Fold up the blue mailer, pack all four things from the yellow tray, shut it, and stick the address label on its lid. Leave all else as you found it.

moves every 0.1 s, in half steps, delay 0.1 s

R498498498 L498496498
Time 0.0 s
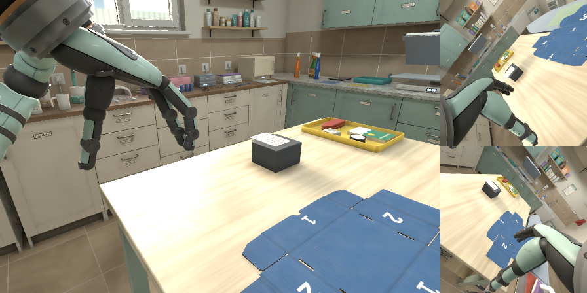C522 R480526308500600500585500553081t513490603i518589604m503590605e482518234 L452527381500600500415500447081t513510603i518411604m503410605e380520408

R496490498 L496490498e498494498
R494476496e489476493 L494476496e487474493
R490460495502500498500e481458485 L490460495502500498500e479454487
R489448493e481448487 L489448493e479444485
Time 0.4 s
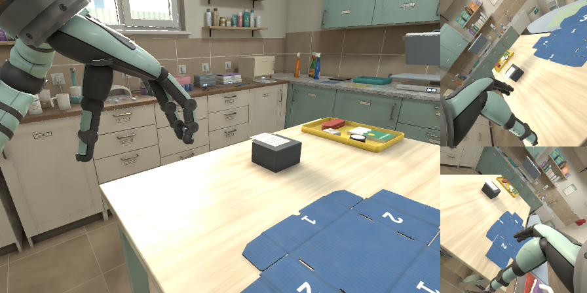C522 R479521307500600500585500553081t513490603i518589604m503590605e479513232 L451522381501600501415501447081t513510603i518411604m503410605e377513406

R494442494e481444491 L492442495e485442483
R500448500e484446493 L498446498e489446487
R502456502e488450495 L502456502e491450489
R502460502e487454493 L504460502e491454491
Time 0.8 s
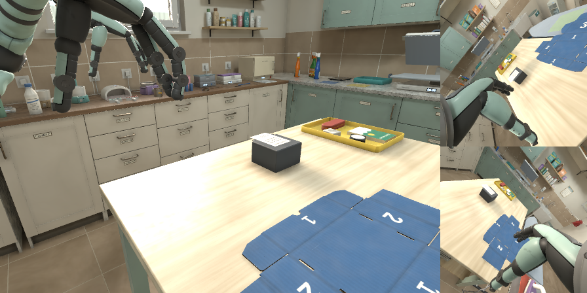C522 R478510307501600501585499553081t513490603i518589604m503590605e475503230 L450511380501600501415501447081t513510603i518411604m503410605e374503403

R500462500e490456495 L500462500e493458492
R498460498e490456495 L498460500e493458492
R500460500e490456495 L498462500e493456492
R500462500e490456497 L500462500e495458492
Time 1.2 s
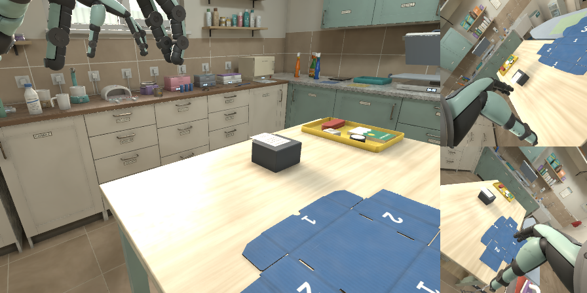C522 R478502307500600501585499553081t513490603i518589604m503590605e472492228 L451503381501600501415501447081t513510603i518411604m503410605e372493400

R502464502e492458499 L502464502e497460492
R504474504500500500500e496462498 L504474502e498464496
R504488502e500476498 L504490502498500500500e500478500
R502498500 L502500502
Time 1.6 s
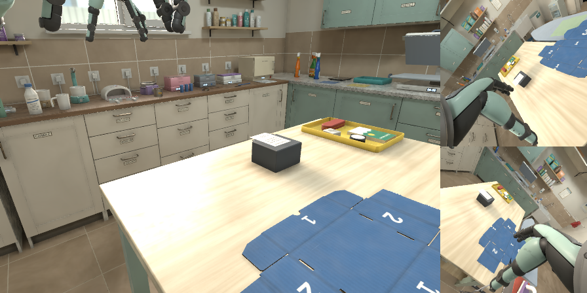C522 R479496308500600500585500553081t513490603i518589604m503590605e470482227 L452496381500600500415501447081t513510603i518411604m503410605e370482399

R500500500500500500500 L500500502500500500500
hold
hold
R496494498500500500500
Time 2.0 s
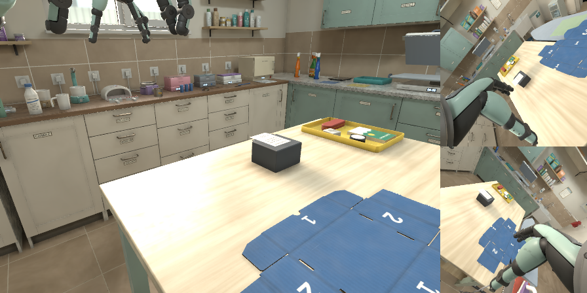C522 R480497308500600500585500553081t513490603i518589604m503590605e470482227 L453497382500600500415500447081t513510603i518411604m503410605e370483399

B500502499
B499507495
R496496500 B498514490
B498522485
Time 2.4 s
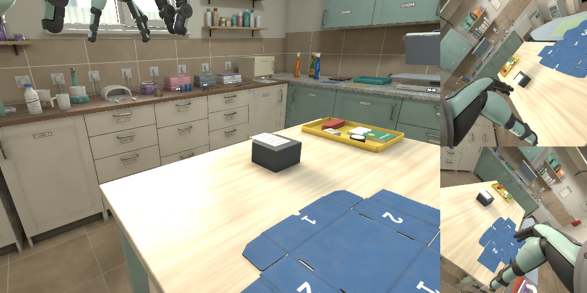C522 R479496307500600500585500552081t513490603i518589604m503590605e469482228 L453497381500600500415500448081t513510603i518411604m503410605e370483400

B498529480
B497536476
B496542472
B496547468
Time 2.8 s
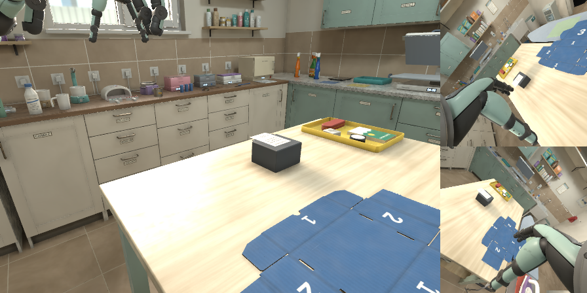C522 R472496312500600500588500547081t513490603i518589604m503590605e458482232 L450497387500600500411500453081t513510603i518411604m503410605e369483410

B496552464
B495557461
B495561459
B496564456
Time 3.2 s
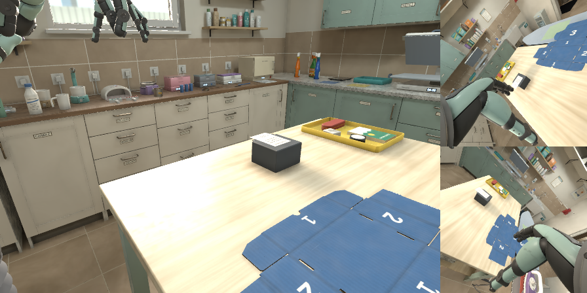C522 R461496319500600500593500536081t513490603i518589604m503590605e438482240 L448497396500600500407500464081t513510603i518411604m503410605e370483427

B496567455
B495569453
B495570452
B495570452
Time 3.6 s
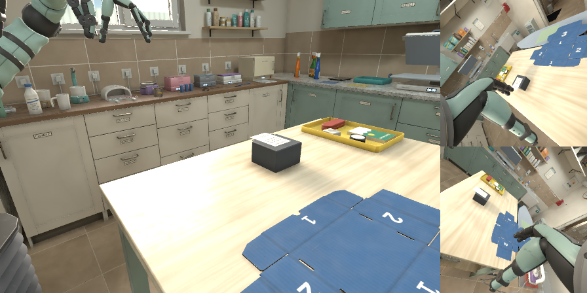C522 R448496330500600500597500523081t513490603i518589604m503590605e415482255 L446497409500600500403500478081t513510603i518411604m503410605e373483450

B495570453
B495569453
L498498500 B496567454
B496565456
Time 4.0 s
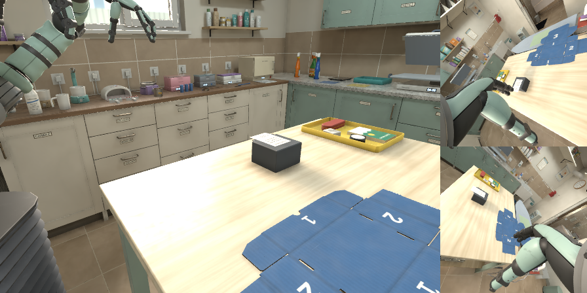C522 R436496344500600500600500508081t513490603i518589604m503590605e393482274 L446497422500600500400500492081t513510603i518411604m503410605e380483473

B495561458
B495557461
B496553464
B497547468
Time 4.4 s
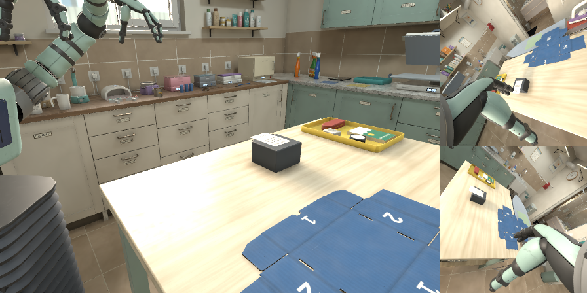C522 R428496357500600500600500495081t513490603i518589604m503590605e376482293 L447497433500600500400500505081t513510603i518411604m503410605e389483492

B497542472
B497536476
B497529480
B498522485
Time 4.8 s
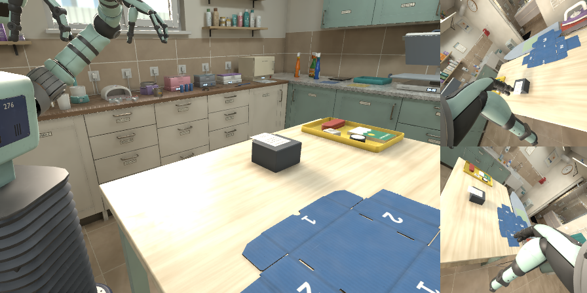C522 R424496366500600500599500487081t513490603i518589604m503590605e366482308 L450497440500600500401500513081t513510603i518411604m503410605e397483504

B498515489
B499507494
B500503497
B502506496
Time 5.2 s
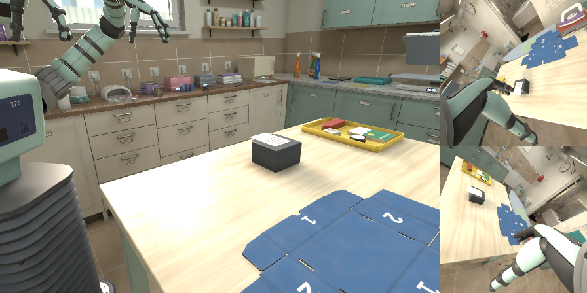C522 R422496368500600500599500484081t513490603i518589604m503590605e362482314 L450497442500600500401500516081t513510603i518411604m503410605e400482509

B504513490
B507520484
B509527479
B511533475
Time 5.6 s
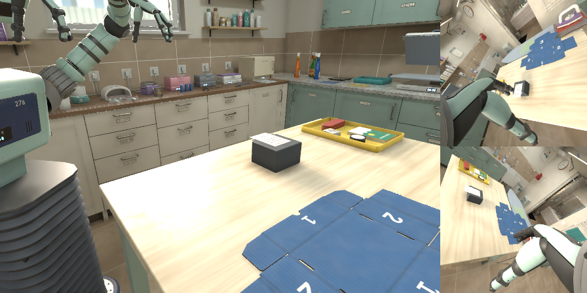C522 R423496370500600501598500481081t513490603i518589604m503590605e361482318 L453497442501600500402501520081t513510603i518411604m503410605e405483511

B513539470
B515544465
B517549461
B519553458
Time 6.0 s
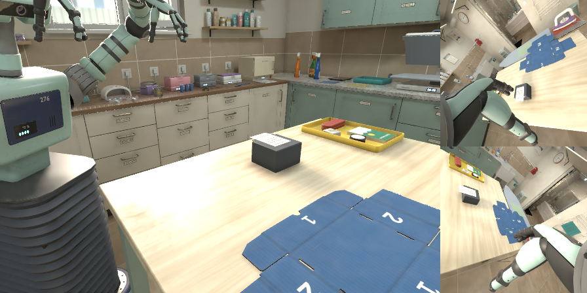C522 R426496377500600500596500471081t513490603i518589604m503590605e360482330 L464497446500600500404500529081t513510603i518411604m503410605e421483519

B521557455
B522561452
B523563450
B524565448
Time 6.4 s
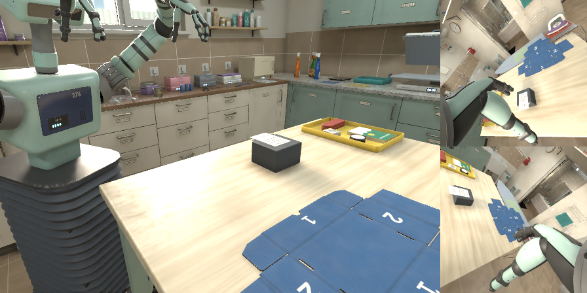C522 R433496386500600500591500458081t513490603i518589604m503590605e360482348 L480497449500600500409500542081t513510603i518411604m503410605e447483527

B524566447
B524566447
B524566448
B524565448
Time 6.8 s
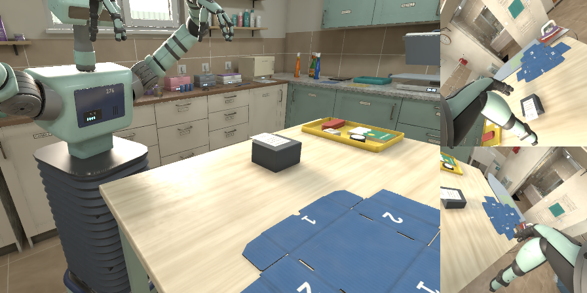C522 R442496396500600500583500444081t513490603i518589604m503590605e363482370 L498497450500600500418500557081t513510603i518411604m503410605e478483532

B523564449
B522562451
B521558454
B520554457
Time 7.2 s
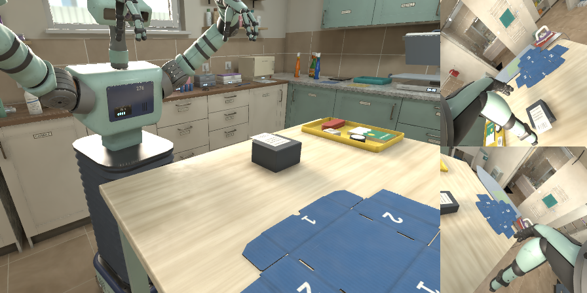C522 R451496403500600500573500431081t513490603i518589604m503590605e370482390 L516497448500600500427500569081t513510603i518411604m503410605e508483532

B518551460
B516546464
B514540468
B512534473
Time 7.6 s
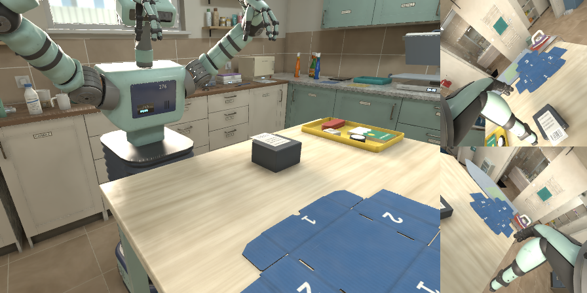C522 R460496408500600500564500423081t513490603i518589604m503590605e377482405 L529497445500600500436500577081t513510603i518411604m503410605e532483529

B509529477
B507523482
B505516488
B503509493
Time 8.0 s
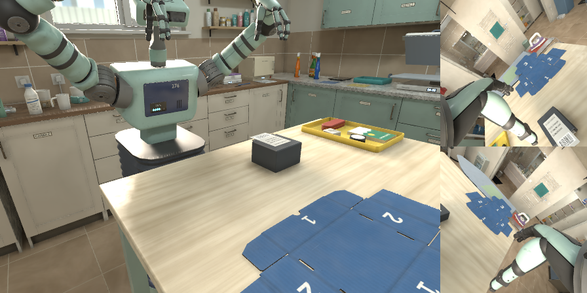C522 R464496410500600500559500419081t513490603i518589604m503590605e382482414 L536497442500600500441500581081t513510603i518411604m503410605e548482525

hold
hold
hold
hold
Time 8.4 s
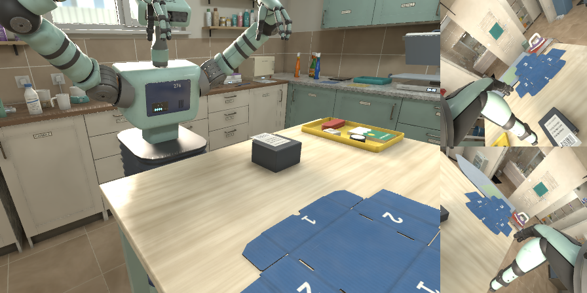C522 R464496410500600500558500419081t513490603i518589604m503590605e383482414 L535497441500600500442500581081t513510603i518411604m503410605e548482525

hold
hold
hold
hold
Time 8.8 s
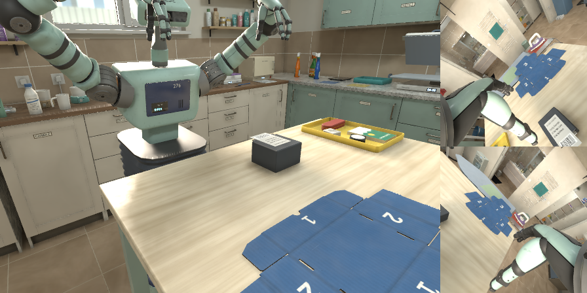C522 R464496410500600500558500419081t513490603i518589604m503590605e383482414 L536497442500600500442500581081t513510603i518411604m503410605e548483525

hold
L498498502
L498512496504500498500
L497538484509500491500e508520465
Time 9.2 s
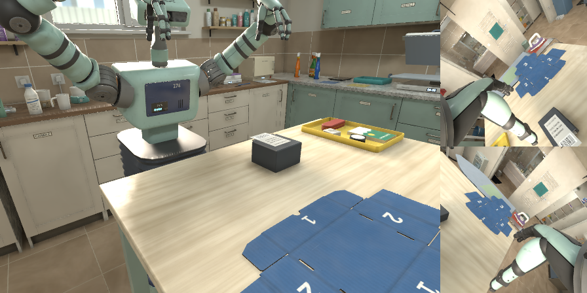C522 R464496410500600500558500419081t513490603i518589604m503590605e383482414 L536497441500600500442500581081t513510603i518411604m503410605e548483525

L494566472515502487500e514540443
L490594465519504483500e517558427
L483612459519506481500e518580415
L479620461515508483500e518600415
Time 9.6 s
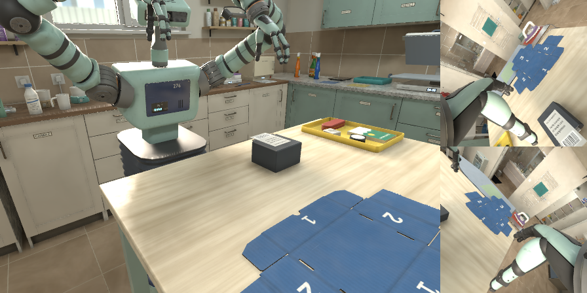C522 R464496410500600500558500419081t513490603i518589604m503590605e383482414 L534515435512599512443497582081t513510603i518411604m503410605e551490514

Re502502498 L476624468509510487500e517624421
L472616474503508492500e512636433
L475602482496504498500e503636448
L477584489492502503500e498628466
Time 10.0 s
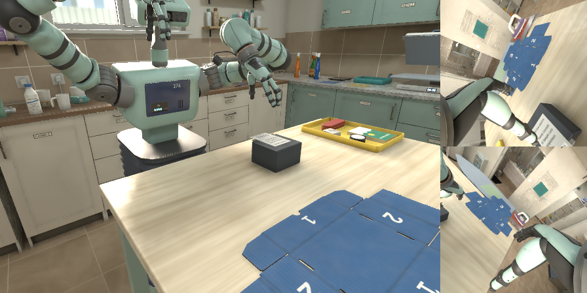C522 R464496410500600500558500419081t513490603i518589604m503590605e383482414 L529544427520597515448497585081t513510603i518411604m503410605e554522495

L484564495492498503500e493608478
L490542499494496502500e491578489
L494522500496498502500e494546494
Le498522498
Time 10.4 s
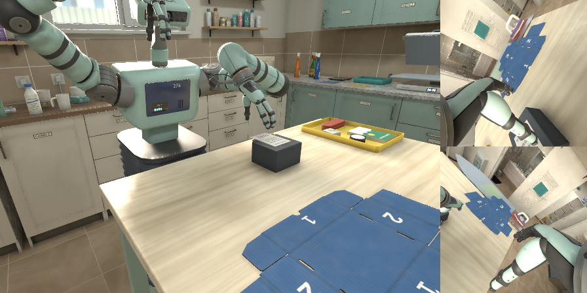C522 R464496410500600500558500419081t513490603i518589604m503590605e383482414 L526554426518598511447500585081t513510603i518411604m503410605e553538492

L498498504
hold
hold
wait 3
L498494504
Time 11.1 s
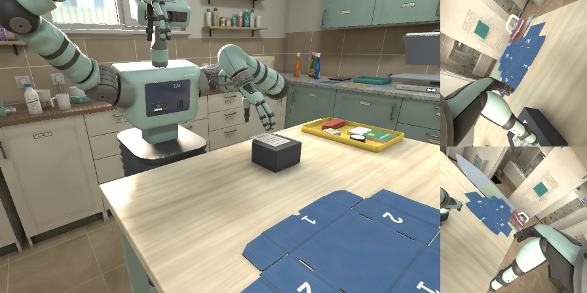C522 R464496410500600500558500419081t513490603i518589604m503590605e383482414 L526555426518598511447500585081t513510603i518411604m503410605e553539492

hold
hold
hold
L500534506t500495501i500505501m500505500e505518510
L502570506e511532521
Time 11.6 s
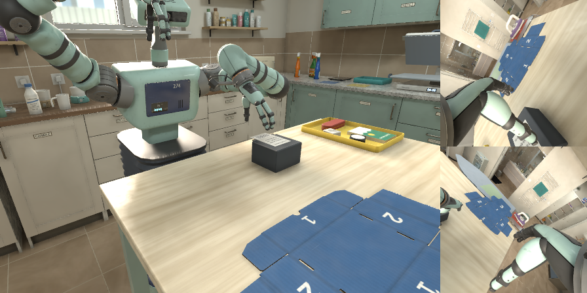C522 R464496410500600500558500419081t513490603i518589604m503590605e383482414 L526555426518598511447500585081t513510603i518411604m503411605e554540493

L506584506i500505501m500505500e507550520
L507582508t500495500i500504500m500505500e501566518
L505576508t500494501i500504501m500502500
L507562510t500479501i500513501m500506500
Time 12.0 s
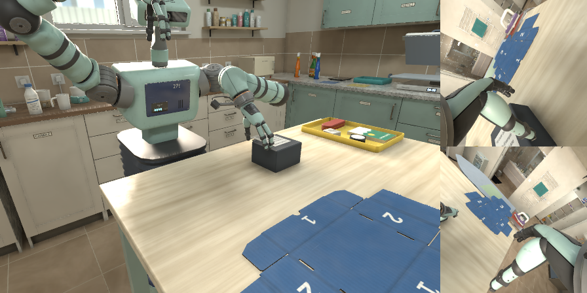C522 R464496410500600500558500419081t513490603i518589604m503590605e383482414 L527572427518598511447500585076t513505604i518417606m504416605e555549496

L511538513t500496500i500502500m500502500
L517514519t500484500i500510500m500507500
L523502520t500510499i500494499m500499500
L525498520
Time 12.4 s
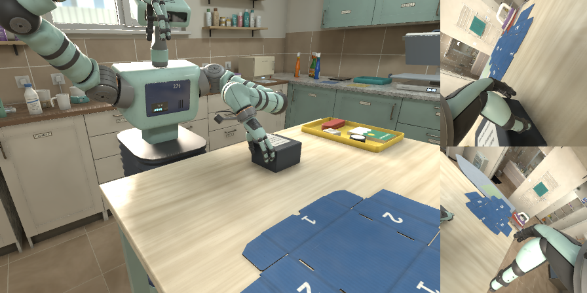C522 R464496410500600500558500419081t513490603i518589604m503590605e383482414 L530582429518598511447500585058t513493605i518425606m504421605e556556501

L530498524
L536498530t496511498m498497500
L547500537t493512498m496498501
L555500542t489514498m494498501
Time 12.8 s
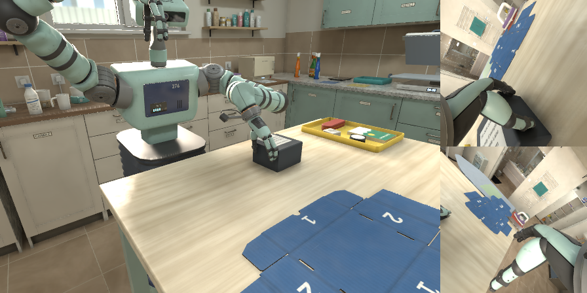C522 R462496409501600501558500419081t513490603i518589604m503590605e383482414 L534582432517598511448500586062t521494605i518420606m509420605e559557507

L563500550t487515498m493499501e516508555
L566500552t485515497m492499500
L566498552t484513497
L564498552t482511496m493499500
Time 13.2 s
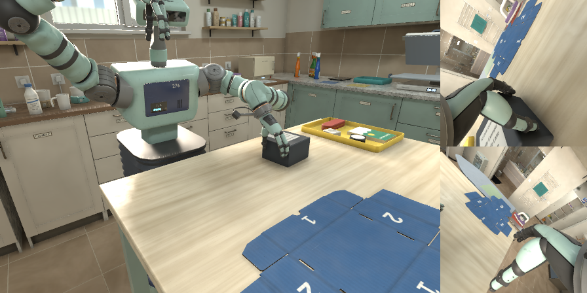C522 R464496409500600500558500419081t513490603i518589604m503590605e383481414 L545582440517598510447500585069t522501605i518420606m507419606e562558519

L566498552t481509496m493499500
L568498554t489497500i500503500m496501500
L568498552t493485502i500509501m498504500
L563496550t495479502i500511501m500506500
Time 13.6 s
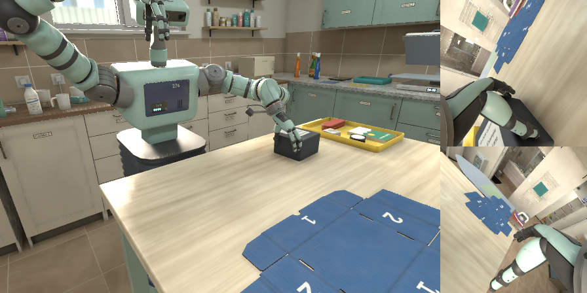C522 R463496409500600500558500419081t513490603i518589604m503590605e383482414 L557582450517598510447500585074t519506604i518420605m504420605e565556533

L559498546t492483501i500508501
L557500544i500503500m497508500
L551500539t488494500i500499500m497507500e499496540
L544500535t487500500i500496500m497506500e496500532
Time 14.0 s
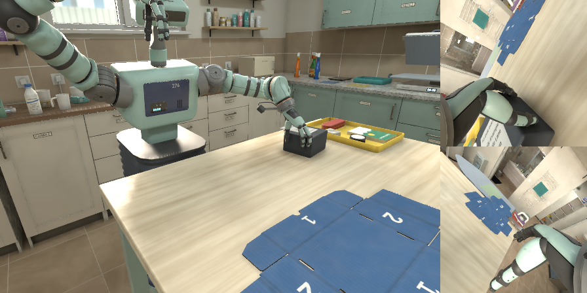C522 R463496409501600500558500419081t513490603i518589604m503590605e383482414 L567581458517598511447500585056t526492605i518430607m507417605e566553545

L538500530t487504500i500494500m497504500
L532500526t490505500
L513498513t490506500i500495499m497502500
L496490498t490510500i500493499m497499500
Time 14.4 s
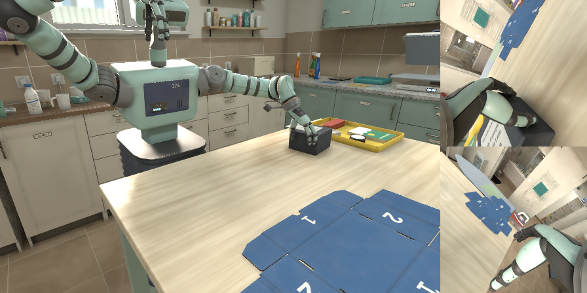C522 R463496409500600500558500419081t513490603i518589604m503590605e383482414 L573581462518598511447500585059t526493605i518425606m507418605e566553550

L485462491t492513499i500492499m497497500
L481432487t490512499i500493499
L483416491t489510498
L490414497t493504499m499499500
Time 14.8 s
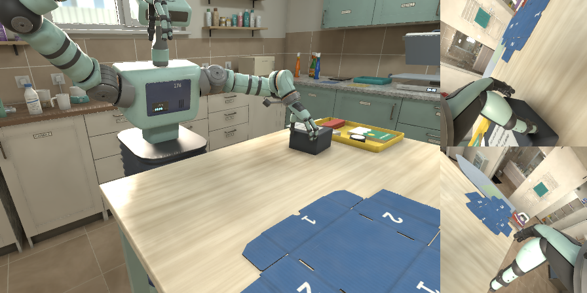C522 R465496410500600500558500419081t513490603i518589604m503590605e383482414 L571574460518598511447500585074t518503605i518417605m504416605e567549546

L496422498t498500500
L498432500
L500446502
L500462502
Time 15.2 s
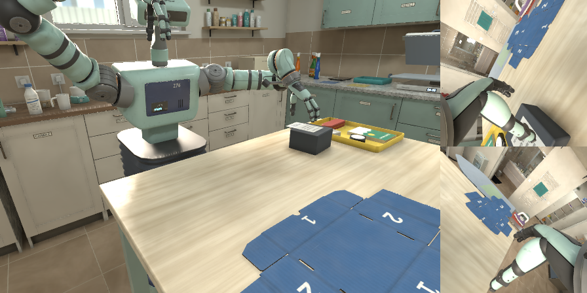C522 R464496410500600500558500419081t513490603i518589604m503590605e383482414 L570558459518598511447500585079t512507604i518415605m503416605e568539542

L498480502
L496492500
hold
hold
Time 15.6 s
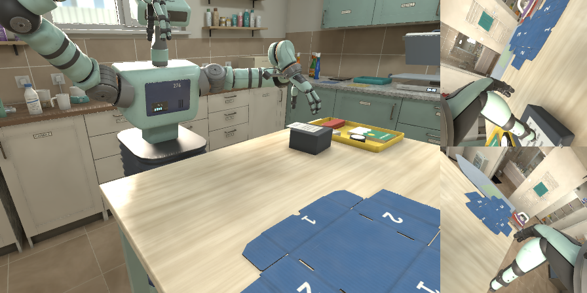C522 R464496410500600500558500419081t513490603i518589604m503590605e383482414 L570553459518598511447500585079t512506604i518415605m503416605e568536542

hold
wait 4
B504500501
B516499502
B530498504
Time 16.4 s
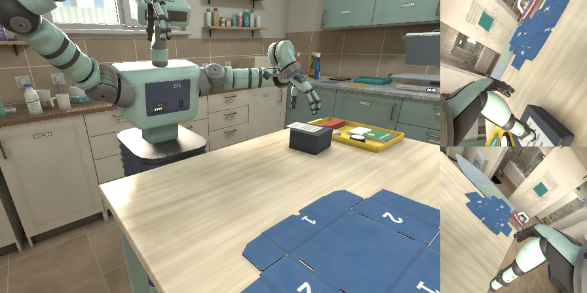C522 R464496410500600500558500419081t513490603i518589604m503590605e383482414 L570553459518598511447500585079t512506604i518415605m503416605e569536541

B539498506
B539499506
L502500496 B530499504
B515499502
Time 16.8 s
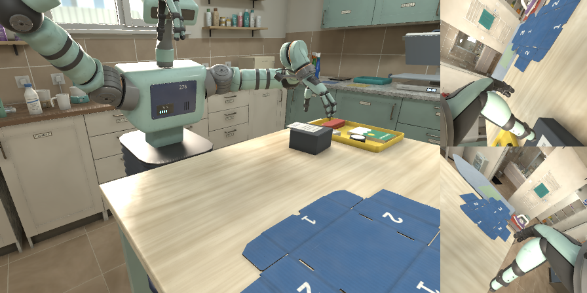C522 R475497396500600501560501420081t513490603i518589604m503590605e394482400 L580554447517598512446500584079t512506604i518415605m503416605e577537530

hold
hold
hold
hold
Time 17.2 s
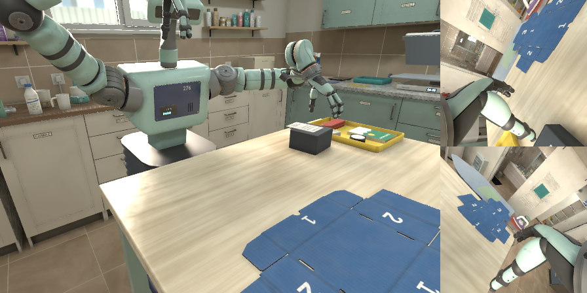C522 R476495396501600500560499420081t513490603i518589604m503590605e395481397 L581552447518598511445501584079t512506604i518415605m503416605e578535529

hold
hold
hold
hold
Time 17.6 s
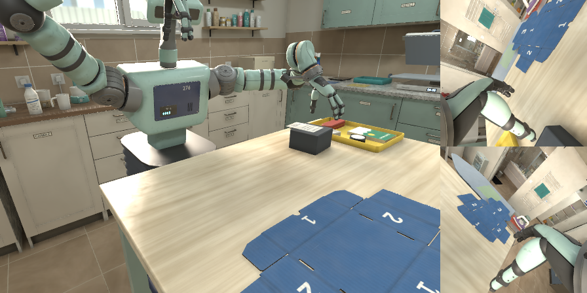C522 R478497393500600501560501420081t513490603i518589604m503590605e396482397 L582554445517598512445500584079t512506604i518415605m503416605e579536528

hold
hold
L500502494500502502500
L499506482503510508500
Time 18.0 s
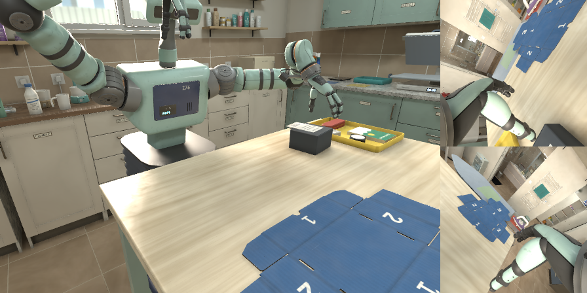C522 R477496395500600500560500420081t513490603i518589604m503590605e396482397 L582553446518598511445500584079t512506604i518415605m503416605e578536528

L496510464505522516500e502508472
L492516444503536522500e501508460
L489518425498546526500e499514448
L490516408490552527500e496516438
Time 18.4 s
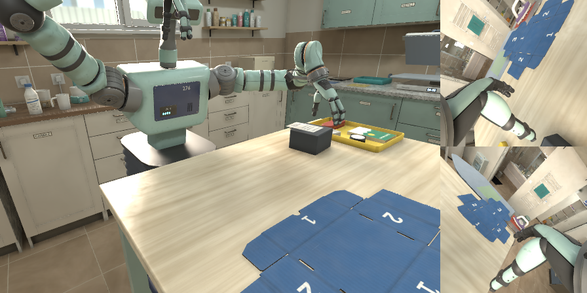C522 R477496394500600500560500420081t513490603i518589604m503590605e396482397 L581556438509599512460492591079t512506604i518415605m503416605e579538522

L493514396480554523500e491516430
L497510390471550518500e489510427
L503504390465544510500e485506427
L509502397462534503500e481508431
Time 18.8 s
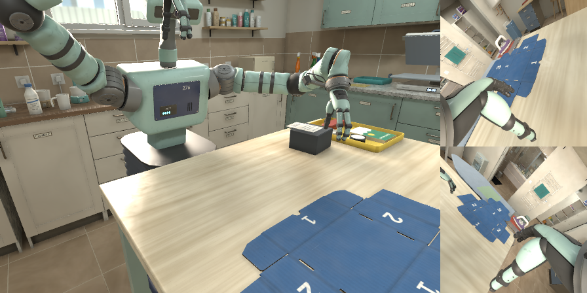C522 R477496394500600500560500420081t513490603i518589604m503590605e396482397 L579560415493600500499500600079t512506604i518415605m503416605e577540508

L514498411464524494500e480506441
L516496433469514492500e483502453
L513496455477508491500e488502467
L508496475486504495500e493502480
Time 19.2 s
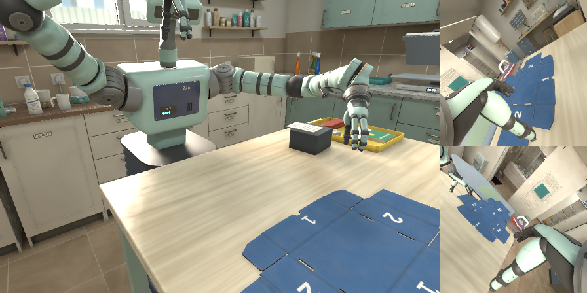C522 R477496394500600500560500420081t513490603i518589604m503590605e396482397 L582560395491597477520524595079t512506604i518415605m503416605e573540495

L501496492494500498500
hold
hold
hold
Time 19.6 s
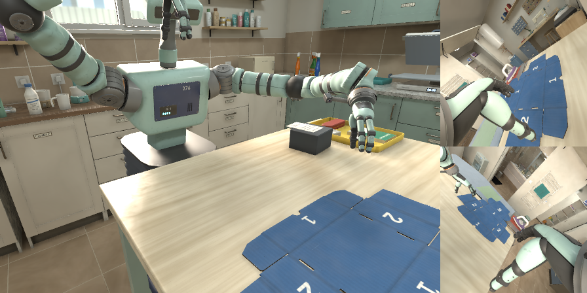C522 R477496394500600500560500420081t513490603i518589604m503590605e396482397 L583560391493596472522529593079t512506604i518415605m503416605e573540493

hold
Lm500502500
Lt500501500i498499500m500518497
Lt500503499i496497499m501539482
Lt501504499i496496499m501542466
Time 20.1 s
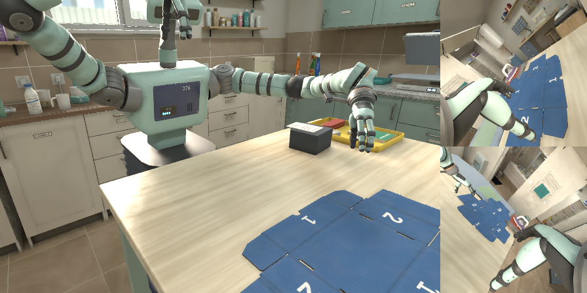C522 R477496394500600500560500420081t513490603i518589604m503590605e396482397 L583560391493596472521529593075t512507604i517414605m503426604e573540493

Li497497499m502529463
Lm501512474
hold
Lm500501495
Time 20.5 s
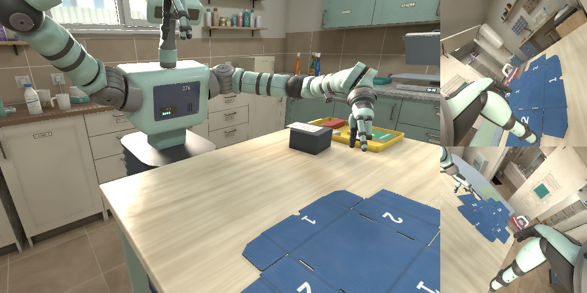C522 R477496394500600500560500420081t513490603i518589604m503590605e396482397 L583560391493596472521529593061t513511603i513411604m505463564e573540493

Lm500500498
R498498502
R502500504504498498500
R509506509512498495500
R515512513518496495500e507506491
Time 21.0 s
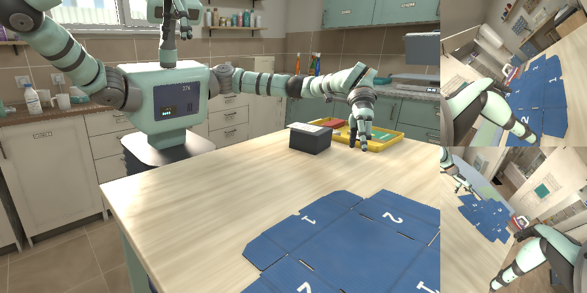C522 R477496394501600501560501420081t513490603i518589604m503590605e396482397 L583560391493596472521529593061t513511603i513411604m505463562e573540493

R521514519526496492500e507508491
R528516526533496488500e507514487
R532516530541496483500e509520483
R536514536551498481500e509522481
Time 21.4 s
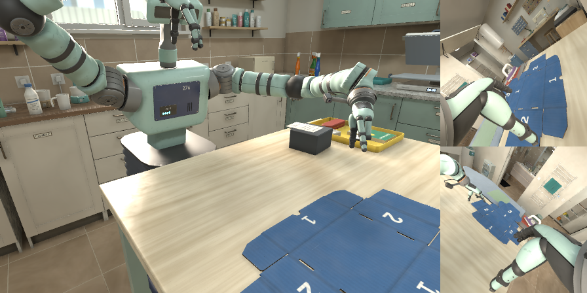C522 R483500399507598520563512423081t513490603i518589604m503590605e397484395 L583561391493596472521529593061t513511603i513411604m505463562e572540493

R541508541561500480500e511526479
R545496543571504477500e512530477
R547482539580510475500e510536475
R548466531592516474500e508538475
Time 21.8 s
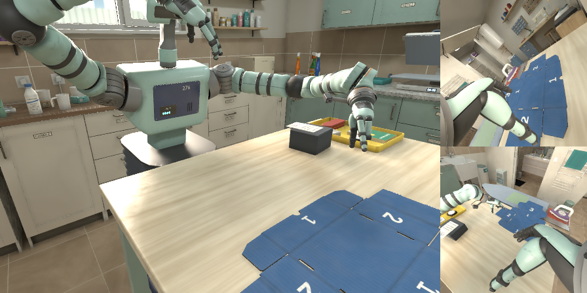C522 R493501409521577560566534434081t513490603i518589604m503590605e399489391 L583560391493596472521529593061t513511603i513411604m505463562e572540493

R549450515603522475500e508540475
R547436491611528479500e508544475
R547428459619534482500e508548475
R545428423627538485500e506552476
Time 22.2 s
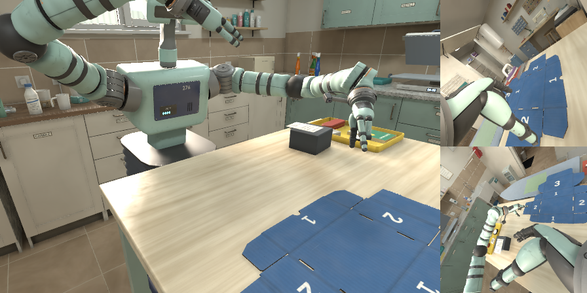C522 R504489412542512590566564461081t513490603i518589604m503590605e400497386 L583560391493596472521529593061t513511603i513411604m505463562e572540493

R538440383636542489500e501554478
R528464346642546495500e499554480
R518502316644548498500e499560480
R505542299646548500500e499560482
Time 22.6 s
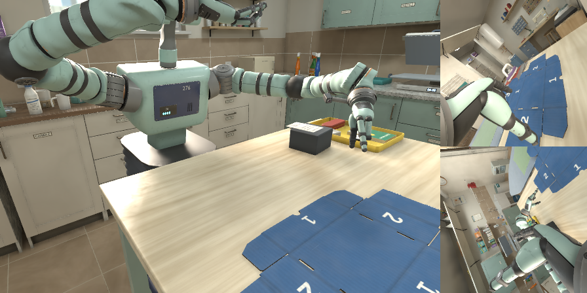C522 R515475380564429529568570520081t513490603i518589604m503590605e400511380 L583560391493596472521529593061t513511603i513411604m505463562e573540493

R489578302644546502500
R475590329636542501500
R463578370622534496500
R462556412608526493500e496530496
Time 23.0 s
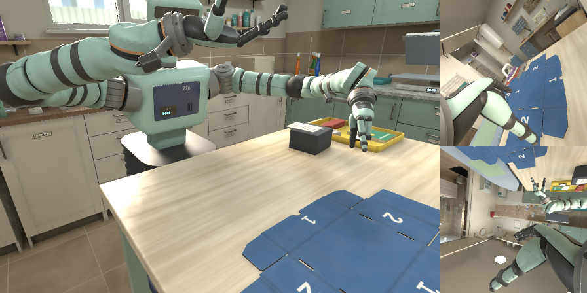C522 R512489341561443445579535550081t513490603i518589604m503590605e399519379 L583560391493596472521529593061t513511603i513411604m505463562e573540493

R470544442598518493500e506524496
R485562457602514497500e520528495
R504598466612512501500e540538491
R515628479619512506500e554546492 L500498502
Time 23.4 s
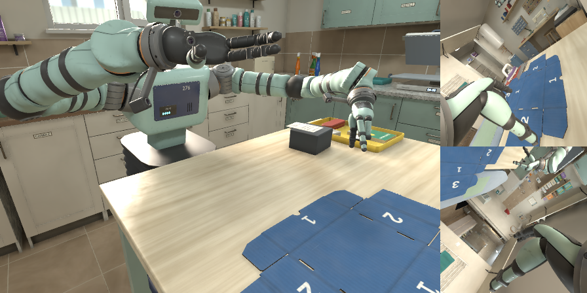C522 R506505324548502412587490548081t513490603i518589604m503590605e400525378 L583560391493596472521529593061t513511603i513411604m505463562e573540493

R520638499613512510500e562548494
R519628521603510511500e558544498
R514614535591506512500e550544503
R509596542577504513500e546540505
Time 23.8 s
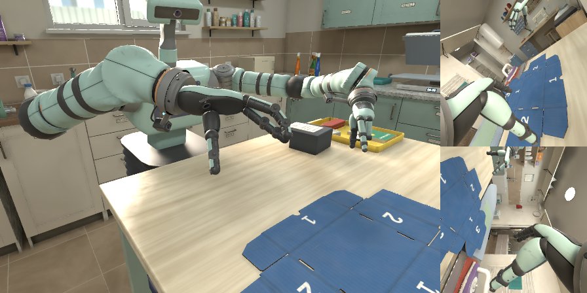C522 R510537323539571442592465519081t513490603i518589604m503590605e410535376 L583561391493596472521529593061t513511603i513411604m505463562e573540493

R507578544565502512500e540534505
R505558542555502508500e534526506
R502542534543500507500e528520506
R502526524528500506500e522514507
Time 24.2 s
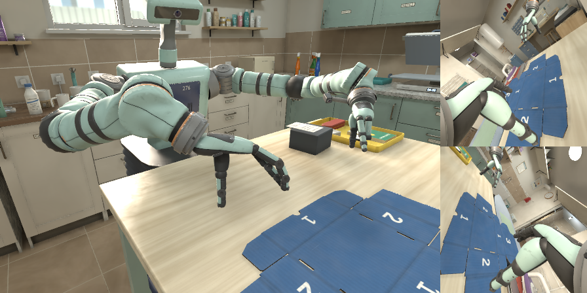C522 R512557335531594489595468498081t513490603i518589604m503590605e418544378 L583560391493596472521529593061t513511603i513411604m505463562e573540493

R499514514514500505500
R499504508
R498498504500500500500
hold
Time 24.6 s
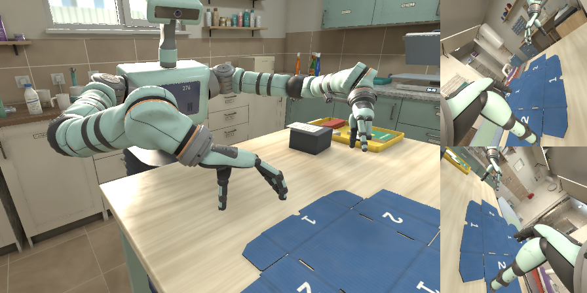C522 R512561337529596499596471495081t513490603i518589604m503590605e419545378 L583560391493596472521529593061t513511603i513411604m505463562e573540493

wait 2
R498496502
R496494504
R496492504
hold
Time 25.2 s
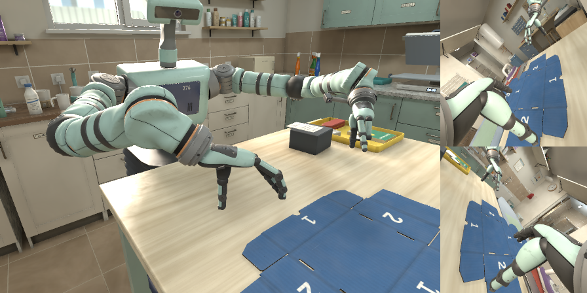C522 R512560338529596498596471495081t513490603i518589604m503590605e419545378 L583560391493596472521529593061t513511603i513411604m505463562e573540493

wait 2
Rm500499500
Ri498500500m500487500
Ri497500500m500460488
Ri496500500m501453471
Ri497500500m502463460
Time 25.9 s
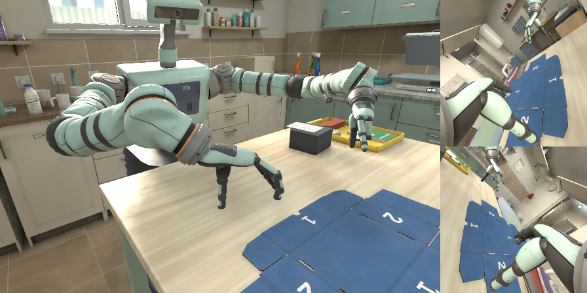C522 R512560338529596498596471495074t513490603i516589604m503563601e419544378 L583560391493596472521529593061t513511603i513411604m505463562e573540493

Ri498500500m502483468
hold
hold
hold
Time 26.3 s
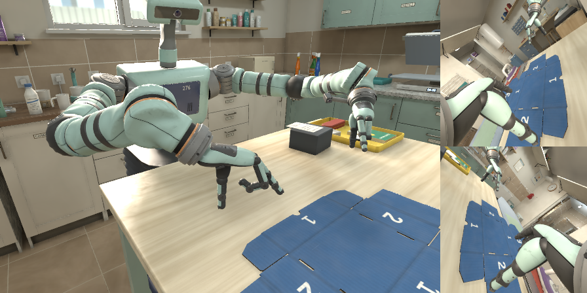C522 R512560338529596498596471495061t513489603i513589604m505537564e419544378 L583560391493596472521529593061t513511603i513411604m505463562e573540493

R504514496t500505501i500495501m500500499 L502514498t500495501i500505501
R507532491t500509500i500490498 L507530491t500491500i500510499
R507538489t500512495i500489496 L509538489t500488495i500512494
R507538491t500513489i500488489 L507538489t500487489i500511490
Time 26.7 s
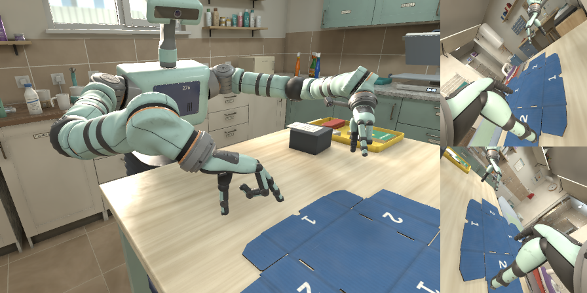C522 R513564336529596499596471495053t513494604i513583605m505537563e421546378 L584564390493596472522529593054t513506604i513416606m505463562e572542492

R506536494t500512487i500489488 L506538494500500498500t500488487i500510487
R504536496t500510490i500491491 L502536496t500490491i500509492
R502538500t500507498i500495499m500500499 L500536498t499493499i500506499m500500499
R502540502t500499499i500501499m499500500 L500540500t499501500i499499499m500500501
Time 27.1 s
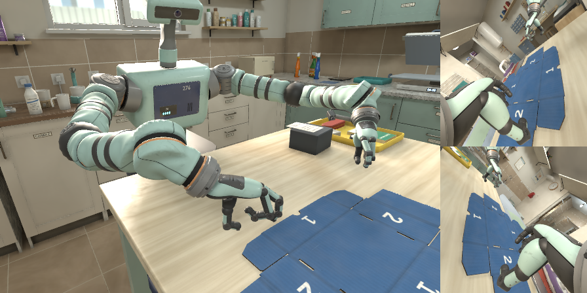C522 R514573334529596499596471495030t513509592i513568592m505537562e424550380 L586573388493596472522529593031t513491592i513432593m505463562e570547489

R500538500t500503499i500498499m499500500 L500540500t500497498i500503498m500500501
R498538502t500501498i500499498m500500501 L498538500t500499498i500501498
R498538504t500502499 L496540502t500498498
R498536504 L496536502m500500499
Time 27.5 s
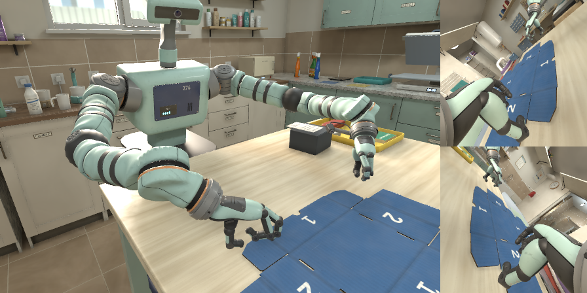C522 R515583334529596499596471495026t513513591i513566591m505537562e425555381 L586583387493596472522529593026t513487591i513435591m505463563e568552488

R498532504 L496530502
R500522504 L496522502
R500516504 L496518502
R498514504 L496514502
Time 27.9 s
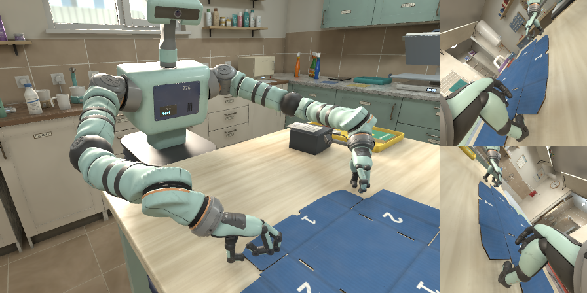C522 R515590334529596499596471495025t513513591i513566591m505537563e426558382 L586590387493596472522529593026t513487591i513434592m505463562e567555488

R498512504 L496510502
R498506502 L498504502
L498502502
R500502502 Lt501501500
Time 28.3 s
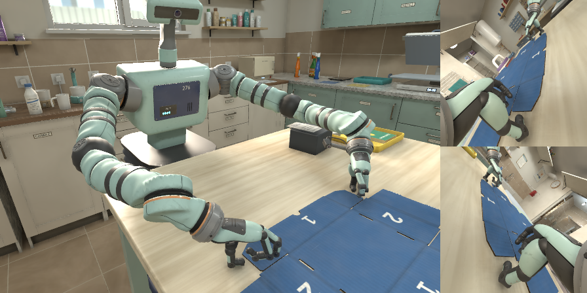C522 R515593334529596498596471495025t513514590i513566591m505537563e427559383 L585593387494596472522529593025t512486590i513434592m505463562e566557487

hold
Rt501499500
L498502500t502501501
R504500506 L492500497t503502501
R511500511t501498500 L488500495
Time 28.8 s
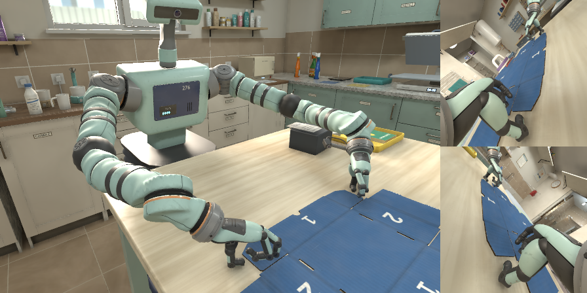C522 R515593334529596498596471495025t513513590i513566591m505537563e427559383 L585593387494596472522529593025t513487590i513434592m505463562e566557487

R513498513 L485500493t502501501
R511498511 L485498493
R507496508t502499500 L490498495
R503496508 L490496499
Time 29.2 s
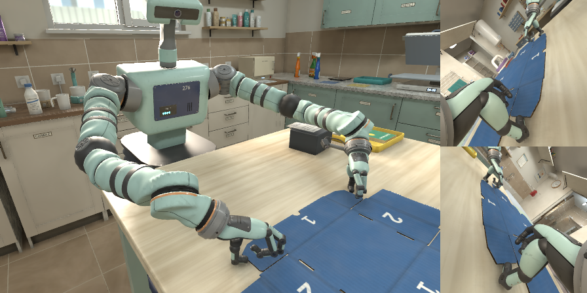C522 R517593336529596498596471495027t512511590i513566591m505537563e428559383 L584593386494596472522529593027t512488591i513434592m505463562e566557487

R493496516t504501500 L485496509
R484496527t505502500 L475498522
R476496538 L470498532e519504541
R473496544t505502499e452510495 L466498536t505498499
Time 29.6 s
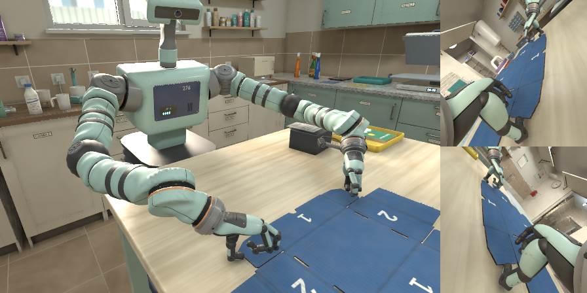C522 R515593339529596498596471495027t512511591i513566591m505537563e423561383 L581593388494596472522529593027t511488591i513434592m505463562e568557491

R471496546t505503499e450506497 L463498541
R469498550e450508499 L461498543t506498499
R468498554t505503499 L457498547
R466496556t505503499 L453498551t506497499
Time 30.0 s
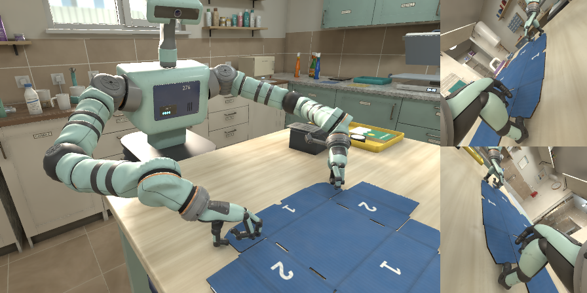C522 R508593348529596498596471495027t513512591i513566591m505537563e410563382 L574593398494596472522529593027t512488591i513434592m505463562e572557502

R464496561t505503499 L451498553
R462496563 L449498553
R460496563t505504498 L450498555t506496498
R458498565 L448498556t507496498
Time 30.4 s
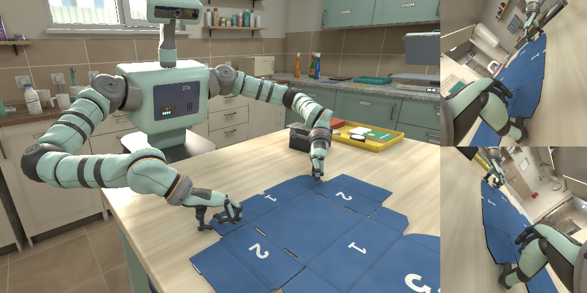C522 R499593360529596497596471495027t513512591i513566591m505537563e397563383 L565593410495596471522529593027t512488591i513434592m505463562e575556515

R458498565 L448498556
R460496565t506504498 L448498556
R462496565 L450498555t507496498
R462496565 L449498553
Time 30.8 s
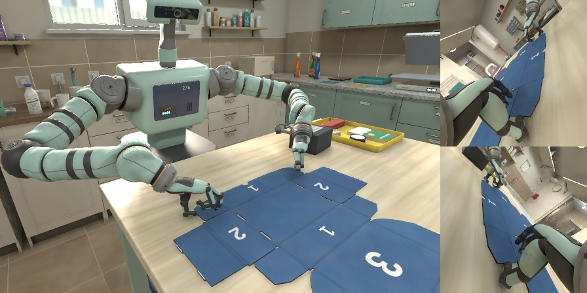C522 R489593372529596497596471495026t512513591i513566591m505537563e384562386 L556593422495596471522529593026t512487591i513434592m505463562e577553527

R464498563 L449498551
R466498560 L451498549
R468496556 L455496547
R470496554 L457496543
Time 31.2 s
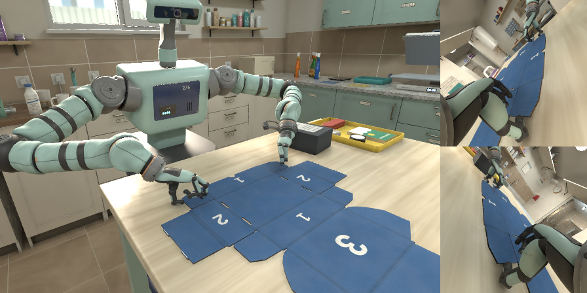C522 R481593384529596497596471495025t512513591i513566591m505537563e374560389 L547593434494596472522529593026t512487591i513434592m505463562e576551537

R473496550 L459498539t507496497
R475498544t507504497 L462498535
R479498540t507504497 L466498530
R484496535 L472496526
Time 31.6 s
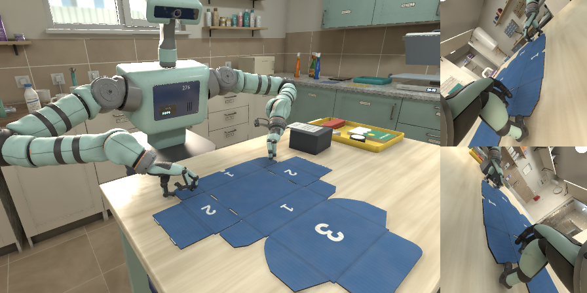C522 R474593393529596498596471496025t512513591i513566591m505537563e367557393 L541593443494596472523529593026t513487590i513434592m505463562e575549545

R494496524 L479496513
hold
hold
Lt507497497
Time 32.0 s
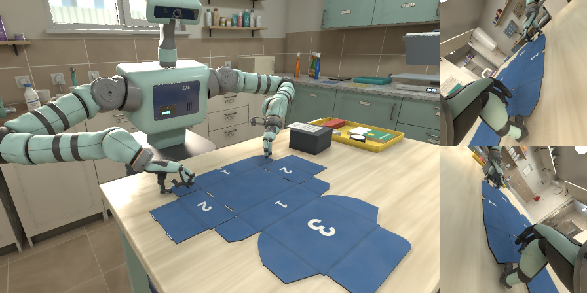C522 R472593396529596498596471496025t511514590i513566591m505537563e364556394 L538593446494596472523529593025t512487590i513434592m505463562e574548547

hold
B494496500
B483489500
L484494501 B471481500
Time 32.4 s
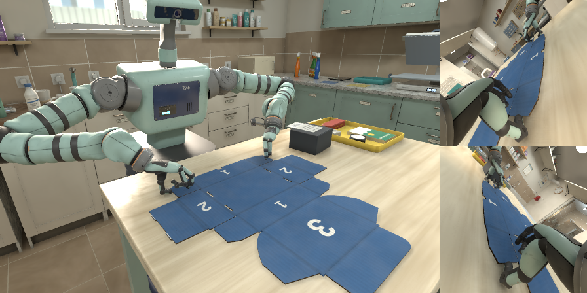C522 R471593396528596498596472496025t511514590i513566591m505537563e363556394 L538593446494596472523529593025t511486590i513434592m505463562e573548548

R491494513 B461474499
Lt508498498 B454470499
Rt507503497 B451469499
B451469499
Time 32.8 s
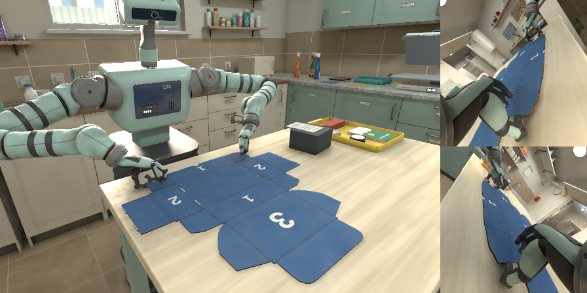C522 R449593404529596498596471496025t511514590i513566591m505537563e344556401 L516592454494596472523529593025t511486590i513434592m505463562e555547554

B455471499
B463476500
Rt507502498 Lt508498499 B472482500
B483489499
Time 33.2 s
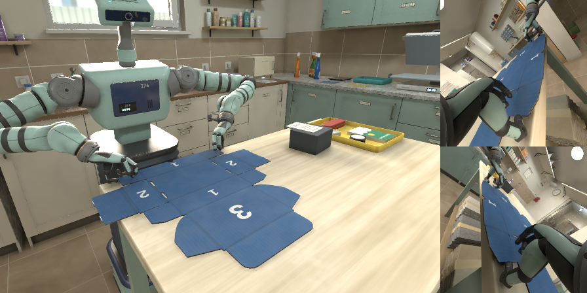C522 R427593412529596498596471495025t512514590i513566591m505537563e320556411 L493592462494596472523529593025t511486590i513434592m505463562e530548563

hold
hold
hold
hold
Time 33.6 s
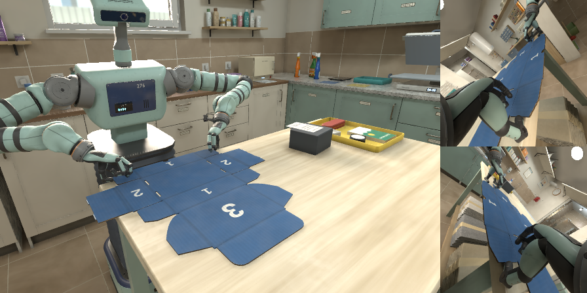C522 R426593412528596498596472495025t512514590i513566591m505537563e318556411 L493593462494596472523529593026t511487590i513434592m505463562e528548564

hold
Lt507497498
hold
hold
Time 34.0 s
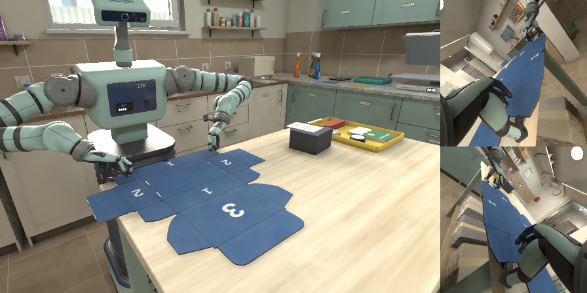C522 R426593413529596498596471495025t512514590i513566591m505537563e318556411 L492593462494596472523529593026t511487591i513434592m505463562e528548564

R498494498 L504496502t507497497
R493488484502500498500 L516490505
R508468465500496500500t505501499 L531468486500502500500
R528452446500492500500t500498500 L543450459500506500500t500501500
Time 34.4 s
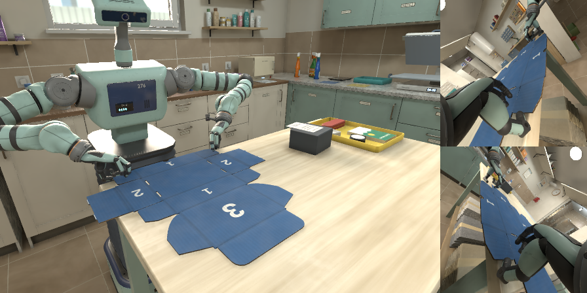C522 R425591410529596499596471496022t518516589i513566591m505537563e317554411 L495591462493596472523529593022t518484589i513434592m505463562e528546565

R545464431500490500500t496497502 L554462438500508500500t497503502
R555484424500490500500 L557484426500510500500t496503502
R559494424500490498500t496498501 L559496422500510500500
R559498426498490498500 L557498424498510500500t497501501
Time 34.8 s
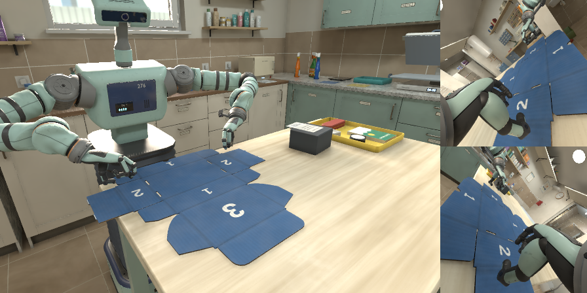C522 R436585394529596502596471503025t515514590i513566591m505537563e327552404 L507585448491596473530529591025t515486590i513434592m505463562e531543554

R559498426498490500500 L555498424498510500500
R557498426498492500500 L555498424500510498500
R553498430498492500500 L553500430500508498500
R546500439498494500500 L548500439498506498500
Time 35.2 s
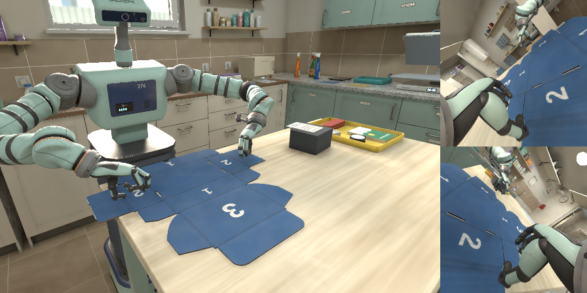C522 R449585378529596504595471511025t513513590i513566591m505537563e345557399 L519585430488596474537529588025t513487591i513434592m505463562e532551537

R535500456498496498500 L533500454498506498500
R522498472498496498500 L520498471
R509498487 L509496487500500498500
hold
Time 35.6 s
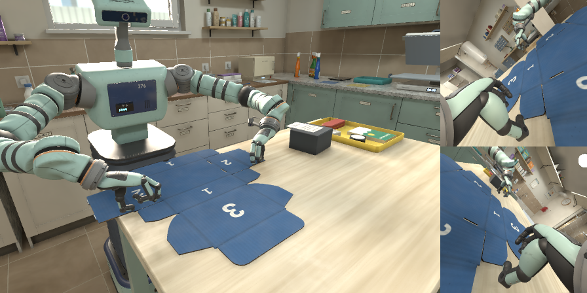C522 R456586368529596505594470515026t513513590i513566591m505537563e360558398 L526586421487596474541529586025t513487591i513434592m505463562e529554523

R498496502
L500498504500500500500
L500498502
hold
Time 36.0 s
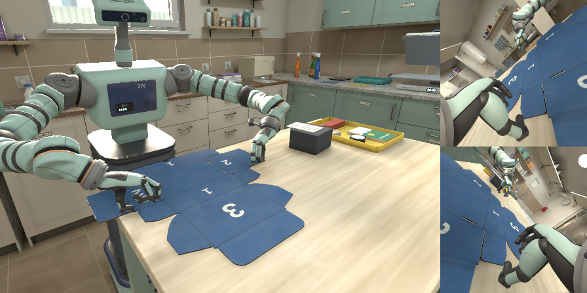C522 R456586368529596504594470515026t513513590i513566591m505537563e360559398 L526586421488596474541529586025t513487591i513434592m505463562e529554523

L498498502
R498498502 L498500502
R498500502e510498505 Le493498492
Re513492511 Le487492491
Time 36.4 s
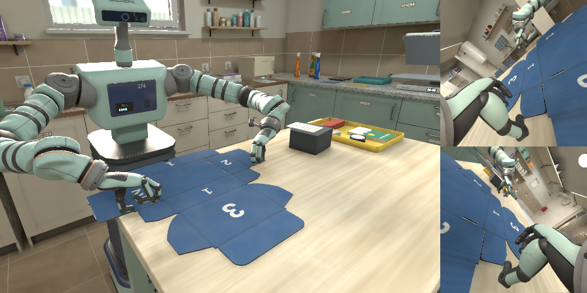C522 R456586368529596505594470515026t513513590i513566591m505537563e360558398 L526586421488596474541529587025t513487591i513434592m505463562e529554523

Re515486513 Le483488491
Re517484515 Le481486489
Re519480517 L498500502e479484487
Re521476519 Le477482488
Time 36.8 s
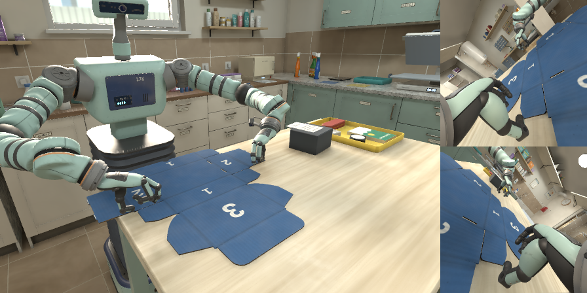C522 R456586368529595504594470515026t513513590i513566591m505537563e361556400 L526586421487596474541529586025t513487591i513434592m505463562e526551522

Re521476521 Le477480486
Re523474520 Le475480486
Re523472520 Le475478484
R498498502e523472518 L498498502e475478484
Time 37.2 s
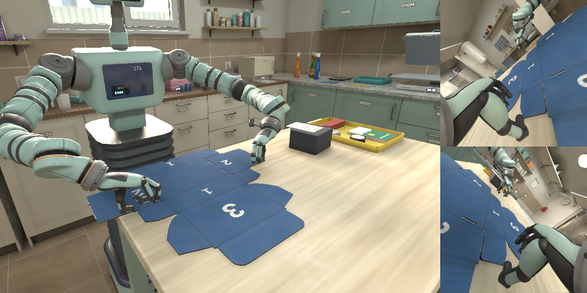C522 R456586368529595505594470515026t513513590i513566591m505537563e364550404 L526586421487596474541529586025t513487591i513434592m505463562e521546521

Re523474518 L498496502e477480484
Re523476516 Le479482483
R498496502e521480513 Le481484485
R498494502e519484511 L498496502e485486487
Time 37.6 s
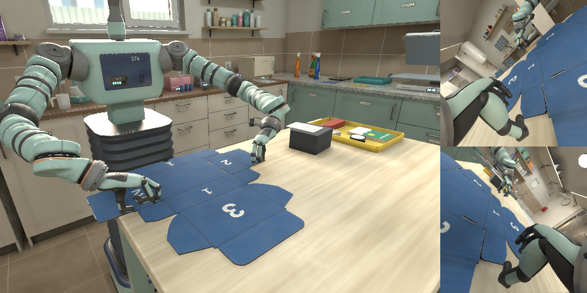C522 R456586368529595505594470515026t513513590i513566591m505537563e368544408 L526586421487596474541529586025t513487591i513434592m505463562e517542518

Re515488507 Le489490491
hold
hold
hold
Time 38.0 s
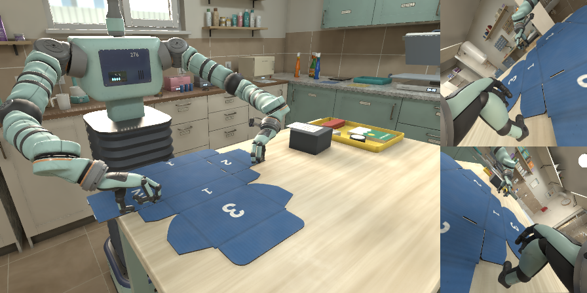C522 R456586368529596505594470515026t513513590i513566591m505537563e370542410 L526586421487596474541529586025t513487591i513434592m505463562e515539517

hold
hold
hold
Le491506493
Le485518491
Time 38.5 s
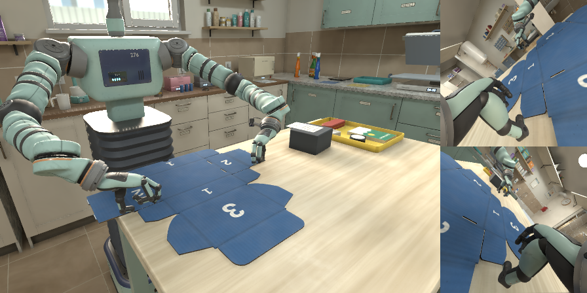C522 R456586368529596504594471515026t513513590i513566591m505537563e369542410 L527586421488596474541529587025t513487591i513434592m505463562e515540517

Le481524489
Le479526487
Le481520487
hold
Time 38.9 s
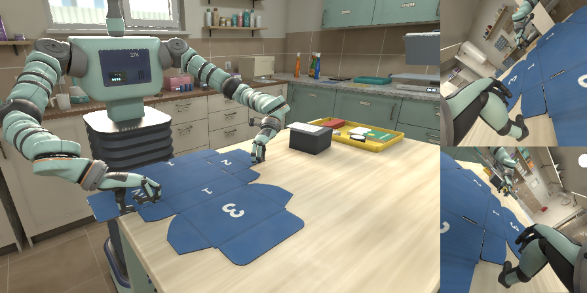C522 R456586368529596504594470515026t513513590i513566591m505537563e369542410 L527586421488596474541529586025t513487591i513434592m505463562e511544516

hold
R500508504 L496508500
R502522506 L494522500
R502524506 L494524500
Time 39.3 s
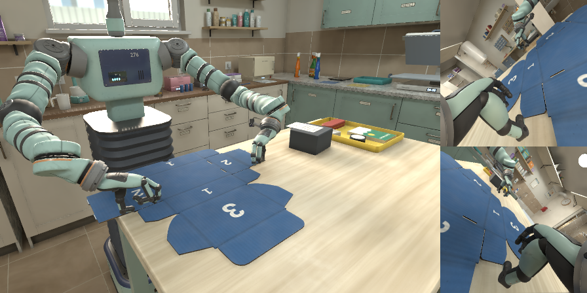C522 R456587368529596504594470515026t513513590i513566591m505537563e370542410 L526587421488596474541529587025t513487591i513434592m505463562e510546515

R500520506 L496520502
R500514504 L496514502
R500508504 L496508500
R505500508 L492500499
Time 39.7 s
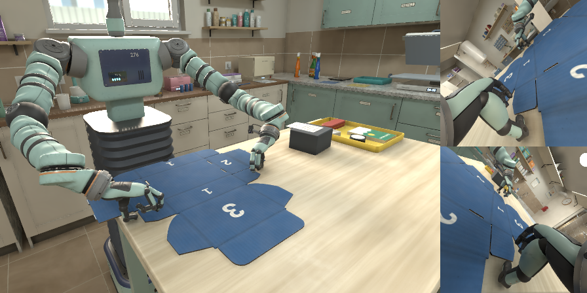C522 R457593369529596505594470515026t513513590i513566591m505537563e372544412 L526593420488596474541529587025t513487591i513434592m505463562e508548514

R507498510 L488498495
R511498511 L487498493t501501500
R511498511 L489498493
R507498510 L490500495
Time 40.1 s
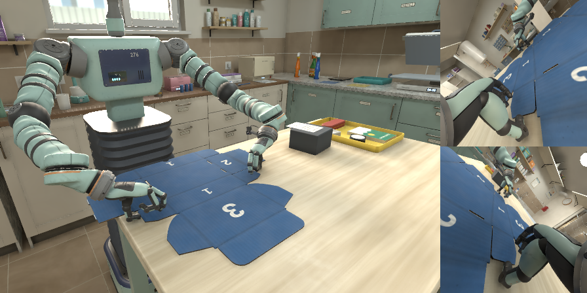C522 R459593370529596504594471515026t513513590i513566591m505537563e373545412 L524593419488596474541529587026t512487591i513434592m505463562e507548513

R507498508t502501500
R506494506 L492496497t503499500
R506490506502502500500t504502500 L494490496498498500500t504498500
R506484506 L494484496t504497499
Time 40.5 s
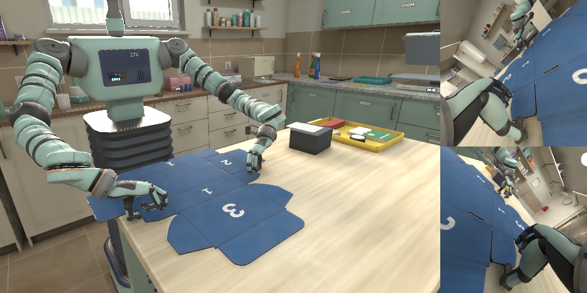C522 R459593371529596504595471515028t511511591i513566591m505537563e373545412 L523593419488596474541528587028t511489591i513434592m505463562e507548513

R505480508500504498500t504504499 L492480499t504496498
R505476510t505505498 L490476499498496502500t505496498
R505474510 L488474497t505495498
R509474509500504500500t506506498 L487474493500496500500t506495498
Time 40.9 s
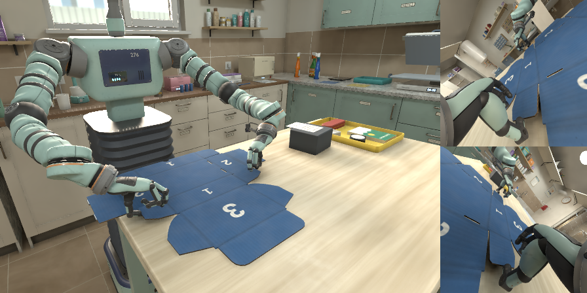C522 R460590371529596504595471513028t511510592i513566591m505537563e371544411 L524590418488596474539529587028t511489591i513434592m505463562e509548515

R513476511 L485476491500496500500
R515478513502504498500t506505498 L483476489t506495498
R517480515502504498500 L481478487498496502500t507496498
R519480517502506498500 L479480483498494502500
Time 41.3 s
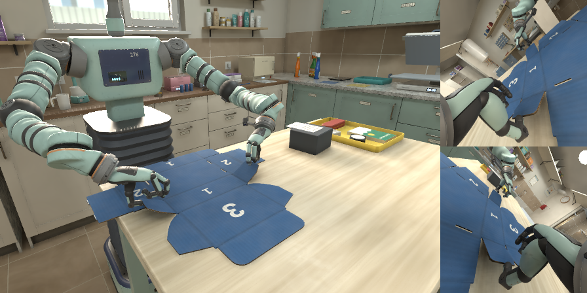C522 R461584371528596503595471511026t512513590i513566591m505537563e370542410 L522584418489596474538528588025t512487590i513434592m505463562e510546515

R523482516t506503499 L477484482
R525486518500504500500t506501500 L475486482500496500500t505500500
R527486520500506500500t505499500 L475488480500494500500t504502501
R528490522500506498500t503498501 L473490480498494500500t503504502
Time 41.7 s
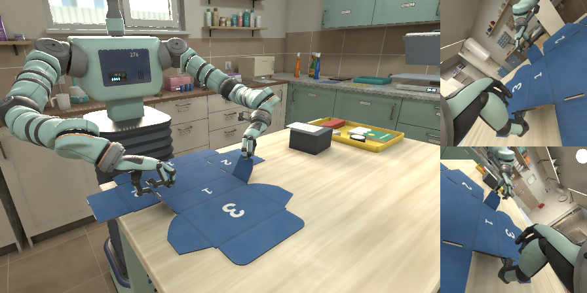C522 R465579374529596502595471508021t516517588i513566591m505537563e370540409 L518579414490596473535529589021t516482588i513434592m505463562e510545515

R528492524500506498500t502497502 L469492480498494500500t501504502
R528494524500506500500t501496502 L469496480500494500500t500505502
R528498524500506498500t499495502e514494501 L468500478500494500500t500505502
R528502522500510498500t498494502e512496501 L468502478498490500500t499506502
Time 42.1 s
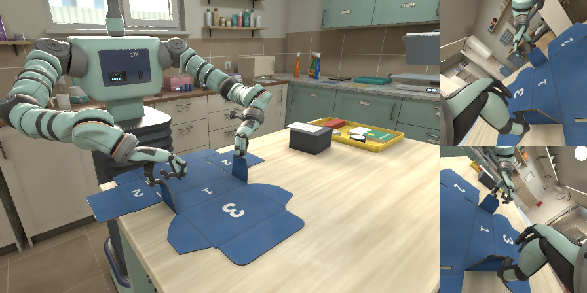C522 R471576378529596501596471504021t517517589i513566591m505537563e372539409 L513576410491596473531528591022t516483589i513434592m505463562e510544513

R528504522500512500500 L471506480498486500500t499506502
R527512520500514500500t497494501 L473514480498486500500t498506501
R527514518500514498500 L475514480498486500500t498504500
R521518519500514498500t498498500 L479516485500486500500
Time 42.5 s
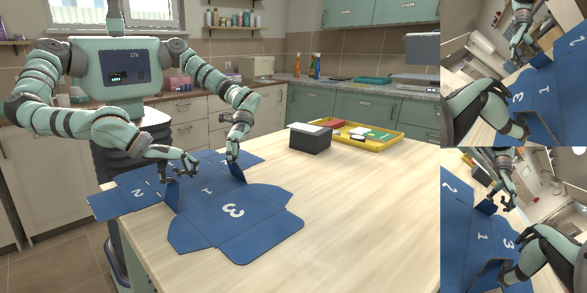C522 R478578383529596499596471495028t514511591i513566591m505537563e376539410 L506579404493596472522529593028t515490591i513434592m505463562e507546510

R515522517498514498500 L481520489500486500500
R513522511498514500500t499500500 L485522491498486498500t501499500
R511520509500514500500t501501500 L487522491498488498500
R509518507500512500500t501502500 L489520493500488500500t501498500
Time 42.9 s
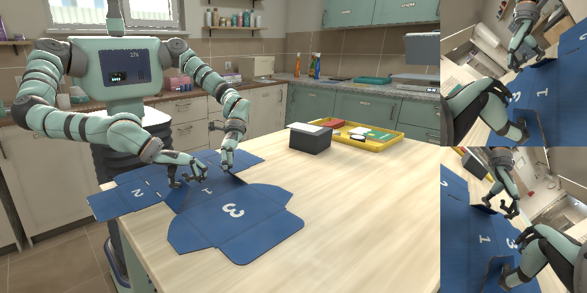C522 R482583385529596496595471486029t513510591i513566591m505537563e378540411 L503583401496596471513529595029t514491591i513434592m505463562e504548509

R507518508500510500500t502502500 L492518497500490500500t501498499
R504516506500508500500t502502499 L494516498500492500500t501498499
R502514504500508500500t503502499 L496514498500492500500t501498499
L498506500
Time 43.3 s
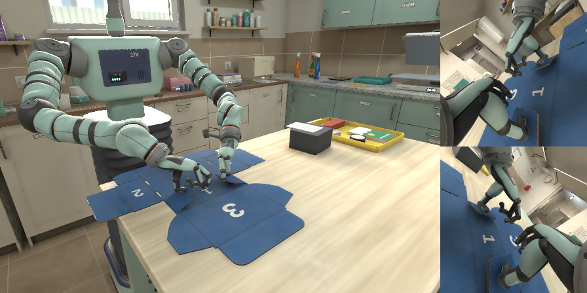C522 R484588386528596494593471478026t515512590i513566591m505537563e380543413 L502588400498596471505529596027t515488590i513434592m505463562e501551508

hold
Rt501500500 Lt501499500
hold
R496492502 L500490504t501500500
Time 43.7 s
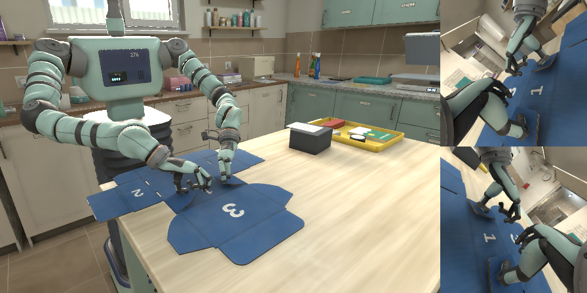C522 R484589386528596493593471476025t516513590i513566591m505537563e380544413 L502589400499596471504529596025t515487590i513434592m505463562e501551508

R484458495500490500500 L511456515500508500500
R465424488500480500500 L520424529500518500500
R441424490500478498500t499500501 L526424554500524500500t498501501
R419440493500478498500t498500500 L527442576500524500500
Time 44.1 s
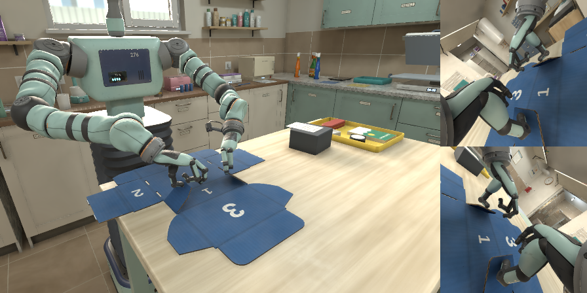C522 R479579384529596496595471485025t517513590i513566591m505537563e371538408 L505578404497596471512529595025t516487590i513434592m505463562e508546513

R404462496500476500500t497500500 L528464590500524500500t497500501
R398482497500476502500 L530484596500524500500t498500500
R399504491500476500500 L536504596500524502500
R403522482502474500500 L544522589500524502500
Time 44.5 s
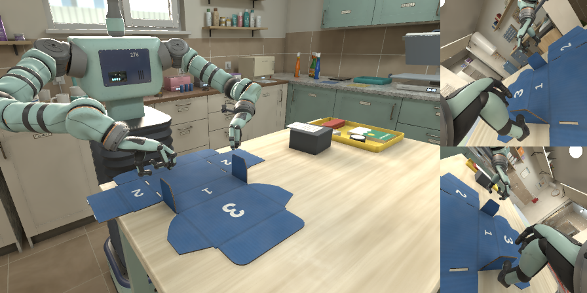C522 R461572383529596499596471499025t514513590i513566591m505537563e357536406 L511573421493596472527529592026t514487591i513434592m505463562e515545526

R404532476502476500500 L548532585500524502500
R408534474500476500500 L550534583502524500500
R414532478500478502500 L545532577502522500500
R423528481500482502500 L539528570500520500500
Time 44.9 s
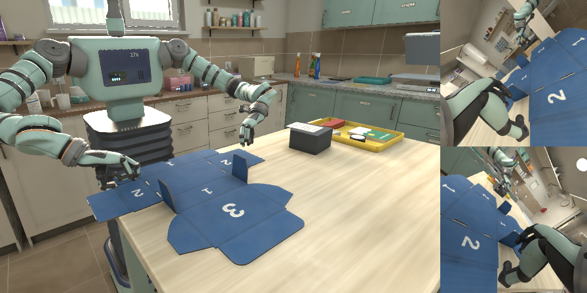C522 R440579379529596505594470517025t514513590i513566591m505537563e344540409 L521579439488596473542529586026t513487591i513434592m505463562e517547539

R441520486500486500500 L530522554500516500500
R461514491500490500500 L518514535502510500500
R482506495 L509506517
R494500500
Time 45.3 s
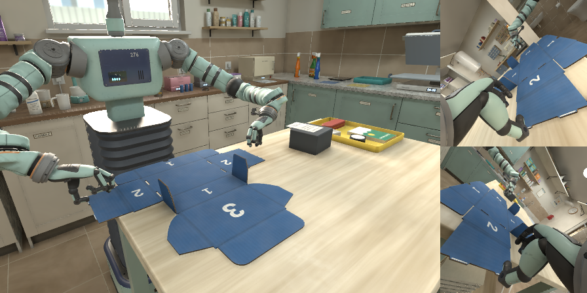C522 R427584375528596508591470527025t514513590i513566591m505537563e340542411 L528585451484596475552529580026t513487591i513434592m505463562e517548544

L500498502500500500500
hold
L498496502
R500500502 L498498502
R500512502 L498512500
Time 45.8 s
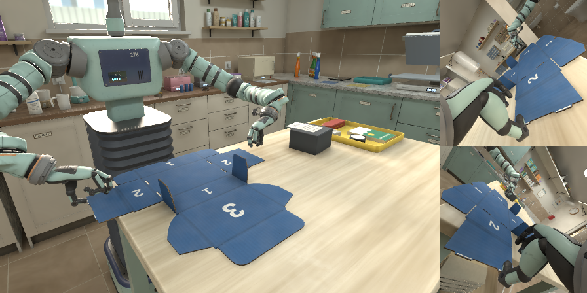C522 R426585375528596508592471527025t514513590i513566591m505537563e340542411 L528585451484596476552529580026t513487591i513434592m505463562e517548544

R500526502500498500500 L496526500
R500528502 L496528500
R500526504 L496526500
R500518504 L496518500
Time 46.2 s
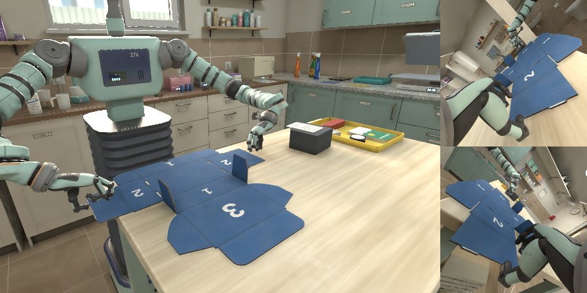C522 R427590375528596509591471528025t514513590i513566591m505537563e341544412 L528590451484596476552529580026t513487591i513434592m505463562e516550543

R500510502 L496512500
R502504506 L494504500
R507500508 L492498499500500500500
R507498508 L492498495
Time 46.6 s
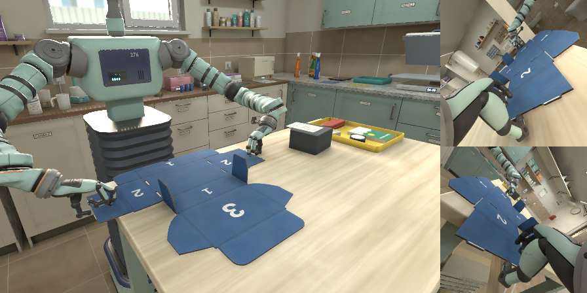C522 R427593376528596508591471528025t514513590i513566591m505537563e343546412 L527593451484596476552529580026t513487590i513434592m505463562e515552543

R507496508 L492498495
R504494506t501500500 L492496497
R504492504 Lt501499500
R504490504 L494492498
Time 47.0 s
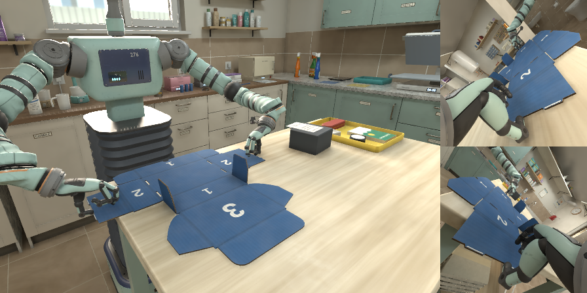C522 R428593377528596508591471528027t513511591i513566591m505537563e343546412 L526593450485596476553529580027t512489591i513434592m505463562e515552542

R502488504 L494488498
R502482506t502503499 L494484498t502497499
R504478506 L494480498t503497499
R507476508e501486492 L492476497
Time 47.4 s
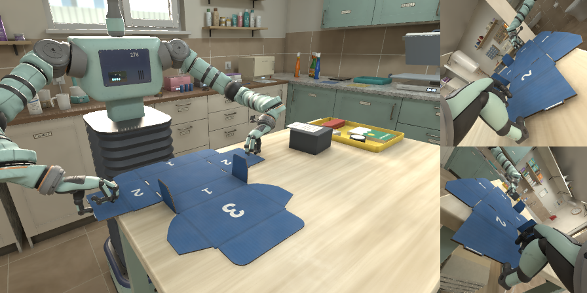C522 R428591377528596508591471528028t513511591i513566591m505537563e342545412 L526591450485596476553529580028t512489591i513434592m505463562e515551543

R507476508t502504498 L490474495t503496498
R511474509 L487474493t503495498
R513472513t503504498 L485472491
R517472515 L481472487t504495498
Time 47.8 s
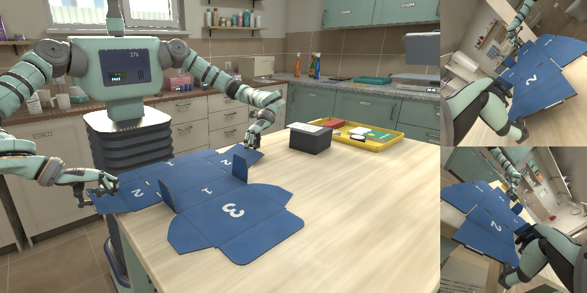C522 R430585378527596508591471529027t513512590i513566591m505537563e341542410 L525585449485596476553528580027t512489591i513434592m505463562e517548543

R519472517t503504499 L479472485
R523474518 L475474482
R527478520502502500500 L471478480t504497499
R530482524502504498500t503502500 L470482478498496502500
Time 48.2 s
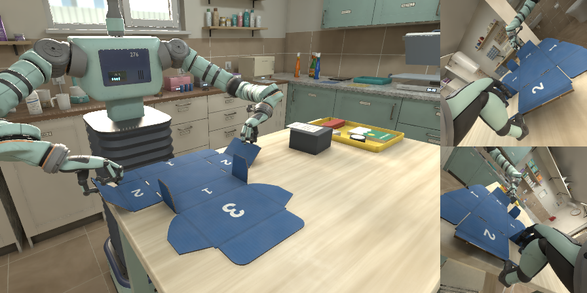C522 R432580380527596508591471529024t514514590i513566591m505537563e341540409 L522580447485596476553528580024t514485589i513434592m505463562e518547542

R530486524502506498500t503500500 L468486476498494502500t503500500
R532490524502508500500t502499500 L466490476500492500500t502501501
R534494526500510500500t501499501 L468494476500490500500t501503501
R534500526500510498500t501498501 L466498476498490502500
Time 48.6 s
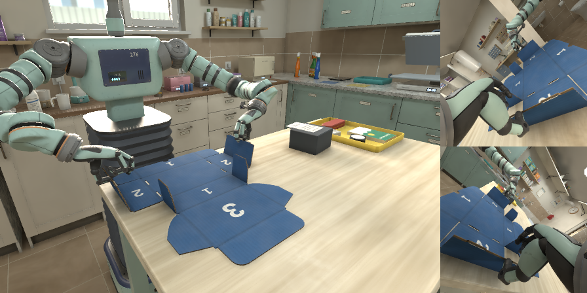C522 R439576384528596508593471525023t515516589i513566591m505537563e343538408 L516576442485596476550528582022t515483589i513434592m505463562e518546540

R534504526500510498500t500497501 L466504474498490502500t500504502
R532510526500510498500t499497501 L468510474500490500500t500504502
R530516524500510498500t499496501 L468516476500490500500t500505502
R527520520500510500500 L473520480498490500500t499505502
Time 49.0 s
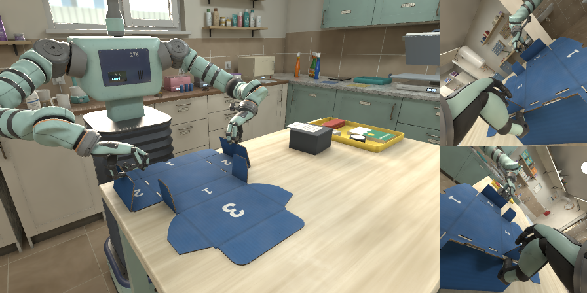C522 R447577390529596505594471517023t515516590i513566591m505537563e346540408 L508577436487596474542529586023t516484590i513434592m505463562e516548537

R525518518500508500500t500496501 L477520484498492500500t498505501
R515508513t501498501 L483510491
R500498504 L496498500t498501500
R484486493500496498500 L511484513500504500500
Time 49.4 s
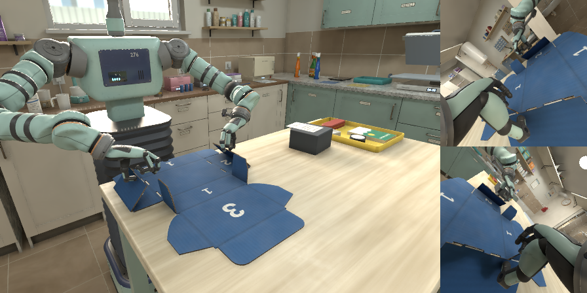C522 R451580392528596504595471513027t515511591i513566591m505537563e348541409 L504580432488596474538529588028t514489591i513434592m505463562e515550536

R469476482500490498500t501500500 L526474524500510500500
R458474475500488500500t500501500 L536474532498512500500t500499500
R458476473500488500500 L538478534498512500500
R473486484500492500500 L524486522500508500500t501498499
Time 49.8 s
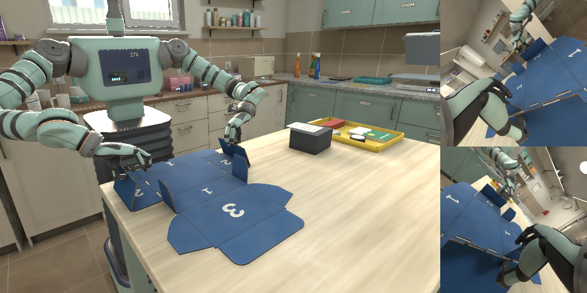C522 R446577389529596506594471518027t515511591i513566591m505537563e345539408 L510576437487596474544529585028t513489591i513434592m505463562e517548539

R490494497t500501499 L509494509
Rt500502499 L500496502
Lt502499500
Lt502499500
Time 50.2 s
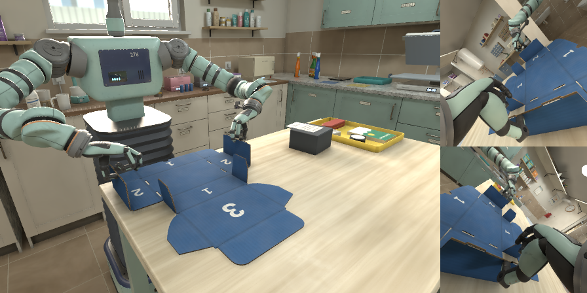C522 R442575386529596507593471522026t515513590i513566591m505537563e343538408 L513575439486596474546529584026t514488590i513434592m505463562e518546540

Rt501501500 Lt503499500
Rt501500500
R500490504 L496490500502502498500
R499460520502506496500e485478493 L485460489508508495500
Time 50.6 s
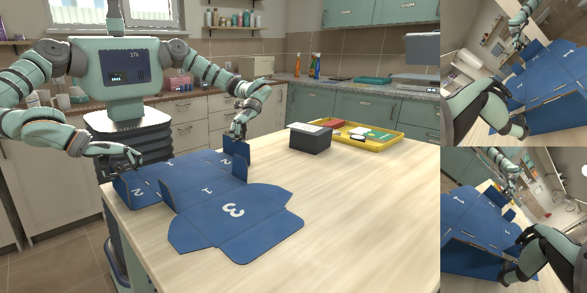C522 R442575386529596507593471522025t515513590i513566591m505537563e343538408 L513575439486596474546529584026t516487590i513434592m505463562e518546540

R499440540501510492500 L468438474511512491500t499499500
R499462568499512490500t498500500 L447458455513514489500t498500500
R502494592501512490500 L430492441515516489500t497500500
R503508602501510490500t498500500 L424516437515516489500
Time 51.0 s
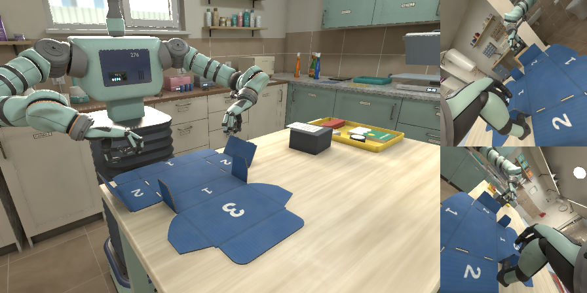C522 R443567395533594504593466515025t516513590i513566591m505537563e337534408 L506567434490598483555520581025t516487590i513434592m505463562e520539530

R505512604501510490500 L428530443513514489500
R505514606501510490500e492558529 L445546460513512491500
R505516606501510490500e497586544 L462556478511512491500
R505524602501512490500 L477548491508510493500
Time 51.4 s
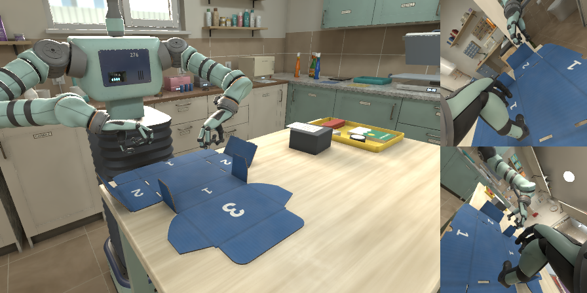C522 R444570420541591502591459507025t514513590i513566591m505537563e332546415 L491576421497600497566505575025t514487590i513434592m505463562e511539510

R502534594501512490500 L486532497504506496500
R501542578501512492500 L492516501
R500546562499510492500 L498502502
R499538546500506494500
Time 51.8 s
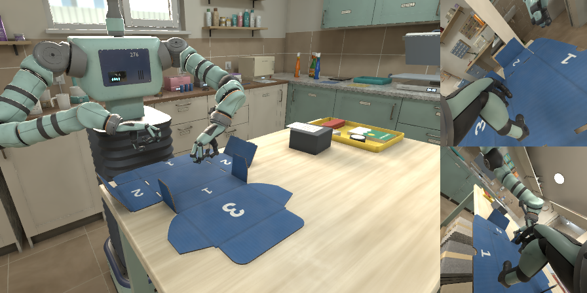C522 R445577437547588499588453498025t514513590i513566591m505537563e332562428 L488582420499600500569501573025t514487590i513434592m505463562e509540508

R498526530500504496500
R499512514
hold
hold
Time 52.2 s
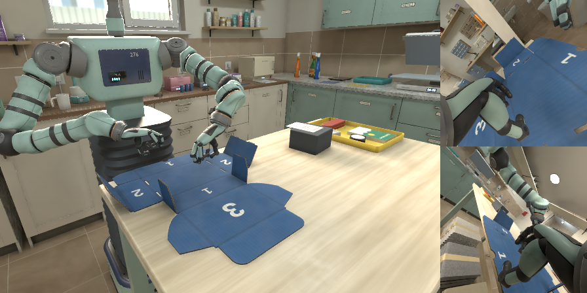C522 R445584444550587497586450495025t514513590i513566591m505537563e331570439 L488582420499600500569501573025t514487590i513434592m505463562e509540508

hold
R498498502 Lt500501501i500499502m500500501
Lt500505507i500493508m500499511
Lt502513513i502485513m499486532
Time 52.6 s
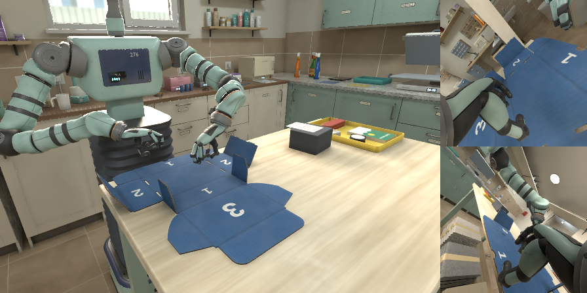C522 R445584444550587497586450496025t514513590i513566591m505537563e331570438 L488582420499600500569501573026t513487591i513434593m505463563e509540508

Lt501519512i503480510m498466540
Lt499518506i504485504m499454530
Lt499512501i504493500m500459513
Lt498506499i502498500m500477502
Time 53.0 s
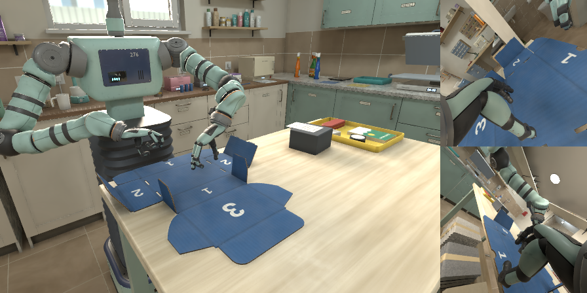C522 R445584444550587497586450496025t514513590i513566591m505537563e331570438 L488582420499600500569501573074t514507604i516413604m503428605e509540508

Lm500488500
Lm500495500
hold
hold
R498522502 L500510502t500496501
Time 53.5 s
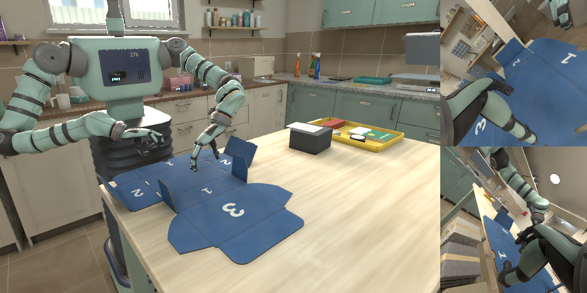C522 R445584444550587497586450496025t514513590i513566591m505537563e331570438 L488582420499600500569501573081t512510603i518411604m504410605e509540508

R500548500 L498522502t500490503i500504501m500503500
R504552494 L498526502t500497501i500502501m500502500
R509544487 L498526502t500495501i500503501
R520524473 L498524502500498500500t500502499i500501500m500502500
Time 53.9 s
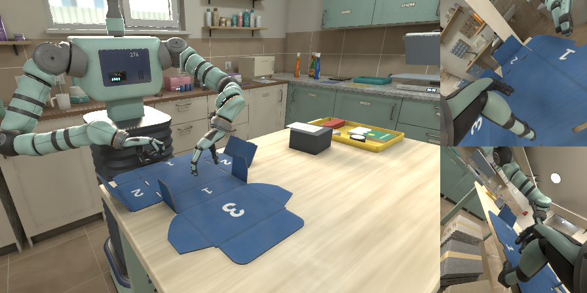C522 R445592443550587498586450496025t514513590i513566591m505537563e331571441 L488587420499600500569501573079t512505605i517414605m504412605e508543508

R528506464 L500520504i500501500
R518498477 L500516504
R506496494 L498512504t500502500
R502488500500500502500 L498512504502500498500m501502501
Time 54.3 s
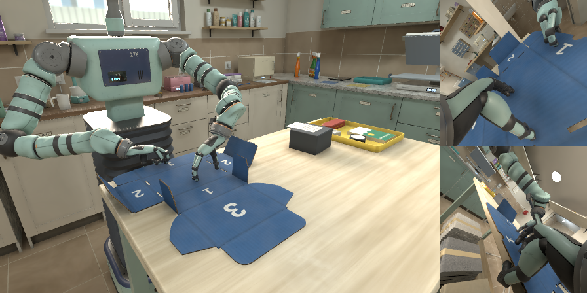C522 R450596438550587498586450495026t515513590i513566591m505537563e335570437 L488591420499600499568501573079t512506604i517415605m503413604e506545509

R502480500500502504500t498500500 Lt502501500
R502476498500506506500 Lt502501500
R502476498500506506500 Lm502502502
R504472498501508508500t498501500 Lt502501500i500499500
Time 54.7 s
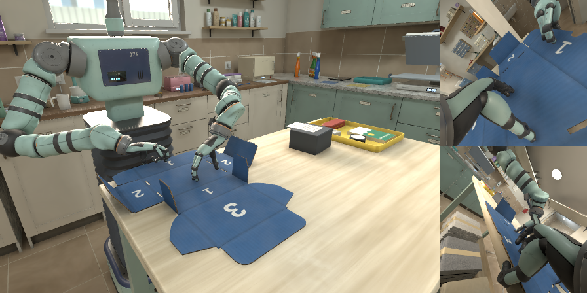C522 R450593437548588497588452493026t514512591i513566591m505537563e336570436 L488591420499600498568502574080t512507604i518415605m503413604e506545509

R506468494501510510500
R507466491501510510500t497502500
R511466487501510510500 Lm502502502
R515466483501512512500t497502499 Lt502501500
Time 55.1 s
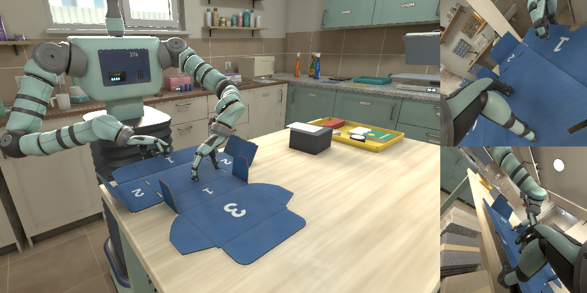C522 R450588436542591494590458487027t514512591i513566591m505537563e339571436 L488591420499600498567502574081t512507604i518414605m503414605e506545509

R517468479501512512500
R518470475503512510500
R522474470503512510500t497503498 Lm502503501
R522478466501514508500 Lt502501499
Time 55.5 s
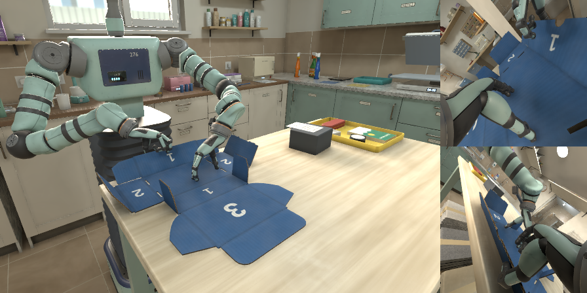C522 R453582432534594492591465478027t514512591i513566591m505537563e347571434 L488591420499600498567502574081t512507604i518414605m503414605e506545509

R524482466500514506500
R524488464500514506500t498502499 Lm502503502
R526494464502512506500 Lt502501500
R524500464502512506500t499502499
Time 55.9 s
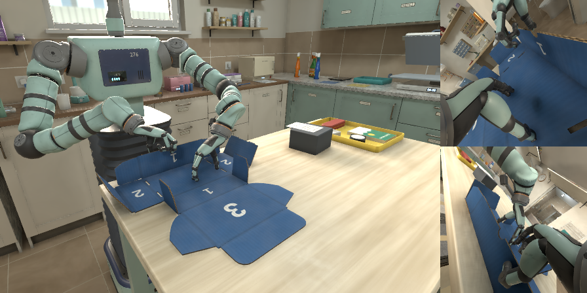C522 R458579424528595491590470468026t513513590i513566591m505537563e355570431 L488591420499600498567502574081t513507604i518414605m503413605e506545509

R524506464500514506500 Lm502504502
R522512466500512504500 Lt502500499
R518514471500510502500t499502499
R514516477500510500500 Lm502505501
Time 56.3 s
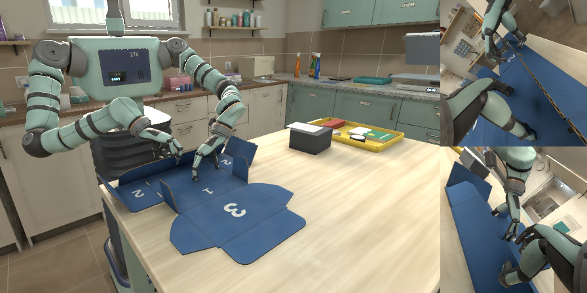C522 R463581417524597490588474460025t514513590i513566591m505537563e362569430 L488591420499600497567503574081t513507604i518414605m504413605e506545509

R509514483498508500500t500501499 Lt502499500
R505510490 Lt501497501
R502504496t500501499 Lt501496501
R487488519500490498500t500501500 Lt501495501
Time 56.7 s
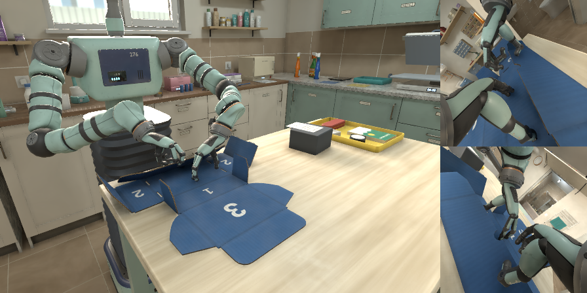C522 R465583414523597488586475455025t515514590i513566591m505537563e364569431 L488591420499600497567502574081t514507603i518414605m503414605e506545509

R471472544500480496500 Lt501495501
R464474555498478494500t501499500 Lt499495501
R467486548498482494500t501499500 Lm499505502
R493496511500496498500
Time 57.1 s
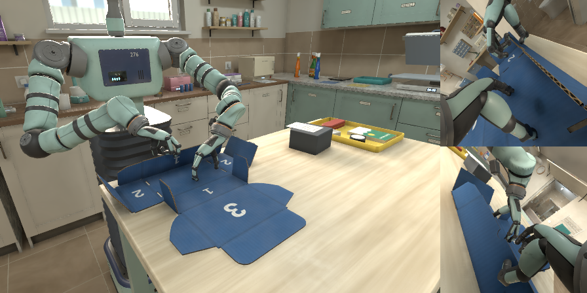C522 R460579421526596490589472465024t515514590i513566591m505537563e358569431 L488591420499600498568502574080t515507603i518414605m505414605e506545509

R520502473502510504500 Lt498496501
R531512456502516506500t500499500
R531520456502516504500 Lt498496500
R522520466500514502500
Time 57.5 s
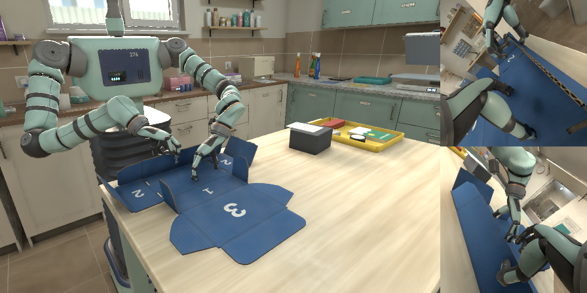C522 R463581417524597489588474460026t517513590i513566591m505537563e363569431 L488591420499600498568502574079t514506604i518414605m504414605e506545509

R512518477500510500500t499500500 Lm499505501
R507510487
Lt498497501
Lt499497501
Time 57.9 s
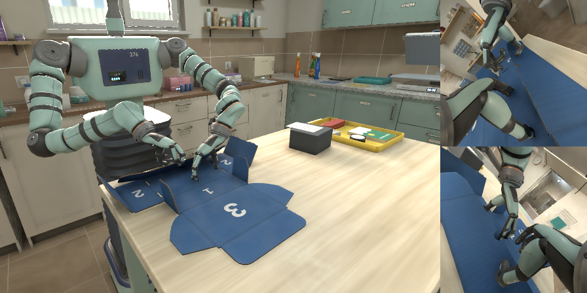C522 R465584414523597489585475455027t518512590i513566591m505537563e365569431 L488591421499600498568502574078t512504603i518414605m503414605e506545509

Rt498502500 Lt500497501m501505502
hold
R502504498t497502500 Lt500498500
R493492511498494500500
R482478527498486498500 Lt500498500
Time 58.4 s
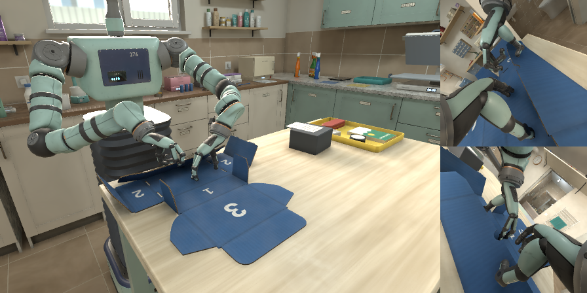C522 R465584414523597489585475455027t518512590i513566591m505537563e365569431 L488591420499600498568502574078t512504604i518414605m503414605e506545509

R473476540498482496500t497501499 Lm501505501
R465480548498482494500
R462482555497482492500t498501500
R460476557499482492500 L500510502
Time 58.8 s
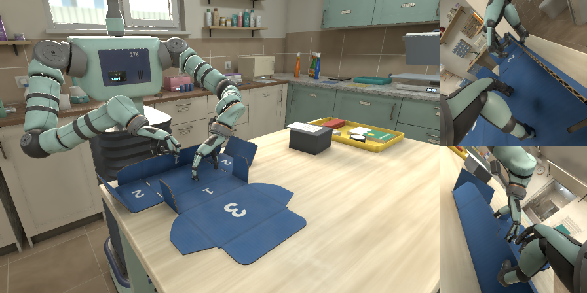C522 R460579422526596489589472465025t515514590i513566591m505537563e358570431 L488591420499600498568502574078t514504604i518414605m504414605e506545509

R469452540500488496500t499500500 L500496502
R475430518500496500500t499499500 L496482506
R458444501505508510500e498476470 L481480517502504500500t500502501m499504501
R431472493511518519500 L466486532502506500500t500504500m499498499
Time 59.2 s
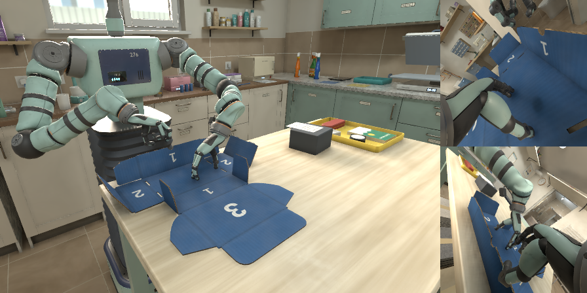C522 R453570429530595491591468472025t514514590i513566591m505537563e354569430 L488589420500600499568501574074t512502604i518414605m504418606e507544509

R417492490516524525500 L457492541500506498500t500504500m499496499
R413504488516528529500t501500500 L455494541500506500500
R415510484516530533500 L454498537502508502500
R417512482518530533500 L460500535502508500500m500499500
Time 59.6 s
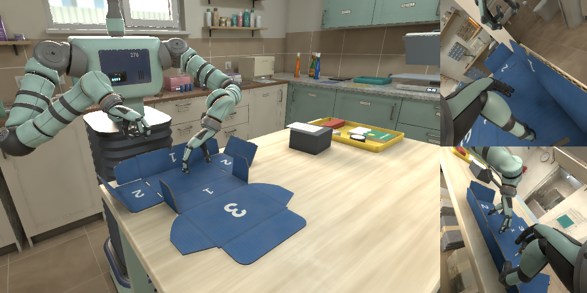C522 R436567427513599497588487455025t513513590i513566591m505537563e348565426 L479588428500600499571500570080t512507604i518414605m503416605e510546515

R423512483516528529500 L468510528500506500500
R431510487514524527500 L475518522500504500500
R447506490511518521500 L487520513500504500500
R464504494507514514500 L496518506
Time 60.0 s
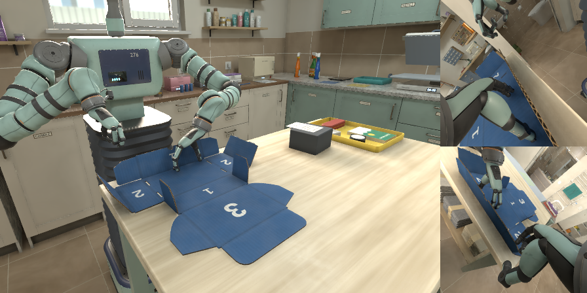C522 R417570423490599510576514436025t514513590i513566591m505537563e337555419 L472590434501600499574500567080t512507604i518414605m503415605e510548519

R482502497505508508500 L498516504502502500500
Lm502499501
L500514502i500501500
Lt501500500m503499501
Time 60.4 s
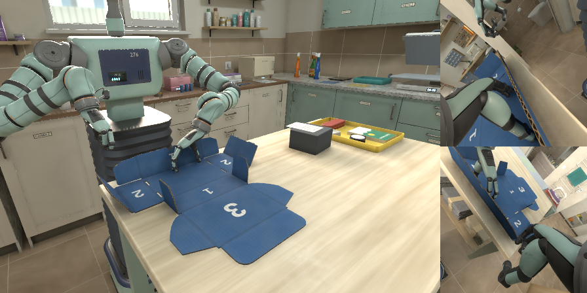C522 R414571423486598513572519433025t514513590i513566591m505537563e336553418 L472591434499600498575502566081t512507604i517414605m502415604e510549519

Lm503499502
Lt501499500
Lm503498502
R500500500 Lm503498502
hold
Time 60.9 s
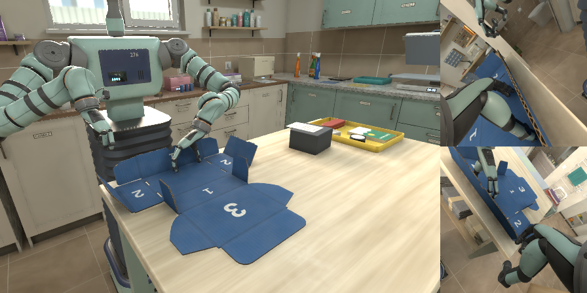C522 R414571423486598514572519433025t514513590i513566591m505537563e336553418 L472591434499600498575502567080t513507604i517415605m503415605e510549519

Lt500499500m504498502
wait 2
Rt500500501i500501502 Lt500499500
Rt501497506i500506508m500501509 Lt500498500
Rt500490512i502514513m499512529 Lt500497500
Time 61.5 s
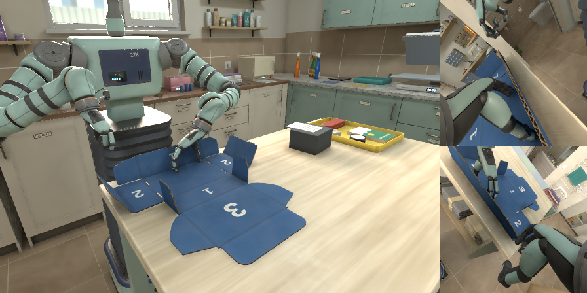C522 R414571423486598514572519433026t514513591i513566592m505537563e336553418 L472591434499600497574503567080t513507604i517415605m503414605e510549519

Rt500481513i503518511m498531540 Lt500495500
Rt501480507i504514505m499549532
Rt499487502i503506501m500538515
Rt498493499i502504500m500527503 Lt499497501
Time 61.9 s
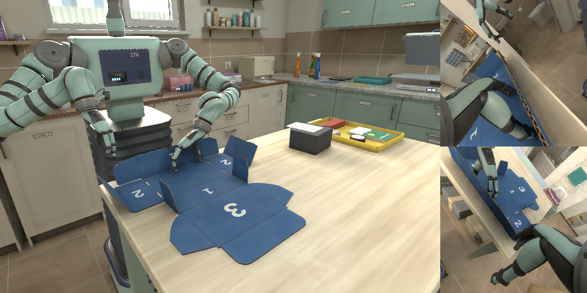C522 R414571423486598514572519433077t515492604i517586605m504578606e336553418 L472591434499600498574502567078t513504603i517415605m503414605e510549519

Rm500512499
hold
hold
hold
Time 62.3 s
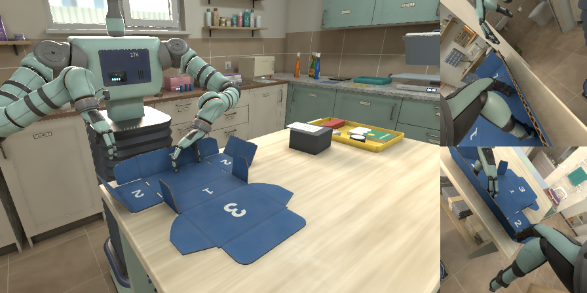C522 R414571423486598514572519433081t513489603i518589604m504590605e336553418 L472591434499600498574502567077t513504604i517415605m503414605e510549519

hold
Lt499498500
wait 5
R502522494500498500500t500507501i500495501m500497500e499528522
R505546486t500509501i500492501m500491500
R509554481498498500500t500509501m500487500
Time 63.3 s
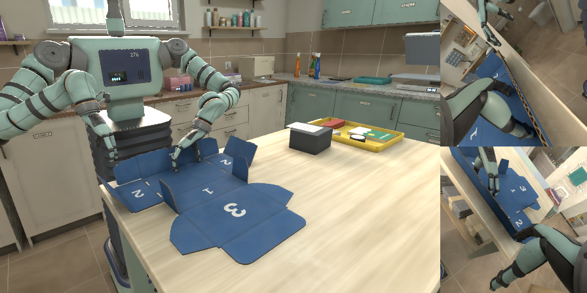C522 R415576421486598514572520434078t513495604i518584605m504587605e336558422 L472591434499600498574502567077t513504604i517415605m503414605e510549519

R511548479498498500500t500506500i500495500m500494500
R514522475t500505500i500495500m500495500
R516496471t500505500m500499500
R516490471t500511500i500493500m500496500 Lm504498500
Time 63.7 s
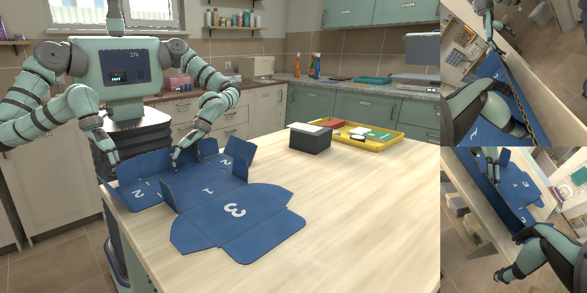C522 R417582416486598513573519434064t513501604i517578605m504578605e337562425 L472591434499600498574502567077t513504604i517415605m503414605e510549519

R514494475t500501500i500499500m500499500
R519496479t500498500
R523498484e526504498 Lm503500501
R525498490e530506498 Lm502500501
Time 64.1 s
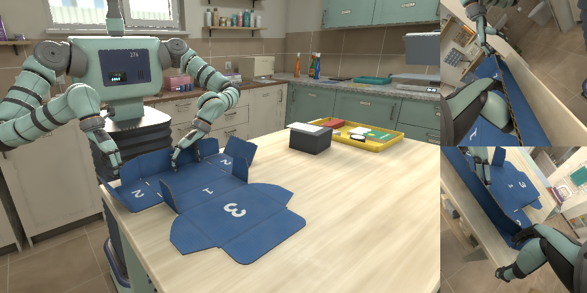C522 R422582411486598513573519434060t513503604i517576605m503576605e342561423 L472591434500600498575501567078t513504604i517415605m505413605e510549519

R528498494m500502500
R528498494498500498500m500501500 Lm502500502
R530498494i501501500 Lm501501502
R534498496498500496500 Lt500498500
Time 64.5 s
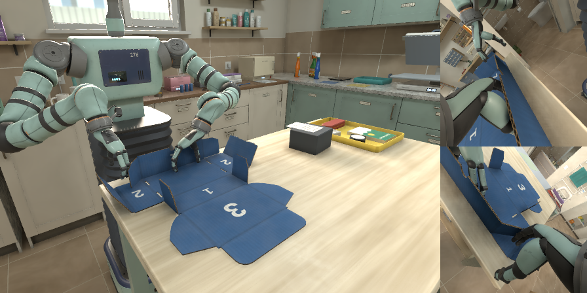C522 R427582409486598512573518434061t513502604i517576605m504577605e346561422 L472591434500600498575501567078t513504604i517415605m505413605e510549519

R538498497496498494500t500501500i501500500
R540500501494498494500m500499500
R541500507491500491500t500503500i500498500m500497500 Lm501502502
R535502514491500489500t500504500m500498500
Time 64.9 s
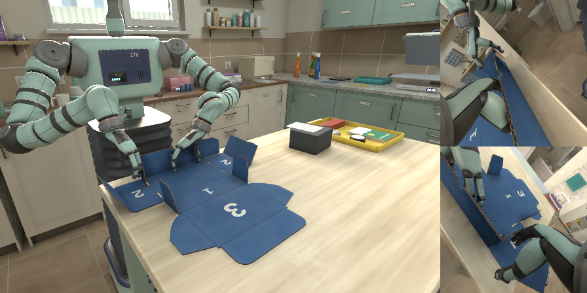C522 R436582409490599509574513434061t513503604i518576605m504577605e353562422 L472591434499600498575502566078t513504604i517415605m504413605e510549519

R529502516491500489500t500509500i500495500m500497500
R525502516491500489500t501514500i500491500m500495500
R523502518491500491500t501513499i500491500m500495500 Lm500502501
R519502519t501514498i500490499m500493499 Lt501498500m500503501
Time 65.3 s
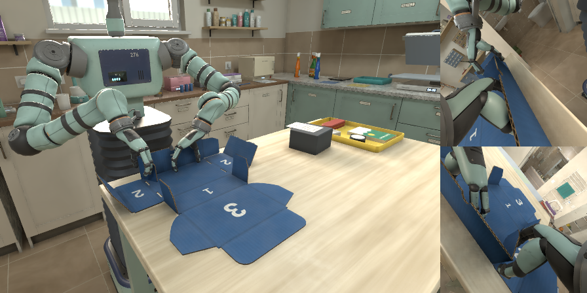C522 R443583412498600502574502433045t513513605i518569605m504572605e357565425 L472591434499600498575502566078t513504604i517415605m504413605e510549519

R519500519498500498500t502514498i500491499m500493499
R517498519
R515498519t502515497i500492499m500493500
R513498517t503515497i500493499m500494500
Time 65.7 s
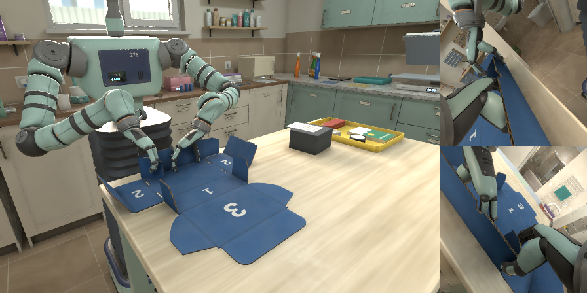C522 R447583416500600500574500433032t511518604i517560605m504565604e360566427 L472591434499600498575502566078t512504604i517415605m504414605e510549519

R511498515t503515497i500493499m500494500 Lm501503502
R509498513t503514497i500495499m500495500
R507498512t503514497i500495499m500495500
R507498510t503513496i500496499m500496499 Lt502498500
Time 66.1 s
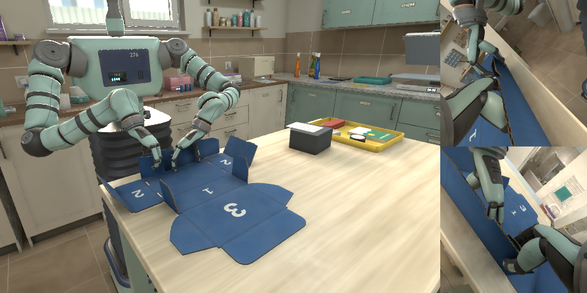C522 R449583420500600500574500433019t511524603i517553604m504558604e362567428 L472591434499600498575502566078t513504604i517415605m504414605e510549519

R505498508t503513496i500496499m500496499 Lm500503502
Ri500496499 Lt502498501
Rt503512497m500498500 Lt502498501
Rm500498500
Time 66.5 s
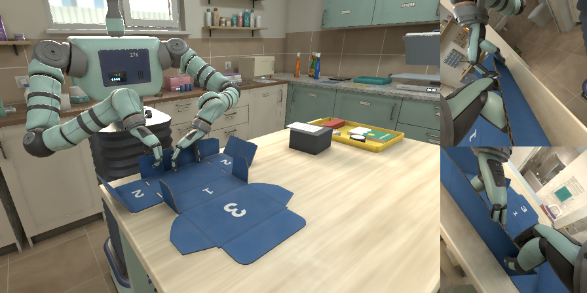C522 R449583421500600500574500433011t511528603i517550603m504553603e363568429 L472591434499600498575502566077t513504604i517415605m503414605e510549519

Rt503512497i500498500m500498500
Rt503513497i500497500m500498500
Rt503513496m500498500
R504494498t503510497 Lt502499500
R506478496t501503499i500499500m500501500
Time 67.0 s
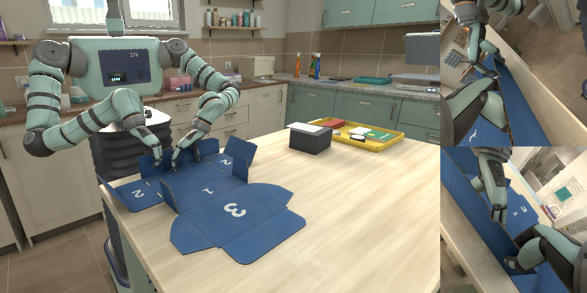C522 R449583421500600500574500433009t511529603i517549604m504551603e363568429 L472591434499600498575502566077t513504604i517415605m503414605e510549519

R506460494t500499500i500501500
R506450494t499499499i500502500m500503500
R504450494t499501499i500503500m500503500
R504450494t499502499i500503500m500504500
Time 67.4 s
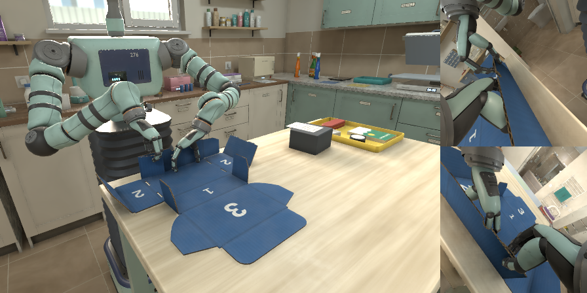C522 R450577420500600500574500433015t511523604i517550604m504552603e367566428 L472591434499600498575502566077t513504604i517415605m503414605e510549519

R503452492t500499499i500507500m500506500
R502470494t501494500i500509501m500507501 Lm501503501
Rt501493501i500508502m500506502
Rt501495501i500506501 Lt502499500
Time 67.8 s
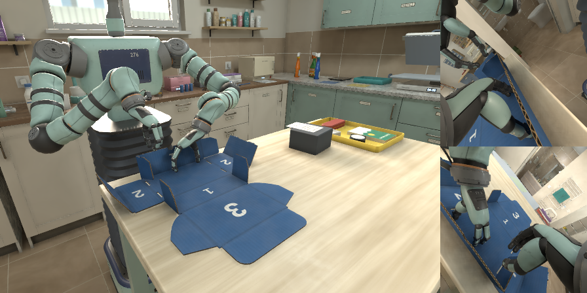C522 R451568419500600500574500433023t511521603i517556604m504558604e371563426 L472591434499600498575502566077t513504604i517415605m503414605e510549519

Rt501497501m500502501
hold
Rm500501500
hold
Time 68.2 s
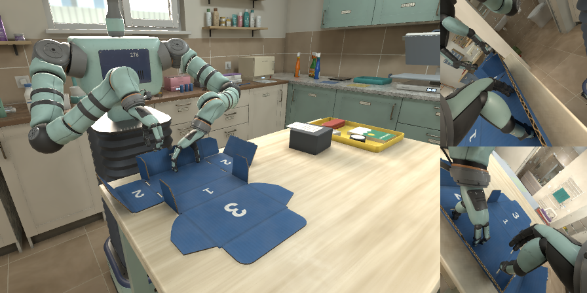C522 R451568419500600500574500433033t512516605i517562605m504562605e371563426 L472591434499600498575502566077t513504604i517415605m503414605e510549519

R491498487500488496500t500502500i500499500m500499500
R477496461499468492500 Lm501504502
R468492444499454488500
R464492438499448486500
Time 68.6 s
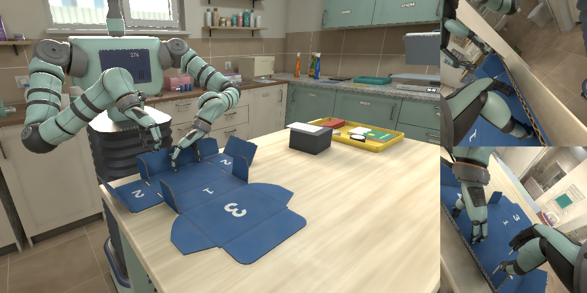C522 R449568415503600500582498442032t512517605i517561605m504562605e365562423 L472591434499600498575502566077t513503604i517415605m503414605e510549519

R466492438499448484500
R468492438499448484500e451490493
R466494438497448486500e468488494
R466494438497450486500e479484489
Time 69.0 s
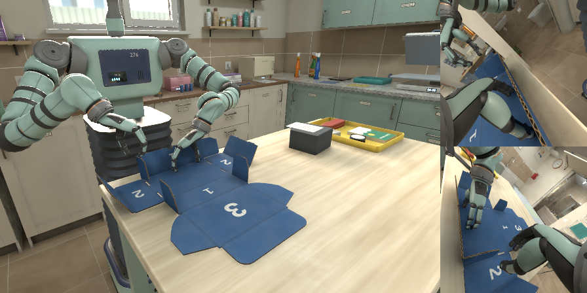C522 R441566400515599503598486483030t512518605i517561605m504561605e348558420 L472591434499600498575502566077t513504604i517415605m503414605e510549519

R464498438499450486500e491484487
R462506442497448486500e503484486 Lm501504501
R463516450497450486500
R465522462497456486500
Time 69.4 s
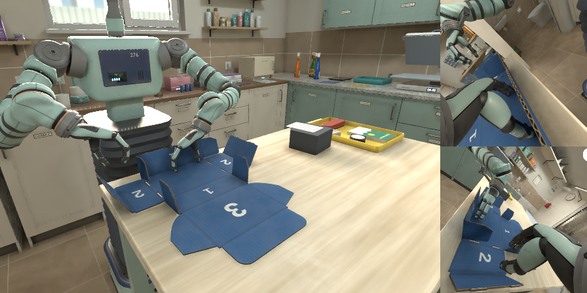C522 R434567388522597508596477516030t512518605i517561605m504561605e347556418 L472591434499600498575502566077t513504604i517415605m504414605e510549519

R470524474497464490500
R479520483498474494500
R487510493500484496500
R496502498 Lm500504502
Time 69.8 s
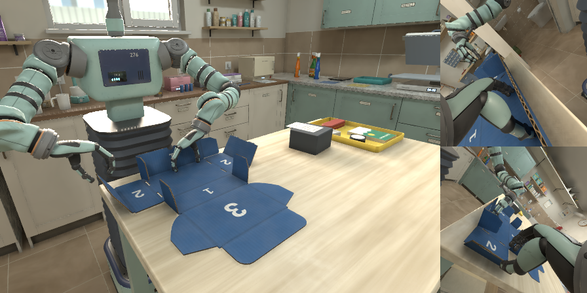C522 R427572382528595514585469542030t512518605i517561605m504561605e350553416 L472591434500600498575502566077t513504604i517415605m504414605e510549519

hold
R500498502498500502500
hold
Lm501504502
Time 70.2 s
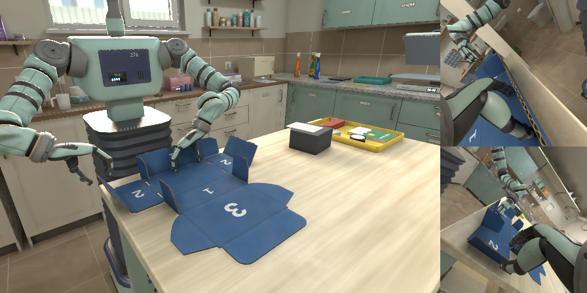C522 R426572381528595515584469545030t512518605i517561605m504561605e350553415 L472591434499600498575502566077t513504604i517415605m503414605e510549519

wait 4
Lm501504502
hold
hold
hold
Lt502499500
R502500502t500503500i500498500m500497500
R506514504t500505500i500496500m500495500
R513526507m500495500
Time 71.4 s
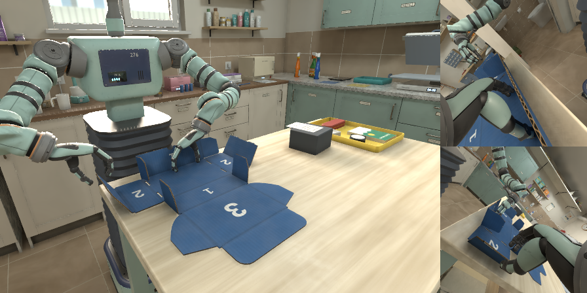C522 R427573382527595514584469545028t512519605i517560605m504560605e350553415 L472591434499600498575502566077t513504604i517415605m504414605e510549519

R515528509i501496500
R511524509t501504499i500499500
R509518507t500501500
R506512506i500499500
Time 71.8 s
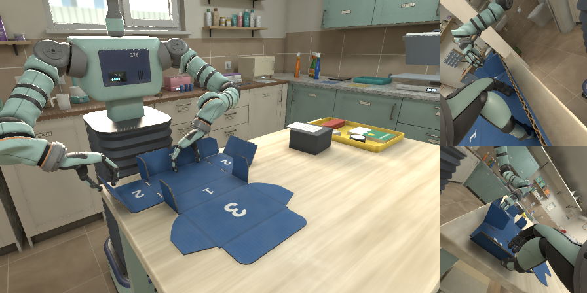C522 R429579383527595514584469545020t513524604i518556605m504556605e352556417 L472591434499600498575502566077t513504604i517415605m504414605e510549519

Rt500499500
hold
R500498500t500503500i500499500m500497500 Lt503499500
Rt500504500i500496500m500495500
Rt500504500m500495500
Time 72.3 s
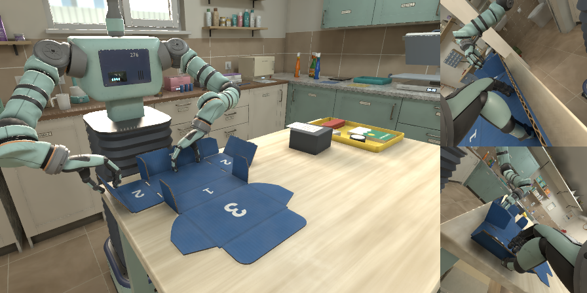C522 R430581384527595514584469545019t513524604i518555605m504555605e353557418 L472591434499600498575502566077t513504604i517415605m504414605e510549519

Rt500504500i500496500m500495500
Rt500504500i500496500m500495500
Rt500504500i500496500m500495500
Rt500504500i500496500m500495500 Lm500504502
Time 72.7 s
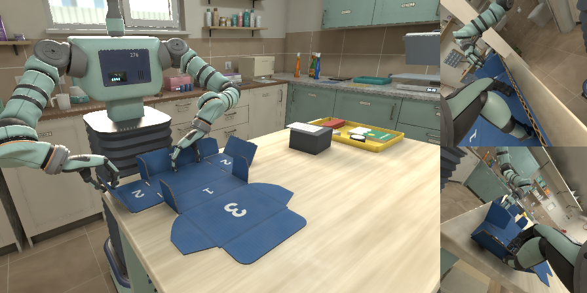C522 R430581384527595514584469545007t513529604i518550605m504548605e353557418 L472591434499600498575502566077t514504604i517415605m504414605e510549519

Rt500504500i500496500m500495500
Rt500499500i500496500m500499500
Ri500495500m500500499
Rt500503499i500497500m500498499 Lt503498500
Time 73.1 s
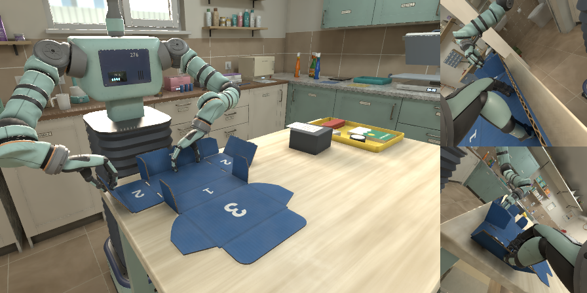C522 R430581384527595514584469545003t513530605i518546605m504546606e353557418 L472591434499600498575502566077t514504604i517415605m503414605e510549519

Rt501509498i500498499m500496499
Rt501514496i499496497m500494498 Lt503499500
Rt501515495i499494497m500493497
R500496502i499494497
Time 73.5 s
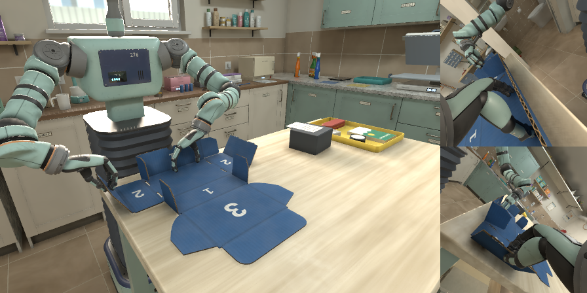C522 R430581384527595514584469545000t513532605i517543604m503545606e353557418 L472591434499600498575502566077t514504604i517415605m503414605e510549519

R506488506500500502500m501492496
R513478509498500504500m501492496
R515470513496500506500
R517466515497500508500 Lm501503501
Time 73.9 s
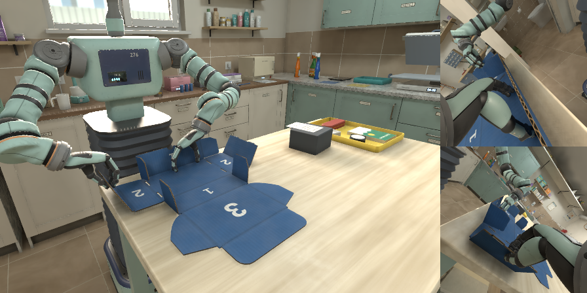C522 R432578385525596513584471545000t512532604i517543604m504545606e353555417 L472591434499600498575502566077t515504604i517415605m503415605e510549519

R521460517497500508500
R525458520496500506500 Lt502499500
R532456524496500506500
R536460528495500508500
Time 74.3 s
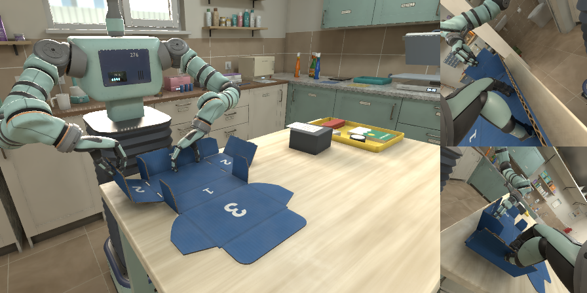C522 R436571388520597511586477546000t512533604i517543604m504545606e355552415 L472591434499600498575502566077t515504604i517415605m503415605e510549519

R540464531495500510500 Lt501499500
R542470535495500510500e538484493
R547478537495500510500e544488497
R549484539495500510500
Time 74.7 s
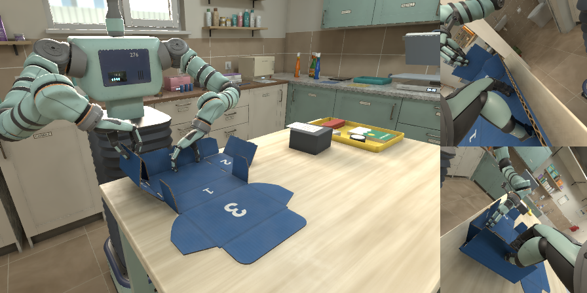C522 R444564395513599507587486547000t512533604i517544604m504545606e361548412 L472591434499600498575502566077t515504603i517415605m503414605e510549519

R549490539493500511500 Lm501503502
R542496533495500510500t502509497i500495498m500493497
R521498517496500506500t501503499i500498499m500498499
R500496500t500499500i500499500m500501500
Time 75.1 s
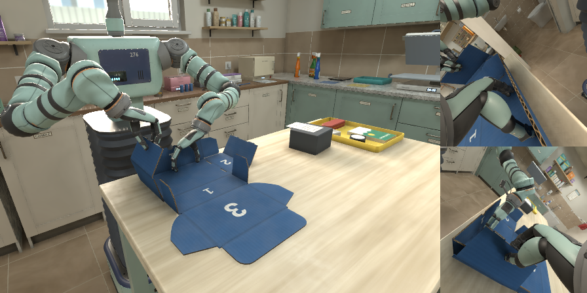C522 R454562403503600502588497548000t512533604i517545605m504546607e371544411 L472591434499600498575502566077t515503603i517415605m503414605e510549519

R485494489t500499500i500500499
R481490483t500498500i500501500m500502500
R487476487t500498500i500502500m500502500
R495464492t500495499i500506500m500507499
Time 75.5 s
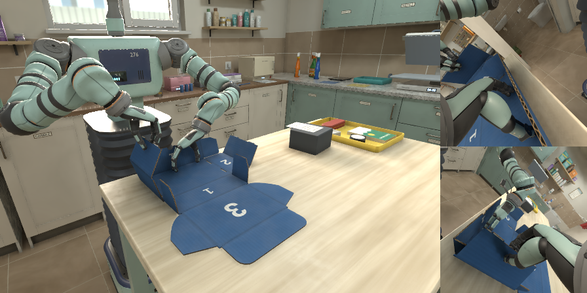C522 R452560400503600501588497547005t512530605i517546605m504548607e368543410 L472591434499600498575502566077t515503603i517415605m504414605e510549519

R500474496t501490500i500511501m500511499
Rt501492500i500509500m500509499
hold
R500498500i501502500 Lt500499500
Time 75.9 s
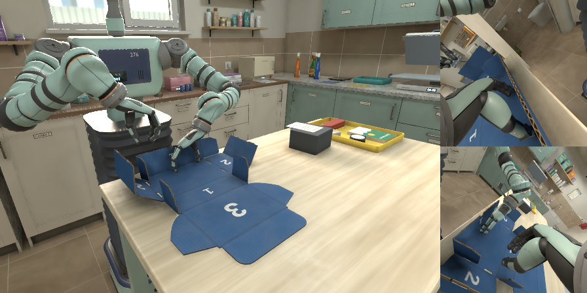C522 R452556400503600501588497548021t512523604i517555605m504557606e369540409 L472591434499600498575502566077t515503603i517415605m504414605e510549519

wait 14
Lt499499500m500504501
hold
hold
hold
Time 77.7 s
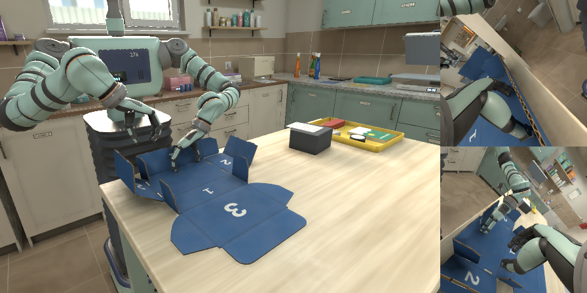C522 R452556400503600501588497548024t512521604i518557605m504558606e369540409 L472591434499600498575502566077t514504603i517415605m503414605e510549519

Lm501504502
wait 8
Lm502504502
hold
hold
hold
hold
hold
hold
Lm501505502
hold
Lt498499500
hold
hold
Rt500499500i500502500m500501499 L500496504
Rt500493500i500507500m500506499 L502476504t498494503i500504500m501505501
Rt500488500i500513500m500512500 L510452505t500495502i500506500m500507499
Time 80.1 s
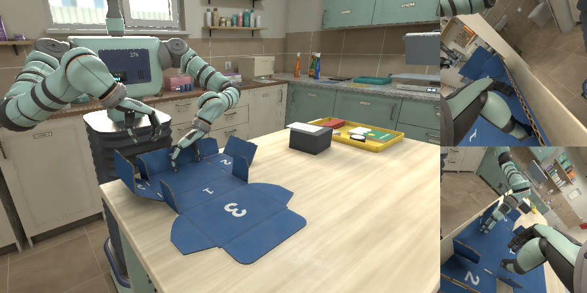C522 R452556399503600501588497547024t512521604i518557605m504558605e369541409 L472590435499600498575501566076t513503603i517415605m504415606e510549519

R501496508t500483500i500517500m500516500 L517434511t500496501m499501499
R519498537500498500500t500482500i500517500m500517500 L519432515502492500500t500499499i500505500m499503499
R536504564500496502500 L519434515504482500500t500500499m500503500
R533526570498496502500e529528520 L521436519506466500500t500495501i500506501
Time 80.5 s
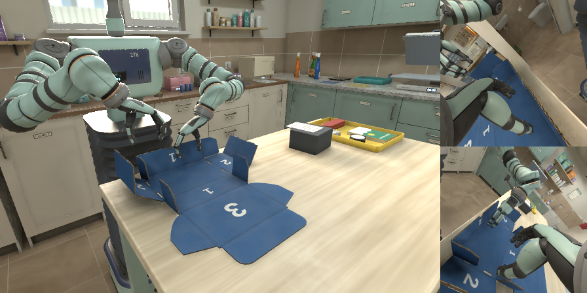C522 R455556404503600502587497548062t512502605i518577606m504577605e372541410 L476577437500600500572499570065t513498605i517422605m503421606e516539520

R520550565498494500500 L524442526508452499500t501475498i500518499m500510499
R510566553500494500500 L521456541508448499500t500500499i501500500m500500499
R503576542500494502500 L520472553508448499500t500506499m500498500
R498582530500494502500 L516486561508448499500i500490500
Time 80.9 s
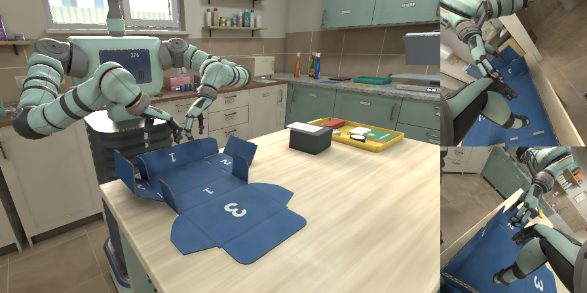C522 R459566416501600501586498552070t512498604i518580605m504580605e373549414 L480567442500600505548495588042t513485605i517433605m504428605e521532526

R495582520 L516494565510446497500
R495578516500496500500e496542536 L515500567510446497500
R495568514498496500500e500536534 L512504565510446499500
R495550512498496500500 L506510566510446499500
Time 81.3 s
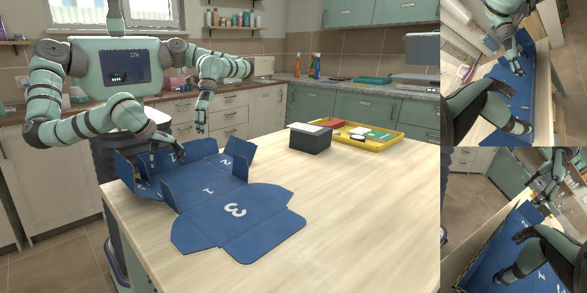C522 R459585421500600501584499555070t512498604i518580605m504580605e372558422 L484565456498599511509490599062t513498605i518424605m504423605e526525538

R497532510 L502514564508448499500
R496516506 L498516558508452499500
Rm501502501 L495518550508456499500
Rt502502501 L494514534506466500500
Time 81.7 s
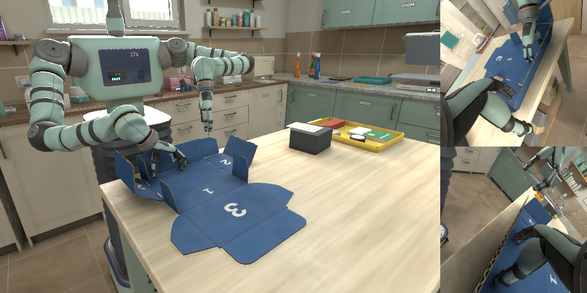C522 R459591423501600500583499556071t511496604i517580605m503579604e372562425 L485568471494599515470484594062t513498605i518424605m504423605e527521546

Rt503503501i501501500m501502502 L497510522506478500500
Rt504503501 L499504512504490500500
Rt504504501i501502500
hold
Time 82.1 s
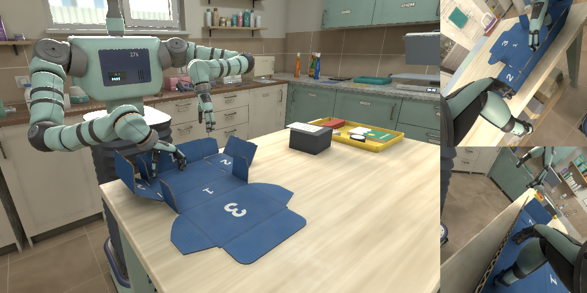C522 R459591423501600500583499556072t511496604i517580605m503580604e372562425 L485571477491598517454481587062t513498605i518424605m504423605e527521546

Rt505505501m501502502
R496516500500500504500i500499500
Ri500499500
Rt505506501m501502502
Rt506506501 L500498498
hold
Rm501502502
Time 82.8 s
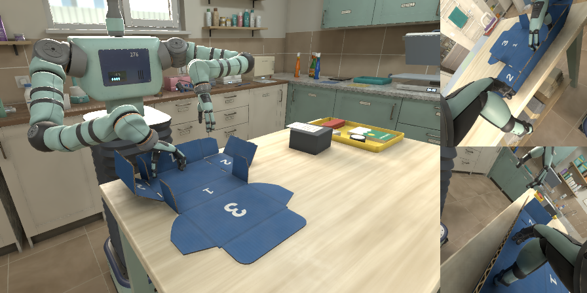C522 R459591423502600500583498556071t511496604i518580605m504581605e372562425 L485571476491598517454481587062t513498605i518424605m504423605e527521546

Rt506507501
Rt506507501
L502510498
Rt506507501 L506536494
L507552489
L511554485
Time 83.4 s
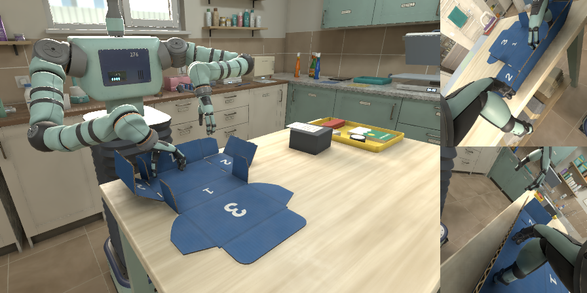C522 R459591423502600500583498556070t513498604i518580605m504581605e372562425 L485575476491598517454481587062t513498605i518424605m504423605e526524546

L517536483
L521506481
Rt503505500 L524492476
Rm500503502 L524492476
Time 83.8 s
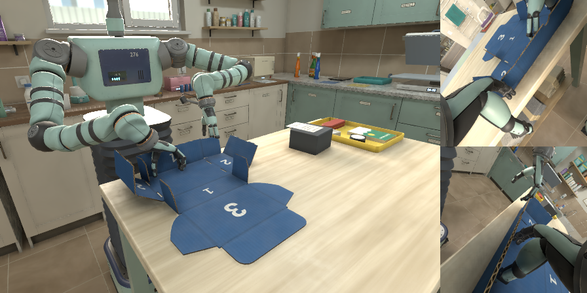C522 R459591423501600500583499556069t515499605i518580605m504580605e372562425 L489582472491598517454481586062t513498605i518424605m504423605e525529546

L518494477
Rt501504501 L512496475
Rt501503501 L506498474
Rt500502501m501503501 L502498472
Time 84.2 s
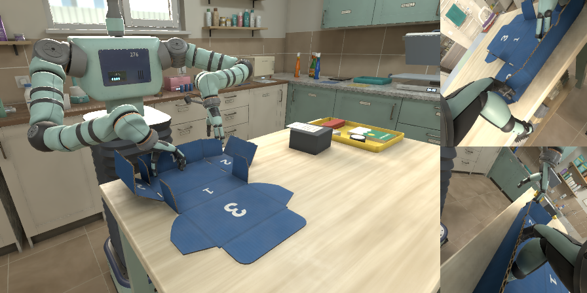C522 R459591423502600501583498556068t515500604i518580605m503580606e372562425 L493581467491598517454481586062t513498605i518424605m504424606e525528543

L500498470
Rt500501500 L500498470498500498500
Rt499501500m501504501 L498498466496500498500
L495498462496500498500
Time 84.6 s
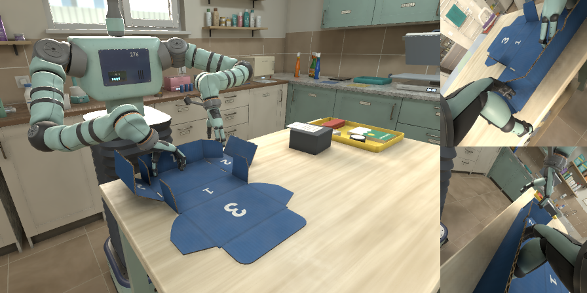C522 R459591423501600500583499556068t515500605i518580605m503580605e372562425 L493581460491598516453481587062t513498605i517424606m504423605e524530538

Rt498501500 L491500460494500496500t500498500i500501500m500501500
Rt498500500 L485502461490500495500t500492500i500504500m500503499
L481502463487500493500t500487500i500507500m500504499
Rt497499500m502505501 L478502469487500493500t501483499i500510500m500506500
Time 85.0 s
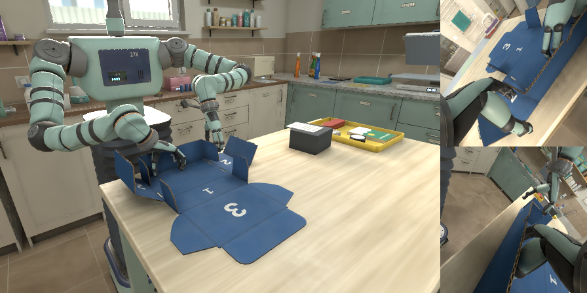C522 R459591423501600500583499556068t515500605i518580605m503580605e372562425 L491582451494599510453488587056t513494605i517427606m504425605e522534530

L476502476487500493500i500509500m500506500
Rt496499500 L477502480487500493500t500506500i501498500m500502501
L477502484490500495500t499507500i501498499m500503500
Rt496498500 L475502484t502507500i501496499
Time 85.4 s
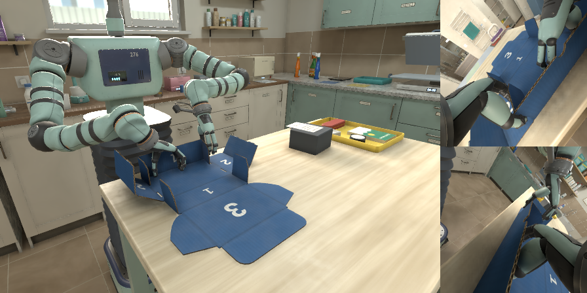C522 R459591423501600500583499556068t515500605i518580605m503580605e372562425 L487583446499600502452498588039t510484604i517435606m504430605e520537527

Rt495498500m502506501 L475500484t503500500i500502500m500505500
L477498488t502493500i500504500m500501500
Rt495498499 L479498491t501486499i500508500m500502500
Rt495497499m502507501 L482498495t502482498i500510499m500502499
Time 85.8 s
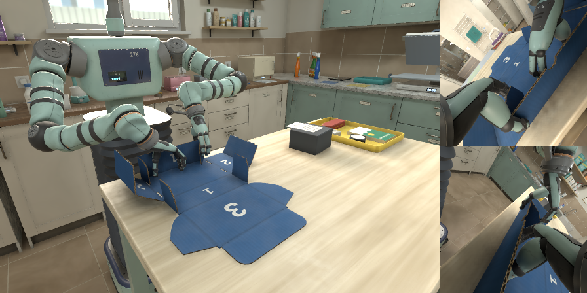C522 R459591423501600500583499555068t514500605i518580605m503580605e372562425 L482583443500600500452500588043t512490604i517434605m504434605e517539523

Rt498500500i500498501m501501501 L484498495
Rt500507501i500494501m500498500 L486498495t502485497i500510498m500506499
Rt500513501i500491501m500496500 L488498495t502488497i500509498m500507499
L490498497t501489497i500508498
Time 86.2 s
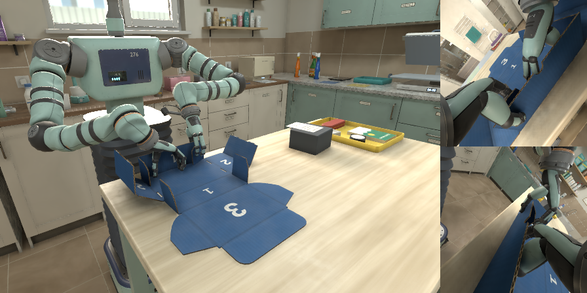C522 R459591423501600500583499556068t513498605i518579606m503580605e372562425 L478583442500600500452500588026t512477603i517443604m504436604e516540520

Ri500492500 L494498496t502490498i500506499m500505500
Lt502490498m500504500
Lt502490498i500504500
Rt500509501i500496501m501498501 Lt502490497i500504499m500504499
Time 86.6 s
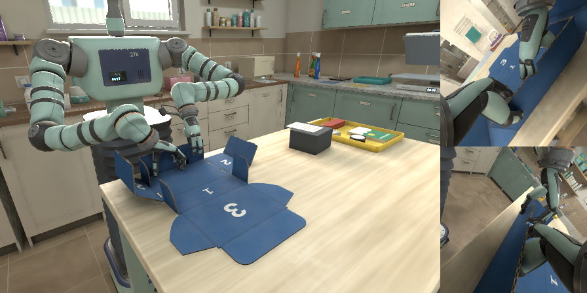C522 R459591423500600500583499556065t513500605i517577606m503579605e372561424 L477583442500600500452500588013t512472603i517450603m504444604e515541519

Rt500506500i500498500m501499500 Lt502489497i500505499
Rt500504500i500499500m501500500 Lm500503500
Rt500502500i500501500 Lt503489497
Rm501501501 L502494496t502491497i500503499
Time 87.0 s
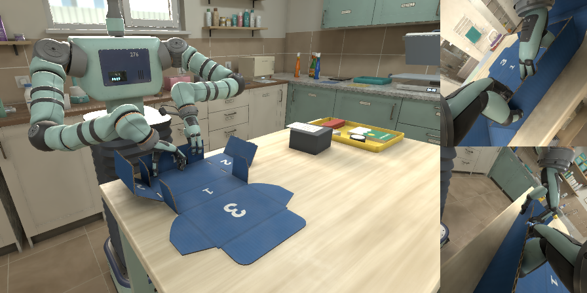C522 R459591423500600501583499556066t513500605i517577605m503579604e372561424 L477583442500600500452500588010t511471603i518452603m504447603e515541519

Rt500501500 L502478494t501497500i500501500m500499500
Ri500502500 L504460494t500501500i500499500
L506452494i500498500m500497500
Rt499500500 L507450491t499500499i500497500m500497500
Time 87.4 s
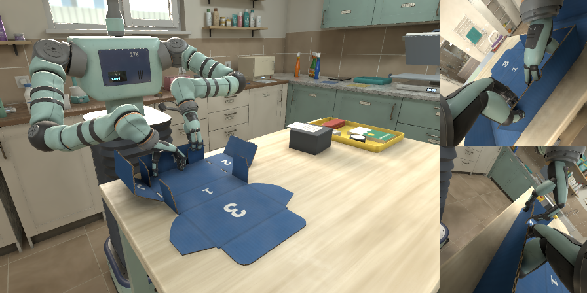C522 R459591423500600501583499556066t513500605i517577606m503579605e372561424 L477578441500600500452500588014t512475604i518451604m504447603e515539518

L508450493t499500499i500497500m500496500
Rt500499500 L506454494t500503499i500493500m500493500
L502472496t501506500i500491501m500494501
Lt501507501i500492501
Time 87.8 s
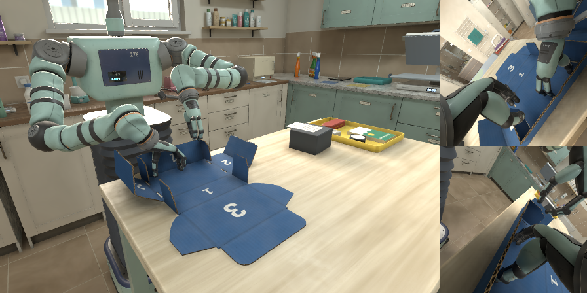C522 R459591423501600501583499556066t513500605i517578606m503579605e372561425 L478569440500600500452500588022t511478603i518446604m504441604e517533516

Li500494501m500498501
hold
Lm500499501
hold
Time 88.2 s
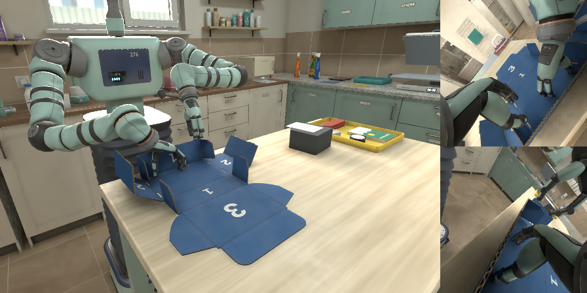C522 R459591423501600501583499556066t513500605i517577606m503579605e372562425 L478568440500600500452500588033t512483604i518438605m504438605e517532516

L502498500t501501500
Ri500502500 L502500500
hold
Li500499500
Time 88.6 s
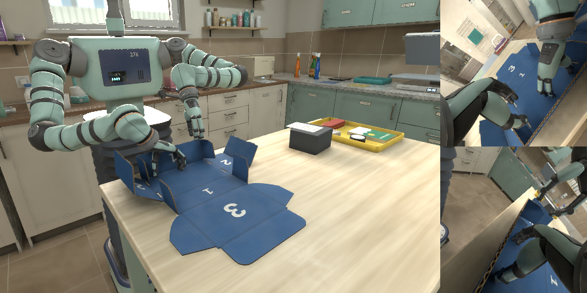C522 R459591423501600501583499556066t513500605i517577606m503579605e372562425 L478568440500600500452500588034t513484604i518438605m504437605e517532516

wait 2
R498492496t500503501i500498500m500496501 L524490492500524496500t500498500m500501500
R502470494t500508501i500495500m500495500 L547482485499550492500t500493499i500503500m500503499
R506452498t500513501i500491500m500493500 L555480484497560490500t500498500i500500501m500501500
R502448502t500511500i500493500 L553480486495560488500t500493499i500504500m500503499
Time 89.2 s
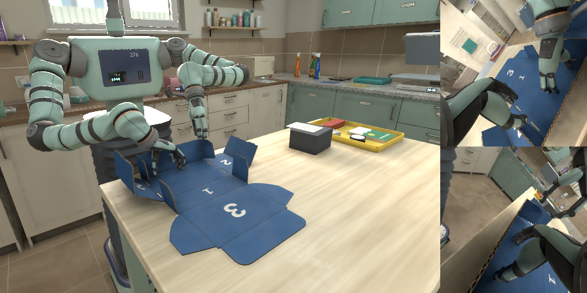C522 R459587422500600501583500556058t513504606i517575606m503575605e373559422 L485566437504600499475502597030t513481604i518439605m504439605e521530523

R498448504t500494499i500503499m500498500 L551484483495558488500t500502500i500501500m500500501
R500450502500504500500t500496499i500499499m500495500 L548490475497558488500
R502452500500528498500t500501499i500497499m500495500e497492492 L546498467497560488500m500499500
R502454500500554496500t500508499m500495500e486502497 L546506463497560488500t500502501
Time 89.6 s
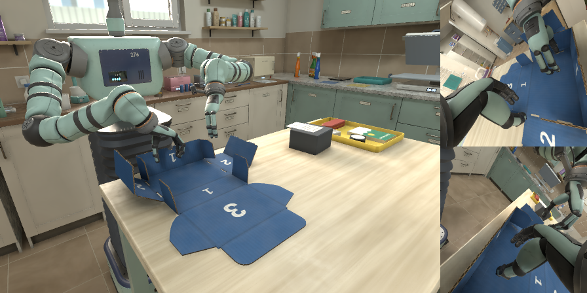C522 R460576422500600500585500553053t513506605i517572605m503571605e373555419 L497564432511599494520504598029t513481604i518440605m504439606e523527526

R500456506500570496500t500508499i500495500m500495500e484504497 L541508459497560488500
R503458514500576496500t500504500i500495500m500495500e494504500 L537510459497558488500
R503474518500560496500t500501500i500498500m500499500e502506506 L526508472497542490500
R501490512t500506500i500495500m500498500 L509502489498520494500
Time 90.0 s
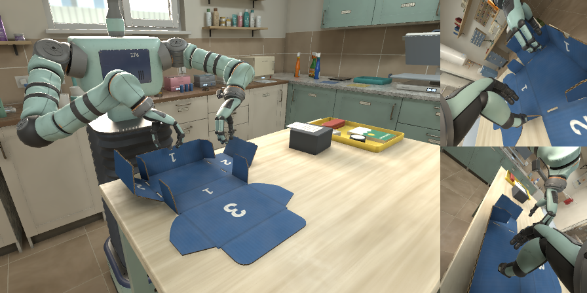C522 R461568423502600499600498509040t513513604i517566605m503565605e371555418 L506566424514598487556503583030t513482605i518440605m504439605e520528520

R498496504500506500500t500499500i501500500m500499500
Rt500505500i500497500m500497500
R498498502t500499500i500501500m500499500
R498498502500502500500
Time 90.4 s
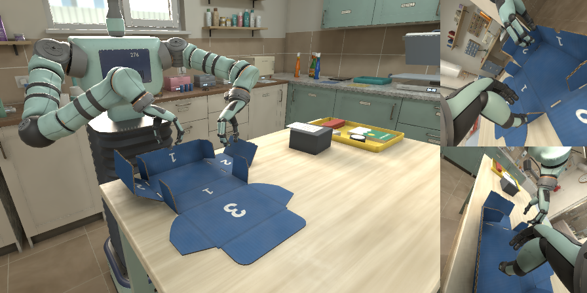C522 R461567425503600498600497497034t513516605i518563605m503563605e371556419 L507567422515598485563502577030t513482605i518440605m504439605e519528518

R501496512500520498500i500501500m500501500 L506500494500512498500
R502496528500544498500 L515502483500526494500
R505502538500562498500e530522528 L517504481498530494500
R507506542498572496500e545530545 L513502485498524496500
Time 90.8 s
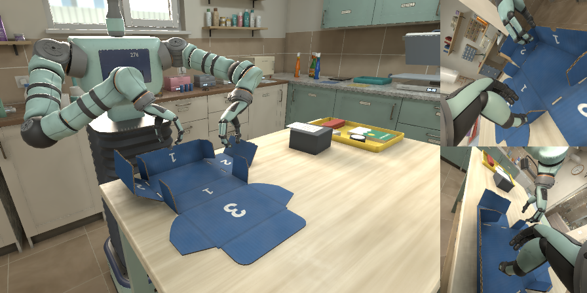C522 R462567427503600498598496480036t513515604i517564605m503564605e373557420 L509567420515597484570501571030t513482605i518440605m504439605e518528514

R507506544498572496500 L507500491500514496500
R507506540500566496500e554528559
R504506532500552498500e543514541
R501502522498536498500e532502522
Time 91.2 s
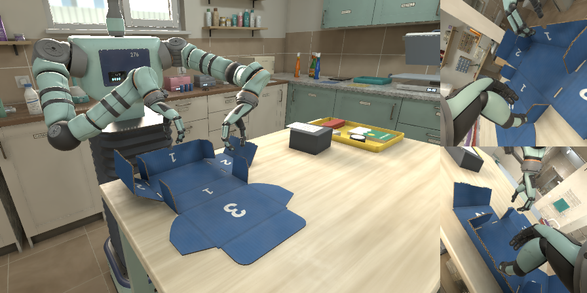C522 R464569436504600496574494434036t513515604i517564605m503564605e383564431 L511568417515597481579500562030t513482605i518440605m504439605e515528510

R501500510498520498500e516498507
R498500504e506498500
hold
L496496502
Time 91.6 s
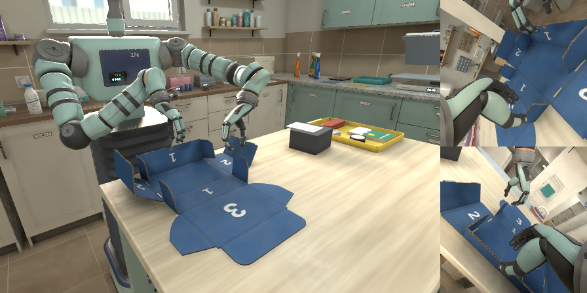C522 R464570439505600494561492421036t513515604i517564605m503564605e388564435 L511568417515597481578500562030t513482605i518440605m504439605e515529510

hold
hold
hold
hold
R496496500 L496496502
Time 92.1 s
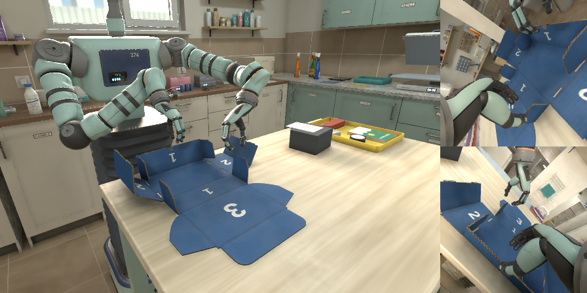C522 R464570439504600494562492422036t513515604i517564605m503564605e388564435 L511568418515597481578500562030t513482605i518440605m504439605e515529510

hold
hold
R496514504t500502500i500499500m500498500e491492487 L498512498t500497499i500501500m500501500
R494530506502500500500t500505500i500496500m500495500e485492481 L500526494t500495499i500504500m500504500
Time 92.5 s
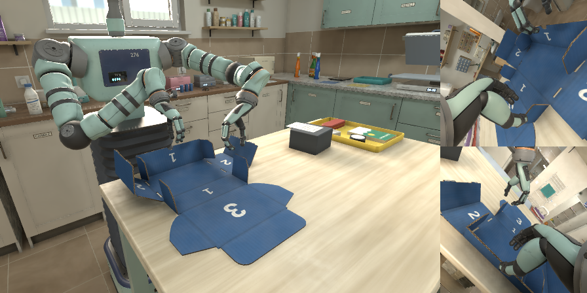C522 R464570439504600494562492422036t513515604i517564605m503564605e387564435 L511569418515597481578500562030t513482605i518440605m504439605e516529510

R498534502e487494485 L501532492t500495500
R502532496t500505500i500496500m500495500e489496487 L501532492500502500500m500504500
R502528496500500500500t500504500i500496500m500496500e491496489 L502528494t500496500i500502500m500501500
R502524494i500496500 L502524496t500499500m500501500
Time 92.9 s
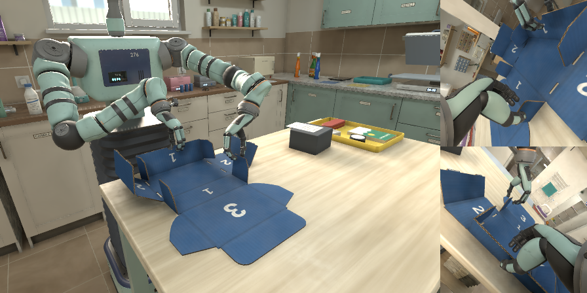C522 R464579439504600495562493421025t513521605i517559605m503558605e384563431 L512577415515597481579500561021t513477605i518444605m504443605e512532507

R502518496i500499500m500499500 L502516498t500495499i500504500m500502500
R500512498t500509498i500495499m500497499 L498510498t500501500i500500501m500501500
Rt500502500i500499500m500499500 Li500499500
Rt500509498i500494499m500497499 L498498502
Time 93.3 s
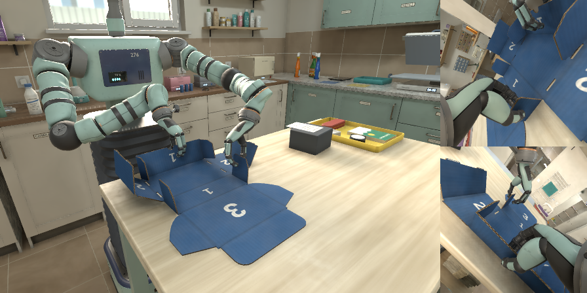C522 R465582438504600494562493421016t513526604i517555605m503555605e383563430 L512580415515597481579500561018t513475604i518445606m504445605e511534506

Rt500497501i500501501m500501501
Rt500502501i500497501m500496501 Lt500496500i500505500m500504500
Rt500501501i500498501 Li500505500
Rt500504500i500495500m500494500 Li500505500m500504500
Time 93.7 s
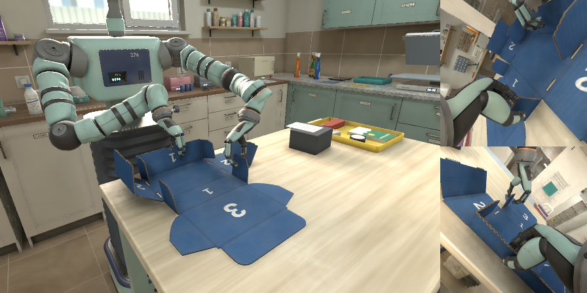C522 R465582438504600495562493421014t513527605i517554606m503553606e383563430 L512580415515597481579500561016t513475604i518446605m504446605e511534506

Rt500505500i500494500m500494500 Lt500496500i500505500m500504500
Rt500505500i500494500m500494500 Lt500496500i500505500m500504500
Rt500505500i500494500m500494500 Li500505500m500504500
Rt500501499i500494499m500496499 Lt500496500i500506500m500505500
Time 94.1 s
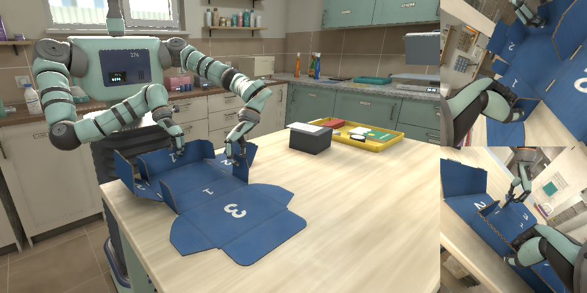C522 R465582438504600495562493421003t513531605i517547606m503547606e383563430 L512580415515597481579500561007t513470604i518452606m504451605e511534506

Rt500506498i500496498m500498498 Lt500496500i500505500m500504500
Rt501514494i500492496m500496497 Lt500496500m500505500
Rt502522490i499489494m500494496 Lt500497499i500504499m500501500
Lt501489495i499509496m500502498
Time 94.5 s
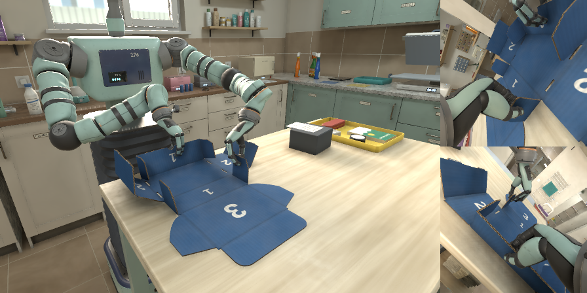C522 R465582438504600495562493422000t513533604i518544605m503545605e383563430 L512580415515597481579500561000t513469605i518456606m504455605e511534506

Rt502520491i499488495 Lt502481492i498514494m500504497
R500498500 Lt502479491i498515493m500505497
R502500498
R502500496i498488494 L496496502496500498500t503480491i501515493m500505497
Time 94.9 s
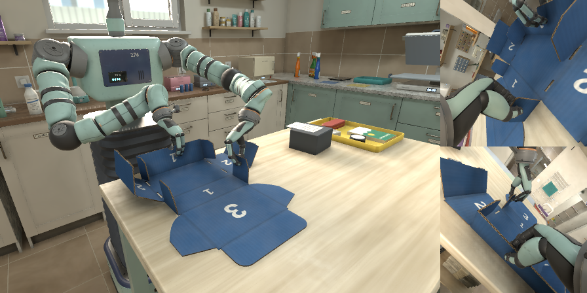C522 R465582437504600495562493422000t513533604i519544605m503544605e383563430 L512580415515597481579500561000t513467604i518457606m504456604e511534506

R504500494 L494494506492500495500
R505500492 L491492511489500491500
R503500492 L489492513487500489500
R502500494 L487494513485500489500
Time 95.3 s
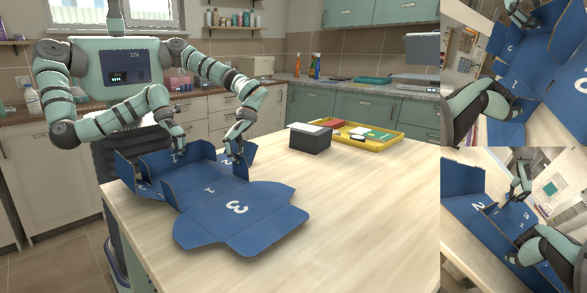C522 R466582436504600495562493422000t512534604i516544604m503544604e384562430 L511580416520595475579500562000t512467604i517457606m503456604e513535510

L485492513483500487500
L483492515481502485500
L481496517481502485500
R498502500500502500500 L481496517481500485500
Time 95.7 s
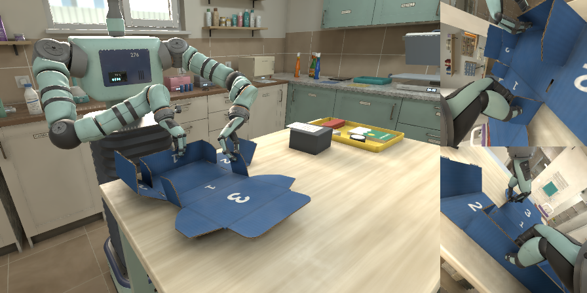C522 R467582436504600495562493422000t512534604i516544604m503545605e384561429 L509579418529588462579500561000t512466604i517457606m503456604e516538519

R498502500500504500500 L479496515485502489500
R498502500500504500500 L479498515487504491500
R498502498500504500500 L477500516485504489500
R498502498500504500500 L475504518485504489500
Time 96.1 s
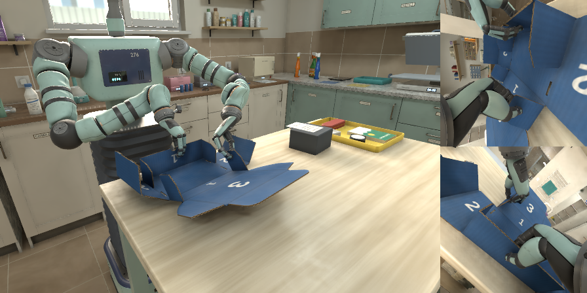C522 R467582436504600495560493420000t511534604i516543604m503545605e384562430 L506578422537578451580500560000t512466604i517456606m503456604e517543528

R498500500500504500500 L475506520485506489500
R498500500500504500500 L475508518485506491500
R500502500500504500500 L475510518487504493500
R500502500500504500500 L477514518492504495500
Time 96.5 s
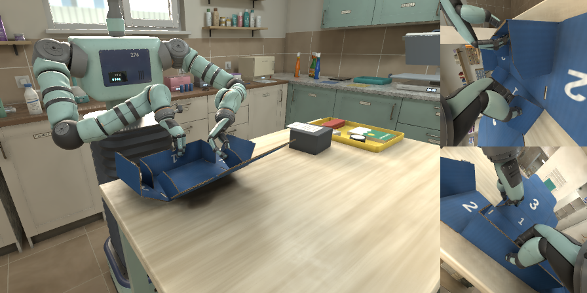C522 R467582436503600494558494419000t511534603i516543604m503545605e385563431 L502580425542569441582500558000t510467604i517457606m503456604e516548534

R500500498500504498500 L479516515494506496500
R500502498500504498500 L481518511496506498500t508479491m500504499
R500502498500504500500t506519492i501490496m501492497 L483520509498504498500
R500500498500504500500 L484524507498504498500
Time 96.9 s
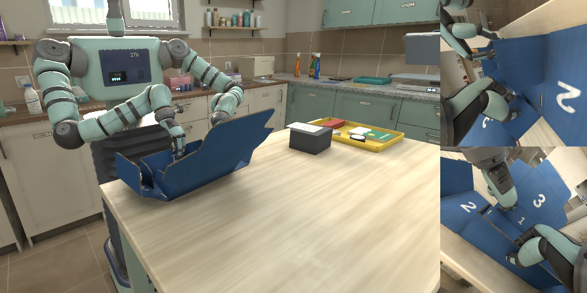C522 R467582436504600494556493417000t511534603i516543604m503546605e385563432 L500582427543565437583500556000t508468604i517456606m503457604e515551537

R500502498500504500500 L486526505498506500500
R500502500500504500500 L490524503t512478491i500517493m501502499
R502502500502504500500 L492524499502506502500
L496518496
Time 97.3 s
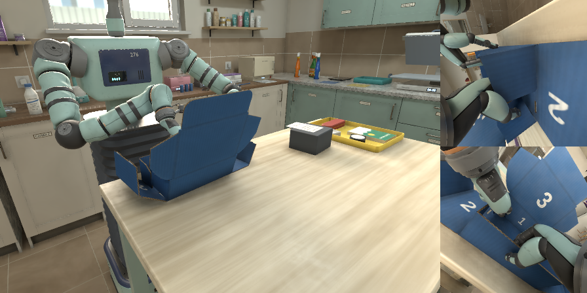C522 R466582436504600494553493416000t512534604i518543605m503546606e386563433 L498585429542563435584500554000t507468604i516456606m503457604e513553540

R500502498500502500500 L498512498
hold
Lt513478490
hold
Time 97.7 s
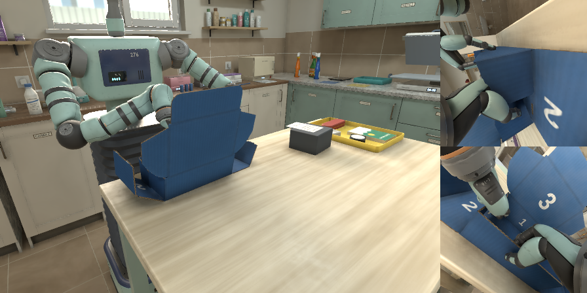C522 R467582436503600494552493415000t512534604i518543605m503545606e386564433 L498586429541563434585500553000t508468604i516457606m504457604e513553540

Rt502510497i499495498m501496498
Rt500501500i500499500m500499500
Rt500499500i500501500m500501500
Rt500499500i500502500m500502500
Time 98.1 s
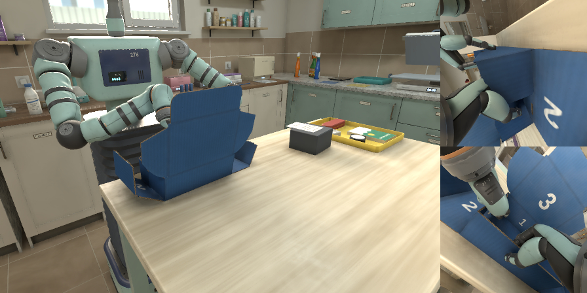C522 R467582436503600494552493415000t512532604i518544605m503546606e386564433 L498586429541563434585500553000t510468604i516457606m504457604e513553539

Rt500498500i500503500m500503500
Rt501498500i500503500m500503500
Rt501491500i500509501m500509500
Rt501490500i500510501m500509500 Lt512478490
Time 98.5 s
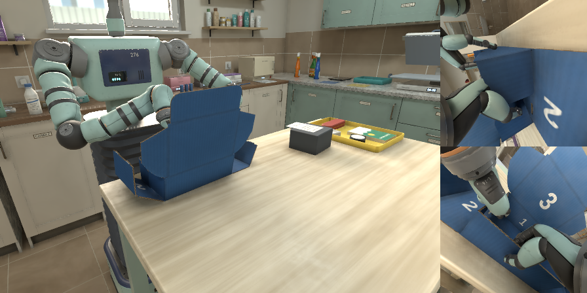C522 R467583436503600494552493415008t512529604i518548605m503550606e386564433 L498586429541563434585500553000t510468604i516457606m504457604e513553540

Rt500493500i500508500
Rt500497500m501503500
Ri499502500
hold
R498484500t500496500i500505500m500505499
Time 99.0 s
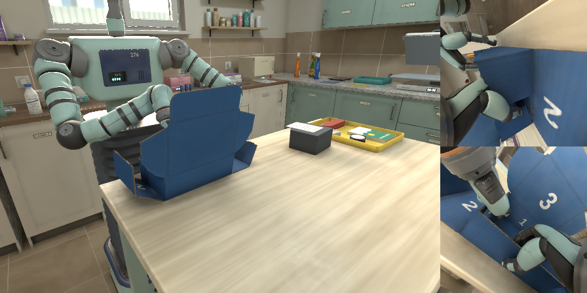C522 R467583436503600494552493415022t512522604i518556605m503557606e386564433 L498586429541563434585500553000t512468604i516457606m504458604e513553540

R498462500t500491500i500509500m500509500e512494499
R494440494m500508500e516486493
R487426489e516486497 Lm500501500
R480430473
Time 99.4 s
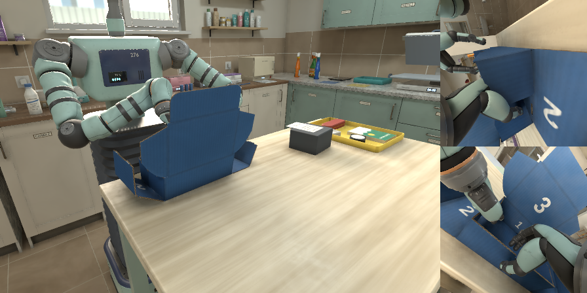C522 R466575435503600494552493415036t512515604i518564606m504564605e388562433 L498586429541563434585500553000t512468604i516457606m504458604e514553540

R471446450
R465462432
R463472426
R461478424500490494500
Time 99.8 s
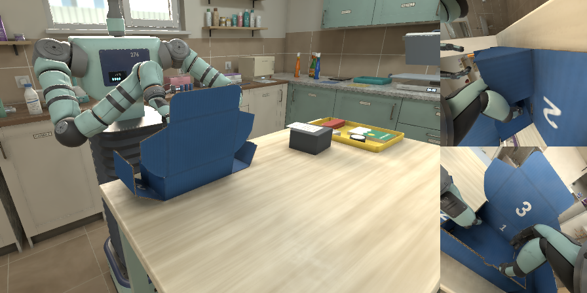C522 R460563423504600495552494415040t512513604i518565606m504565605e384560427 L498586429541564434585500553000t513468604i516457606m504457604e513553540

R461480424501472486500
R461478422503460478500
R459478423502454476500
R457480425502452474500
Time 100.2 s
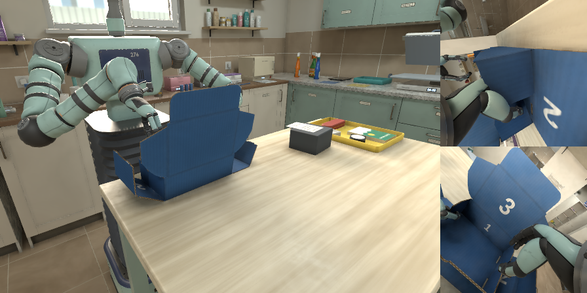C522 R452558407516599498569487429040t512513604i518565606m504565605e361554416 L498586429541564434585500553000t513468604i516457606m504458604e513553540

R453484425502454474500 L498506498
R447490429500454474500
R441496434500454474500e433502513
R440504436502454474500e457506513
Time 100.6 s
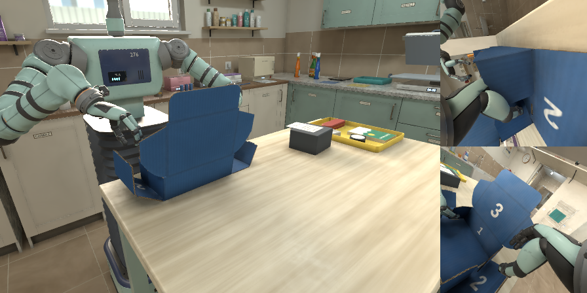C522 R443556393532595507585475453040t512513604i518565606m504565605e345553416 L497586429541564434585500553000t513468604i516457606m504458604e513553540

R442514438502454476500e481506509
R454532449500454474500e509514507 Lt508478490i500516492
R478558471500452474500e537522508
R499572492500454476500e556522504
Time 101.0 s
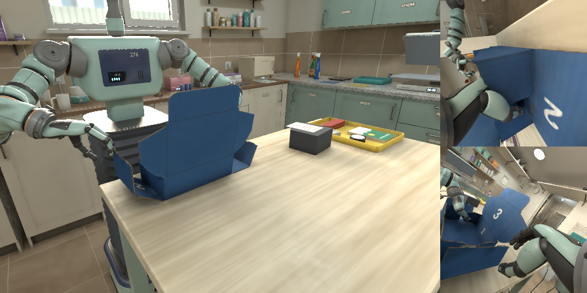C522 R431559380545587522589458484040t512513604i518565606m504565605e340554418 L497586429541564434585500553000t513468604i516458605m504458604e513553539

R510570501501460478500 Li498515493
R512558505499468482500
R511540507499476488500
R504522506500486494500
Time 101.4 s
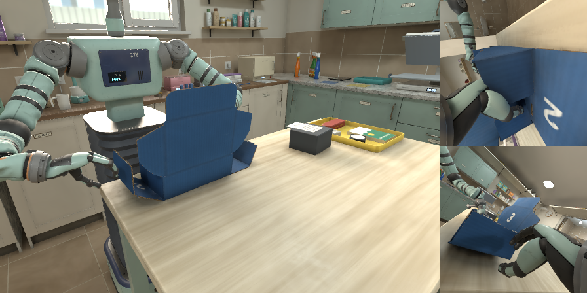C522 R432574379551578537581443510040t512513604i518565606m504565605e353558419 L497587428541564434585500553000t515467604i518457606m504457604e514553539

R500508502
Lt505479491
hold
hold
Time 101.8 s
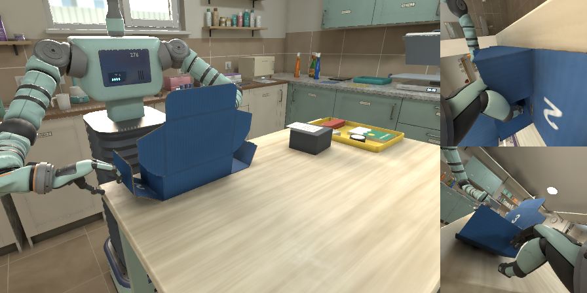C522 R433577380550577540579440515040t512513604i518565606m504565605e356557418 L497587428541564435585500553000t514467604i518456606m504457605e514553539

hold
hold
R502498500
hold
hold
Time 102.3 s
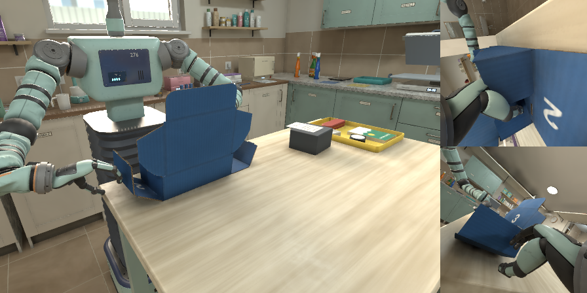C522 R433577380550577540579441515040t512513604i518565606m504565605e356557418 L497587428541564435585500553000t514467604i518456606m504457605e513553539

hold
L498506502504502504500
L496508502508502505500
L496510502508500505500
L496510502509500507500
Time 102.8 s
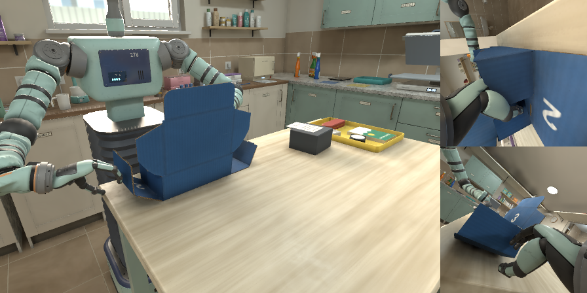C522 R433577380550577540579441515040t512513604i518565606m504565605e356557418 L497587429539566436585500553000t514467604i518456606m504457605e514552539

L496510504509500507500
L496508504508500505500t505480491i498517492m500501499
hold
L498506502502502502500
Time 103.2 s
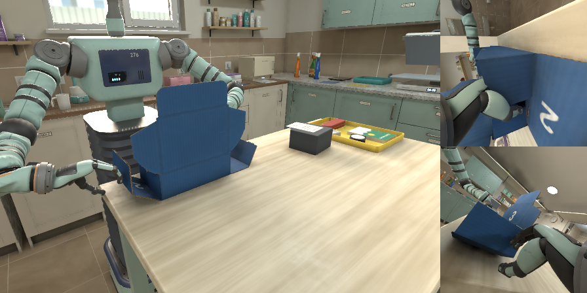C522 R433577379550577540579441515040t512513604i518565606m504565605e356557418 L497588429536571440585501553000t514467604i518456606m504457604e515550538

hold
hold
R510488523500502498500 Lt505477489i497519490m500502499
R519478543500502494500t500499500i500502500m500502500 Lt506474487i497521489m500503499
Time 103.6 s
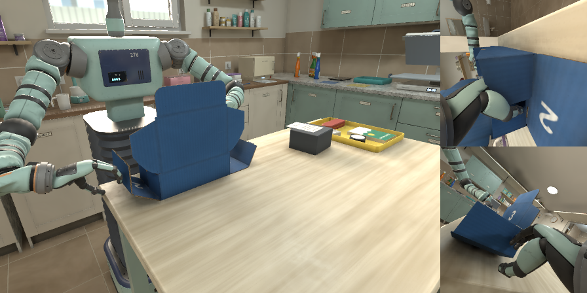C522 R433577380550577540579441515040t512513604i518565606m504565605e356557418 L496588429536572440585501553000t514467604i519456606m504457604e515550537

R523478539499498492500 Lt506473486i497522489
R526484526497492490500t500498500i500503500m500502500 Li497522488
R527490518495486488500t500497500i500504500m500502500
R527494518493484484500
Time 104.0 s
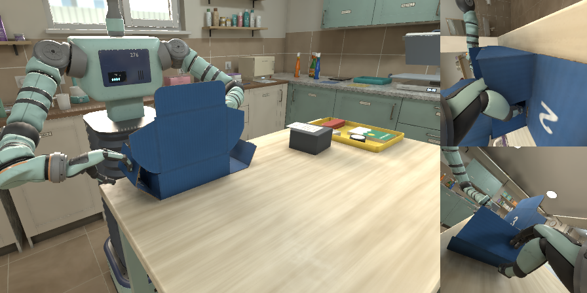C522 R439573387554574540574436518043t512512604i518567605m504567605e358560421 L496588429536572440585501553000t514466604i518456606m503457604e515550537

R528494532493484482500t500496500i500506500m500504500
R527496546493484484500t500498500m500502500
R531500544491486489500t500494500i500508499m500506500
R538504530488488495500t500497500i500501500m500504500
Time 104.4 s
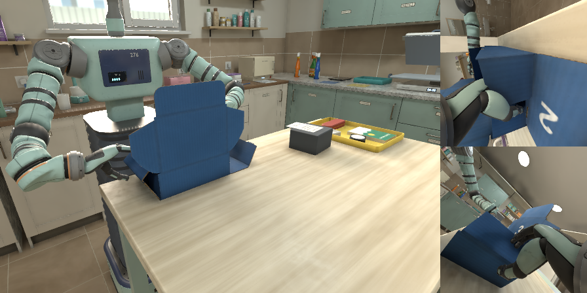C522 R445573393557570543565430529050t512509604i518572606m504570605e362562422 L496589429536572440585501553000t514466604i518456606m503457604e515550537

R545506513484486501500t500494500i500503500m500508500
R548506501480486507500t500498500i500499500m500505500
R538504503481492513500t500495500i500503500m500507499
R525502512481498519500t500497500i500502500m500503500
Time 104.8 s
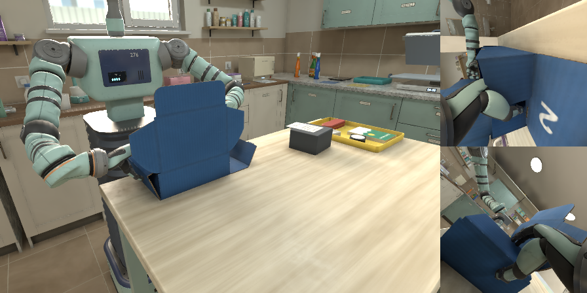C522 R454575397553575540561434544061t513503604i518576605m504577605e371558421 L496589429536572441585501553000t514466604i518456606m503457604e515550537

R515502515482502523500i500502500m499500500
R511502511482502523500t500501500i500499500m500497500
R507502512477502520500t500507500i500496500m500498500
R503504512475504516500t500509500i500495500m500498500
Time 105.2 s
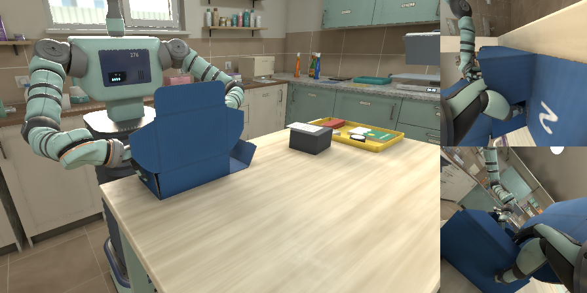C522 R458576399539587529570451552066t512499604i518577605m503579605e373556419 L496589429536572441585501553000t514466604i518456606m503457604e515550537

R499508510475508510500t500509500i500495500m500498500 Lt505474487i497523488
R499510508472508502500t501508500i500494500m500497500
R496514506472508498500t502508500i500494500m500496500
R496518504472508496500i500493500
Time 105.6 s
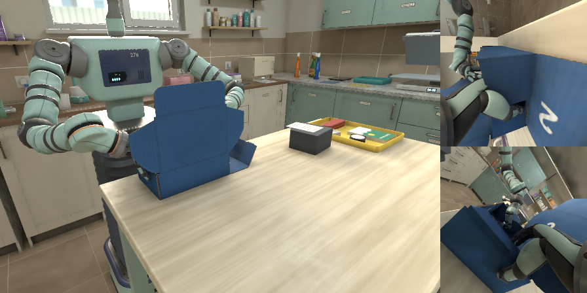C522 R458578400533594508576468557058t511505604i518574605m503576605e369558420 L496589429536572440585501552000t514466604i518456606m503457604e515550537

R494520502474506494500t502507500m500497500
R492518503473506492500t501507500i500494500m500497500
R492516501475506490500t501507500i500494500m500496500
R492516501477506488500t501506500
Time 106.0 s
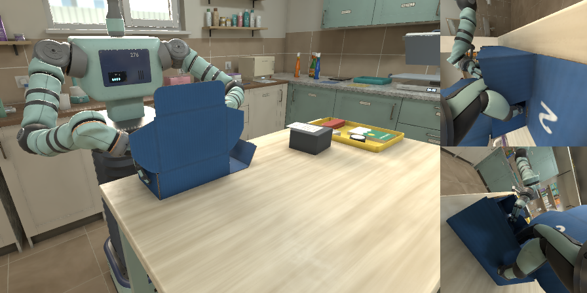C522 R457583400537591484578478558047t512511604i517569605m503572605e363565426 L496588430536572441585501553000t514466604i518456606m503457604e515550537

R492514499477506488500t501506500i500494500m500497500
R492514499479504489500t501506500i500494500m500497500
R496514494483504491500t500507499i500493499m500496499
R497512490489504493500t500507499i500493499m500495499
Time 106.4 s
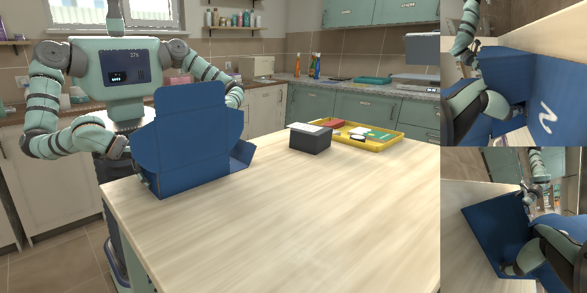C522 R456585399544585470579481559038t513516604i517564605m503569605e359570431 L496588430536572441585501553000t514466604i518456606m503457604e515550537

R497510492496502494500t500508499i500493499m500495500
R496510494500500496500t500508499i500493499m500496500
R494510494t500508499i500491499m500496500 Lt504474486i497523487
R494514494t501509498i500490498m500496499
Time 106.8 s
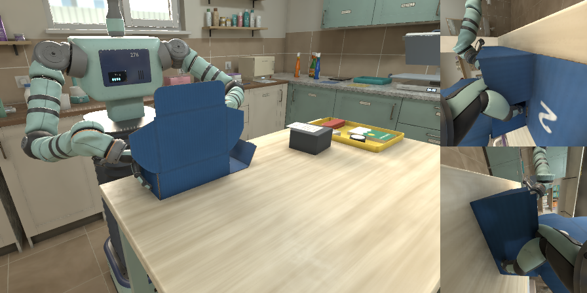C522 R456587398547581465579480558029t513521604i518561605m503563605e358572433 L497588430536572441585501553000t514466604i518456606m503457604e515550537

R494516494498500502500t501510498i500488498m500496500
R493518492494498504500t502513497m500496500
R493518492492498507500t502514497i499489498m500497500
R496518494493498509500t502515496i499488497m500496499
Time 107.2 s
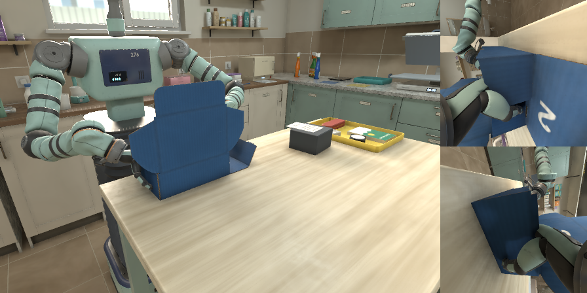C522 R456587397544582464579483558023t512523603i518559605m503559604e358571433 L497589430535572441585501553000t513466604i518456606m503457604e515550537

R496518494491498509500t502516496i499487497m500496499
R496516494490498507500t503517495i500487497m500496499e506504506
R498514496492498507500t503517494i500487496m500496499
R498514496492498505500t503518494i500486496m500496499
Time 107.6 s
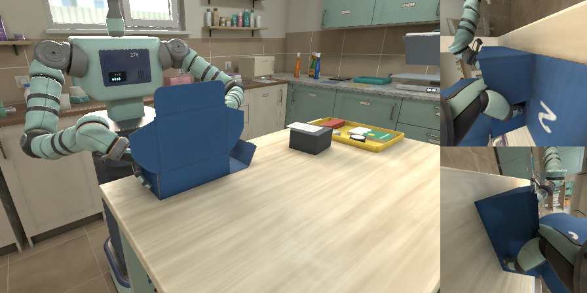C522 R455588397537583459581493559016t512527603i517555605m503556604e359570431 L497589430535572441585501553000t513466604i518456606m503457604e515550537

Rt503519493i499486496m500496499
Rt503520493i499486496m500496499
R500512498t504521492i499485495m500495499
Rt504522491i500484494
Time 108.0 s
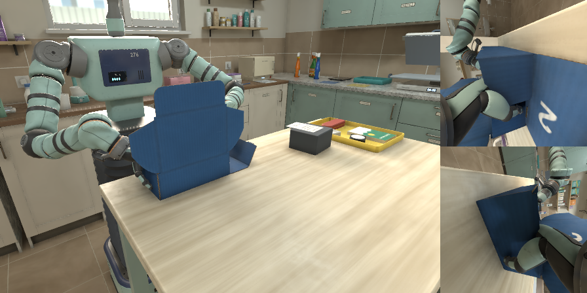C522 R455588397534584457581497559012t512528603i517552605m503553603e360570431 L496589430536572441585501553000t513466604i518456606m503457604e515550537

Rt504524490m501495499
hold
Rm500496498
R498506498503496492500t502512496i498493498m500498499
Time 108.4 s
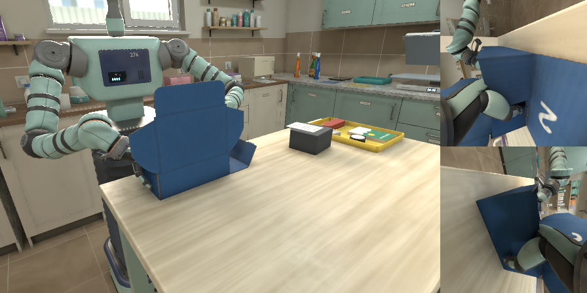C522 R455588397534583457581497559010t512528603i519550605m504551604e360570431 L496589430536572441585501553000t513466604i518456606m503457604e515550537

R498496498509496483500t500499500i499500500m499500500
R498494498513498479500t500499500i500501500m500501500
R498500498513498479500t500499500i500501500m500502501
R498506498509498485500t502513497i499493498m500499500
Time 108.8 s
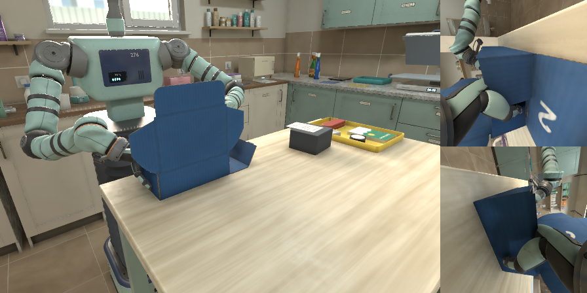C522 R455587397541583462580487559015t512525604i519552605m503552604e359571432 L497589430535572441585502553000t513466604i518456606m503457604e515550537

R498510498t503525492i498486495m500494498
R498514498500498498500t504532486i498481492m500491496
R498516498496498502500t504532486i499484493
R498518498494496504500t505530487
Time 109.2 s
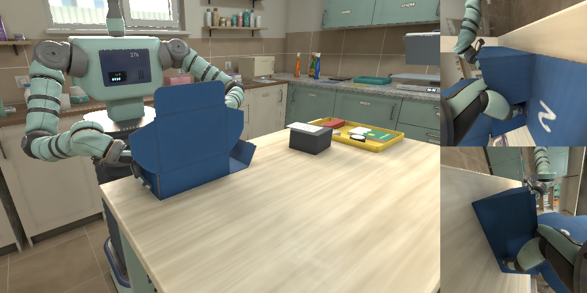C522 R455587397545582464580482557011t511525604i517548604m503550604e358571433 L497588430536572441585501553000t513466604i518456606m503457605e515550537

R498516498492496505500
R498516498492496505500i498487494
R500516500492496505500
R500514500492496505500m501496499
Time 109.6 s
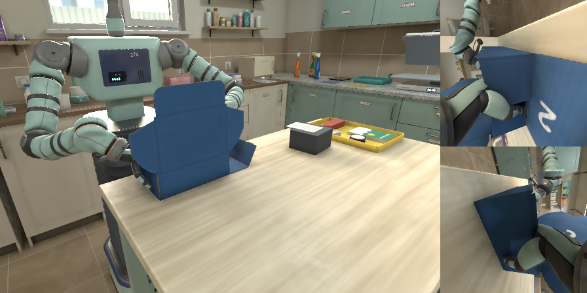C522 R455588397538583460581490558007t511528604i519547604m503548603e359570431 L496588430536572441585501553000t513466604i518456606m503457605e515550537

R500512500492496505500 Lt504475487i497524487
R502512502494496502500
R502512502 L500504500
hold
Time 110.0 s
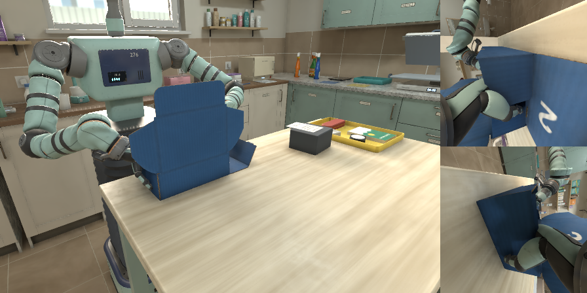C522 R454588396534584457581497559004t512530603i517546603m504547603e360569430 L496588430536572441585501553000t513466604i518456606m503457604e515550537

hold
R502508502 Lt502482492i498517492m500502499
R502506502 L498500502t501494498i499505498m500501500
L493474511t500501500i500499500m500499500
L487444521t500501500i500499500m500498500
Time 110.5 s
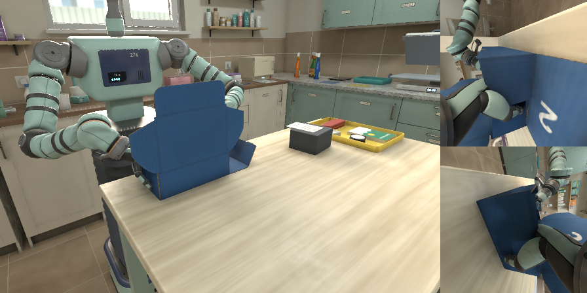C522 R455588396534584458581497559004t512530603i517546603m504547603e360569430 L496588430536572441585501553000t513467604i518455606m503457605e515550537

L484426527t500501500i500498500m500498500
Rt504523489i500486494m500496498 L479426519502500502500t499500500i500503499m500502500
L464436472515494509500t500490497i499509497m500503499
L447448425527488516500t501480492i499516493m500506497
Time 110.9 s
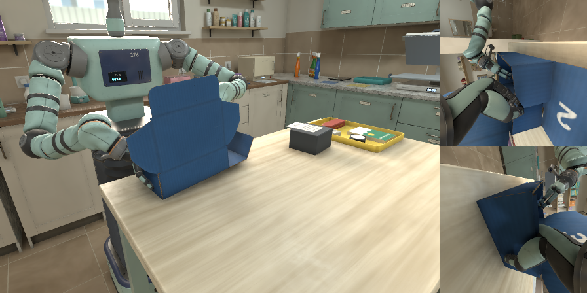C522 R455588397535583457580497559004t512531603i519546604m504548603e360569431 L491572432534576445584501554000t513468604i518457605m503457605e519542535

L433460404533484520500t502477489i498516492m501506496
L425468405534484522500t503479490i500516492m501505497
L416478411534484522500t504479490m501505498
L412488418531486520500t504480490i499517492
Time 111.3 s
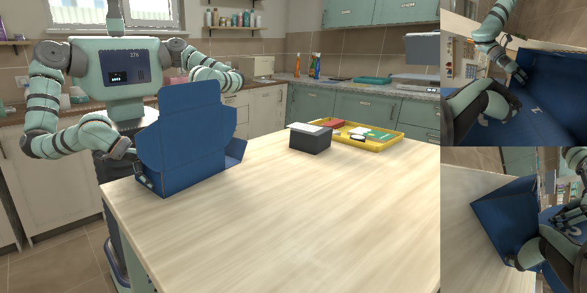C522 R455588397536583457580497560004t512531603i520546604m504549603e360569431 L477566414527590467578499563000t512462602i517459605m504459603e514536512

L419498425529486518500t504479489i499518491m500506497
L429506433525488516500t505478488i499519490m500507496
L447510449519490513500t504484492i499514493m499505497
L466510466513494509500t502492496i500508496m499502499
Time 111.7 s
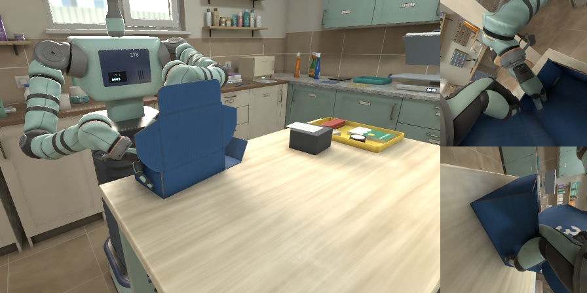C522 R455588397536583457580496560004t512531603i520546604m504549603e360570431 L460566399517598490572494569000t512462602i517459605m505459604e496528488

L485506483t501501499i501502499m498499501
L496502496500498500500t501503500i501500500m499498501
Rt506523489i496486493 L500498502t500502500
hold
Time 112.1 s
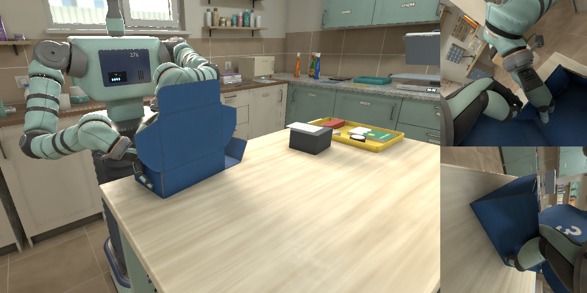C522 R455588397536583457580496560004t511531603i520546604m504549603e360570431 L456568396515599495570493571000t512465602i519458605m503458604e489527483

Li499501500m500499500
Lt502490496i498508497m501503499
Lt503480491i498515493m501507497
L500500502t503479489i498515492m501507496
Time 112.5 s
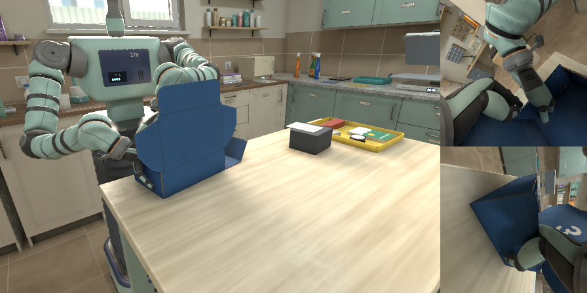C522 R455588397536583457580496560004t512531603i520546604m504549603e360569431 L457568396515599495570493571000t511464602i518459605m503458604e489527483

Lt503489495i500509496m501504498
Lt503498499i502502499m500501500
Lt502505502i502497502m500499501
Lt500505501
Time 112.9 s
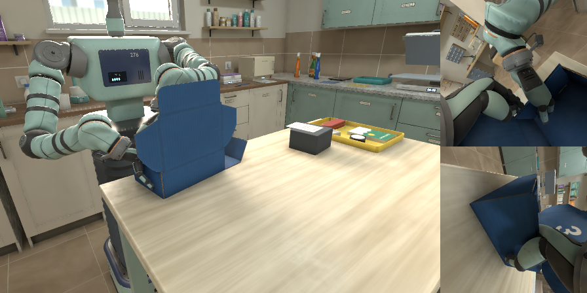C522 R455588397536583457580496560004t512531603i520546604m504549603e360569431 L457568396515599495570493571000t511462601i520462604m503457605e489527483

Rt506520491i496487493m500496498 L500504498
Rt506518493i496489494m500496499 L500514496t501502500
Rt506516494i498491496m500497499 L500520496
Rt507515495i502494498 L502520498t502493498i499505498m500503498
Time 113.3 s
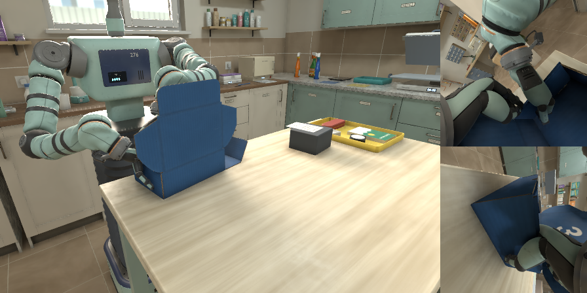C522 R455588397535583457580497560004t511530603i515546603m504549603e359570431 L457570395515599495570493571000t511465602i519459605m503457605e488527483

R498506498t506514495m500498499 L500518500t502487495i498509496m501505497
R498512500 L502524502t502489496i498507497m501504498
R500516500t506512495 L504528504t501499500i499500500m500501500
R500520498t506512496 L507530508t501503501i500496501m500499500
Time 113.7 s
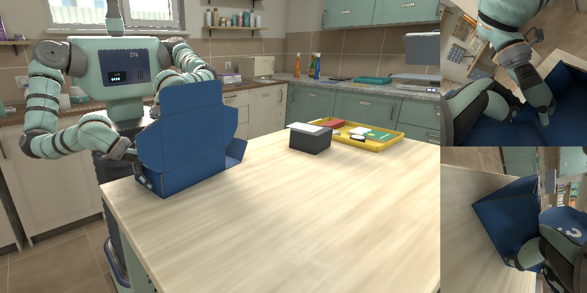C522 R455588397535583457580497559005t511531603i517547604m504549603e360569431 L456572394514599494570494571000t510462601i518464603m504458605e486529482

R500522498t503512496i500494498m500499500 L508530505i501495502
hold
Ri500495498 L510530505t502501500i502495503m500501500
hold
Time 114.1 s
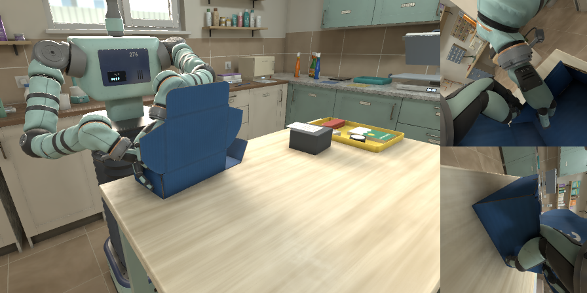C522 R455589397534584457581497559005t509531603i517547604m504550604e360569431 L455572395514599494570494571000t509466602i518465603m503457605e486529482

Lt501500500
Li502493503
Lt501500500
hold
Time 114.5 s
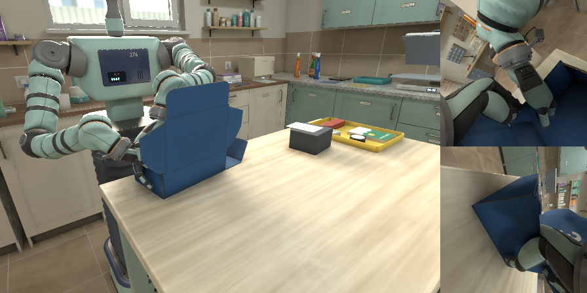C522 R455589397534584457581497559005t509531603i517547604m504550604e360569430 L456572395514599494570494571000t509466602i518465603m503457605e486529482

hold
R500510498t503506498i500497499m500499500 L510516505
R500500498t500499500i500499500m500499500e499506508 L510504505
R500492498i500501500m500501500 L508488505
R500488498t500498500i500501500m500502500 L504476504
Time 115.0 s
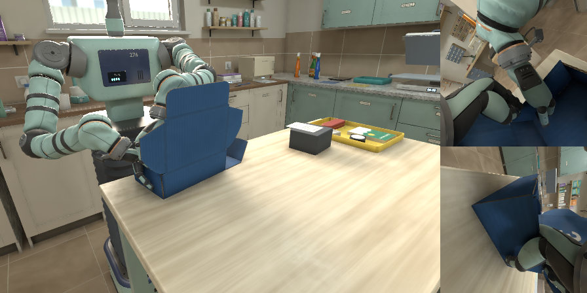C522 R455589397534584457581497559006t509530603i517548604m504550604e360570431 L456572395514599495570494571000t509466602i519462604m503457605e486529482

R500488502t500498500i500502500m500503500 L498476504t501497499i500501499m500501499
Rt500498500i500503500m500503500 Lt502491497i499506497m500503498
Rt501495500i500506500m500505500 Lt502487495i498509496m501505497
R498496504t503494501i500507501m500505501 Lt501492497i498505498m501503498
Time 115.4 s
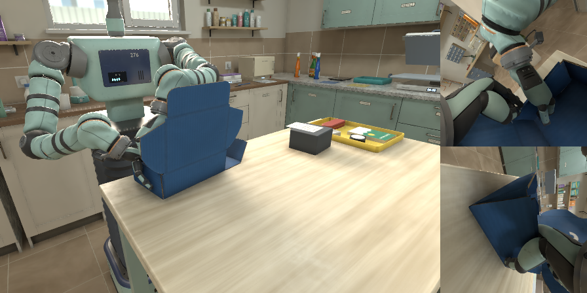C522 R455587396535583457580497560013t509526603i518551604m504553604e360569431 L457569395515599495570493571000t510465601i519460604m503458604e488527482

Rt504494501i500507501m500504501 Lt500507503i499496502m500501501
Rt504495501i500505501 Lt500506503
Rt504496500i500503500m500501500
Rt503498500i501500500m500501500 Lt500501501
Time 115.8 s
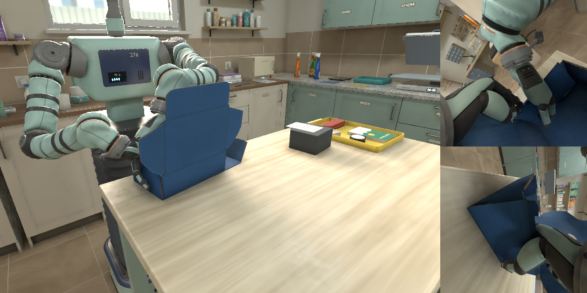C522 R455587396536583457580496560026t512520604i518559605m504558605e360569431 L457569395515599495570493571000t511466603i519458605m503458605e488527482

Ri500498500 Lt500499500
R500498504t499506500i500496500m500499500
Rt498511498i499493498m500497499 L500498504t501498501
Li499501500
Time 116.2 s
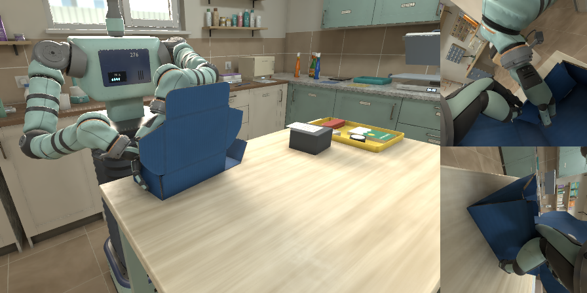C522 R455587397536583457580496560028t515519604i518559606m504559605e360569431 L457569395515599495570493571000t511467604i519457606m503458605e488527482

Lt501497501
Rt500503499i500496499m500498500 Lt501498499i499503499m500501499
Rt500502500 Lt501492497i499506498m500503499
Rt500501500i500497500 Lt501493497
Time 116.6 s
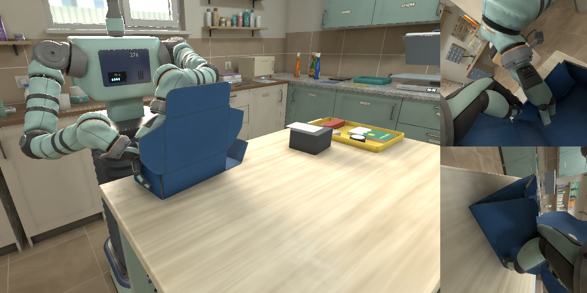C522 R455587396535583457580496560017t513526603i517556604m504557604e360569431 L457569395515599495570493571000t511466605i518458606m503458606e488527482

Ri500498500 L502496506t501497499i500503499m500501499
R498498500506488494500 L520486535496500498500t501501500i500498501m500497500
R494498496513474485500t500501500i500499500 L543474571492500495500t501510501i501488502m499487501
R496496496509480487500 L552472595481502485500t500517500i501480501m500484501
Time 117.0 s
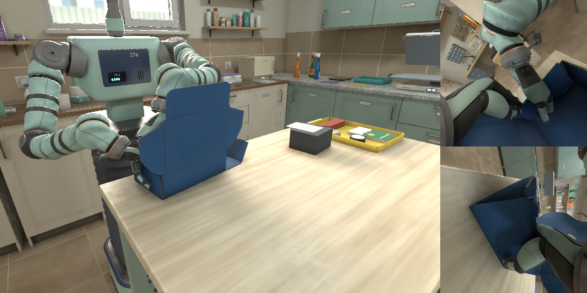C522 R454587396541583462576492565017t513525603i517555605m504556605e359568430 L460567400516598492570494571000t511466604i518458605m503457605e497528489

R500496500504492494500 L553478603470504474500t500517500i500480501m501484500
Rt500501500 L549490605464504468500t500512500i499484499m501488499
L547498605462504466500i499493498
R498498502 L547506605464504466500t501502500e546544625
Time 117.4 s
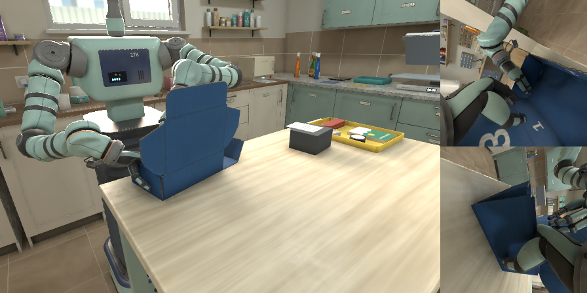C522 R454587396547582468571486569019t513524604i517555605m504556605e359568429 L472563420535588469571497571032t512483605i518438607m503439605e515533513

Rt500501500i500499500 L547512603464502468500t501501500
L548532587468502472500
Rt501500500i501500500 L551554567477502480500t501497500i500501500m500501500
L540554535487502487500t500491500i500507500m500507500
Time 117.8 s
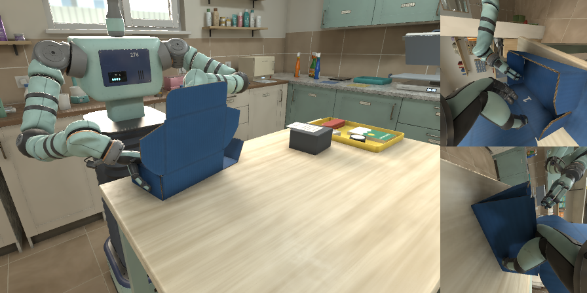C522 R454587396547582468571486569019t513524604i517556605m504556605e359568429 L482566438550570449572500570035t512484605i518437605m503437605e520541535

Rm500500501 L524536502496500494500i500509500m500509500
Ri500499500 L515526487t500495499i500503500m500502500
L513524483t500499500i500501500m500501500
Ri499500500 L513524485t500497500i500504500m500504500
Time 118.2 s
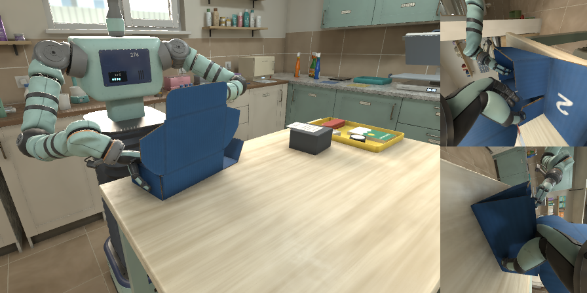C522 R454587396547582468571486569021t513523604i518556605m504556605e359568429 L489576441553564445572500569020t513477604i518444605m503444605e519546544

L515522487m500505500
L515522487t500499500i500502500m500501500
L513522485t501491498i500506499m500503499
Rt500500501 L511518487t500498500i500502500m500503500
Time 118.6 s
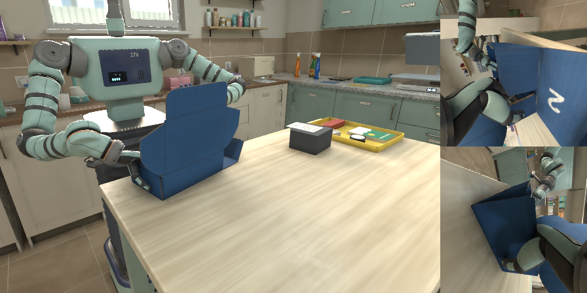C522 R454587396547582468571486569021t513523604i517557605m504556606e359568429 L493582437553564445572500570015t513474604i518447605m503447605e518547542

Ri500499500 L507512491t500494499i500504499m500503500
L508510493t500503501i500500501m500500501
Rt500501500 L507512491t500501500m500501500
L507512491t500502501
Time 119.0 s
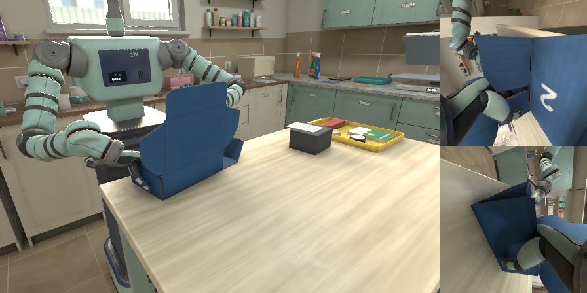C522 R454587396547582468571486569021t513523605i517557605m504556606e359568429 L495586434553564445572500570008t513470604i518450605m503449605e517548541

L508510493t500500501i500503500m500502500
Rt500500499 L504506496t500496500i500507499m500505500
Lt500495500m500505500
Lt500494500i500506500m500506500
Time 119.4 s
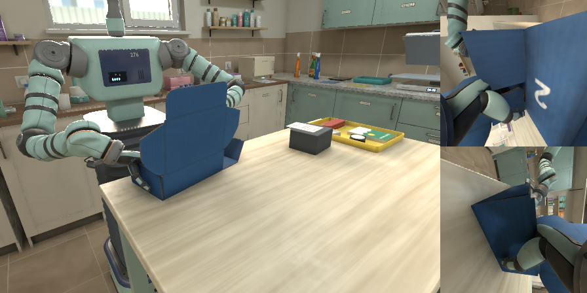C522 R454587396547582468571486569021t513523605i517556605m504556606e359568429 L497588433553564445572500570007t513471605i518452606m503451605e516549540

Lt500495500m500505500
L498500502502500502500t500494497i500504498m500502498
L496502502504500506500t501486494i499509496m500504497
L496504504506500506500t503478489i499513493m501506495
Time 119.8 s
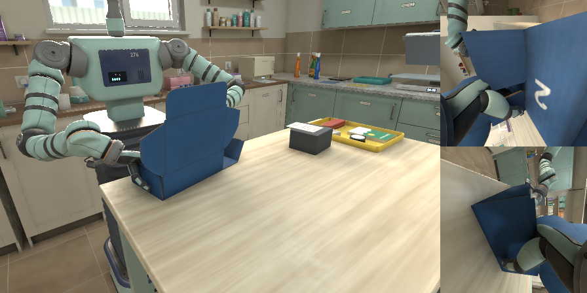C522 R454587396547582468571486569021t513523604i517556605m504556606e359568429 L497588433552566446572500569000t512468605i518456606m503455606e517548539

L496504504506500506500t504479491m501506497
L496504504507500508500i497513494m501507497
L496506506509500507500t504479491i494511495m500506498
L496506504m500505498
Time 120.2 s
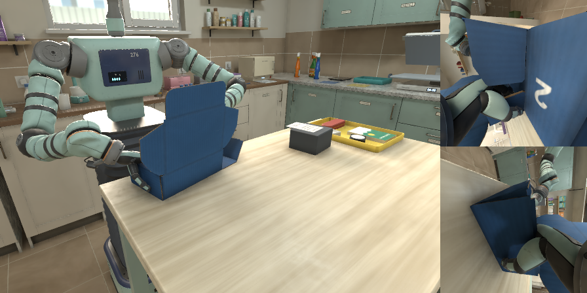C522 R454587396547582468571486569021t513522604i517556605m504556606e359568429 L496589433549570448572501569000t512468604i523459604m504456604e518546538

hold
L498506504502500502500t506478490i494511494
hold
hold
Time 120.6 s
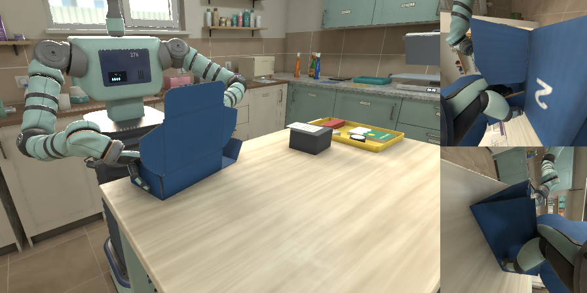C522 R454587396547582468571486569021t513522604i517556605m504556606e359568429 L496589433548572450572501569000t511468604i521459605m504456604e518545538

hold
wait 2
R498498500 Lt509479490
hold
hold
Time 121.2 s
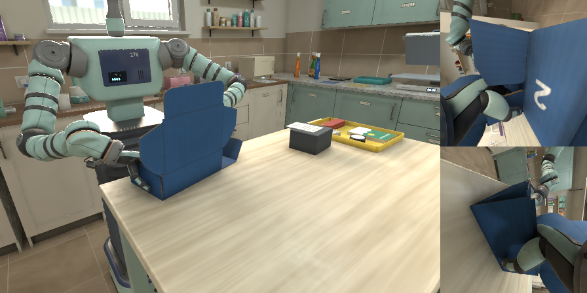C522 R454587396547582468571486569021t513522604i517556605m504556606e359568429 L496589434548572450572500569000t511467604i516457605m504456605e518545538

hold
Ri500500499m500500499
Rt500499501i500501500m500501500
Rt500498500i500502500m500502500
Rt500497500i500502500m500502500
R500500500504500496500t500498500
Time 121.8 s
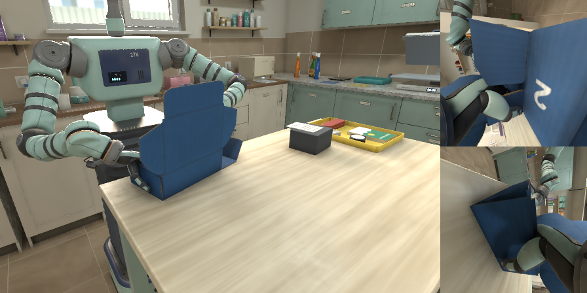C522 R454587396547582468571486569024t513521605i517558605m504558606e359568429 L496589434548572450572500569000t511467604i516457605m504456605e518545538

R500502500509500491500t500502500m500498500
R498506500507500491500t500505500m500495500
R498510500m500499500
R498512498498500502500t500503499i500499500m500499499 Lt510479491
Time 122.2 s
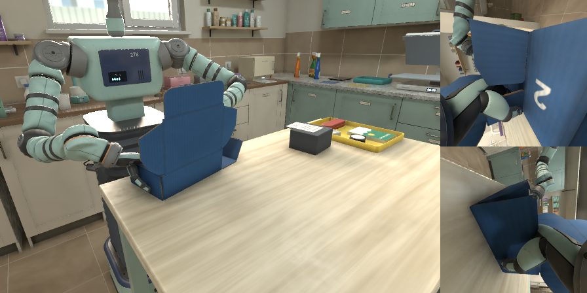C522 R455587396551581472570480568024t513522605i518559605m504557606e359569430 L496589434548572450572501569000t511467604i516457605m504455605e518545538

R498514498494500504500t502514496i500492498m500496498
R498514498492498505500t503524491i500485496m500491497 L500504500
R498514498490498507500t504527489i499483495m500490497
R500512500488498507500t504526489i499488496
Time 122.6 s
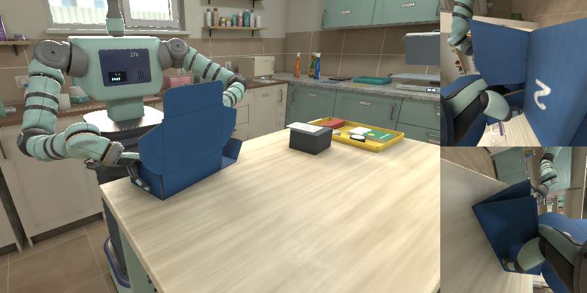C522 R454588396545583468572488568010t512527603i517548603m504551603e359568429 L496589434548572450572501569000t511467604i516457605m504455605e518545538

R502512502490498505500t504526489i500490496m500494498
R502510502492498505500t504526489i500493497
R502508502492498503500i500492497m500496499
R502508504494498500500
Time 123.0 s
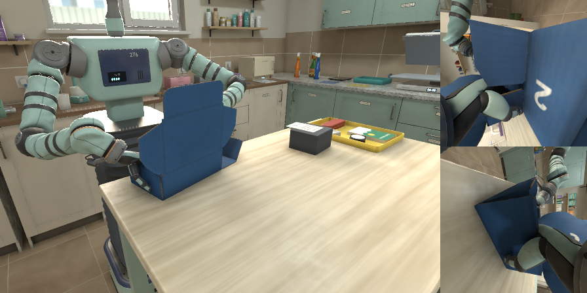C522 R454589395540584463573495569004t512530603i517546602m503548602e359567428 L495589434548572450572500569000t511467604i516457605m504456605e518545537

hold
hold
R504512504 Lt511475488i500516492m500507497
R504518504498498498500 Lt511473485i500518490m500508496
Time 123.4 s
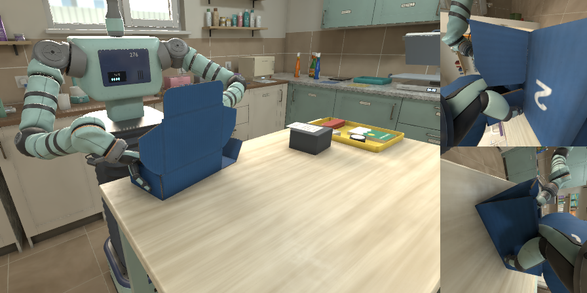C522 R454589395540584462572497569004t511530603i517546602m503548603e359567428 L495589434548572450572500569000t511467604i516457605m504456605e518545538

R504522504 Lt511472484
R504524504
R504526502 Lt511472485i499519490
R504528502
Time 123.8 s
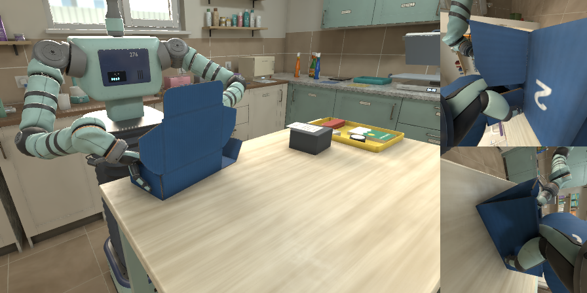C522 R454589396539584462572497569004t510530603i517545602m503547603e360567428 L495589434548572450572500569000t512466604i517456605m503456605e518545537

hold
R504528502
hold
hold
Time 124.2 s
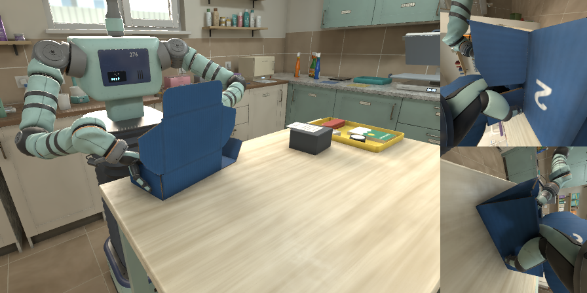C522 R453589396539584463573497569004t510530603i517545602m503547603e360567427 L495589434548572450572500569000t512466604i518457605m503456605e518545537

hold
hold
hold
hold
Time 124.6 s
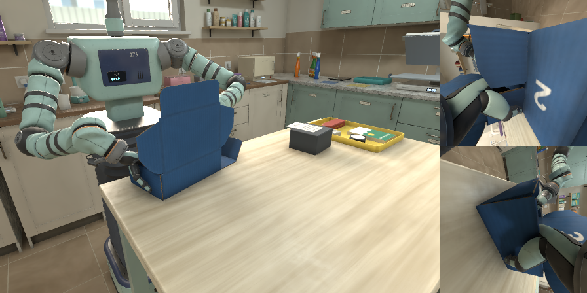C522 R453589396539584463573497569004t510530603i517545602m503547603e360567427 L495589434548572450572500569000t512466604i518457605m503456605e518545537

Le494510502
Le483532509
L502504500e473548514
Le467554512
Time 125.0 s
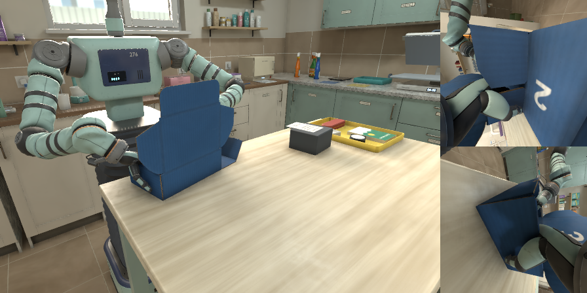C522 R453589396539584462573497569004t509530603i517545602m503547603e360567427 L495589434548572450572500569000t513466604i518456605m503456605e515550539

Le471546510
hold
hold
R504526502
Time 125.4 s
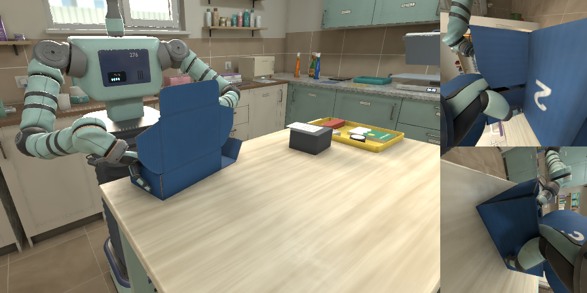C522 R453589396539584462573497569004t509530603i517545602m503547603e360567427 L495589434548572450572500569000t513466604i518456605m503456605e512556540

R504518502t506522490i500493497m500497499 L502502500t510475487m501507497
R504512502t506521491i500494497 Lt510476488i498518490m501506497
R504506502t505520492i500495498m500498499 L502500500t510477489i498518491
R504500502t505519492 L504500498500502500500t509478489i498517491m501505498
R506500504498508496500 L517500487500510500500i498516492
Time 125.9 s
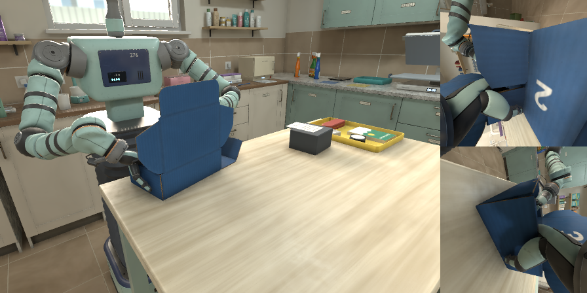C522 R454589396539584462572497569005t511530603i518546603m503548603e359567427 L495589434548572450572500569000t513466604i518457605m503456605e512556540

R508500503498518496500t504518493e504516524 L530500476502518500500t509479490
R508500503498520496500 L534502470502520500500
R506502506498518498500 L532502470500520500500
R504502506500516498500 L528502474500518500500t507480490i497517491
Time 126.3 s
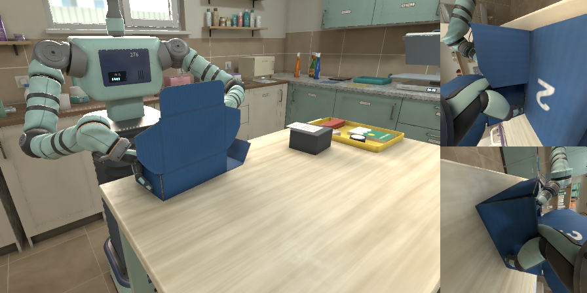C522 R455589396535583457580497559005t511530603i518547603m503549603e360569430 L500589428541573445580500559000t515466604i519456605m504456605e516548536

R504500504500514498500t503516494i499494498 L523502478500514500500
R504502504498508498500 L517500485500508500500t506480491
R502502504498504498500t502512495i500496498m501498499 L511500491500504500500
R500502504500502498500t501504499i500498500m500499500 L506500496
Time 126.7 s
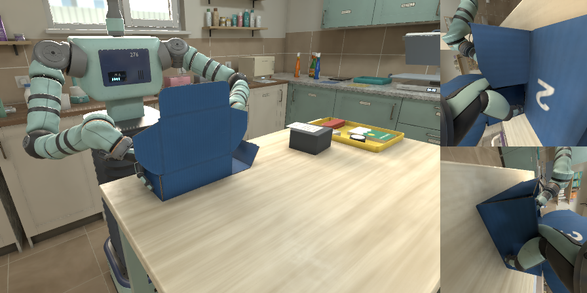C522 R455589396531583454585497552005t511530603i517547603m503549603e361570432 L504589424536573441585500552000t515466604i519456605m504456605e519541531

Rt500499500i501500500m500501500
Rt500499500i500501500
Ri500502500m500502500
Rt501500500m500501500
R498500500t501499500i500503500m500502500
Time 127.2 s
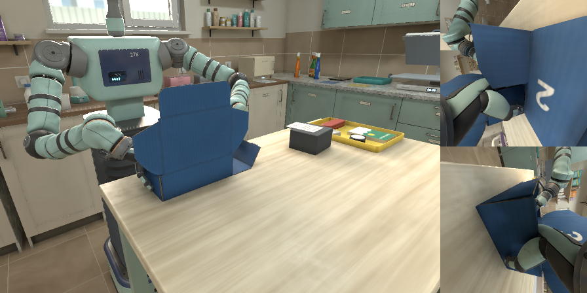C522 R456589396530584454586497551009t510528604i518548603m503550603e361571433 L504589424535573441586500551000t515466604i519456605m504456605e519541530

R498494500t501494500i500506501m500505501
R498488500t502492500i500506501m500506501
R500488502t501494500i500505501m500505501
R500494502t501498501i500503501m500503501
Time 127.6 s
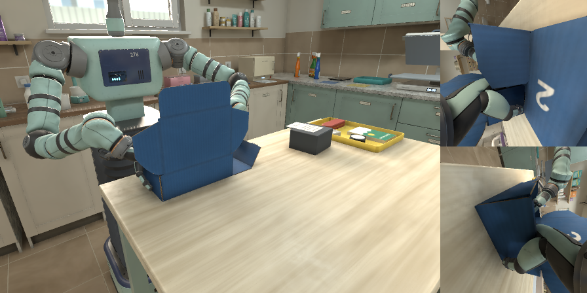C522 R456588396531583454586497551018t512523604i518553604m503554604e361570432 L505589423535573441586500552000t514466604i518456605m504456605e519541530

Ri500502501
Ri500502501
Ri500501500
Lt505480491m500504498
Rt500498500i500502500m500502500 Lt504485494i498513494m500503499
Rt500497500i500503500m500503500 Lt502495498i499504498m500501499
Ri500503500m500503500 Lt501500500i500499500m500499500
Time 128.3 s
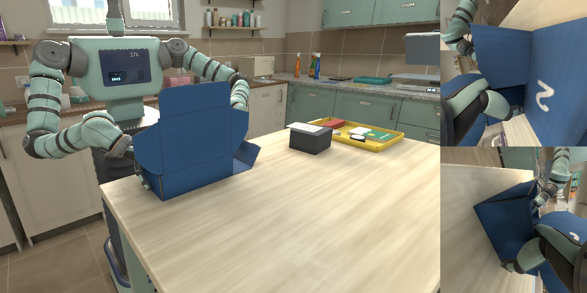C522 R456587396531583454586497552026t512520605i518559605m503559605e361570432 L505589423535573441586500552000t514466604i518456605m503456605e519541530

Lt501501500i500499500m500499500
Lt501502500i500498500m500498500
Lt501502500i500498500m500498500
Lt500506500i500493500m500494500
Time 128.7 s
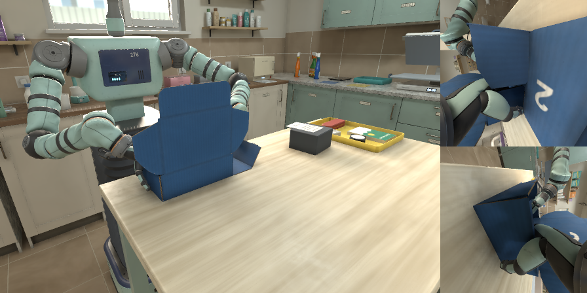C522 R456587396531583454586497552029t512519605i518560605m503560605e361570432 L505590423535573441586500552002t514468604i518454605m503454605e519541530

Lt499511500i500488500m500489500
Lt499509500i500487499
Lt499506500i500492500
Li500498500
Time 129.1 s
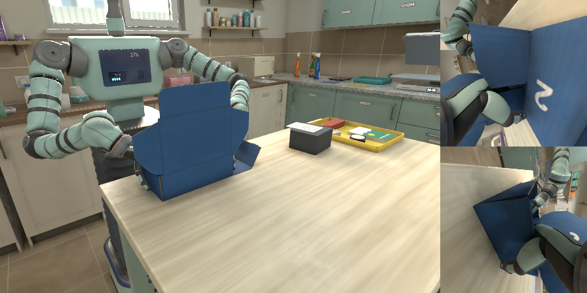C522 R456587396531583454586497552029t512518605i518561605m503560605e361570432 L505590423535573441586500552023t513478604i518441605m503443605e519541530

hold
R496492502 L498494502
R489464513 L495476508
R482434525 L489458515
R484422531506502504500 L487450517500502500500
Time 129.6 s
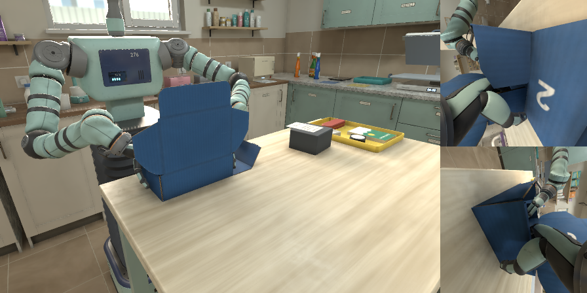C522 R454582398531583454586497552029t512518605i518561605m503560605e359569430 L504586424536573441586500552024t513479604i518442605m503443605e520539532

R494424532515502509500t501498500i500502500m500502500e522470466 L489448517
R528444532525502516500t501492500i500508500m500508500 L489448517
R560470532533504520500t500487500i500513500m500513500 L489450519t500503500i499498500m500497500
R570500527536506522500t500483500i500516500m500517500 L490450531502498506500
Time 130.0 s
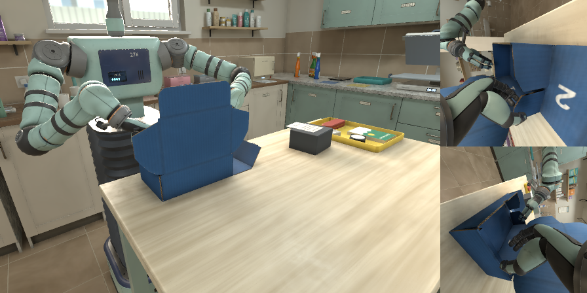C522 R455570404525589463587497550034t513516605i518563605m503563605e364563424 L502577428535572441586500551024t513479604i518442605m503443605e522534535

R562526522536506522500t500486500i500513500m500513500 L493450547507498512500
R535552512536504522500 L512458553514496523500i500499500
R510572503533504520500 L534468552520494535500
R500574500523504512500 L549480545523492541500
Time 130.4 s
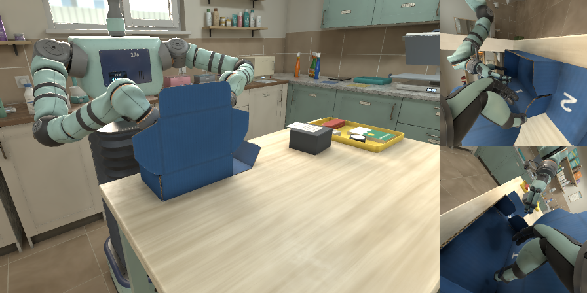C522 R468578409505600492589499546068t513499605i518580605m503580605e381556423 L504567438527581448584507554029t513481604i517440605m503440605e526524544

R500566500512502505500e516516523 L557490540523492543500
R500550500 L561502538523492543500
R498532500 L557514536523492543500
R496514502 L548524533523494539500
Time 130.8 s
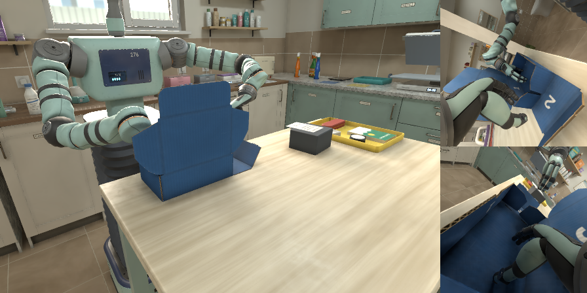C522 R468590410501600501590499544069t513498605i518580605m503580605e383559426 L514566446505592462577521560030t513482604i518440605m503440605e527523548

R496512500500500502500m500502501 L540530525520494535500
R496512498m501502501 L529526516516494525500
L519518509509496515500
Rm501503501 L508508503505498508500
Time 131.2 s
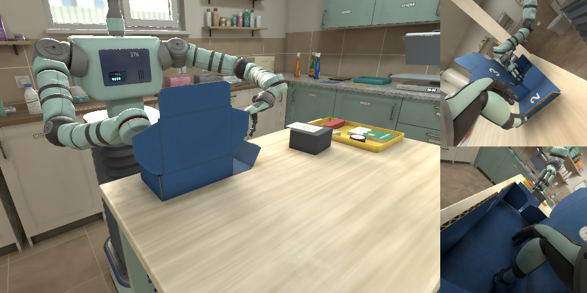C522 R468591410501600501590499544070t512497604i518580605m503579605e383559426 L523572453482595476568530567030t513482604i518440605m503440605e526527545

hold
L498496500
Rm501504502
hold
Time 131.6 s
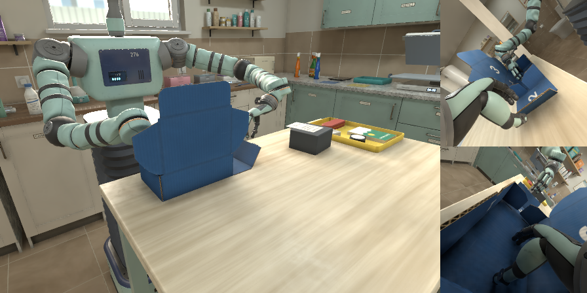C522 R468591410501600501590499544070t512497605i518580605m503579604e383559426 L524573454478595477566531568030t513482604i518440605m503440605e525528544

Rt501502500
Rm501504501 L498496496
Rm501505501 L496496494
hold
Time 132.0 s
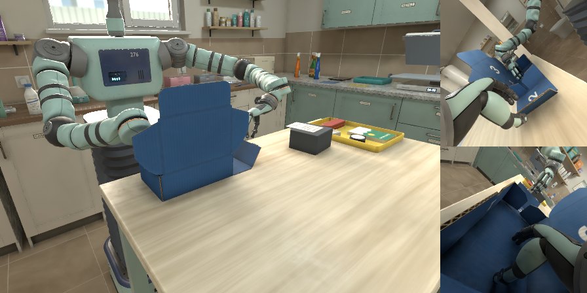C522 R468591410501600501590498544069t513498604i518580605m503580605e383559426 L524573454479595477566531568030t513482604i518440605m503440605e525528544

hold
Rm501505501 L500498500
hold
Le496516496
Le490536497
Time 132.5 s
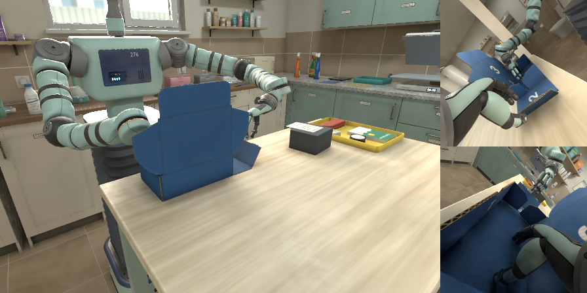C522 R468591409501600501590498544069t513498604i518580605m504580605e383559426 L524573453479595477566531568030t513482604i518440605m503440605e525528544

L498498500e486548495
Le481554491
Rm501506501 Le477554488
Le475554482
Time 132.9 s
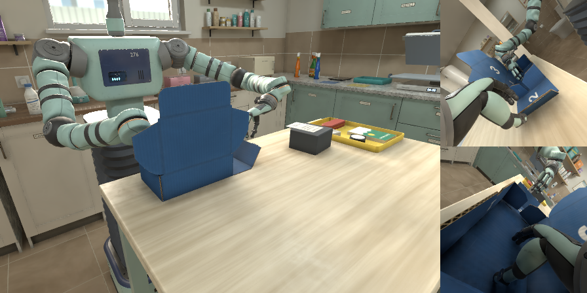C522 R468591409501600501590498544069t513498604i518580605m504580605e383559426 L524573453478595477566531568030t513482604i518440605m503440605e522538543

L498498498e472552478
Le481536481
Rt501501501
hold
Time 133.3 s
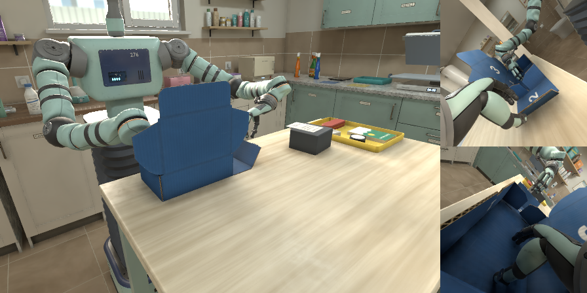C522 R468591409501600501590498544069t513498604i518580605m504580605e383559426 L524573453478595477566531569030t513482604i518440605m503440605e517548540

L500498500
hold
Rt501500500 L498500500t500498500i500502500m500503500
L494512496t500495500i500504500m500505500
Rm501507501 L487526491i500504500
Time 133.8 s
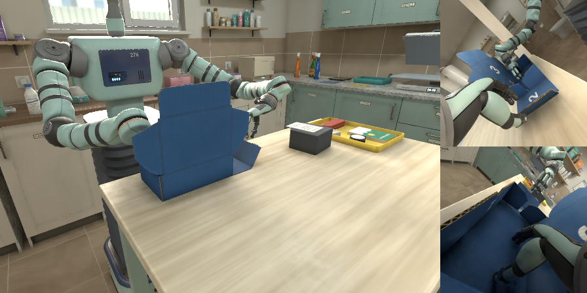C522 R468591409501600501590499544069t513499605i518580605m504580605e383559426 L523574453479595477566531569028t513481604i518440605m503441605e516549540

L485528489i500502500m500501500
L487524491500502500500t500499500i500501500m500501500
L492518495t500498500i500502500m500501500
Rt500499499m500507501 L494512496t500493498i500505499m500503499
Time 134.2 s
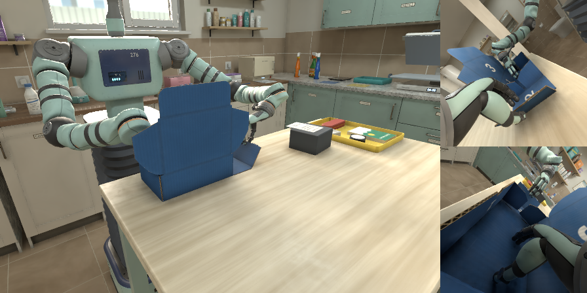C522 R468591409501600501590499544069t513499605i518580605m504580605e383559426 L521579451478595478566531568021t513477604i517443605m503444605e515551539

L496506498t500497500i500504500m500504500
L498500498t500497500i500504500m500504500
Li500503501m500504501
Lt500498500i500504500m500504500
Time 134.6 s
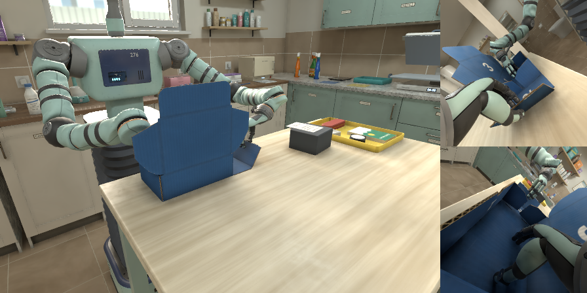C522 R468591409502600501590498544069t513498604i518580605m503580605e383559426 L520581451478595478566531568013t513473604i517448605m503448605e514552538

Rt500499500m500507500 Lt500497500i500505500m500505500
Li500506500m500505500
Lt499497501i500505500m500505500
Lt499497501i500506500m500505500
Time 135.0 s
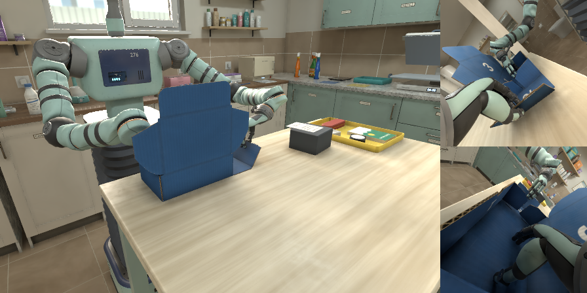C522 R468591409502600501590498544069t513498604i518580605m503580605e383559426 L520581451478595478566531568005t513470604i518453606m503453606e514552538

Lt499500500i500503500m500501500
Lt501495498i500504499m500502499
Lt502489496i500506497m500503498
Rt501498501 L498496498t502486495i499507496m500504497
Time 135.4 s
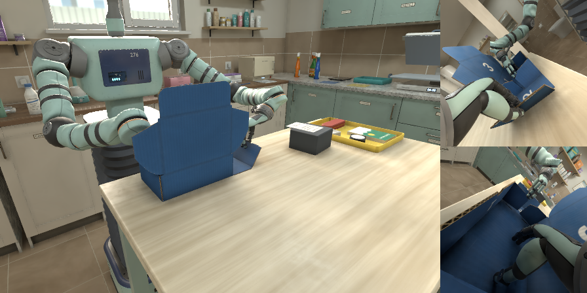C522 R468591409501600501590498544069t512498604i518580605m503580605e383559426 L520581451478595478566531568002t513470605i518457606m503455606e514552538

Rm501508501 L489486493502500500500
L481474487504500498500t502486495i499508497m501506498
L479466485506500496500
Rt500504501i500496501m500500501 L479462483506500494500t502488496
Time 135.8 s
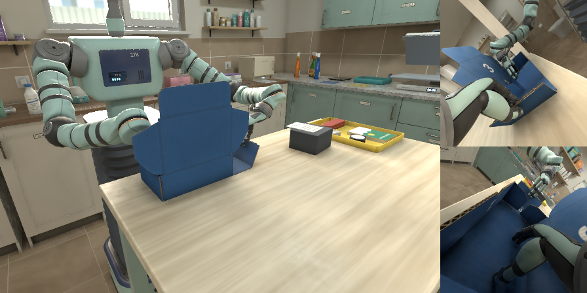C522 R468591410501600501590499544070t513498605i518580605m504581605e383559426 L518579449479596479567530568000t513468604i517457605m503455605e515551537

Rt500514501i500490501m500495500 L477460484506500494500m500506497
Rt501522501i500485501m500491500 L475456482506500494500
Rt501522500 L468458476508500493500
R496514500t501521500 L462460472508500493500
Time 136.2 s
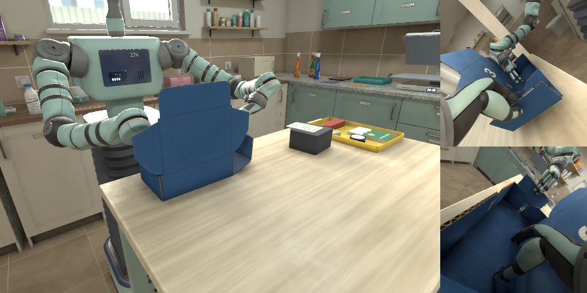C522 R468591410501600501590499544065t512500606i518575606m503580605e383559426 L514571446484597483568523570000t513468604i518458605m504455606e517547535

Rt501516499i500493500m500498500 L458464469508500493500
Rt501508499i500499500m500502500 L456470465510500493500
Rt500502500i500502500m500504500 L451478463509500491500
Rt500497500i500504500m500504500 L449484463509500491500
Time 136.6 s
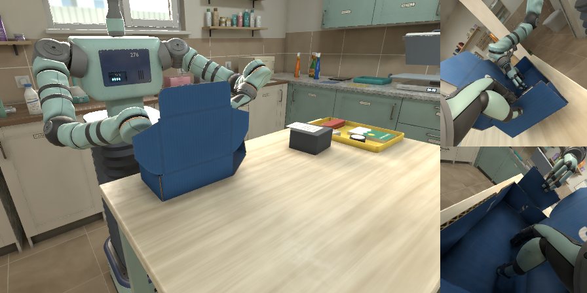C522 R468590410500600500590500544050t513509606i518571606m504573605e383558426 L505563440490599490569515571000t512468604i518458605m503455606e518541528

Rt500495500i500506500m500504500 L449492463509500491500
Rt500494500 L456498467507500491500t503490497i499507497m500505498
Rt500493499i500508499m500502500 L477500482504500496500t501496499i500503499m500501499
Rt500492499 L500498498t501500500i500501500m500499500
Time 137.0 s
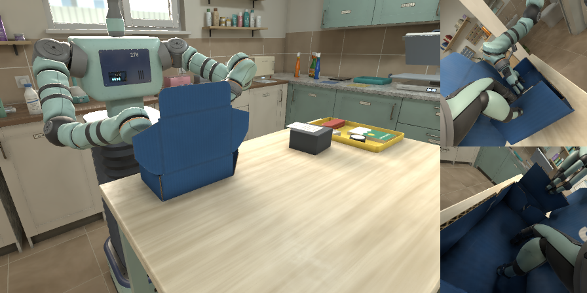C522 R468590410500600501590499544053t512509606i518571607m504578605e384558426 L495562432497600497570504572001t512469604i518455606m503455606e516537518

Ri500504499m500501500 L515494509t500501500i500500499m500499500
Rt500492500i500502500 L523488516498498504500t500499500i499502499
Ri500502500 L550474529491494517500t500499499i500501499
L577462543482490529500t500503499i500496500m500496499e514514557
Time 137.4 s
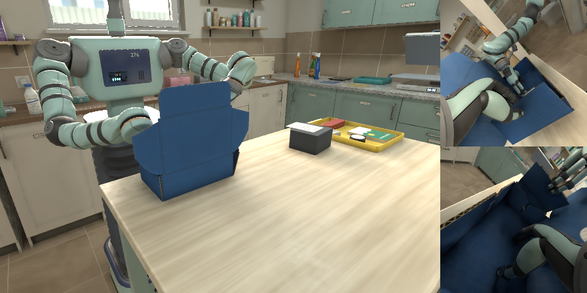C522 R469591410500600500590500544059t512507605i518578606m504578605e384558426 L497560434497600497569504572004t512471605i518456605m503454606e517537520

Rm500502500 L594474552480488535500t501510499i500488500m500487499
L596498554480488537500t501516500i500483500m501485499
L581532545480488535500t501516501i500482500m500484500
L560560532480488535500t500509501
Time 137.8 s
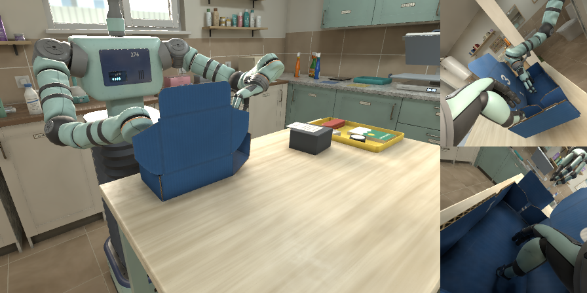C522 R469591410500600500590500544059t512507605i518580606m504578605e384558426 L516556444472594482559531575021t513478604i518446605m503444605e519540533

L529578510482488533500m500495500
L499582492484490527500
L489566489487492521500
L491546491493494515500
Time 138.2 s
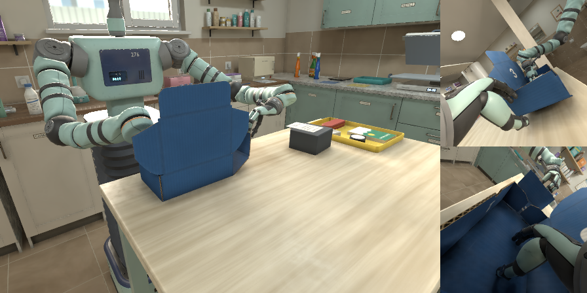C522 R469591410499600500590500544059t512507606i518580606m504578605e384558426 L523571447452581466541555573040t513487605i518434605m503435605e513552535

L494522494
hold
Rt500492499
L498498498500500500500
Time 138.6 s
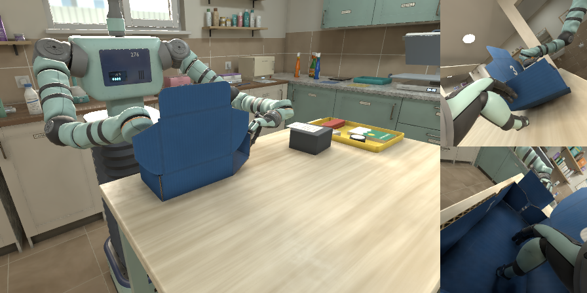C522 R469591410499600500590501544059t512507606i518580606m504578605e384558426 L522577446448576462535560572041t513487605i518434605m503435605e510555534

hold
hold
L481486485498502500500
L464478472496502500500t500501500i500499500m500498500
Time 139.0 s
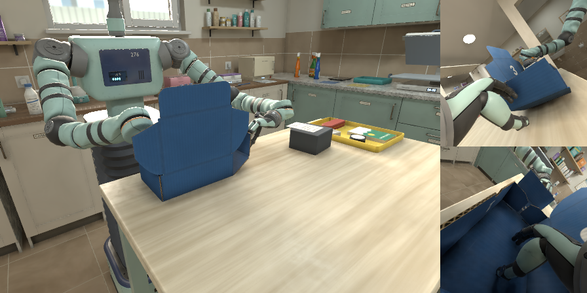C522 R469591410500600500590500544060t512507605i518580606m504578605e384558426 L522578446447576462535560572041t513487605i518434605m503435605e510555534

L464478470494506498500
L470484474490510499500t500502500i500498500
L474490476486512499500t500503500i500496500m500498500
L472492478484514499500t500502500
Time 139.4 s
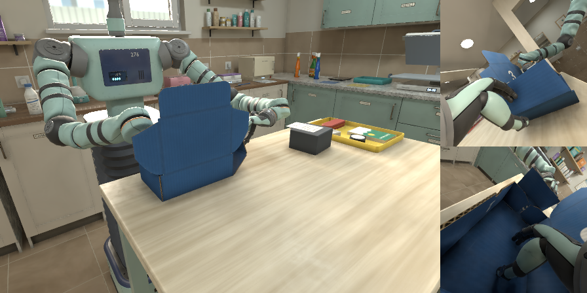C522 R469591410500600500590500544060t512507605i518580606m504578605e384558426 L515574440446574460540564565043t513488605i518434605m503433605e508556529

L459494483484516497500t500504500i499493500m500496500
L447496484484516497500t500502500i499495500m500498500
L448500477485516493500t500506500i500492500m500494500
L458504469491514489500t500503500i500498500m500496500
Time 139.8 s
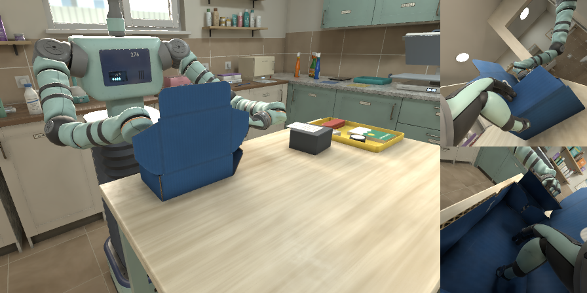C522 R469591410500600500590500544060t512507605i518580606m504578605e384558426 L507573437442570458547570553050t512491605i517428605m503430605e506558525

L473506458497512484500t500506500i500496500m500492500
L485506453501512480500i500499500
L483504463509508477500t500505500i500498500m500493500
L480502475514502477500m500496500
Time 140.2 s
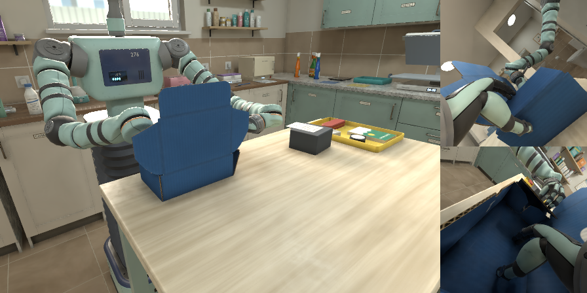C522 R469591410500600500590500544060t512507605i518580606m504578605e384558426 L501575428447576462561565545063t513498605i517423605m503422605e504553514

L481502485516500477500m501500500
L483506491516498475500t500502500i500503500m500503500
L486504495514496473500t500501500m500505500
L486504499508496471500i501500500m500505500
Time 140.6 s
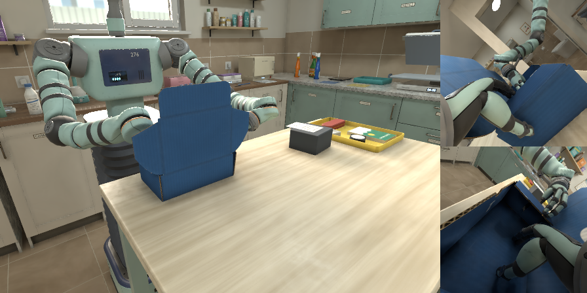C522 R469591410500600500590500544060t512507605i518580606m504578605e384558426 L498576425463589472572546552067t513502605i517424605m504421605e505552514

L488508501502494472500t500495501i500503500m500501500
L492512501496492472500t500492501i500504500
L496516502492492472500i500505500m500501500
L496518502488494475500m500501500
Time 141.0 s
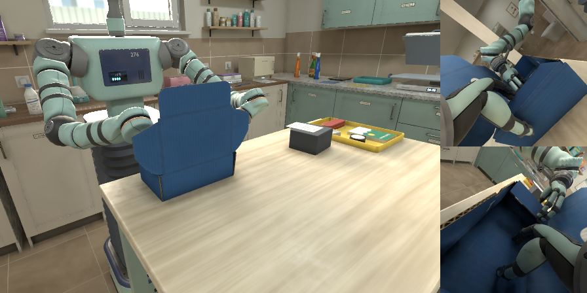C522 R469591410500600500590500544060t512507605i518580606m504578605e384558426 L497578426482594471577532556062t513500605i518426605m504424605e506554518

L496518502486494477500i500504500m500502500
L496518504484494477500t500496500
L498520504482494477500t500497500
L502522504483494479500
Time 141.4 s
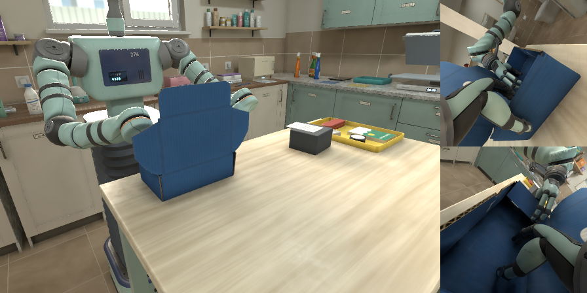C522 R469591410500600500590500544060t512507605i518580606m503579605e384558426 L497582426501592460579524557057t512495606i517426605m504425605e504559524

L502516506485494481500t500497500i500505501m500502500
L502512506485494483500i500505500
L506512502487496487500
L508512497489498491500i500505500m500502500
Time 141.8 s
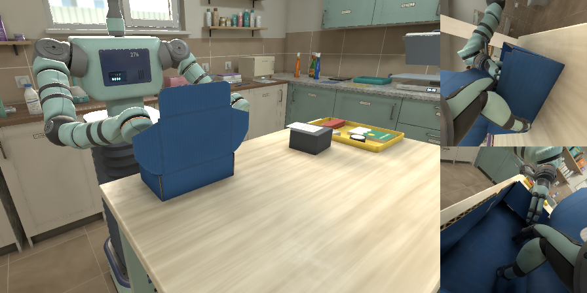C522 R469591410500600500590500544060t512507605i518580606m504579605e384558426 L499585427516585449579520558052t513492605i517428606m504427605e501565531

L508510497494498496500t500498499
L506508500496498500500t500497499i500505500m500502500
L506512502t501495499i500507500m500503500
L506514502t501492499i500510499m500506499
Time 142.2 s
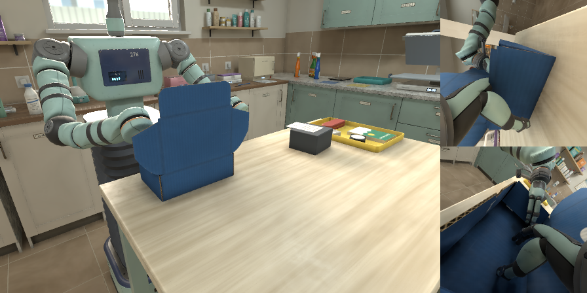C522 R468591410500600500590500544059t512508605i518580606m503579605e384558426 L500587427520581445579521558047t513489605i518430605m504429605e499567533

L508518501502502498500t501491499i500511499m500506499
L508520503504502494500t500491498i500512498m500507499
L508520503505502490500t500491498i499513498m500506499
L508520501505502488500t500492498i499513498m500506499
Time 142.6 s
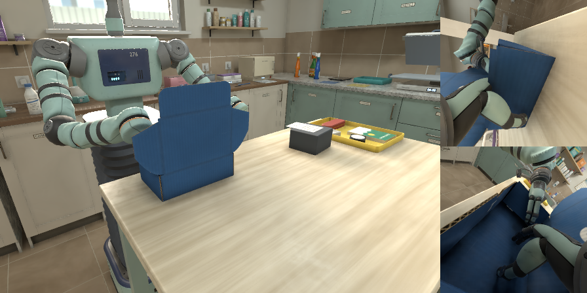C522 R468591410500600500590500544061t512506605i518580606m503581605e384558426 L500587427521582447579517559033t514481604i518435605m504435604e499566532

L508518501503502488500t500492499i499514498m500506500
L508516501503502488500t501492499i500514498m500505500
L506516500503502490500t501491498i500514497m500505499
L506514500501502492500t501489497i500515497m500506499
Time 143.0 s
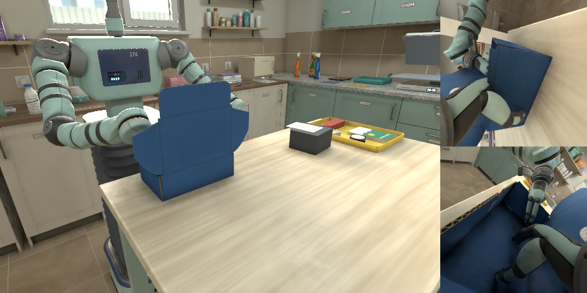C522 R468591410500600500590500544067t512501605i518580606m503581605e384558426 L500588428528584453580507559022t513475603i517441605m504441604e501565531

Lt501488496i499515496m500506499
L504512500498500496500t501487496i499515496m500506499
Lt501485495i499515495m500506499
L504512500496502498500t502484495i500515495
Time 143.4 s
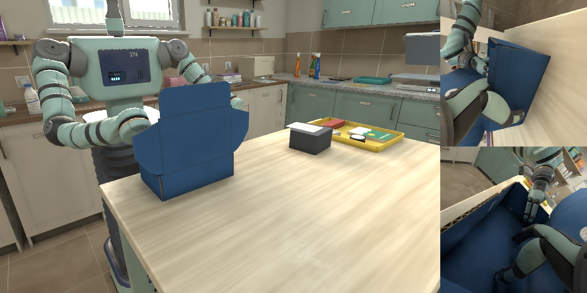C522 R468591410500600500590499544067t512500605i518580606m504581605e384558426 L501588428531584455580503560014t513473602i517446605m504446604e501564530

Lt502482494i500515495m500506499
Lt502480492i499516494m500506498
Lt502479492i499516494m500506498
Lt503478491i499517494m500507498
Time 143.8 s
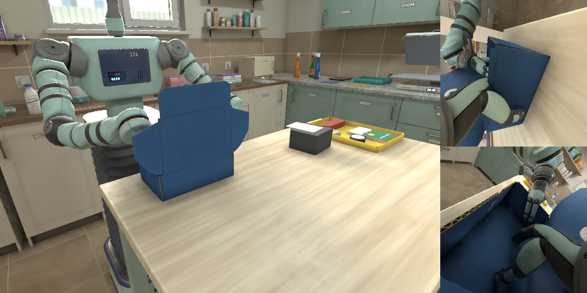C522 R468591410500600500590499544067t512500605i518580606m504581605e384558426 L501588428531584455580502560011t513472603i518449605m504449604e501564530

Lt503477490i499517493
Lt503476489m500506497
hold
L504510500t503479491i498514494m500505497
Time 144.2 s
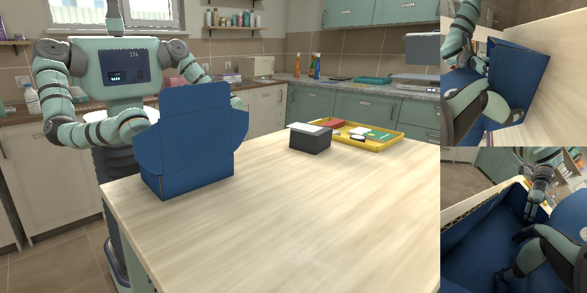C522 R468591410500600500590499544067t512500605i518580606m504581605e384558426 L501588428531584455580502560009t513471603i518451605m503450604e501564530

L504502500489504509500t501491497i500506498m500502499
L504492500483504517500t500501500i501500500m500500501
L504494500481504519500t500501500i501499500m500499500
L504500502481502517500t499498501i499501500m500499501
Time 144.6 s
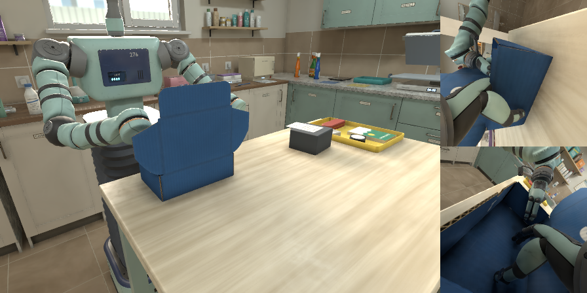C522 R468591410500600501590499544068t513500605i518580606m504581604e384558426 L501587428525583451580511559013t514474604i519449605m503449605e501565531

L502506502489502511500t500486497i498509497m500504499
L502512502494502504500t502474491i498517494m501508497
L502516502498502500500t503469486i499519491m501510495
L504518502500504496500t503469486i499516493
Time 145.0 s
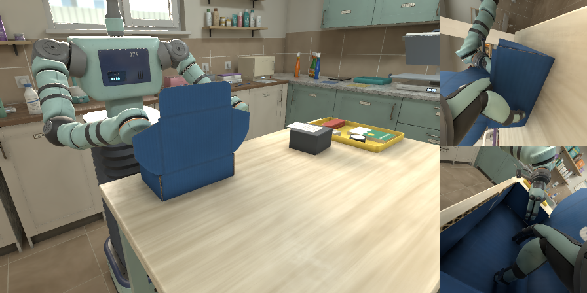C522 R468591410501600500590499544069t512499604i518580606m503582604e384558426 L501587428520582447578519559010t513475605i517453605m504451604e500566533

L502518502501504492500i499515493
L502518502501504490500
L502516500501506490500t504472487
L502516498501506490500m500505498
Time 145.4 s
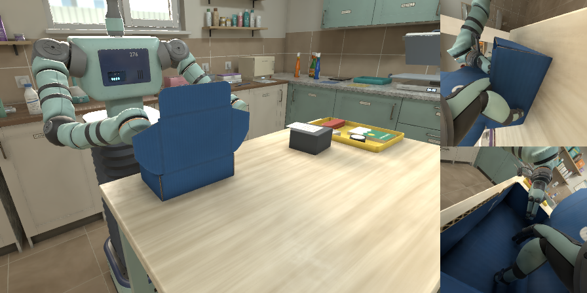C522 R468591410501600500590499544069t512499604i518580606m503581604e384558426 L501588428526584452579510560004t512471604i514456603m504454603e501565532

L502514498499504490500
L500512498499504490500
hold
hold
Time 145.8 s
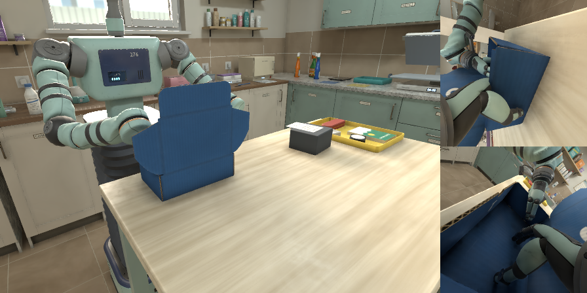C522 R468591410501600500590499544069t512499604i518580606m503581604e384558426 L501588428530584455581503559004t512471603i514455604m504454603e502564530

L500516498
L500520498t503477490i502512495m500503499
L500524498t503479491i503510495
L502526498t503480492i503509496m500502499
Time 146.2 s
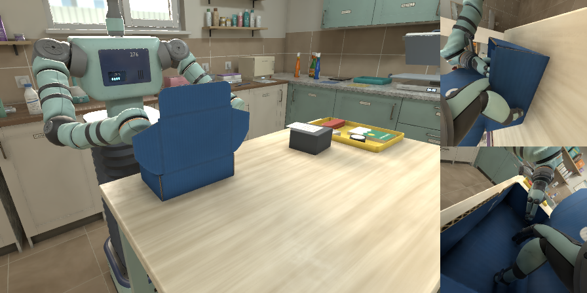C522 R468591410501600500590499544069t512499604i517580606m503581604e384558426 L501588428530584454581504559004t512471603i514455604m504454603e502564530

L502530498t503481493
L500530498t503482493i499508496m500502499
L500530498t503483494i499508497
Lm500501500
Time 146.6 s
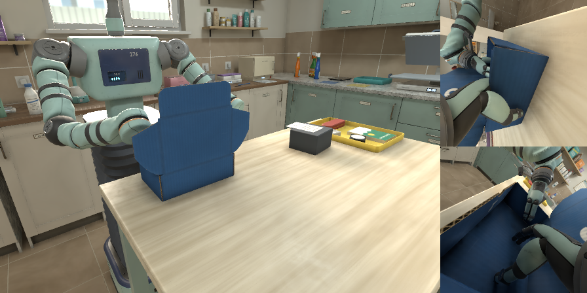C522 R468591410501600500590499544069t511499604i517580606m503581604e384558426 L501589428530584455580503559005t511471603i517455604m504453603e502564530

Lt504484494
Li500507497
hold
hold
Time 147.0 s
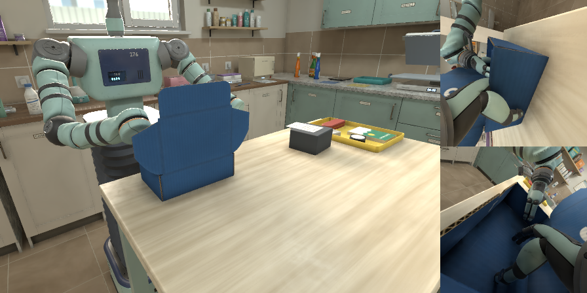C522 R468591410501600500590499544069t511499604i517580606m503581604e384558426 L501589428530584455580503560005t511471603i518455604m503453604e502564530

Lt504484495
L502530498
L502532498
hold
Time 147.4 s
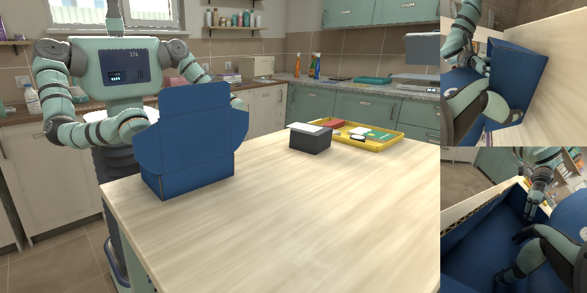C522 R468591410501600500590499544069t511499604i517580606m503581604e384558426 L501589428530584455580503560005t510471604i518455604m503453604e502564530

L502532498
L502528498
L502518498
L502510498t502492498i499504499m500501500
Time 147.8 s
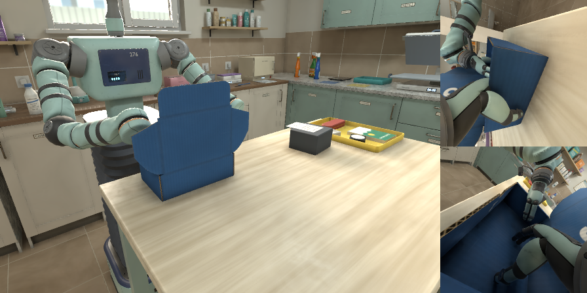C522 R468591410501600500590499544069t511499604i518580606m503581604e384558426 L501589428530584455580503560005t510471604i518454604m503453604e502564530

L502504498t500501500i500501500m500501500
L500498498496502498500i500499500m500499500
L500490498t499502500m500498500
L500488498t499502500i500498500m500497500
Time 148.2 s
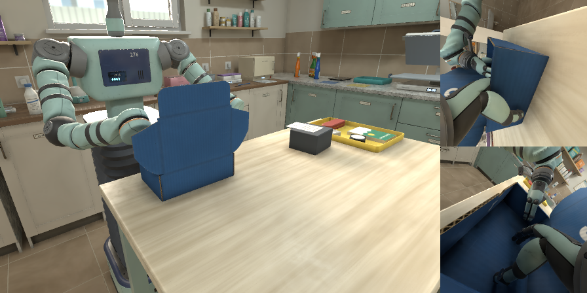C522 R468591410501600501590499544069t512498604i518580606m504581604e383558426 L501588428531584454581503559008t511473604i518453605m503452604e502564530

Lt499502500i500498500m500497500
L500496500t501506500i500491500m500493500
Lt502504500m500493501
L498498500
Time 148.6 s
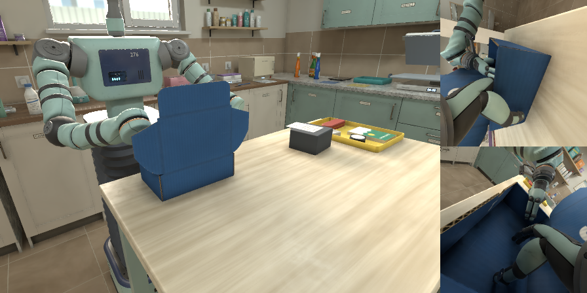C522 R468591410501600501590499544069t513498604i518580606m504581604e383558426 L501587428531583453581503559017t511477604i518448605m503447604e502563531

Lm500497501
hold
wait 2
L500502500t501501501i500499501
hold
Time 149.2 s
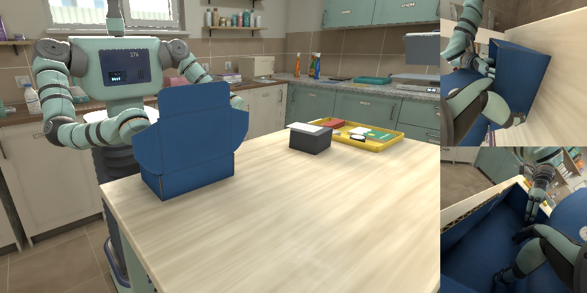C522 R468591410501600501590499544069t513498604i518580606m504581604e383558426 L501587428531583453581503559023t512479604i518443605m503443605e502563531

hold
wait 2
R496492498t500509501i500491500m499492501
R496466498t501516500i500487499m500490500
R496432498t501521499i500484499m500489500
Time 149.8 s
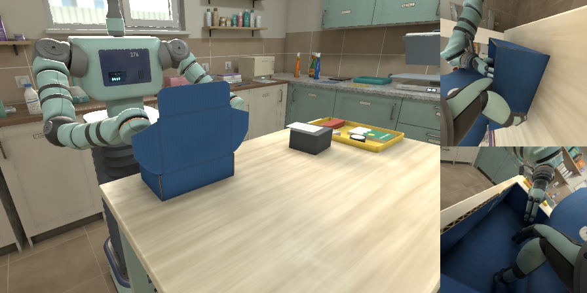C522 R468590410500600501590500544066t512500605i518578606m504579605e383558426 L501587428530583453581503559025t513479605i518442606m503443605e502564531

R492412501496500498500t501517498i499489499
R480408499481494489500t499496499i500499500
R464420494468490478500t499496500i500497500m500494500
R437456484462488472500t499501501i500496501m500489501e430532501
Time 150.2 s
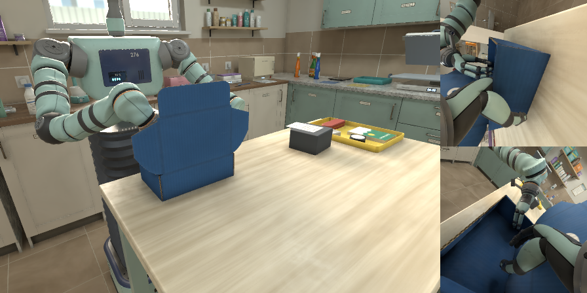C522 R467574409504600494589499546035t513518604i517563605m504569605e380554421 L501587428530583453581503559025t513479605i518442606m503443605e502563531

R420492473460486473500t500504500i500496500m500489500e413552520
R440532468458486473500t500504500i500496500m500495500
R472562464460488475500t500504500i500496500m500497500 Lt500496500i500504500m500503500
R496566470475494484500 L500502500t500495499i500504499m500501500
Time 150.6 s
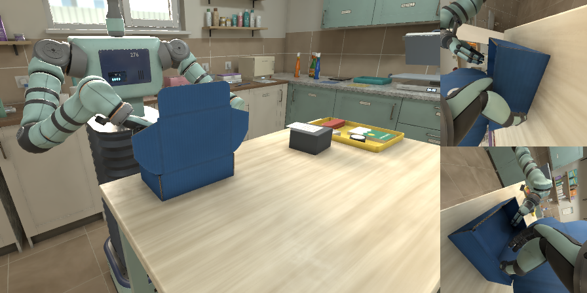C522 R454571403526590466583496555029t513517604i518560605m504558605e364564425 L501587428530583453581503559025t513479605i518442606m503443605e502564531

R505536486t500504500 Lt500497500m500501500
R502510498498500498500t500505499i500496499m500497499 Lt500496499i500503499m500501500
Rt500501500i501500500m500499500 Lt501491498i499506499m500503499
Rt500501500i500501500 Lt500499500i500499500m500501500
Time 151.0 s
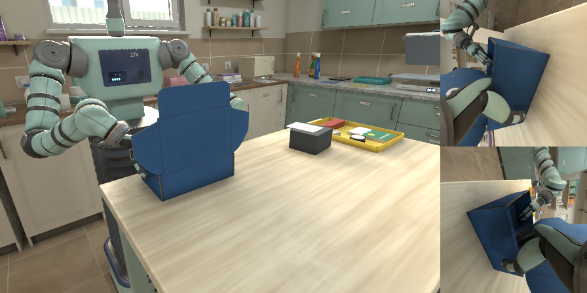C522 R454580398534584457582497558022t513521604i517556605m504557605e361569431 L501588427530583453581503559018t513475604i518446605m503444605e502564531

R498498500 Lt500494498i500503499m500502499
R502512496498500498500 L498498502t499504501i500497501m500500501
R507528489 L498500504
R509532487 L500502504t499505501
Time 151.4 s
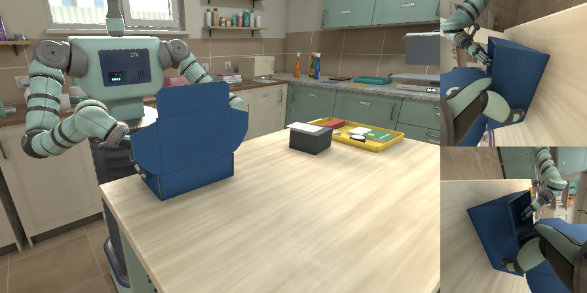C522 R454581398535583456581496558022t513522604i518557605m504556605e361570431 L501588428531583453581503559012t513472604i518449604m503446605e502564531

R507526487 L502504502t500502500
R504516494 L500504502
Lt500499500
hold
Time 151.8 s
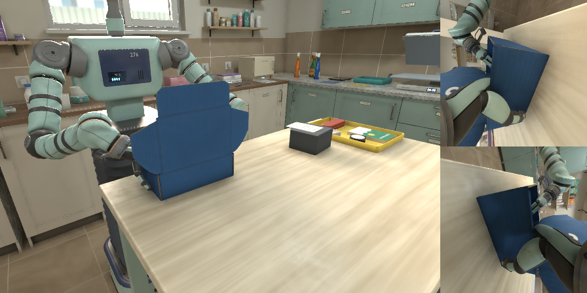C522 R456587395535583456581496558022t513522604i518557605m504556605e362570432 L501588428530583453581503559017t512476604i517446605m503446606e502564531

Rt500501500i500498500m500497500 Lt500498500i500502500m500503500
Rt500504500i500495500m500495500 Lt500495500i500505500m500506500
Rm500494500 Li500505500
Rt500504500i500495500m500494500 Lt500495500i500506500m500506499
Rt500504500i500495500m500494500 Lt501500500i500506500
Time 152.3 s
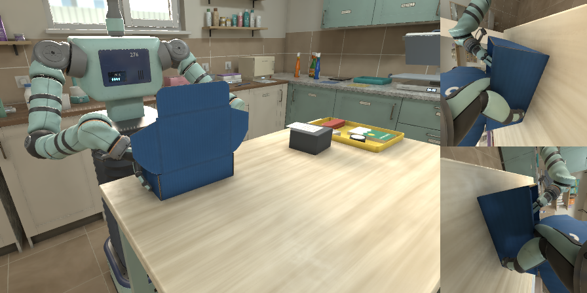C522 R456587395535583456581496558015t513525604i518553605m504552606e362570432 L501588428530583454581503559010t512472605i517450606m503450606e502564531

Ri500495500m500494499 Li500506500m500501500
Rt500504500i500495500m500500499 Lt500495499i500503499m500502499
Rt500504500i500494500 Lt501488496i500506497m500504498
Rt500501500i500498499m500497499 Lt501482494i499510495m500506497
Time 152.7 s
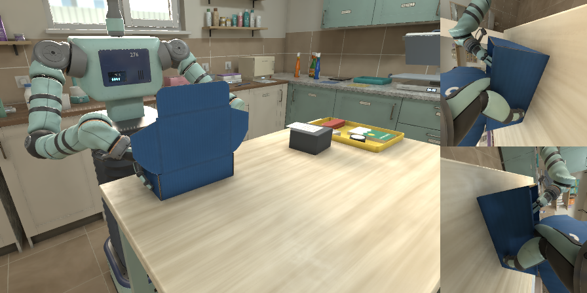C522 R456587395535583456581496558008t513528604i518549606m504548606e362570432 L501588428530583454581503559007t513472605i518453606m503452606e502564531

Rt500507497i500494497m500494498 Lt502481493i499511495m501507497
Rt501514495i499490495m500493498
Rt502517493i499488495m500493497 Li499511495
Rt502516494
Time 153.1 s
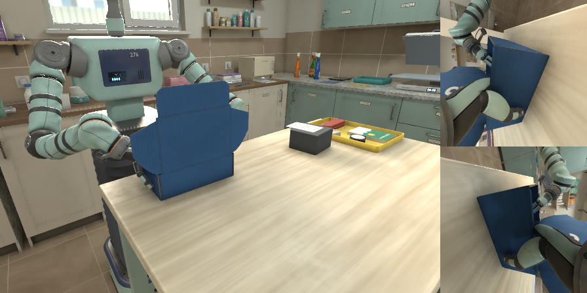C522 R456587395535583456581496558004t513530604i517547605m503548605e362570432 L501588428530583454581503559005t513470604i517454605m504453605e502564531

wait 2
R500504500m501493497
R498512500
R498518500
R500522500
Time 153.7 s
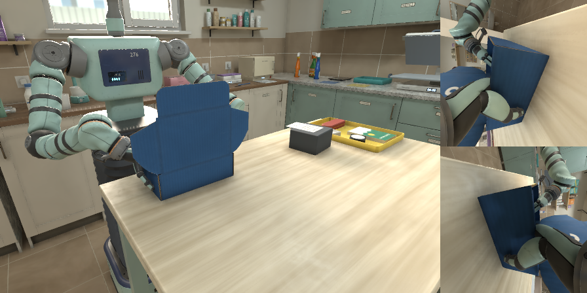C522 R456588395535583456581496558004t512530604i517547605m504547605e362570433 L501588428530583454581503559005t512470604i517453605m504452606e502564531

R498528500
R498532498
R498536498
R498538498498498500500
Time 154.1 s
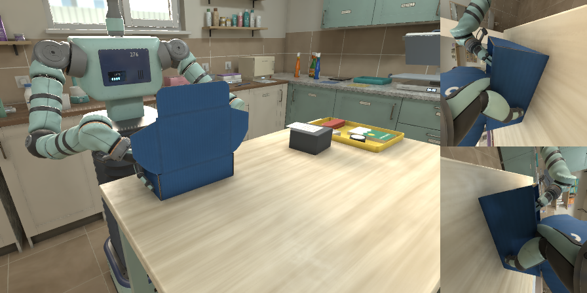C522 R456588396535583457582496557004t510530604i517546605m504547605e362570433 L501588428530583454581503559005t512470604i517453605m504452606e502563531

R500538496
hold
R502500496500500500500 L502500496500500500500
hold
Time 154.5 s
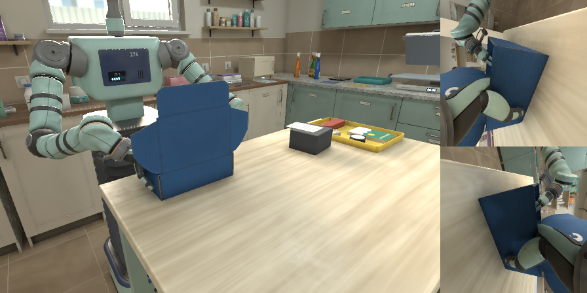C522 R456589396533584458582496557004t509530604i517546605m504547605e363570432 L501588429530584454581503559005t513470604i517453605m504453606e502564531

hold
hold
hold
R526504492t503516494 L526500492
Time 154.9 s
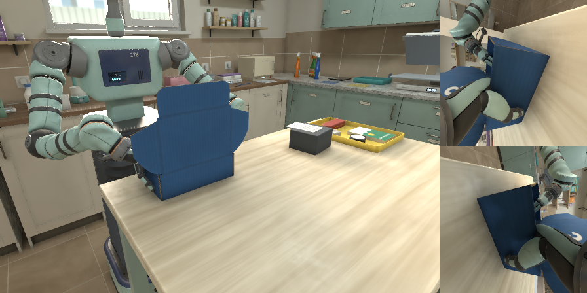C522 R456588395534584458582496557004t511529604i517546605m504547605e363570432 L501588428530584454581503559005t512470604i517454605m504453605e502563531

R551504483500496498500 L549500485500498500500
R563504478 L559500484
R561504480498496500500 L557500484498498500500
R553504482 L551500487498496498500
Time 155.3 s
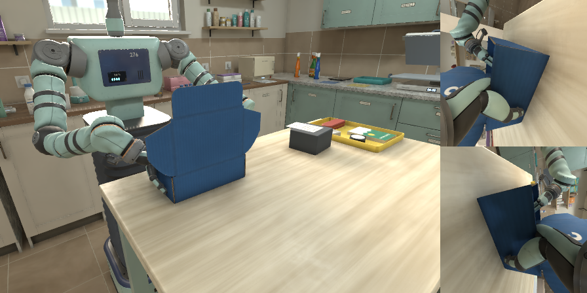C522 R468588391534584459581496559004t510529604i517546605m504547605e374565429 L513588424530584455580503560005t513470604i517454605m504453605e505559526

R547504485 L543500489
R539504487500498498500 L535500490
R531504490 L530500492498498500500
R522504493 L520500495
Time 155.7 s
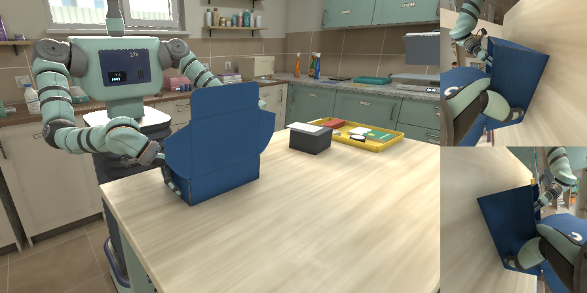C522 R476588388535584459580496559004t510529604i517546605m504546605e381561427 L520588422531584455579503561005t513470604i517454605m504453605e506557523

R514504495498498500500 L512500497
L506500500
L502500500
hold
hold
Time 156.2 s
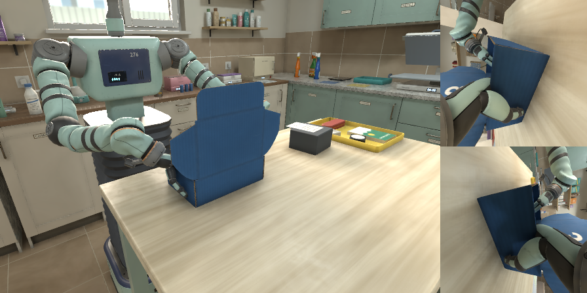C522 R479588387535584459580496560005t510529604i518546605m504547605e385558427 L523588421532584455578503562006t513471605i517453605m504452606e506556522

Rt501508498i500495498m500497499 Lt501491497i500506498m500503498
Rt500501500i500499500m500499500 Lt500501500i500501500m500501500
Rt500499500i500501500m500501500 Li500499500m500499500
Rt500499500i500502500m500502500 Lt500501500i500498500m500498500
Rt500498500i500502500m500503500 Lt500502500i500498500m500498500
Rt500498500i500503500m500503500 Lt500503500i500497500m500497500
Rt502492500i500509500m500509500 Lt500508500i500492500m500492500
Lt500506500
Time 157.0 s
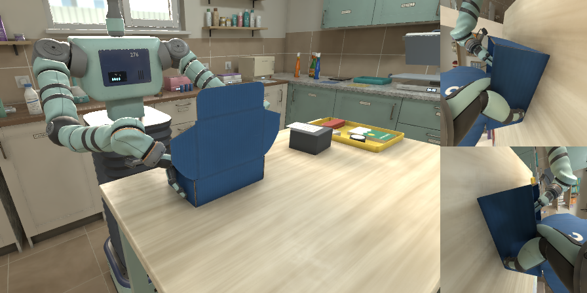C522 R479589387535584459580496560010t510526604i518549605m504550605e385558427 L523588421532584455578503562011t513473605i517450606m504450606e506556522

Rt502496500m499506500 Li501494500
Ri500503500
Rt501501500 Lm499499500
hold
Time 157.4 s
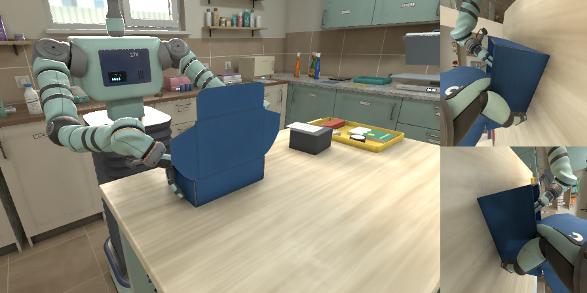C522 R479589387535584459580496560024t512520604i518557605m503557605e385558427 L523588421532584455578503562024t513479605i518443606m504443606e506556522

R492486507 L493486509
R481460519 L484458523
R474432530t500497500i500503500m500503500 L476428534t500504500i500495500m500496500
R472416532e482500493 L474408536t500510500i500490500m500490500
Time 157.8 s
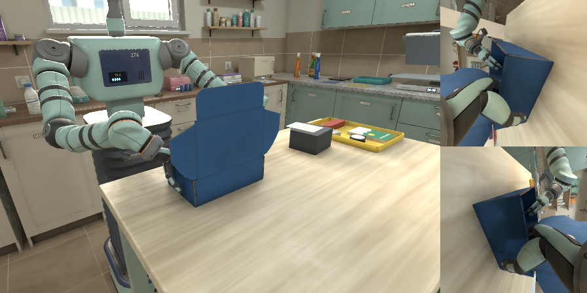C522 R476581391535584459580496560025t512521604i518558605m503558605e380560426 L520580425532583455578503562026t513480605i518442606m503442606e509555527

R466416526m500503500 L485412547502500502500t500515500i500485500m500485500
R451428513 L510430563509498507500t500518500i500483500m500482500
R434448500504504500500 L533456576513494513500t500519500i500482500m500482500
R421470489510514501500 L550480583517492515500t500518498i500485499m500482499e525474550
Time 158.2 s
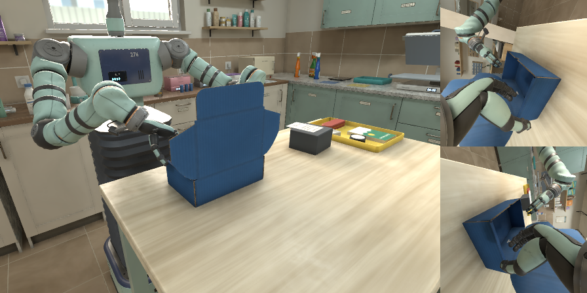C522 R467567394535584459580496560029t512518604i518560605m503561605e376559424 L521566436530586459577503563058t512495605i518425606m503425606e515550534

R413484482516526505500 L556494586519492517500i500489498
R410488478522536507500 L558496586519492519500
R410488478526540506500 L560496586521490519500
R410490478528542506500e440496498 L560498586521490519500
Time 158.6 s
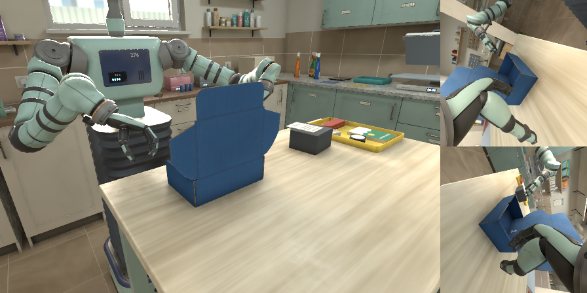C522 R448564390524590464591492540030t512518604i518560605m503561605e362560421 L534565455521594473573504569081t512510603i518412604m503410605e520543546

R410490478526542506500e442494498 L558498586521492517500
R410490478526542506500e440488496 L560498586521492517500
R410492476526542506500e437484494 L555498580519490517500
R412490476527542508500e437478494 L551496575517492515500
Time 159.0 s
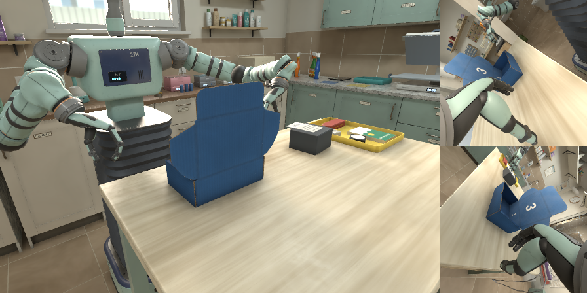C522 R426562385509597480600491503030t512518604i518560605m503561605e344558420 L548566477507599491567502575081t512510603i518411604m503410605e523534556

R416492478525540508500e442478496 L542498561515494511500
R422492479522536507500e446478500 L529498544511496507500
R435494482518530505500 L516498525508496505500
R453494487512522503500 L505496510504498502500
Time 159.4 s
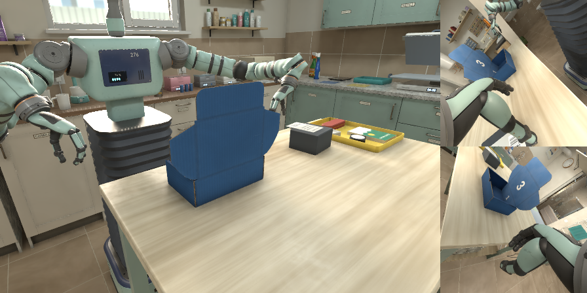C522 R409561381501600495597497475030t512518604i518560605m503561605e331553420 L556566487500600499564501577081t512510603i518411604m503410605e524530557

R472496494508514503500
hold
R498498502500500500500
hold
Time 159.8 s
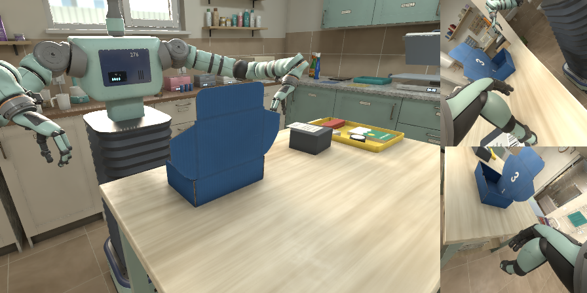C522 R406561381500600499595500469030t512518604i518560605m503561605e329551420 L556566487500600499564500577081t512510603i518411604m503410605e524530557

hold
hold
hold
L496494504
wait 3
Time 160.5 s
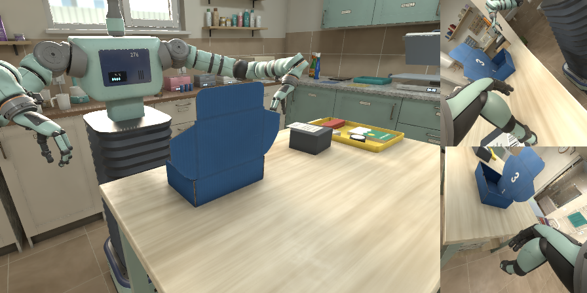C522 R406561381500600499595500469030t512518604i518560605m503561605e329552420 L555566487500600499564500577081t512510603i518411604m503410605e524529557

hold
B500502500
B501507498
R498496502 B502515495
B503524493
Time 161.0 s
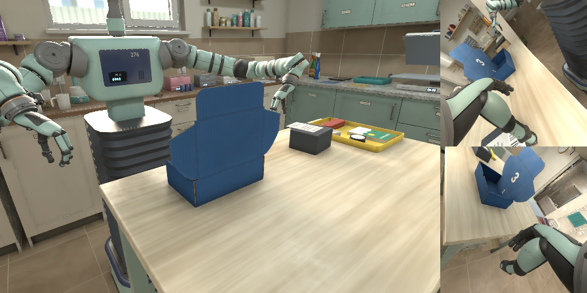C522 R406561381500600499595499468030t512518604i518560605m503561605e330552421 L556565487501600500564500577081t512510603i518411604m503410605e526529558

B504532491
B505539488
B506546486
B507552485
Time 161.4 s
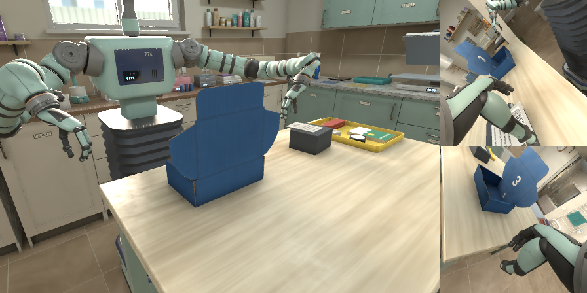C522 R416561389500600499594499465030t512518604i518560605m503561605e339552430 L569566490500600499566500575081t512510603i518411604m503410605e538530561

B508557483
B509561482
B509564481
B510567480
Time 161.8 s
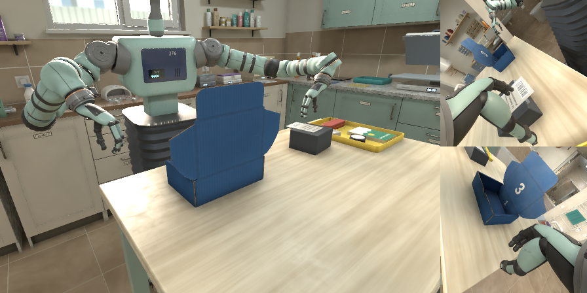C522 R431561400500600499592499460030t512518604i518560605m503561605e356552445 L590566493500600499570500571081t512510603i518411604m503410605e562529565

B510569479
B509568480
B509567480
B509565481
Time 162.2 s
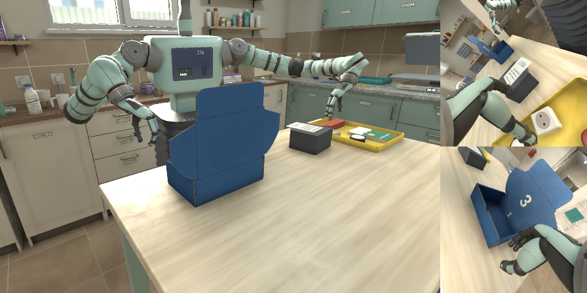C522 R451561413500600499589500455030t512518604i518560605m503561605e378552461 L616566495500600499575500567081t512510603i518411604m503410605e592529569

B509562482
B508558483
B507553484
B506547486
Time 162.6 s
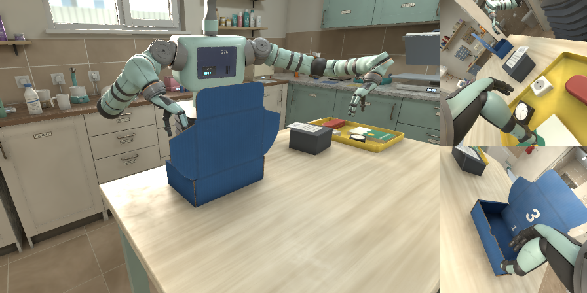C522 R470561423500600499587500450030t512518604i518560605m503561605e400552476 L638566496500600499578501562081t512510603i518411604m503410605e619529571

B506540488
B505533490
B503525492
B502517495
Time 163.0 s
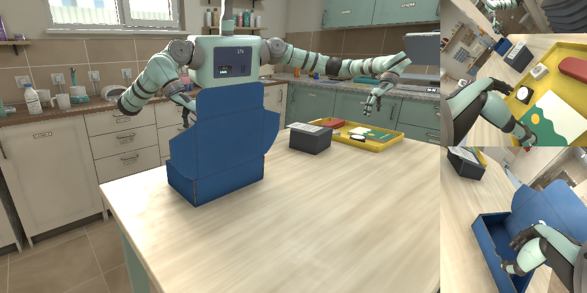C522 R481561428500600499585500447030t512518604i518560605m503561605e414552485 L652566496500600499580501560081t512510603i518411604m503410605e637529571

B501508498
hold
hold
L496496500
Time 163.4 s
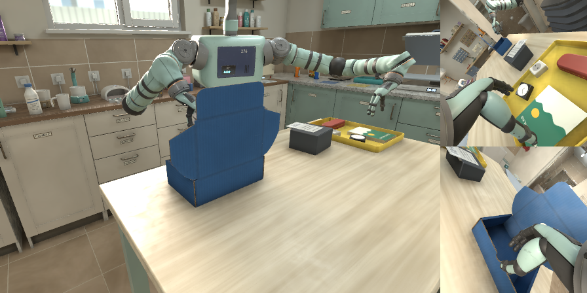C522 R483561429500600499584500446030t512518604i518560605m503561605e418552487 L654566496500600499581500559081t512510603i518411604m503410605e641529571

hold
hold
hold
hold
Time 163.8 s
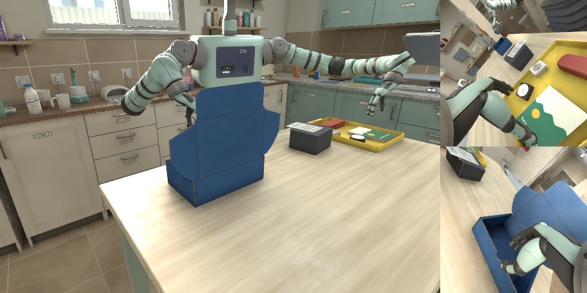C522 R483561429500600499584500446030t512518604i518560605m503561605e418552487 L654566495500600499581500559081t512510603i518411604m503410605e641530571

hold
hold
hold
hold
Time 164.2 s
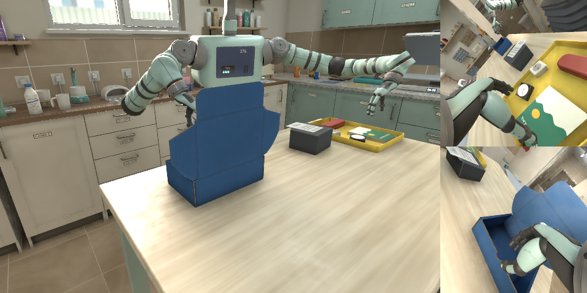C522 R482561429500600499584500446030t512518604i518560605m503561605e418552487 L654566496500600499581500559081t512510603i518411604m503410605e641530571

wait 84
Lt500503500i500496499m500499500
Lt501510496i500489495m500493497
Lt500516491i500483489m500486491
Lt500516488i500485489m500483488
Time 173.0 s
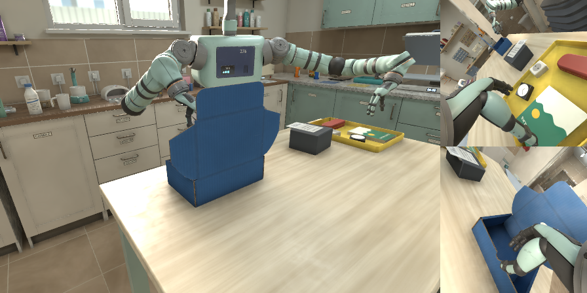C522 R483561429500600499584500446030t512518604i518560605m503561605e418552487 L654566496500600499581500559081t513516601i518405601m503407604e641530571

Lt499512490i500488490
Lm501491493
Lt500503497
hold
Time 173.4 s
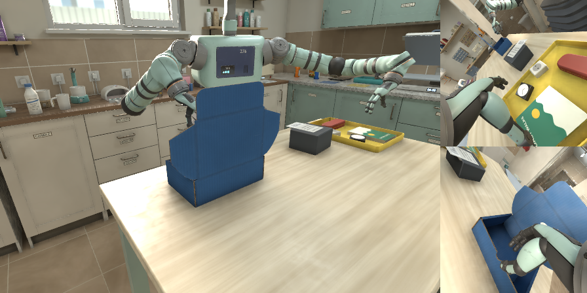C522 R483561429500600499584500446030t512518604i518560605m503561605e418552487 L654566496500600499581500559081t512530591i518391591m503392593e641530571

L498500500500498500500t501500500i500501500m499500500
L499518490500486500500m500501500
L501536482498472500500
L503544478498468500500
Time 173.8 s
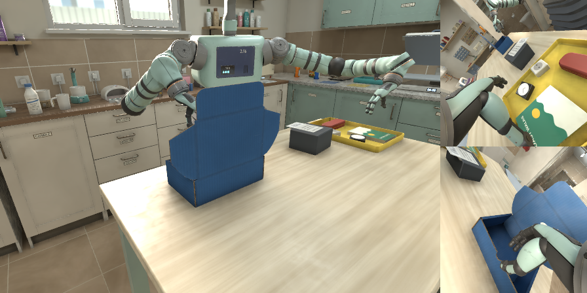C522 R483561429500600499584500446030t512518604i518560605m503561605e418552487 L654568494500600500578500563081t513531590i518391590m503390591e641531571

L500546476498468502500
L501546478498466502500
L501546480496466500500
L499544488496470500500
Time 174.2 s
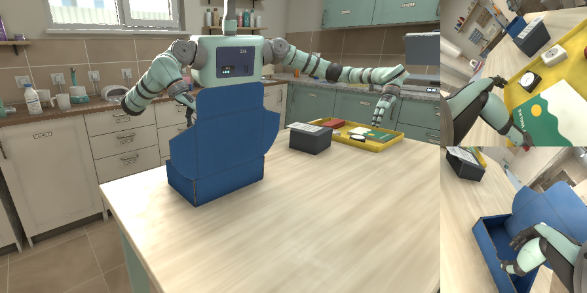C522 R483561429500600499584500446030t512518604i518560605m503561605e418552487 L655579489498600499560502580081t513530590i518391590m504391591e639537571

L500540496498474500500
L500530500500480500500
L498520500498486500500
L498514500
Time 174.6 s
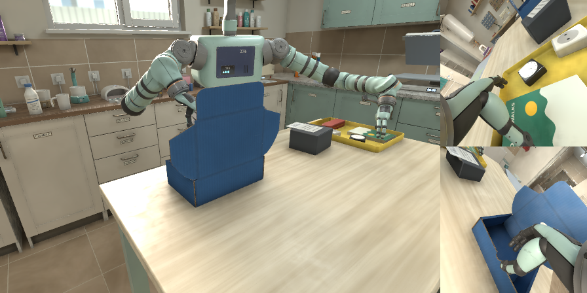C522 R483561429500600499584500446030t512518604i518560605m503561605e418552487 L655588487498600497542503591081t513530590i518391590m504391591e637542574

L496512502500498498500
L492506499
L490502495
L487500493
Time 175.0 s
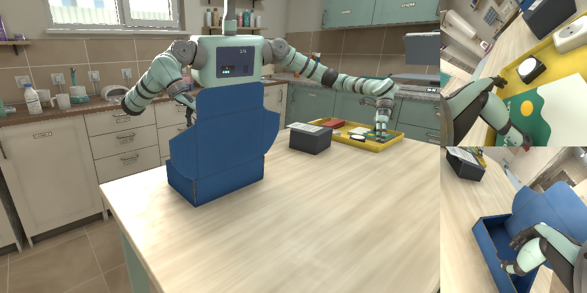C522 R482561429500600499584500446030t512518604i518560605m503561605e418552487 L654591486499600497539503592081t512531589i518391590m504391591e636544574

L487498493t501497503i500501502m500502502
L492480497t501492507i500507506m500507506
L496460502498502502500t501493507i500500501m500499500
L499452512498516500500t500495503i500503501m500501500
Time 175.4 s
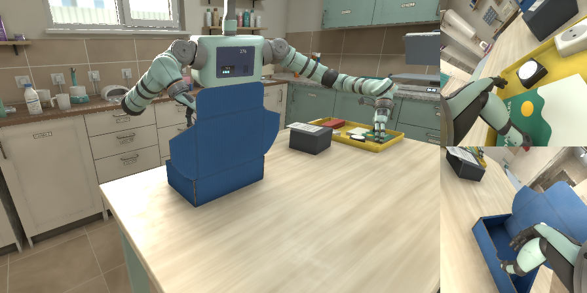C522 R483561429500600499584500446030t512518604i518560605m503561605e418552487 L652589485499600497539503592081t512529592i518393592m504393593e636543574

L500454524500530500500t500492504i500506502m500503500
L500458532502540500500t500501499i500505504m500505504
L500464534504544498500t501500500i500502502
L502468534504542498500t500501500i500501502m500502503
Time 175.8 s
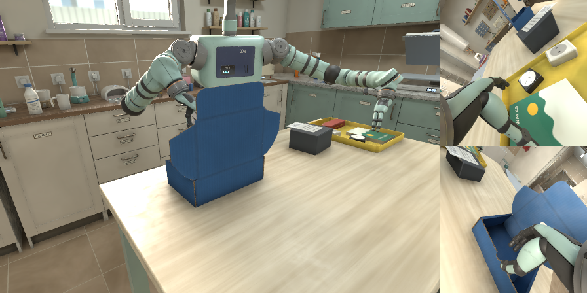C522 R482561429500600499584500446030t512518604i518560605m503561605e418552487 L652580489499600497557503582081t513521597i518398595m504396595e639538574

L502472530502538500500t500499501i500502502m500503503
L500478524502530500500i500501500m500501500
L499484516502520500500t500494503i500506503m500504502
L499490510t500499500i500501500m500501500
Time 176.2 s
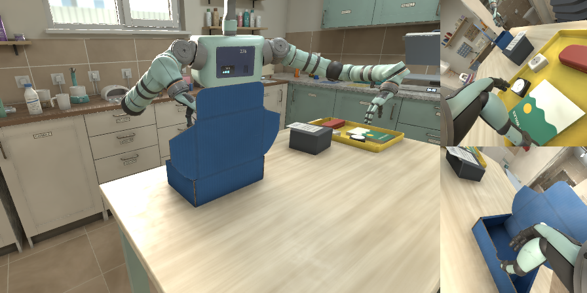C522 R483561429500600499584500446030t512518604i518560605m503561605e418552487 L653574496500600499579501562081t513522597i518400597m504399598e640534572

L498494504500502500500t500496501i500504502m500502501
Lt500502499i500498499m500499500
Lt500498501i500501500m500501500
L498500500t500502500i500499500m500501501
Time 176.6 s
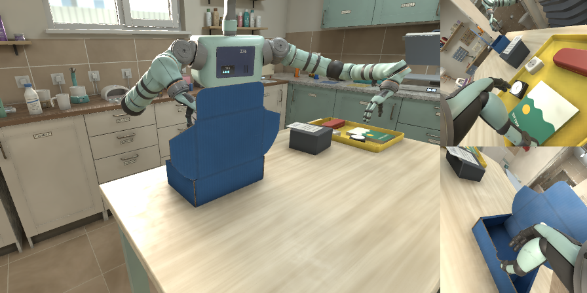C522 R483561429500600499584500446030t512518604i518560605m503561605e418552487 L653574497500600499580501560081t513519598i518402598m504400599e640533572

L496510500t500494504i500505504m500507505
L494520500t500497502i500508506m500509506
L496526500i500505503m500504503
L496528500i500505502m500504502
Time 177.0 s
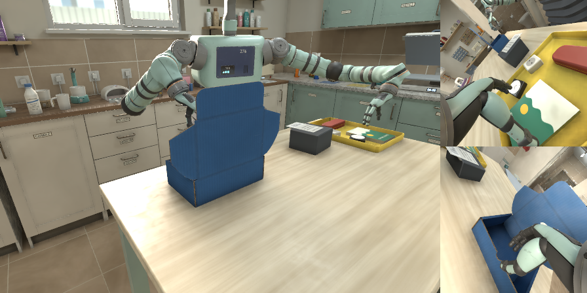C522 R483561429500600499584500446030t512518604i518560605m503561605e418552487 L653577496500600500580501560081t513516601i518407602m504407604e640535572

L496526500i500503501m500502501
L498524500t500498501
L498524502t500496503i500501501
L496520502t500495501i500502500m500502500
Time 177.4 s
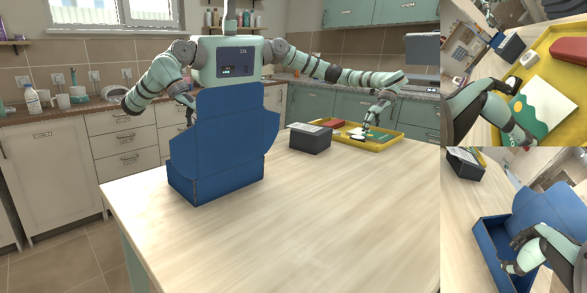C522 R483561429500600499584500446030t512518604i518560605m503561605e418552487 L652585496499600500580501560081t513514602i518410604m504409605e638539571

L498514502500500498500t500498501i500500501m500501500
L500508502t500498501
L498504502t500500501i500498500m500499500
Lt500502499i500498499m500498499
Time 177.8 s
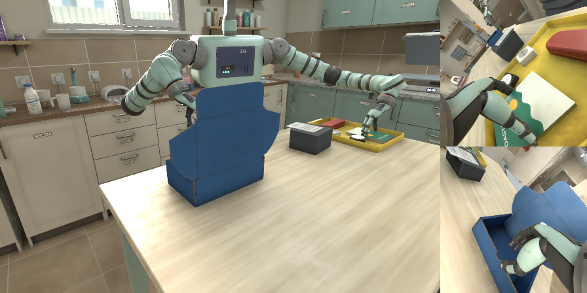C522 R483561429500600499584500446030t512518604i518560605m503561605e418552487 L652587496500600500580500560081t513511603i518411604m504410605e637540571

Li500498499
Lm500498499
hold
Li500497498
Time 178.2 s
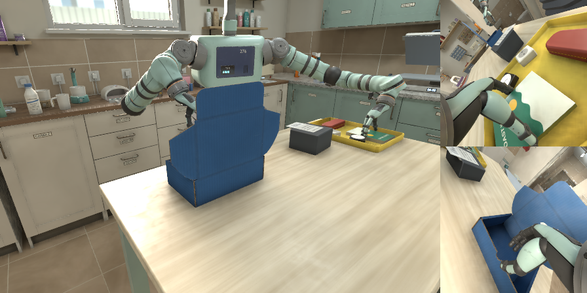C522 R482561429500600499584500446030t512518604i518560605m503561605e418552487 L652587496500600500580500560081t512513602i518411604m504408604e637540571

Li500497498
Li500496497
Li500496497
Li500496496
hold
Li500499499
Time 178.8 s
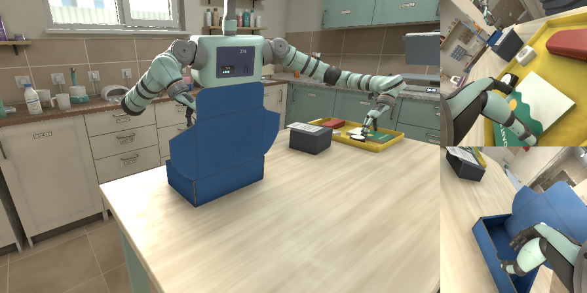C522 R483561429500600499584500446030t512518604i518560605m503561605e418552487 L652587496500600500580500560081t513513602i517408603m504408604e637540571

hold
Lt500502499i500499500m500498499
Li500499500
L498498500t500503498i500498499m500497499
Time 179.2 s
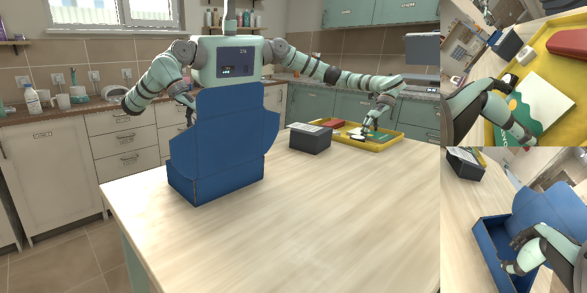C522 R483561429500600499584500446030t512518604i518560605m503561605e418552487 L652587496500600500580500560081t513514602i518407602m504407603e637540571

L498500500t500504498i500497499m500497499
Lm500497498
L500500502t500504498i500496498m500496498
Li500498498m500498498
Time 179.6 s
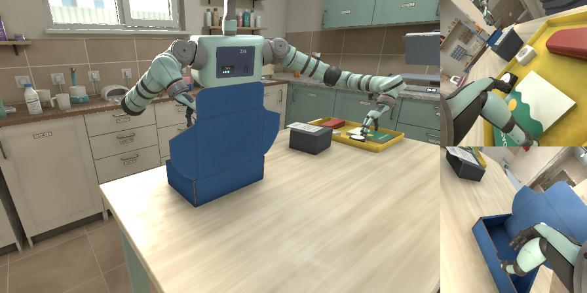C522 R483561429500600499584500446030t512518604i518560605m503561605e418552487 L652588496500600500580500560081t513518600i518403600m504403601e637541571

L498500502t499504497i500496497m500496497
hold
L498498502
L498498502t501501499
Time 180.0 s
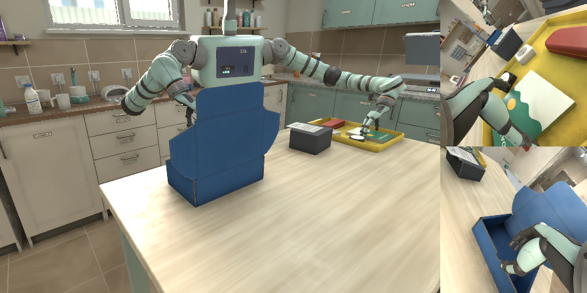C522 R483561429500600499584500446030t512518604i518560605m503561605e418552487 L652589496500600500580500560081t512521597i518400598m504400599e637541571

L498504502
L498508502
L498506502
L500504502
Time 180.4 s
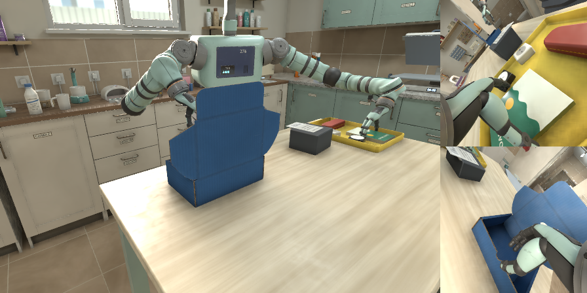C522 R483561429500600499584500446030t512518604i518560605m503561605e418552487 L652590496500600500580500560081t513522597i518399597m504399598e637542571

hold
L498498500
Lt500499502i500504503m500502502
Lt500492505i500509506m500508505
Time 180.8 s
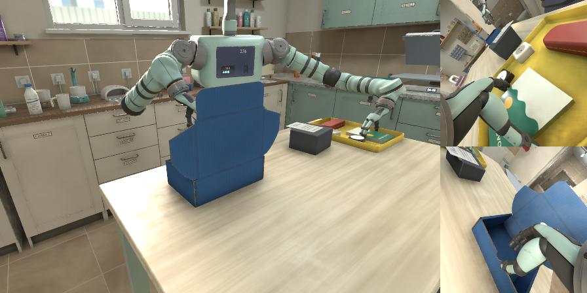C522 R483561429500600499584500446030t512518604i518560605m503561605e418552487 L652591496500600500580500560081t513522597i518400598m504399599e637542570

L498496502t500489506i500513507m500512506
Lt500492504i500509504m500512505
Lt500499499m500499499
Lt500491503i500511504m500499499
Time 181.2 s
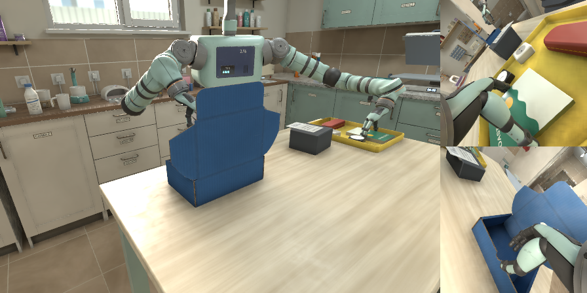C522 R482561429500600499584500446030t512518604i518560605m503561605e418552487 L652591496500600500580500560081t513519600i518406602m504408604e637542570

Lt501482505i500515504m500502499
Lt501480505i499516504m500505500
Lt501480505i499518505m500507501
Lt500479505m500506502
Lt500480505
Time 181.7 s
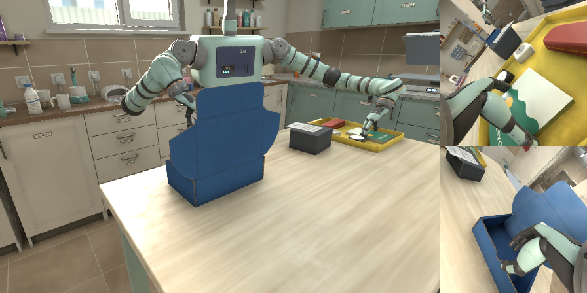C522 R483561429500600499584500446030t512518604i518560605m503561605e418552487 L652591496500600500580500560081t513516600i518407602m504408602e637542570

hold
hold
L498490502
L498474500
L494434498
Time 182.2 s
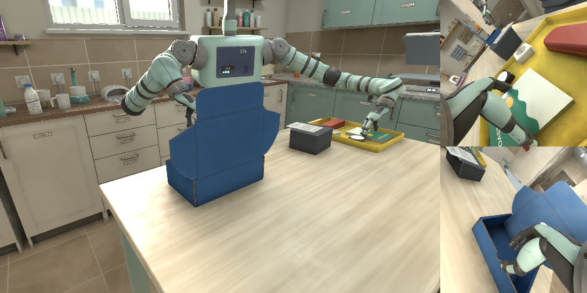C522 R483561429500600499584500446030t512518604i518560605m503561605e418552487 L652589496500600500580500560081t513516601i518406602m504408603e637541571

L482402495
L449412481
L417442463500496500500
L399466455500480502500
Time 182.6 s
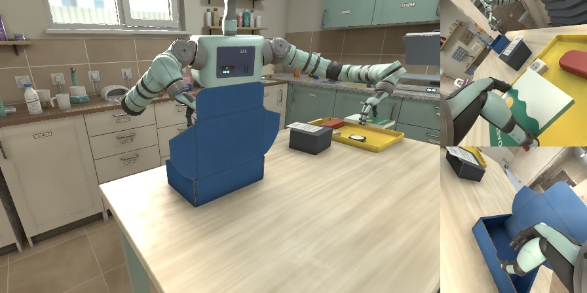C522 R483561429500600499584500446030t512518604i518560605m503561605e418552487 L645573493501600500580500560081t513516601i518406602m504408603e640535572

L393478453500464502500
L393482453500458500500
L393482453498456500500
L391482453498456502500e490512465
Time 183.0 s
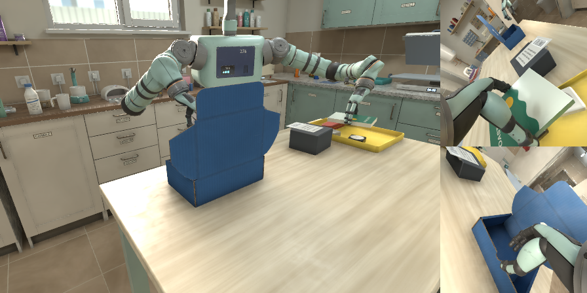C522 R483561429500600499584500446030t512518604i518560605m503561605e418552487 L622569482501600501561498579081t513516601i518406602m504408603e639535571

L391482453498456502500e485516449
L393482453498456500500e479512433
L392482451498456500500e473510420
L392480451498456502500e462510408
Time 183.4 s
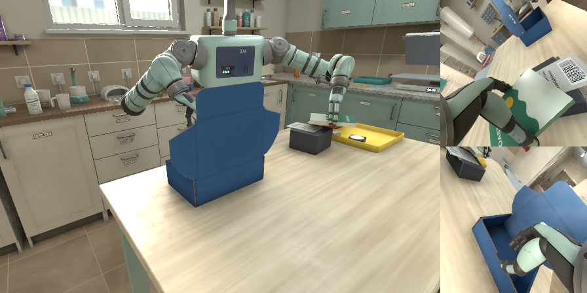C522 R482561429500600499584500446030t512518604i518560605m503561605e418552487 L598566472501600501531499595081t513516601i518406602m504408603e636537560

L393480453498456500500
L393480455498456500500
L393480455498456500500
L393482455498456500500t500481504m500507501
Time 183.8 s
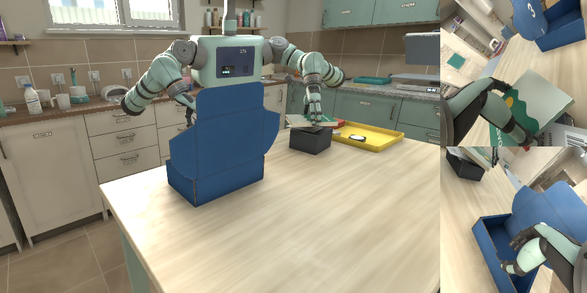C522 R482561429500600499584500446030t512518604i518560605m503561605e418552487 L574563461501600501498499600081t513516601i518406602m504408603e626538539

L393482455498456502500
L395482455498456502500e390484411
L395482455500456500500
L395480455500456500500
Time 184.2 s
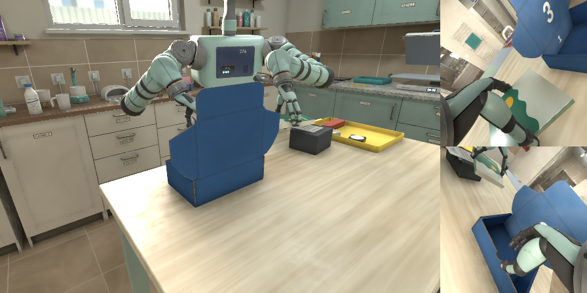C522 R482561429500600499584500446030t512518604i518560605m503561605e418552487 L551560450500600501465500594081t513516601i518406602m504408603e605534517

L407484460498458500500
L461502485498472502500
L525520508498486502500t499482504
L568528526
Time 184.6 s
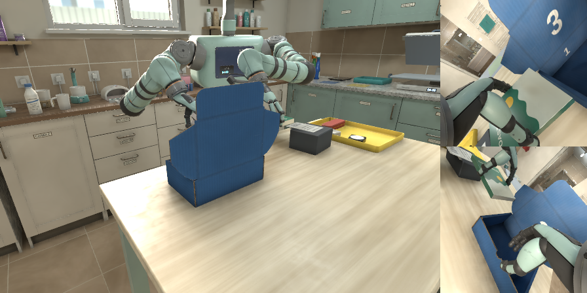C522 R482561429500600499584499446030t512518604i518560605m503561605e418551487 L536559444501600500442500582081t514515601i518406602m504407603e582529507

L580528533
L564520528
L541512519
L519504511
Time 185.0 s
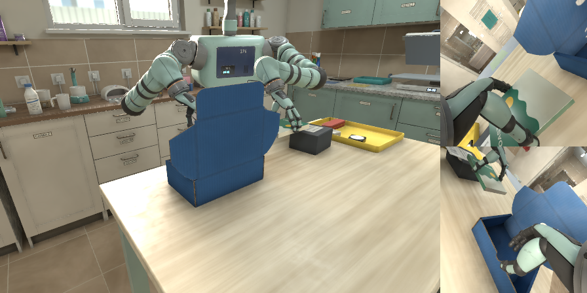C522 R483561429500600499584500446030t512518604i518560605m503561605e418552487 L552565449500600500442500581081t513516601i518406602m504407603e597535514

hold
Lt498482504
hold
hold
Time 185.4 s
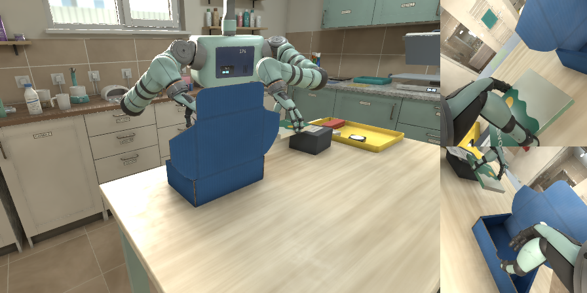C522 R482561429500600499584499446030t512518604i518560605m503561605e418552487 L552566449500600500441500581081t513516601i518406602m504407603e597536514

L502496504
L502496504
L504496506
hold
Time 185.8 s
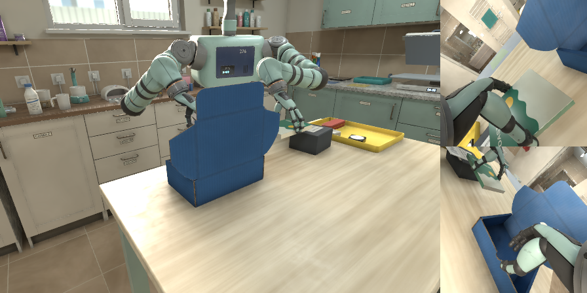C522 R482561429500600499584499446030t512518604i518560605m503561605e418552487 L553566450500600500441500581081t512516601i518406602m504407603e598536514

hold
hold
B500496500
B500487500
B499475501
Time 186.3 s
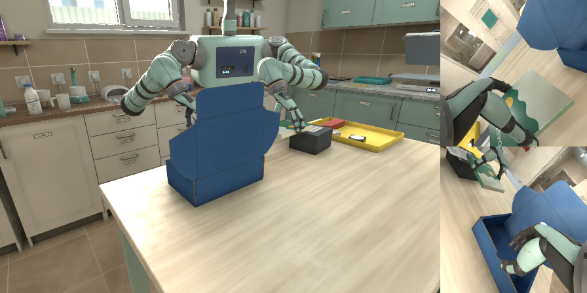C522 R482561429500600499584500446030t512518604i518560605m503561605e415552486 L553566450500600500441500581081t512516601i518406602m504407603e596536513

Lt500483504m500508502 B498464501
B498454501
B498446501
L496496500 B498440502
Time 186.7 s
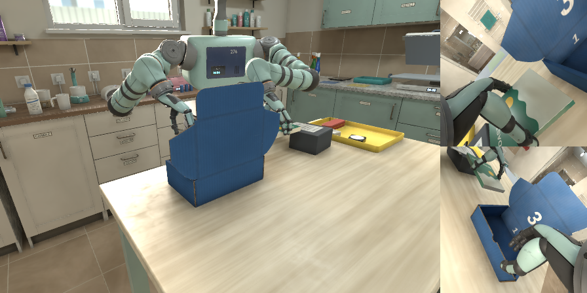C522 R469561424500600499584500447030t512518604i518560605m503561605e403552481 L540566445500600500441500581081t512516601i518406602m504408604e583536509

B498437502
B498436501
B498438501
B498442501
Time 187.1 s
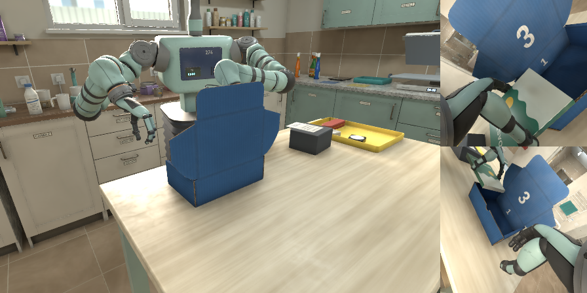C522 R443561414500600499585499447030t512518604i518560605m503561605e378552471 L514566435500600500441500581081t512516601i518406602m504408604e558536500

B498448501
B498455501
B499464501
B499476501
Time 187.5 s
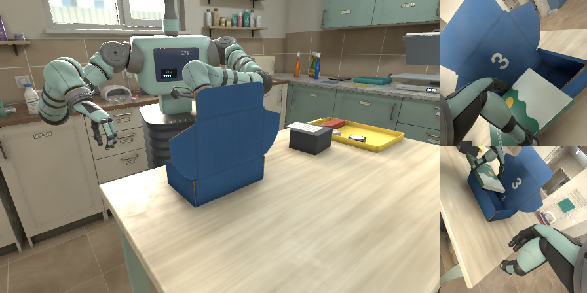C522 R421561405500600499585499447030t512518604i518560605m503561605e356551462 L491566427501600500441500580081t512516601i518406602m504408604e537536492

B499488500
hold
hold
hold
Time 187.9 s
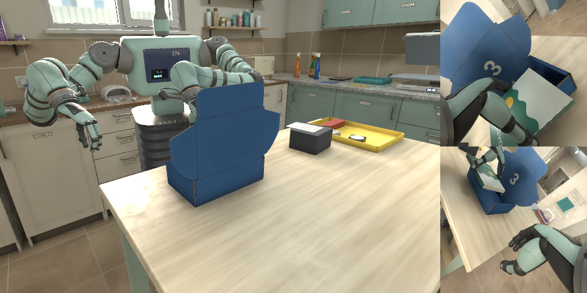C522 R415561403500600499585499447030t512518604i518560605m503561605e350551460 L486566425500600500440500580081t512516601i518406602m504408604e531536490

Lt501483504
hold
hold
hold
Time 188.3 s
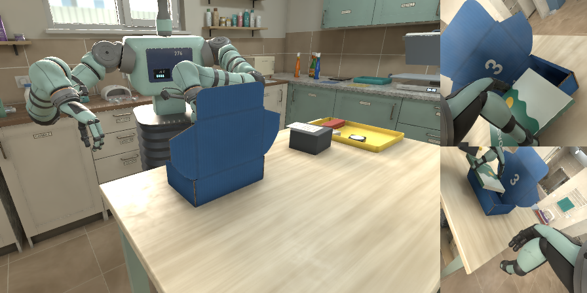C522 R415561403500600499585500447030t512518604i518560605m503561605e350552460 L486566425500600500440500580081t513516601i518406602m504408604e530536490

hold
hold
L504496500
L517500479
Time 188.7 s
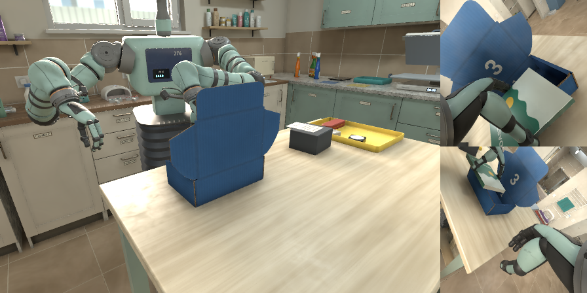C522 R415561403500600499585500447030t512518604i518560605m503561605e350552460 L486566425500600500440500580081t514516601i518406602m504408604e530536490

L531504460
L539508451t498483504
L539512451
L530526466
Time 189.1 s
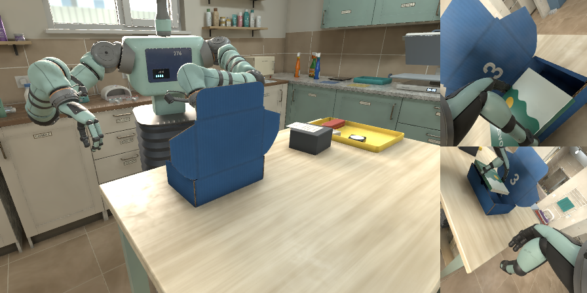C522 R415561403500600499585499447030t512518604i518560605m503561605e350552460 L493568415500600501440500580081t513516601i518406602m504408604e529534489

L517544481
L508556493
L502562502
L502558504
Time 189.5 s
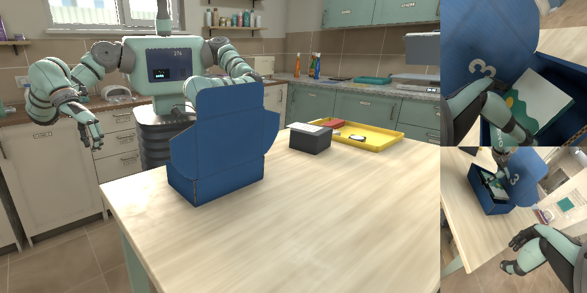C522 R415561403500600499585499447030t512518604i518560605m503561605e350552460 L496577411500600501441500580081t513516601i518406602m504408604e528537489

L502550504
L500536504
L500524504t499487503i499514505m501506501
L500510504t500496501i500505502m500502500
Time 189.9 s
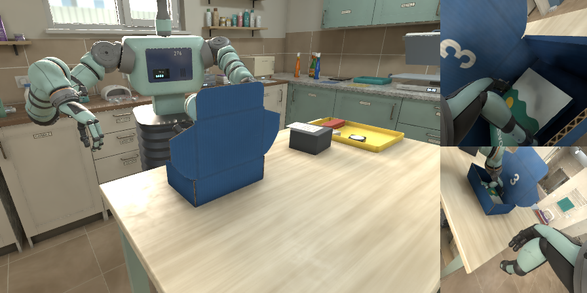C522 R415561403500600499585500447030t512518604i518560605m503561605e350552460 L496589411500600500440500580081t513516601i518406602m504408604e526542491

Lt500501500i500499500m500499500
Lt500502499m500499499
Lt500502499i500499499m500499499
Lt499502498i500499498m500498498
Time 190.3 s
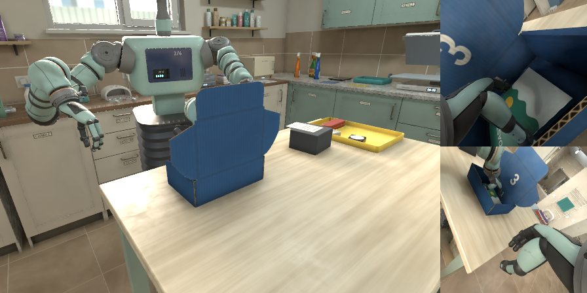C522 R415561403500600499585499447030t512518604i518560605m503561605e350552460 L496591411500600500441500580081t513518600i518404601m504406603e526542491

Lt499504497i500494496m500495497
Lt497504497i500495496
Lt500501499i500498498
Li500501500
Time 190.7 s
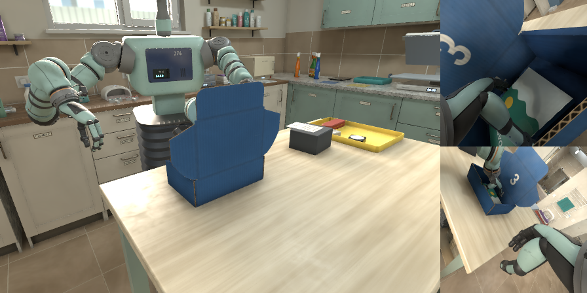C522 R415561403500600499585499447030t512518604i518560605m503561605e350552460 L496591411500600500441500580081t512522597i518400598m504402601e526542491

hold
Lt501499501
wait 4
L500496502
hold
hold
L500498502
hold
L500492502
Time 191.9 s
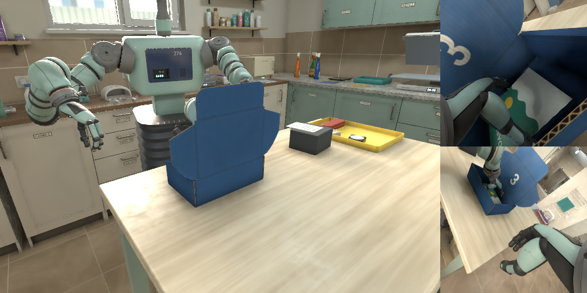C522 R415561403500600499585499447030t512518604i518560605m503561605e350552460 L496591411500600500440500580081t513521598i518401598m504401600e526542491

L500466502e508482493
L500440504
L502428504
L502424506t500497501i500502501m500503502
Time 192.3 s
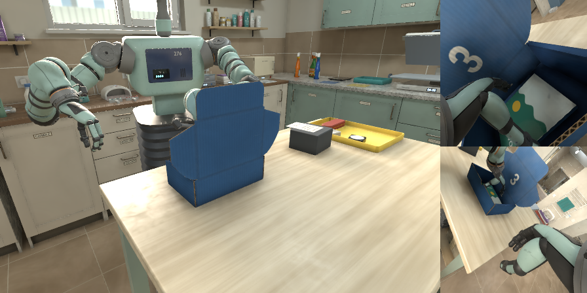C522 R415561403500600499585499447030t512518604i518560605m503561605e350552460 L496580411500600500441500580081t513521598i518401598m504401600e528538490

L515420517t500492504i500507505m500509505
L534418532t500489505i500511506m500512505
L558442554i500512506m500512504e566486532
L577474573i500514503m500511501e584498555
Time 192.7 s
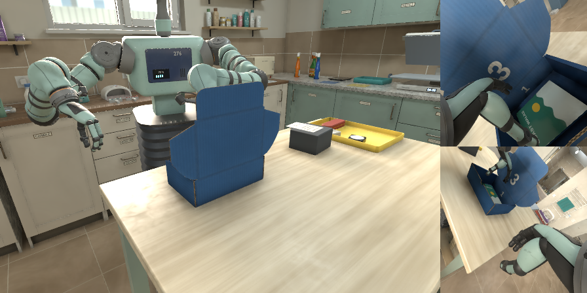C522 R415561403500600499585499447030t512518604i518560605m503561605e350552460 L501566416500600500441500580081t513513602i518408603m504410605e533534491

L586490582502502500500t500493502m500511500
L588492582502504500500t500492501m500505500
L590494580502504500500t500493501i500505500m500505500
L591496576502504500500t500495500
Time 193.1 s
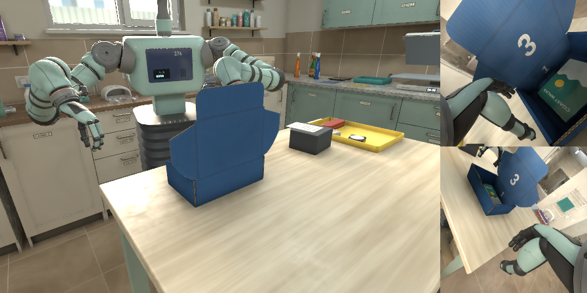C522 R415561403500600499585499447030t512518604i518560605m503561605e350552460 L519563432500600499442501582071t513504604i518420605m504421605e552534505

L597498570502506500500m500501500
L600500561502506500500t500490501i500506501m500503500
L604500557500504500500t500498500i500501500m500501500
L604500555500504500500t500499500i500499500
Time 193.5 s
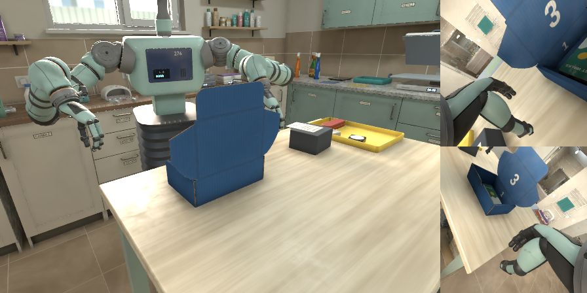C522 R415561403500600499585499447030t512518604i518560605m503561605e350552460 L541563446500600500446500584060t513497605i518426606m504424605e567533527

L604500553502506500500
L604500553502506500500
L604500553500504500500
L602500553500504500500
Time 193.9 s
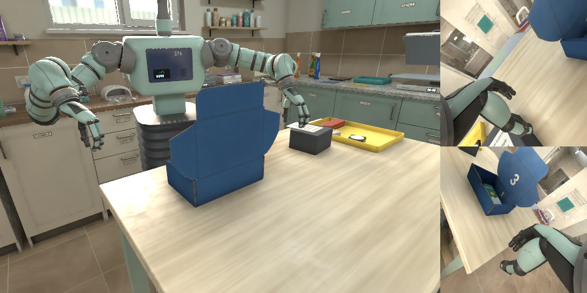C522 R415561403500600499585499447030t512518604i518560605m503561605e350552460 L567564459500600500450500586062t513498605i518424605m504424605e574525552

L602500553500506500500
L604500553500506500500
L604500553500504498500e497480548
L602498551500504498500
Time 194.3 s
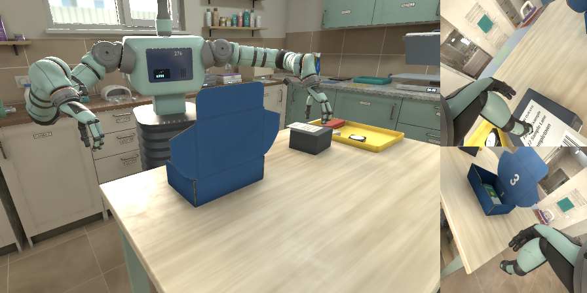C522 R415561403500600499585499447030t512518604i518560605m503561605e350552460 L588564469499600500453500588062t513498605i518424605m504424605e575519563

L593498548500506498500
L581500543
L560498532500502498500
L540498521500502500500
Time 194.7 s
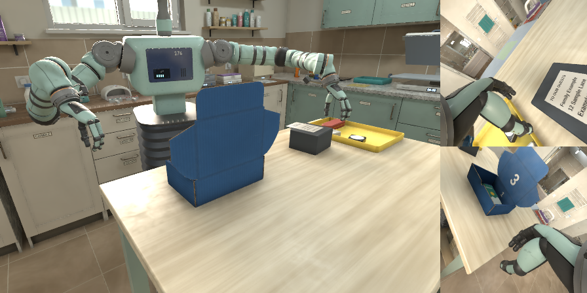C522 R416561403500600499585500447030t512518604i518560605m503561605e350552460 L607565479500600500456500590062t513498605i518424605m504424605e574516570

L519498513
hold
hold
hold
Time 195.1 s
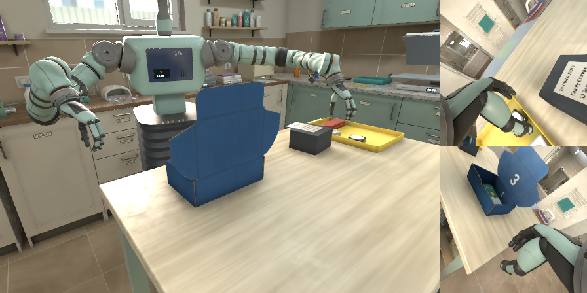C522 R416561403500600499585500447030t512518604i518560605m503561605e350552460 L612565481499600500457500590062t513498605i518424605m504424605e574517570

hold
hold
L496496500
L494496498
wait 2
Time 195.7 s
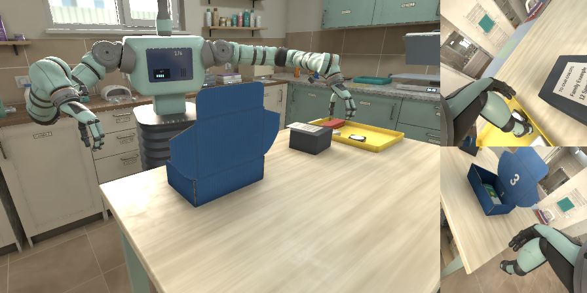C522 R416561403500600499585500447030t512518604i518560605m503561605e350552460 L611565481500600500456500590062t513498605i518424605m504424605e574517570

hold
B500501505
B499505519
L500498504 B498511536
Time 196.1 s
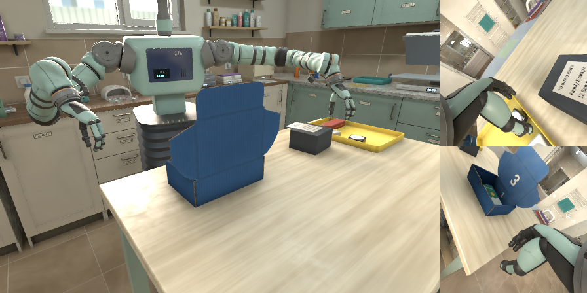C522 R417561403500600499586499448030t512518604i518560605m503561605e351552460 L612565483500600500455500589062t513498605i518424605m504424605e574517571

B497515550
B497517556
B497516555
B497513545
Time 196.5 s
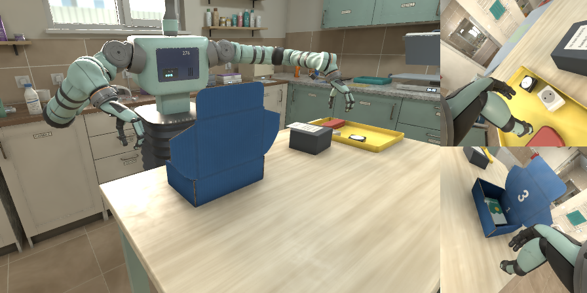C522 R445561405500600499593500462030t512518604i518560605m503561605e368552451 L625565514500600500442500582062t513498605i518424605m504424605e574516593

B498509529
hold
hold
hold
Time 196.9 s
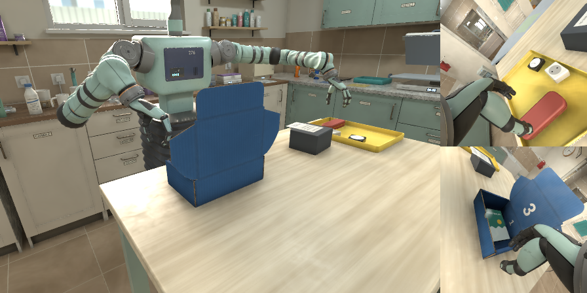C522 R457561408500600499595500469030t512518604i518560605m503561605e380552447 L629565529500600500437500577062t513498605i518424605m504424605e572516607

hold
hold
hold
hold
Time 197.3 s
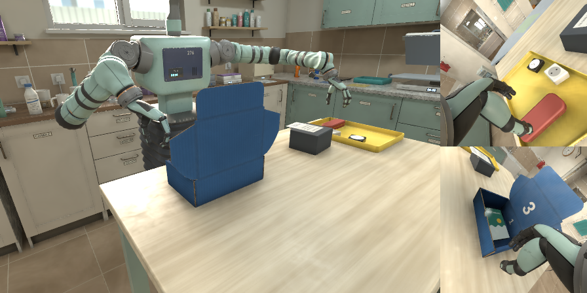C522 R457561408500600499595500469030t512518604i518560605m503561605e380552447 L629565529500600500437500577062t513498605i518424605m504424605e572517607

hold
hold
L496526498
L498558500
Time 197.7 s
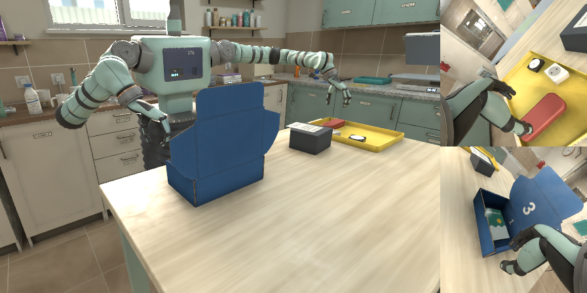C522 R457561408500600499595500469030t512518604i518560605m503561605e380552447 L629566529500600500437500577062t513498605i518424605m504424605e572517607

L498568500
L498566500
L498562500
L498554500
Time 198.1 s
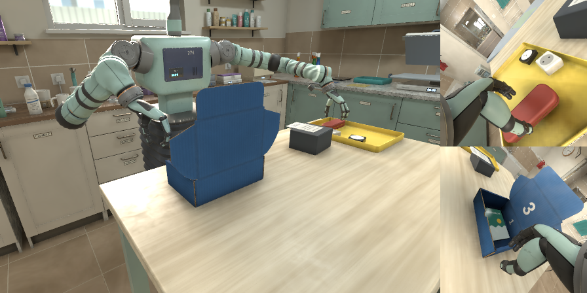C522 R457561408500600499595500469030t512518604i518560605m503561605e380552447 L629581528499600500437500577062t513498605i518424605m504424605e571525605

L496538500
L496524502
L498512502
hold
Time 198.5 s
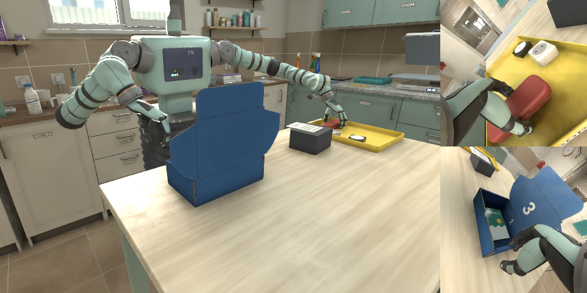C522 R457561408500600499595500469030t512518604i518560605m503561605e380552447 L629590528500600500437500577062t513498605i518424605m504424605e570531604

hold
Lt500498500i500502500m500503500
Lt500492500i500508500m500508500
Lt500488500i500511500m500512500
Lt500489500i500511500m500512500
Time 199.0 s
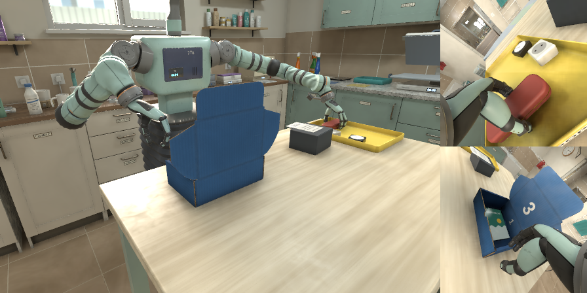C522 R457561408500600499595500469030t512518604i518560605m503561605e380552447 L629590528500600500437500577053t513494605i518428606m504429605e570531604

Lt500495500i500505500m499500500
Lt500497500i500501500m500500499
Lt500489499i500504499m500502499
Lt501483498i500509499m500506499
Li500510499
Lt501483498i499512499m500508499
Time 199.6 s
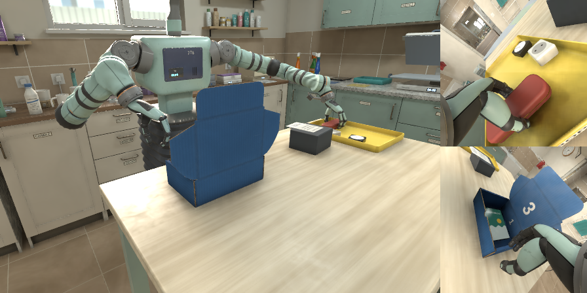C522 R457561408500600499595500469030t512518604i518560605m503561605e380552447 L629590528500600500437500577045t513490605i518433606m504432605e570531604

hold
hold
Li500511498
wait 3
L498486502
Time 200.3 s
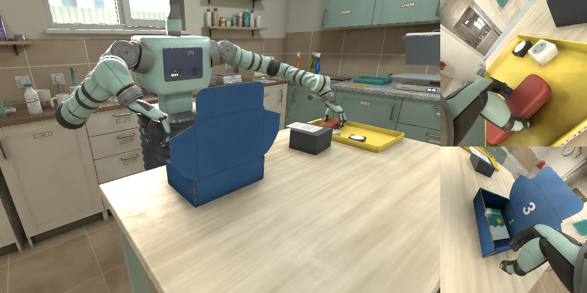C522 R457561408500600499595500469030t512518604i518560605m503561605e380552447 L629590528500600500437500577045t513491605i518433605m504433605e570531604

L498470502
L494436498
L483408489
L456420469
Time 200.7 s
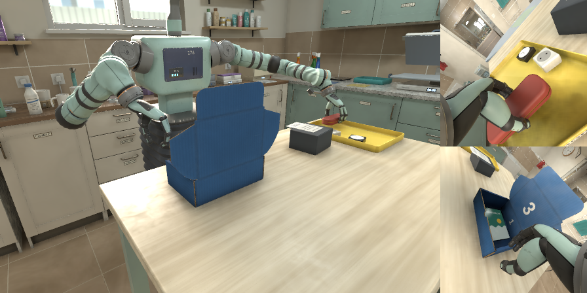C522 R457561408500600499595500469030t512518604i518560605m503561605e380552447 L627578527500600500437500577045t513491605i518433605m504433605e571524606

L426448449
L414468440
L410480436500502500500
L408486436
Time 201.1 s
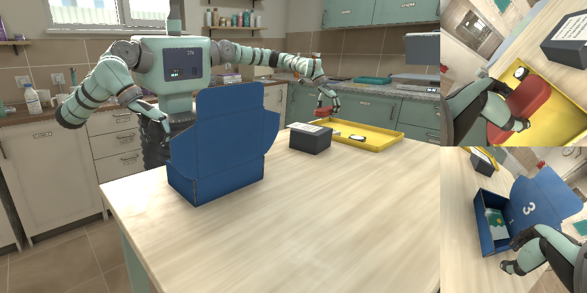C522 R457561408500600499595500469030t512518604i518560605m503561605e380552447 L610570515500600500437500578045t513491605i518433605m504433605e573521604

L408486436
L410486436500502502500
L410486436
L410486436500502500500
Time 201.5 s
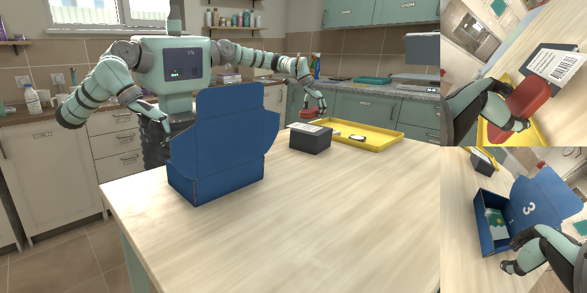C522 R457561408500600499595500469030t512518604i518560605m503561605e380552447 L592568502500600500437500578045t513491605i518433605m504433605e574524597

L408484436
L408484436498502500500
L410486436498504502500
L410486436
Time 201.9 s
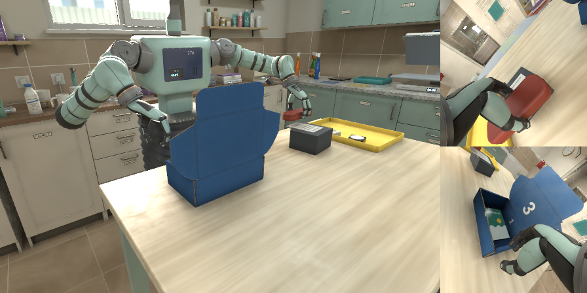C522 R457561408500600499595500469030t512518604i518560605m503561605e380552447 L572566488500600500438500579045t513491605i518433605m504433605e576530581

L410486438e485524401
L410486438500502500500
L408486438
L406490440
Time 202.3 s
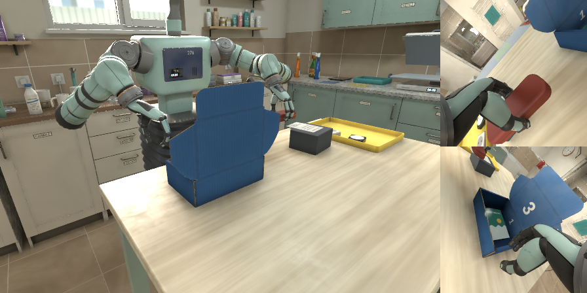C522 R457561407500600499595500469030t512518604i518560605m503561605e380552447 L549563472500600500440500580045t513491605i518433605m504433605e572535554

L406494444498502500500
L404496448
L402500450500502502500
L402502450
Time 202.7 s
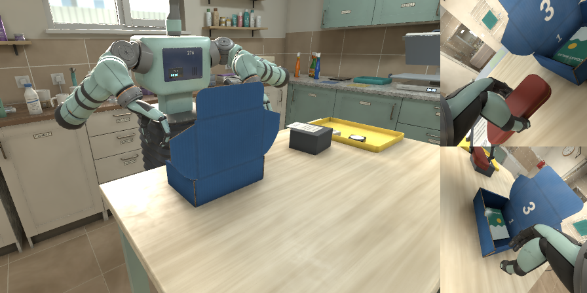C522 R457561407500600499595500469030t512518604i518560605m503561605e380552447 L531563461500600500440500580045t513491605i518433605m504433605e565536539

L405500452
L411500456
L421500463
L442500474
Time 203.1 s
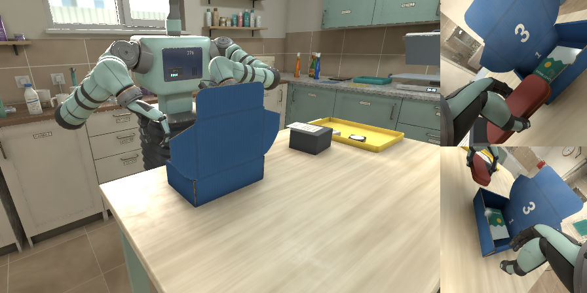C522 R457561407500600499595500469030t512518604i518560605m503561605e380552447 L508564449500600501441499580045t513491605i518433605m504433605e548535518

L463498482
L482496493498500500500
hold
hold
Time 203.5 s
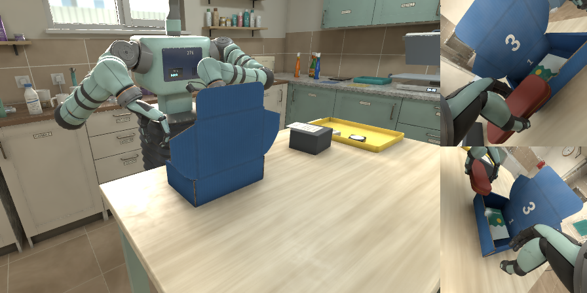C522 R457561407500600499595500469030t512518604i518560605m503561605e380552447 L502564446500600500441500580045t513491605i518433605m504433605e543535515

hold
hold
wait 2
L502498504
hold
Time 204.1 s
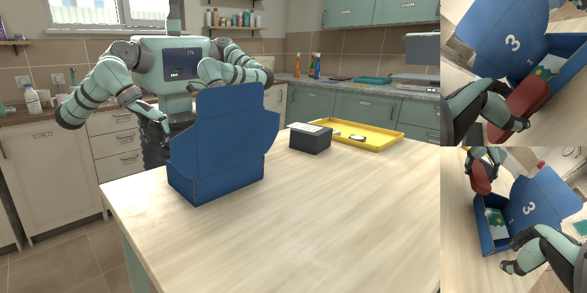C522 R457561407500600499595499469030t512518604i518560605m503561605e380552447 L503565446500600500441500581045t513491605i518433605m504433605e543535515

L502496504
hold
hold
B502497500
Lt500482498 B509487500
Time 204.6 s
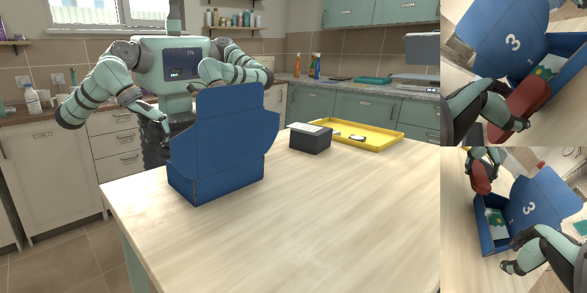C522 R457561407500600499595499469030t512518604i518560605m503561605e380552447 L503565446500600500441500581045t513491605i518433605m504433605e544535515

B518475500
B526465501
L493502486 B530459501
B531458500
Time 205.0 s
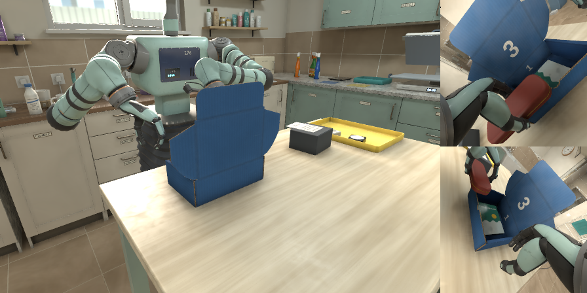C522 R454560397500600498595500469030t512518604i518560605m503561605e377552436 L500564436499600499441500580045t512491605i518433605m504433605e540535504

B527462500
B521471500
B512484500
hold
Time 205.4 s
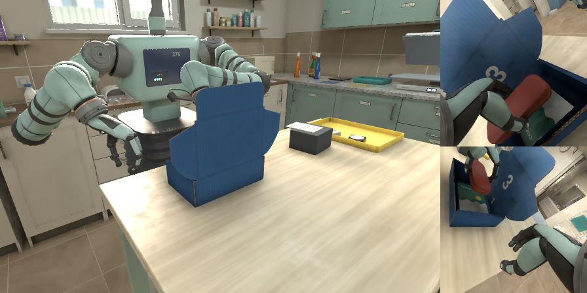C522 R447562375500600500595499469030t512518604i518560605m503561605e370551416 L493565414500600501441499580045t512491605i518433605m504433605e534535485

hold
hold
hold
hold
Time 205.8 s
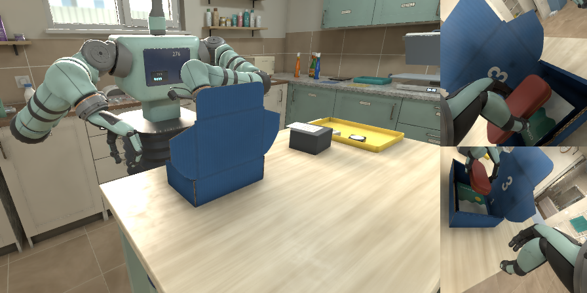C522 R447560377500600498595499469030t512518604i518560605m503561605e370551415 L494564415499600499441500580045t512491605i518433605m504433605e534535483

hold
hold
hold
hold
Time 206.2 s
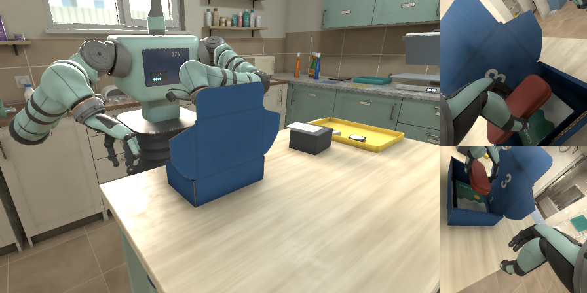C522 R446561375500600499595499469030t512518604i518560605m503561605e370552415 L493565413500600500441500580045t512491605i518433605m504433605e534535483

hold
L500522502
L500550502
L502558502
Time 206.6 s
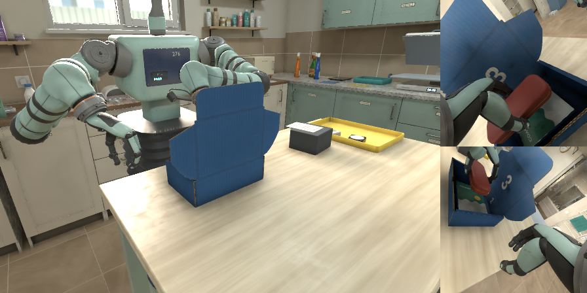C522 R447561375500600499595499469030t512518604i518560605m503561605e370552415 L493567414500600500441500580045t512491605i518433605m504433605e534536484

L502556504
L500552506
L500544506
L500532504t502482497
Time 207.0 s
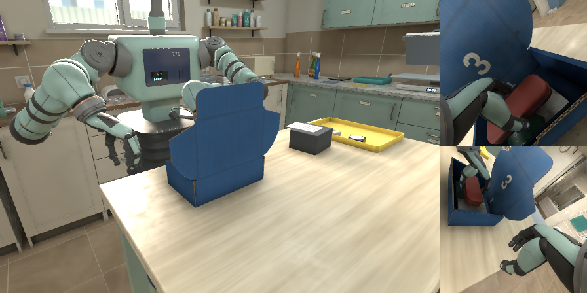C522 R447561375500600499595500469030t512518604i518560605m503561605e370552415 L493580414500600500441500580045t512491605i518433605m504433605e532542486

L500522504t501486498i499508499m500505499
L500510502t500495500i500503500m500502500
Lt500501500i500499500m500499500
Lt500501500i500499500
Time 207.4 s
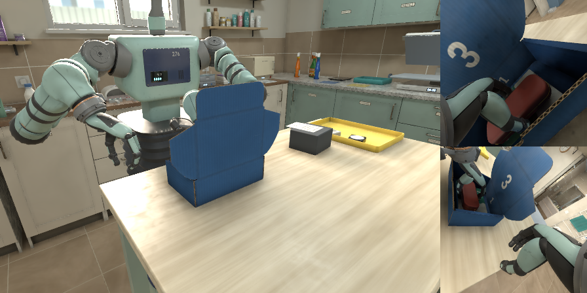C522 R447561375500600499595499469030t512518604i518560605m503561605e370552415 L493586414500600500441500580046t512491605i517433605m503433605e532545488

Lt500501500i500498500m500498500
Lt500502500i500498500m500497500
Lt500505500i500493500m500494500
Lm500494500
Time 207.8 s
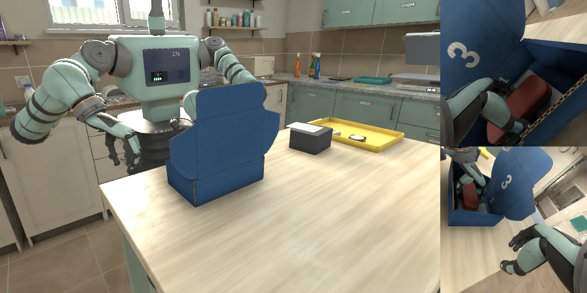C522 R447561375500600499595499469030t512518604i518560605m503561605e370552415 L493586414500600500441500580051t512494605i517431605m503430605e532545488

Lt500503500
hold
hold
Lt501499500
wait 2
L500476504
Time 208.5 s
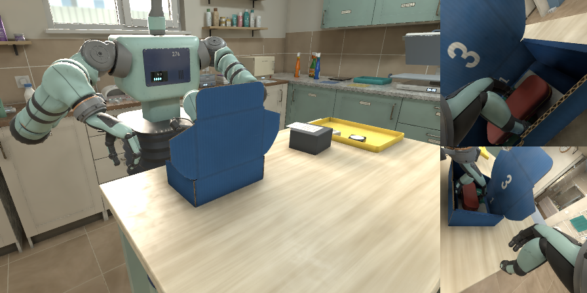C522 R447561375500600499595499469030t512518604i518560605m503561605e370552415 L493586414500600500441500580060t513497605i518425605m503425605e532545488

L500454504
L500448504
L502446504t500503500i500497500m500497500e507474489
L513432513t500504500i500496500m500496500e520466495
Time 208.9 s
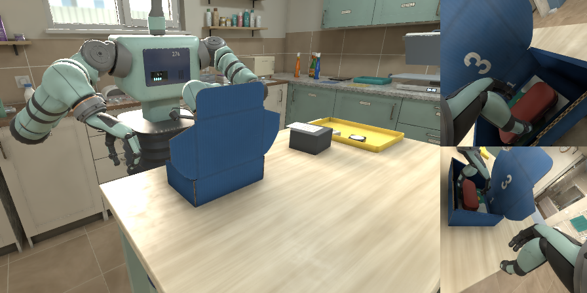C522 R447561375500600499595499469030t512518604i518560605m503561605e370552415 L493577414500600500441500580060t513497605i518425605m503425605e533542487

L532422528
L557444548
L578474563
L589488570502498500500
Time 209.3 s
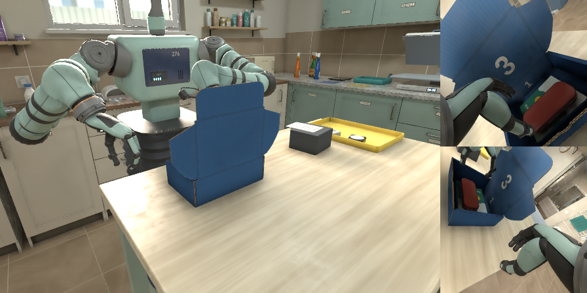C522 R447561375500600499595499469030t512518604i518560605m503561605e370552415 L503564421500600499441500581067t513501605i518421605m503421605e541536490

L589492572504498498500
L590494564504496496500
L594496556506494496500
L598500550506494496500
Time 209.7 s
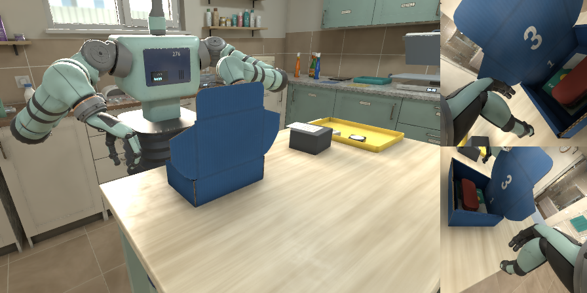C522 R447561375500600499595499469030t512518604i518560605m503561605e370552415 L523563435501600501439500579067t513501605i518421605m503421605e555535507

L601502545506494494500
L603502547506494494500e525494574
L600502551506494494500e521494577
L598502554506496494500
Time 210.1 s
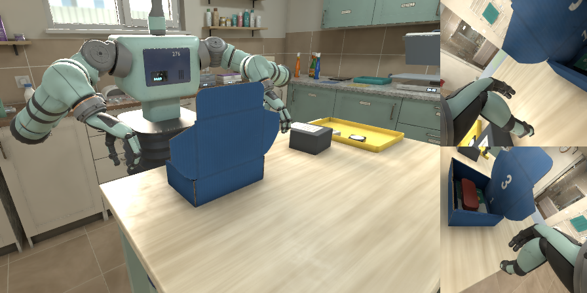C522 R447561375500600499595499469030t512518604i518560605m503561605e370552415 L548564447506600506435499576067t513501605i518421605m503421605e564533529

L598504552506496494500
L597504548504494494500
L599502543504492494500
L601502541506494496500
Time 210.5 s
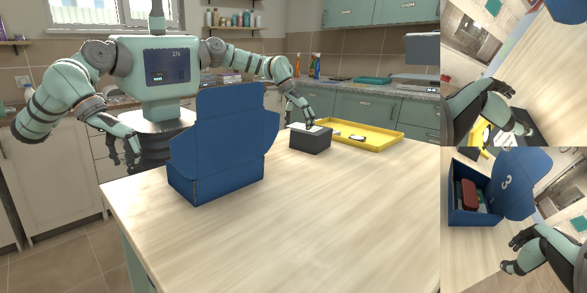C522 R447561375500600499595499469030t512518604i518560605m503561605e370552415 L568565456509599509433500574067t513501605i518421605m503421605e566530541

L601504541506494496500
L601504543504494494500
L599502543504494494500
L599502541506494494500
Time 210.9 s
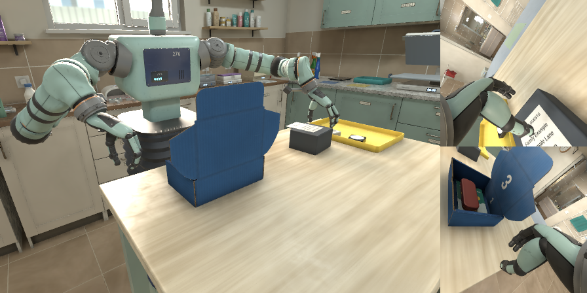C522 R447561375500600499595499469030t512518604i518560605m503561605e370552415 L591567465512598513429499571067t513501605i518421605m503421605e567526550

L601502541506494494500
L601502541504494494500
L599502539504494494500
L591502536504496494500
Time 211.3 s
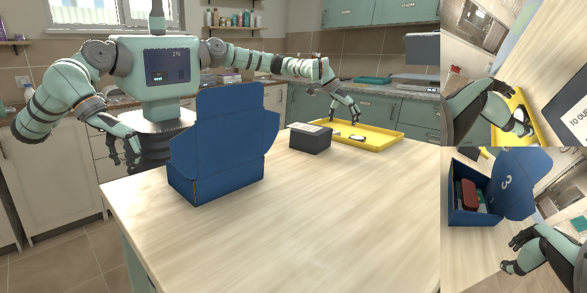C522 R447561375500600499595500469030t512518604i518560605m503561605e370552415 L617568475515597518426499567067t513501605i518421605m503421605e567524553

L578502533504496494500
L558500526504496494500
L537498516
L518498507
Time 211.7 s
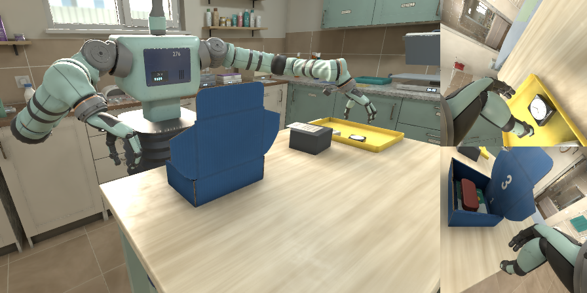C522 R447561375500600499595500469030t512518604i518560605m503561605e370552415 L630569481517596521424499565067t513501605i518421605m503421605e567524551

hold
hold
hold
hold
hold
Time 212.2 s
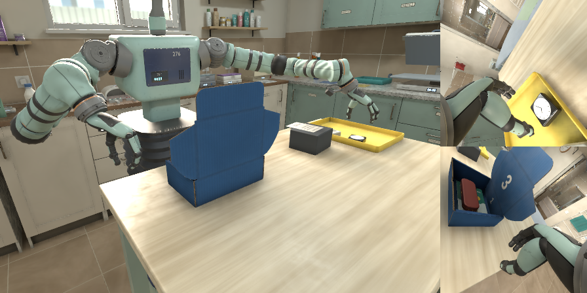C522 R447561375500600499595500469030t512518604i518560605m503561605e370552415 L632569481518596521424500565067t513501605i518421605m503421605e567525550

L496496500
L496496498
L496496500
hold
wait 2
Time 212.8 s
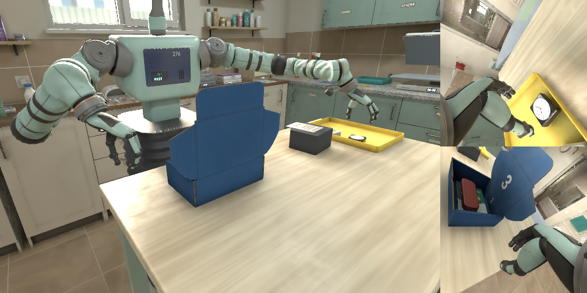C522 R447561375500600499595500469030t512518604i518560605m503561605e370552415 L631569481518596521424500565067t513501605i518421605m503421605e567525550

L498522500
L498548500500498500500
L498558500
L498558500
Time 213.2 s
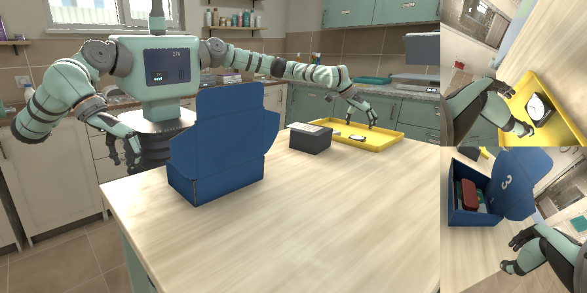C522 R447561375500600499595500469030t512518604i518560605m503561605e370552415 L631578480517596521424500565067t513501605i518421605m503421605e566529549

L498552502
L498544502
L498534502500498498500
L498520502
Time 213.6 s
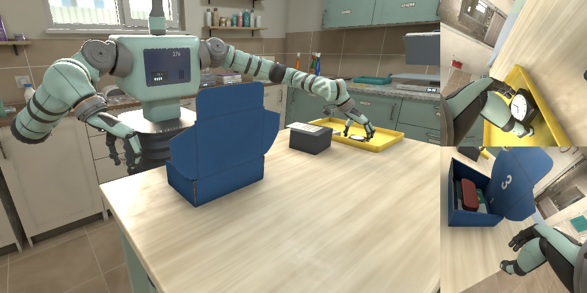C522 R447561375500600499595500469030t512518604i518560605m503561605e370552415 L631588481518596521423500564067t513501605i518421605m503421605e565534547

L496508500
hold
hold
Lt500498500i500503500m500503500
Lt500492500i500508500m500508500
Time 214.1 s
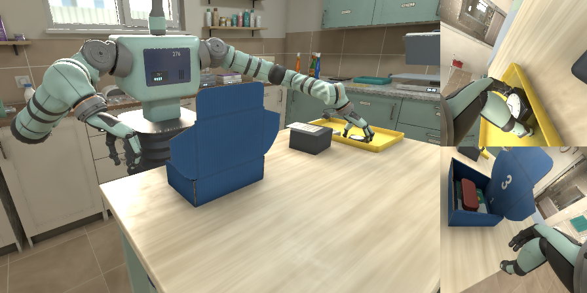C522 R447561375500600499595500469030t512518604i518560605m503561605e370552415 L631590480518596521423500564067t513501605i518421605m503421605e565535547

Lt500489500i500512500m500512500
Lt500489500i500512500m500512500
Lt500499500i500501500m500502500
Lt500496500i500501500
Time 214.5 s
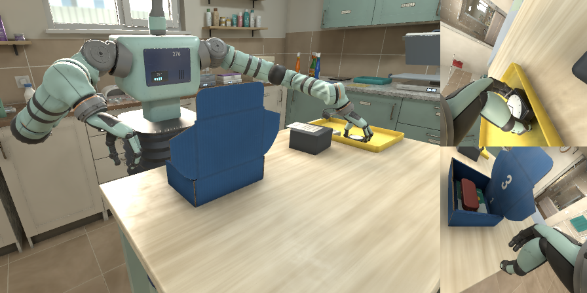C522 R447561375500600499595500469030t512518604i518560605m503561605e370552415 L631590480518596521423500564052t513495605i517430606m503430606e565534547

Lt500489500i500504500m500501499
Lt500485499i500508500m500503499
Lm500504499
Lt501486499i500510499m500506499
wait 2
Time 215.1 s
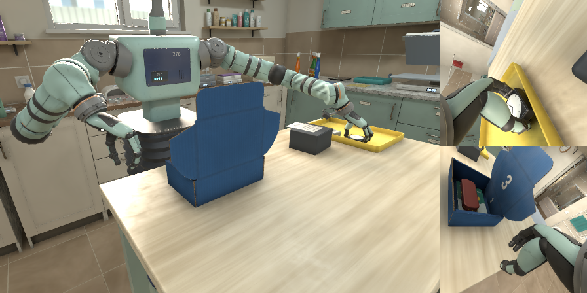C522 R447561375500600499595500469030t512518604i518560605m503561605e370552415 L631590480518596521423500564052t513493605i518429606m503429605e565534547

L498488502
L498472502
L494436498
L484408495
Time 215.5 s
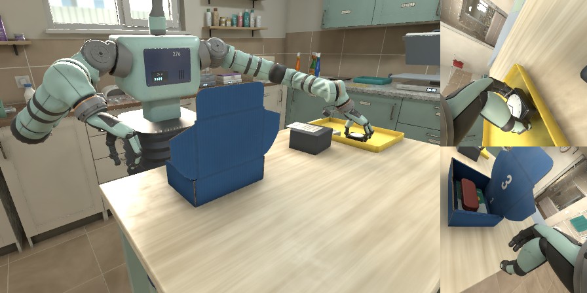C522 R447561375500600499595500469030t512518604i518560605m503561605e370552415 L631586480518596521423500564051t513493605i518430605m503429605e565533548

L453420483
L420446471500504502500
L403466464500522502500
L397478463500542500500
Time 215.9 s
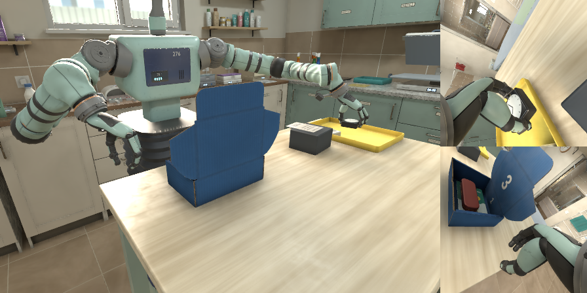C522 R447561375500600499595500469030t512518604i518560605m503561605e370552415 L619571476519596520426501567051t513493605i518430605m503429605e566527551

L395484463500550500500
L395486463500552502500e501490512
L395484463500552502500
L395484463500552502500
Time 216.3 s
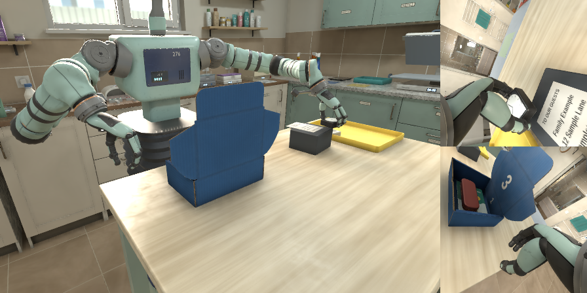C522 R447561375500600499595500469030t512518604i518560605m503561605e370552415 L597568467526596512455501589051t513493605i518430605m503429605e566525556

L395484463500552502500
L395484463500552502500
L397484463500552502500
L397484461500552502500
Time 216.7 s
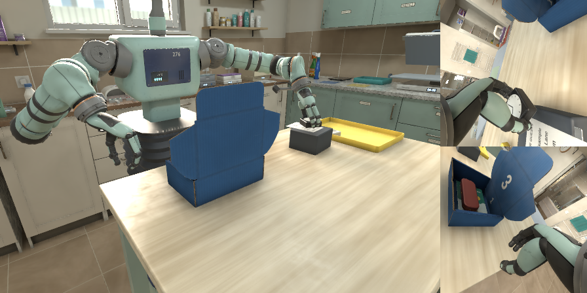C522 R447561375500600499595500469030t512518604i518560605m503561605e370552415 L574565458528596502493500600051t513493605i518430605m503429605e566525555

L395484461500552502500
L395482463500552502500
L397482463500552502500
L397484461500552502500
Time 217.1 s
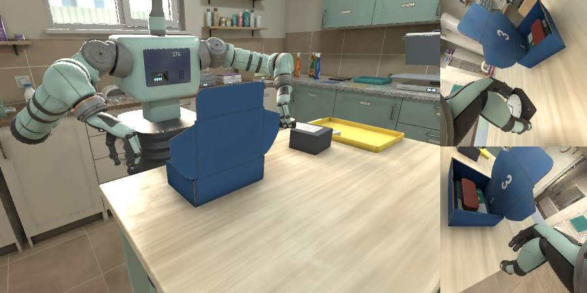C522 R447561375500600499595500469030t512518604i518560605m503561605e370552415 L552561450527596492531500595051t513493605i518430605m503429605e567527547

L399486459500552502500
L401488457498552502500
L412496444498552502500
L425508429500550502500e469528402
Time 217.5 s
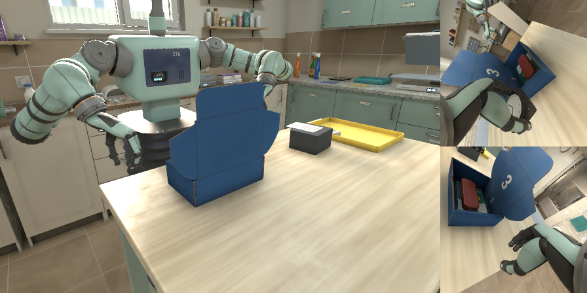C522 R447561375500600499595500469030t512518604i518560605m503561605e370552415 L530559440521596482565500576051t513493605i518430605m503429605e566529532

L436518418500534502500
L446524413498516500500
L452524417498506500500
L459520427
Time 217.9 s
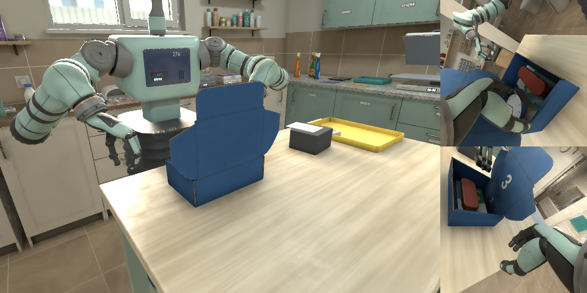C522 R447561375500600499595500469030t512518604i518560605m503561605e370552415 L515565419516596478581500559051t513493605i518430605m503429605e555535507

L468514446t499486499
L480508467
L491502485
hold
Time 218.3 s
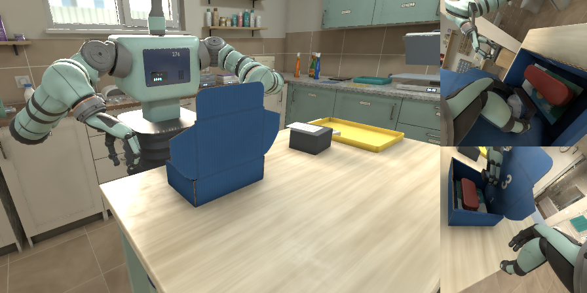C522 R447561375500600499595499469030t512518604i518560605m503561605e370552415 L510568410516596478581500559051t512493605i518430605m503429605e549536498

hold
hold
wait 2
L502496504
L504496506t501486499
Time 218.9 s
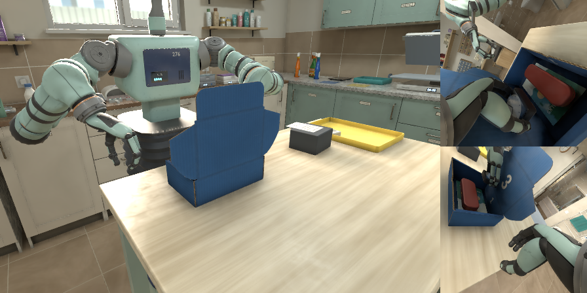C522 R447561375500600499595499469030t512518604i518560605m503561605e370552415 L510568410516596478580500559051t512493605i518430605m503429605e549536498

hold
hold
hold
L498520502
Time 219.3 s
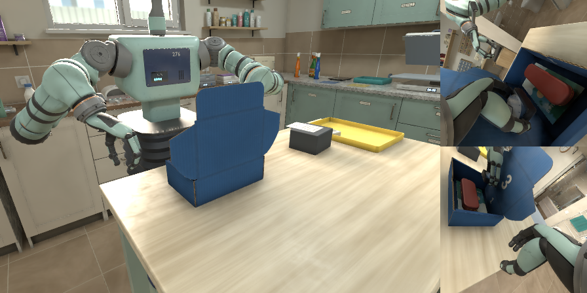C522 R447561375500600499595499469030t512518604i518560605m503561605e370552415 L511568410516596478580500560052t512493605i518430605m503429605e550536499

L498542502
L500550502
L502548502500500498500
L500544502
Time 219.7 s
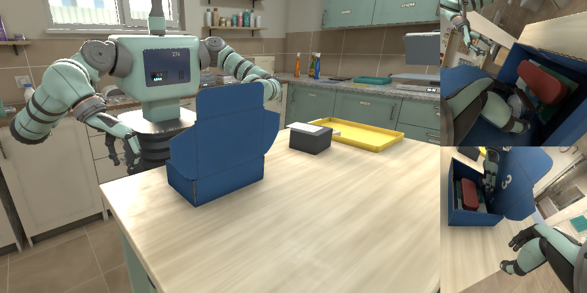C522 R447561375500600499595500469030t512518604i518560605m503561605e370552415 L511578410516596478580500560052t512493605i518430605m503429605e547542500

L498540504
L500528504
L500516504t501489500i499507500m500504500
L500506502t500496500i500502500m500501500
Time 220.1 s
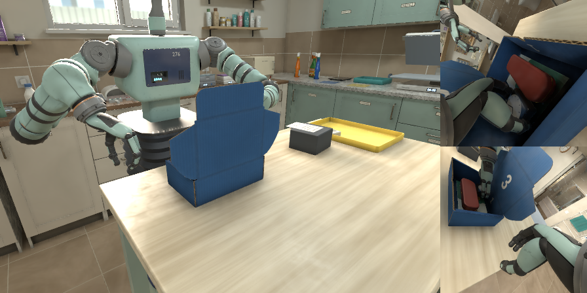C522 R447561375500600499595499469030t512518604i518560605m503561605e370552415 L511585410517596478580500559052t512493605i518430605m503429605e546545501

L500500502t500501500i500499500m500499500
Lt500501500i500499500m500499500
Lt500502500i500498500m500498500
Lt500502500i500498500m500497500
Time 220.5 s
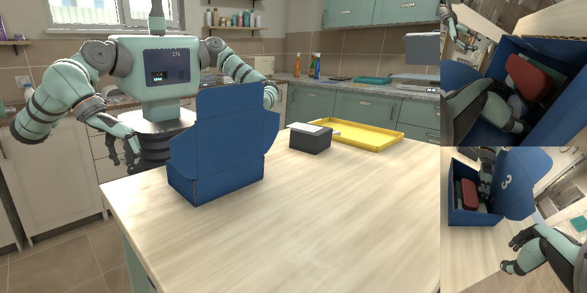C522 R447561375500600499595499469030t512518604i518560605m503561605e370552415 L511586410517596478580500559055t513495605i518428605m503428605e545546501

Lt500505500i500494500m500494500
Lt500503500
Lm500497500
hold
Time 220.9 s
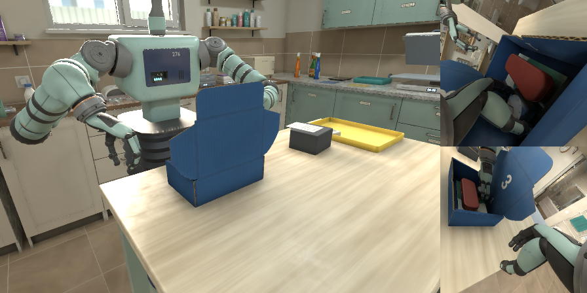C522 R447561375500600499595499469030t512518604i518560605m503561605e370552415 L511586410517596478580500560064t512499605i518422605m503422605e545546501

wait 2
L500476504
L500454502
L500448502
L502446506t500501500i500499500m500499500
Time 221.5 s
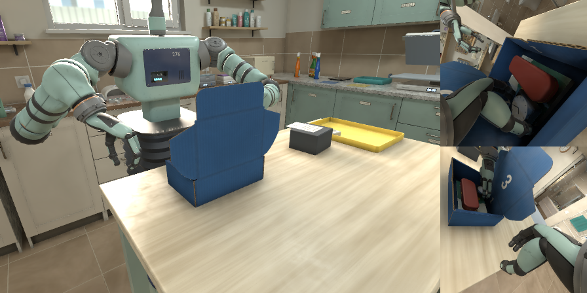C522 R447561375500600499595499469030t512518604i518560605m503561605e370552415 L510580410517596478580500559064t512499605i518422605m503422605e547542500

L517432517
L534424532
L558448554
L579482571500498502500
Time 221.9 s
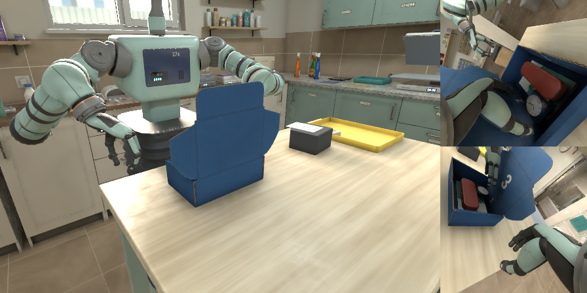C522 R447561375500600499595499469030t512518604i518560605m503561605e370552415 L514567413517596478580500560066t512500605i518421605m503422605e552536502

L587498578500488502500e538504588
L590502580500474500500e534502594
L587502578502464500500e530494596
L585502578502460500500e524490595
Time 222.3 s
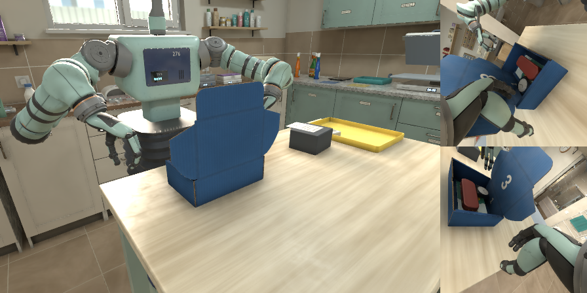C522 R447561375500600499595499469030t512518604i518560605m503561605e370552415 L533565429519596479574500567066t512500605i518421605m503421605e561535521

L587502576502458500500
L587502576500458500500
L585500576500460500500
L585502576502460500500
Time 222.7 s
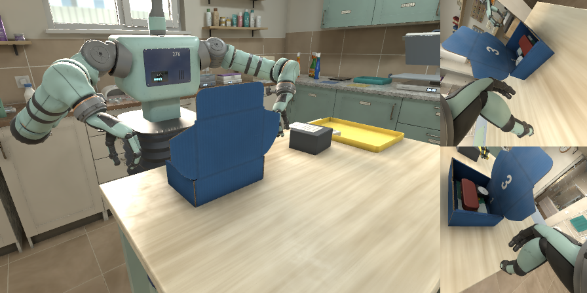C522 R447561375500600499595499469030t512518604i518560605m503561605e370552415 L553566445524596486549501587066t512500605i518421605m503421605e566531543

L585502574502458500500
L585500574500458498500
L585500574500458498500
L585500576502458500500
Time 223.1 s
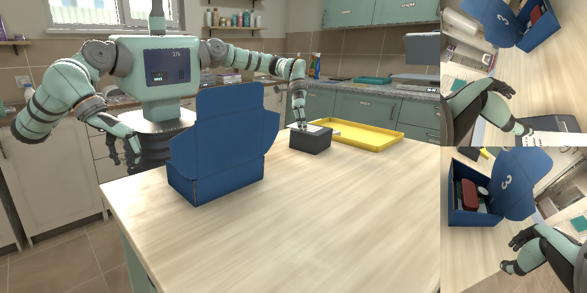C522 R447561375500600499595499469030t512518604i518560605m503561605e370552415 L572567462527596494520500598066t512500605i518421605m503421605e565524560

L587500576502458500500e487472549
L587500574500458498500
L585500574500460498500
L583502575502460498500
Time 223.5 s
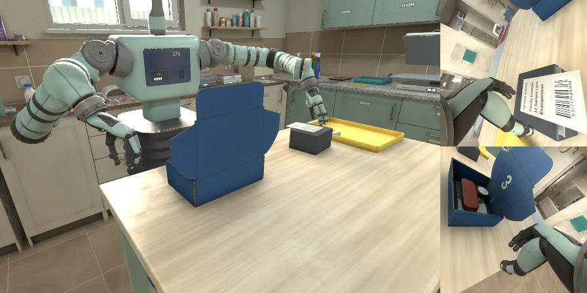C522 R447561375500600499595499469030t512518604i518560605m503561605e370551415 L592568479527596503487500599066t512500605i518421605m503421605e563517572

L579500569502462500500
L570500559500466500500
L551498545500474498500
L532498532502482498500
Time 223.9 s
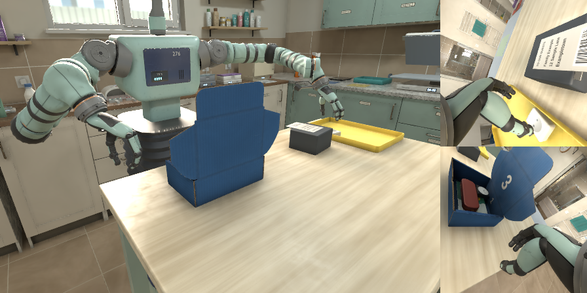C522 R447561375500600499595500469030t512518604i518560605m503561605e370552415 L610569494524596511460500592066t512500605i518421605m503421605e561512577

L515498517
hold
hold
hold
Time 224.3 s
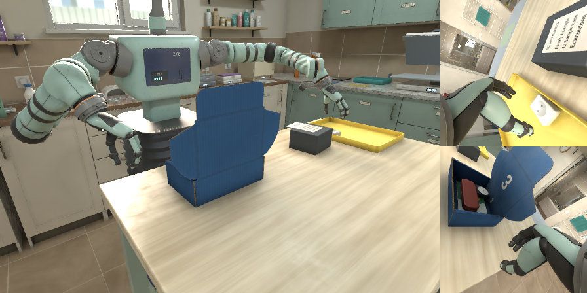C522 R447561375500600499595500469030t512518604i518560605m503561605e370552415 L615569498524596513453500588066t512500605i518421605m503421605e561511577

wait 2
L496496498
hold
L496496500
hold
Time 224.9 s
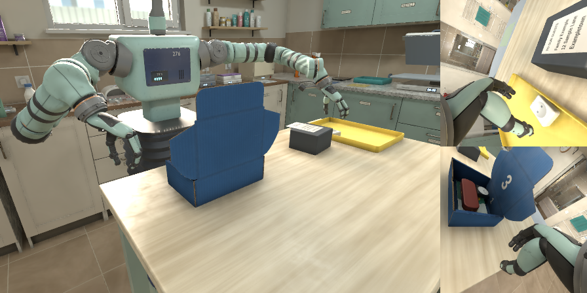C522 R447561375500600499595500469030t512518604i518560605m503561605e370552415 L614569498524596513453500588066t512500605i518421605m503421605e561511577

hold
L498522502
L498548502
L498558502
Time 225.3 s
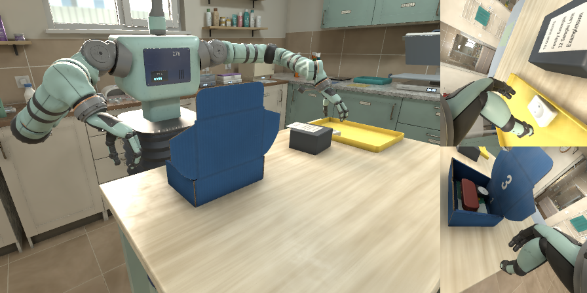C522 R447561375500600499595500469030t512518604i518560605m503561605e370551415 L614573498524596513453500588066t512500605i518421605m503421605e561513577

L498558502498498500500
L498552502
L498544502
L498532502
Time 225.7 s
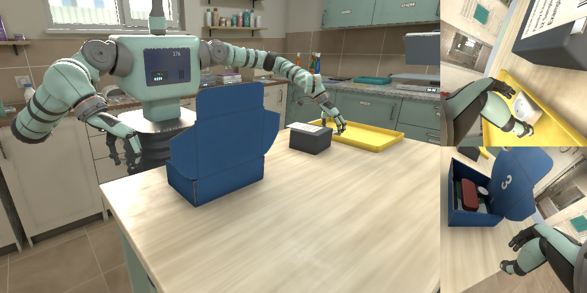C522 R447561375500600499595500469030t512518604i518560605m503561605e370552415 L614587498524596513452500588066t512500605i518421605m503421605e560523576

L496520500
L498510500
hold
hold
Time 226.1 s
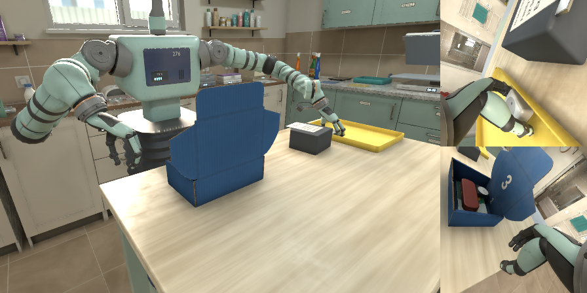C522 R447561375500600499595500469030t512518604i518560605m503561605e370552415 L614590498524596513452500588066t512500605i518421605m503421605e560526575

Lt500498500i500502500m500503500
Lt500493500i500508500m500508500
Lt500489500i500511500m500512500
Lt500489500i500511500m500512500
Lt500498500i500506500m500500499
Lt500496500i500501500m500500499
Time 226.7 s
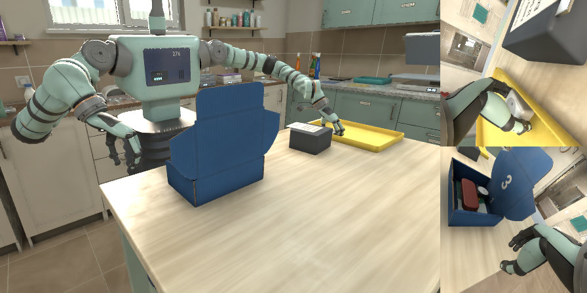C522 R447561375500600499595500469030t512518604i518560605m503561605e370552415 L614590498524596513452500588053t513494605i517429605m503429606e560526575

Lt500490500i500503500m500502499
Lt501485499i500506499m500505499
Lt501487499
Lt501486499i500509500m501507500
Li500509500
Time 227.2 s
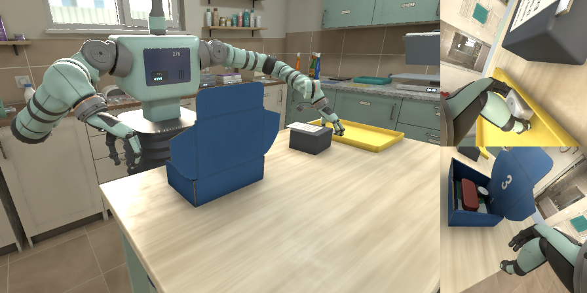C522 R447561375500600499595500469030t512518604i518560605m503561605e370552415 L614590498524596513452500588052t513493605i517429605m503429605e560526575

Lm500507499
Lt500486499
hold
hold
L498498502
hold
L500498502
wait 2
L498498502
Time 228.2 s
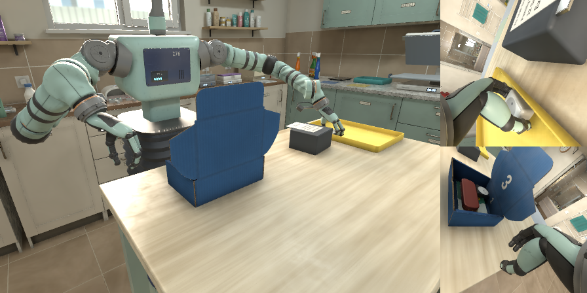C522 R447561375500600499595500469030t512518604i518560605m503561605e370552415 L614590498524596513452500588051t513493605i517429605m503429605e560525575

L498492502
L498484502
L496456498
L490416497
L469408484
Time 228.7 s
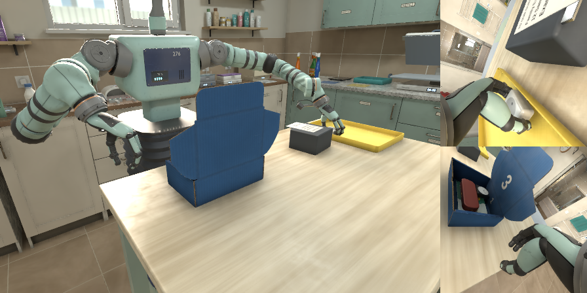C522 R447561375500600499595500469030t512518604i518560605m503561605e370552415 L614583498524596513452500588051t513493605i517429605m503429605e560519577

L436430468
L413452454500508500500
L404468448500522500500
L402476448500532500500
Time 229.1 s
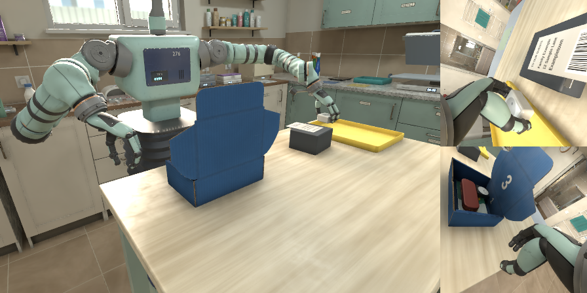C522 R447561375500600499595500469030t512518604i518560605m503561605e370552415 L599570490525596512456500590051t513493605i517429605m503429605e561513576

L400478451500536500500t499486499
L408478444500538502500
L419478433500538502500
L427480427500538502500
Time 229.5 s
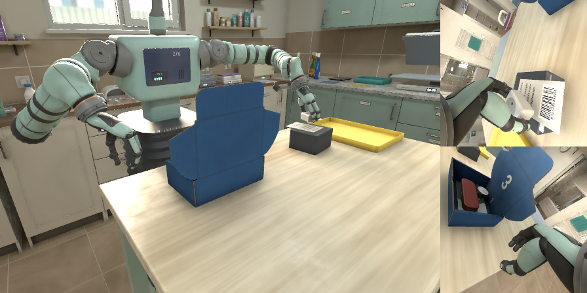C522 R447561375500600499595500469030t512518604i518560605m503561605e370551415 L579566478528596505482500598051t512493605i517429605m503429605e563517570

L427480427498538502500
L419478427498538500500
L411476430498538500500
L405478434500538502500
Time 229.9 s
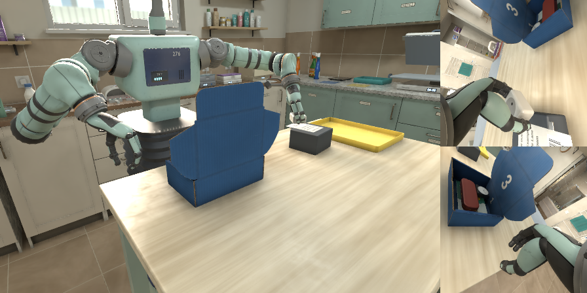C522 R447561375500600499595500469030t512518604i518560605m503561605e370551415 L565562463528596498507500600051t512493605i517429605m503429605e566523560

L400482439500538502500
L396490443498538500500e497532418
L394498451498538500500e491536420
L401504453500538502500
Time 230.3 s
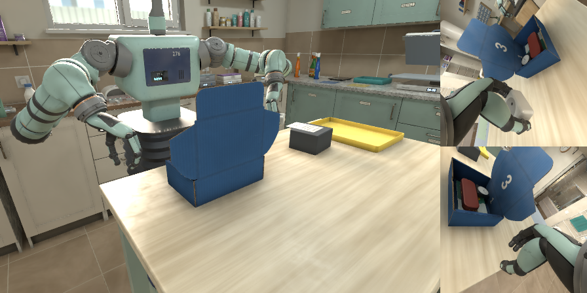C522 R447561375500600499595500469030t512518604i518560605m503561605e370551415 L543559449526596490536500593051t512493605i517429605m503429605e567528542

L410508448500538502500
L421510435498536500500
L429510423498536500500
L432510416498538502500
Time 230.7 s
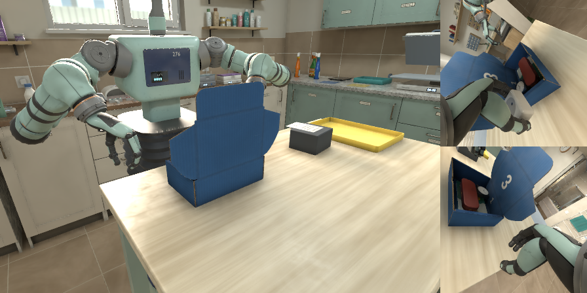C522 R447561375500600499595500469030t512518604i518560605m503561605e370552415 L520562434522596483564500577051t512493605i517429605m503429605e560535517

L434510416498538502500
L436510416498528500500
L436510414498514500500e434508412
L438510418e431506420
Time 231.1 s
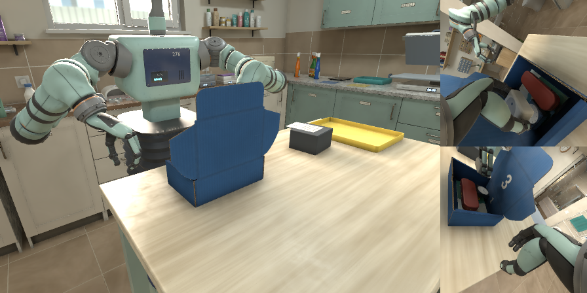C522 R447561375500600499595500469030t512518604i518560605m503561605e370552415 L507565416517596479580500561051t512493605i517429605m503429605e552536502

L443508426
L454506441
L469504458
L484500477
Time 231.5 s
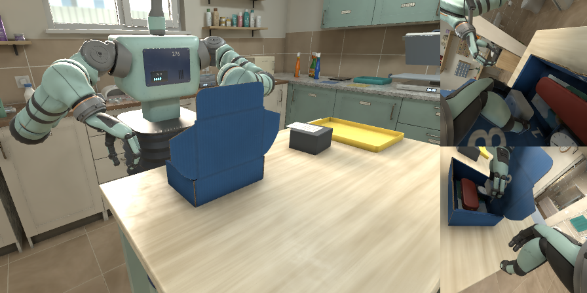C522 R447561375500600499595500469030t512518604i518560605m503561605e370551415 L494567400516596478581500559051t512493605i517429605m503429605e538535486

L495498492
hold
hold
L502496504
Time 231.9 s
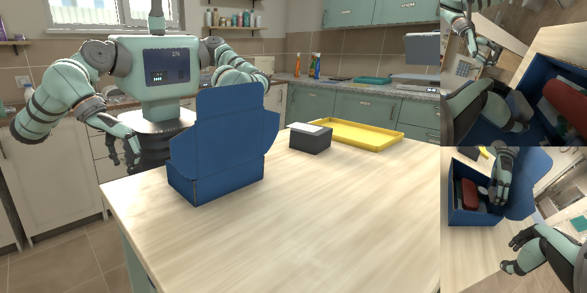C522 R447561375500600499595500469030t512518604i518560605m503561605e370551415 L491568396516596478581500559051t512493605i517429605m503429605e534535484

hold
hold
L502496504
L504496506
hold
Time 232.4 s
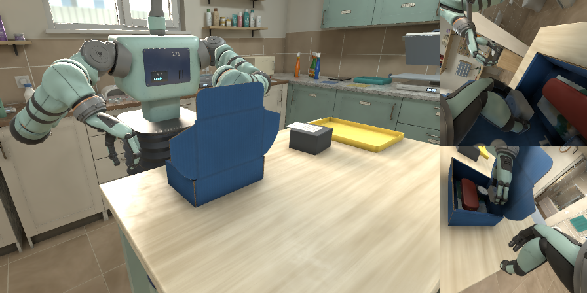C522 R447561375500600499595499469030t512518604i518560605m503561605e370552415 L492568396516596478581500559051t512493605i517429605m503429605e534535484

L500496504
hold
L500500502
L500518502
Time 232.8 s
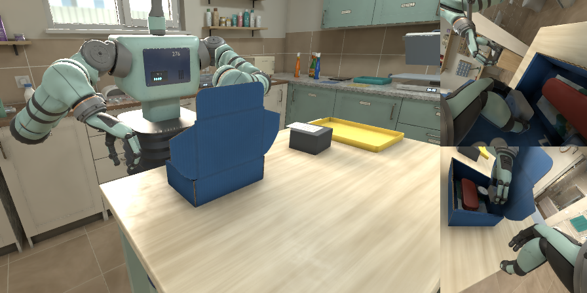C522 R447561375500600499595499469030t512518604i518560605m503561605e370552415 L492568396516596478581500559051t512493605i517429605m503429605e535535484

L500538504
L500546504
L498548504
L498544504
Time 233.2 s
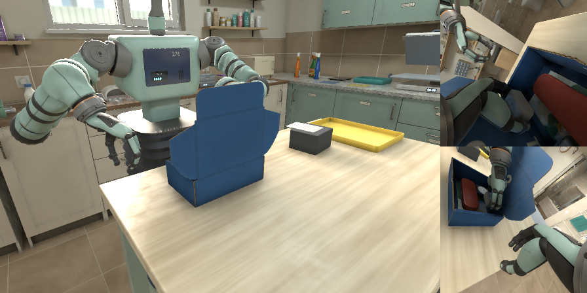C522 R447561375500600499595500469030t512518604i518560605m503561605e370552415 L492577396516596478581500559051t512493605i517429605m503429605e533539485

L498538504
L500528502
L500518502t501489500i500506500m501504500
L500506504t500496500i500502500m500502500
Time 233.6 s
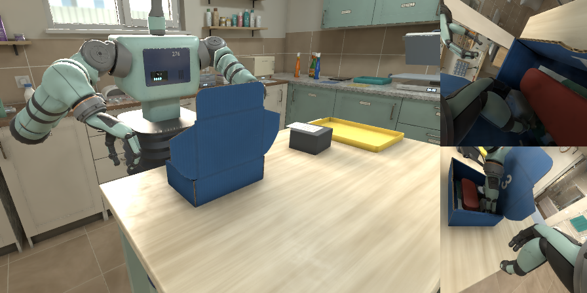C522 R447561375500600499595499469030t512518604i518560605m503561605e370552415 L492585396516596478581500559051t512493605i517429605m503429605e531544486

L500498504t500501500i500499500m500499500
Lt500501500i500499500
Lt500502500i500498500m500498500
Lt500502500i500497500m500497500
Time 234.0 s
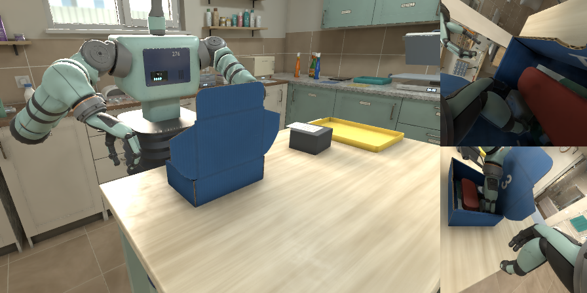C522 R447561375500600499595499469030t512518604i518560605m503561605e370551415 L492586396516596478581500559055t512495605i518428605m503428605e531544486

Lt500504500i500496500m500496500
Lt500503500i500496500m500496500
hold
hold
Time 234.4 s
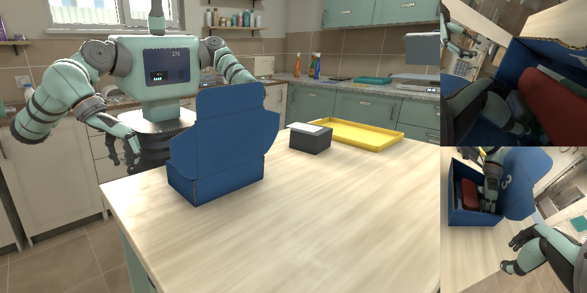C522 R447561375500600499595499469030t512518604i518560605m503561605e370552415 L492586396516596478581500559063t512498605i518423606m503423605e531544486

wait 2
L500476502
L500454502
L500448504
L500446504t501499500i500502500m500503500
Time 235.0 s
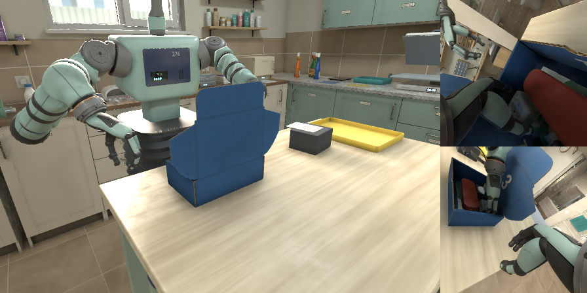C522 R447561375500600499595499469030t512518604i518560605m503561605e370552415 L492580396516596478581500559063t512499605i518423605m503423605e533541486

L502432506t500497500i500504500m500505500
L507422512i500504500
L524432528t500497500i500504500m500504500
L539450549500498500500t500497500i500503500
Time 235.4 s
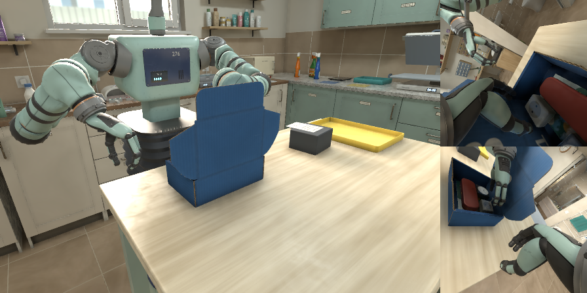C522 R447561375500600499595499469030t512518604i518560605m503561605e370552415 L492567397516596477580500559058t512497605i518426605m503427605e536535485

L550468561502488504500t500497500
L557478566503476508500t500497500
L557482566503462510500t500497500i500502500m500502500
L555484567503452512500t500499500i500501500m500501500
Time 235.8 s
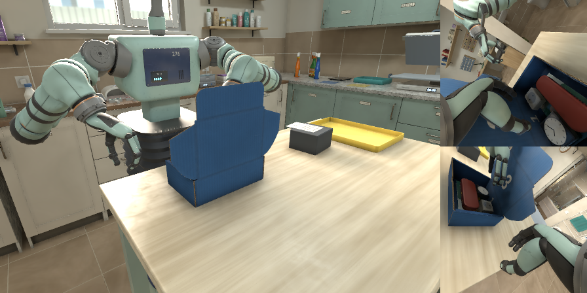C522 R447561375500600499595499469030t512518604i518560605m503561605e370552415 L503559409516597479575502567052t513494605i518429605m503429605e548533495

L557486566503448514500t500498500i500502500m500501500e543506567
L557486566503448514500t500499500i500499500m500499500
L556484564503450514500i500499500
L556482564501448514500
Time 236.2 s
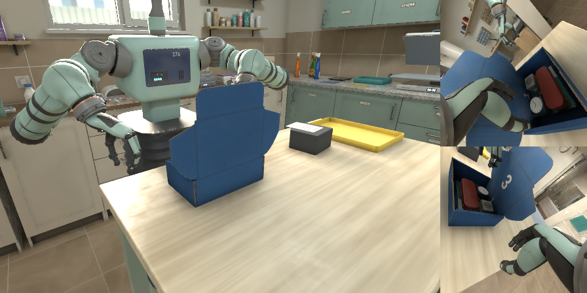C522 R447561375500600499595499469030t512518604i518560605m503561605e370552415 L517556425512598487540507591050t513492605i517430605m503430605e560533514

L557486566503448514500
L557484566503450514500
L552484561503454512500
L546488553503458510500
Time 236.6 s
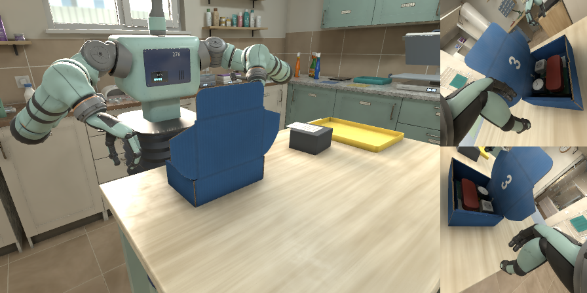C522 R447561375500600499595499469030t512518604i518560605m503561605e370552415 L527553437506599491506509599050t513492605i518429605m503429605e565530525

L535490540503468508500
L522492527500480506500e504494526
L511494515500490502500e499502510
hold
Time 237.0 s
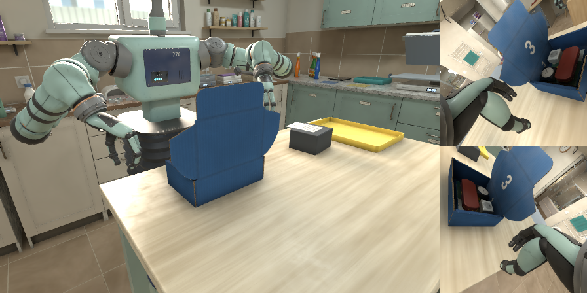C522 R447561375500600499595499469030t512518604i518560605m503561605e370552415 L535551446501600493481508598050t513492605i518429605m503429605e567526535

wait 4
L498498502
hold
L498498502
L498498502
hold
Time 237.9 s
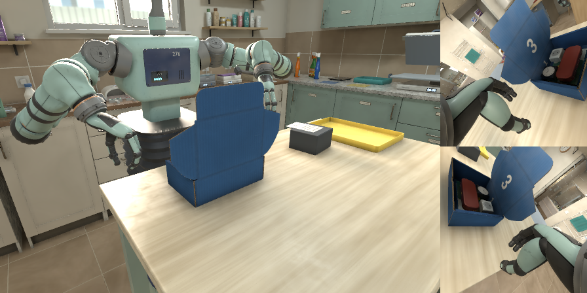C522 R447561375500600499595500469030t512518604i518560605m503561605e370552415 L535551446502600493480507598050t513492605i518429605m503429605e567526535

hold
B497497500
B488489500
B476479499
B467471499
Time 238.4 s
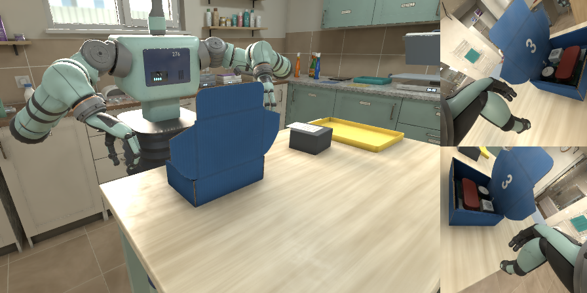C522 R446561376499600499595500469030t512518604i518560605m503561605e367552416 L534552447501600493480507598050t513492605i518429605m503429605e564526536

L478488505500500498500 B464468499
B467471499
B476479499
L518506495 B489490500
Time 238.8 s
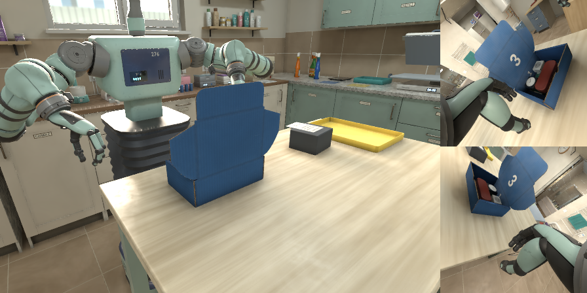C522 R422560381501600499595499469030t512518604i518560605m503561605e347552420 L511550452502600493480507598050t513492605i518429605m503429605e545526540

hold
hold
hold
hold
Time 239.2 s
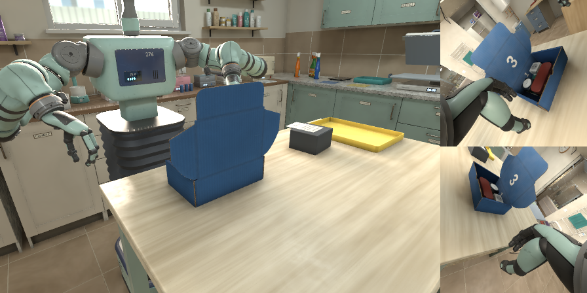C522 R422561381500600499595500469030t512518604i518560605m503561605e344552420 L511552451501600493480507598050t513492605i518429605m503429605e541526541

hold
hold
hold
hold
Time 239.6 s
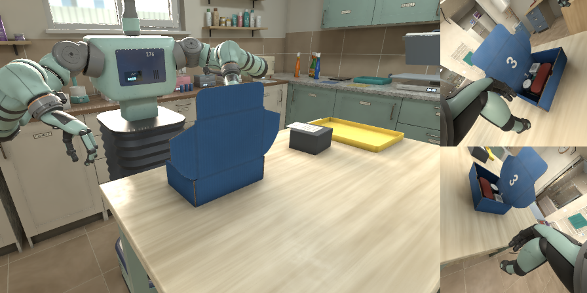C522 R420561381500600499595499469030t512518604i518560605m503561605e344552421 L509551452502600493480507598050t513492605i518429605m503429605e541526540

hold
R535470514498508496500 L528484472t500502500i500498500m500498500
R566444528493516492500 L552468442t500503500i500497500m500497500
R578438529493520490500e556482468 L562460434
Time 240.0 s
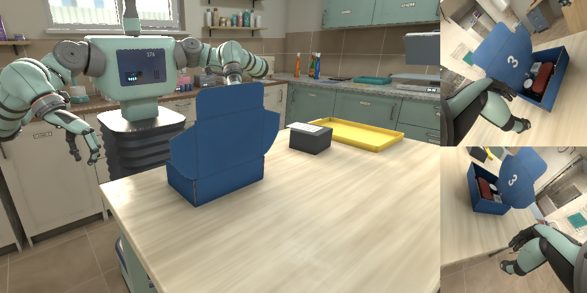C522 R424558382501600498594498466030t512518604i518560605m503561605e346551419 L512550449501600493480507598051t513492605i518429605m503429605e541526538

R580438529493520490500e564482470 L564454434
R580436529493518490500e570476469 L558442440
R578436531493518488500e574472471 L553432448
R578436531493520488500e578470475 L543428459
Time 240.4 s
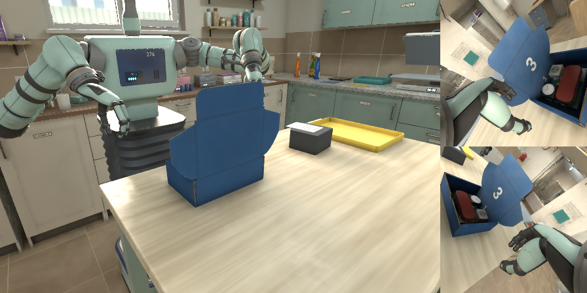C522 R442545387507599492588490453030t512518604i518560605m503561605e359545412 L525541434501600494480506598055t512494605i518427605m503426605e540521528

R578436531493520490500e585466480 L534430468
R578436531493518490500 L525444478
R578438531493518490500 L517464487
R578438531493518490500 L510480493
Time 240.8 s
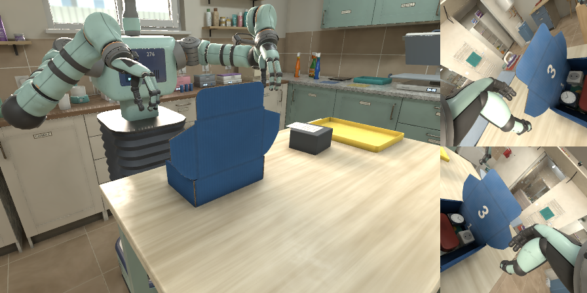C522 R460532393512598486579482441030t512518604i518560605m503561605e377537407 L534527426501600494480506598056t512494605i518427605m503426605e538513519

R580438527493518488500
R583448512491520489500
R586458498491520491500
R579476479493516490500
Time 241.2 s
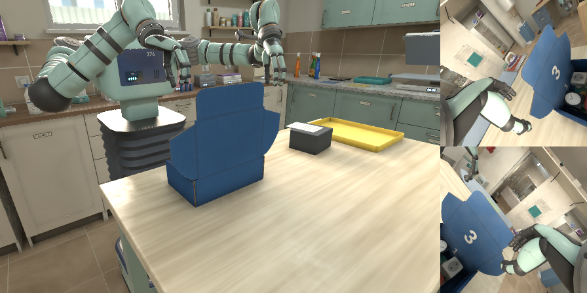C522 R481518397517596477566472430030t512518604i518560605m503561605e402524409 L535525425501600493480507598056t512494605i518427605m503426605e538512518

R566492464493514490500
R546500463495512492500
R528500474498508494500
R511498487
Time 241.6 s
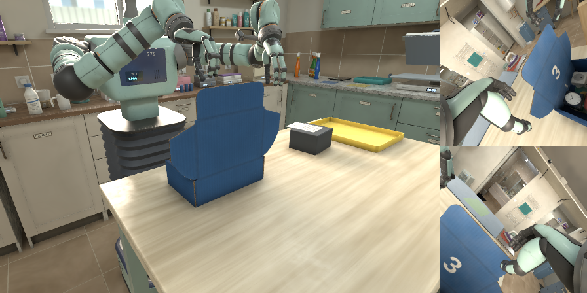C522 R494517391518594473558467425030t512518604i518560605m503561605e409521411 L535525425501600493480507598056t512494605i518427605m503426605e538512518

R500500496498500498500
L496496502
R496498500
hold
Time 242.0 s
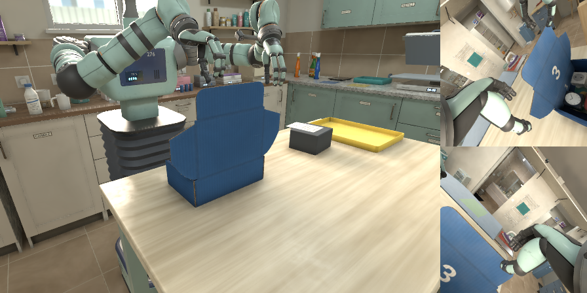C522 R496517389520594471556465425030t512518604i518560605m503561605e410521412 L535525425501600493480507598056t512494605i518427605m503426605e538512518

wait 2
R494498502 L496496500
hold
R494496500
R496496500
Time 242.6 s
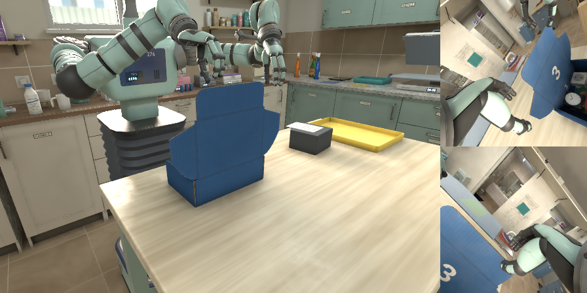C522 R496517389520594471556465425030t512518604i518560605m503561605e410521412 L535525425501600493480507598056t512494605i518427605m503426605e538512518

hold
R498506502t500505500i500496500m500495500
R498520500
R498530500i500496500
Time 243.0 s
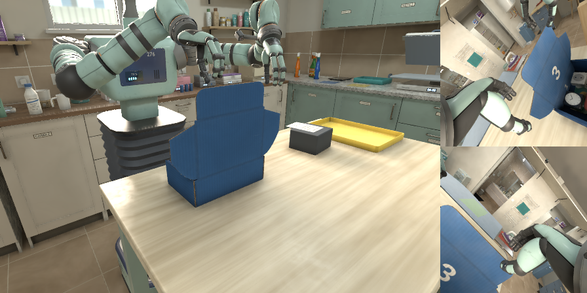C522 R496518389519594471556465425028t512519604i518560605m503560605e409521412 L535525425501600493480507598056t512494605i518427605m503426605e538512518

R498530500t501504500
R498524500502500498500t500500501
R498516500t501503499i500498499m500498499
R498508500t501508498i500494499m500496499
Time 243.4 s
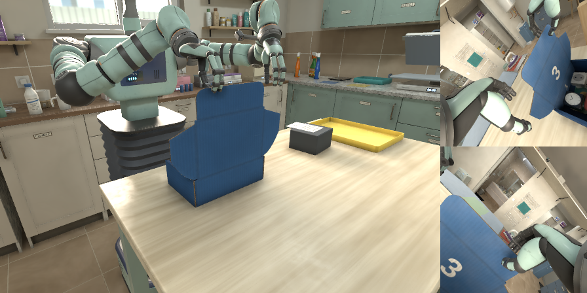C522 R496524388520594472556465425019t513524604i518556605m503556605e408525412 L535525425501600493480507598056t512494605i518427605m503426605e538512518

Rt500504500i500497500m500495500
Ri500498501
Rt499500501i500498501m500496501
Rt500503500i500496500m500495500
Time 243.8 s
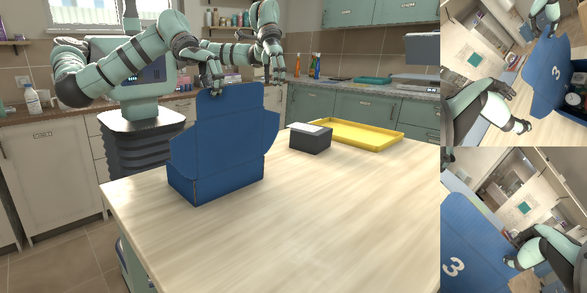C522 R496526388520594472556466424011t513528604i518552605m503551605e408526412 L535525425501600493480507598056t512494605i518427605m503426605e538512518

Rt500504500i500495500m500495500
Rt500504500i500495500m500494500
Rt500504500i500495500m500494500
Rt500504500i500495500
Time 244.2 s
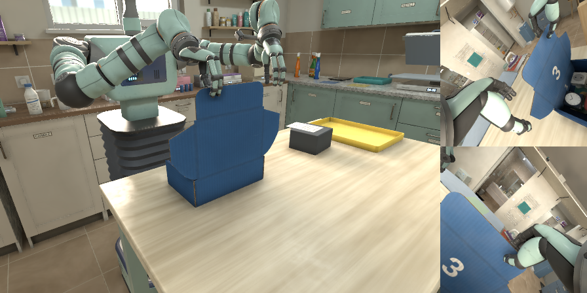C522 R496526388520594472556466424003t513531604i518547605m503546606e408526412 L535525425501600493480507598056t512494605i518427605m503426605e538512518

Rt500503499i500498499m500498499
Rt501509497i500495498m500497498
Rt501515494i499492496m501495497
R496498502494500496500t502516493i499491496m501494496
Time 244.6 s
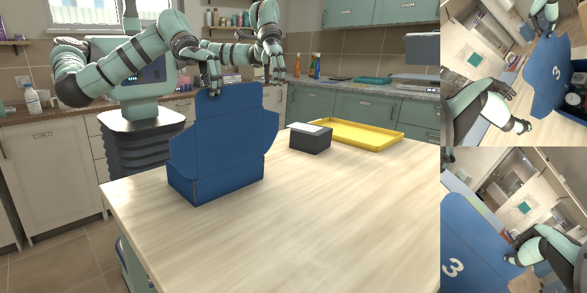C522 R496526388520594472556466425000t513532605i518545605m503544606e408526412 L535525425501600493480507598056t512494605i518427605m503426605e538512518

R494500506483500489500t502516494i499490496m501493497
R491500509477500482500m500493496
R489500511475500480500
R489500511475500482500m500492496
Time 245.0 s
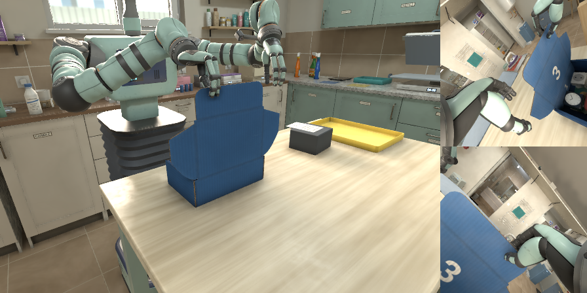C522 R496526389527589462553454429000t513534604i518545605m504545606e404530411 L535525425501600493480507598056t512494605i518427605m503426605e538512518

R489502513475500482500
R489504515473500480500
R487506515472500478500
R485508517470500478500e472524498
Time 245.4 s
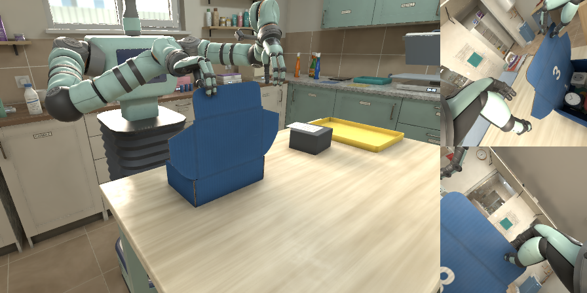C522 R494526391539575446545433440000t513533604i518545605m503544606e399536411 L535525425501600493480507598056t512494605i518427605m503426605e538512518

R485512517470500478500e474522500
R487516515470500478500e476526504
R485520515470500478500e478526507
R485526517470500478500e481528509
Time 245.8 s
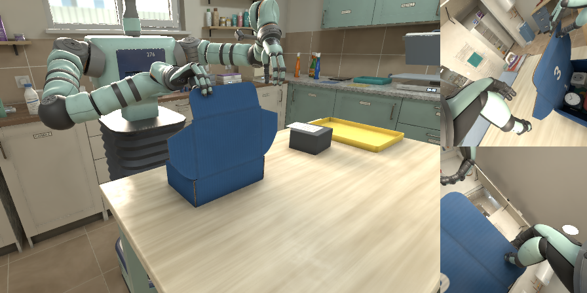C522 R491528395551551430530414459000t513534604i518546606m503545606e392543412 L535525425501600493480507598056t512494605i518427605m503426605e538512518

R487532515470500478500e483528511
R489536513470500478500t501513495i499487495e487530513 L485500487500498500500t500502500i500499500m500499500
R491538509470500478500e493528516 L462504466500492500500
R492542507473500480500e499526518 L447506451500488500500
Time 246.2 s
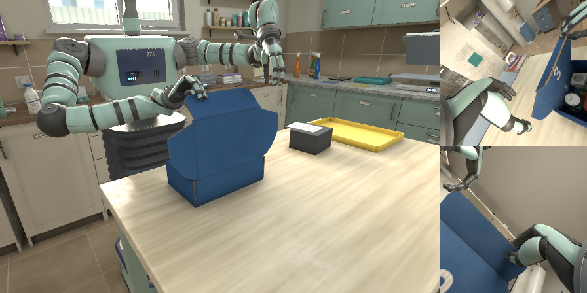C522 R489532399557528422517404478000t513535604i518546606m503546606e389547414 L534525424501600493480507598056t512495605i518426605m503426605e538512517

R494542502475500482500 L440504446500488500500
R498540500479500483500 L440508448500488500500
R500536498481502485500 L443512450498488498500
R502526498487500491500 L455526461498490498500
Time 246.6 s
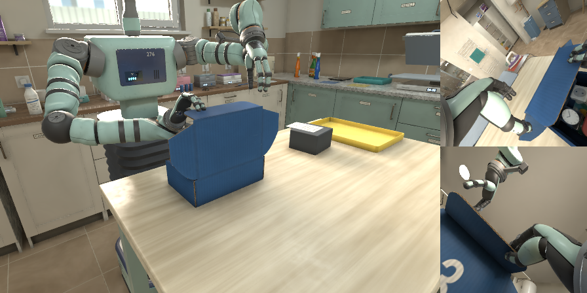C522 R488540400559504419502400497000t513534604i518545605m503545606e389553418 L521527413502600494471506595058t512496605i518426605m503426605e531511505

R500512498494500496500 L472542478500490500500
Rt501508497i499495498m501496498 L487544493500492500500
Rt500501500i500501500m500501500 L496536500498494500500
R496504504t500499500 L500524502
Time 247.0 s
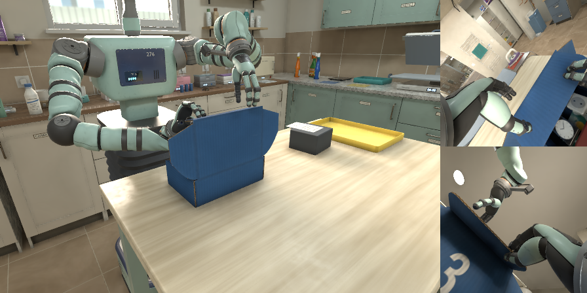C522 R488543400559495419498400504000t513533604i518544605m503544606e390555420 L515535407503600494464507593058t512496605i518426605m503426605e527514499

R489512513t500499500i500502500m500502500 L500520502t501495500i500503500m500502500
R480512523504500504500t500498500i500501500m500501500 L498518504t500499500i500501500
R472504536511500507500t500497500i500502500m500502500e476510500 L498516504t500496500i500504500m500504500
R470494530523498511500t500493499i500508500m500509500e472506496 L500518502t500495500i500504500m500505500
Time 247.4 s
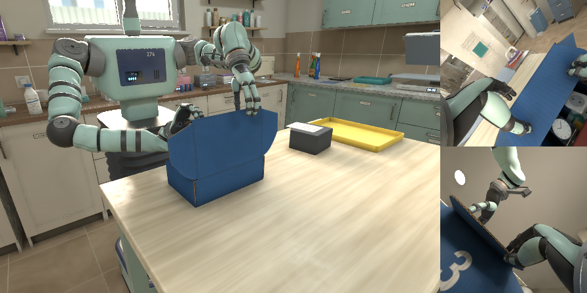C522 R485545403559499420500400501006t513529605i518547606m503547606e387557421 L515541407503600493462507592059t513499604i518427605m503427605e527517500

R471488510541496513500t500490498i500510499m500511499e465500492 L502520502t500490500i500504500m500505500
R476484496553492514500t500492498e465496490 L504520502t500487500i500505500m500505500
R477484491555490514500t500496500i500505500m500504500e467494490 L504518500t500500501i500505500m500505500
R477484489555492514500t500500501e473494492 L504516498t500503500i500505500m500505500
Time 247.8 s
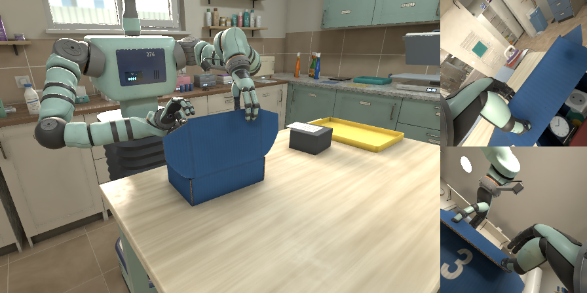C522 R480544406561526425509404474023t513521604i518555605m503557605e381557419 L515544407503600493462507592048t513492604i518432605m503432605e527519501

R477484488555492514500e480492493 L504514498i500505500m500505500
R477484489555490514500e483492491 L506514500i500505500m500505500
R477486489555490516500t500501500e489490491 L506512500500500500500i500506500m500505500
R468490476555488512500t500498500i500503500m501503500e471478484 L506510498i500506500m500506500
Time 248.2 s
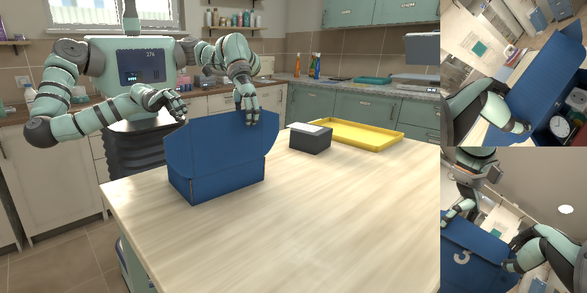C522 R475542404561560448522424438025t513520605i518558605m503558606e375555417 L516547406503600493462507592045t513495604i517438606m503438605e527521501

R453494451550484505500e430458475 L506508496t499497500i500503500m500503500
R441496434546482501500e406442470 L504506498t499492500i500502499m500501499
R441498426546482499500 L504504498t499490500i500502499
R463498420546482499500 L504502498t500490500i500504499m500502499
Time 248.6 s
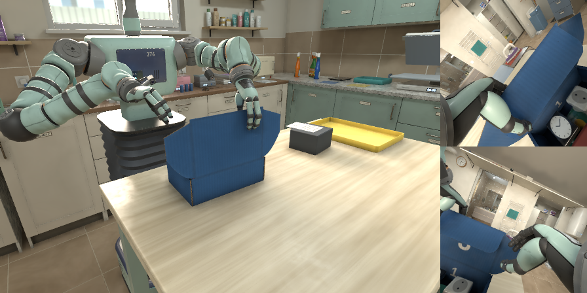C522 R465542395561577482534454418029t513519605i518560605m504560606e362547412 L517549405502600494462507592039t513494604i517443605m503443605e527522501

R494496414546482499500 Lt500492500i500504500m500503500
R516498415544482499500 L502492504t501493500i500504500
R531498424540484499500 L498478506t501493499i500505499m500503500
R532498444532488498500 L497458510t500491499i500507498m500504499
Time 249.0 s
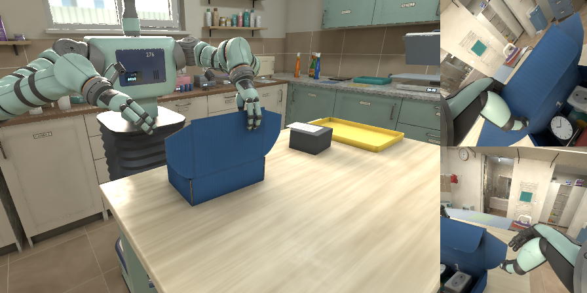C522 R463542375562575522547487413030t513518605i518561605m504561606e358532406 L517549405503600494462507592031t513488605i518444606m503445605e527521500

R524498464522492499500 L497440514t500493499
R513498483514494499500 L503434520498498504500t499496500i500505499m500502500
R506498498 L518438527493494513500t499499500i500503500
R502498504 L534456534487492521500t500498500i500503500m500501501
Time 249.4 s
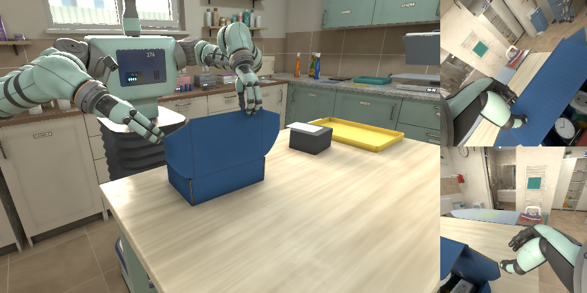C522 R467542368562570537552499415030t513518605i518561605m504561606e364531405 L518539407502600493461507592022t513483604i518448604m503448604e528516501

L551480537482488531500t500500501i500490501m500491501
L561496538481484539500
L563504538479484542500
L561510538479484542500
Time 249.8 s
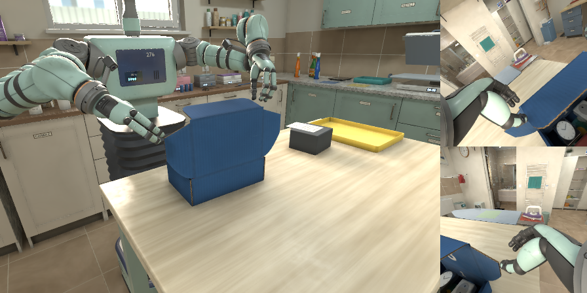C522 R467542368561570537552500415030t513518605i518561605m504561606e364531405 L527533414481596480451508587027t513482605i518443605m503443605e535519512

L557518538479484540500
L551524537480484537500
L542528531482486535500
L532526524484490529500
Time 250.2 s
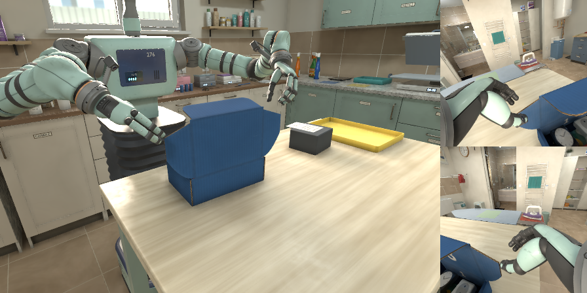C522 R468542368561570537552500415030t513518605i518561605m504561606e364531405 L539537421456582462439504579031t513483605i518439605m503439605e538528526

L521522517489492521500
L513512511495494512500
hold
hold
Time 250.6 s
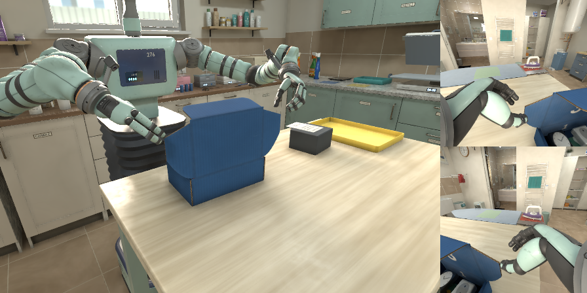C522 R468542368561570537552500415030t513518605i518561605m504561606e364531405 L545542424446569453434500575031t513483605i518439605m503439605e538534533

hold
hold
hold
R500498504
hold
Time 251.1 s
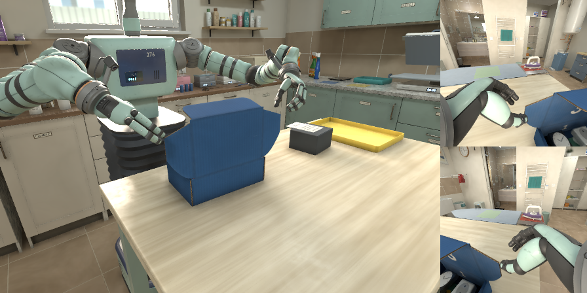C522 R468542368561570537552500415030t513518605i518561605m504561606e364531405 L545542424446570453434500575031t513483605i518439605m503439605e538534533

hold
hold
R507510516500504500500t500505500i500495500m500495500 L487514487498504500500t500494500i500505500m500505500
R516526527500508500500t500506499i500497499m500498499 L476528474498508500500t500493499i500503500m500502500
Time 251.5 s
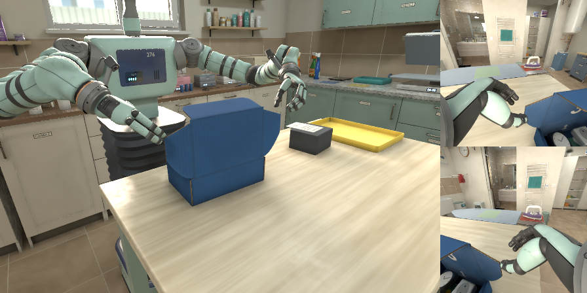C522 R468542368562570537552500414029t513519605i518561605m504561606e364531405 L544542424446570453434500575031t513482605i518439605m503440605e538534532

R516530529500508500500t500503500i500498500m500497500 L474530472500508500500t500496500m500502500
R514526525500506500500t500503499i500498499m500498499 L476526476500506498500t500496499i500502499m500501499
R511518521500504500500t501507498i500495499m500497499 L481518481500504498500t500492498i500505499m500504499
R507510516t500499500i500501500m499500500 L487512489500502500500t500498500i500502500m500501500
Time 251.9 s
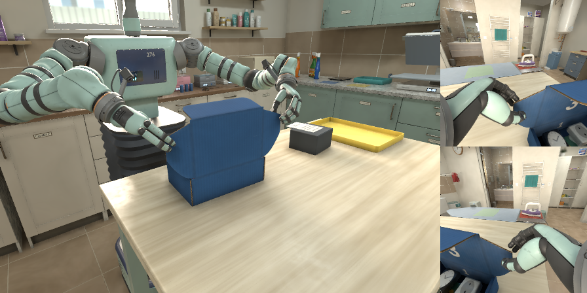C522 R472549374563570534547500412021t513523604i518557605m504557605e365535406 L539549418444570456438500579021t513476604i518444605m503443605e535537527

R503504508500502500500t500504499i500498500m500499500 Lt500494498i500504499m500502499
Rt499497501i500501501 L498498500t500504501i500499501m500500501
Rt500502500i500499500m500499500
R498496502t500499501m500499500 Lt500502501i500500501m500501501
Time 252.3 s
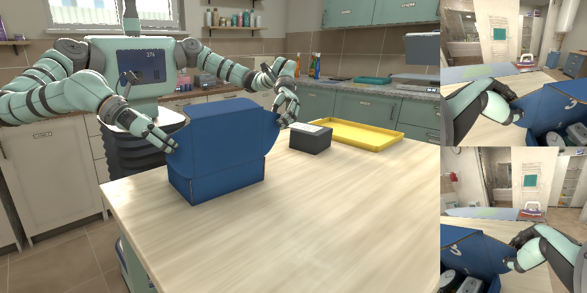C522 R473550375564570533546500411017t513525604i518555605m504556605e365536407 L538550416443570456439500579015t513473604i518446605m503445605e534538525

Rt500503500i500496500m500496500 Lt500497501i500505500m500505500
Lt500495500i500506500m500506500
Rt500504500m500496500 Lt500495500i500506500m500506500
Ri500496500m500496500 Lt500494500i500506500m500506500
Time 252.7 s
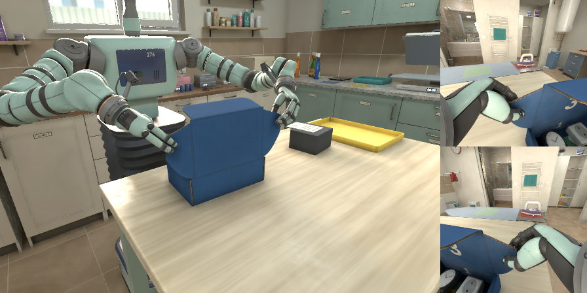C522 R473550375564570533546500411012t513527604i518552605m504552605e365536407 L538550416443570456439500579010t513472605i518450606m503449606e534538525

Rt500503500i500496500m500496500 Li500506500m500506500
Rt500503500i500496500m500496500 Lt500495500i500506500m500506500
Rt500503500i500496500m500496500 Lm500502499
Rt500503500i500496500m500496500 Lt500493497i500504498m500502498
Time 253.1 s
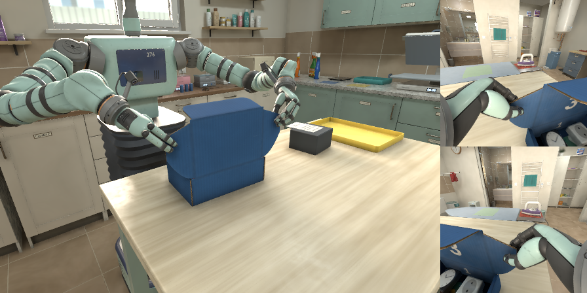C522 R473550375564570533546500411004t513531604i518548605m504548605e365536407 L538550416443570456439500579001t513468605i518455606m503455606e534538525

Rt500503500i500495500m500495500 Lt501487494i499507496m500503497
Rt500501500i500495500m500501500 Lt502484493i499509495m501505497
Rt500504499i500498499m500499499
Rt501511496i499495497m500497498
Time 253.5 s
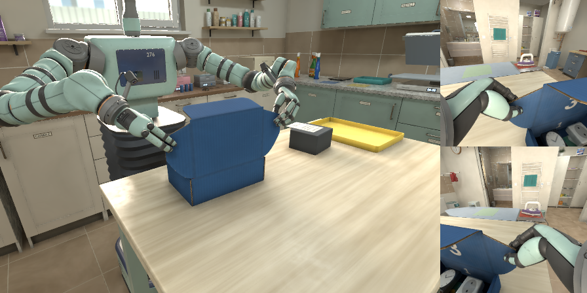C522 R472550375564570533546500411001t513532605i518544606m504546606e365536407 L538550416443570456439500579000t513466604i518456605m503454605e534538525

Rt501515494i499493496m500495498
R498498504 L498496504
R495498508500508500500i499491497m500495498 L495496508500494500500
R493498513500516500500i499491496 L493496513500484500500
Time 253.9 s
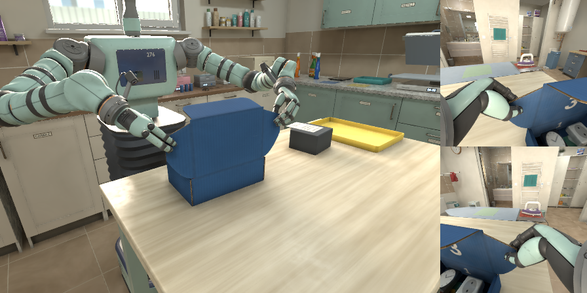C522 R473550375564570532545500411000t513534604i518544605m503546605e365536407 L538551417443570456438500579000t513466604i518456605m504454605e534538525

R491498517500522500500m500494497 L489498517500478500500
R489498521500526500500 L483498519500474500500
R490498525500528500500 L481498519500472500500
R492500529500530500500 L477498518500470500500
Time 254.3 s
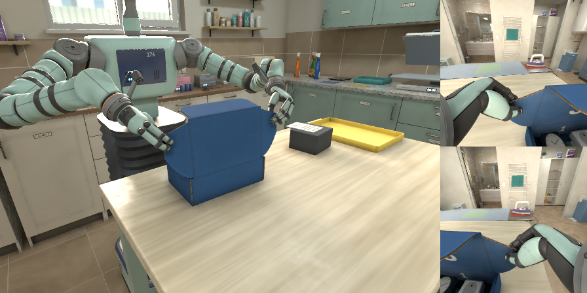C522 R471550378569570520529500404000t512534604i517544605m503546605e363538408 L536551420452570446425500566000t512466604i518456605m504454605e535540530

R496498530500532500500 L475498514500468500500i499509497m500507497
R500498530500532500500 L471498510500470500500
R504500532502530500500 L466500508500470502500
R506500536502530500500 L464500508500470502500t504488496i499510496
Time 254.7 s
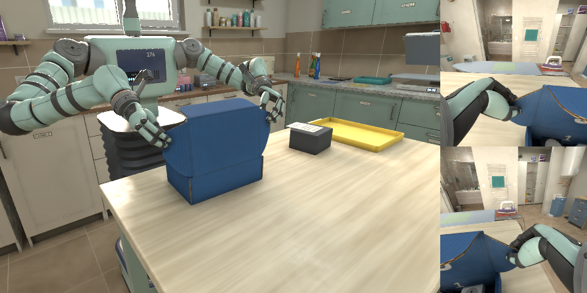C522 R470551384572570501502500400000t512534604i517545605m503545605e367545410 L531551423469570435410500544000t512465604i517455606m504454605e533545532

R508502534500528500500 L464502504500472500500
R512502529500524500500 L468502500500476500500
R514502525500520500500 L470502498500480500500
R516502523500518500500m501497499e548528523 L472502496502482500500t502486494i500512495m500503499
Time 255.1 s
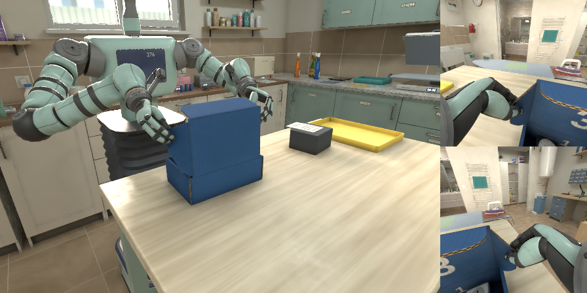C522 R471551389571569488484500401000t513534604i517545605m503544604e374549413 L526551424481569430404501527000t514466604i516455606m504456605e529549528

R517502521502516502500e552532529 L474502494502484500500
R517500519502516502500e552530533 L473502490500484500500
R519502519500514500500e550526531 L473502488500486502500
R521502517500512500500e546520529 L475502488502488502500t499486495i500513495
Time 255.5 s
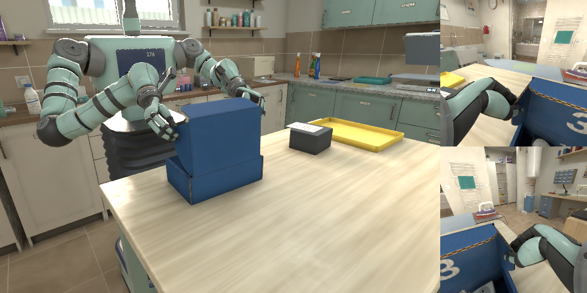C522 R474551392568569477469499405000t515534604i516547605m504544605e386557420 L522551423492569428401501512000t516466604i517453606m504456605e523554521

R515504517502508500500e536518528 L475506492502494502500
R511508519502502500500t497513495e524518526 L474508496500498502500t497487495
R504514524500498500500e510526529 L472514504
R498520526e500530532 L475522510500504502500
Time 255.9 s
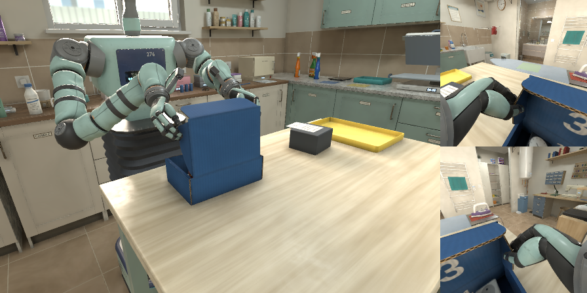C522 R475551395567569473463499407001t515533604i516549606m504545605e391560425 L519551423497569427400501506001t516466604i517450607m504454606e520555518

R496526526500496498500e492532535 L475528512500506500500t496488495
R492532525e486534533 L473532514498506500500
R489536521500494498500e480532531 L475536514498508502500
R489538517500492498500e472528526 L479540513500510502500
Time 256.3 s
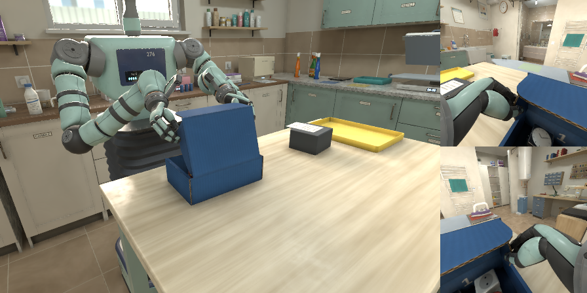C522 R473556401568568471463497407001t513533604i516550606m504544605e390567432 L516556428499567425400504505003t514467604i518449607m504454606e519559522

R491538515500490500500e465516512 L485538513500512502500
R491536511498488500500t499511496m500497498e460508499 L489540511502514502500
R490532507498486500500e457502491 L493536509502516500500
R492528505500488500500e463498488 L497534508502514500500
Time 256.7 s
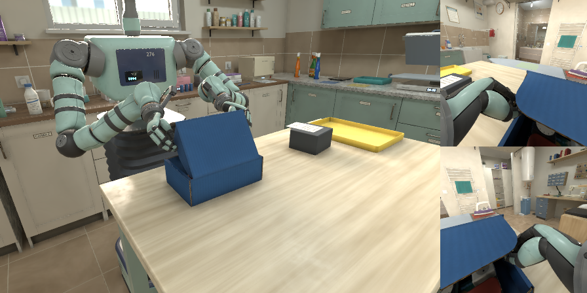C522 R470563403570566473468495405001t512533604i517550606m504543604e382572436 L514563431495565424401505511005t513468604i518449607m504454606e520561530

R498516502502492500500
R504508502502494502500t500514495i500484494m500498500 L500514500
hold
R506504502i500485495 Lt498483494m500503498
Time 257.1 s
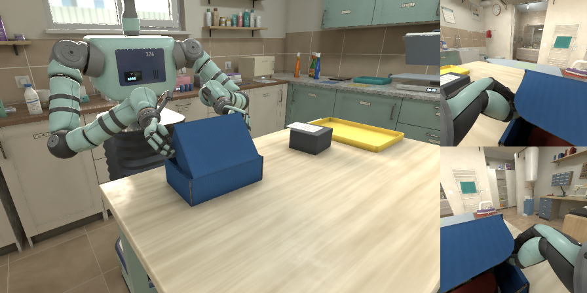C522 R468566403571565475472495404002t512531605i517549606m503543604e377572434 L513565432494565424401507514005t514470605i518449607m504454606e521561533

hold
Rt500512496i500489496m500499499
Rt500504499i500496499
Rt500499500i500501500m500501500
Ri499501500m500503501
Rt500499500i499502500m500504501 L500508498502506504500
Rt500498500i500503500m500504501 Lt497484494i499518493m500503499
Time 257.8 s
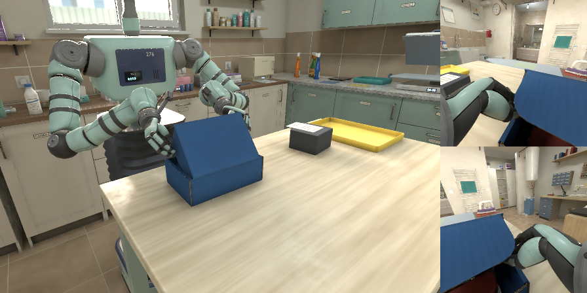C522 R469566404572566476472495404005t512529605i517551607m503542604e377572434 L513565432494565424401507514005t514469604i518449607m504455605e521561534

Rt500495499i500505499m500508500
Rt500490499i501509498m500512500 L500506500
Rt501490499i501508498
Rt501495500i501506499m500507501
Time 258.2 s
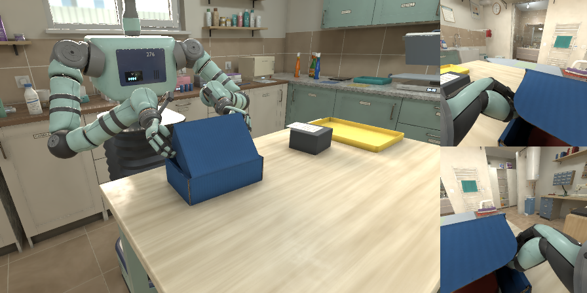C522 R469567404571566477473495404016t512524604i517555606m503551604e377571434 L514566432493565424401506514004t515468604i520449607m504455605e521561534

R496494504t501500500i501503499
R477474514
R459456519i500499500
R448458507i500497501 L496504500
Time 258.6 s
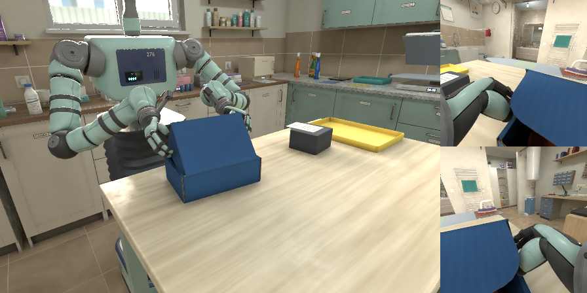C522 R466563405571566477473495404027t513520604i518561604m503557605e376573436 L514566432493565424401505514002t514468604i520450607m504456605e521561534

R445466492500500502500t500496500i500501501m500505500e468498494
R454458477499492510500t498495500i500508501m500511500 Lt497486496i497517493m500503498
R472446470495480522500t497492499i500514500m500516500
R503442480494472532500t499487500i500515500m500516500
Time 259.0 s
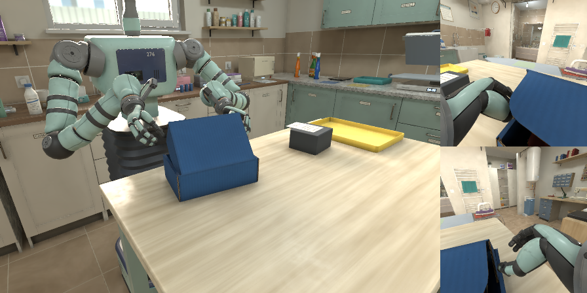C522 R457556404570568479476495403036t513514605i518562605m503562605e372572434 L513566432492565424401505515001t514468604i521452606m504457604e521561534

R528442492494468536500e561454452 Lt498485495i494514494
R547448507495466538500e573450457
R555458516493464539500 Li494515494m500501500
R560466522493464539500
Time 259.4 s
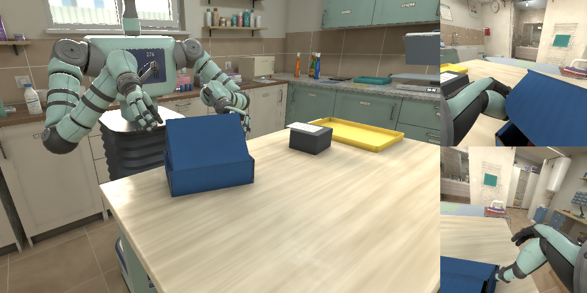C522 R461545402553584491502488401063t512501605i518577605m503577605e384563425 L513566432492565424401505515000t513468605i521453606m504458603e522561534

R560472526495466538500
R562480528495466538500
R562486532495464538500
R560492534495464538500
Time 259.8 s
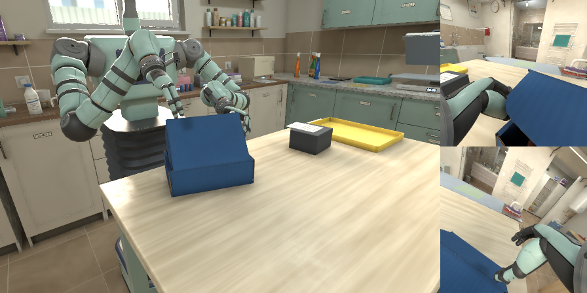C522 R474540407527596497532488406064t512500605i518577605m503578605e401552422 L514566432492565425401505515000t514468605i523454606m504458604e522561534

R556498532494468534500 Lt498485494i493515493
R542514525495480520500
R525530514499492508500
R510532505
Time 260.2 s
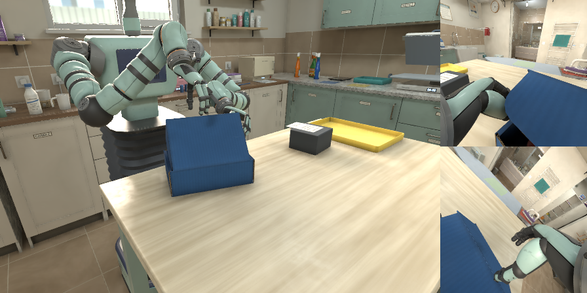C522 R485541413502600497555496416064t512500605i518577605m503578605e413543423 L514566432491565424401505515000t514467605i515455605m504458604e521561534

R500524502
hold
R498502502t500501500
Rt500502500
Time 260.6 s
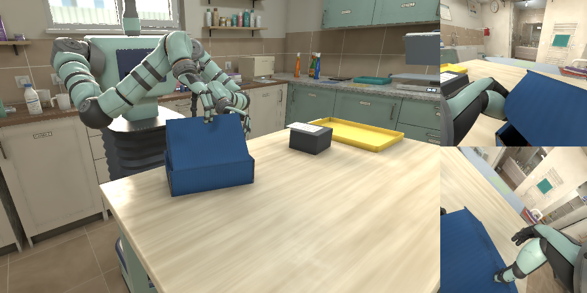C522 R487546414501600497555497417065t513499605i518577605m503578605e413544424 L513566432491565425401505516000t513468604i514456605m503458604e522561534

hold
R494496498498496500500t500503500i500496500m500497500
R474474496492482503500t500509500i500491500m500492500
R447452491484468505500t499513500i500487500m500488500
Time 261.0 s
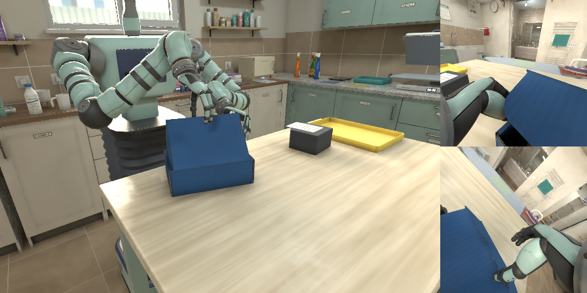C522 R486545414501600496558496419063t513501604i518575605m503576605e412544423 L514566432491565425401505516000t513468605i514456605m503458604e522561534

R425458491480456507500t500512500i500488500m500488500 Lt498486495i503512495m500502499
R411478492478448507500t500511500i500495500m500493500
R408496496477446510500t500504500i500495500m500495500
R408512502477446510500t500503500m500496500
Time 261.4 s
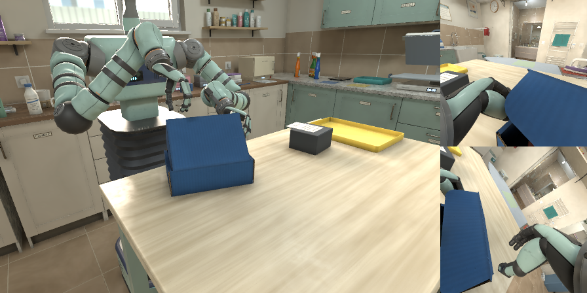C522 R470539411500598480583489445037t513514604i518563605m503564605e400545417 L514567432491566425401505516000t515468605i520456605m503459604e522561534

R412530508477446510500t500499500i499500500m500499500 Lt495485494i497511495
R419546515477446510500t500504499i499498499m500498499e403560525
R432556527477448512500t500501500i500499500m500499500e410564540
R444564536477448512500t500503500i500498500m500498500
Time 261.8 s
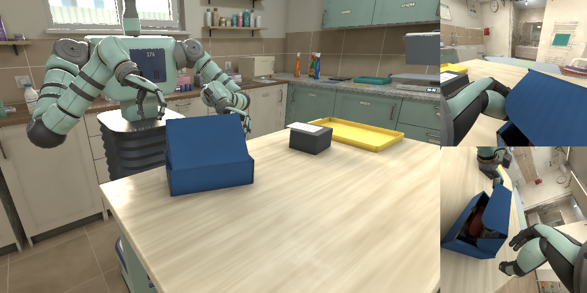C522 R450549414506592461599490490031t513517604i517560605m503561605e373559420 L514567432491566425401505516000t515468605i520455606m503459603e522561534

R467568546477450510500t500508499i500495500m500497500
R490572555480456507500t500501500i500501500m501500500
R504570558488474505500m500501500e478546560
R512568559i500503500e492546563
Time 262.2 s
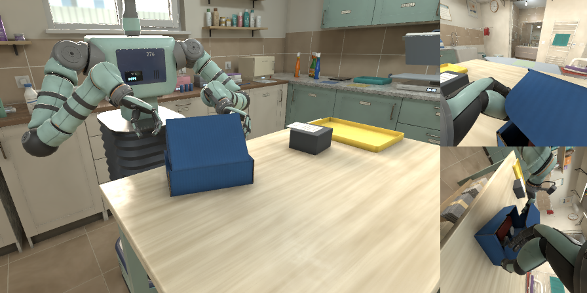C522 R447562423514587452598496520026t513521604i518559605m504559605e363567430 L514567432491566425401505516000t515468605i520455606m503459603e522561534

R524564557500498502500e506540558
R540560551
R557552542 Lt494486495i497512495
R564542532
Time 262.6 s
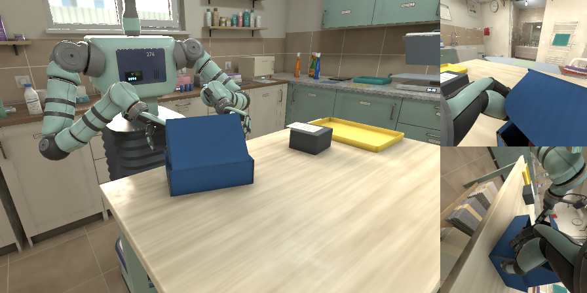C522 R454577435514586452597497522030t513518604i518561605m503561605e364576442 L514567432491566425401505516000t515468605i520455606m503459603e522561534

R545528507
R519518485 Lt494486494i499513494m501503498
R505510480
R501506484
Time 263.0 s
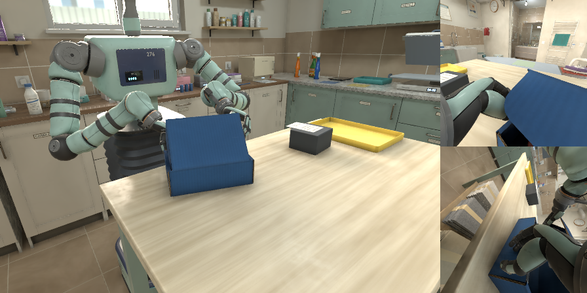C522 R463584434514587452597497522030t513518604i518561605m503561605e370578444 L514567432491566425401505516000t514468605i519455605m504458603e522561534

R501502486500496498500
R501498482500492498500 Li497511495m500502499
R498498474500488500500
R498498470500486500500
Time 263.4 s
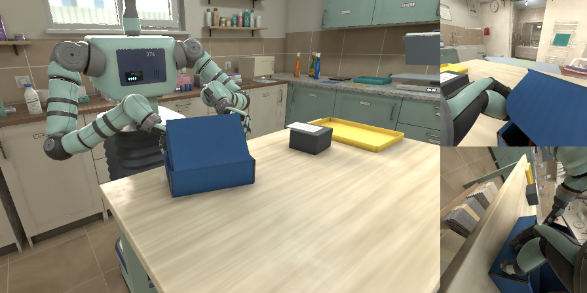C522 R463584431517586452596496527029t513518604i518561605m504559605e368576441 L514567432491566425401505516000t515468605i519455606m504458603e522561534

R500498466500484500500 L498498500500502500500
R502498464500482500500m500502501
R502498464500480500500m499502501
R504498464500480500500
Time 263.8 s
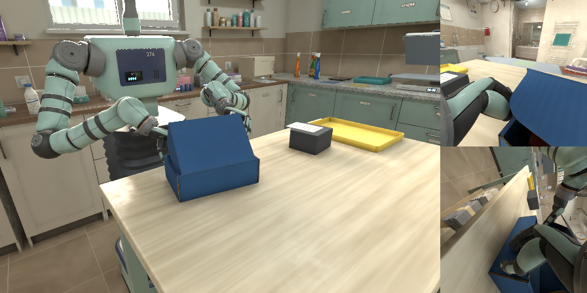C522 R464584425523586455592496539030t513518604i518561605m504560605e365571434 L514567432492566425401505515000t515468605i519453606m504458604e521561534

R506498466500484500500
R504496470500486500500
R504496476500488500500
R503494484500490500500t500496500i500503500m499505501
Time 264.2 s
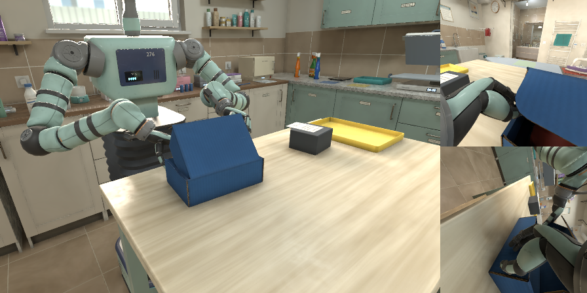C522 R465584418528587459586496551030t513518604i518561605m504561605e364565427 L514567431492566425401505515002t512469605i519451607m504459603e521561534

R494486502t500495500i500505500m499508501
R481476517t500497500i500503500m500505500e488500501 Lt504490497i499505498m499500500
R460462503t500493500i500506500m501506499 Lt505490497i499503499m500502500
R443448482500502500500t500489500i500511500m501509499 Lt505489496i499504498m500502499
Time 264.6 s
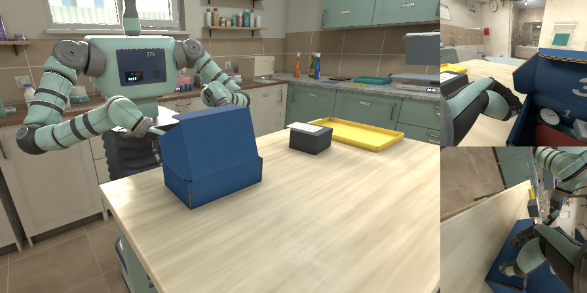C522 R462581418530586459584496554039t513514604i518565605m503567606e362564425 L514567432491566425401505516000t510464603i518460603m504457604e522561534

R442440470506516500500t500487500i500513500m500511500 Lt504489496m500503499
R450436465514532497500i500509500 Lt504489495i499506497
R470438464516540497500m500504500
R489462479510526499500 Lt503495499i500502500m500501500
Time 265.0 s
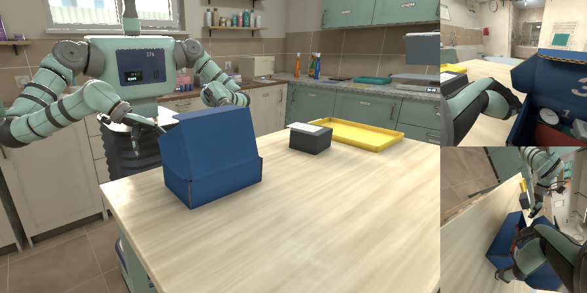C522 R450568411524589461592492539063t512502604i518577605m503577605e352556421 L513567432491566425401505516000t510463603i518460604m503457604e522561534

R500486494 Lt502501500i500499501m500500501
hold
L498496502m500501500
hold
R498488498502506500500 Lt502498500
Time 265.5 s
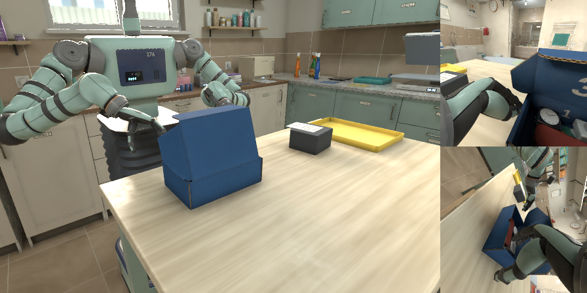C522 R450565409521590462594491531064t512501604i518577605m503578605e352554419 L514567432491566425401505516000t511465603i518458605m503457605e522561534

R495472486508520499500
R498452474514536497500
R505434462518550497500
R519428461522556497500
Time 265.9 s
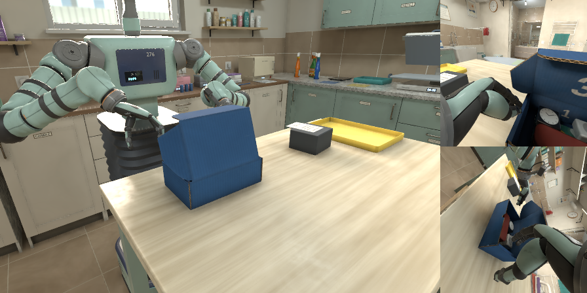C522 R449560406517592464598489516064t512501604i518577605m503578605e353551417 L513567432491566425401505516000t511465604i518458605m503457605e522561534

R538428473522558495500e574458463
R557434488522560495500e594456468
R570444503522560497500e607452475
R575454517522560495500 L500496504
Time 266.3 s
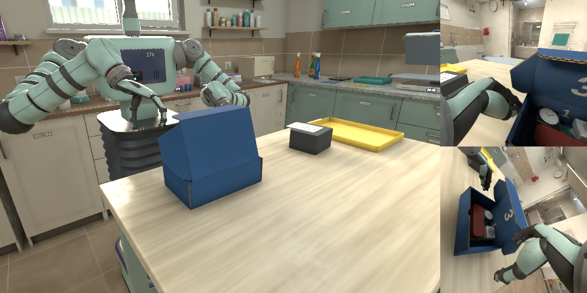C522 R459544400505597477593487465064t512501604i518577605m503578605e375537407 L513567431491566425401505516000t511465604i518458605m503457605e522561534

R578464529522560495500
R579476537522556495500
R577490545520550495500i501502500 Lt502497499i500502499
R569504547514538495500
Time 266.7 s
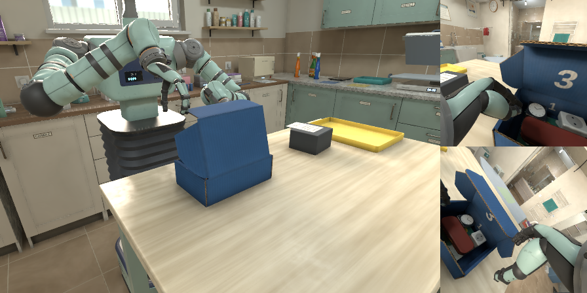C522 R474538404501600491572493431064t512501604i517576605m503578605e392529407 L513567432491566425401505516000t511465604i518458605m503457605e522561534

R557518540506518498500i502502500
R538530530 Lt502498499i500501500
R517532515
R502524504i502501500 Li500501500
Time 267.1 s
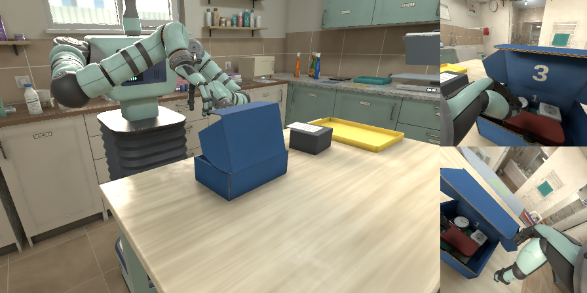C522 R487543413501600497558496419065t512501604i517578605m503578605e407528412 L514567432491566425401505516000t511464603i518458605m503457605e522561534

R498510502
R498502502
hold
hold
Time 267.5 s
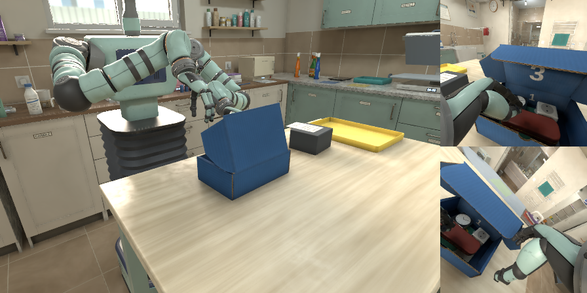C522 R487545413502600497558496419065t512501604i518578605m503578605e406529412 L514567432491566425401505516000t511465603i518458605m503457605e522561534

Ri501500500
Rt500503500i501498500m500498500 L500498506t502498500i499501499
R488496497t500509500i500492500m500492500 L502494530t502502501i500497500m500497500
R476494494t500513500i500488500m500488500e482510493 L508488560500502500500t502510501i500489501m500489500
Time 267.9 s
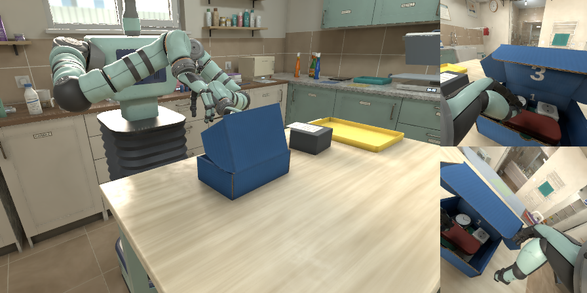C522 R486545412502600497558496419060t513503604i518576605m503576605e405529412 L514566434491566425401504516000t511465604i518458605m503456605e522561537

R469494492502502496500t500513500i499488500m500488500 L523482569502504502500t502516501i501483501m500485500
R469496490503506492500t500503500i500495500m500495500 L536478562t501515500i500484500m500486500e532466566
R475496480509514481500t500504500i500497500 L547474549502502500500t500510500e536452560
R480500473512520471500t500499500i500498500m500498500 L557472538504504500500
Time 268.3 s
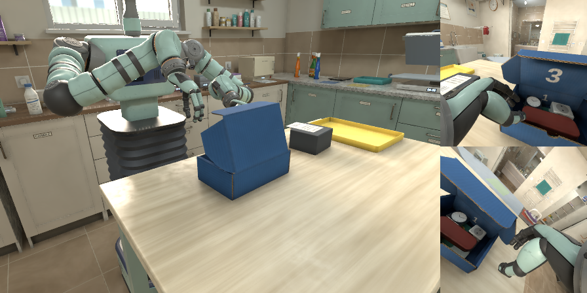C522 R481545410507600499555495417040t513513604i518566605m503566605e400531410 L520563447488566426402504518025t513479604i518442605m503442605e527557548

R490502471514524465500t500503500i500495500m500495500 L562470532504504502500
R496502470514526463500t500504500 L564468526502504502500
R500504472514526463500t500503500i500498500m500499500 L563462510
R504506474513526461500t501509499i500495499m500498499 L560458492502502500500
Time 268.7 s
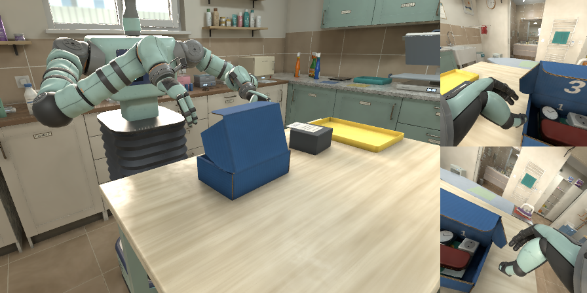C522 R481545403534594505537492407033t513516604i518561605m504562605e392538410 L534557453485568428402502522030t513482604i518439605m503440605e534545560

R504506474513526461500t500499500i500499500m500499500 L551458477502502500500
R504506474514524463500t500505499i500496499m500497499 L538462469502502502500
R504506476514524465500t500498500i500502500m500500501 L526470472
R503504478512522469500 L517478481e509486479
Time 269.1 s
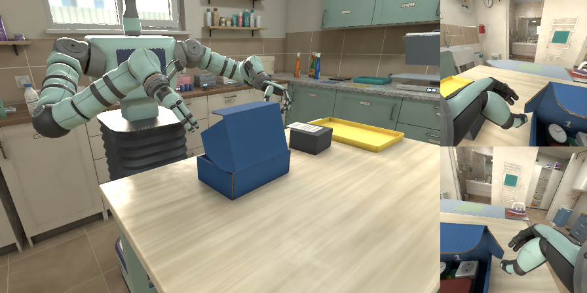C522 R483547397560580506516495402027t513520604i518558605m504560605e387547413 L545549447483569429403500524030t513482604i518439605m503440605e538537557

R501502486509516477500
R499500492505510484500 L500494500
R500498496501506490500
R498498500
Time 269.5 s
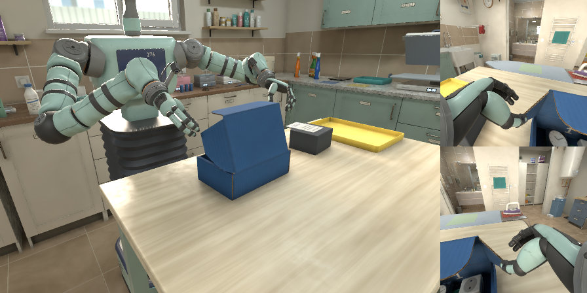C522 R484547394572569503505499400030t513518604i518561605m504561606e385552416 L547547446484569429403501523030t513482604i518439605m503440605e539535554

hold
hold
R510510501t500501500i500499500m500497499 L493510488t500497500i500501500m500502500
R522520501t500504500i500496500m500495499 L490522477t500495500i500504500m500505500
R526522500 L492522472
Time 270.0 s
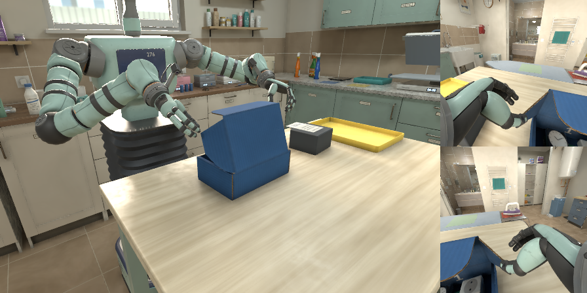C522 R486549394573569502505499400029t513518604i518560605m504560605e387553417 L546549444484569429403501523029t513481604i518440605m503441605e538538552

R522520503m500497500 L492520476500500498500t500499500i500502500m500501500
R514514501i499500500m500499500 L493514482t500495499i500502500m500501500
R508508503t500506499i500497500m500498500 L493508488t500499500
R504502504500500500500t500499500i500501500m500501500 Lt500497500i500502500
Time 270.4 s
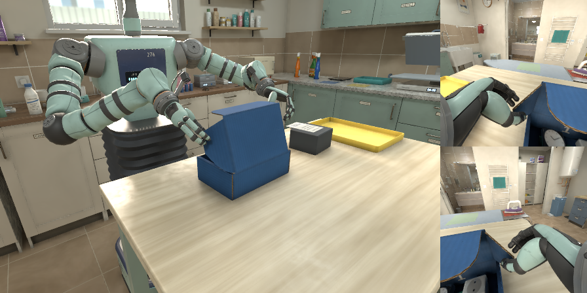C522 R491553394573569502505499400022t513522604i518557605m504556605e389554418 L545554439484569429403501523022t513478604i518443605m503443605e537541548

Rt500504500i500497500m500498500 Lt501492498i500505499m500503499
R498498500t500499501i500500501m500500501 Lt500501500i500501500m501500500
Rt500502500i500498500m500499500 Lt500500501i500501500m500502500
Rt499500500i500499500m500498500 Lt499500501i500503501m500504501
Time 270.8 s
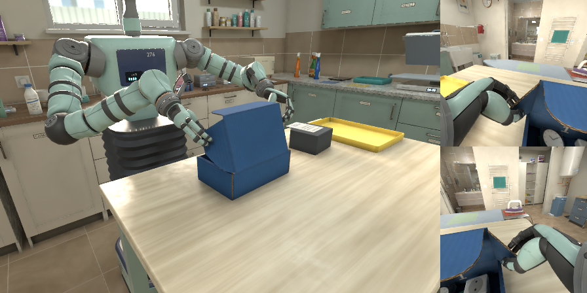C522 R492554394573569502505499400018t513525604i517555605m504555605e390554419 L545554438484569429403501523014t513472603i518447605m503446605e537541548

Rt500504500i500494500m500494500 Lt500497500
Ri500496500m500495500 Lt500495500i500505500m500505500
Ri500495500m500495500 Lt500495500i500506500m500506500
Rt500503500i500494500m500494500 Li500506500m500506500
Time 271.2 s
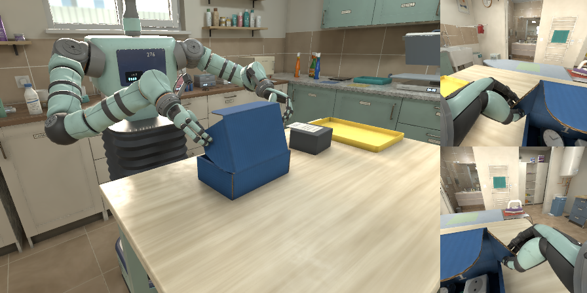C522 R492554394572569502505499400011t513527604i518551605m504550605e390554419 L545554438484569429403501523009t513471604i518450605m503450605e537541548

Rt500503500 Lt500496500i500506500m500505500
Rt500504500i500494500m500494500 Lt500495500i500506500m500505500
Rt500504500i500494499 Lt500497499i500503499m500502499
Rt499504500m500499499 Lt501492497i499506497m500503498
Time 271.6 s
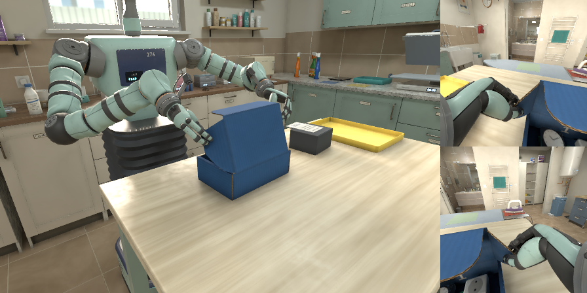C522 R492554394572569502505499400003t513530604i518546606m504545606e390554419 L545554438484569429403501523002t513469605i518454606m503455606e537541548

Rt500505498m500498498 Lt501486494i499509496m501504497
Rt501510496i499494497m500496498 Lt502484493i499508495m501504497
R496496500t502515494i499491496m500494497 Li499508496
R492496501t502514495 L492496499
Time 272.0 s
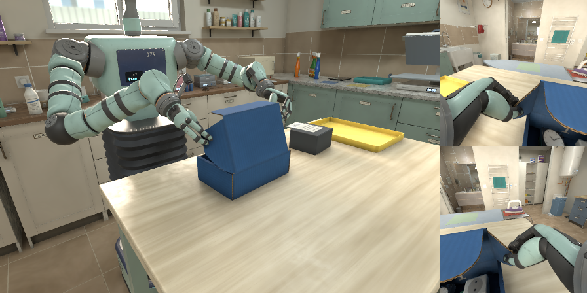C522 R492554394572569502505499400000t513531604i517544605m503544605e390554419 L545554438484569429403502523000t513467604i518456606m504456605e537541548

R486496499 L488496497500502500500t501486495
R478496495500502500500i499491496 L480496493
R470498494e478498493 L471496490500502500500
R463498492502502500500 L465496486500502500500
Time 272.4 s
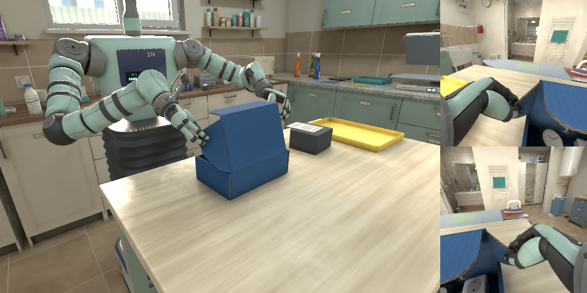C522 R489554393572569502504499400000t513532604i517543605m503544605e388554418 L543554438484569429403501524000t513467604i518455606m504455605e536542546

R457498489502504500500 L461496483500504500500
R453498487 L459496481500504500500
R453496487500502500500 L457496481500504500500
R453498489500504500500 L459496483500504500500
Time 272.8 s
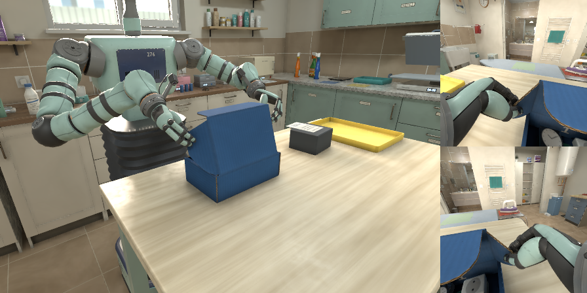C522 R481554391573569501502499400000t513531604i516543605m503544605e380555418 L536554434482569430403501526000t513467604i518455606m504455605e535544542

R455498491 L461496483500504500500
R461498491500502500500 L465498484e494502476
R469498492500502500500 L471496488500502500500
R478498495 L478496493
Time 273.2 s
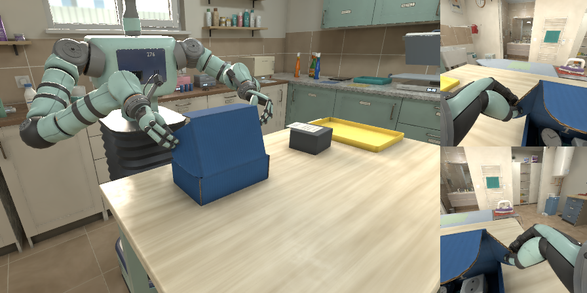C522 R471554388573569499499499400000t513532604i516543605m503543605e371556418 L527554430481569430404502528000t513467604i518455606m504455605e533546535

R486498499 L486498497500502500500
Rt501514494m501495498
R498498500
hold
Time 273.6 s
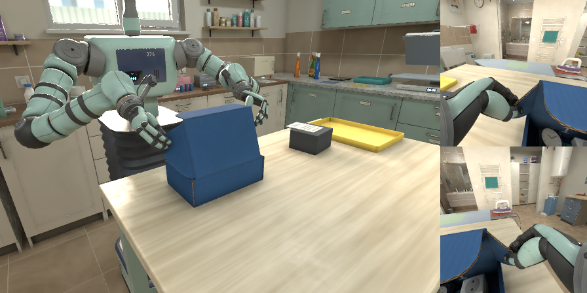C522 R469554388573569499499499400000t513532604i516543605m503543605e369556418 L525554429480569430404502529000t513467604i518455606m504455605e532547535

hold
R502494502500504500500t501514495i501493497 L498492496500500502500
R506490502502506502500e518494495 L497488490502498502500t502488495m499503499
R510488501502508502500t501513495m500496498e526494494 L495488486502492502500
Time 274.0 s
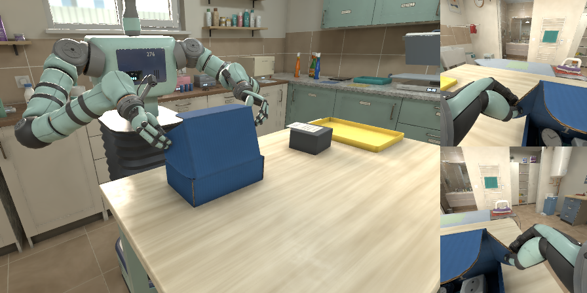C522 R469554388572569497497499400000t513532604i517543605m504543605e371555417 L525554428480569430404501528000t513467604i517455606m504455605e532546533

R514488503502512500500t501512496e534500500 L491488487502488500500
R517488509500516500500 L485488487500486500500t502489496m500502500
R517490513500518500500m500497499 L481490487500484500500t501489496
R517492519500518500500 L477494489500482500500
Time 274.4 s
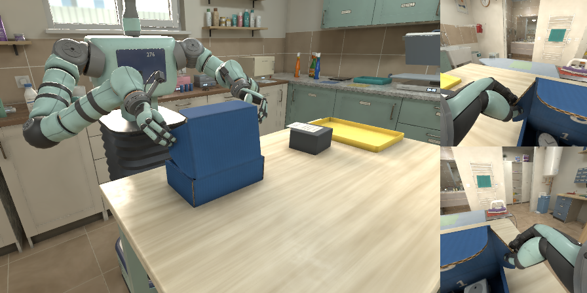C522 R472552388571570492489500401000t514532604i518544605m503542605e377556418 L524552425485570430402500521000t514467604i517454606m503456605e530547528

R515494521500516500500 L475496492498482500500
R515496521500514498500 L475496490498484500500
R517496521500512498500t498511496m500498499 L475496490500488500500t498490496m500500499e468520466
R513498521500508498500 L476500494500492500500e468524476
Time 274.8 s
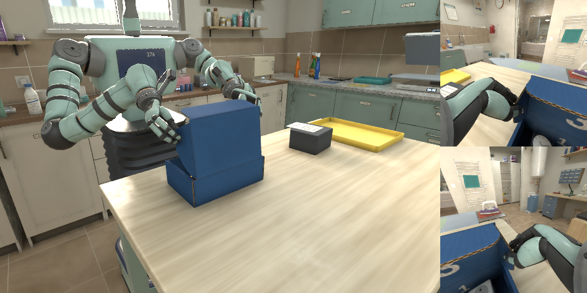C522 R475552390569570482475500403000t515532604i518547606m503543605e386559422 L520552423496570428400500506000t516467604i517452606m503456605e525551520

R507502522500504498500 L476504500498496500500e471524486
R502508524 L474510506t496491497m501502500e472530500
R496514528500496498500t496510496 L477516514e473536510
R494520528498496498500e485522515 L477522516496504500500e473538518
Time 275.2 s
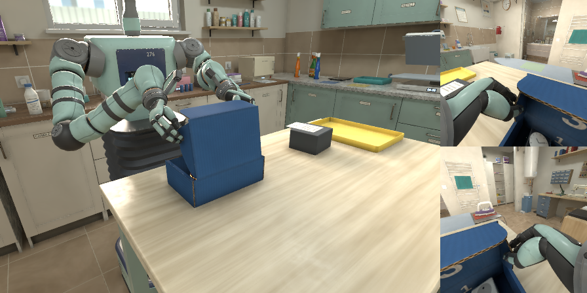C522 R475553394568569477469499405002t515532604i519550607m503544606e388562426 L516553424501569428400501500003t515467604i517448607m503454606e516559518

R492524527498496498500e484528523 L477524516e473536522
R492528525500492498500e475522520 L481528517498506500500e486524527
R491530521500490498500e468514508 L485530517498508500500
R491532517500492498500e466508500 L489530515498508500500
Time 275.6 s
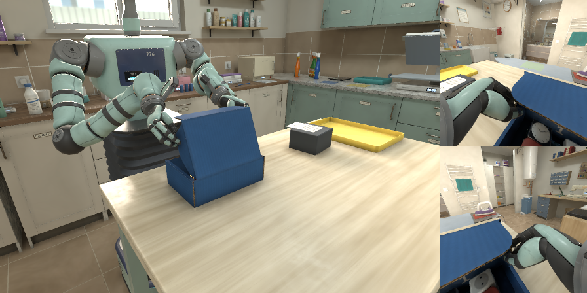C522 R472557398569568476469497405003t514532604i519551607m503544605e385566429 L513558428501568426400503501005t512469604i518448607m504455606e512565522

R493530513500492498500 L493530513498508500500
R493526509500490498500 L495528510498508500500m500504497
R494524506 L497524508500508500500
R498516506 L496514504
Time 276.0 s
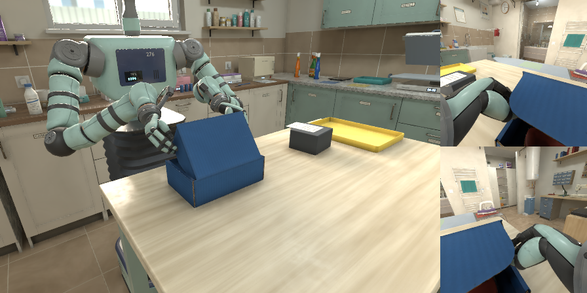C522 R470563400572566477473496404003t513531604i519550607m503543605e378568430 L512563431500566425400504504005t512469604i518448607m504455606e514566528

Rt500512496i497485494m501498499
R504502502502496502500 L498502498t501488496m500502499
R502502502
hold
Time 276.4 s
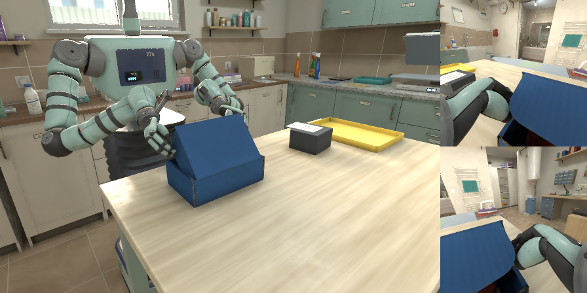C522 R469565401572566478474496403003t513530604i517549606m503543605e376568430 L512565432499566425400505506005t512470605i518449607m504456604e514566530

Rt500509498i500489497m500498500 Lm500501500
Rt500503499i501496499m500499500 Lt501490497i499514495
Rt500499500i500501500m500501500
Ri500501500m500502500 Lt501491497i499513495m500500501
Rt500499500i499502500m500503500
R500500500500498500500t500498500i500502500m500503500 Lt501492498i500512496
Rt500494500i500507499m500507500
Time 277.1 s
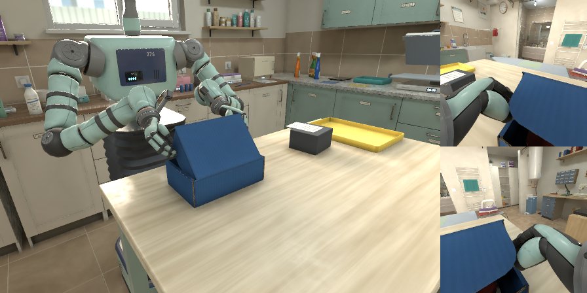C522 R469565401572566479475496403007t513528604i517551607m504545605e376568430 L512565432498566425400505506005t512470604i518449607m503456605e514566530

Rt500491500i501509498m500511500 Lm500502498
Rt500493500
Rt500498500i501505498 Li498512496m500501499
R496496504i501502499
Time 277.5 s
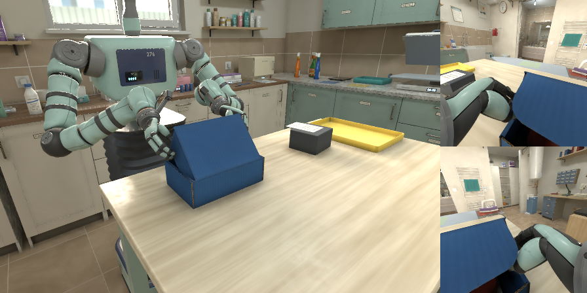C522 R470566401572566479476496403023t513521604i517559605m504555605e376568430 L512565432498566425400504506005t513470605i519449607m503456605e514566530

R485500513i501499500
R471502522i500497501 Lt501493498
R461500519e466508508
R458496509e462500501
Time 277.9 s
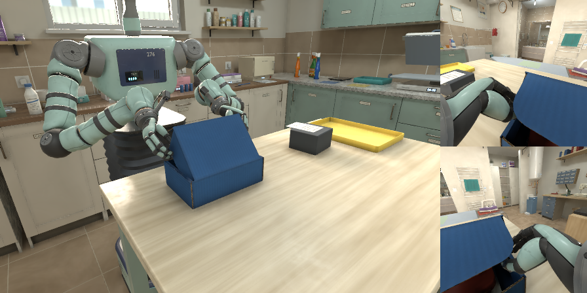C522 R467566404572566479476496403024t513521604i518560604m504557605e373570432 L512565432498566425400504507004t513470605i518450607m503456605e514566530

R458492495e462496497
R459490485e461494493
R461488483e461490493
R463488484e463488492
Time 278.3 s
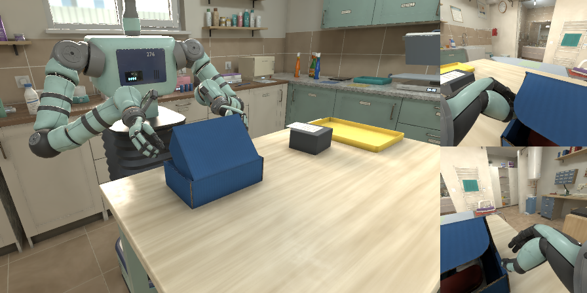C522 R458565403572566480476496403023t513522604i518558605m504557605e365569431 L512565432498566425400504507004t513470605i518450607m503456605e514566530

R475492492
hold
hold
hold
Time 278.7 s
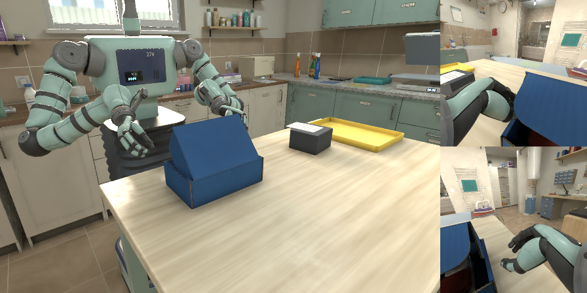C522 R452564401572566480476496403023t513522604i518558605m504557605e359568430 L512565432498566425400504507004t513470605i518450607m503456605e514566530

hold
hold
R500498500
hold
Lt500493498m500499500
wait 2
R497464490499490510500t500494500i500506500m500506500 Lm500502499
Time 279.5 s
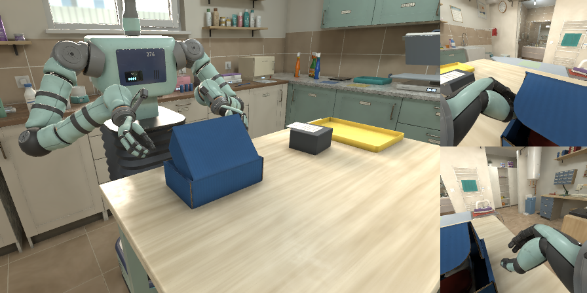C522 R453564400572566479476496403023t513522604i518558605m504557605e359568430 L512565432498566425400504507004t513470605i518451607m503456605e514566530

R497432480495480522500t500488500i500511500m500512500e517460453
R505424482494472530500t500483500i500516500m500516500e530444440
R519426489492468535500t500484500i500515500m500516500e544438439
R540436501493466539500
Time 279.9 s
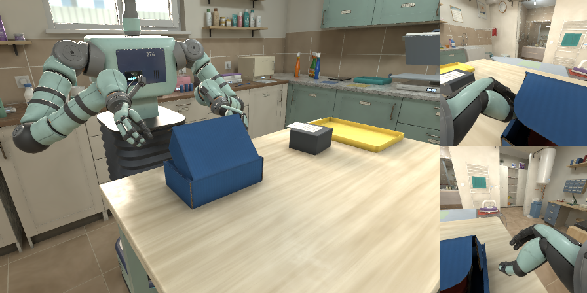C522 R453553397564576487490491401043t513512605i518567605m504567606e363560422 L512565432498566425400504507004t513470605i518451607m503456604e514566530

R557448514493464539500t500494500i500505500
R566456522493464539500
R568462526493464539500
R568474532493464539500
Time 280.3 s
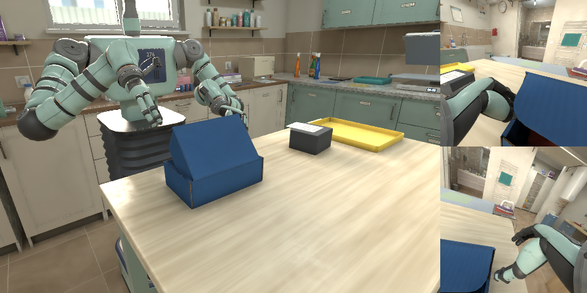C522 R464542399541591496520487403064t513501605i518577605m504578605e380547412 L512565432498566425400504507004t513470605i518451606m503456604e514567530

R569486537494466536500
R569494541494466536500
R565502542492468535500
R548520533495478522500
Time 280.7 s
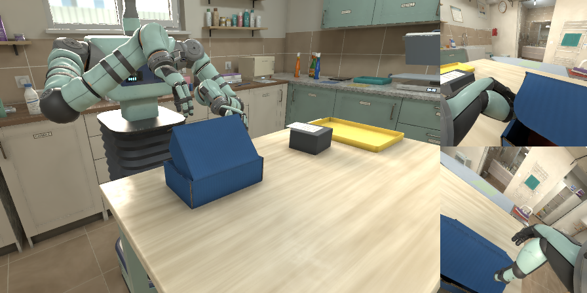C522 R480539408509600498551494414065t513501605i518578605m504578605e403532412 L512565432498566425400504507004t513470605i518451606m503457604e514567530

R532534522
R513534511500498500500 Lm500500501
R500526504
R498514500
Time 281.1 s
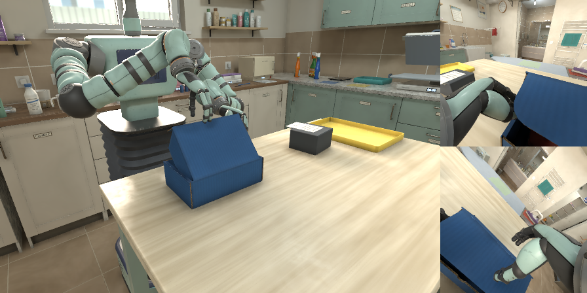C522 R486546412501600497557497418065t513501605i518578605m504578605e407534414 L512565432498566425400504507004t513470605i518451606m503457604e514567530

hold
hold
hold
R496506502 Lt500496499i500505499
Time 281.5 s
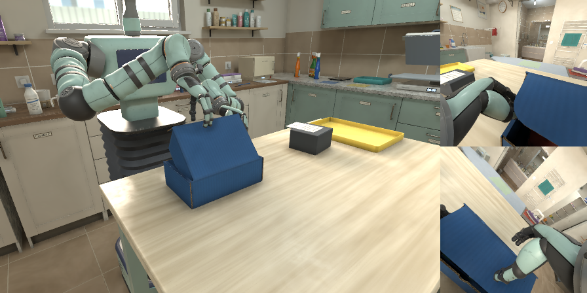C522 R486548412502600497557497418065t513501605i518578605m504578605e406536415 L512565432498566425400504507004t513470605i518451606m503457605e514567530

R496514502i500499500 Lt499500500i500501500
R498514500t500505501i500496501m500498500 Lt500501500i500499500m500499500
R498510500t500502500i500499500 L496500504t500502500i500499500m500498500
R498508502t500505500i500497500 L485504521t500502500i500498499m500497500e481518517
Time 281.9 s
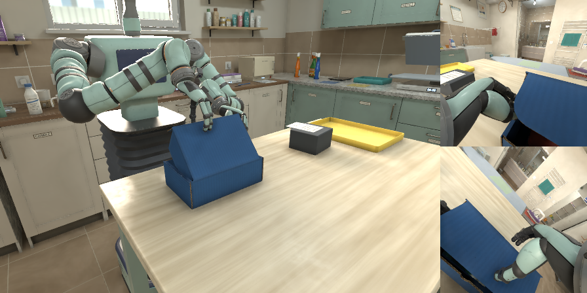C522 R486551412502600497557497418062t513502605i518576606m504577605e405537415 L512565432498566425400504507006t513471605i518449607m503456605e514567530

R496508502498500498500t500510500i500494500m500497500 L481504539t500503500i500498499m500496500e472528532
R496514504487500491500t500511500i500493500m500497500 L501490548t500508500i499492499m500489500
R496520502475500484500t500503500i500498500m500499500 L525474548m500489500
R498516502475500484500t500504500i500495500m500497500 L530474532502504498500t500505499i500495499m500491500
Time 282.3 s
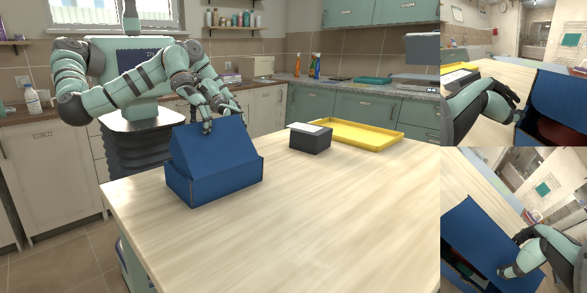C522 R486554412507599491557488419052t513508605i518572605m504574605e404539415 L511565440497566425400504507017t513476605i518445606m503449605e511570537

R498514502481500487500i500495500m500496500 L527478514504508494500
R498512502483500487500t500504500 L524478504509518485500i500501500e547462517
R496514504483500485500t500505500i500496500m500497500 L522478505514528477500e562444524
R492518507479500483500t500506499i500496499m500497499 L522478505516534473500e562438528
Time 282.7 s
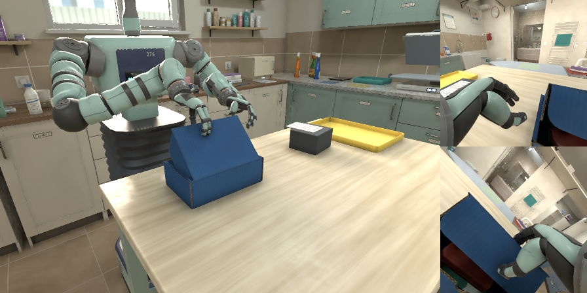C522 R486557412519595474554468422046t513510605i517568605m504570606e398544416 L518560444495571430403514521025t513479604i518442605m503442605e522562543

R491522511475500484500i500495499m500497499 L522480505516536473500e556434526
R491522511475500484500t501505499i500495499m500496499 L522480505516536473500
R493522509477500484500t500504500i500496500m500497500 L524480502516536473500
R493520509479500485500t500501500i500499500m500500501 L524482500518534473500
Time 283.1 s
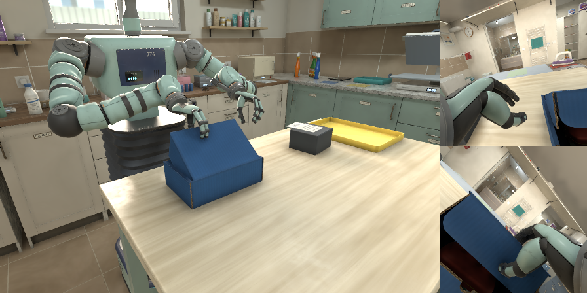C522 R485561413530585457549448430041t513513604i518567605m504568605e394549416 L524557445493581442418529549025t513479604i517443606m503442605e533548549

R493520509483498487500t500499500i500501500m500502500 L524482498518534471500
R492520507483500489500i500501500 L524484498516536471500
R492520507485500489500m500500499 L526486498516536473500
R494520506487500491500t500499500m500501500 L526486498516534473500
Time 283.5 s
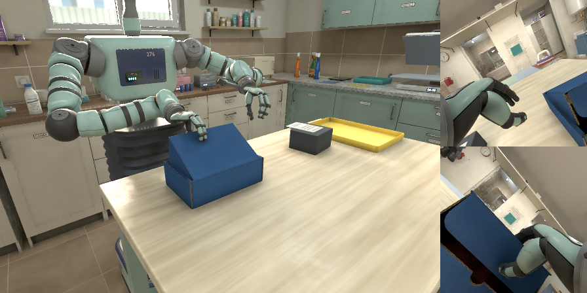C522 R484565415536577448544436437044t513512604i518569605m504570605e392551417 L529554445498588453438536570025t513479604i517443606m503442605e538538552

R494516506t500497500i500502500m500502500 L524486498516534473500
R493508509513500509500t500495500i500504500m500505500e500502502 L522488499516532475500
R489502511530500522500i500502500m500503500e504500502 L518488499515528479500
R489498513536500526500t501493500i500505500m500506500e508502503 L514490499511522483500
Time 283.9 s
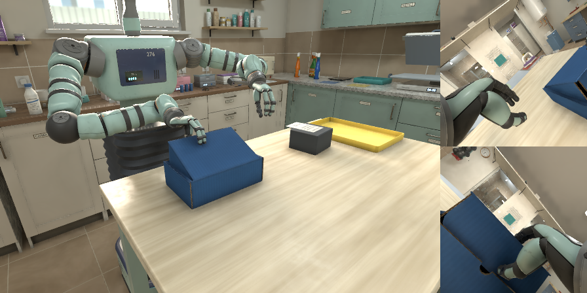C522 R483568417533582453547443433053t512508604i517574605m504574605e391553419 L535552444506593464468536588025t513479604i517443606m503442605e542524553

R491498513534500522500i500503501e510504505 L508492499507514487500
R493498509519500513500t500497501m500503501 L502494500
L498494500500502498500
Rt500501500i501497501m500499501
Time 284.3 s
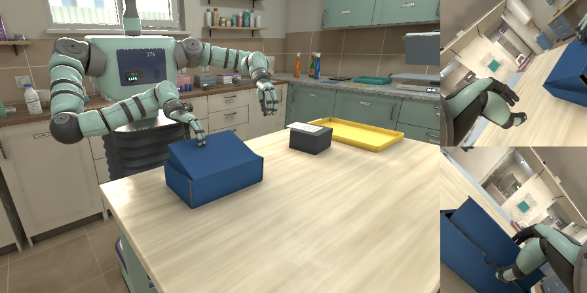C522 R481568419524591467552459425064t513503605i517579605m503580605e392554419 L537551444509594467476534591025t513479604i517443606m503442605e542521553

Ri501496500m500497500
Ri501495501
Ri500494500m500496500
Ri500494500m500496500
R496498502502500502500t500498500i500496500m500498500
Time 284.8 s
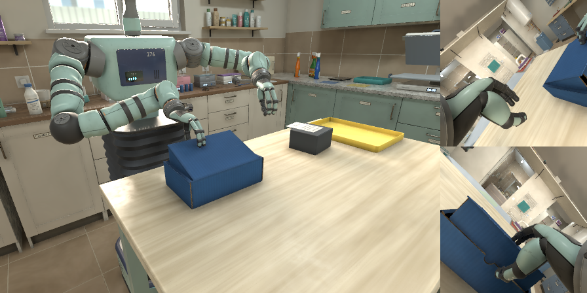C522 R481568419523591467552459425060t513504604i518577605m504578606e392554419 L537551444509594467476535591025t513479604i517443606m503442605e542521553

R494500506513500507500
R491504511521500515500t500496500i500499501m500501500
R491506511521500517500i500499501m500501500
R491508511519500513500t500497500i500500501m500502500
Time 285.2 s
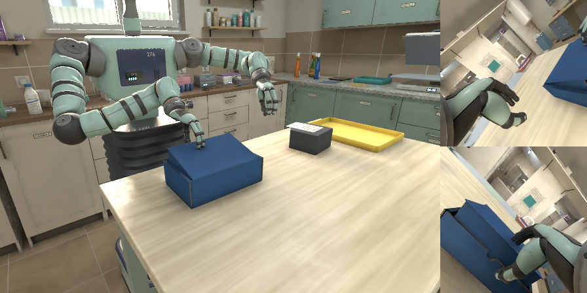C522 R480569420516596477555471422064t513502604i518578606m503579605e393555421 L537551444509594467476535591025t513479604i517443606m503442605e542521553

R491510511517500511500t500497500i500501500m500502499
R489514509513500509500t500496500i500502500m500503500
R491516509508500505500t500496500i500502500m500503500e498500500
R492516507504500504500i499501500
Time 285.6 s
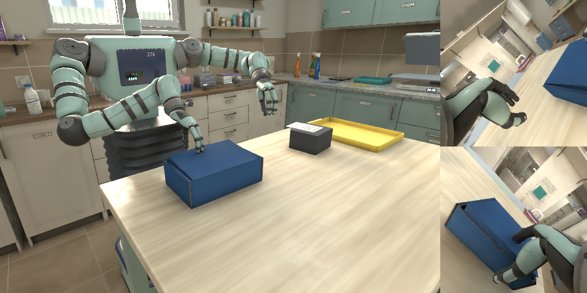C522 R479572423509599488557485419073t513498604i518582605m504585605e395557423 L537551444509594467476535591025t513479604i517443606m503442605e542521553

R496514502t500499500i499500500
R498510500
R498504500m500497500
hold
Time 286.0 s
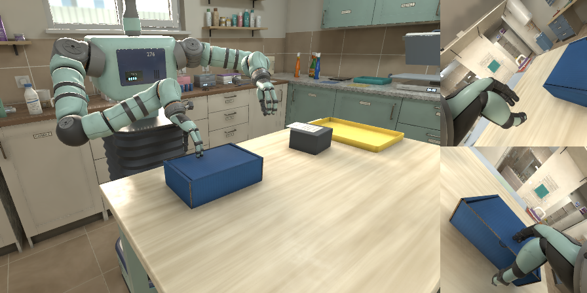C522 R478575423508599488557486419076t513496604i517583605m503587605e394557423 L537551444509594467476535591025t513479604i517443606m503442605e542521553

hold
R494472500502478502500t500506500i500494500m500493501 L538500530505492508500t500506501i500493500m500494500
R494448500502458504500t500511500i500489500m500488501 L578504557509482513500t500512501i500488500m500488500
R496438496502450506500t500512500i500489500m500487500 L593504568509478513500t500516500i500483499m500483500
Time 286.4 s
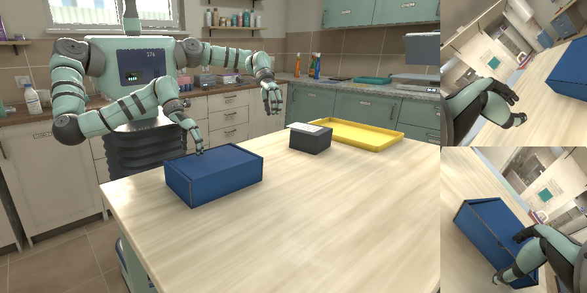C522 R478571423508599490566487426069t513499605i517579606m503582605e393555421 L543552448507595469471531590030t513482604i517439606m503440605e542520555

R495440486502450506500t500511500i500489500m500488500 L593504568507478514500t500518500i500482500m500482500
R496452468502450506500t500510500i500490500m500488500 L593504566507478516500
R499466452502448506500t500505500i501495500m500495500 L593506566509478515500
R500476442502448504500t500504500i501496500m500495500 L593506566509478513500
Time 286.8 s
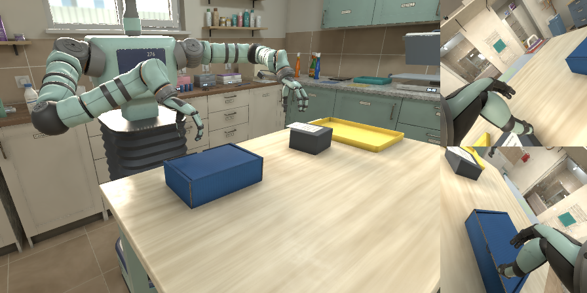C522 R478561419506600494590492456042t513512605i517566605m503567605e387545412 L564554463500597475453522585068t513500605i518420606m503421605e541512566

R498484438500450504500t500499500i500499500m500499500 L593504566509478513500
R498488438500450504500t500504499i500495499m500497499 L593504566509478513500
R500490438500450504500t500501500i500499500m500498500 L590508564509478513500
R500490438500450504500t500505500i500497500 L580520559509480513500
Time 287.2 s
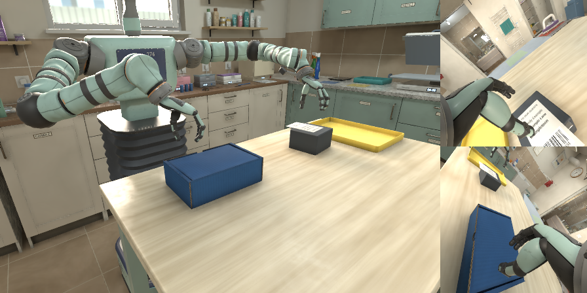C522 R478558404504600498600496498035t513515604i518562605m503564605e384537408 L588556480491598482436508576070t513502605i518419606m503420605e540509569

R500488440500450504500t501511498i500493499m500496499 L567530550507482512500
R498490446500454504500t500501500i500501500m500499500 L546530533507486508500
R499492454500458504500t500497500 L525526520504490506500
R498492464500468504500m500502501 L511512509
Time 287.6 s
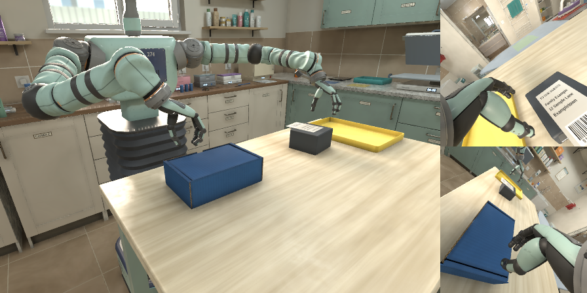C522 R479556393501600500596499529028t513520604i518560605m503562605e389532407 L599563487485598484428500570071t513502605i518419606m503420605e541512567

R496494476500480502500
R495496488498490500500 L496496502
hold
hold
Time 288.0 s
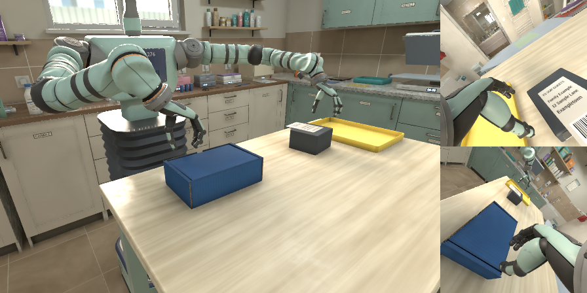C522 R478556388500600500591500542035t513516604i518563605m503563605e395528407 L600564488485598485427500569070t513502605i518419606m503420605e541513566

hold
hold
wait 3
R494496502
L496496500
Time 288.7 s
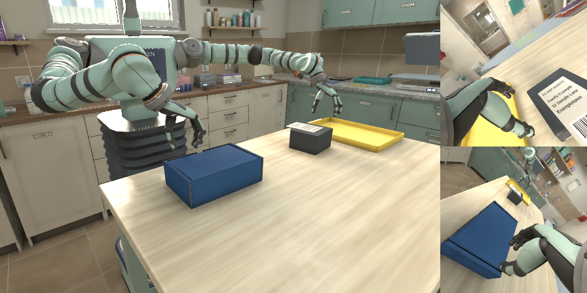C522 R478556388500600500591500542035t513515604i518563605m503563605e395528407 L600564488485598485427500569070t513502605i518419606m503420605e541513566

hold
hold
R498498500 L496534498
L494570496
L492578495e501536482
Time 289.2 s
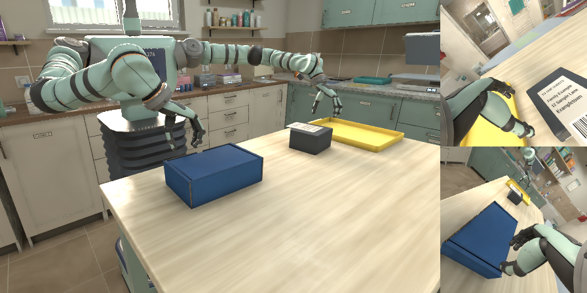C522 R478556388500600500591500542035t513515604i518563605m503563605e395529407 L600570488485598485427500569071t513502605i518419606m503420605e541517565

L489566493
L483538489
L477514484
L475500480502502498500
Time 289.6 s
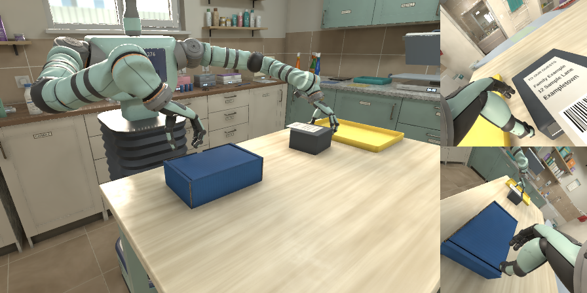C522 R479556388500600500591500542035t513515604i518563605m503563605e395528407 L598582486485598485427500569070t513502605i518419606m503420605e541521563

L474496476
L470496470500504500500i502501500
L461498462498506500500i503501500
L449498451498508500500t508501500i505502500
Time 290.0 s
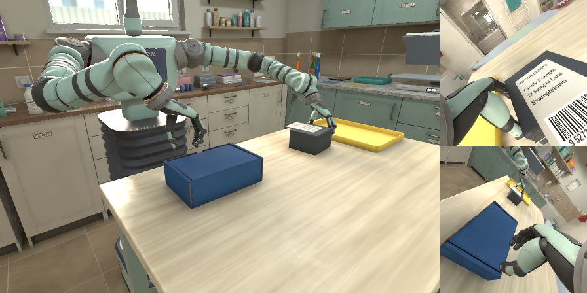C522 R479555389500600500591500542035t513515604i518563605m503563605e395528407 L595582483486598486428500569070t507501604i512418605m503419605e541521563

L438498444t511502500i507503500
R490498495 L432496440500506500500t514502501i508503501
L430496439500508500500t515502501i508503501
L430496441t516502501i507503501
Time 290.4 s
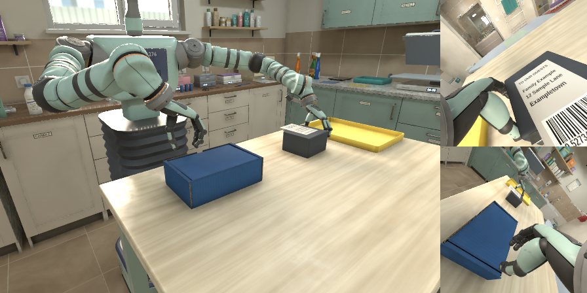C522 R479556388500600500591500542035t513515604i518563605m503563605e395529407 L586583474485598486430500571070t506501604i513418604m503419605e542521560

L432496444498506500500t516501500i507503501
L432496444t516501500i507503501
L432496444498504502500t517500500i507503501
L432496444498504502500t518499501i507502501
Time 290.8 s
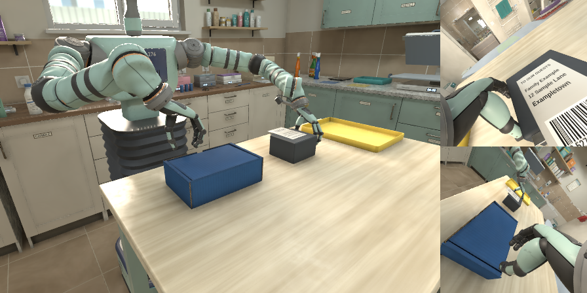C522 R479556388500600500591500542035t513515604i518563605m503563605e395529407 L574583464485598487433500574071t507503604i517420605m503419605e542523556

L438494448500504500500t519498501
L443494454t520498501
L451496463498502502500t519497500
L458496469498504502500i503500500
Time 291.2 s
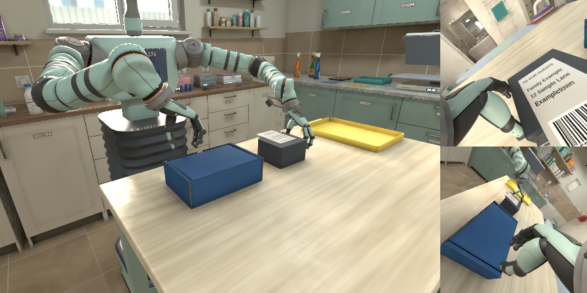C522 R479556388500600500591500542035t513515604i518563605m503563605e395529407 L564583455485598487435500576072t510504604i520421606m503419605e542525550

L466494474t519500500i503496500m500497500
L481492487t520501500i504495500m500496500
L494488504498500500500t511496501i501501500m500503500
L482480535493498492500t503490500i498508499m500511500
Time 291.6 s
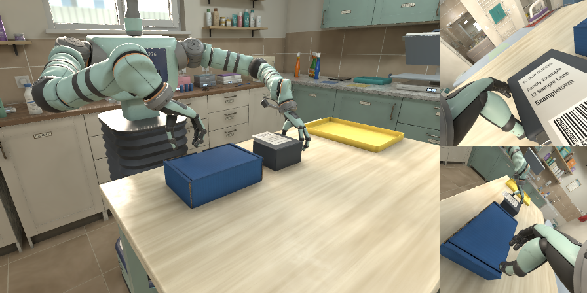C522 R479556388500600500591500542035t513515604i518563605m503563605e395529407 L560583452485598487436500577073t512504605i520419606m503417605e542526548

L458474567487496485500t498490499m500512500
R496494506500500500500 L441474582478496475500t497492499i498509499m500512500
L435474579472498466500t498491500i499511500m500512500
L428474567469500462500t499488500i500513500m500512500
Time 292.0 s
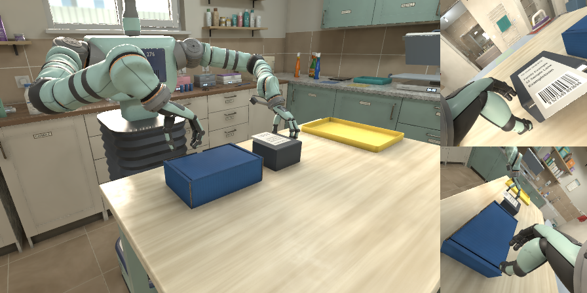C522 R478556388500600500591500542035t513515604i518563605m503563605e394528407 L553579463497597477436515575053t514494605i518428605m503429605e540523565

L423476551469498462500t499489500i500505500m500505500
L429478515469498460500t500497500i500505500m500504500
L433480482469498460500t500497500e464600500
L430486469470498464500t500496499i500505499m500503499e458610479
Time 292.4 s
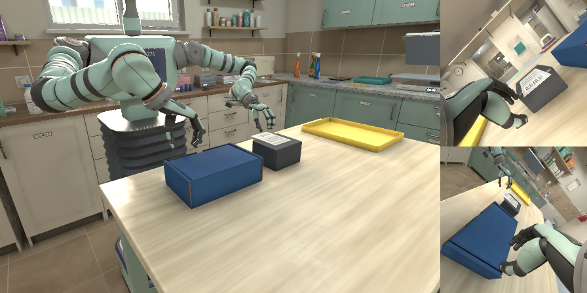C522 R478555388500600500591500542035t513515604i518563605m503563605e395528407 L537573472527584453447554565032t513483605i518438605m503439605e531539579

L430494467474498468500t500498500i500501500m500501500e454604469
L451502479480498475500e462574476
L473506492485498483500e475540490
L490506499e488518497
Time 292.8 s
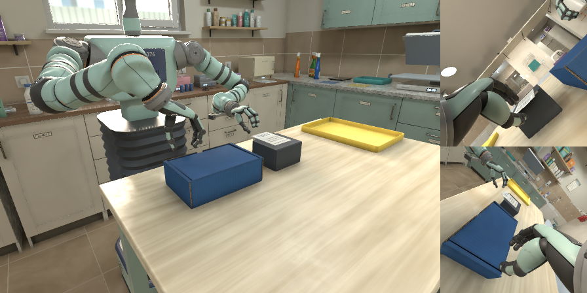C522 R478556388500600500591500542035t513515604i518563605m503563605e395528407 L526572467543568441459573554028t513481605i518441605m503440605e524553575

hold
hold
R498498500 L500496500500500498500
hold
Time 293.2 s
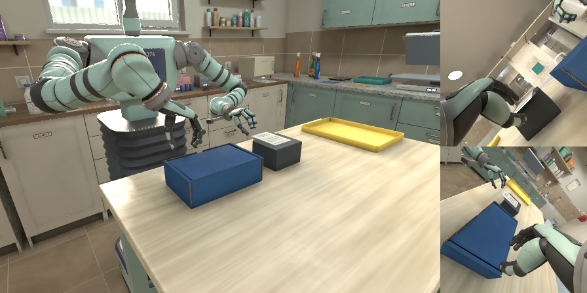C522 R478556388500600500591500542035t513515604i518563605m503563605e395528407 L525573466546565439461576552029t513481605i518440605m503440605e522556575

L498498502
hold
L500498500t500498500i500502500m500502500
L517502491500502500500t500495499i500503499
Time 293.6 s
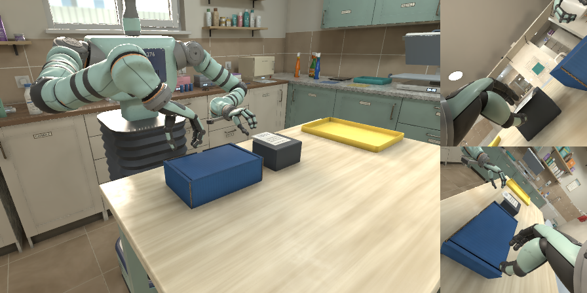C522 R478556388500600500591500542035t513515604i518563605m503563605e395528407 L525573466546564439462577552029t513481605i518440605m503440605e522556575

L533508480t500498500i500502500
L532508476500502500500
L528504474
L519502479500502500500
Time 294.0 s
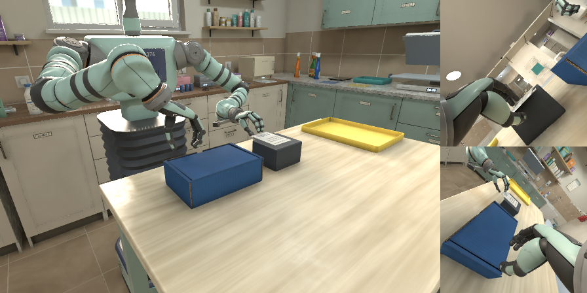C522 R478556388500600500591500542035t513515604i518563605m503563605e395528407 L532575461545564438462577552024t513479605i518442605m503442605e524555573

L509498485e511494483
hold
L500496500
hold
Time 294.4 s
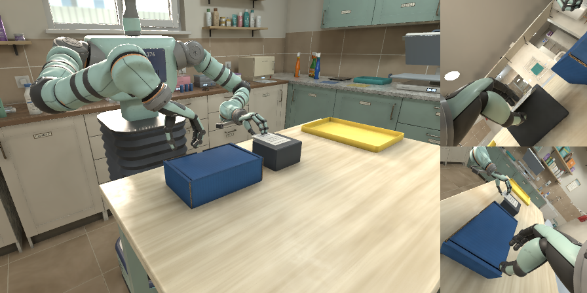C522 R478556388500600500591500542035t513515604i518563605m503563605e395528407 L534575459545564438463577552024t513479605i518442605m503442605e526554570

Lt500495500i500505500m500505500
hold
Lt500495500i500505500m500505500
Lt500495500i500505500m500505500
Lt500495500i500505500m500505500
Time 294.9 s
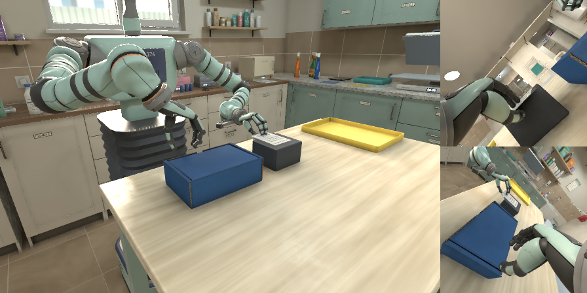C522 R478556388500600500591500542035t513515604i518563605m503563605e395528407 L534575459545564438463577552014t513474605i518447605m503447605e526554570

Lt500495500i500506500m500505500
Lt500495500m500501500
Lt500495499i500500499m500500499
Lt500493499
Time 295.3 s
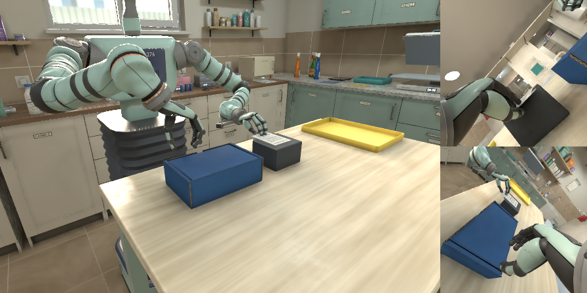C522 R478556388500600500591500542035t513515604i518563605m503563605e395528407 L534575459545564438463577552008t513470605i518451606m503449606e526554570

Lt500496499i499506499m500504499
Lt500494498i499510498m500506499
Lt501494497m501507498
Lt501494498i500508497m501505498
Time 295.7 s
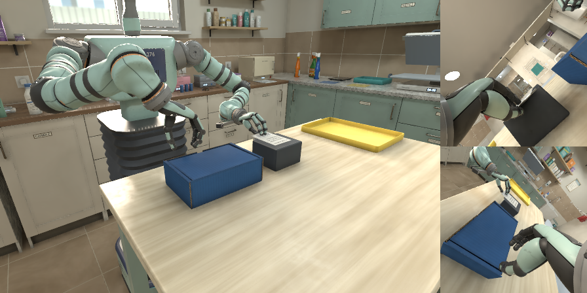C522 R478556388500600500591500542035t513515604i518563605m503563605e395528407 L534575459545564438463577552004t513468604i518452606m503450606e526554570

hold
hold
L494496504t500493498
L491488511t500492497i499508497m500505498
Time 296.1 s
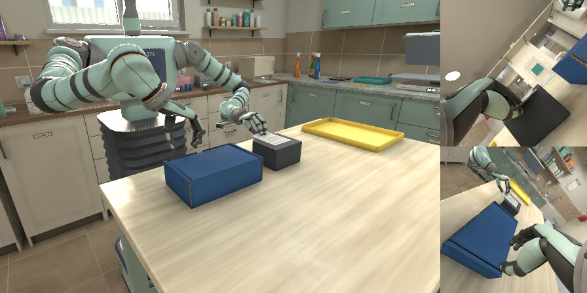C522 R478556388500600500591500542035t513515604i518563605m503563605e395528407 L534574459545564438463577552003t513467604i518452606m504451606e526554570

L485480519t500492497i499509497
L478472526i499510496m500505498
L472460534
L476450532t501494498i499507497
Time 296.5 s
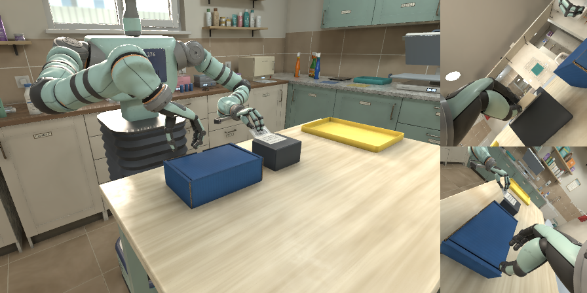C522 R478556388500600500591500542035t513515604i518563605m503563605e395529407 L531570462545564438463576552000t513464603i518455605m504454605e526552573

L498434504498500498500i499506498e520470499
L518422475496500498500e530468474
L511422455496502498500e527484452
L488428447496502496500e518506437
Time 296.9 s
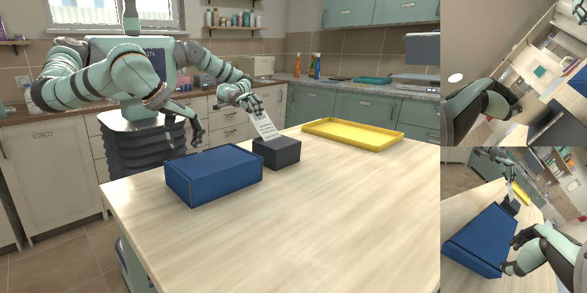C522 R478556388500600500591500542035t513515604i518563605m503563605e395528407 L532556462545563437463578551000t513464603i518456605m504454605e529547573

L452452449494500496500e499534424
L425478453494500496500e479556419
L417492461494502494500e469560426
L422498469e466552436
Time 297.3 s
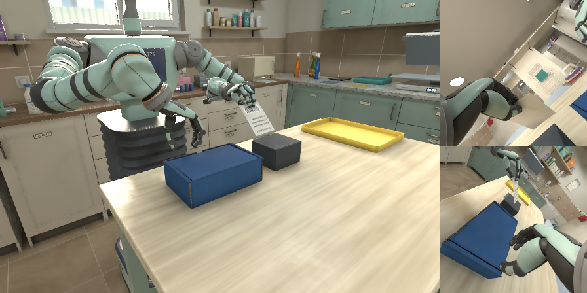C522 R478556388500600500591500542035t513515604i518563605m503563605e395528407 L521548450547559434465581548000t513464603i518456605m504454605e529553557

L431502461496500496500e463542432
L442500448494500496500e465532426
L448502437496502496500e467524422
L447502431496502498500e467516420
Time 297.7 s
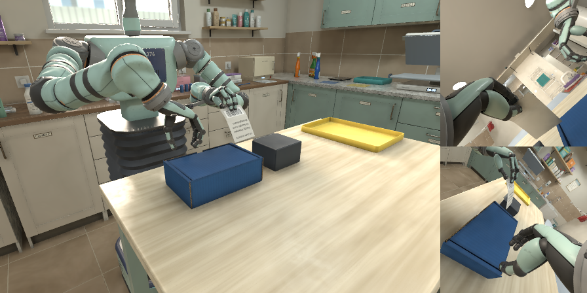C522 R478556388500600500591500542035t513515604i518563605m503563605e395528407 L507548440548555432468583545000t513464603i518456605m504454605e521563542

L449500429496502498500
L451498429496502496500
L454500437496502496500
L460500445496502498500e472494442
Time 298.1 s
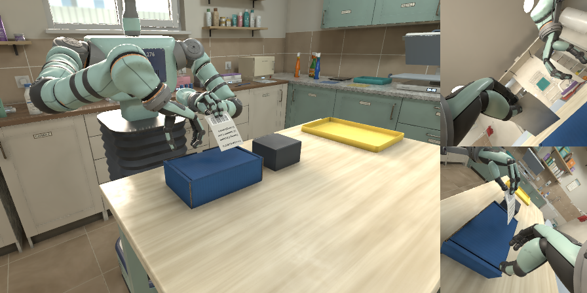C522 R478556388500600500591500542035t513515604i518563605m503563605e395528407 L496549424549552430470585543000t513464603i518456605m504454605e512566524

L469500458496502498500e481490455
L480498473
L491498489
hold
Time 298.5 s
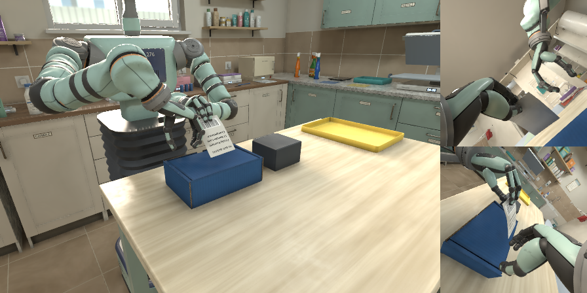C522 R478556388500600500591500542035t513515604i518563605m503563605e395528407 L490549415549550429472587541000t513464603i518456605m504454605e506565514

hold
hold
hold
hold
L502496504
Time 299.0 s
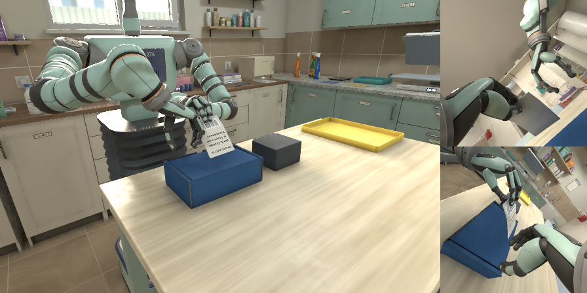C522 R478556388500600500591500542035t513515604i518563605m503563605e395528407 L490549415549550429472586541000t513464603i518456605m504454605e506565514

hold
hold
hold
L507520489500492500500
L515542481500488500500
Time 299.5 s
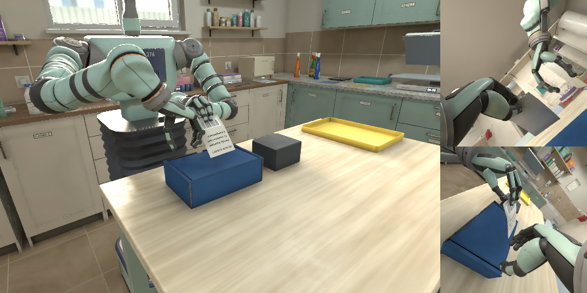C522 R478556388500600500591500542035t513515604i518563605m503563605e395528407 L490549415549550429472586541000t513464603i518456605m504454605e507565514

L504546494500492500500
L491540511e491512509
L487538519e495512514
R505496508 L487536521e493512516
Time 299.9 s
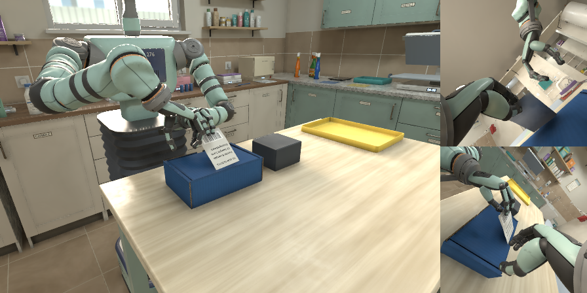C522 R478556388500600500591500542035t513515604i518563605m503563605e395529407 L491559414553550432469586540000t513464603i518456605m504454605e503568515

R528500522 L489534517e491512515
R555506538 L493530513e493510511
R567510544 L497526508e494506506
R567512546 L498520506e496504504
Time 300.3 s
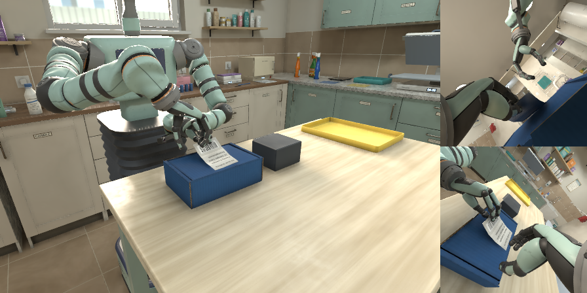C522 R486557393500600500591500542035t513515604i518563605m503563605e403528410 L489568417553550432469586540000t513464603i518456605m504454605e501571518

R561522544 Le498502500
R551536537 L498500504
R530550522
R511554511
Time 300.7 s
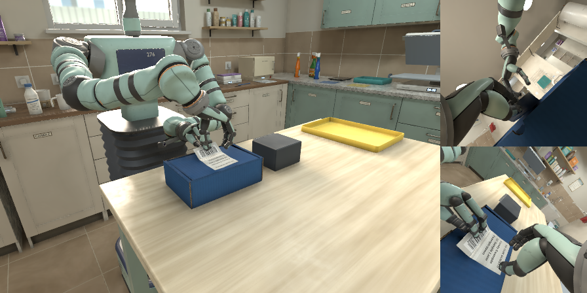C522 R498563400499600500591500542035t513515604i518563605m503563605e411529415 L488570417553550432469586540000t513464603i518456605m504454605e500571519

R500544504
R496528500
R496514502
hold
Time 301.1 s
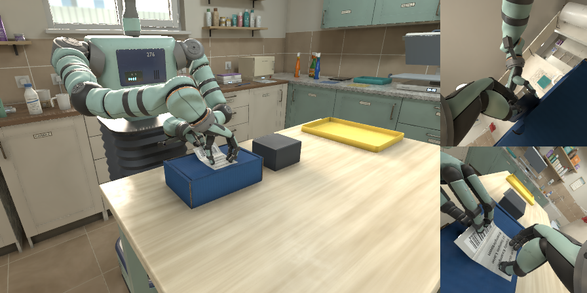C522 R500573402500600500591500542035t513515604i518563605m503563605e413534418 L488570418553550432469586540000t513464603i518456605m504454604e500571519

hold
Lt502494498i500507497m500501500
hold
hold
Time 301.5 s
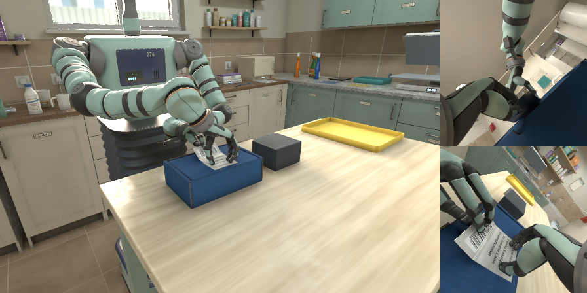C522 R500573402501600500591499542035t513515604i518563605m503563605e413534418 L488570418553550432469586540000t513464603i518456605m504454604e500571519

hold
L498496498
hold
Rm501501501
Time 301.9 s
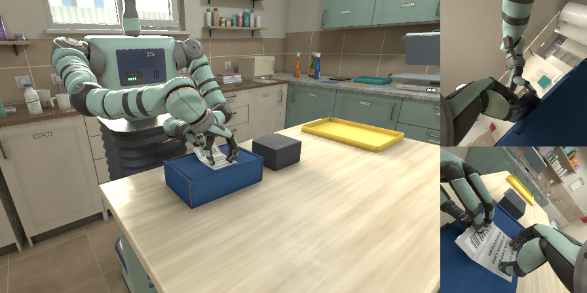C522 R500573402501600500591499542035t513515604i518563605m503563605e413534418 L488570417553550432469586540000t513465603i519456605m504454605e500571519

Rt500501501 L498498500
Rm501502502
Lt501497499i499503499
Rt500501500 Lt500499500i500501500m500501500
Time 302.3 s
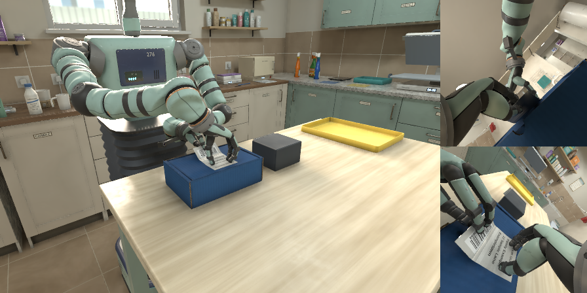C522 R500572402500600500591500542035t513515605i518563605m504562605e413533418 L488570417553550432469586540000t513465603i519456605m504454605e500571519

Rm500502501 Lt500501500i500499500m500499500
Lt500502500i500498500m500498500
Rm500503501 Lt500503500i500497500m500497500
Lt501503500i500497500m500496500
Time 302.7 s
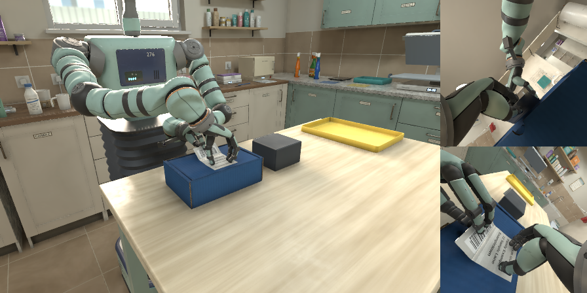C522 R500572402501600500591500542035t513515605i518563605m504563605e413533418 L488570417553550432469586540000t512466604i519454605m504453605e500571519

Lt501508500i500493500m500494500
Lt501509500
Lt501509500
Rt500500499 Lt501507500i499498500
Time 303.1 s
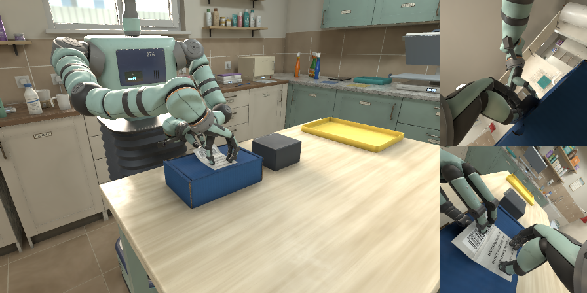C522 R500572402500600500591500542035t513516605i518563605m504563605e413533418 L488570417553550432469586540014t512474604i519448605m504447605e500571519

Lt501505501
L498494504
Rm499503502 L495494508t501501501
L489496513
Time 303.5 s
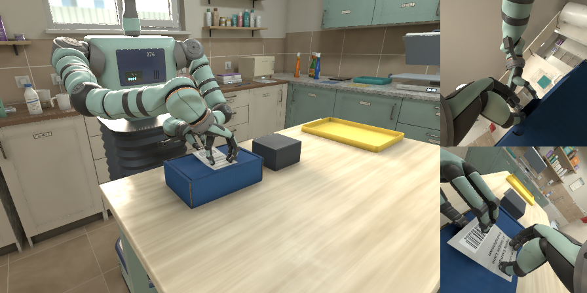C522 R500573402501600500591499542034t513516604i518563605m504563605e413534418 L488570417553550432469586540020t513479604i518447605m504447605e500571519

Rm499504502 L483494519t500499500
Rt500500501 L478490526t500499500
L496476534502502502500t500505500i500493500m500493500
Rm500505502 L533458542508508503500t500510500i500487500m500487500e550486535
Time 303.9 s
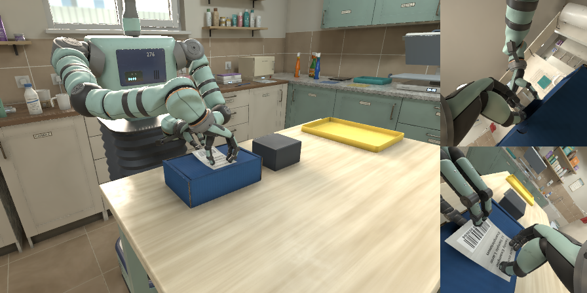C522 R500572402501600500591499542034t513516604i518563605m503562605e413534418 L485569421553550432469587540019t513478605i518447605m504447605e499573521

R496498504 L563452544515514507500t499514499i500484500m500484500e583466549
R493484513 L581460541523522511500t499510499i500488500e598446558
R482476527 L587468538525526510500t500506500e605426565
R467482544m500499499 L587470538525526510500e603404567
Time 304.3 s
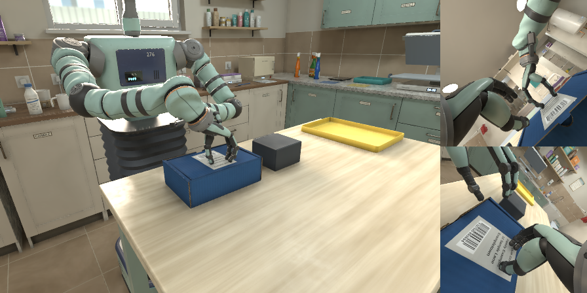C522 R499571403500600500591500542036t513516605i518563605m503566607e411534417 L497561430543561433470580553045t513490604i518432605m504432605e515566531

R467502544m500497499 L585470536527526512500e597384568
R480520523m500497499 L585472536529526512500e583368569
R492524507 L584474532527524512500
L580476529525522512500
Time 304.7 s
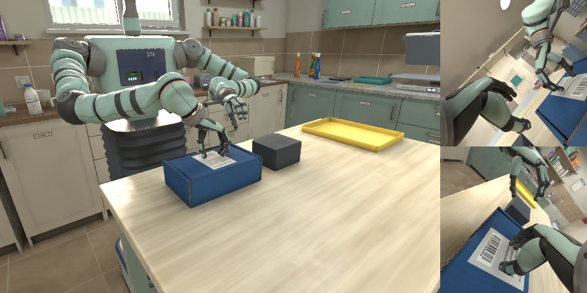C522 R494572410500600500591500542036t513516605i518563605m503564606e404539415 L516556438524576440477564573050t513492605i518430605m504430605e536542547

R496496500 L566480524519518511500
R494482504 L547484517513514507500
R483474519m501500500 L525488510508508503500
R469482540 L506492506
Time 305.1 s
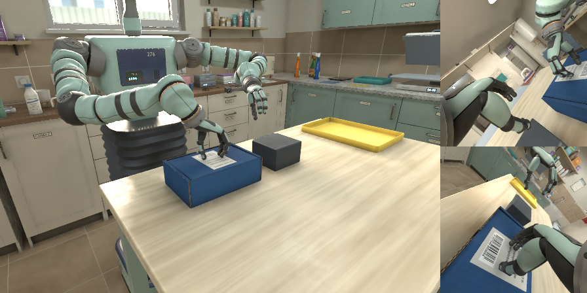C522 R494572411500600500591500542035t513515605i518563605m503564606e404539415 L530552443510586449484552584050t513492605i518430605m504430605e542519556

R467502540
R481524519
R494526504
R500512500
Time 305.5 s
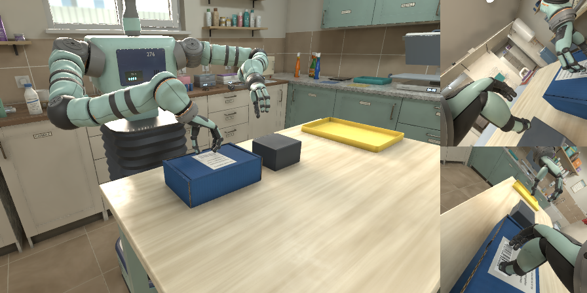C522 R489572417500600500591500542035t513515605i518563605m504563605e398542414 L531551444509586450485550585050t513492605i518430605m504430605e543517557

hold
R498506500
Rt500501499m499501500
Rm499501501
hold
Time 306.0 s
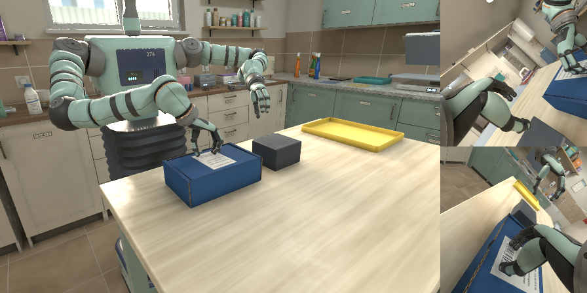C522 R489573417500600500591500542035t513515604i518563605m503562605e398542414 L531551444509586451485550585050t513492605i518430605m504430605e543517557

hold
Rt500501500m500502501
hold
Rm500503502 L496498500
hold
Rt500501501
Ri500502501m500504502
R496498498t500497501i500505501m500507502
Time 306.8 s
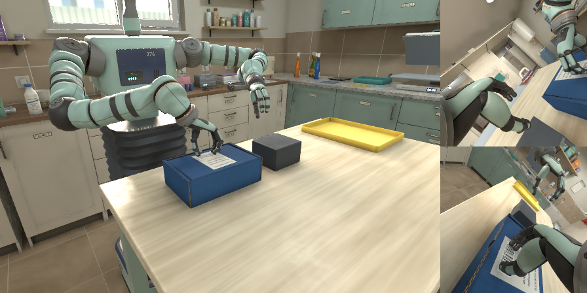C522 R489573417501600500591499542034t513516605i518563605m503562605e398542414 L531551444509586451485550585050t513492605i518430605m504430605e543517557

R496466498t500490500i500509500m500514501
R490428497500504500500t500486500i500512500m500520500
R465418488500520496500t500489499i500509499m500510499
R439432480499538492500m500502499e430490473
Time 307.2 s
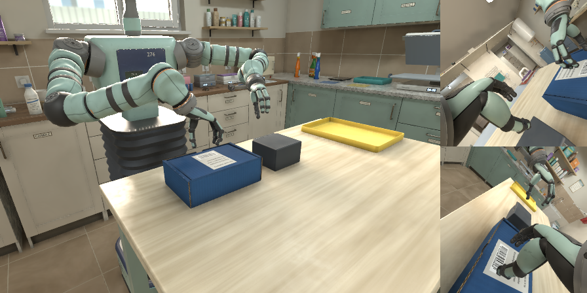C522 R486561416501600500593499536059t513505605i518575606m503579606e394537410 L532552444509587451485550585050t513492605i518430605m504430605e543517557

R420452473501548490500t500498500
R410468468501550488500
R408474466501548488500m500499500
R412476466501548490500m500499500
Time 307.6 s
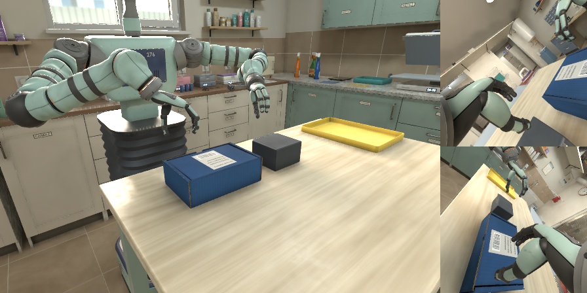C522 R470554410509600498600491504061t513503605i518576605m503577605e378537407 L531551444509586451485550585050t513492605i518430605m504430605e543517557

R420478469501546492500i500499500e412496506
R428480475501540492500
R445484482502530494500
R463490486500520496500
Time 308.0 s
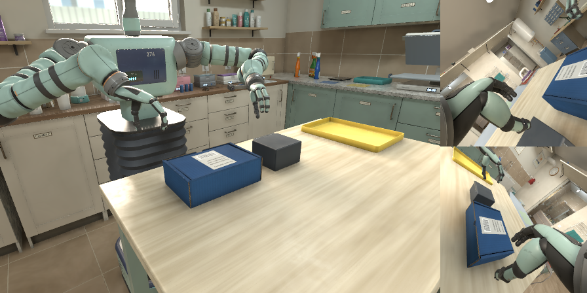C522 R454549404515599495595484472060t513503605i518575605m503576605e357536408 L531551444509586451485550585050t513492605i518430605m504430605e543517557

R482494493
R494496498500502500500 L500498500
hold
hold
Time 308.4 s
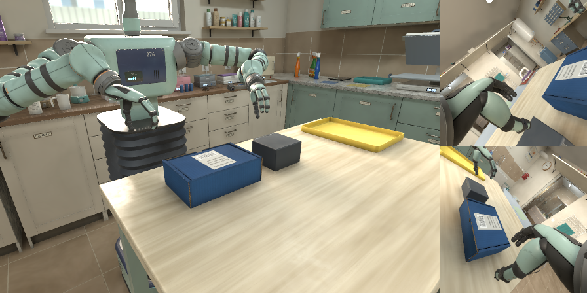C522 R450549402516598494592483466060t513503605i518575605m503576605e352535409 L531552443509587451485550585050t513492605i518430605m504430605e543517557

hold
hold
hold
hold
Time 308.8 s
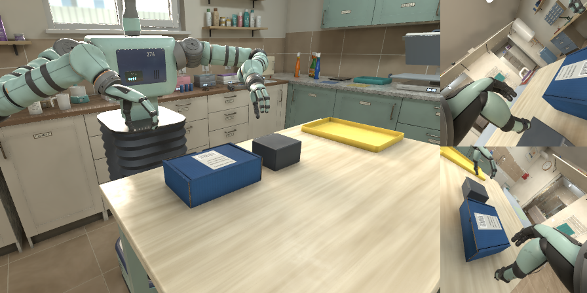C522 R450549402516599494593483466060t513503605i518575605m503576605e352535409 L531552444509586451485550585050t513492605i518430605m504430605e543517557

hold
hold
hold
hold
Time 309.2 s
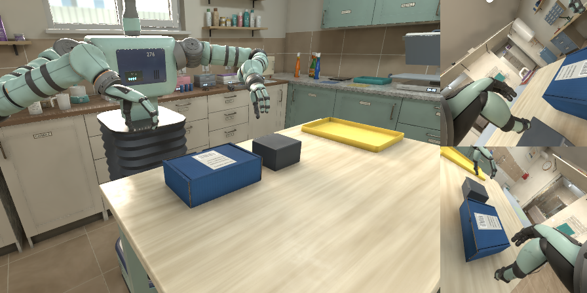C522 R450549402516599494593483466060t513503605i518575605m503576605e352535409 L531552444509587451485550585050t513492605i518430605m504430605e543517557

done
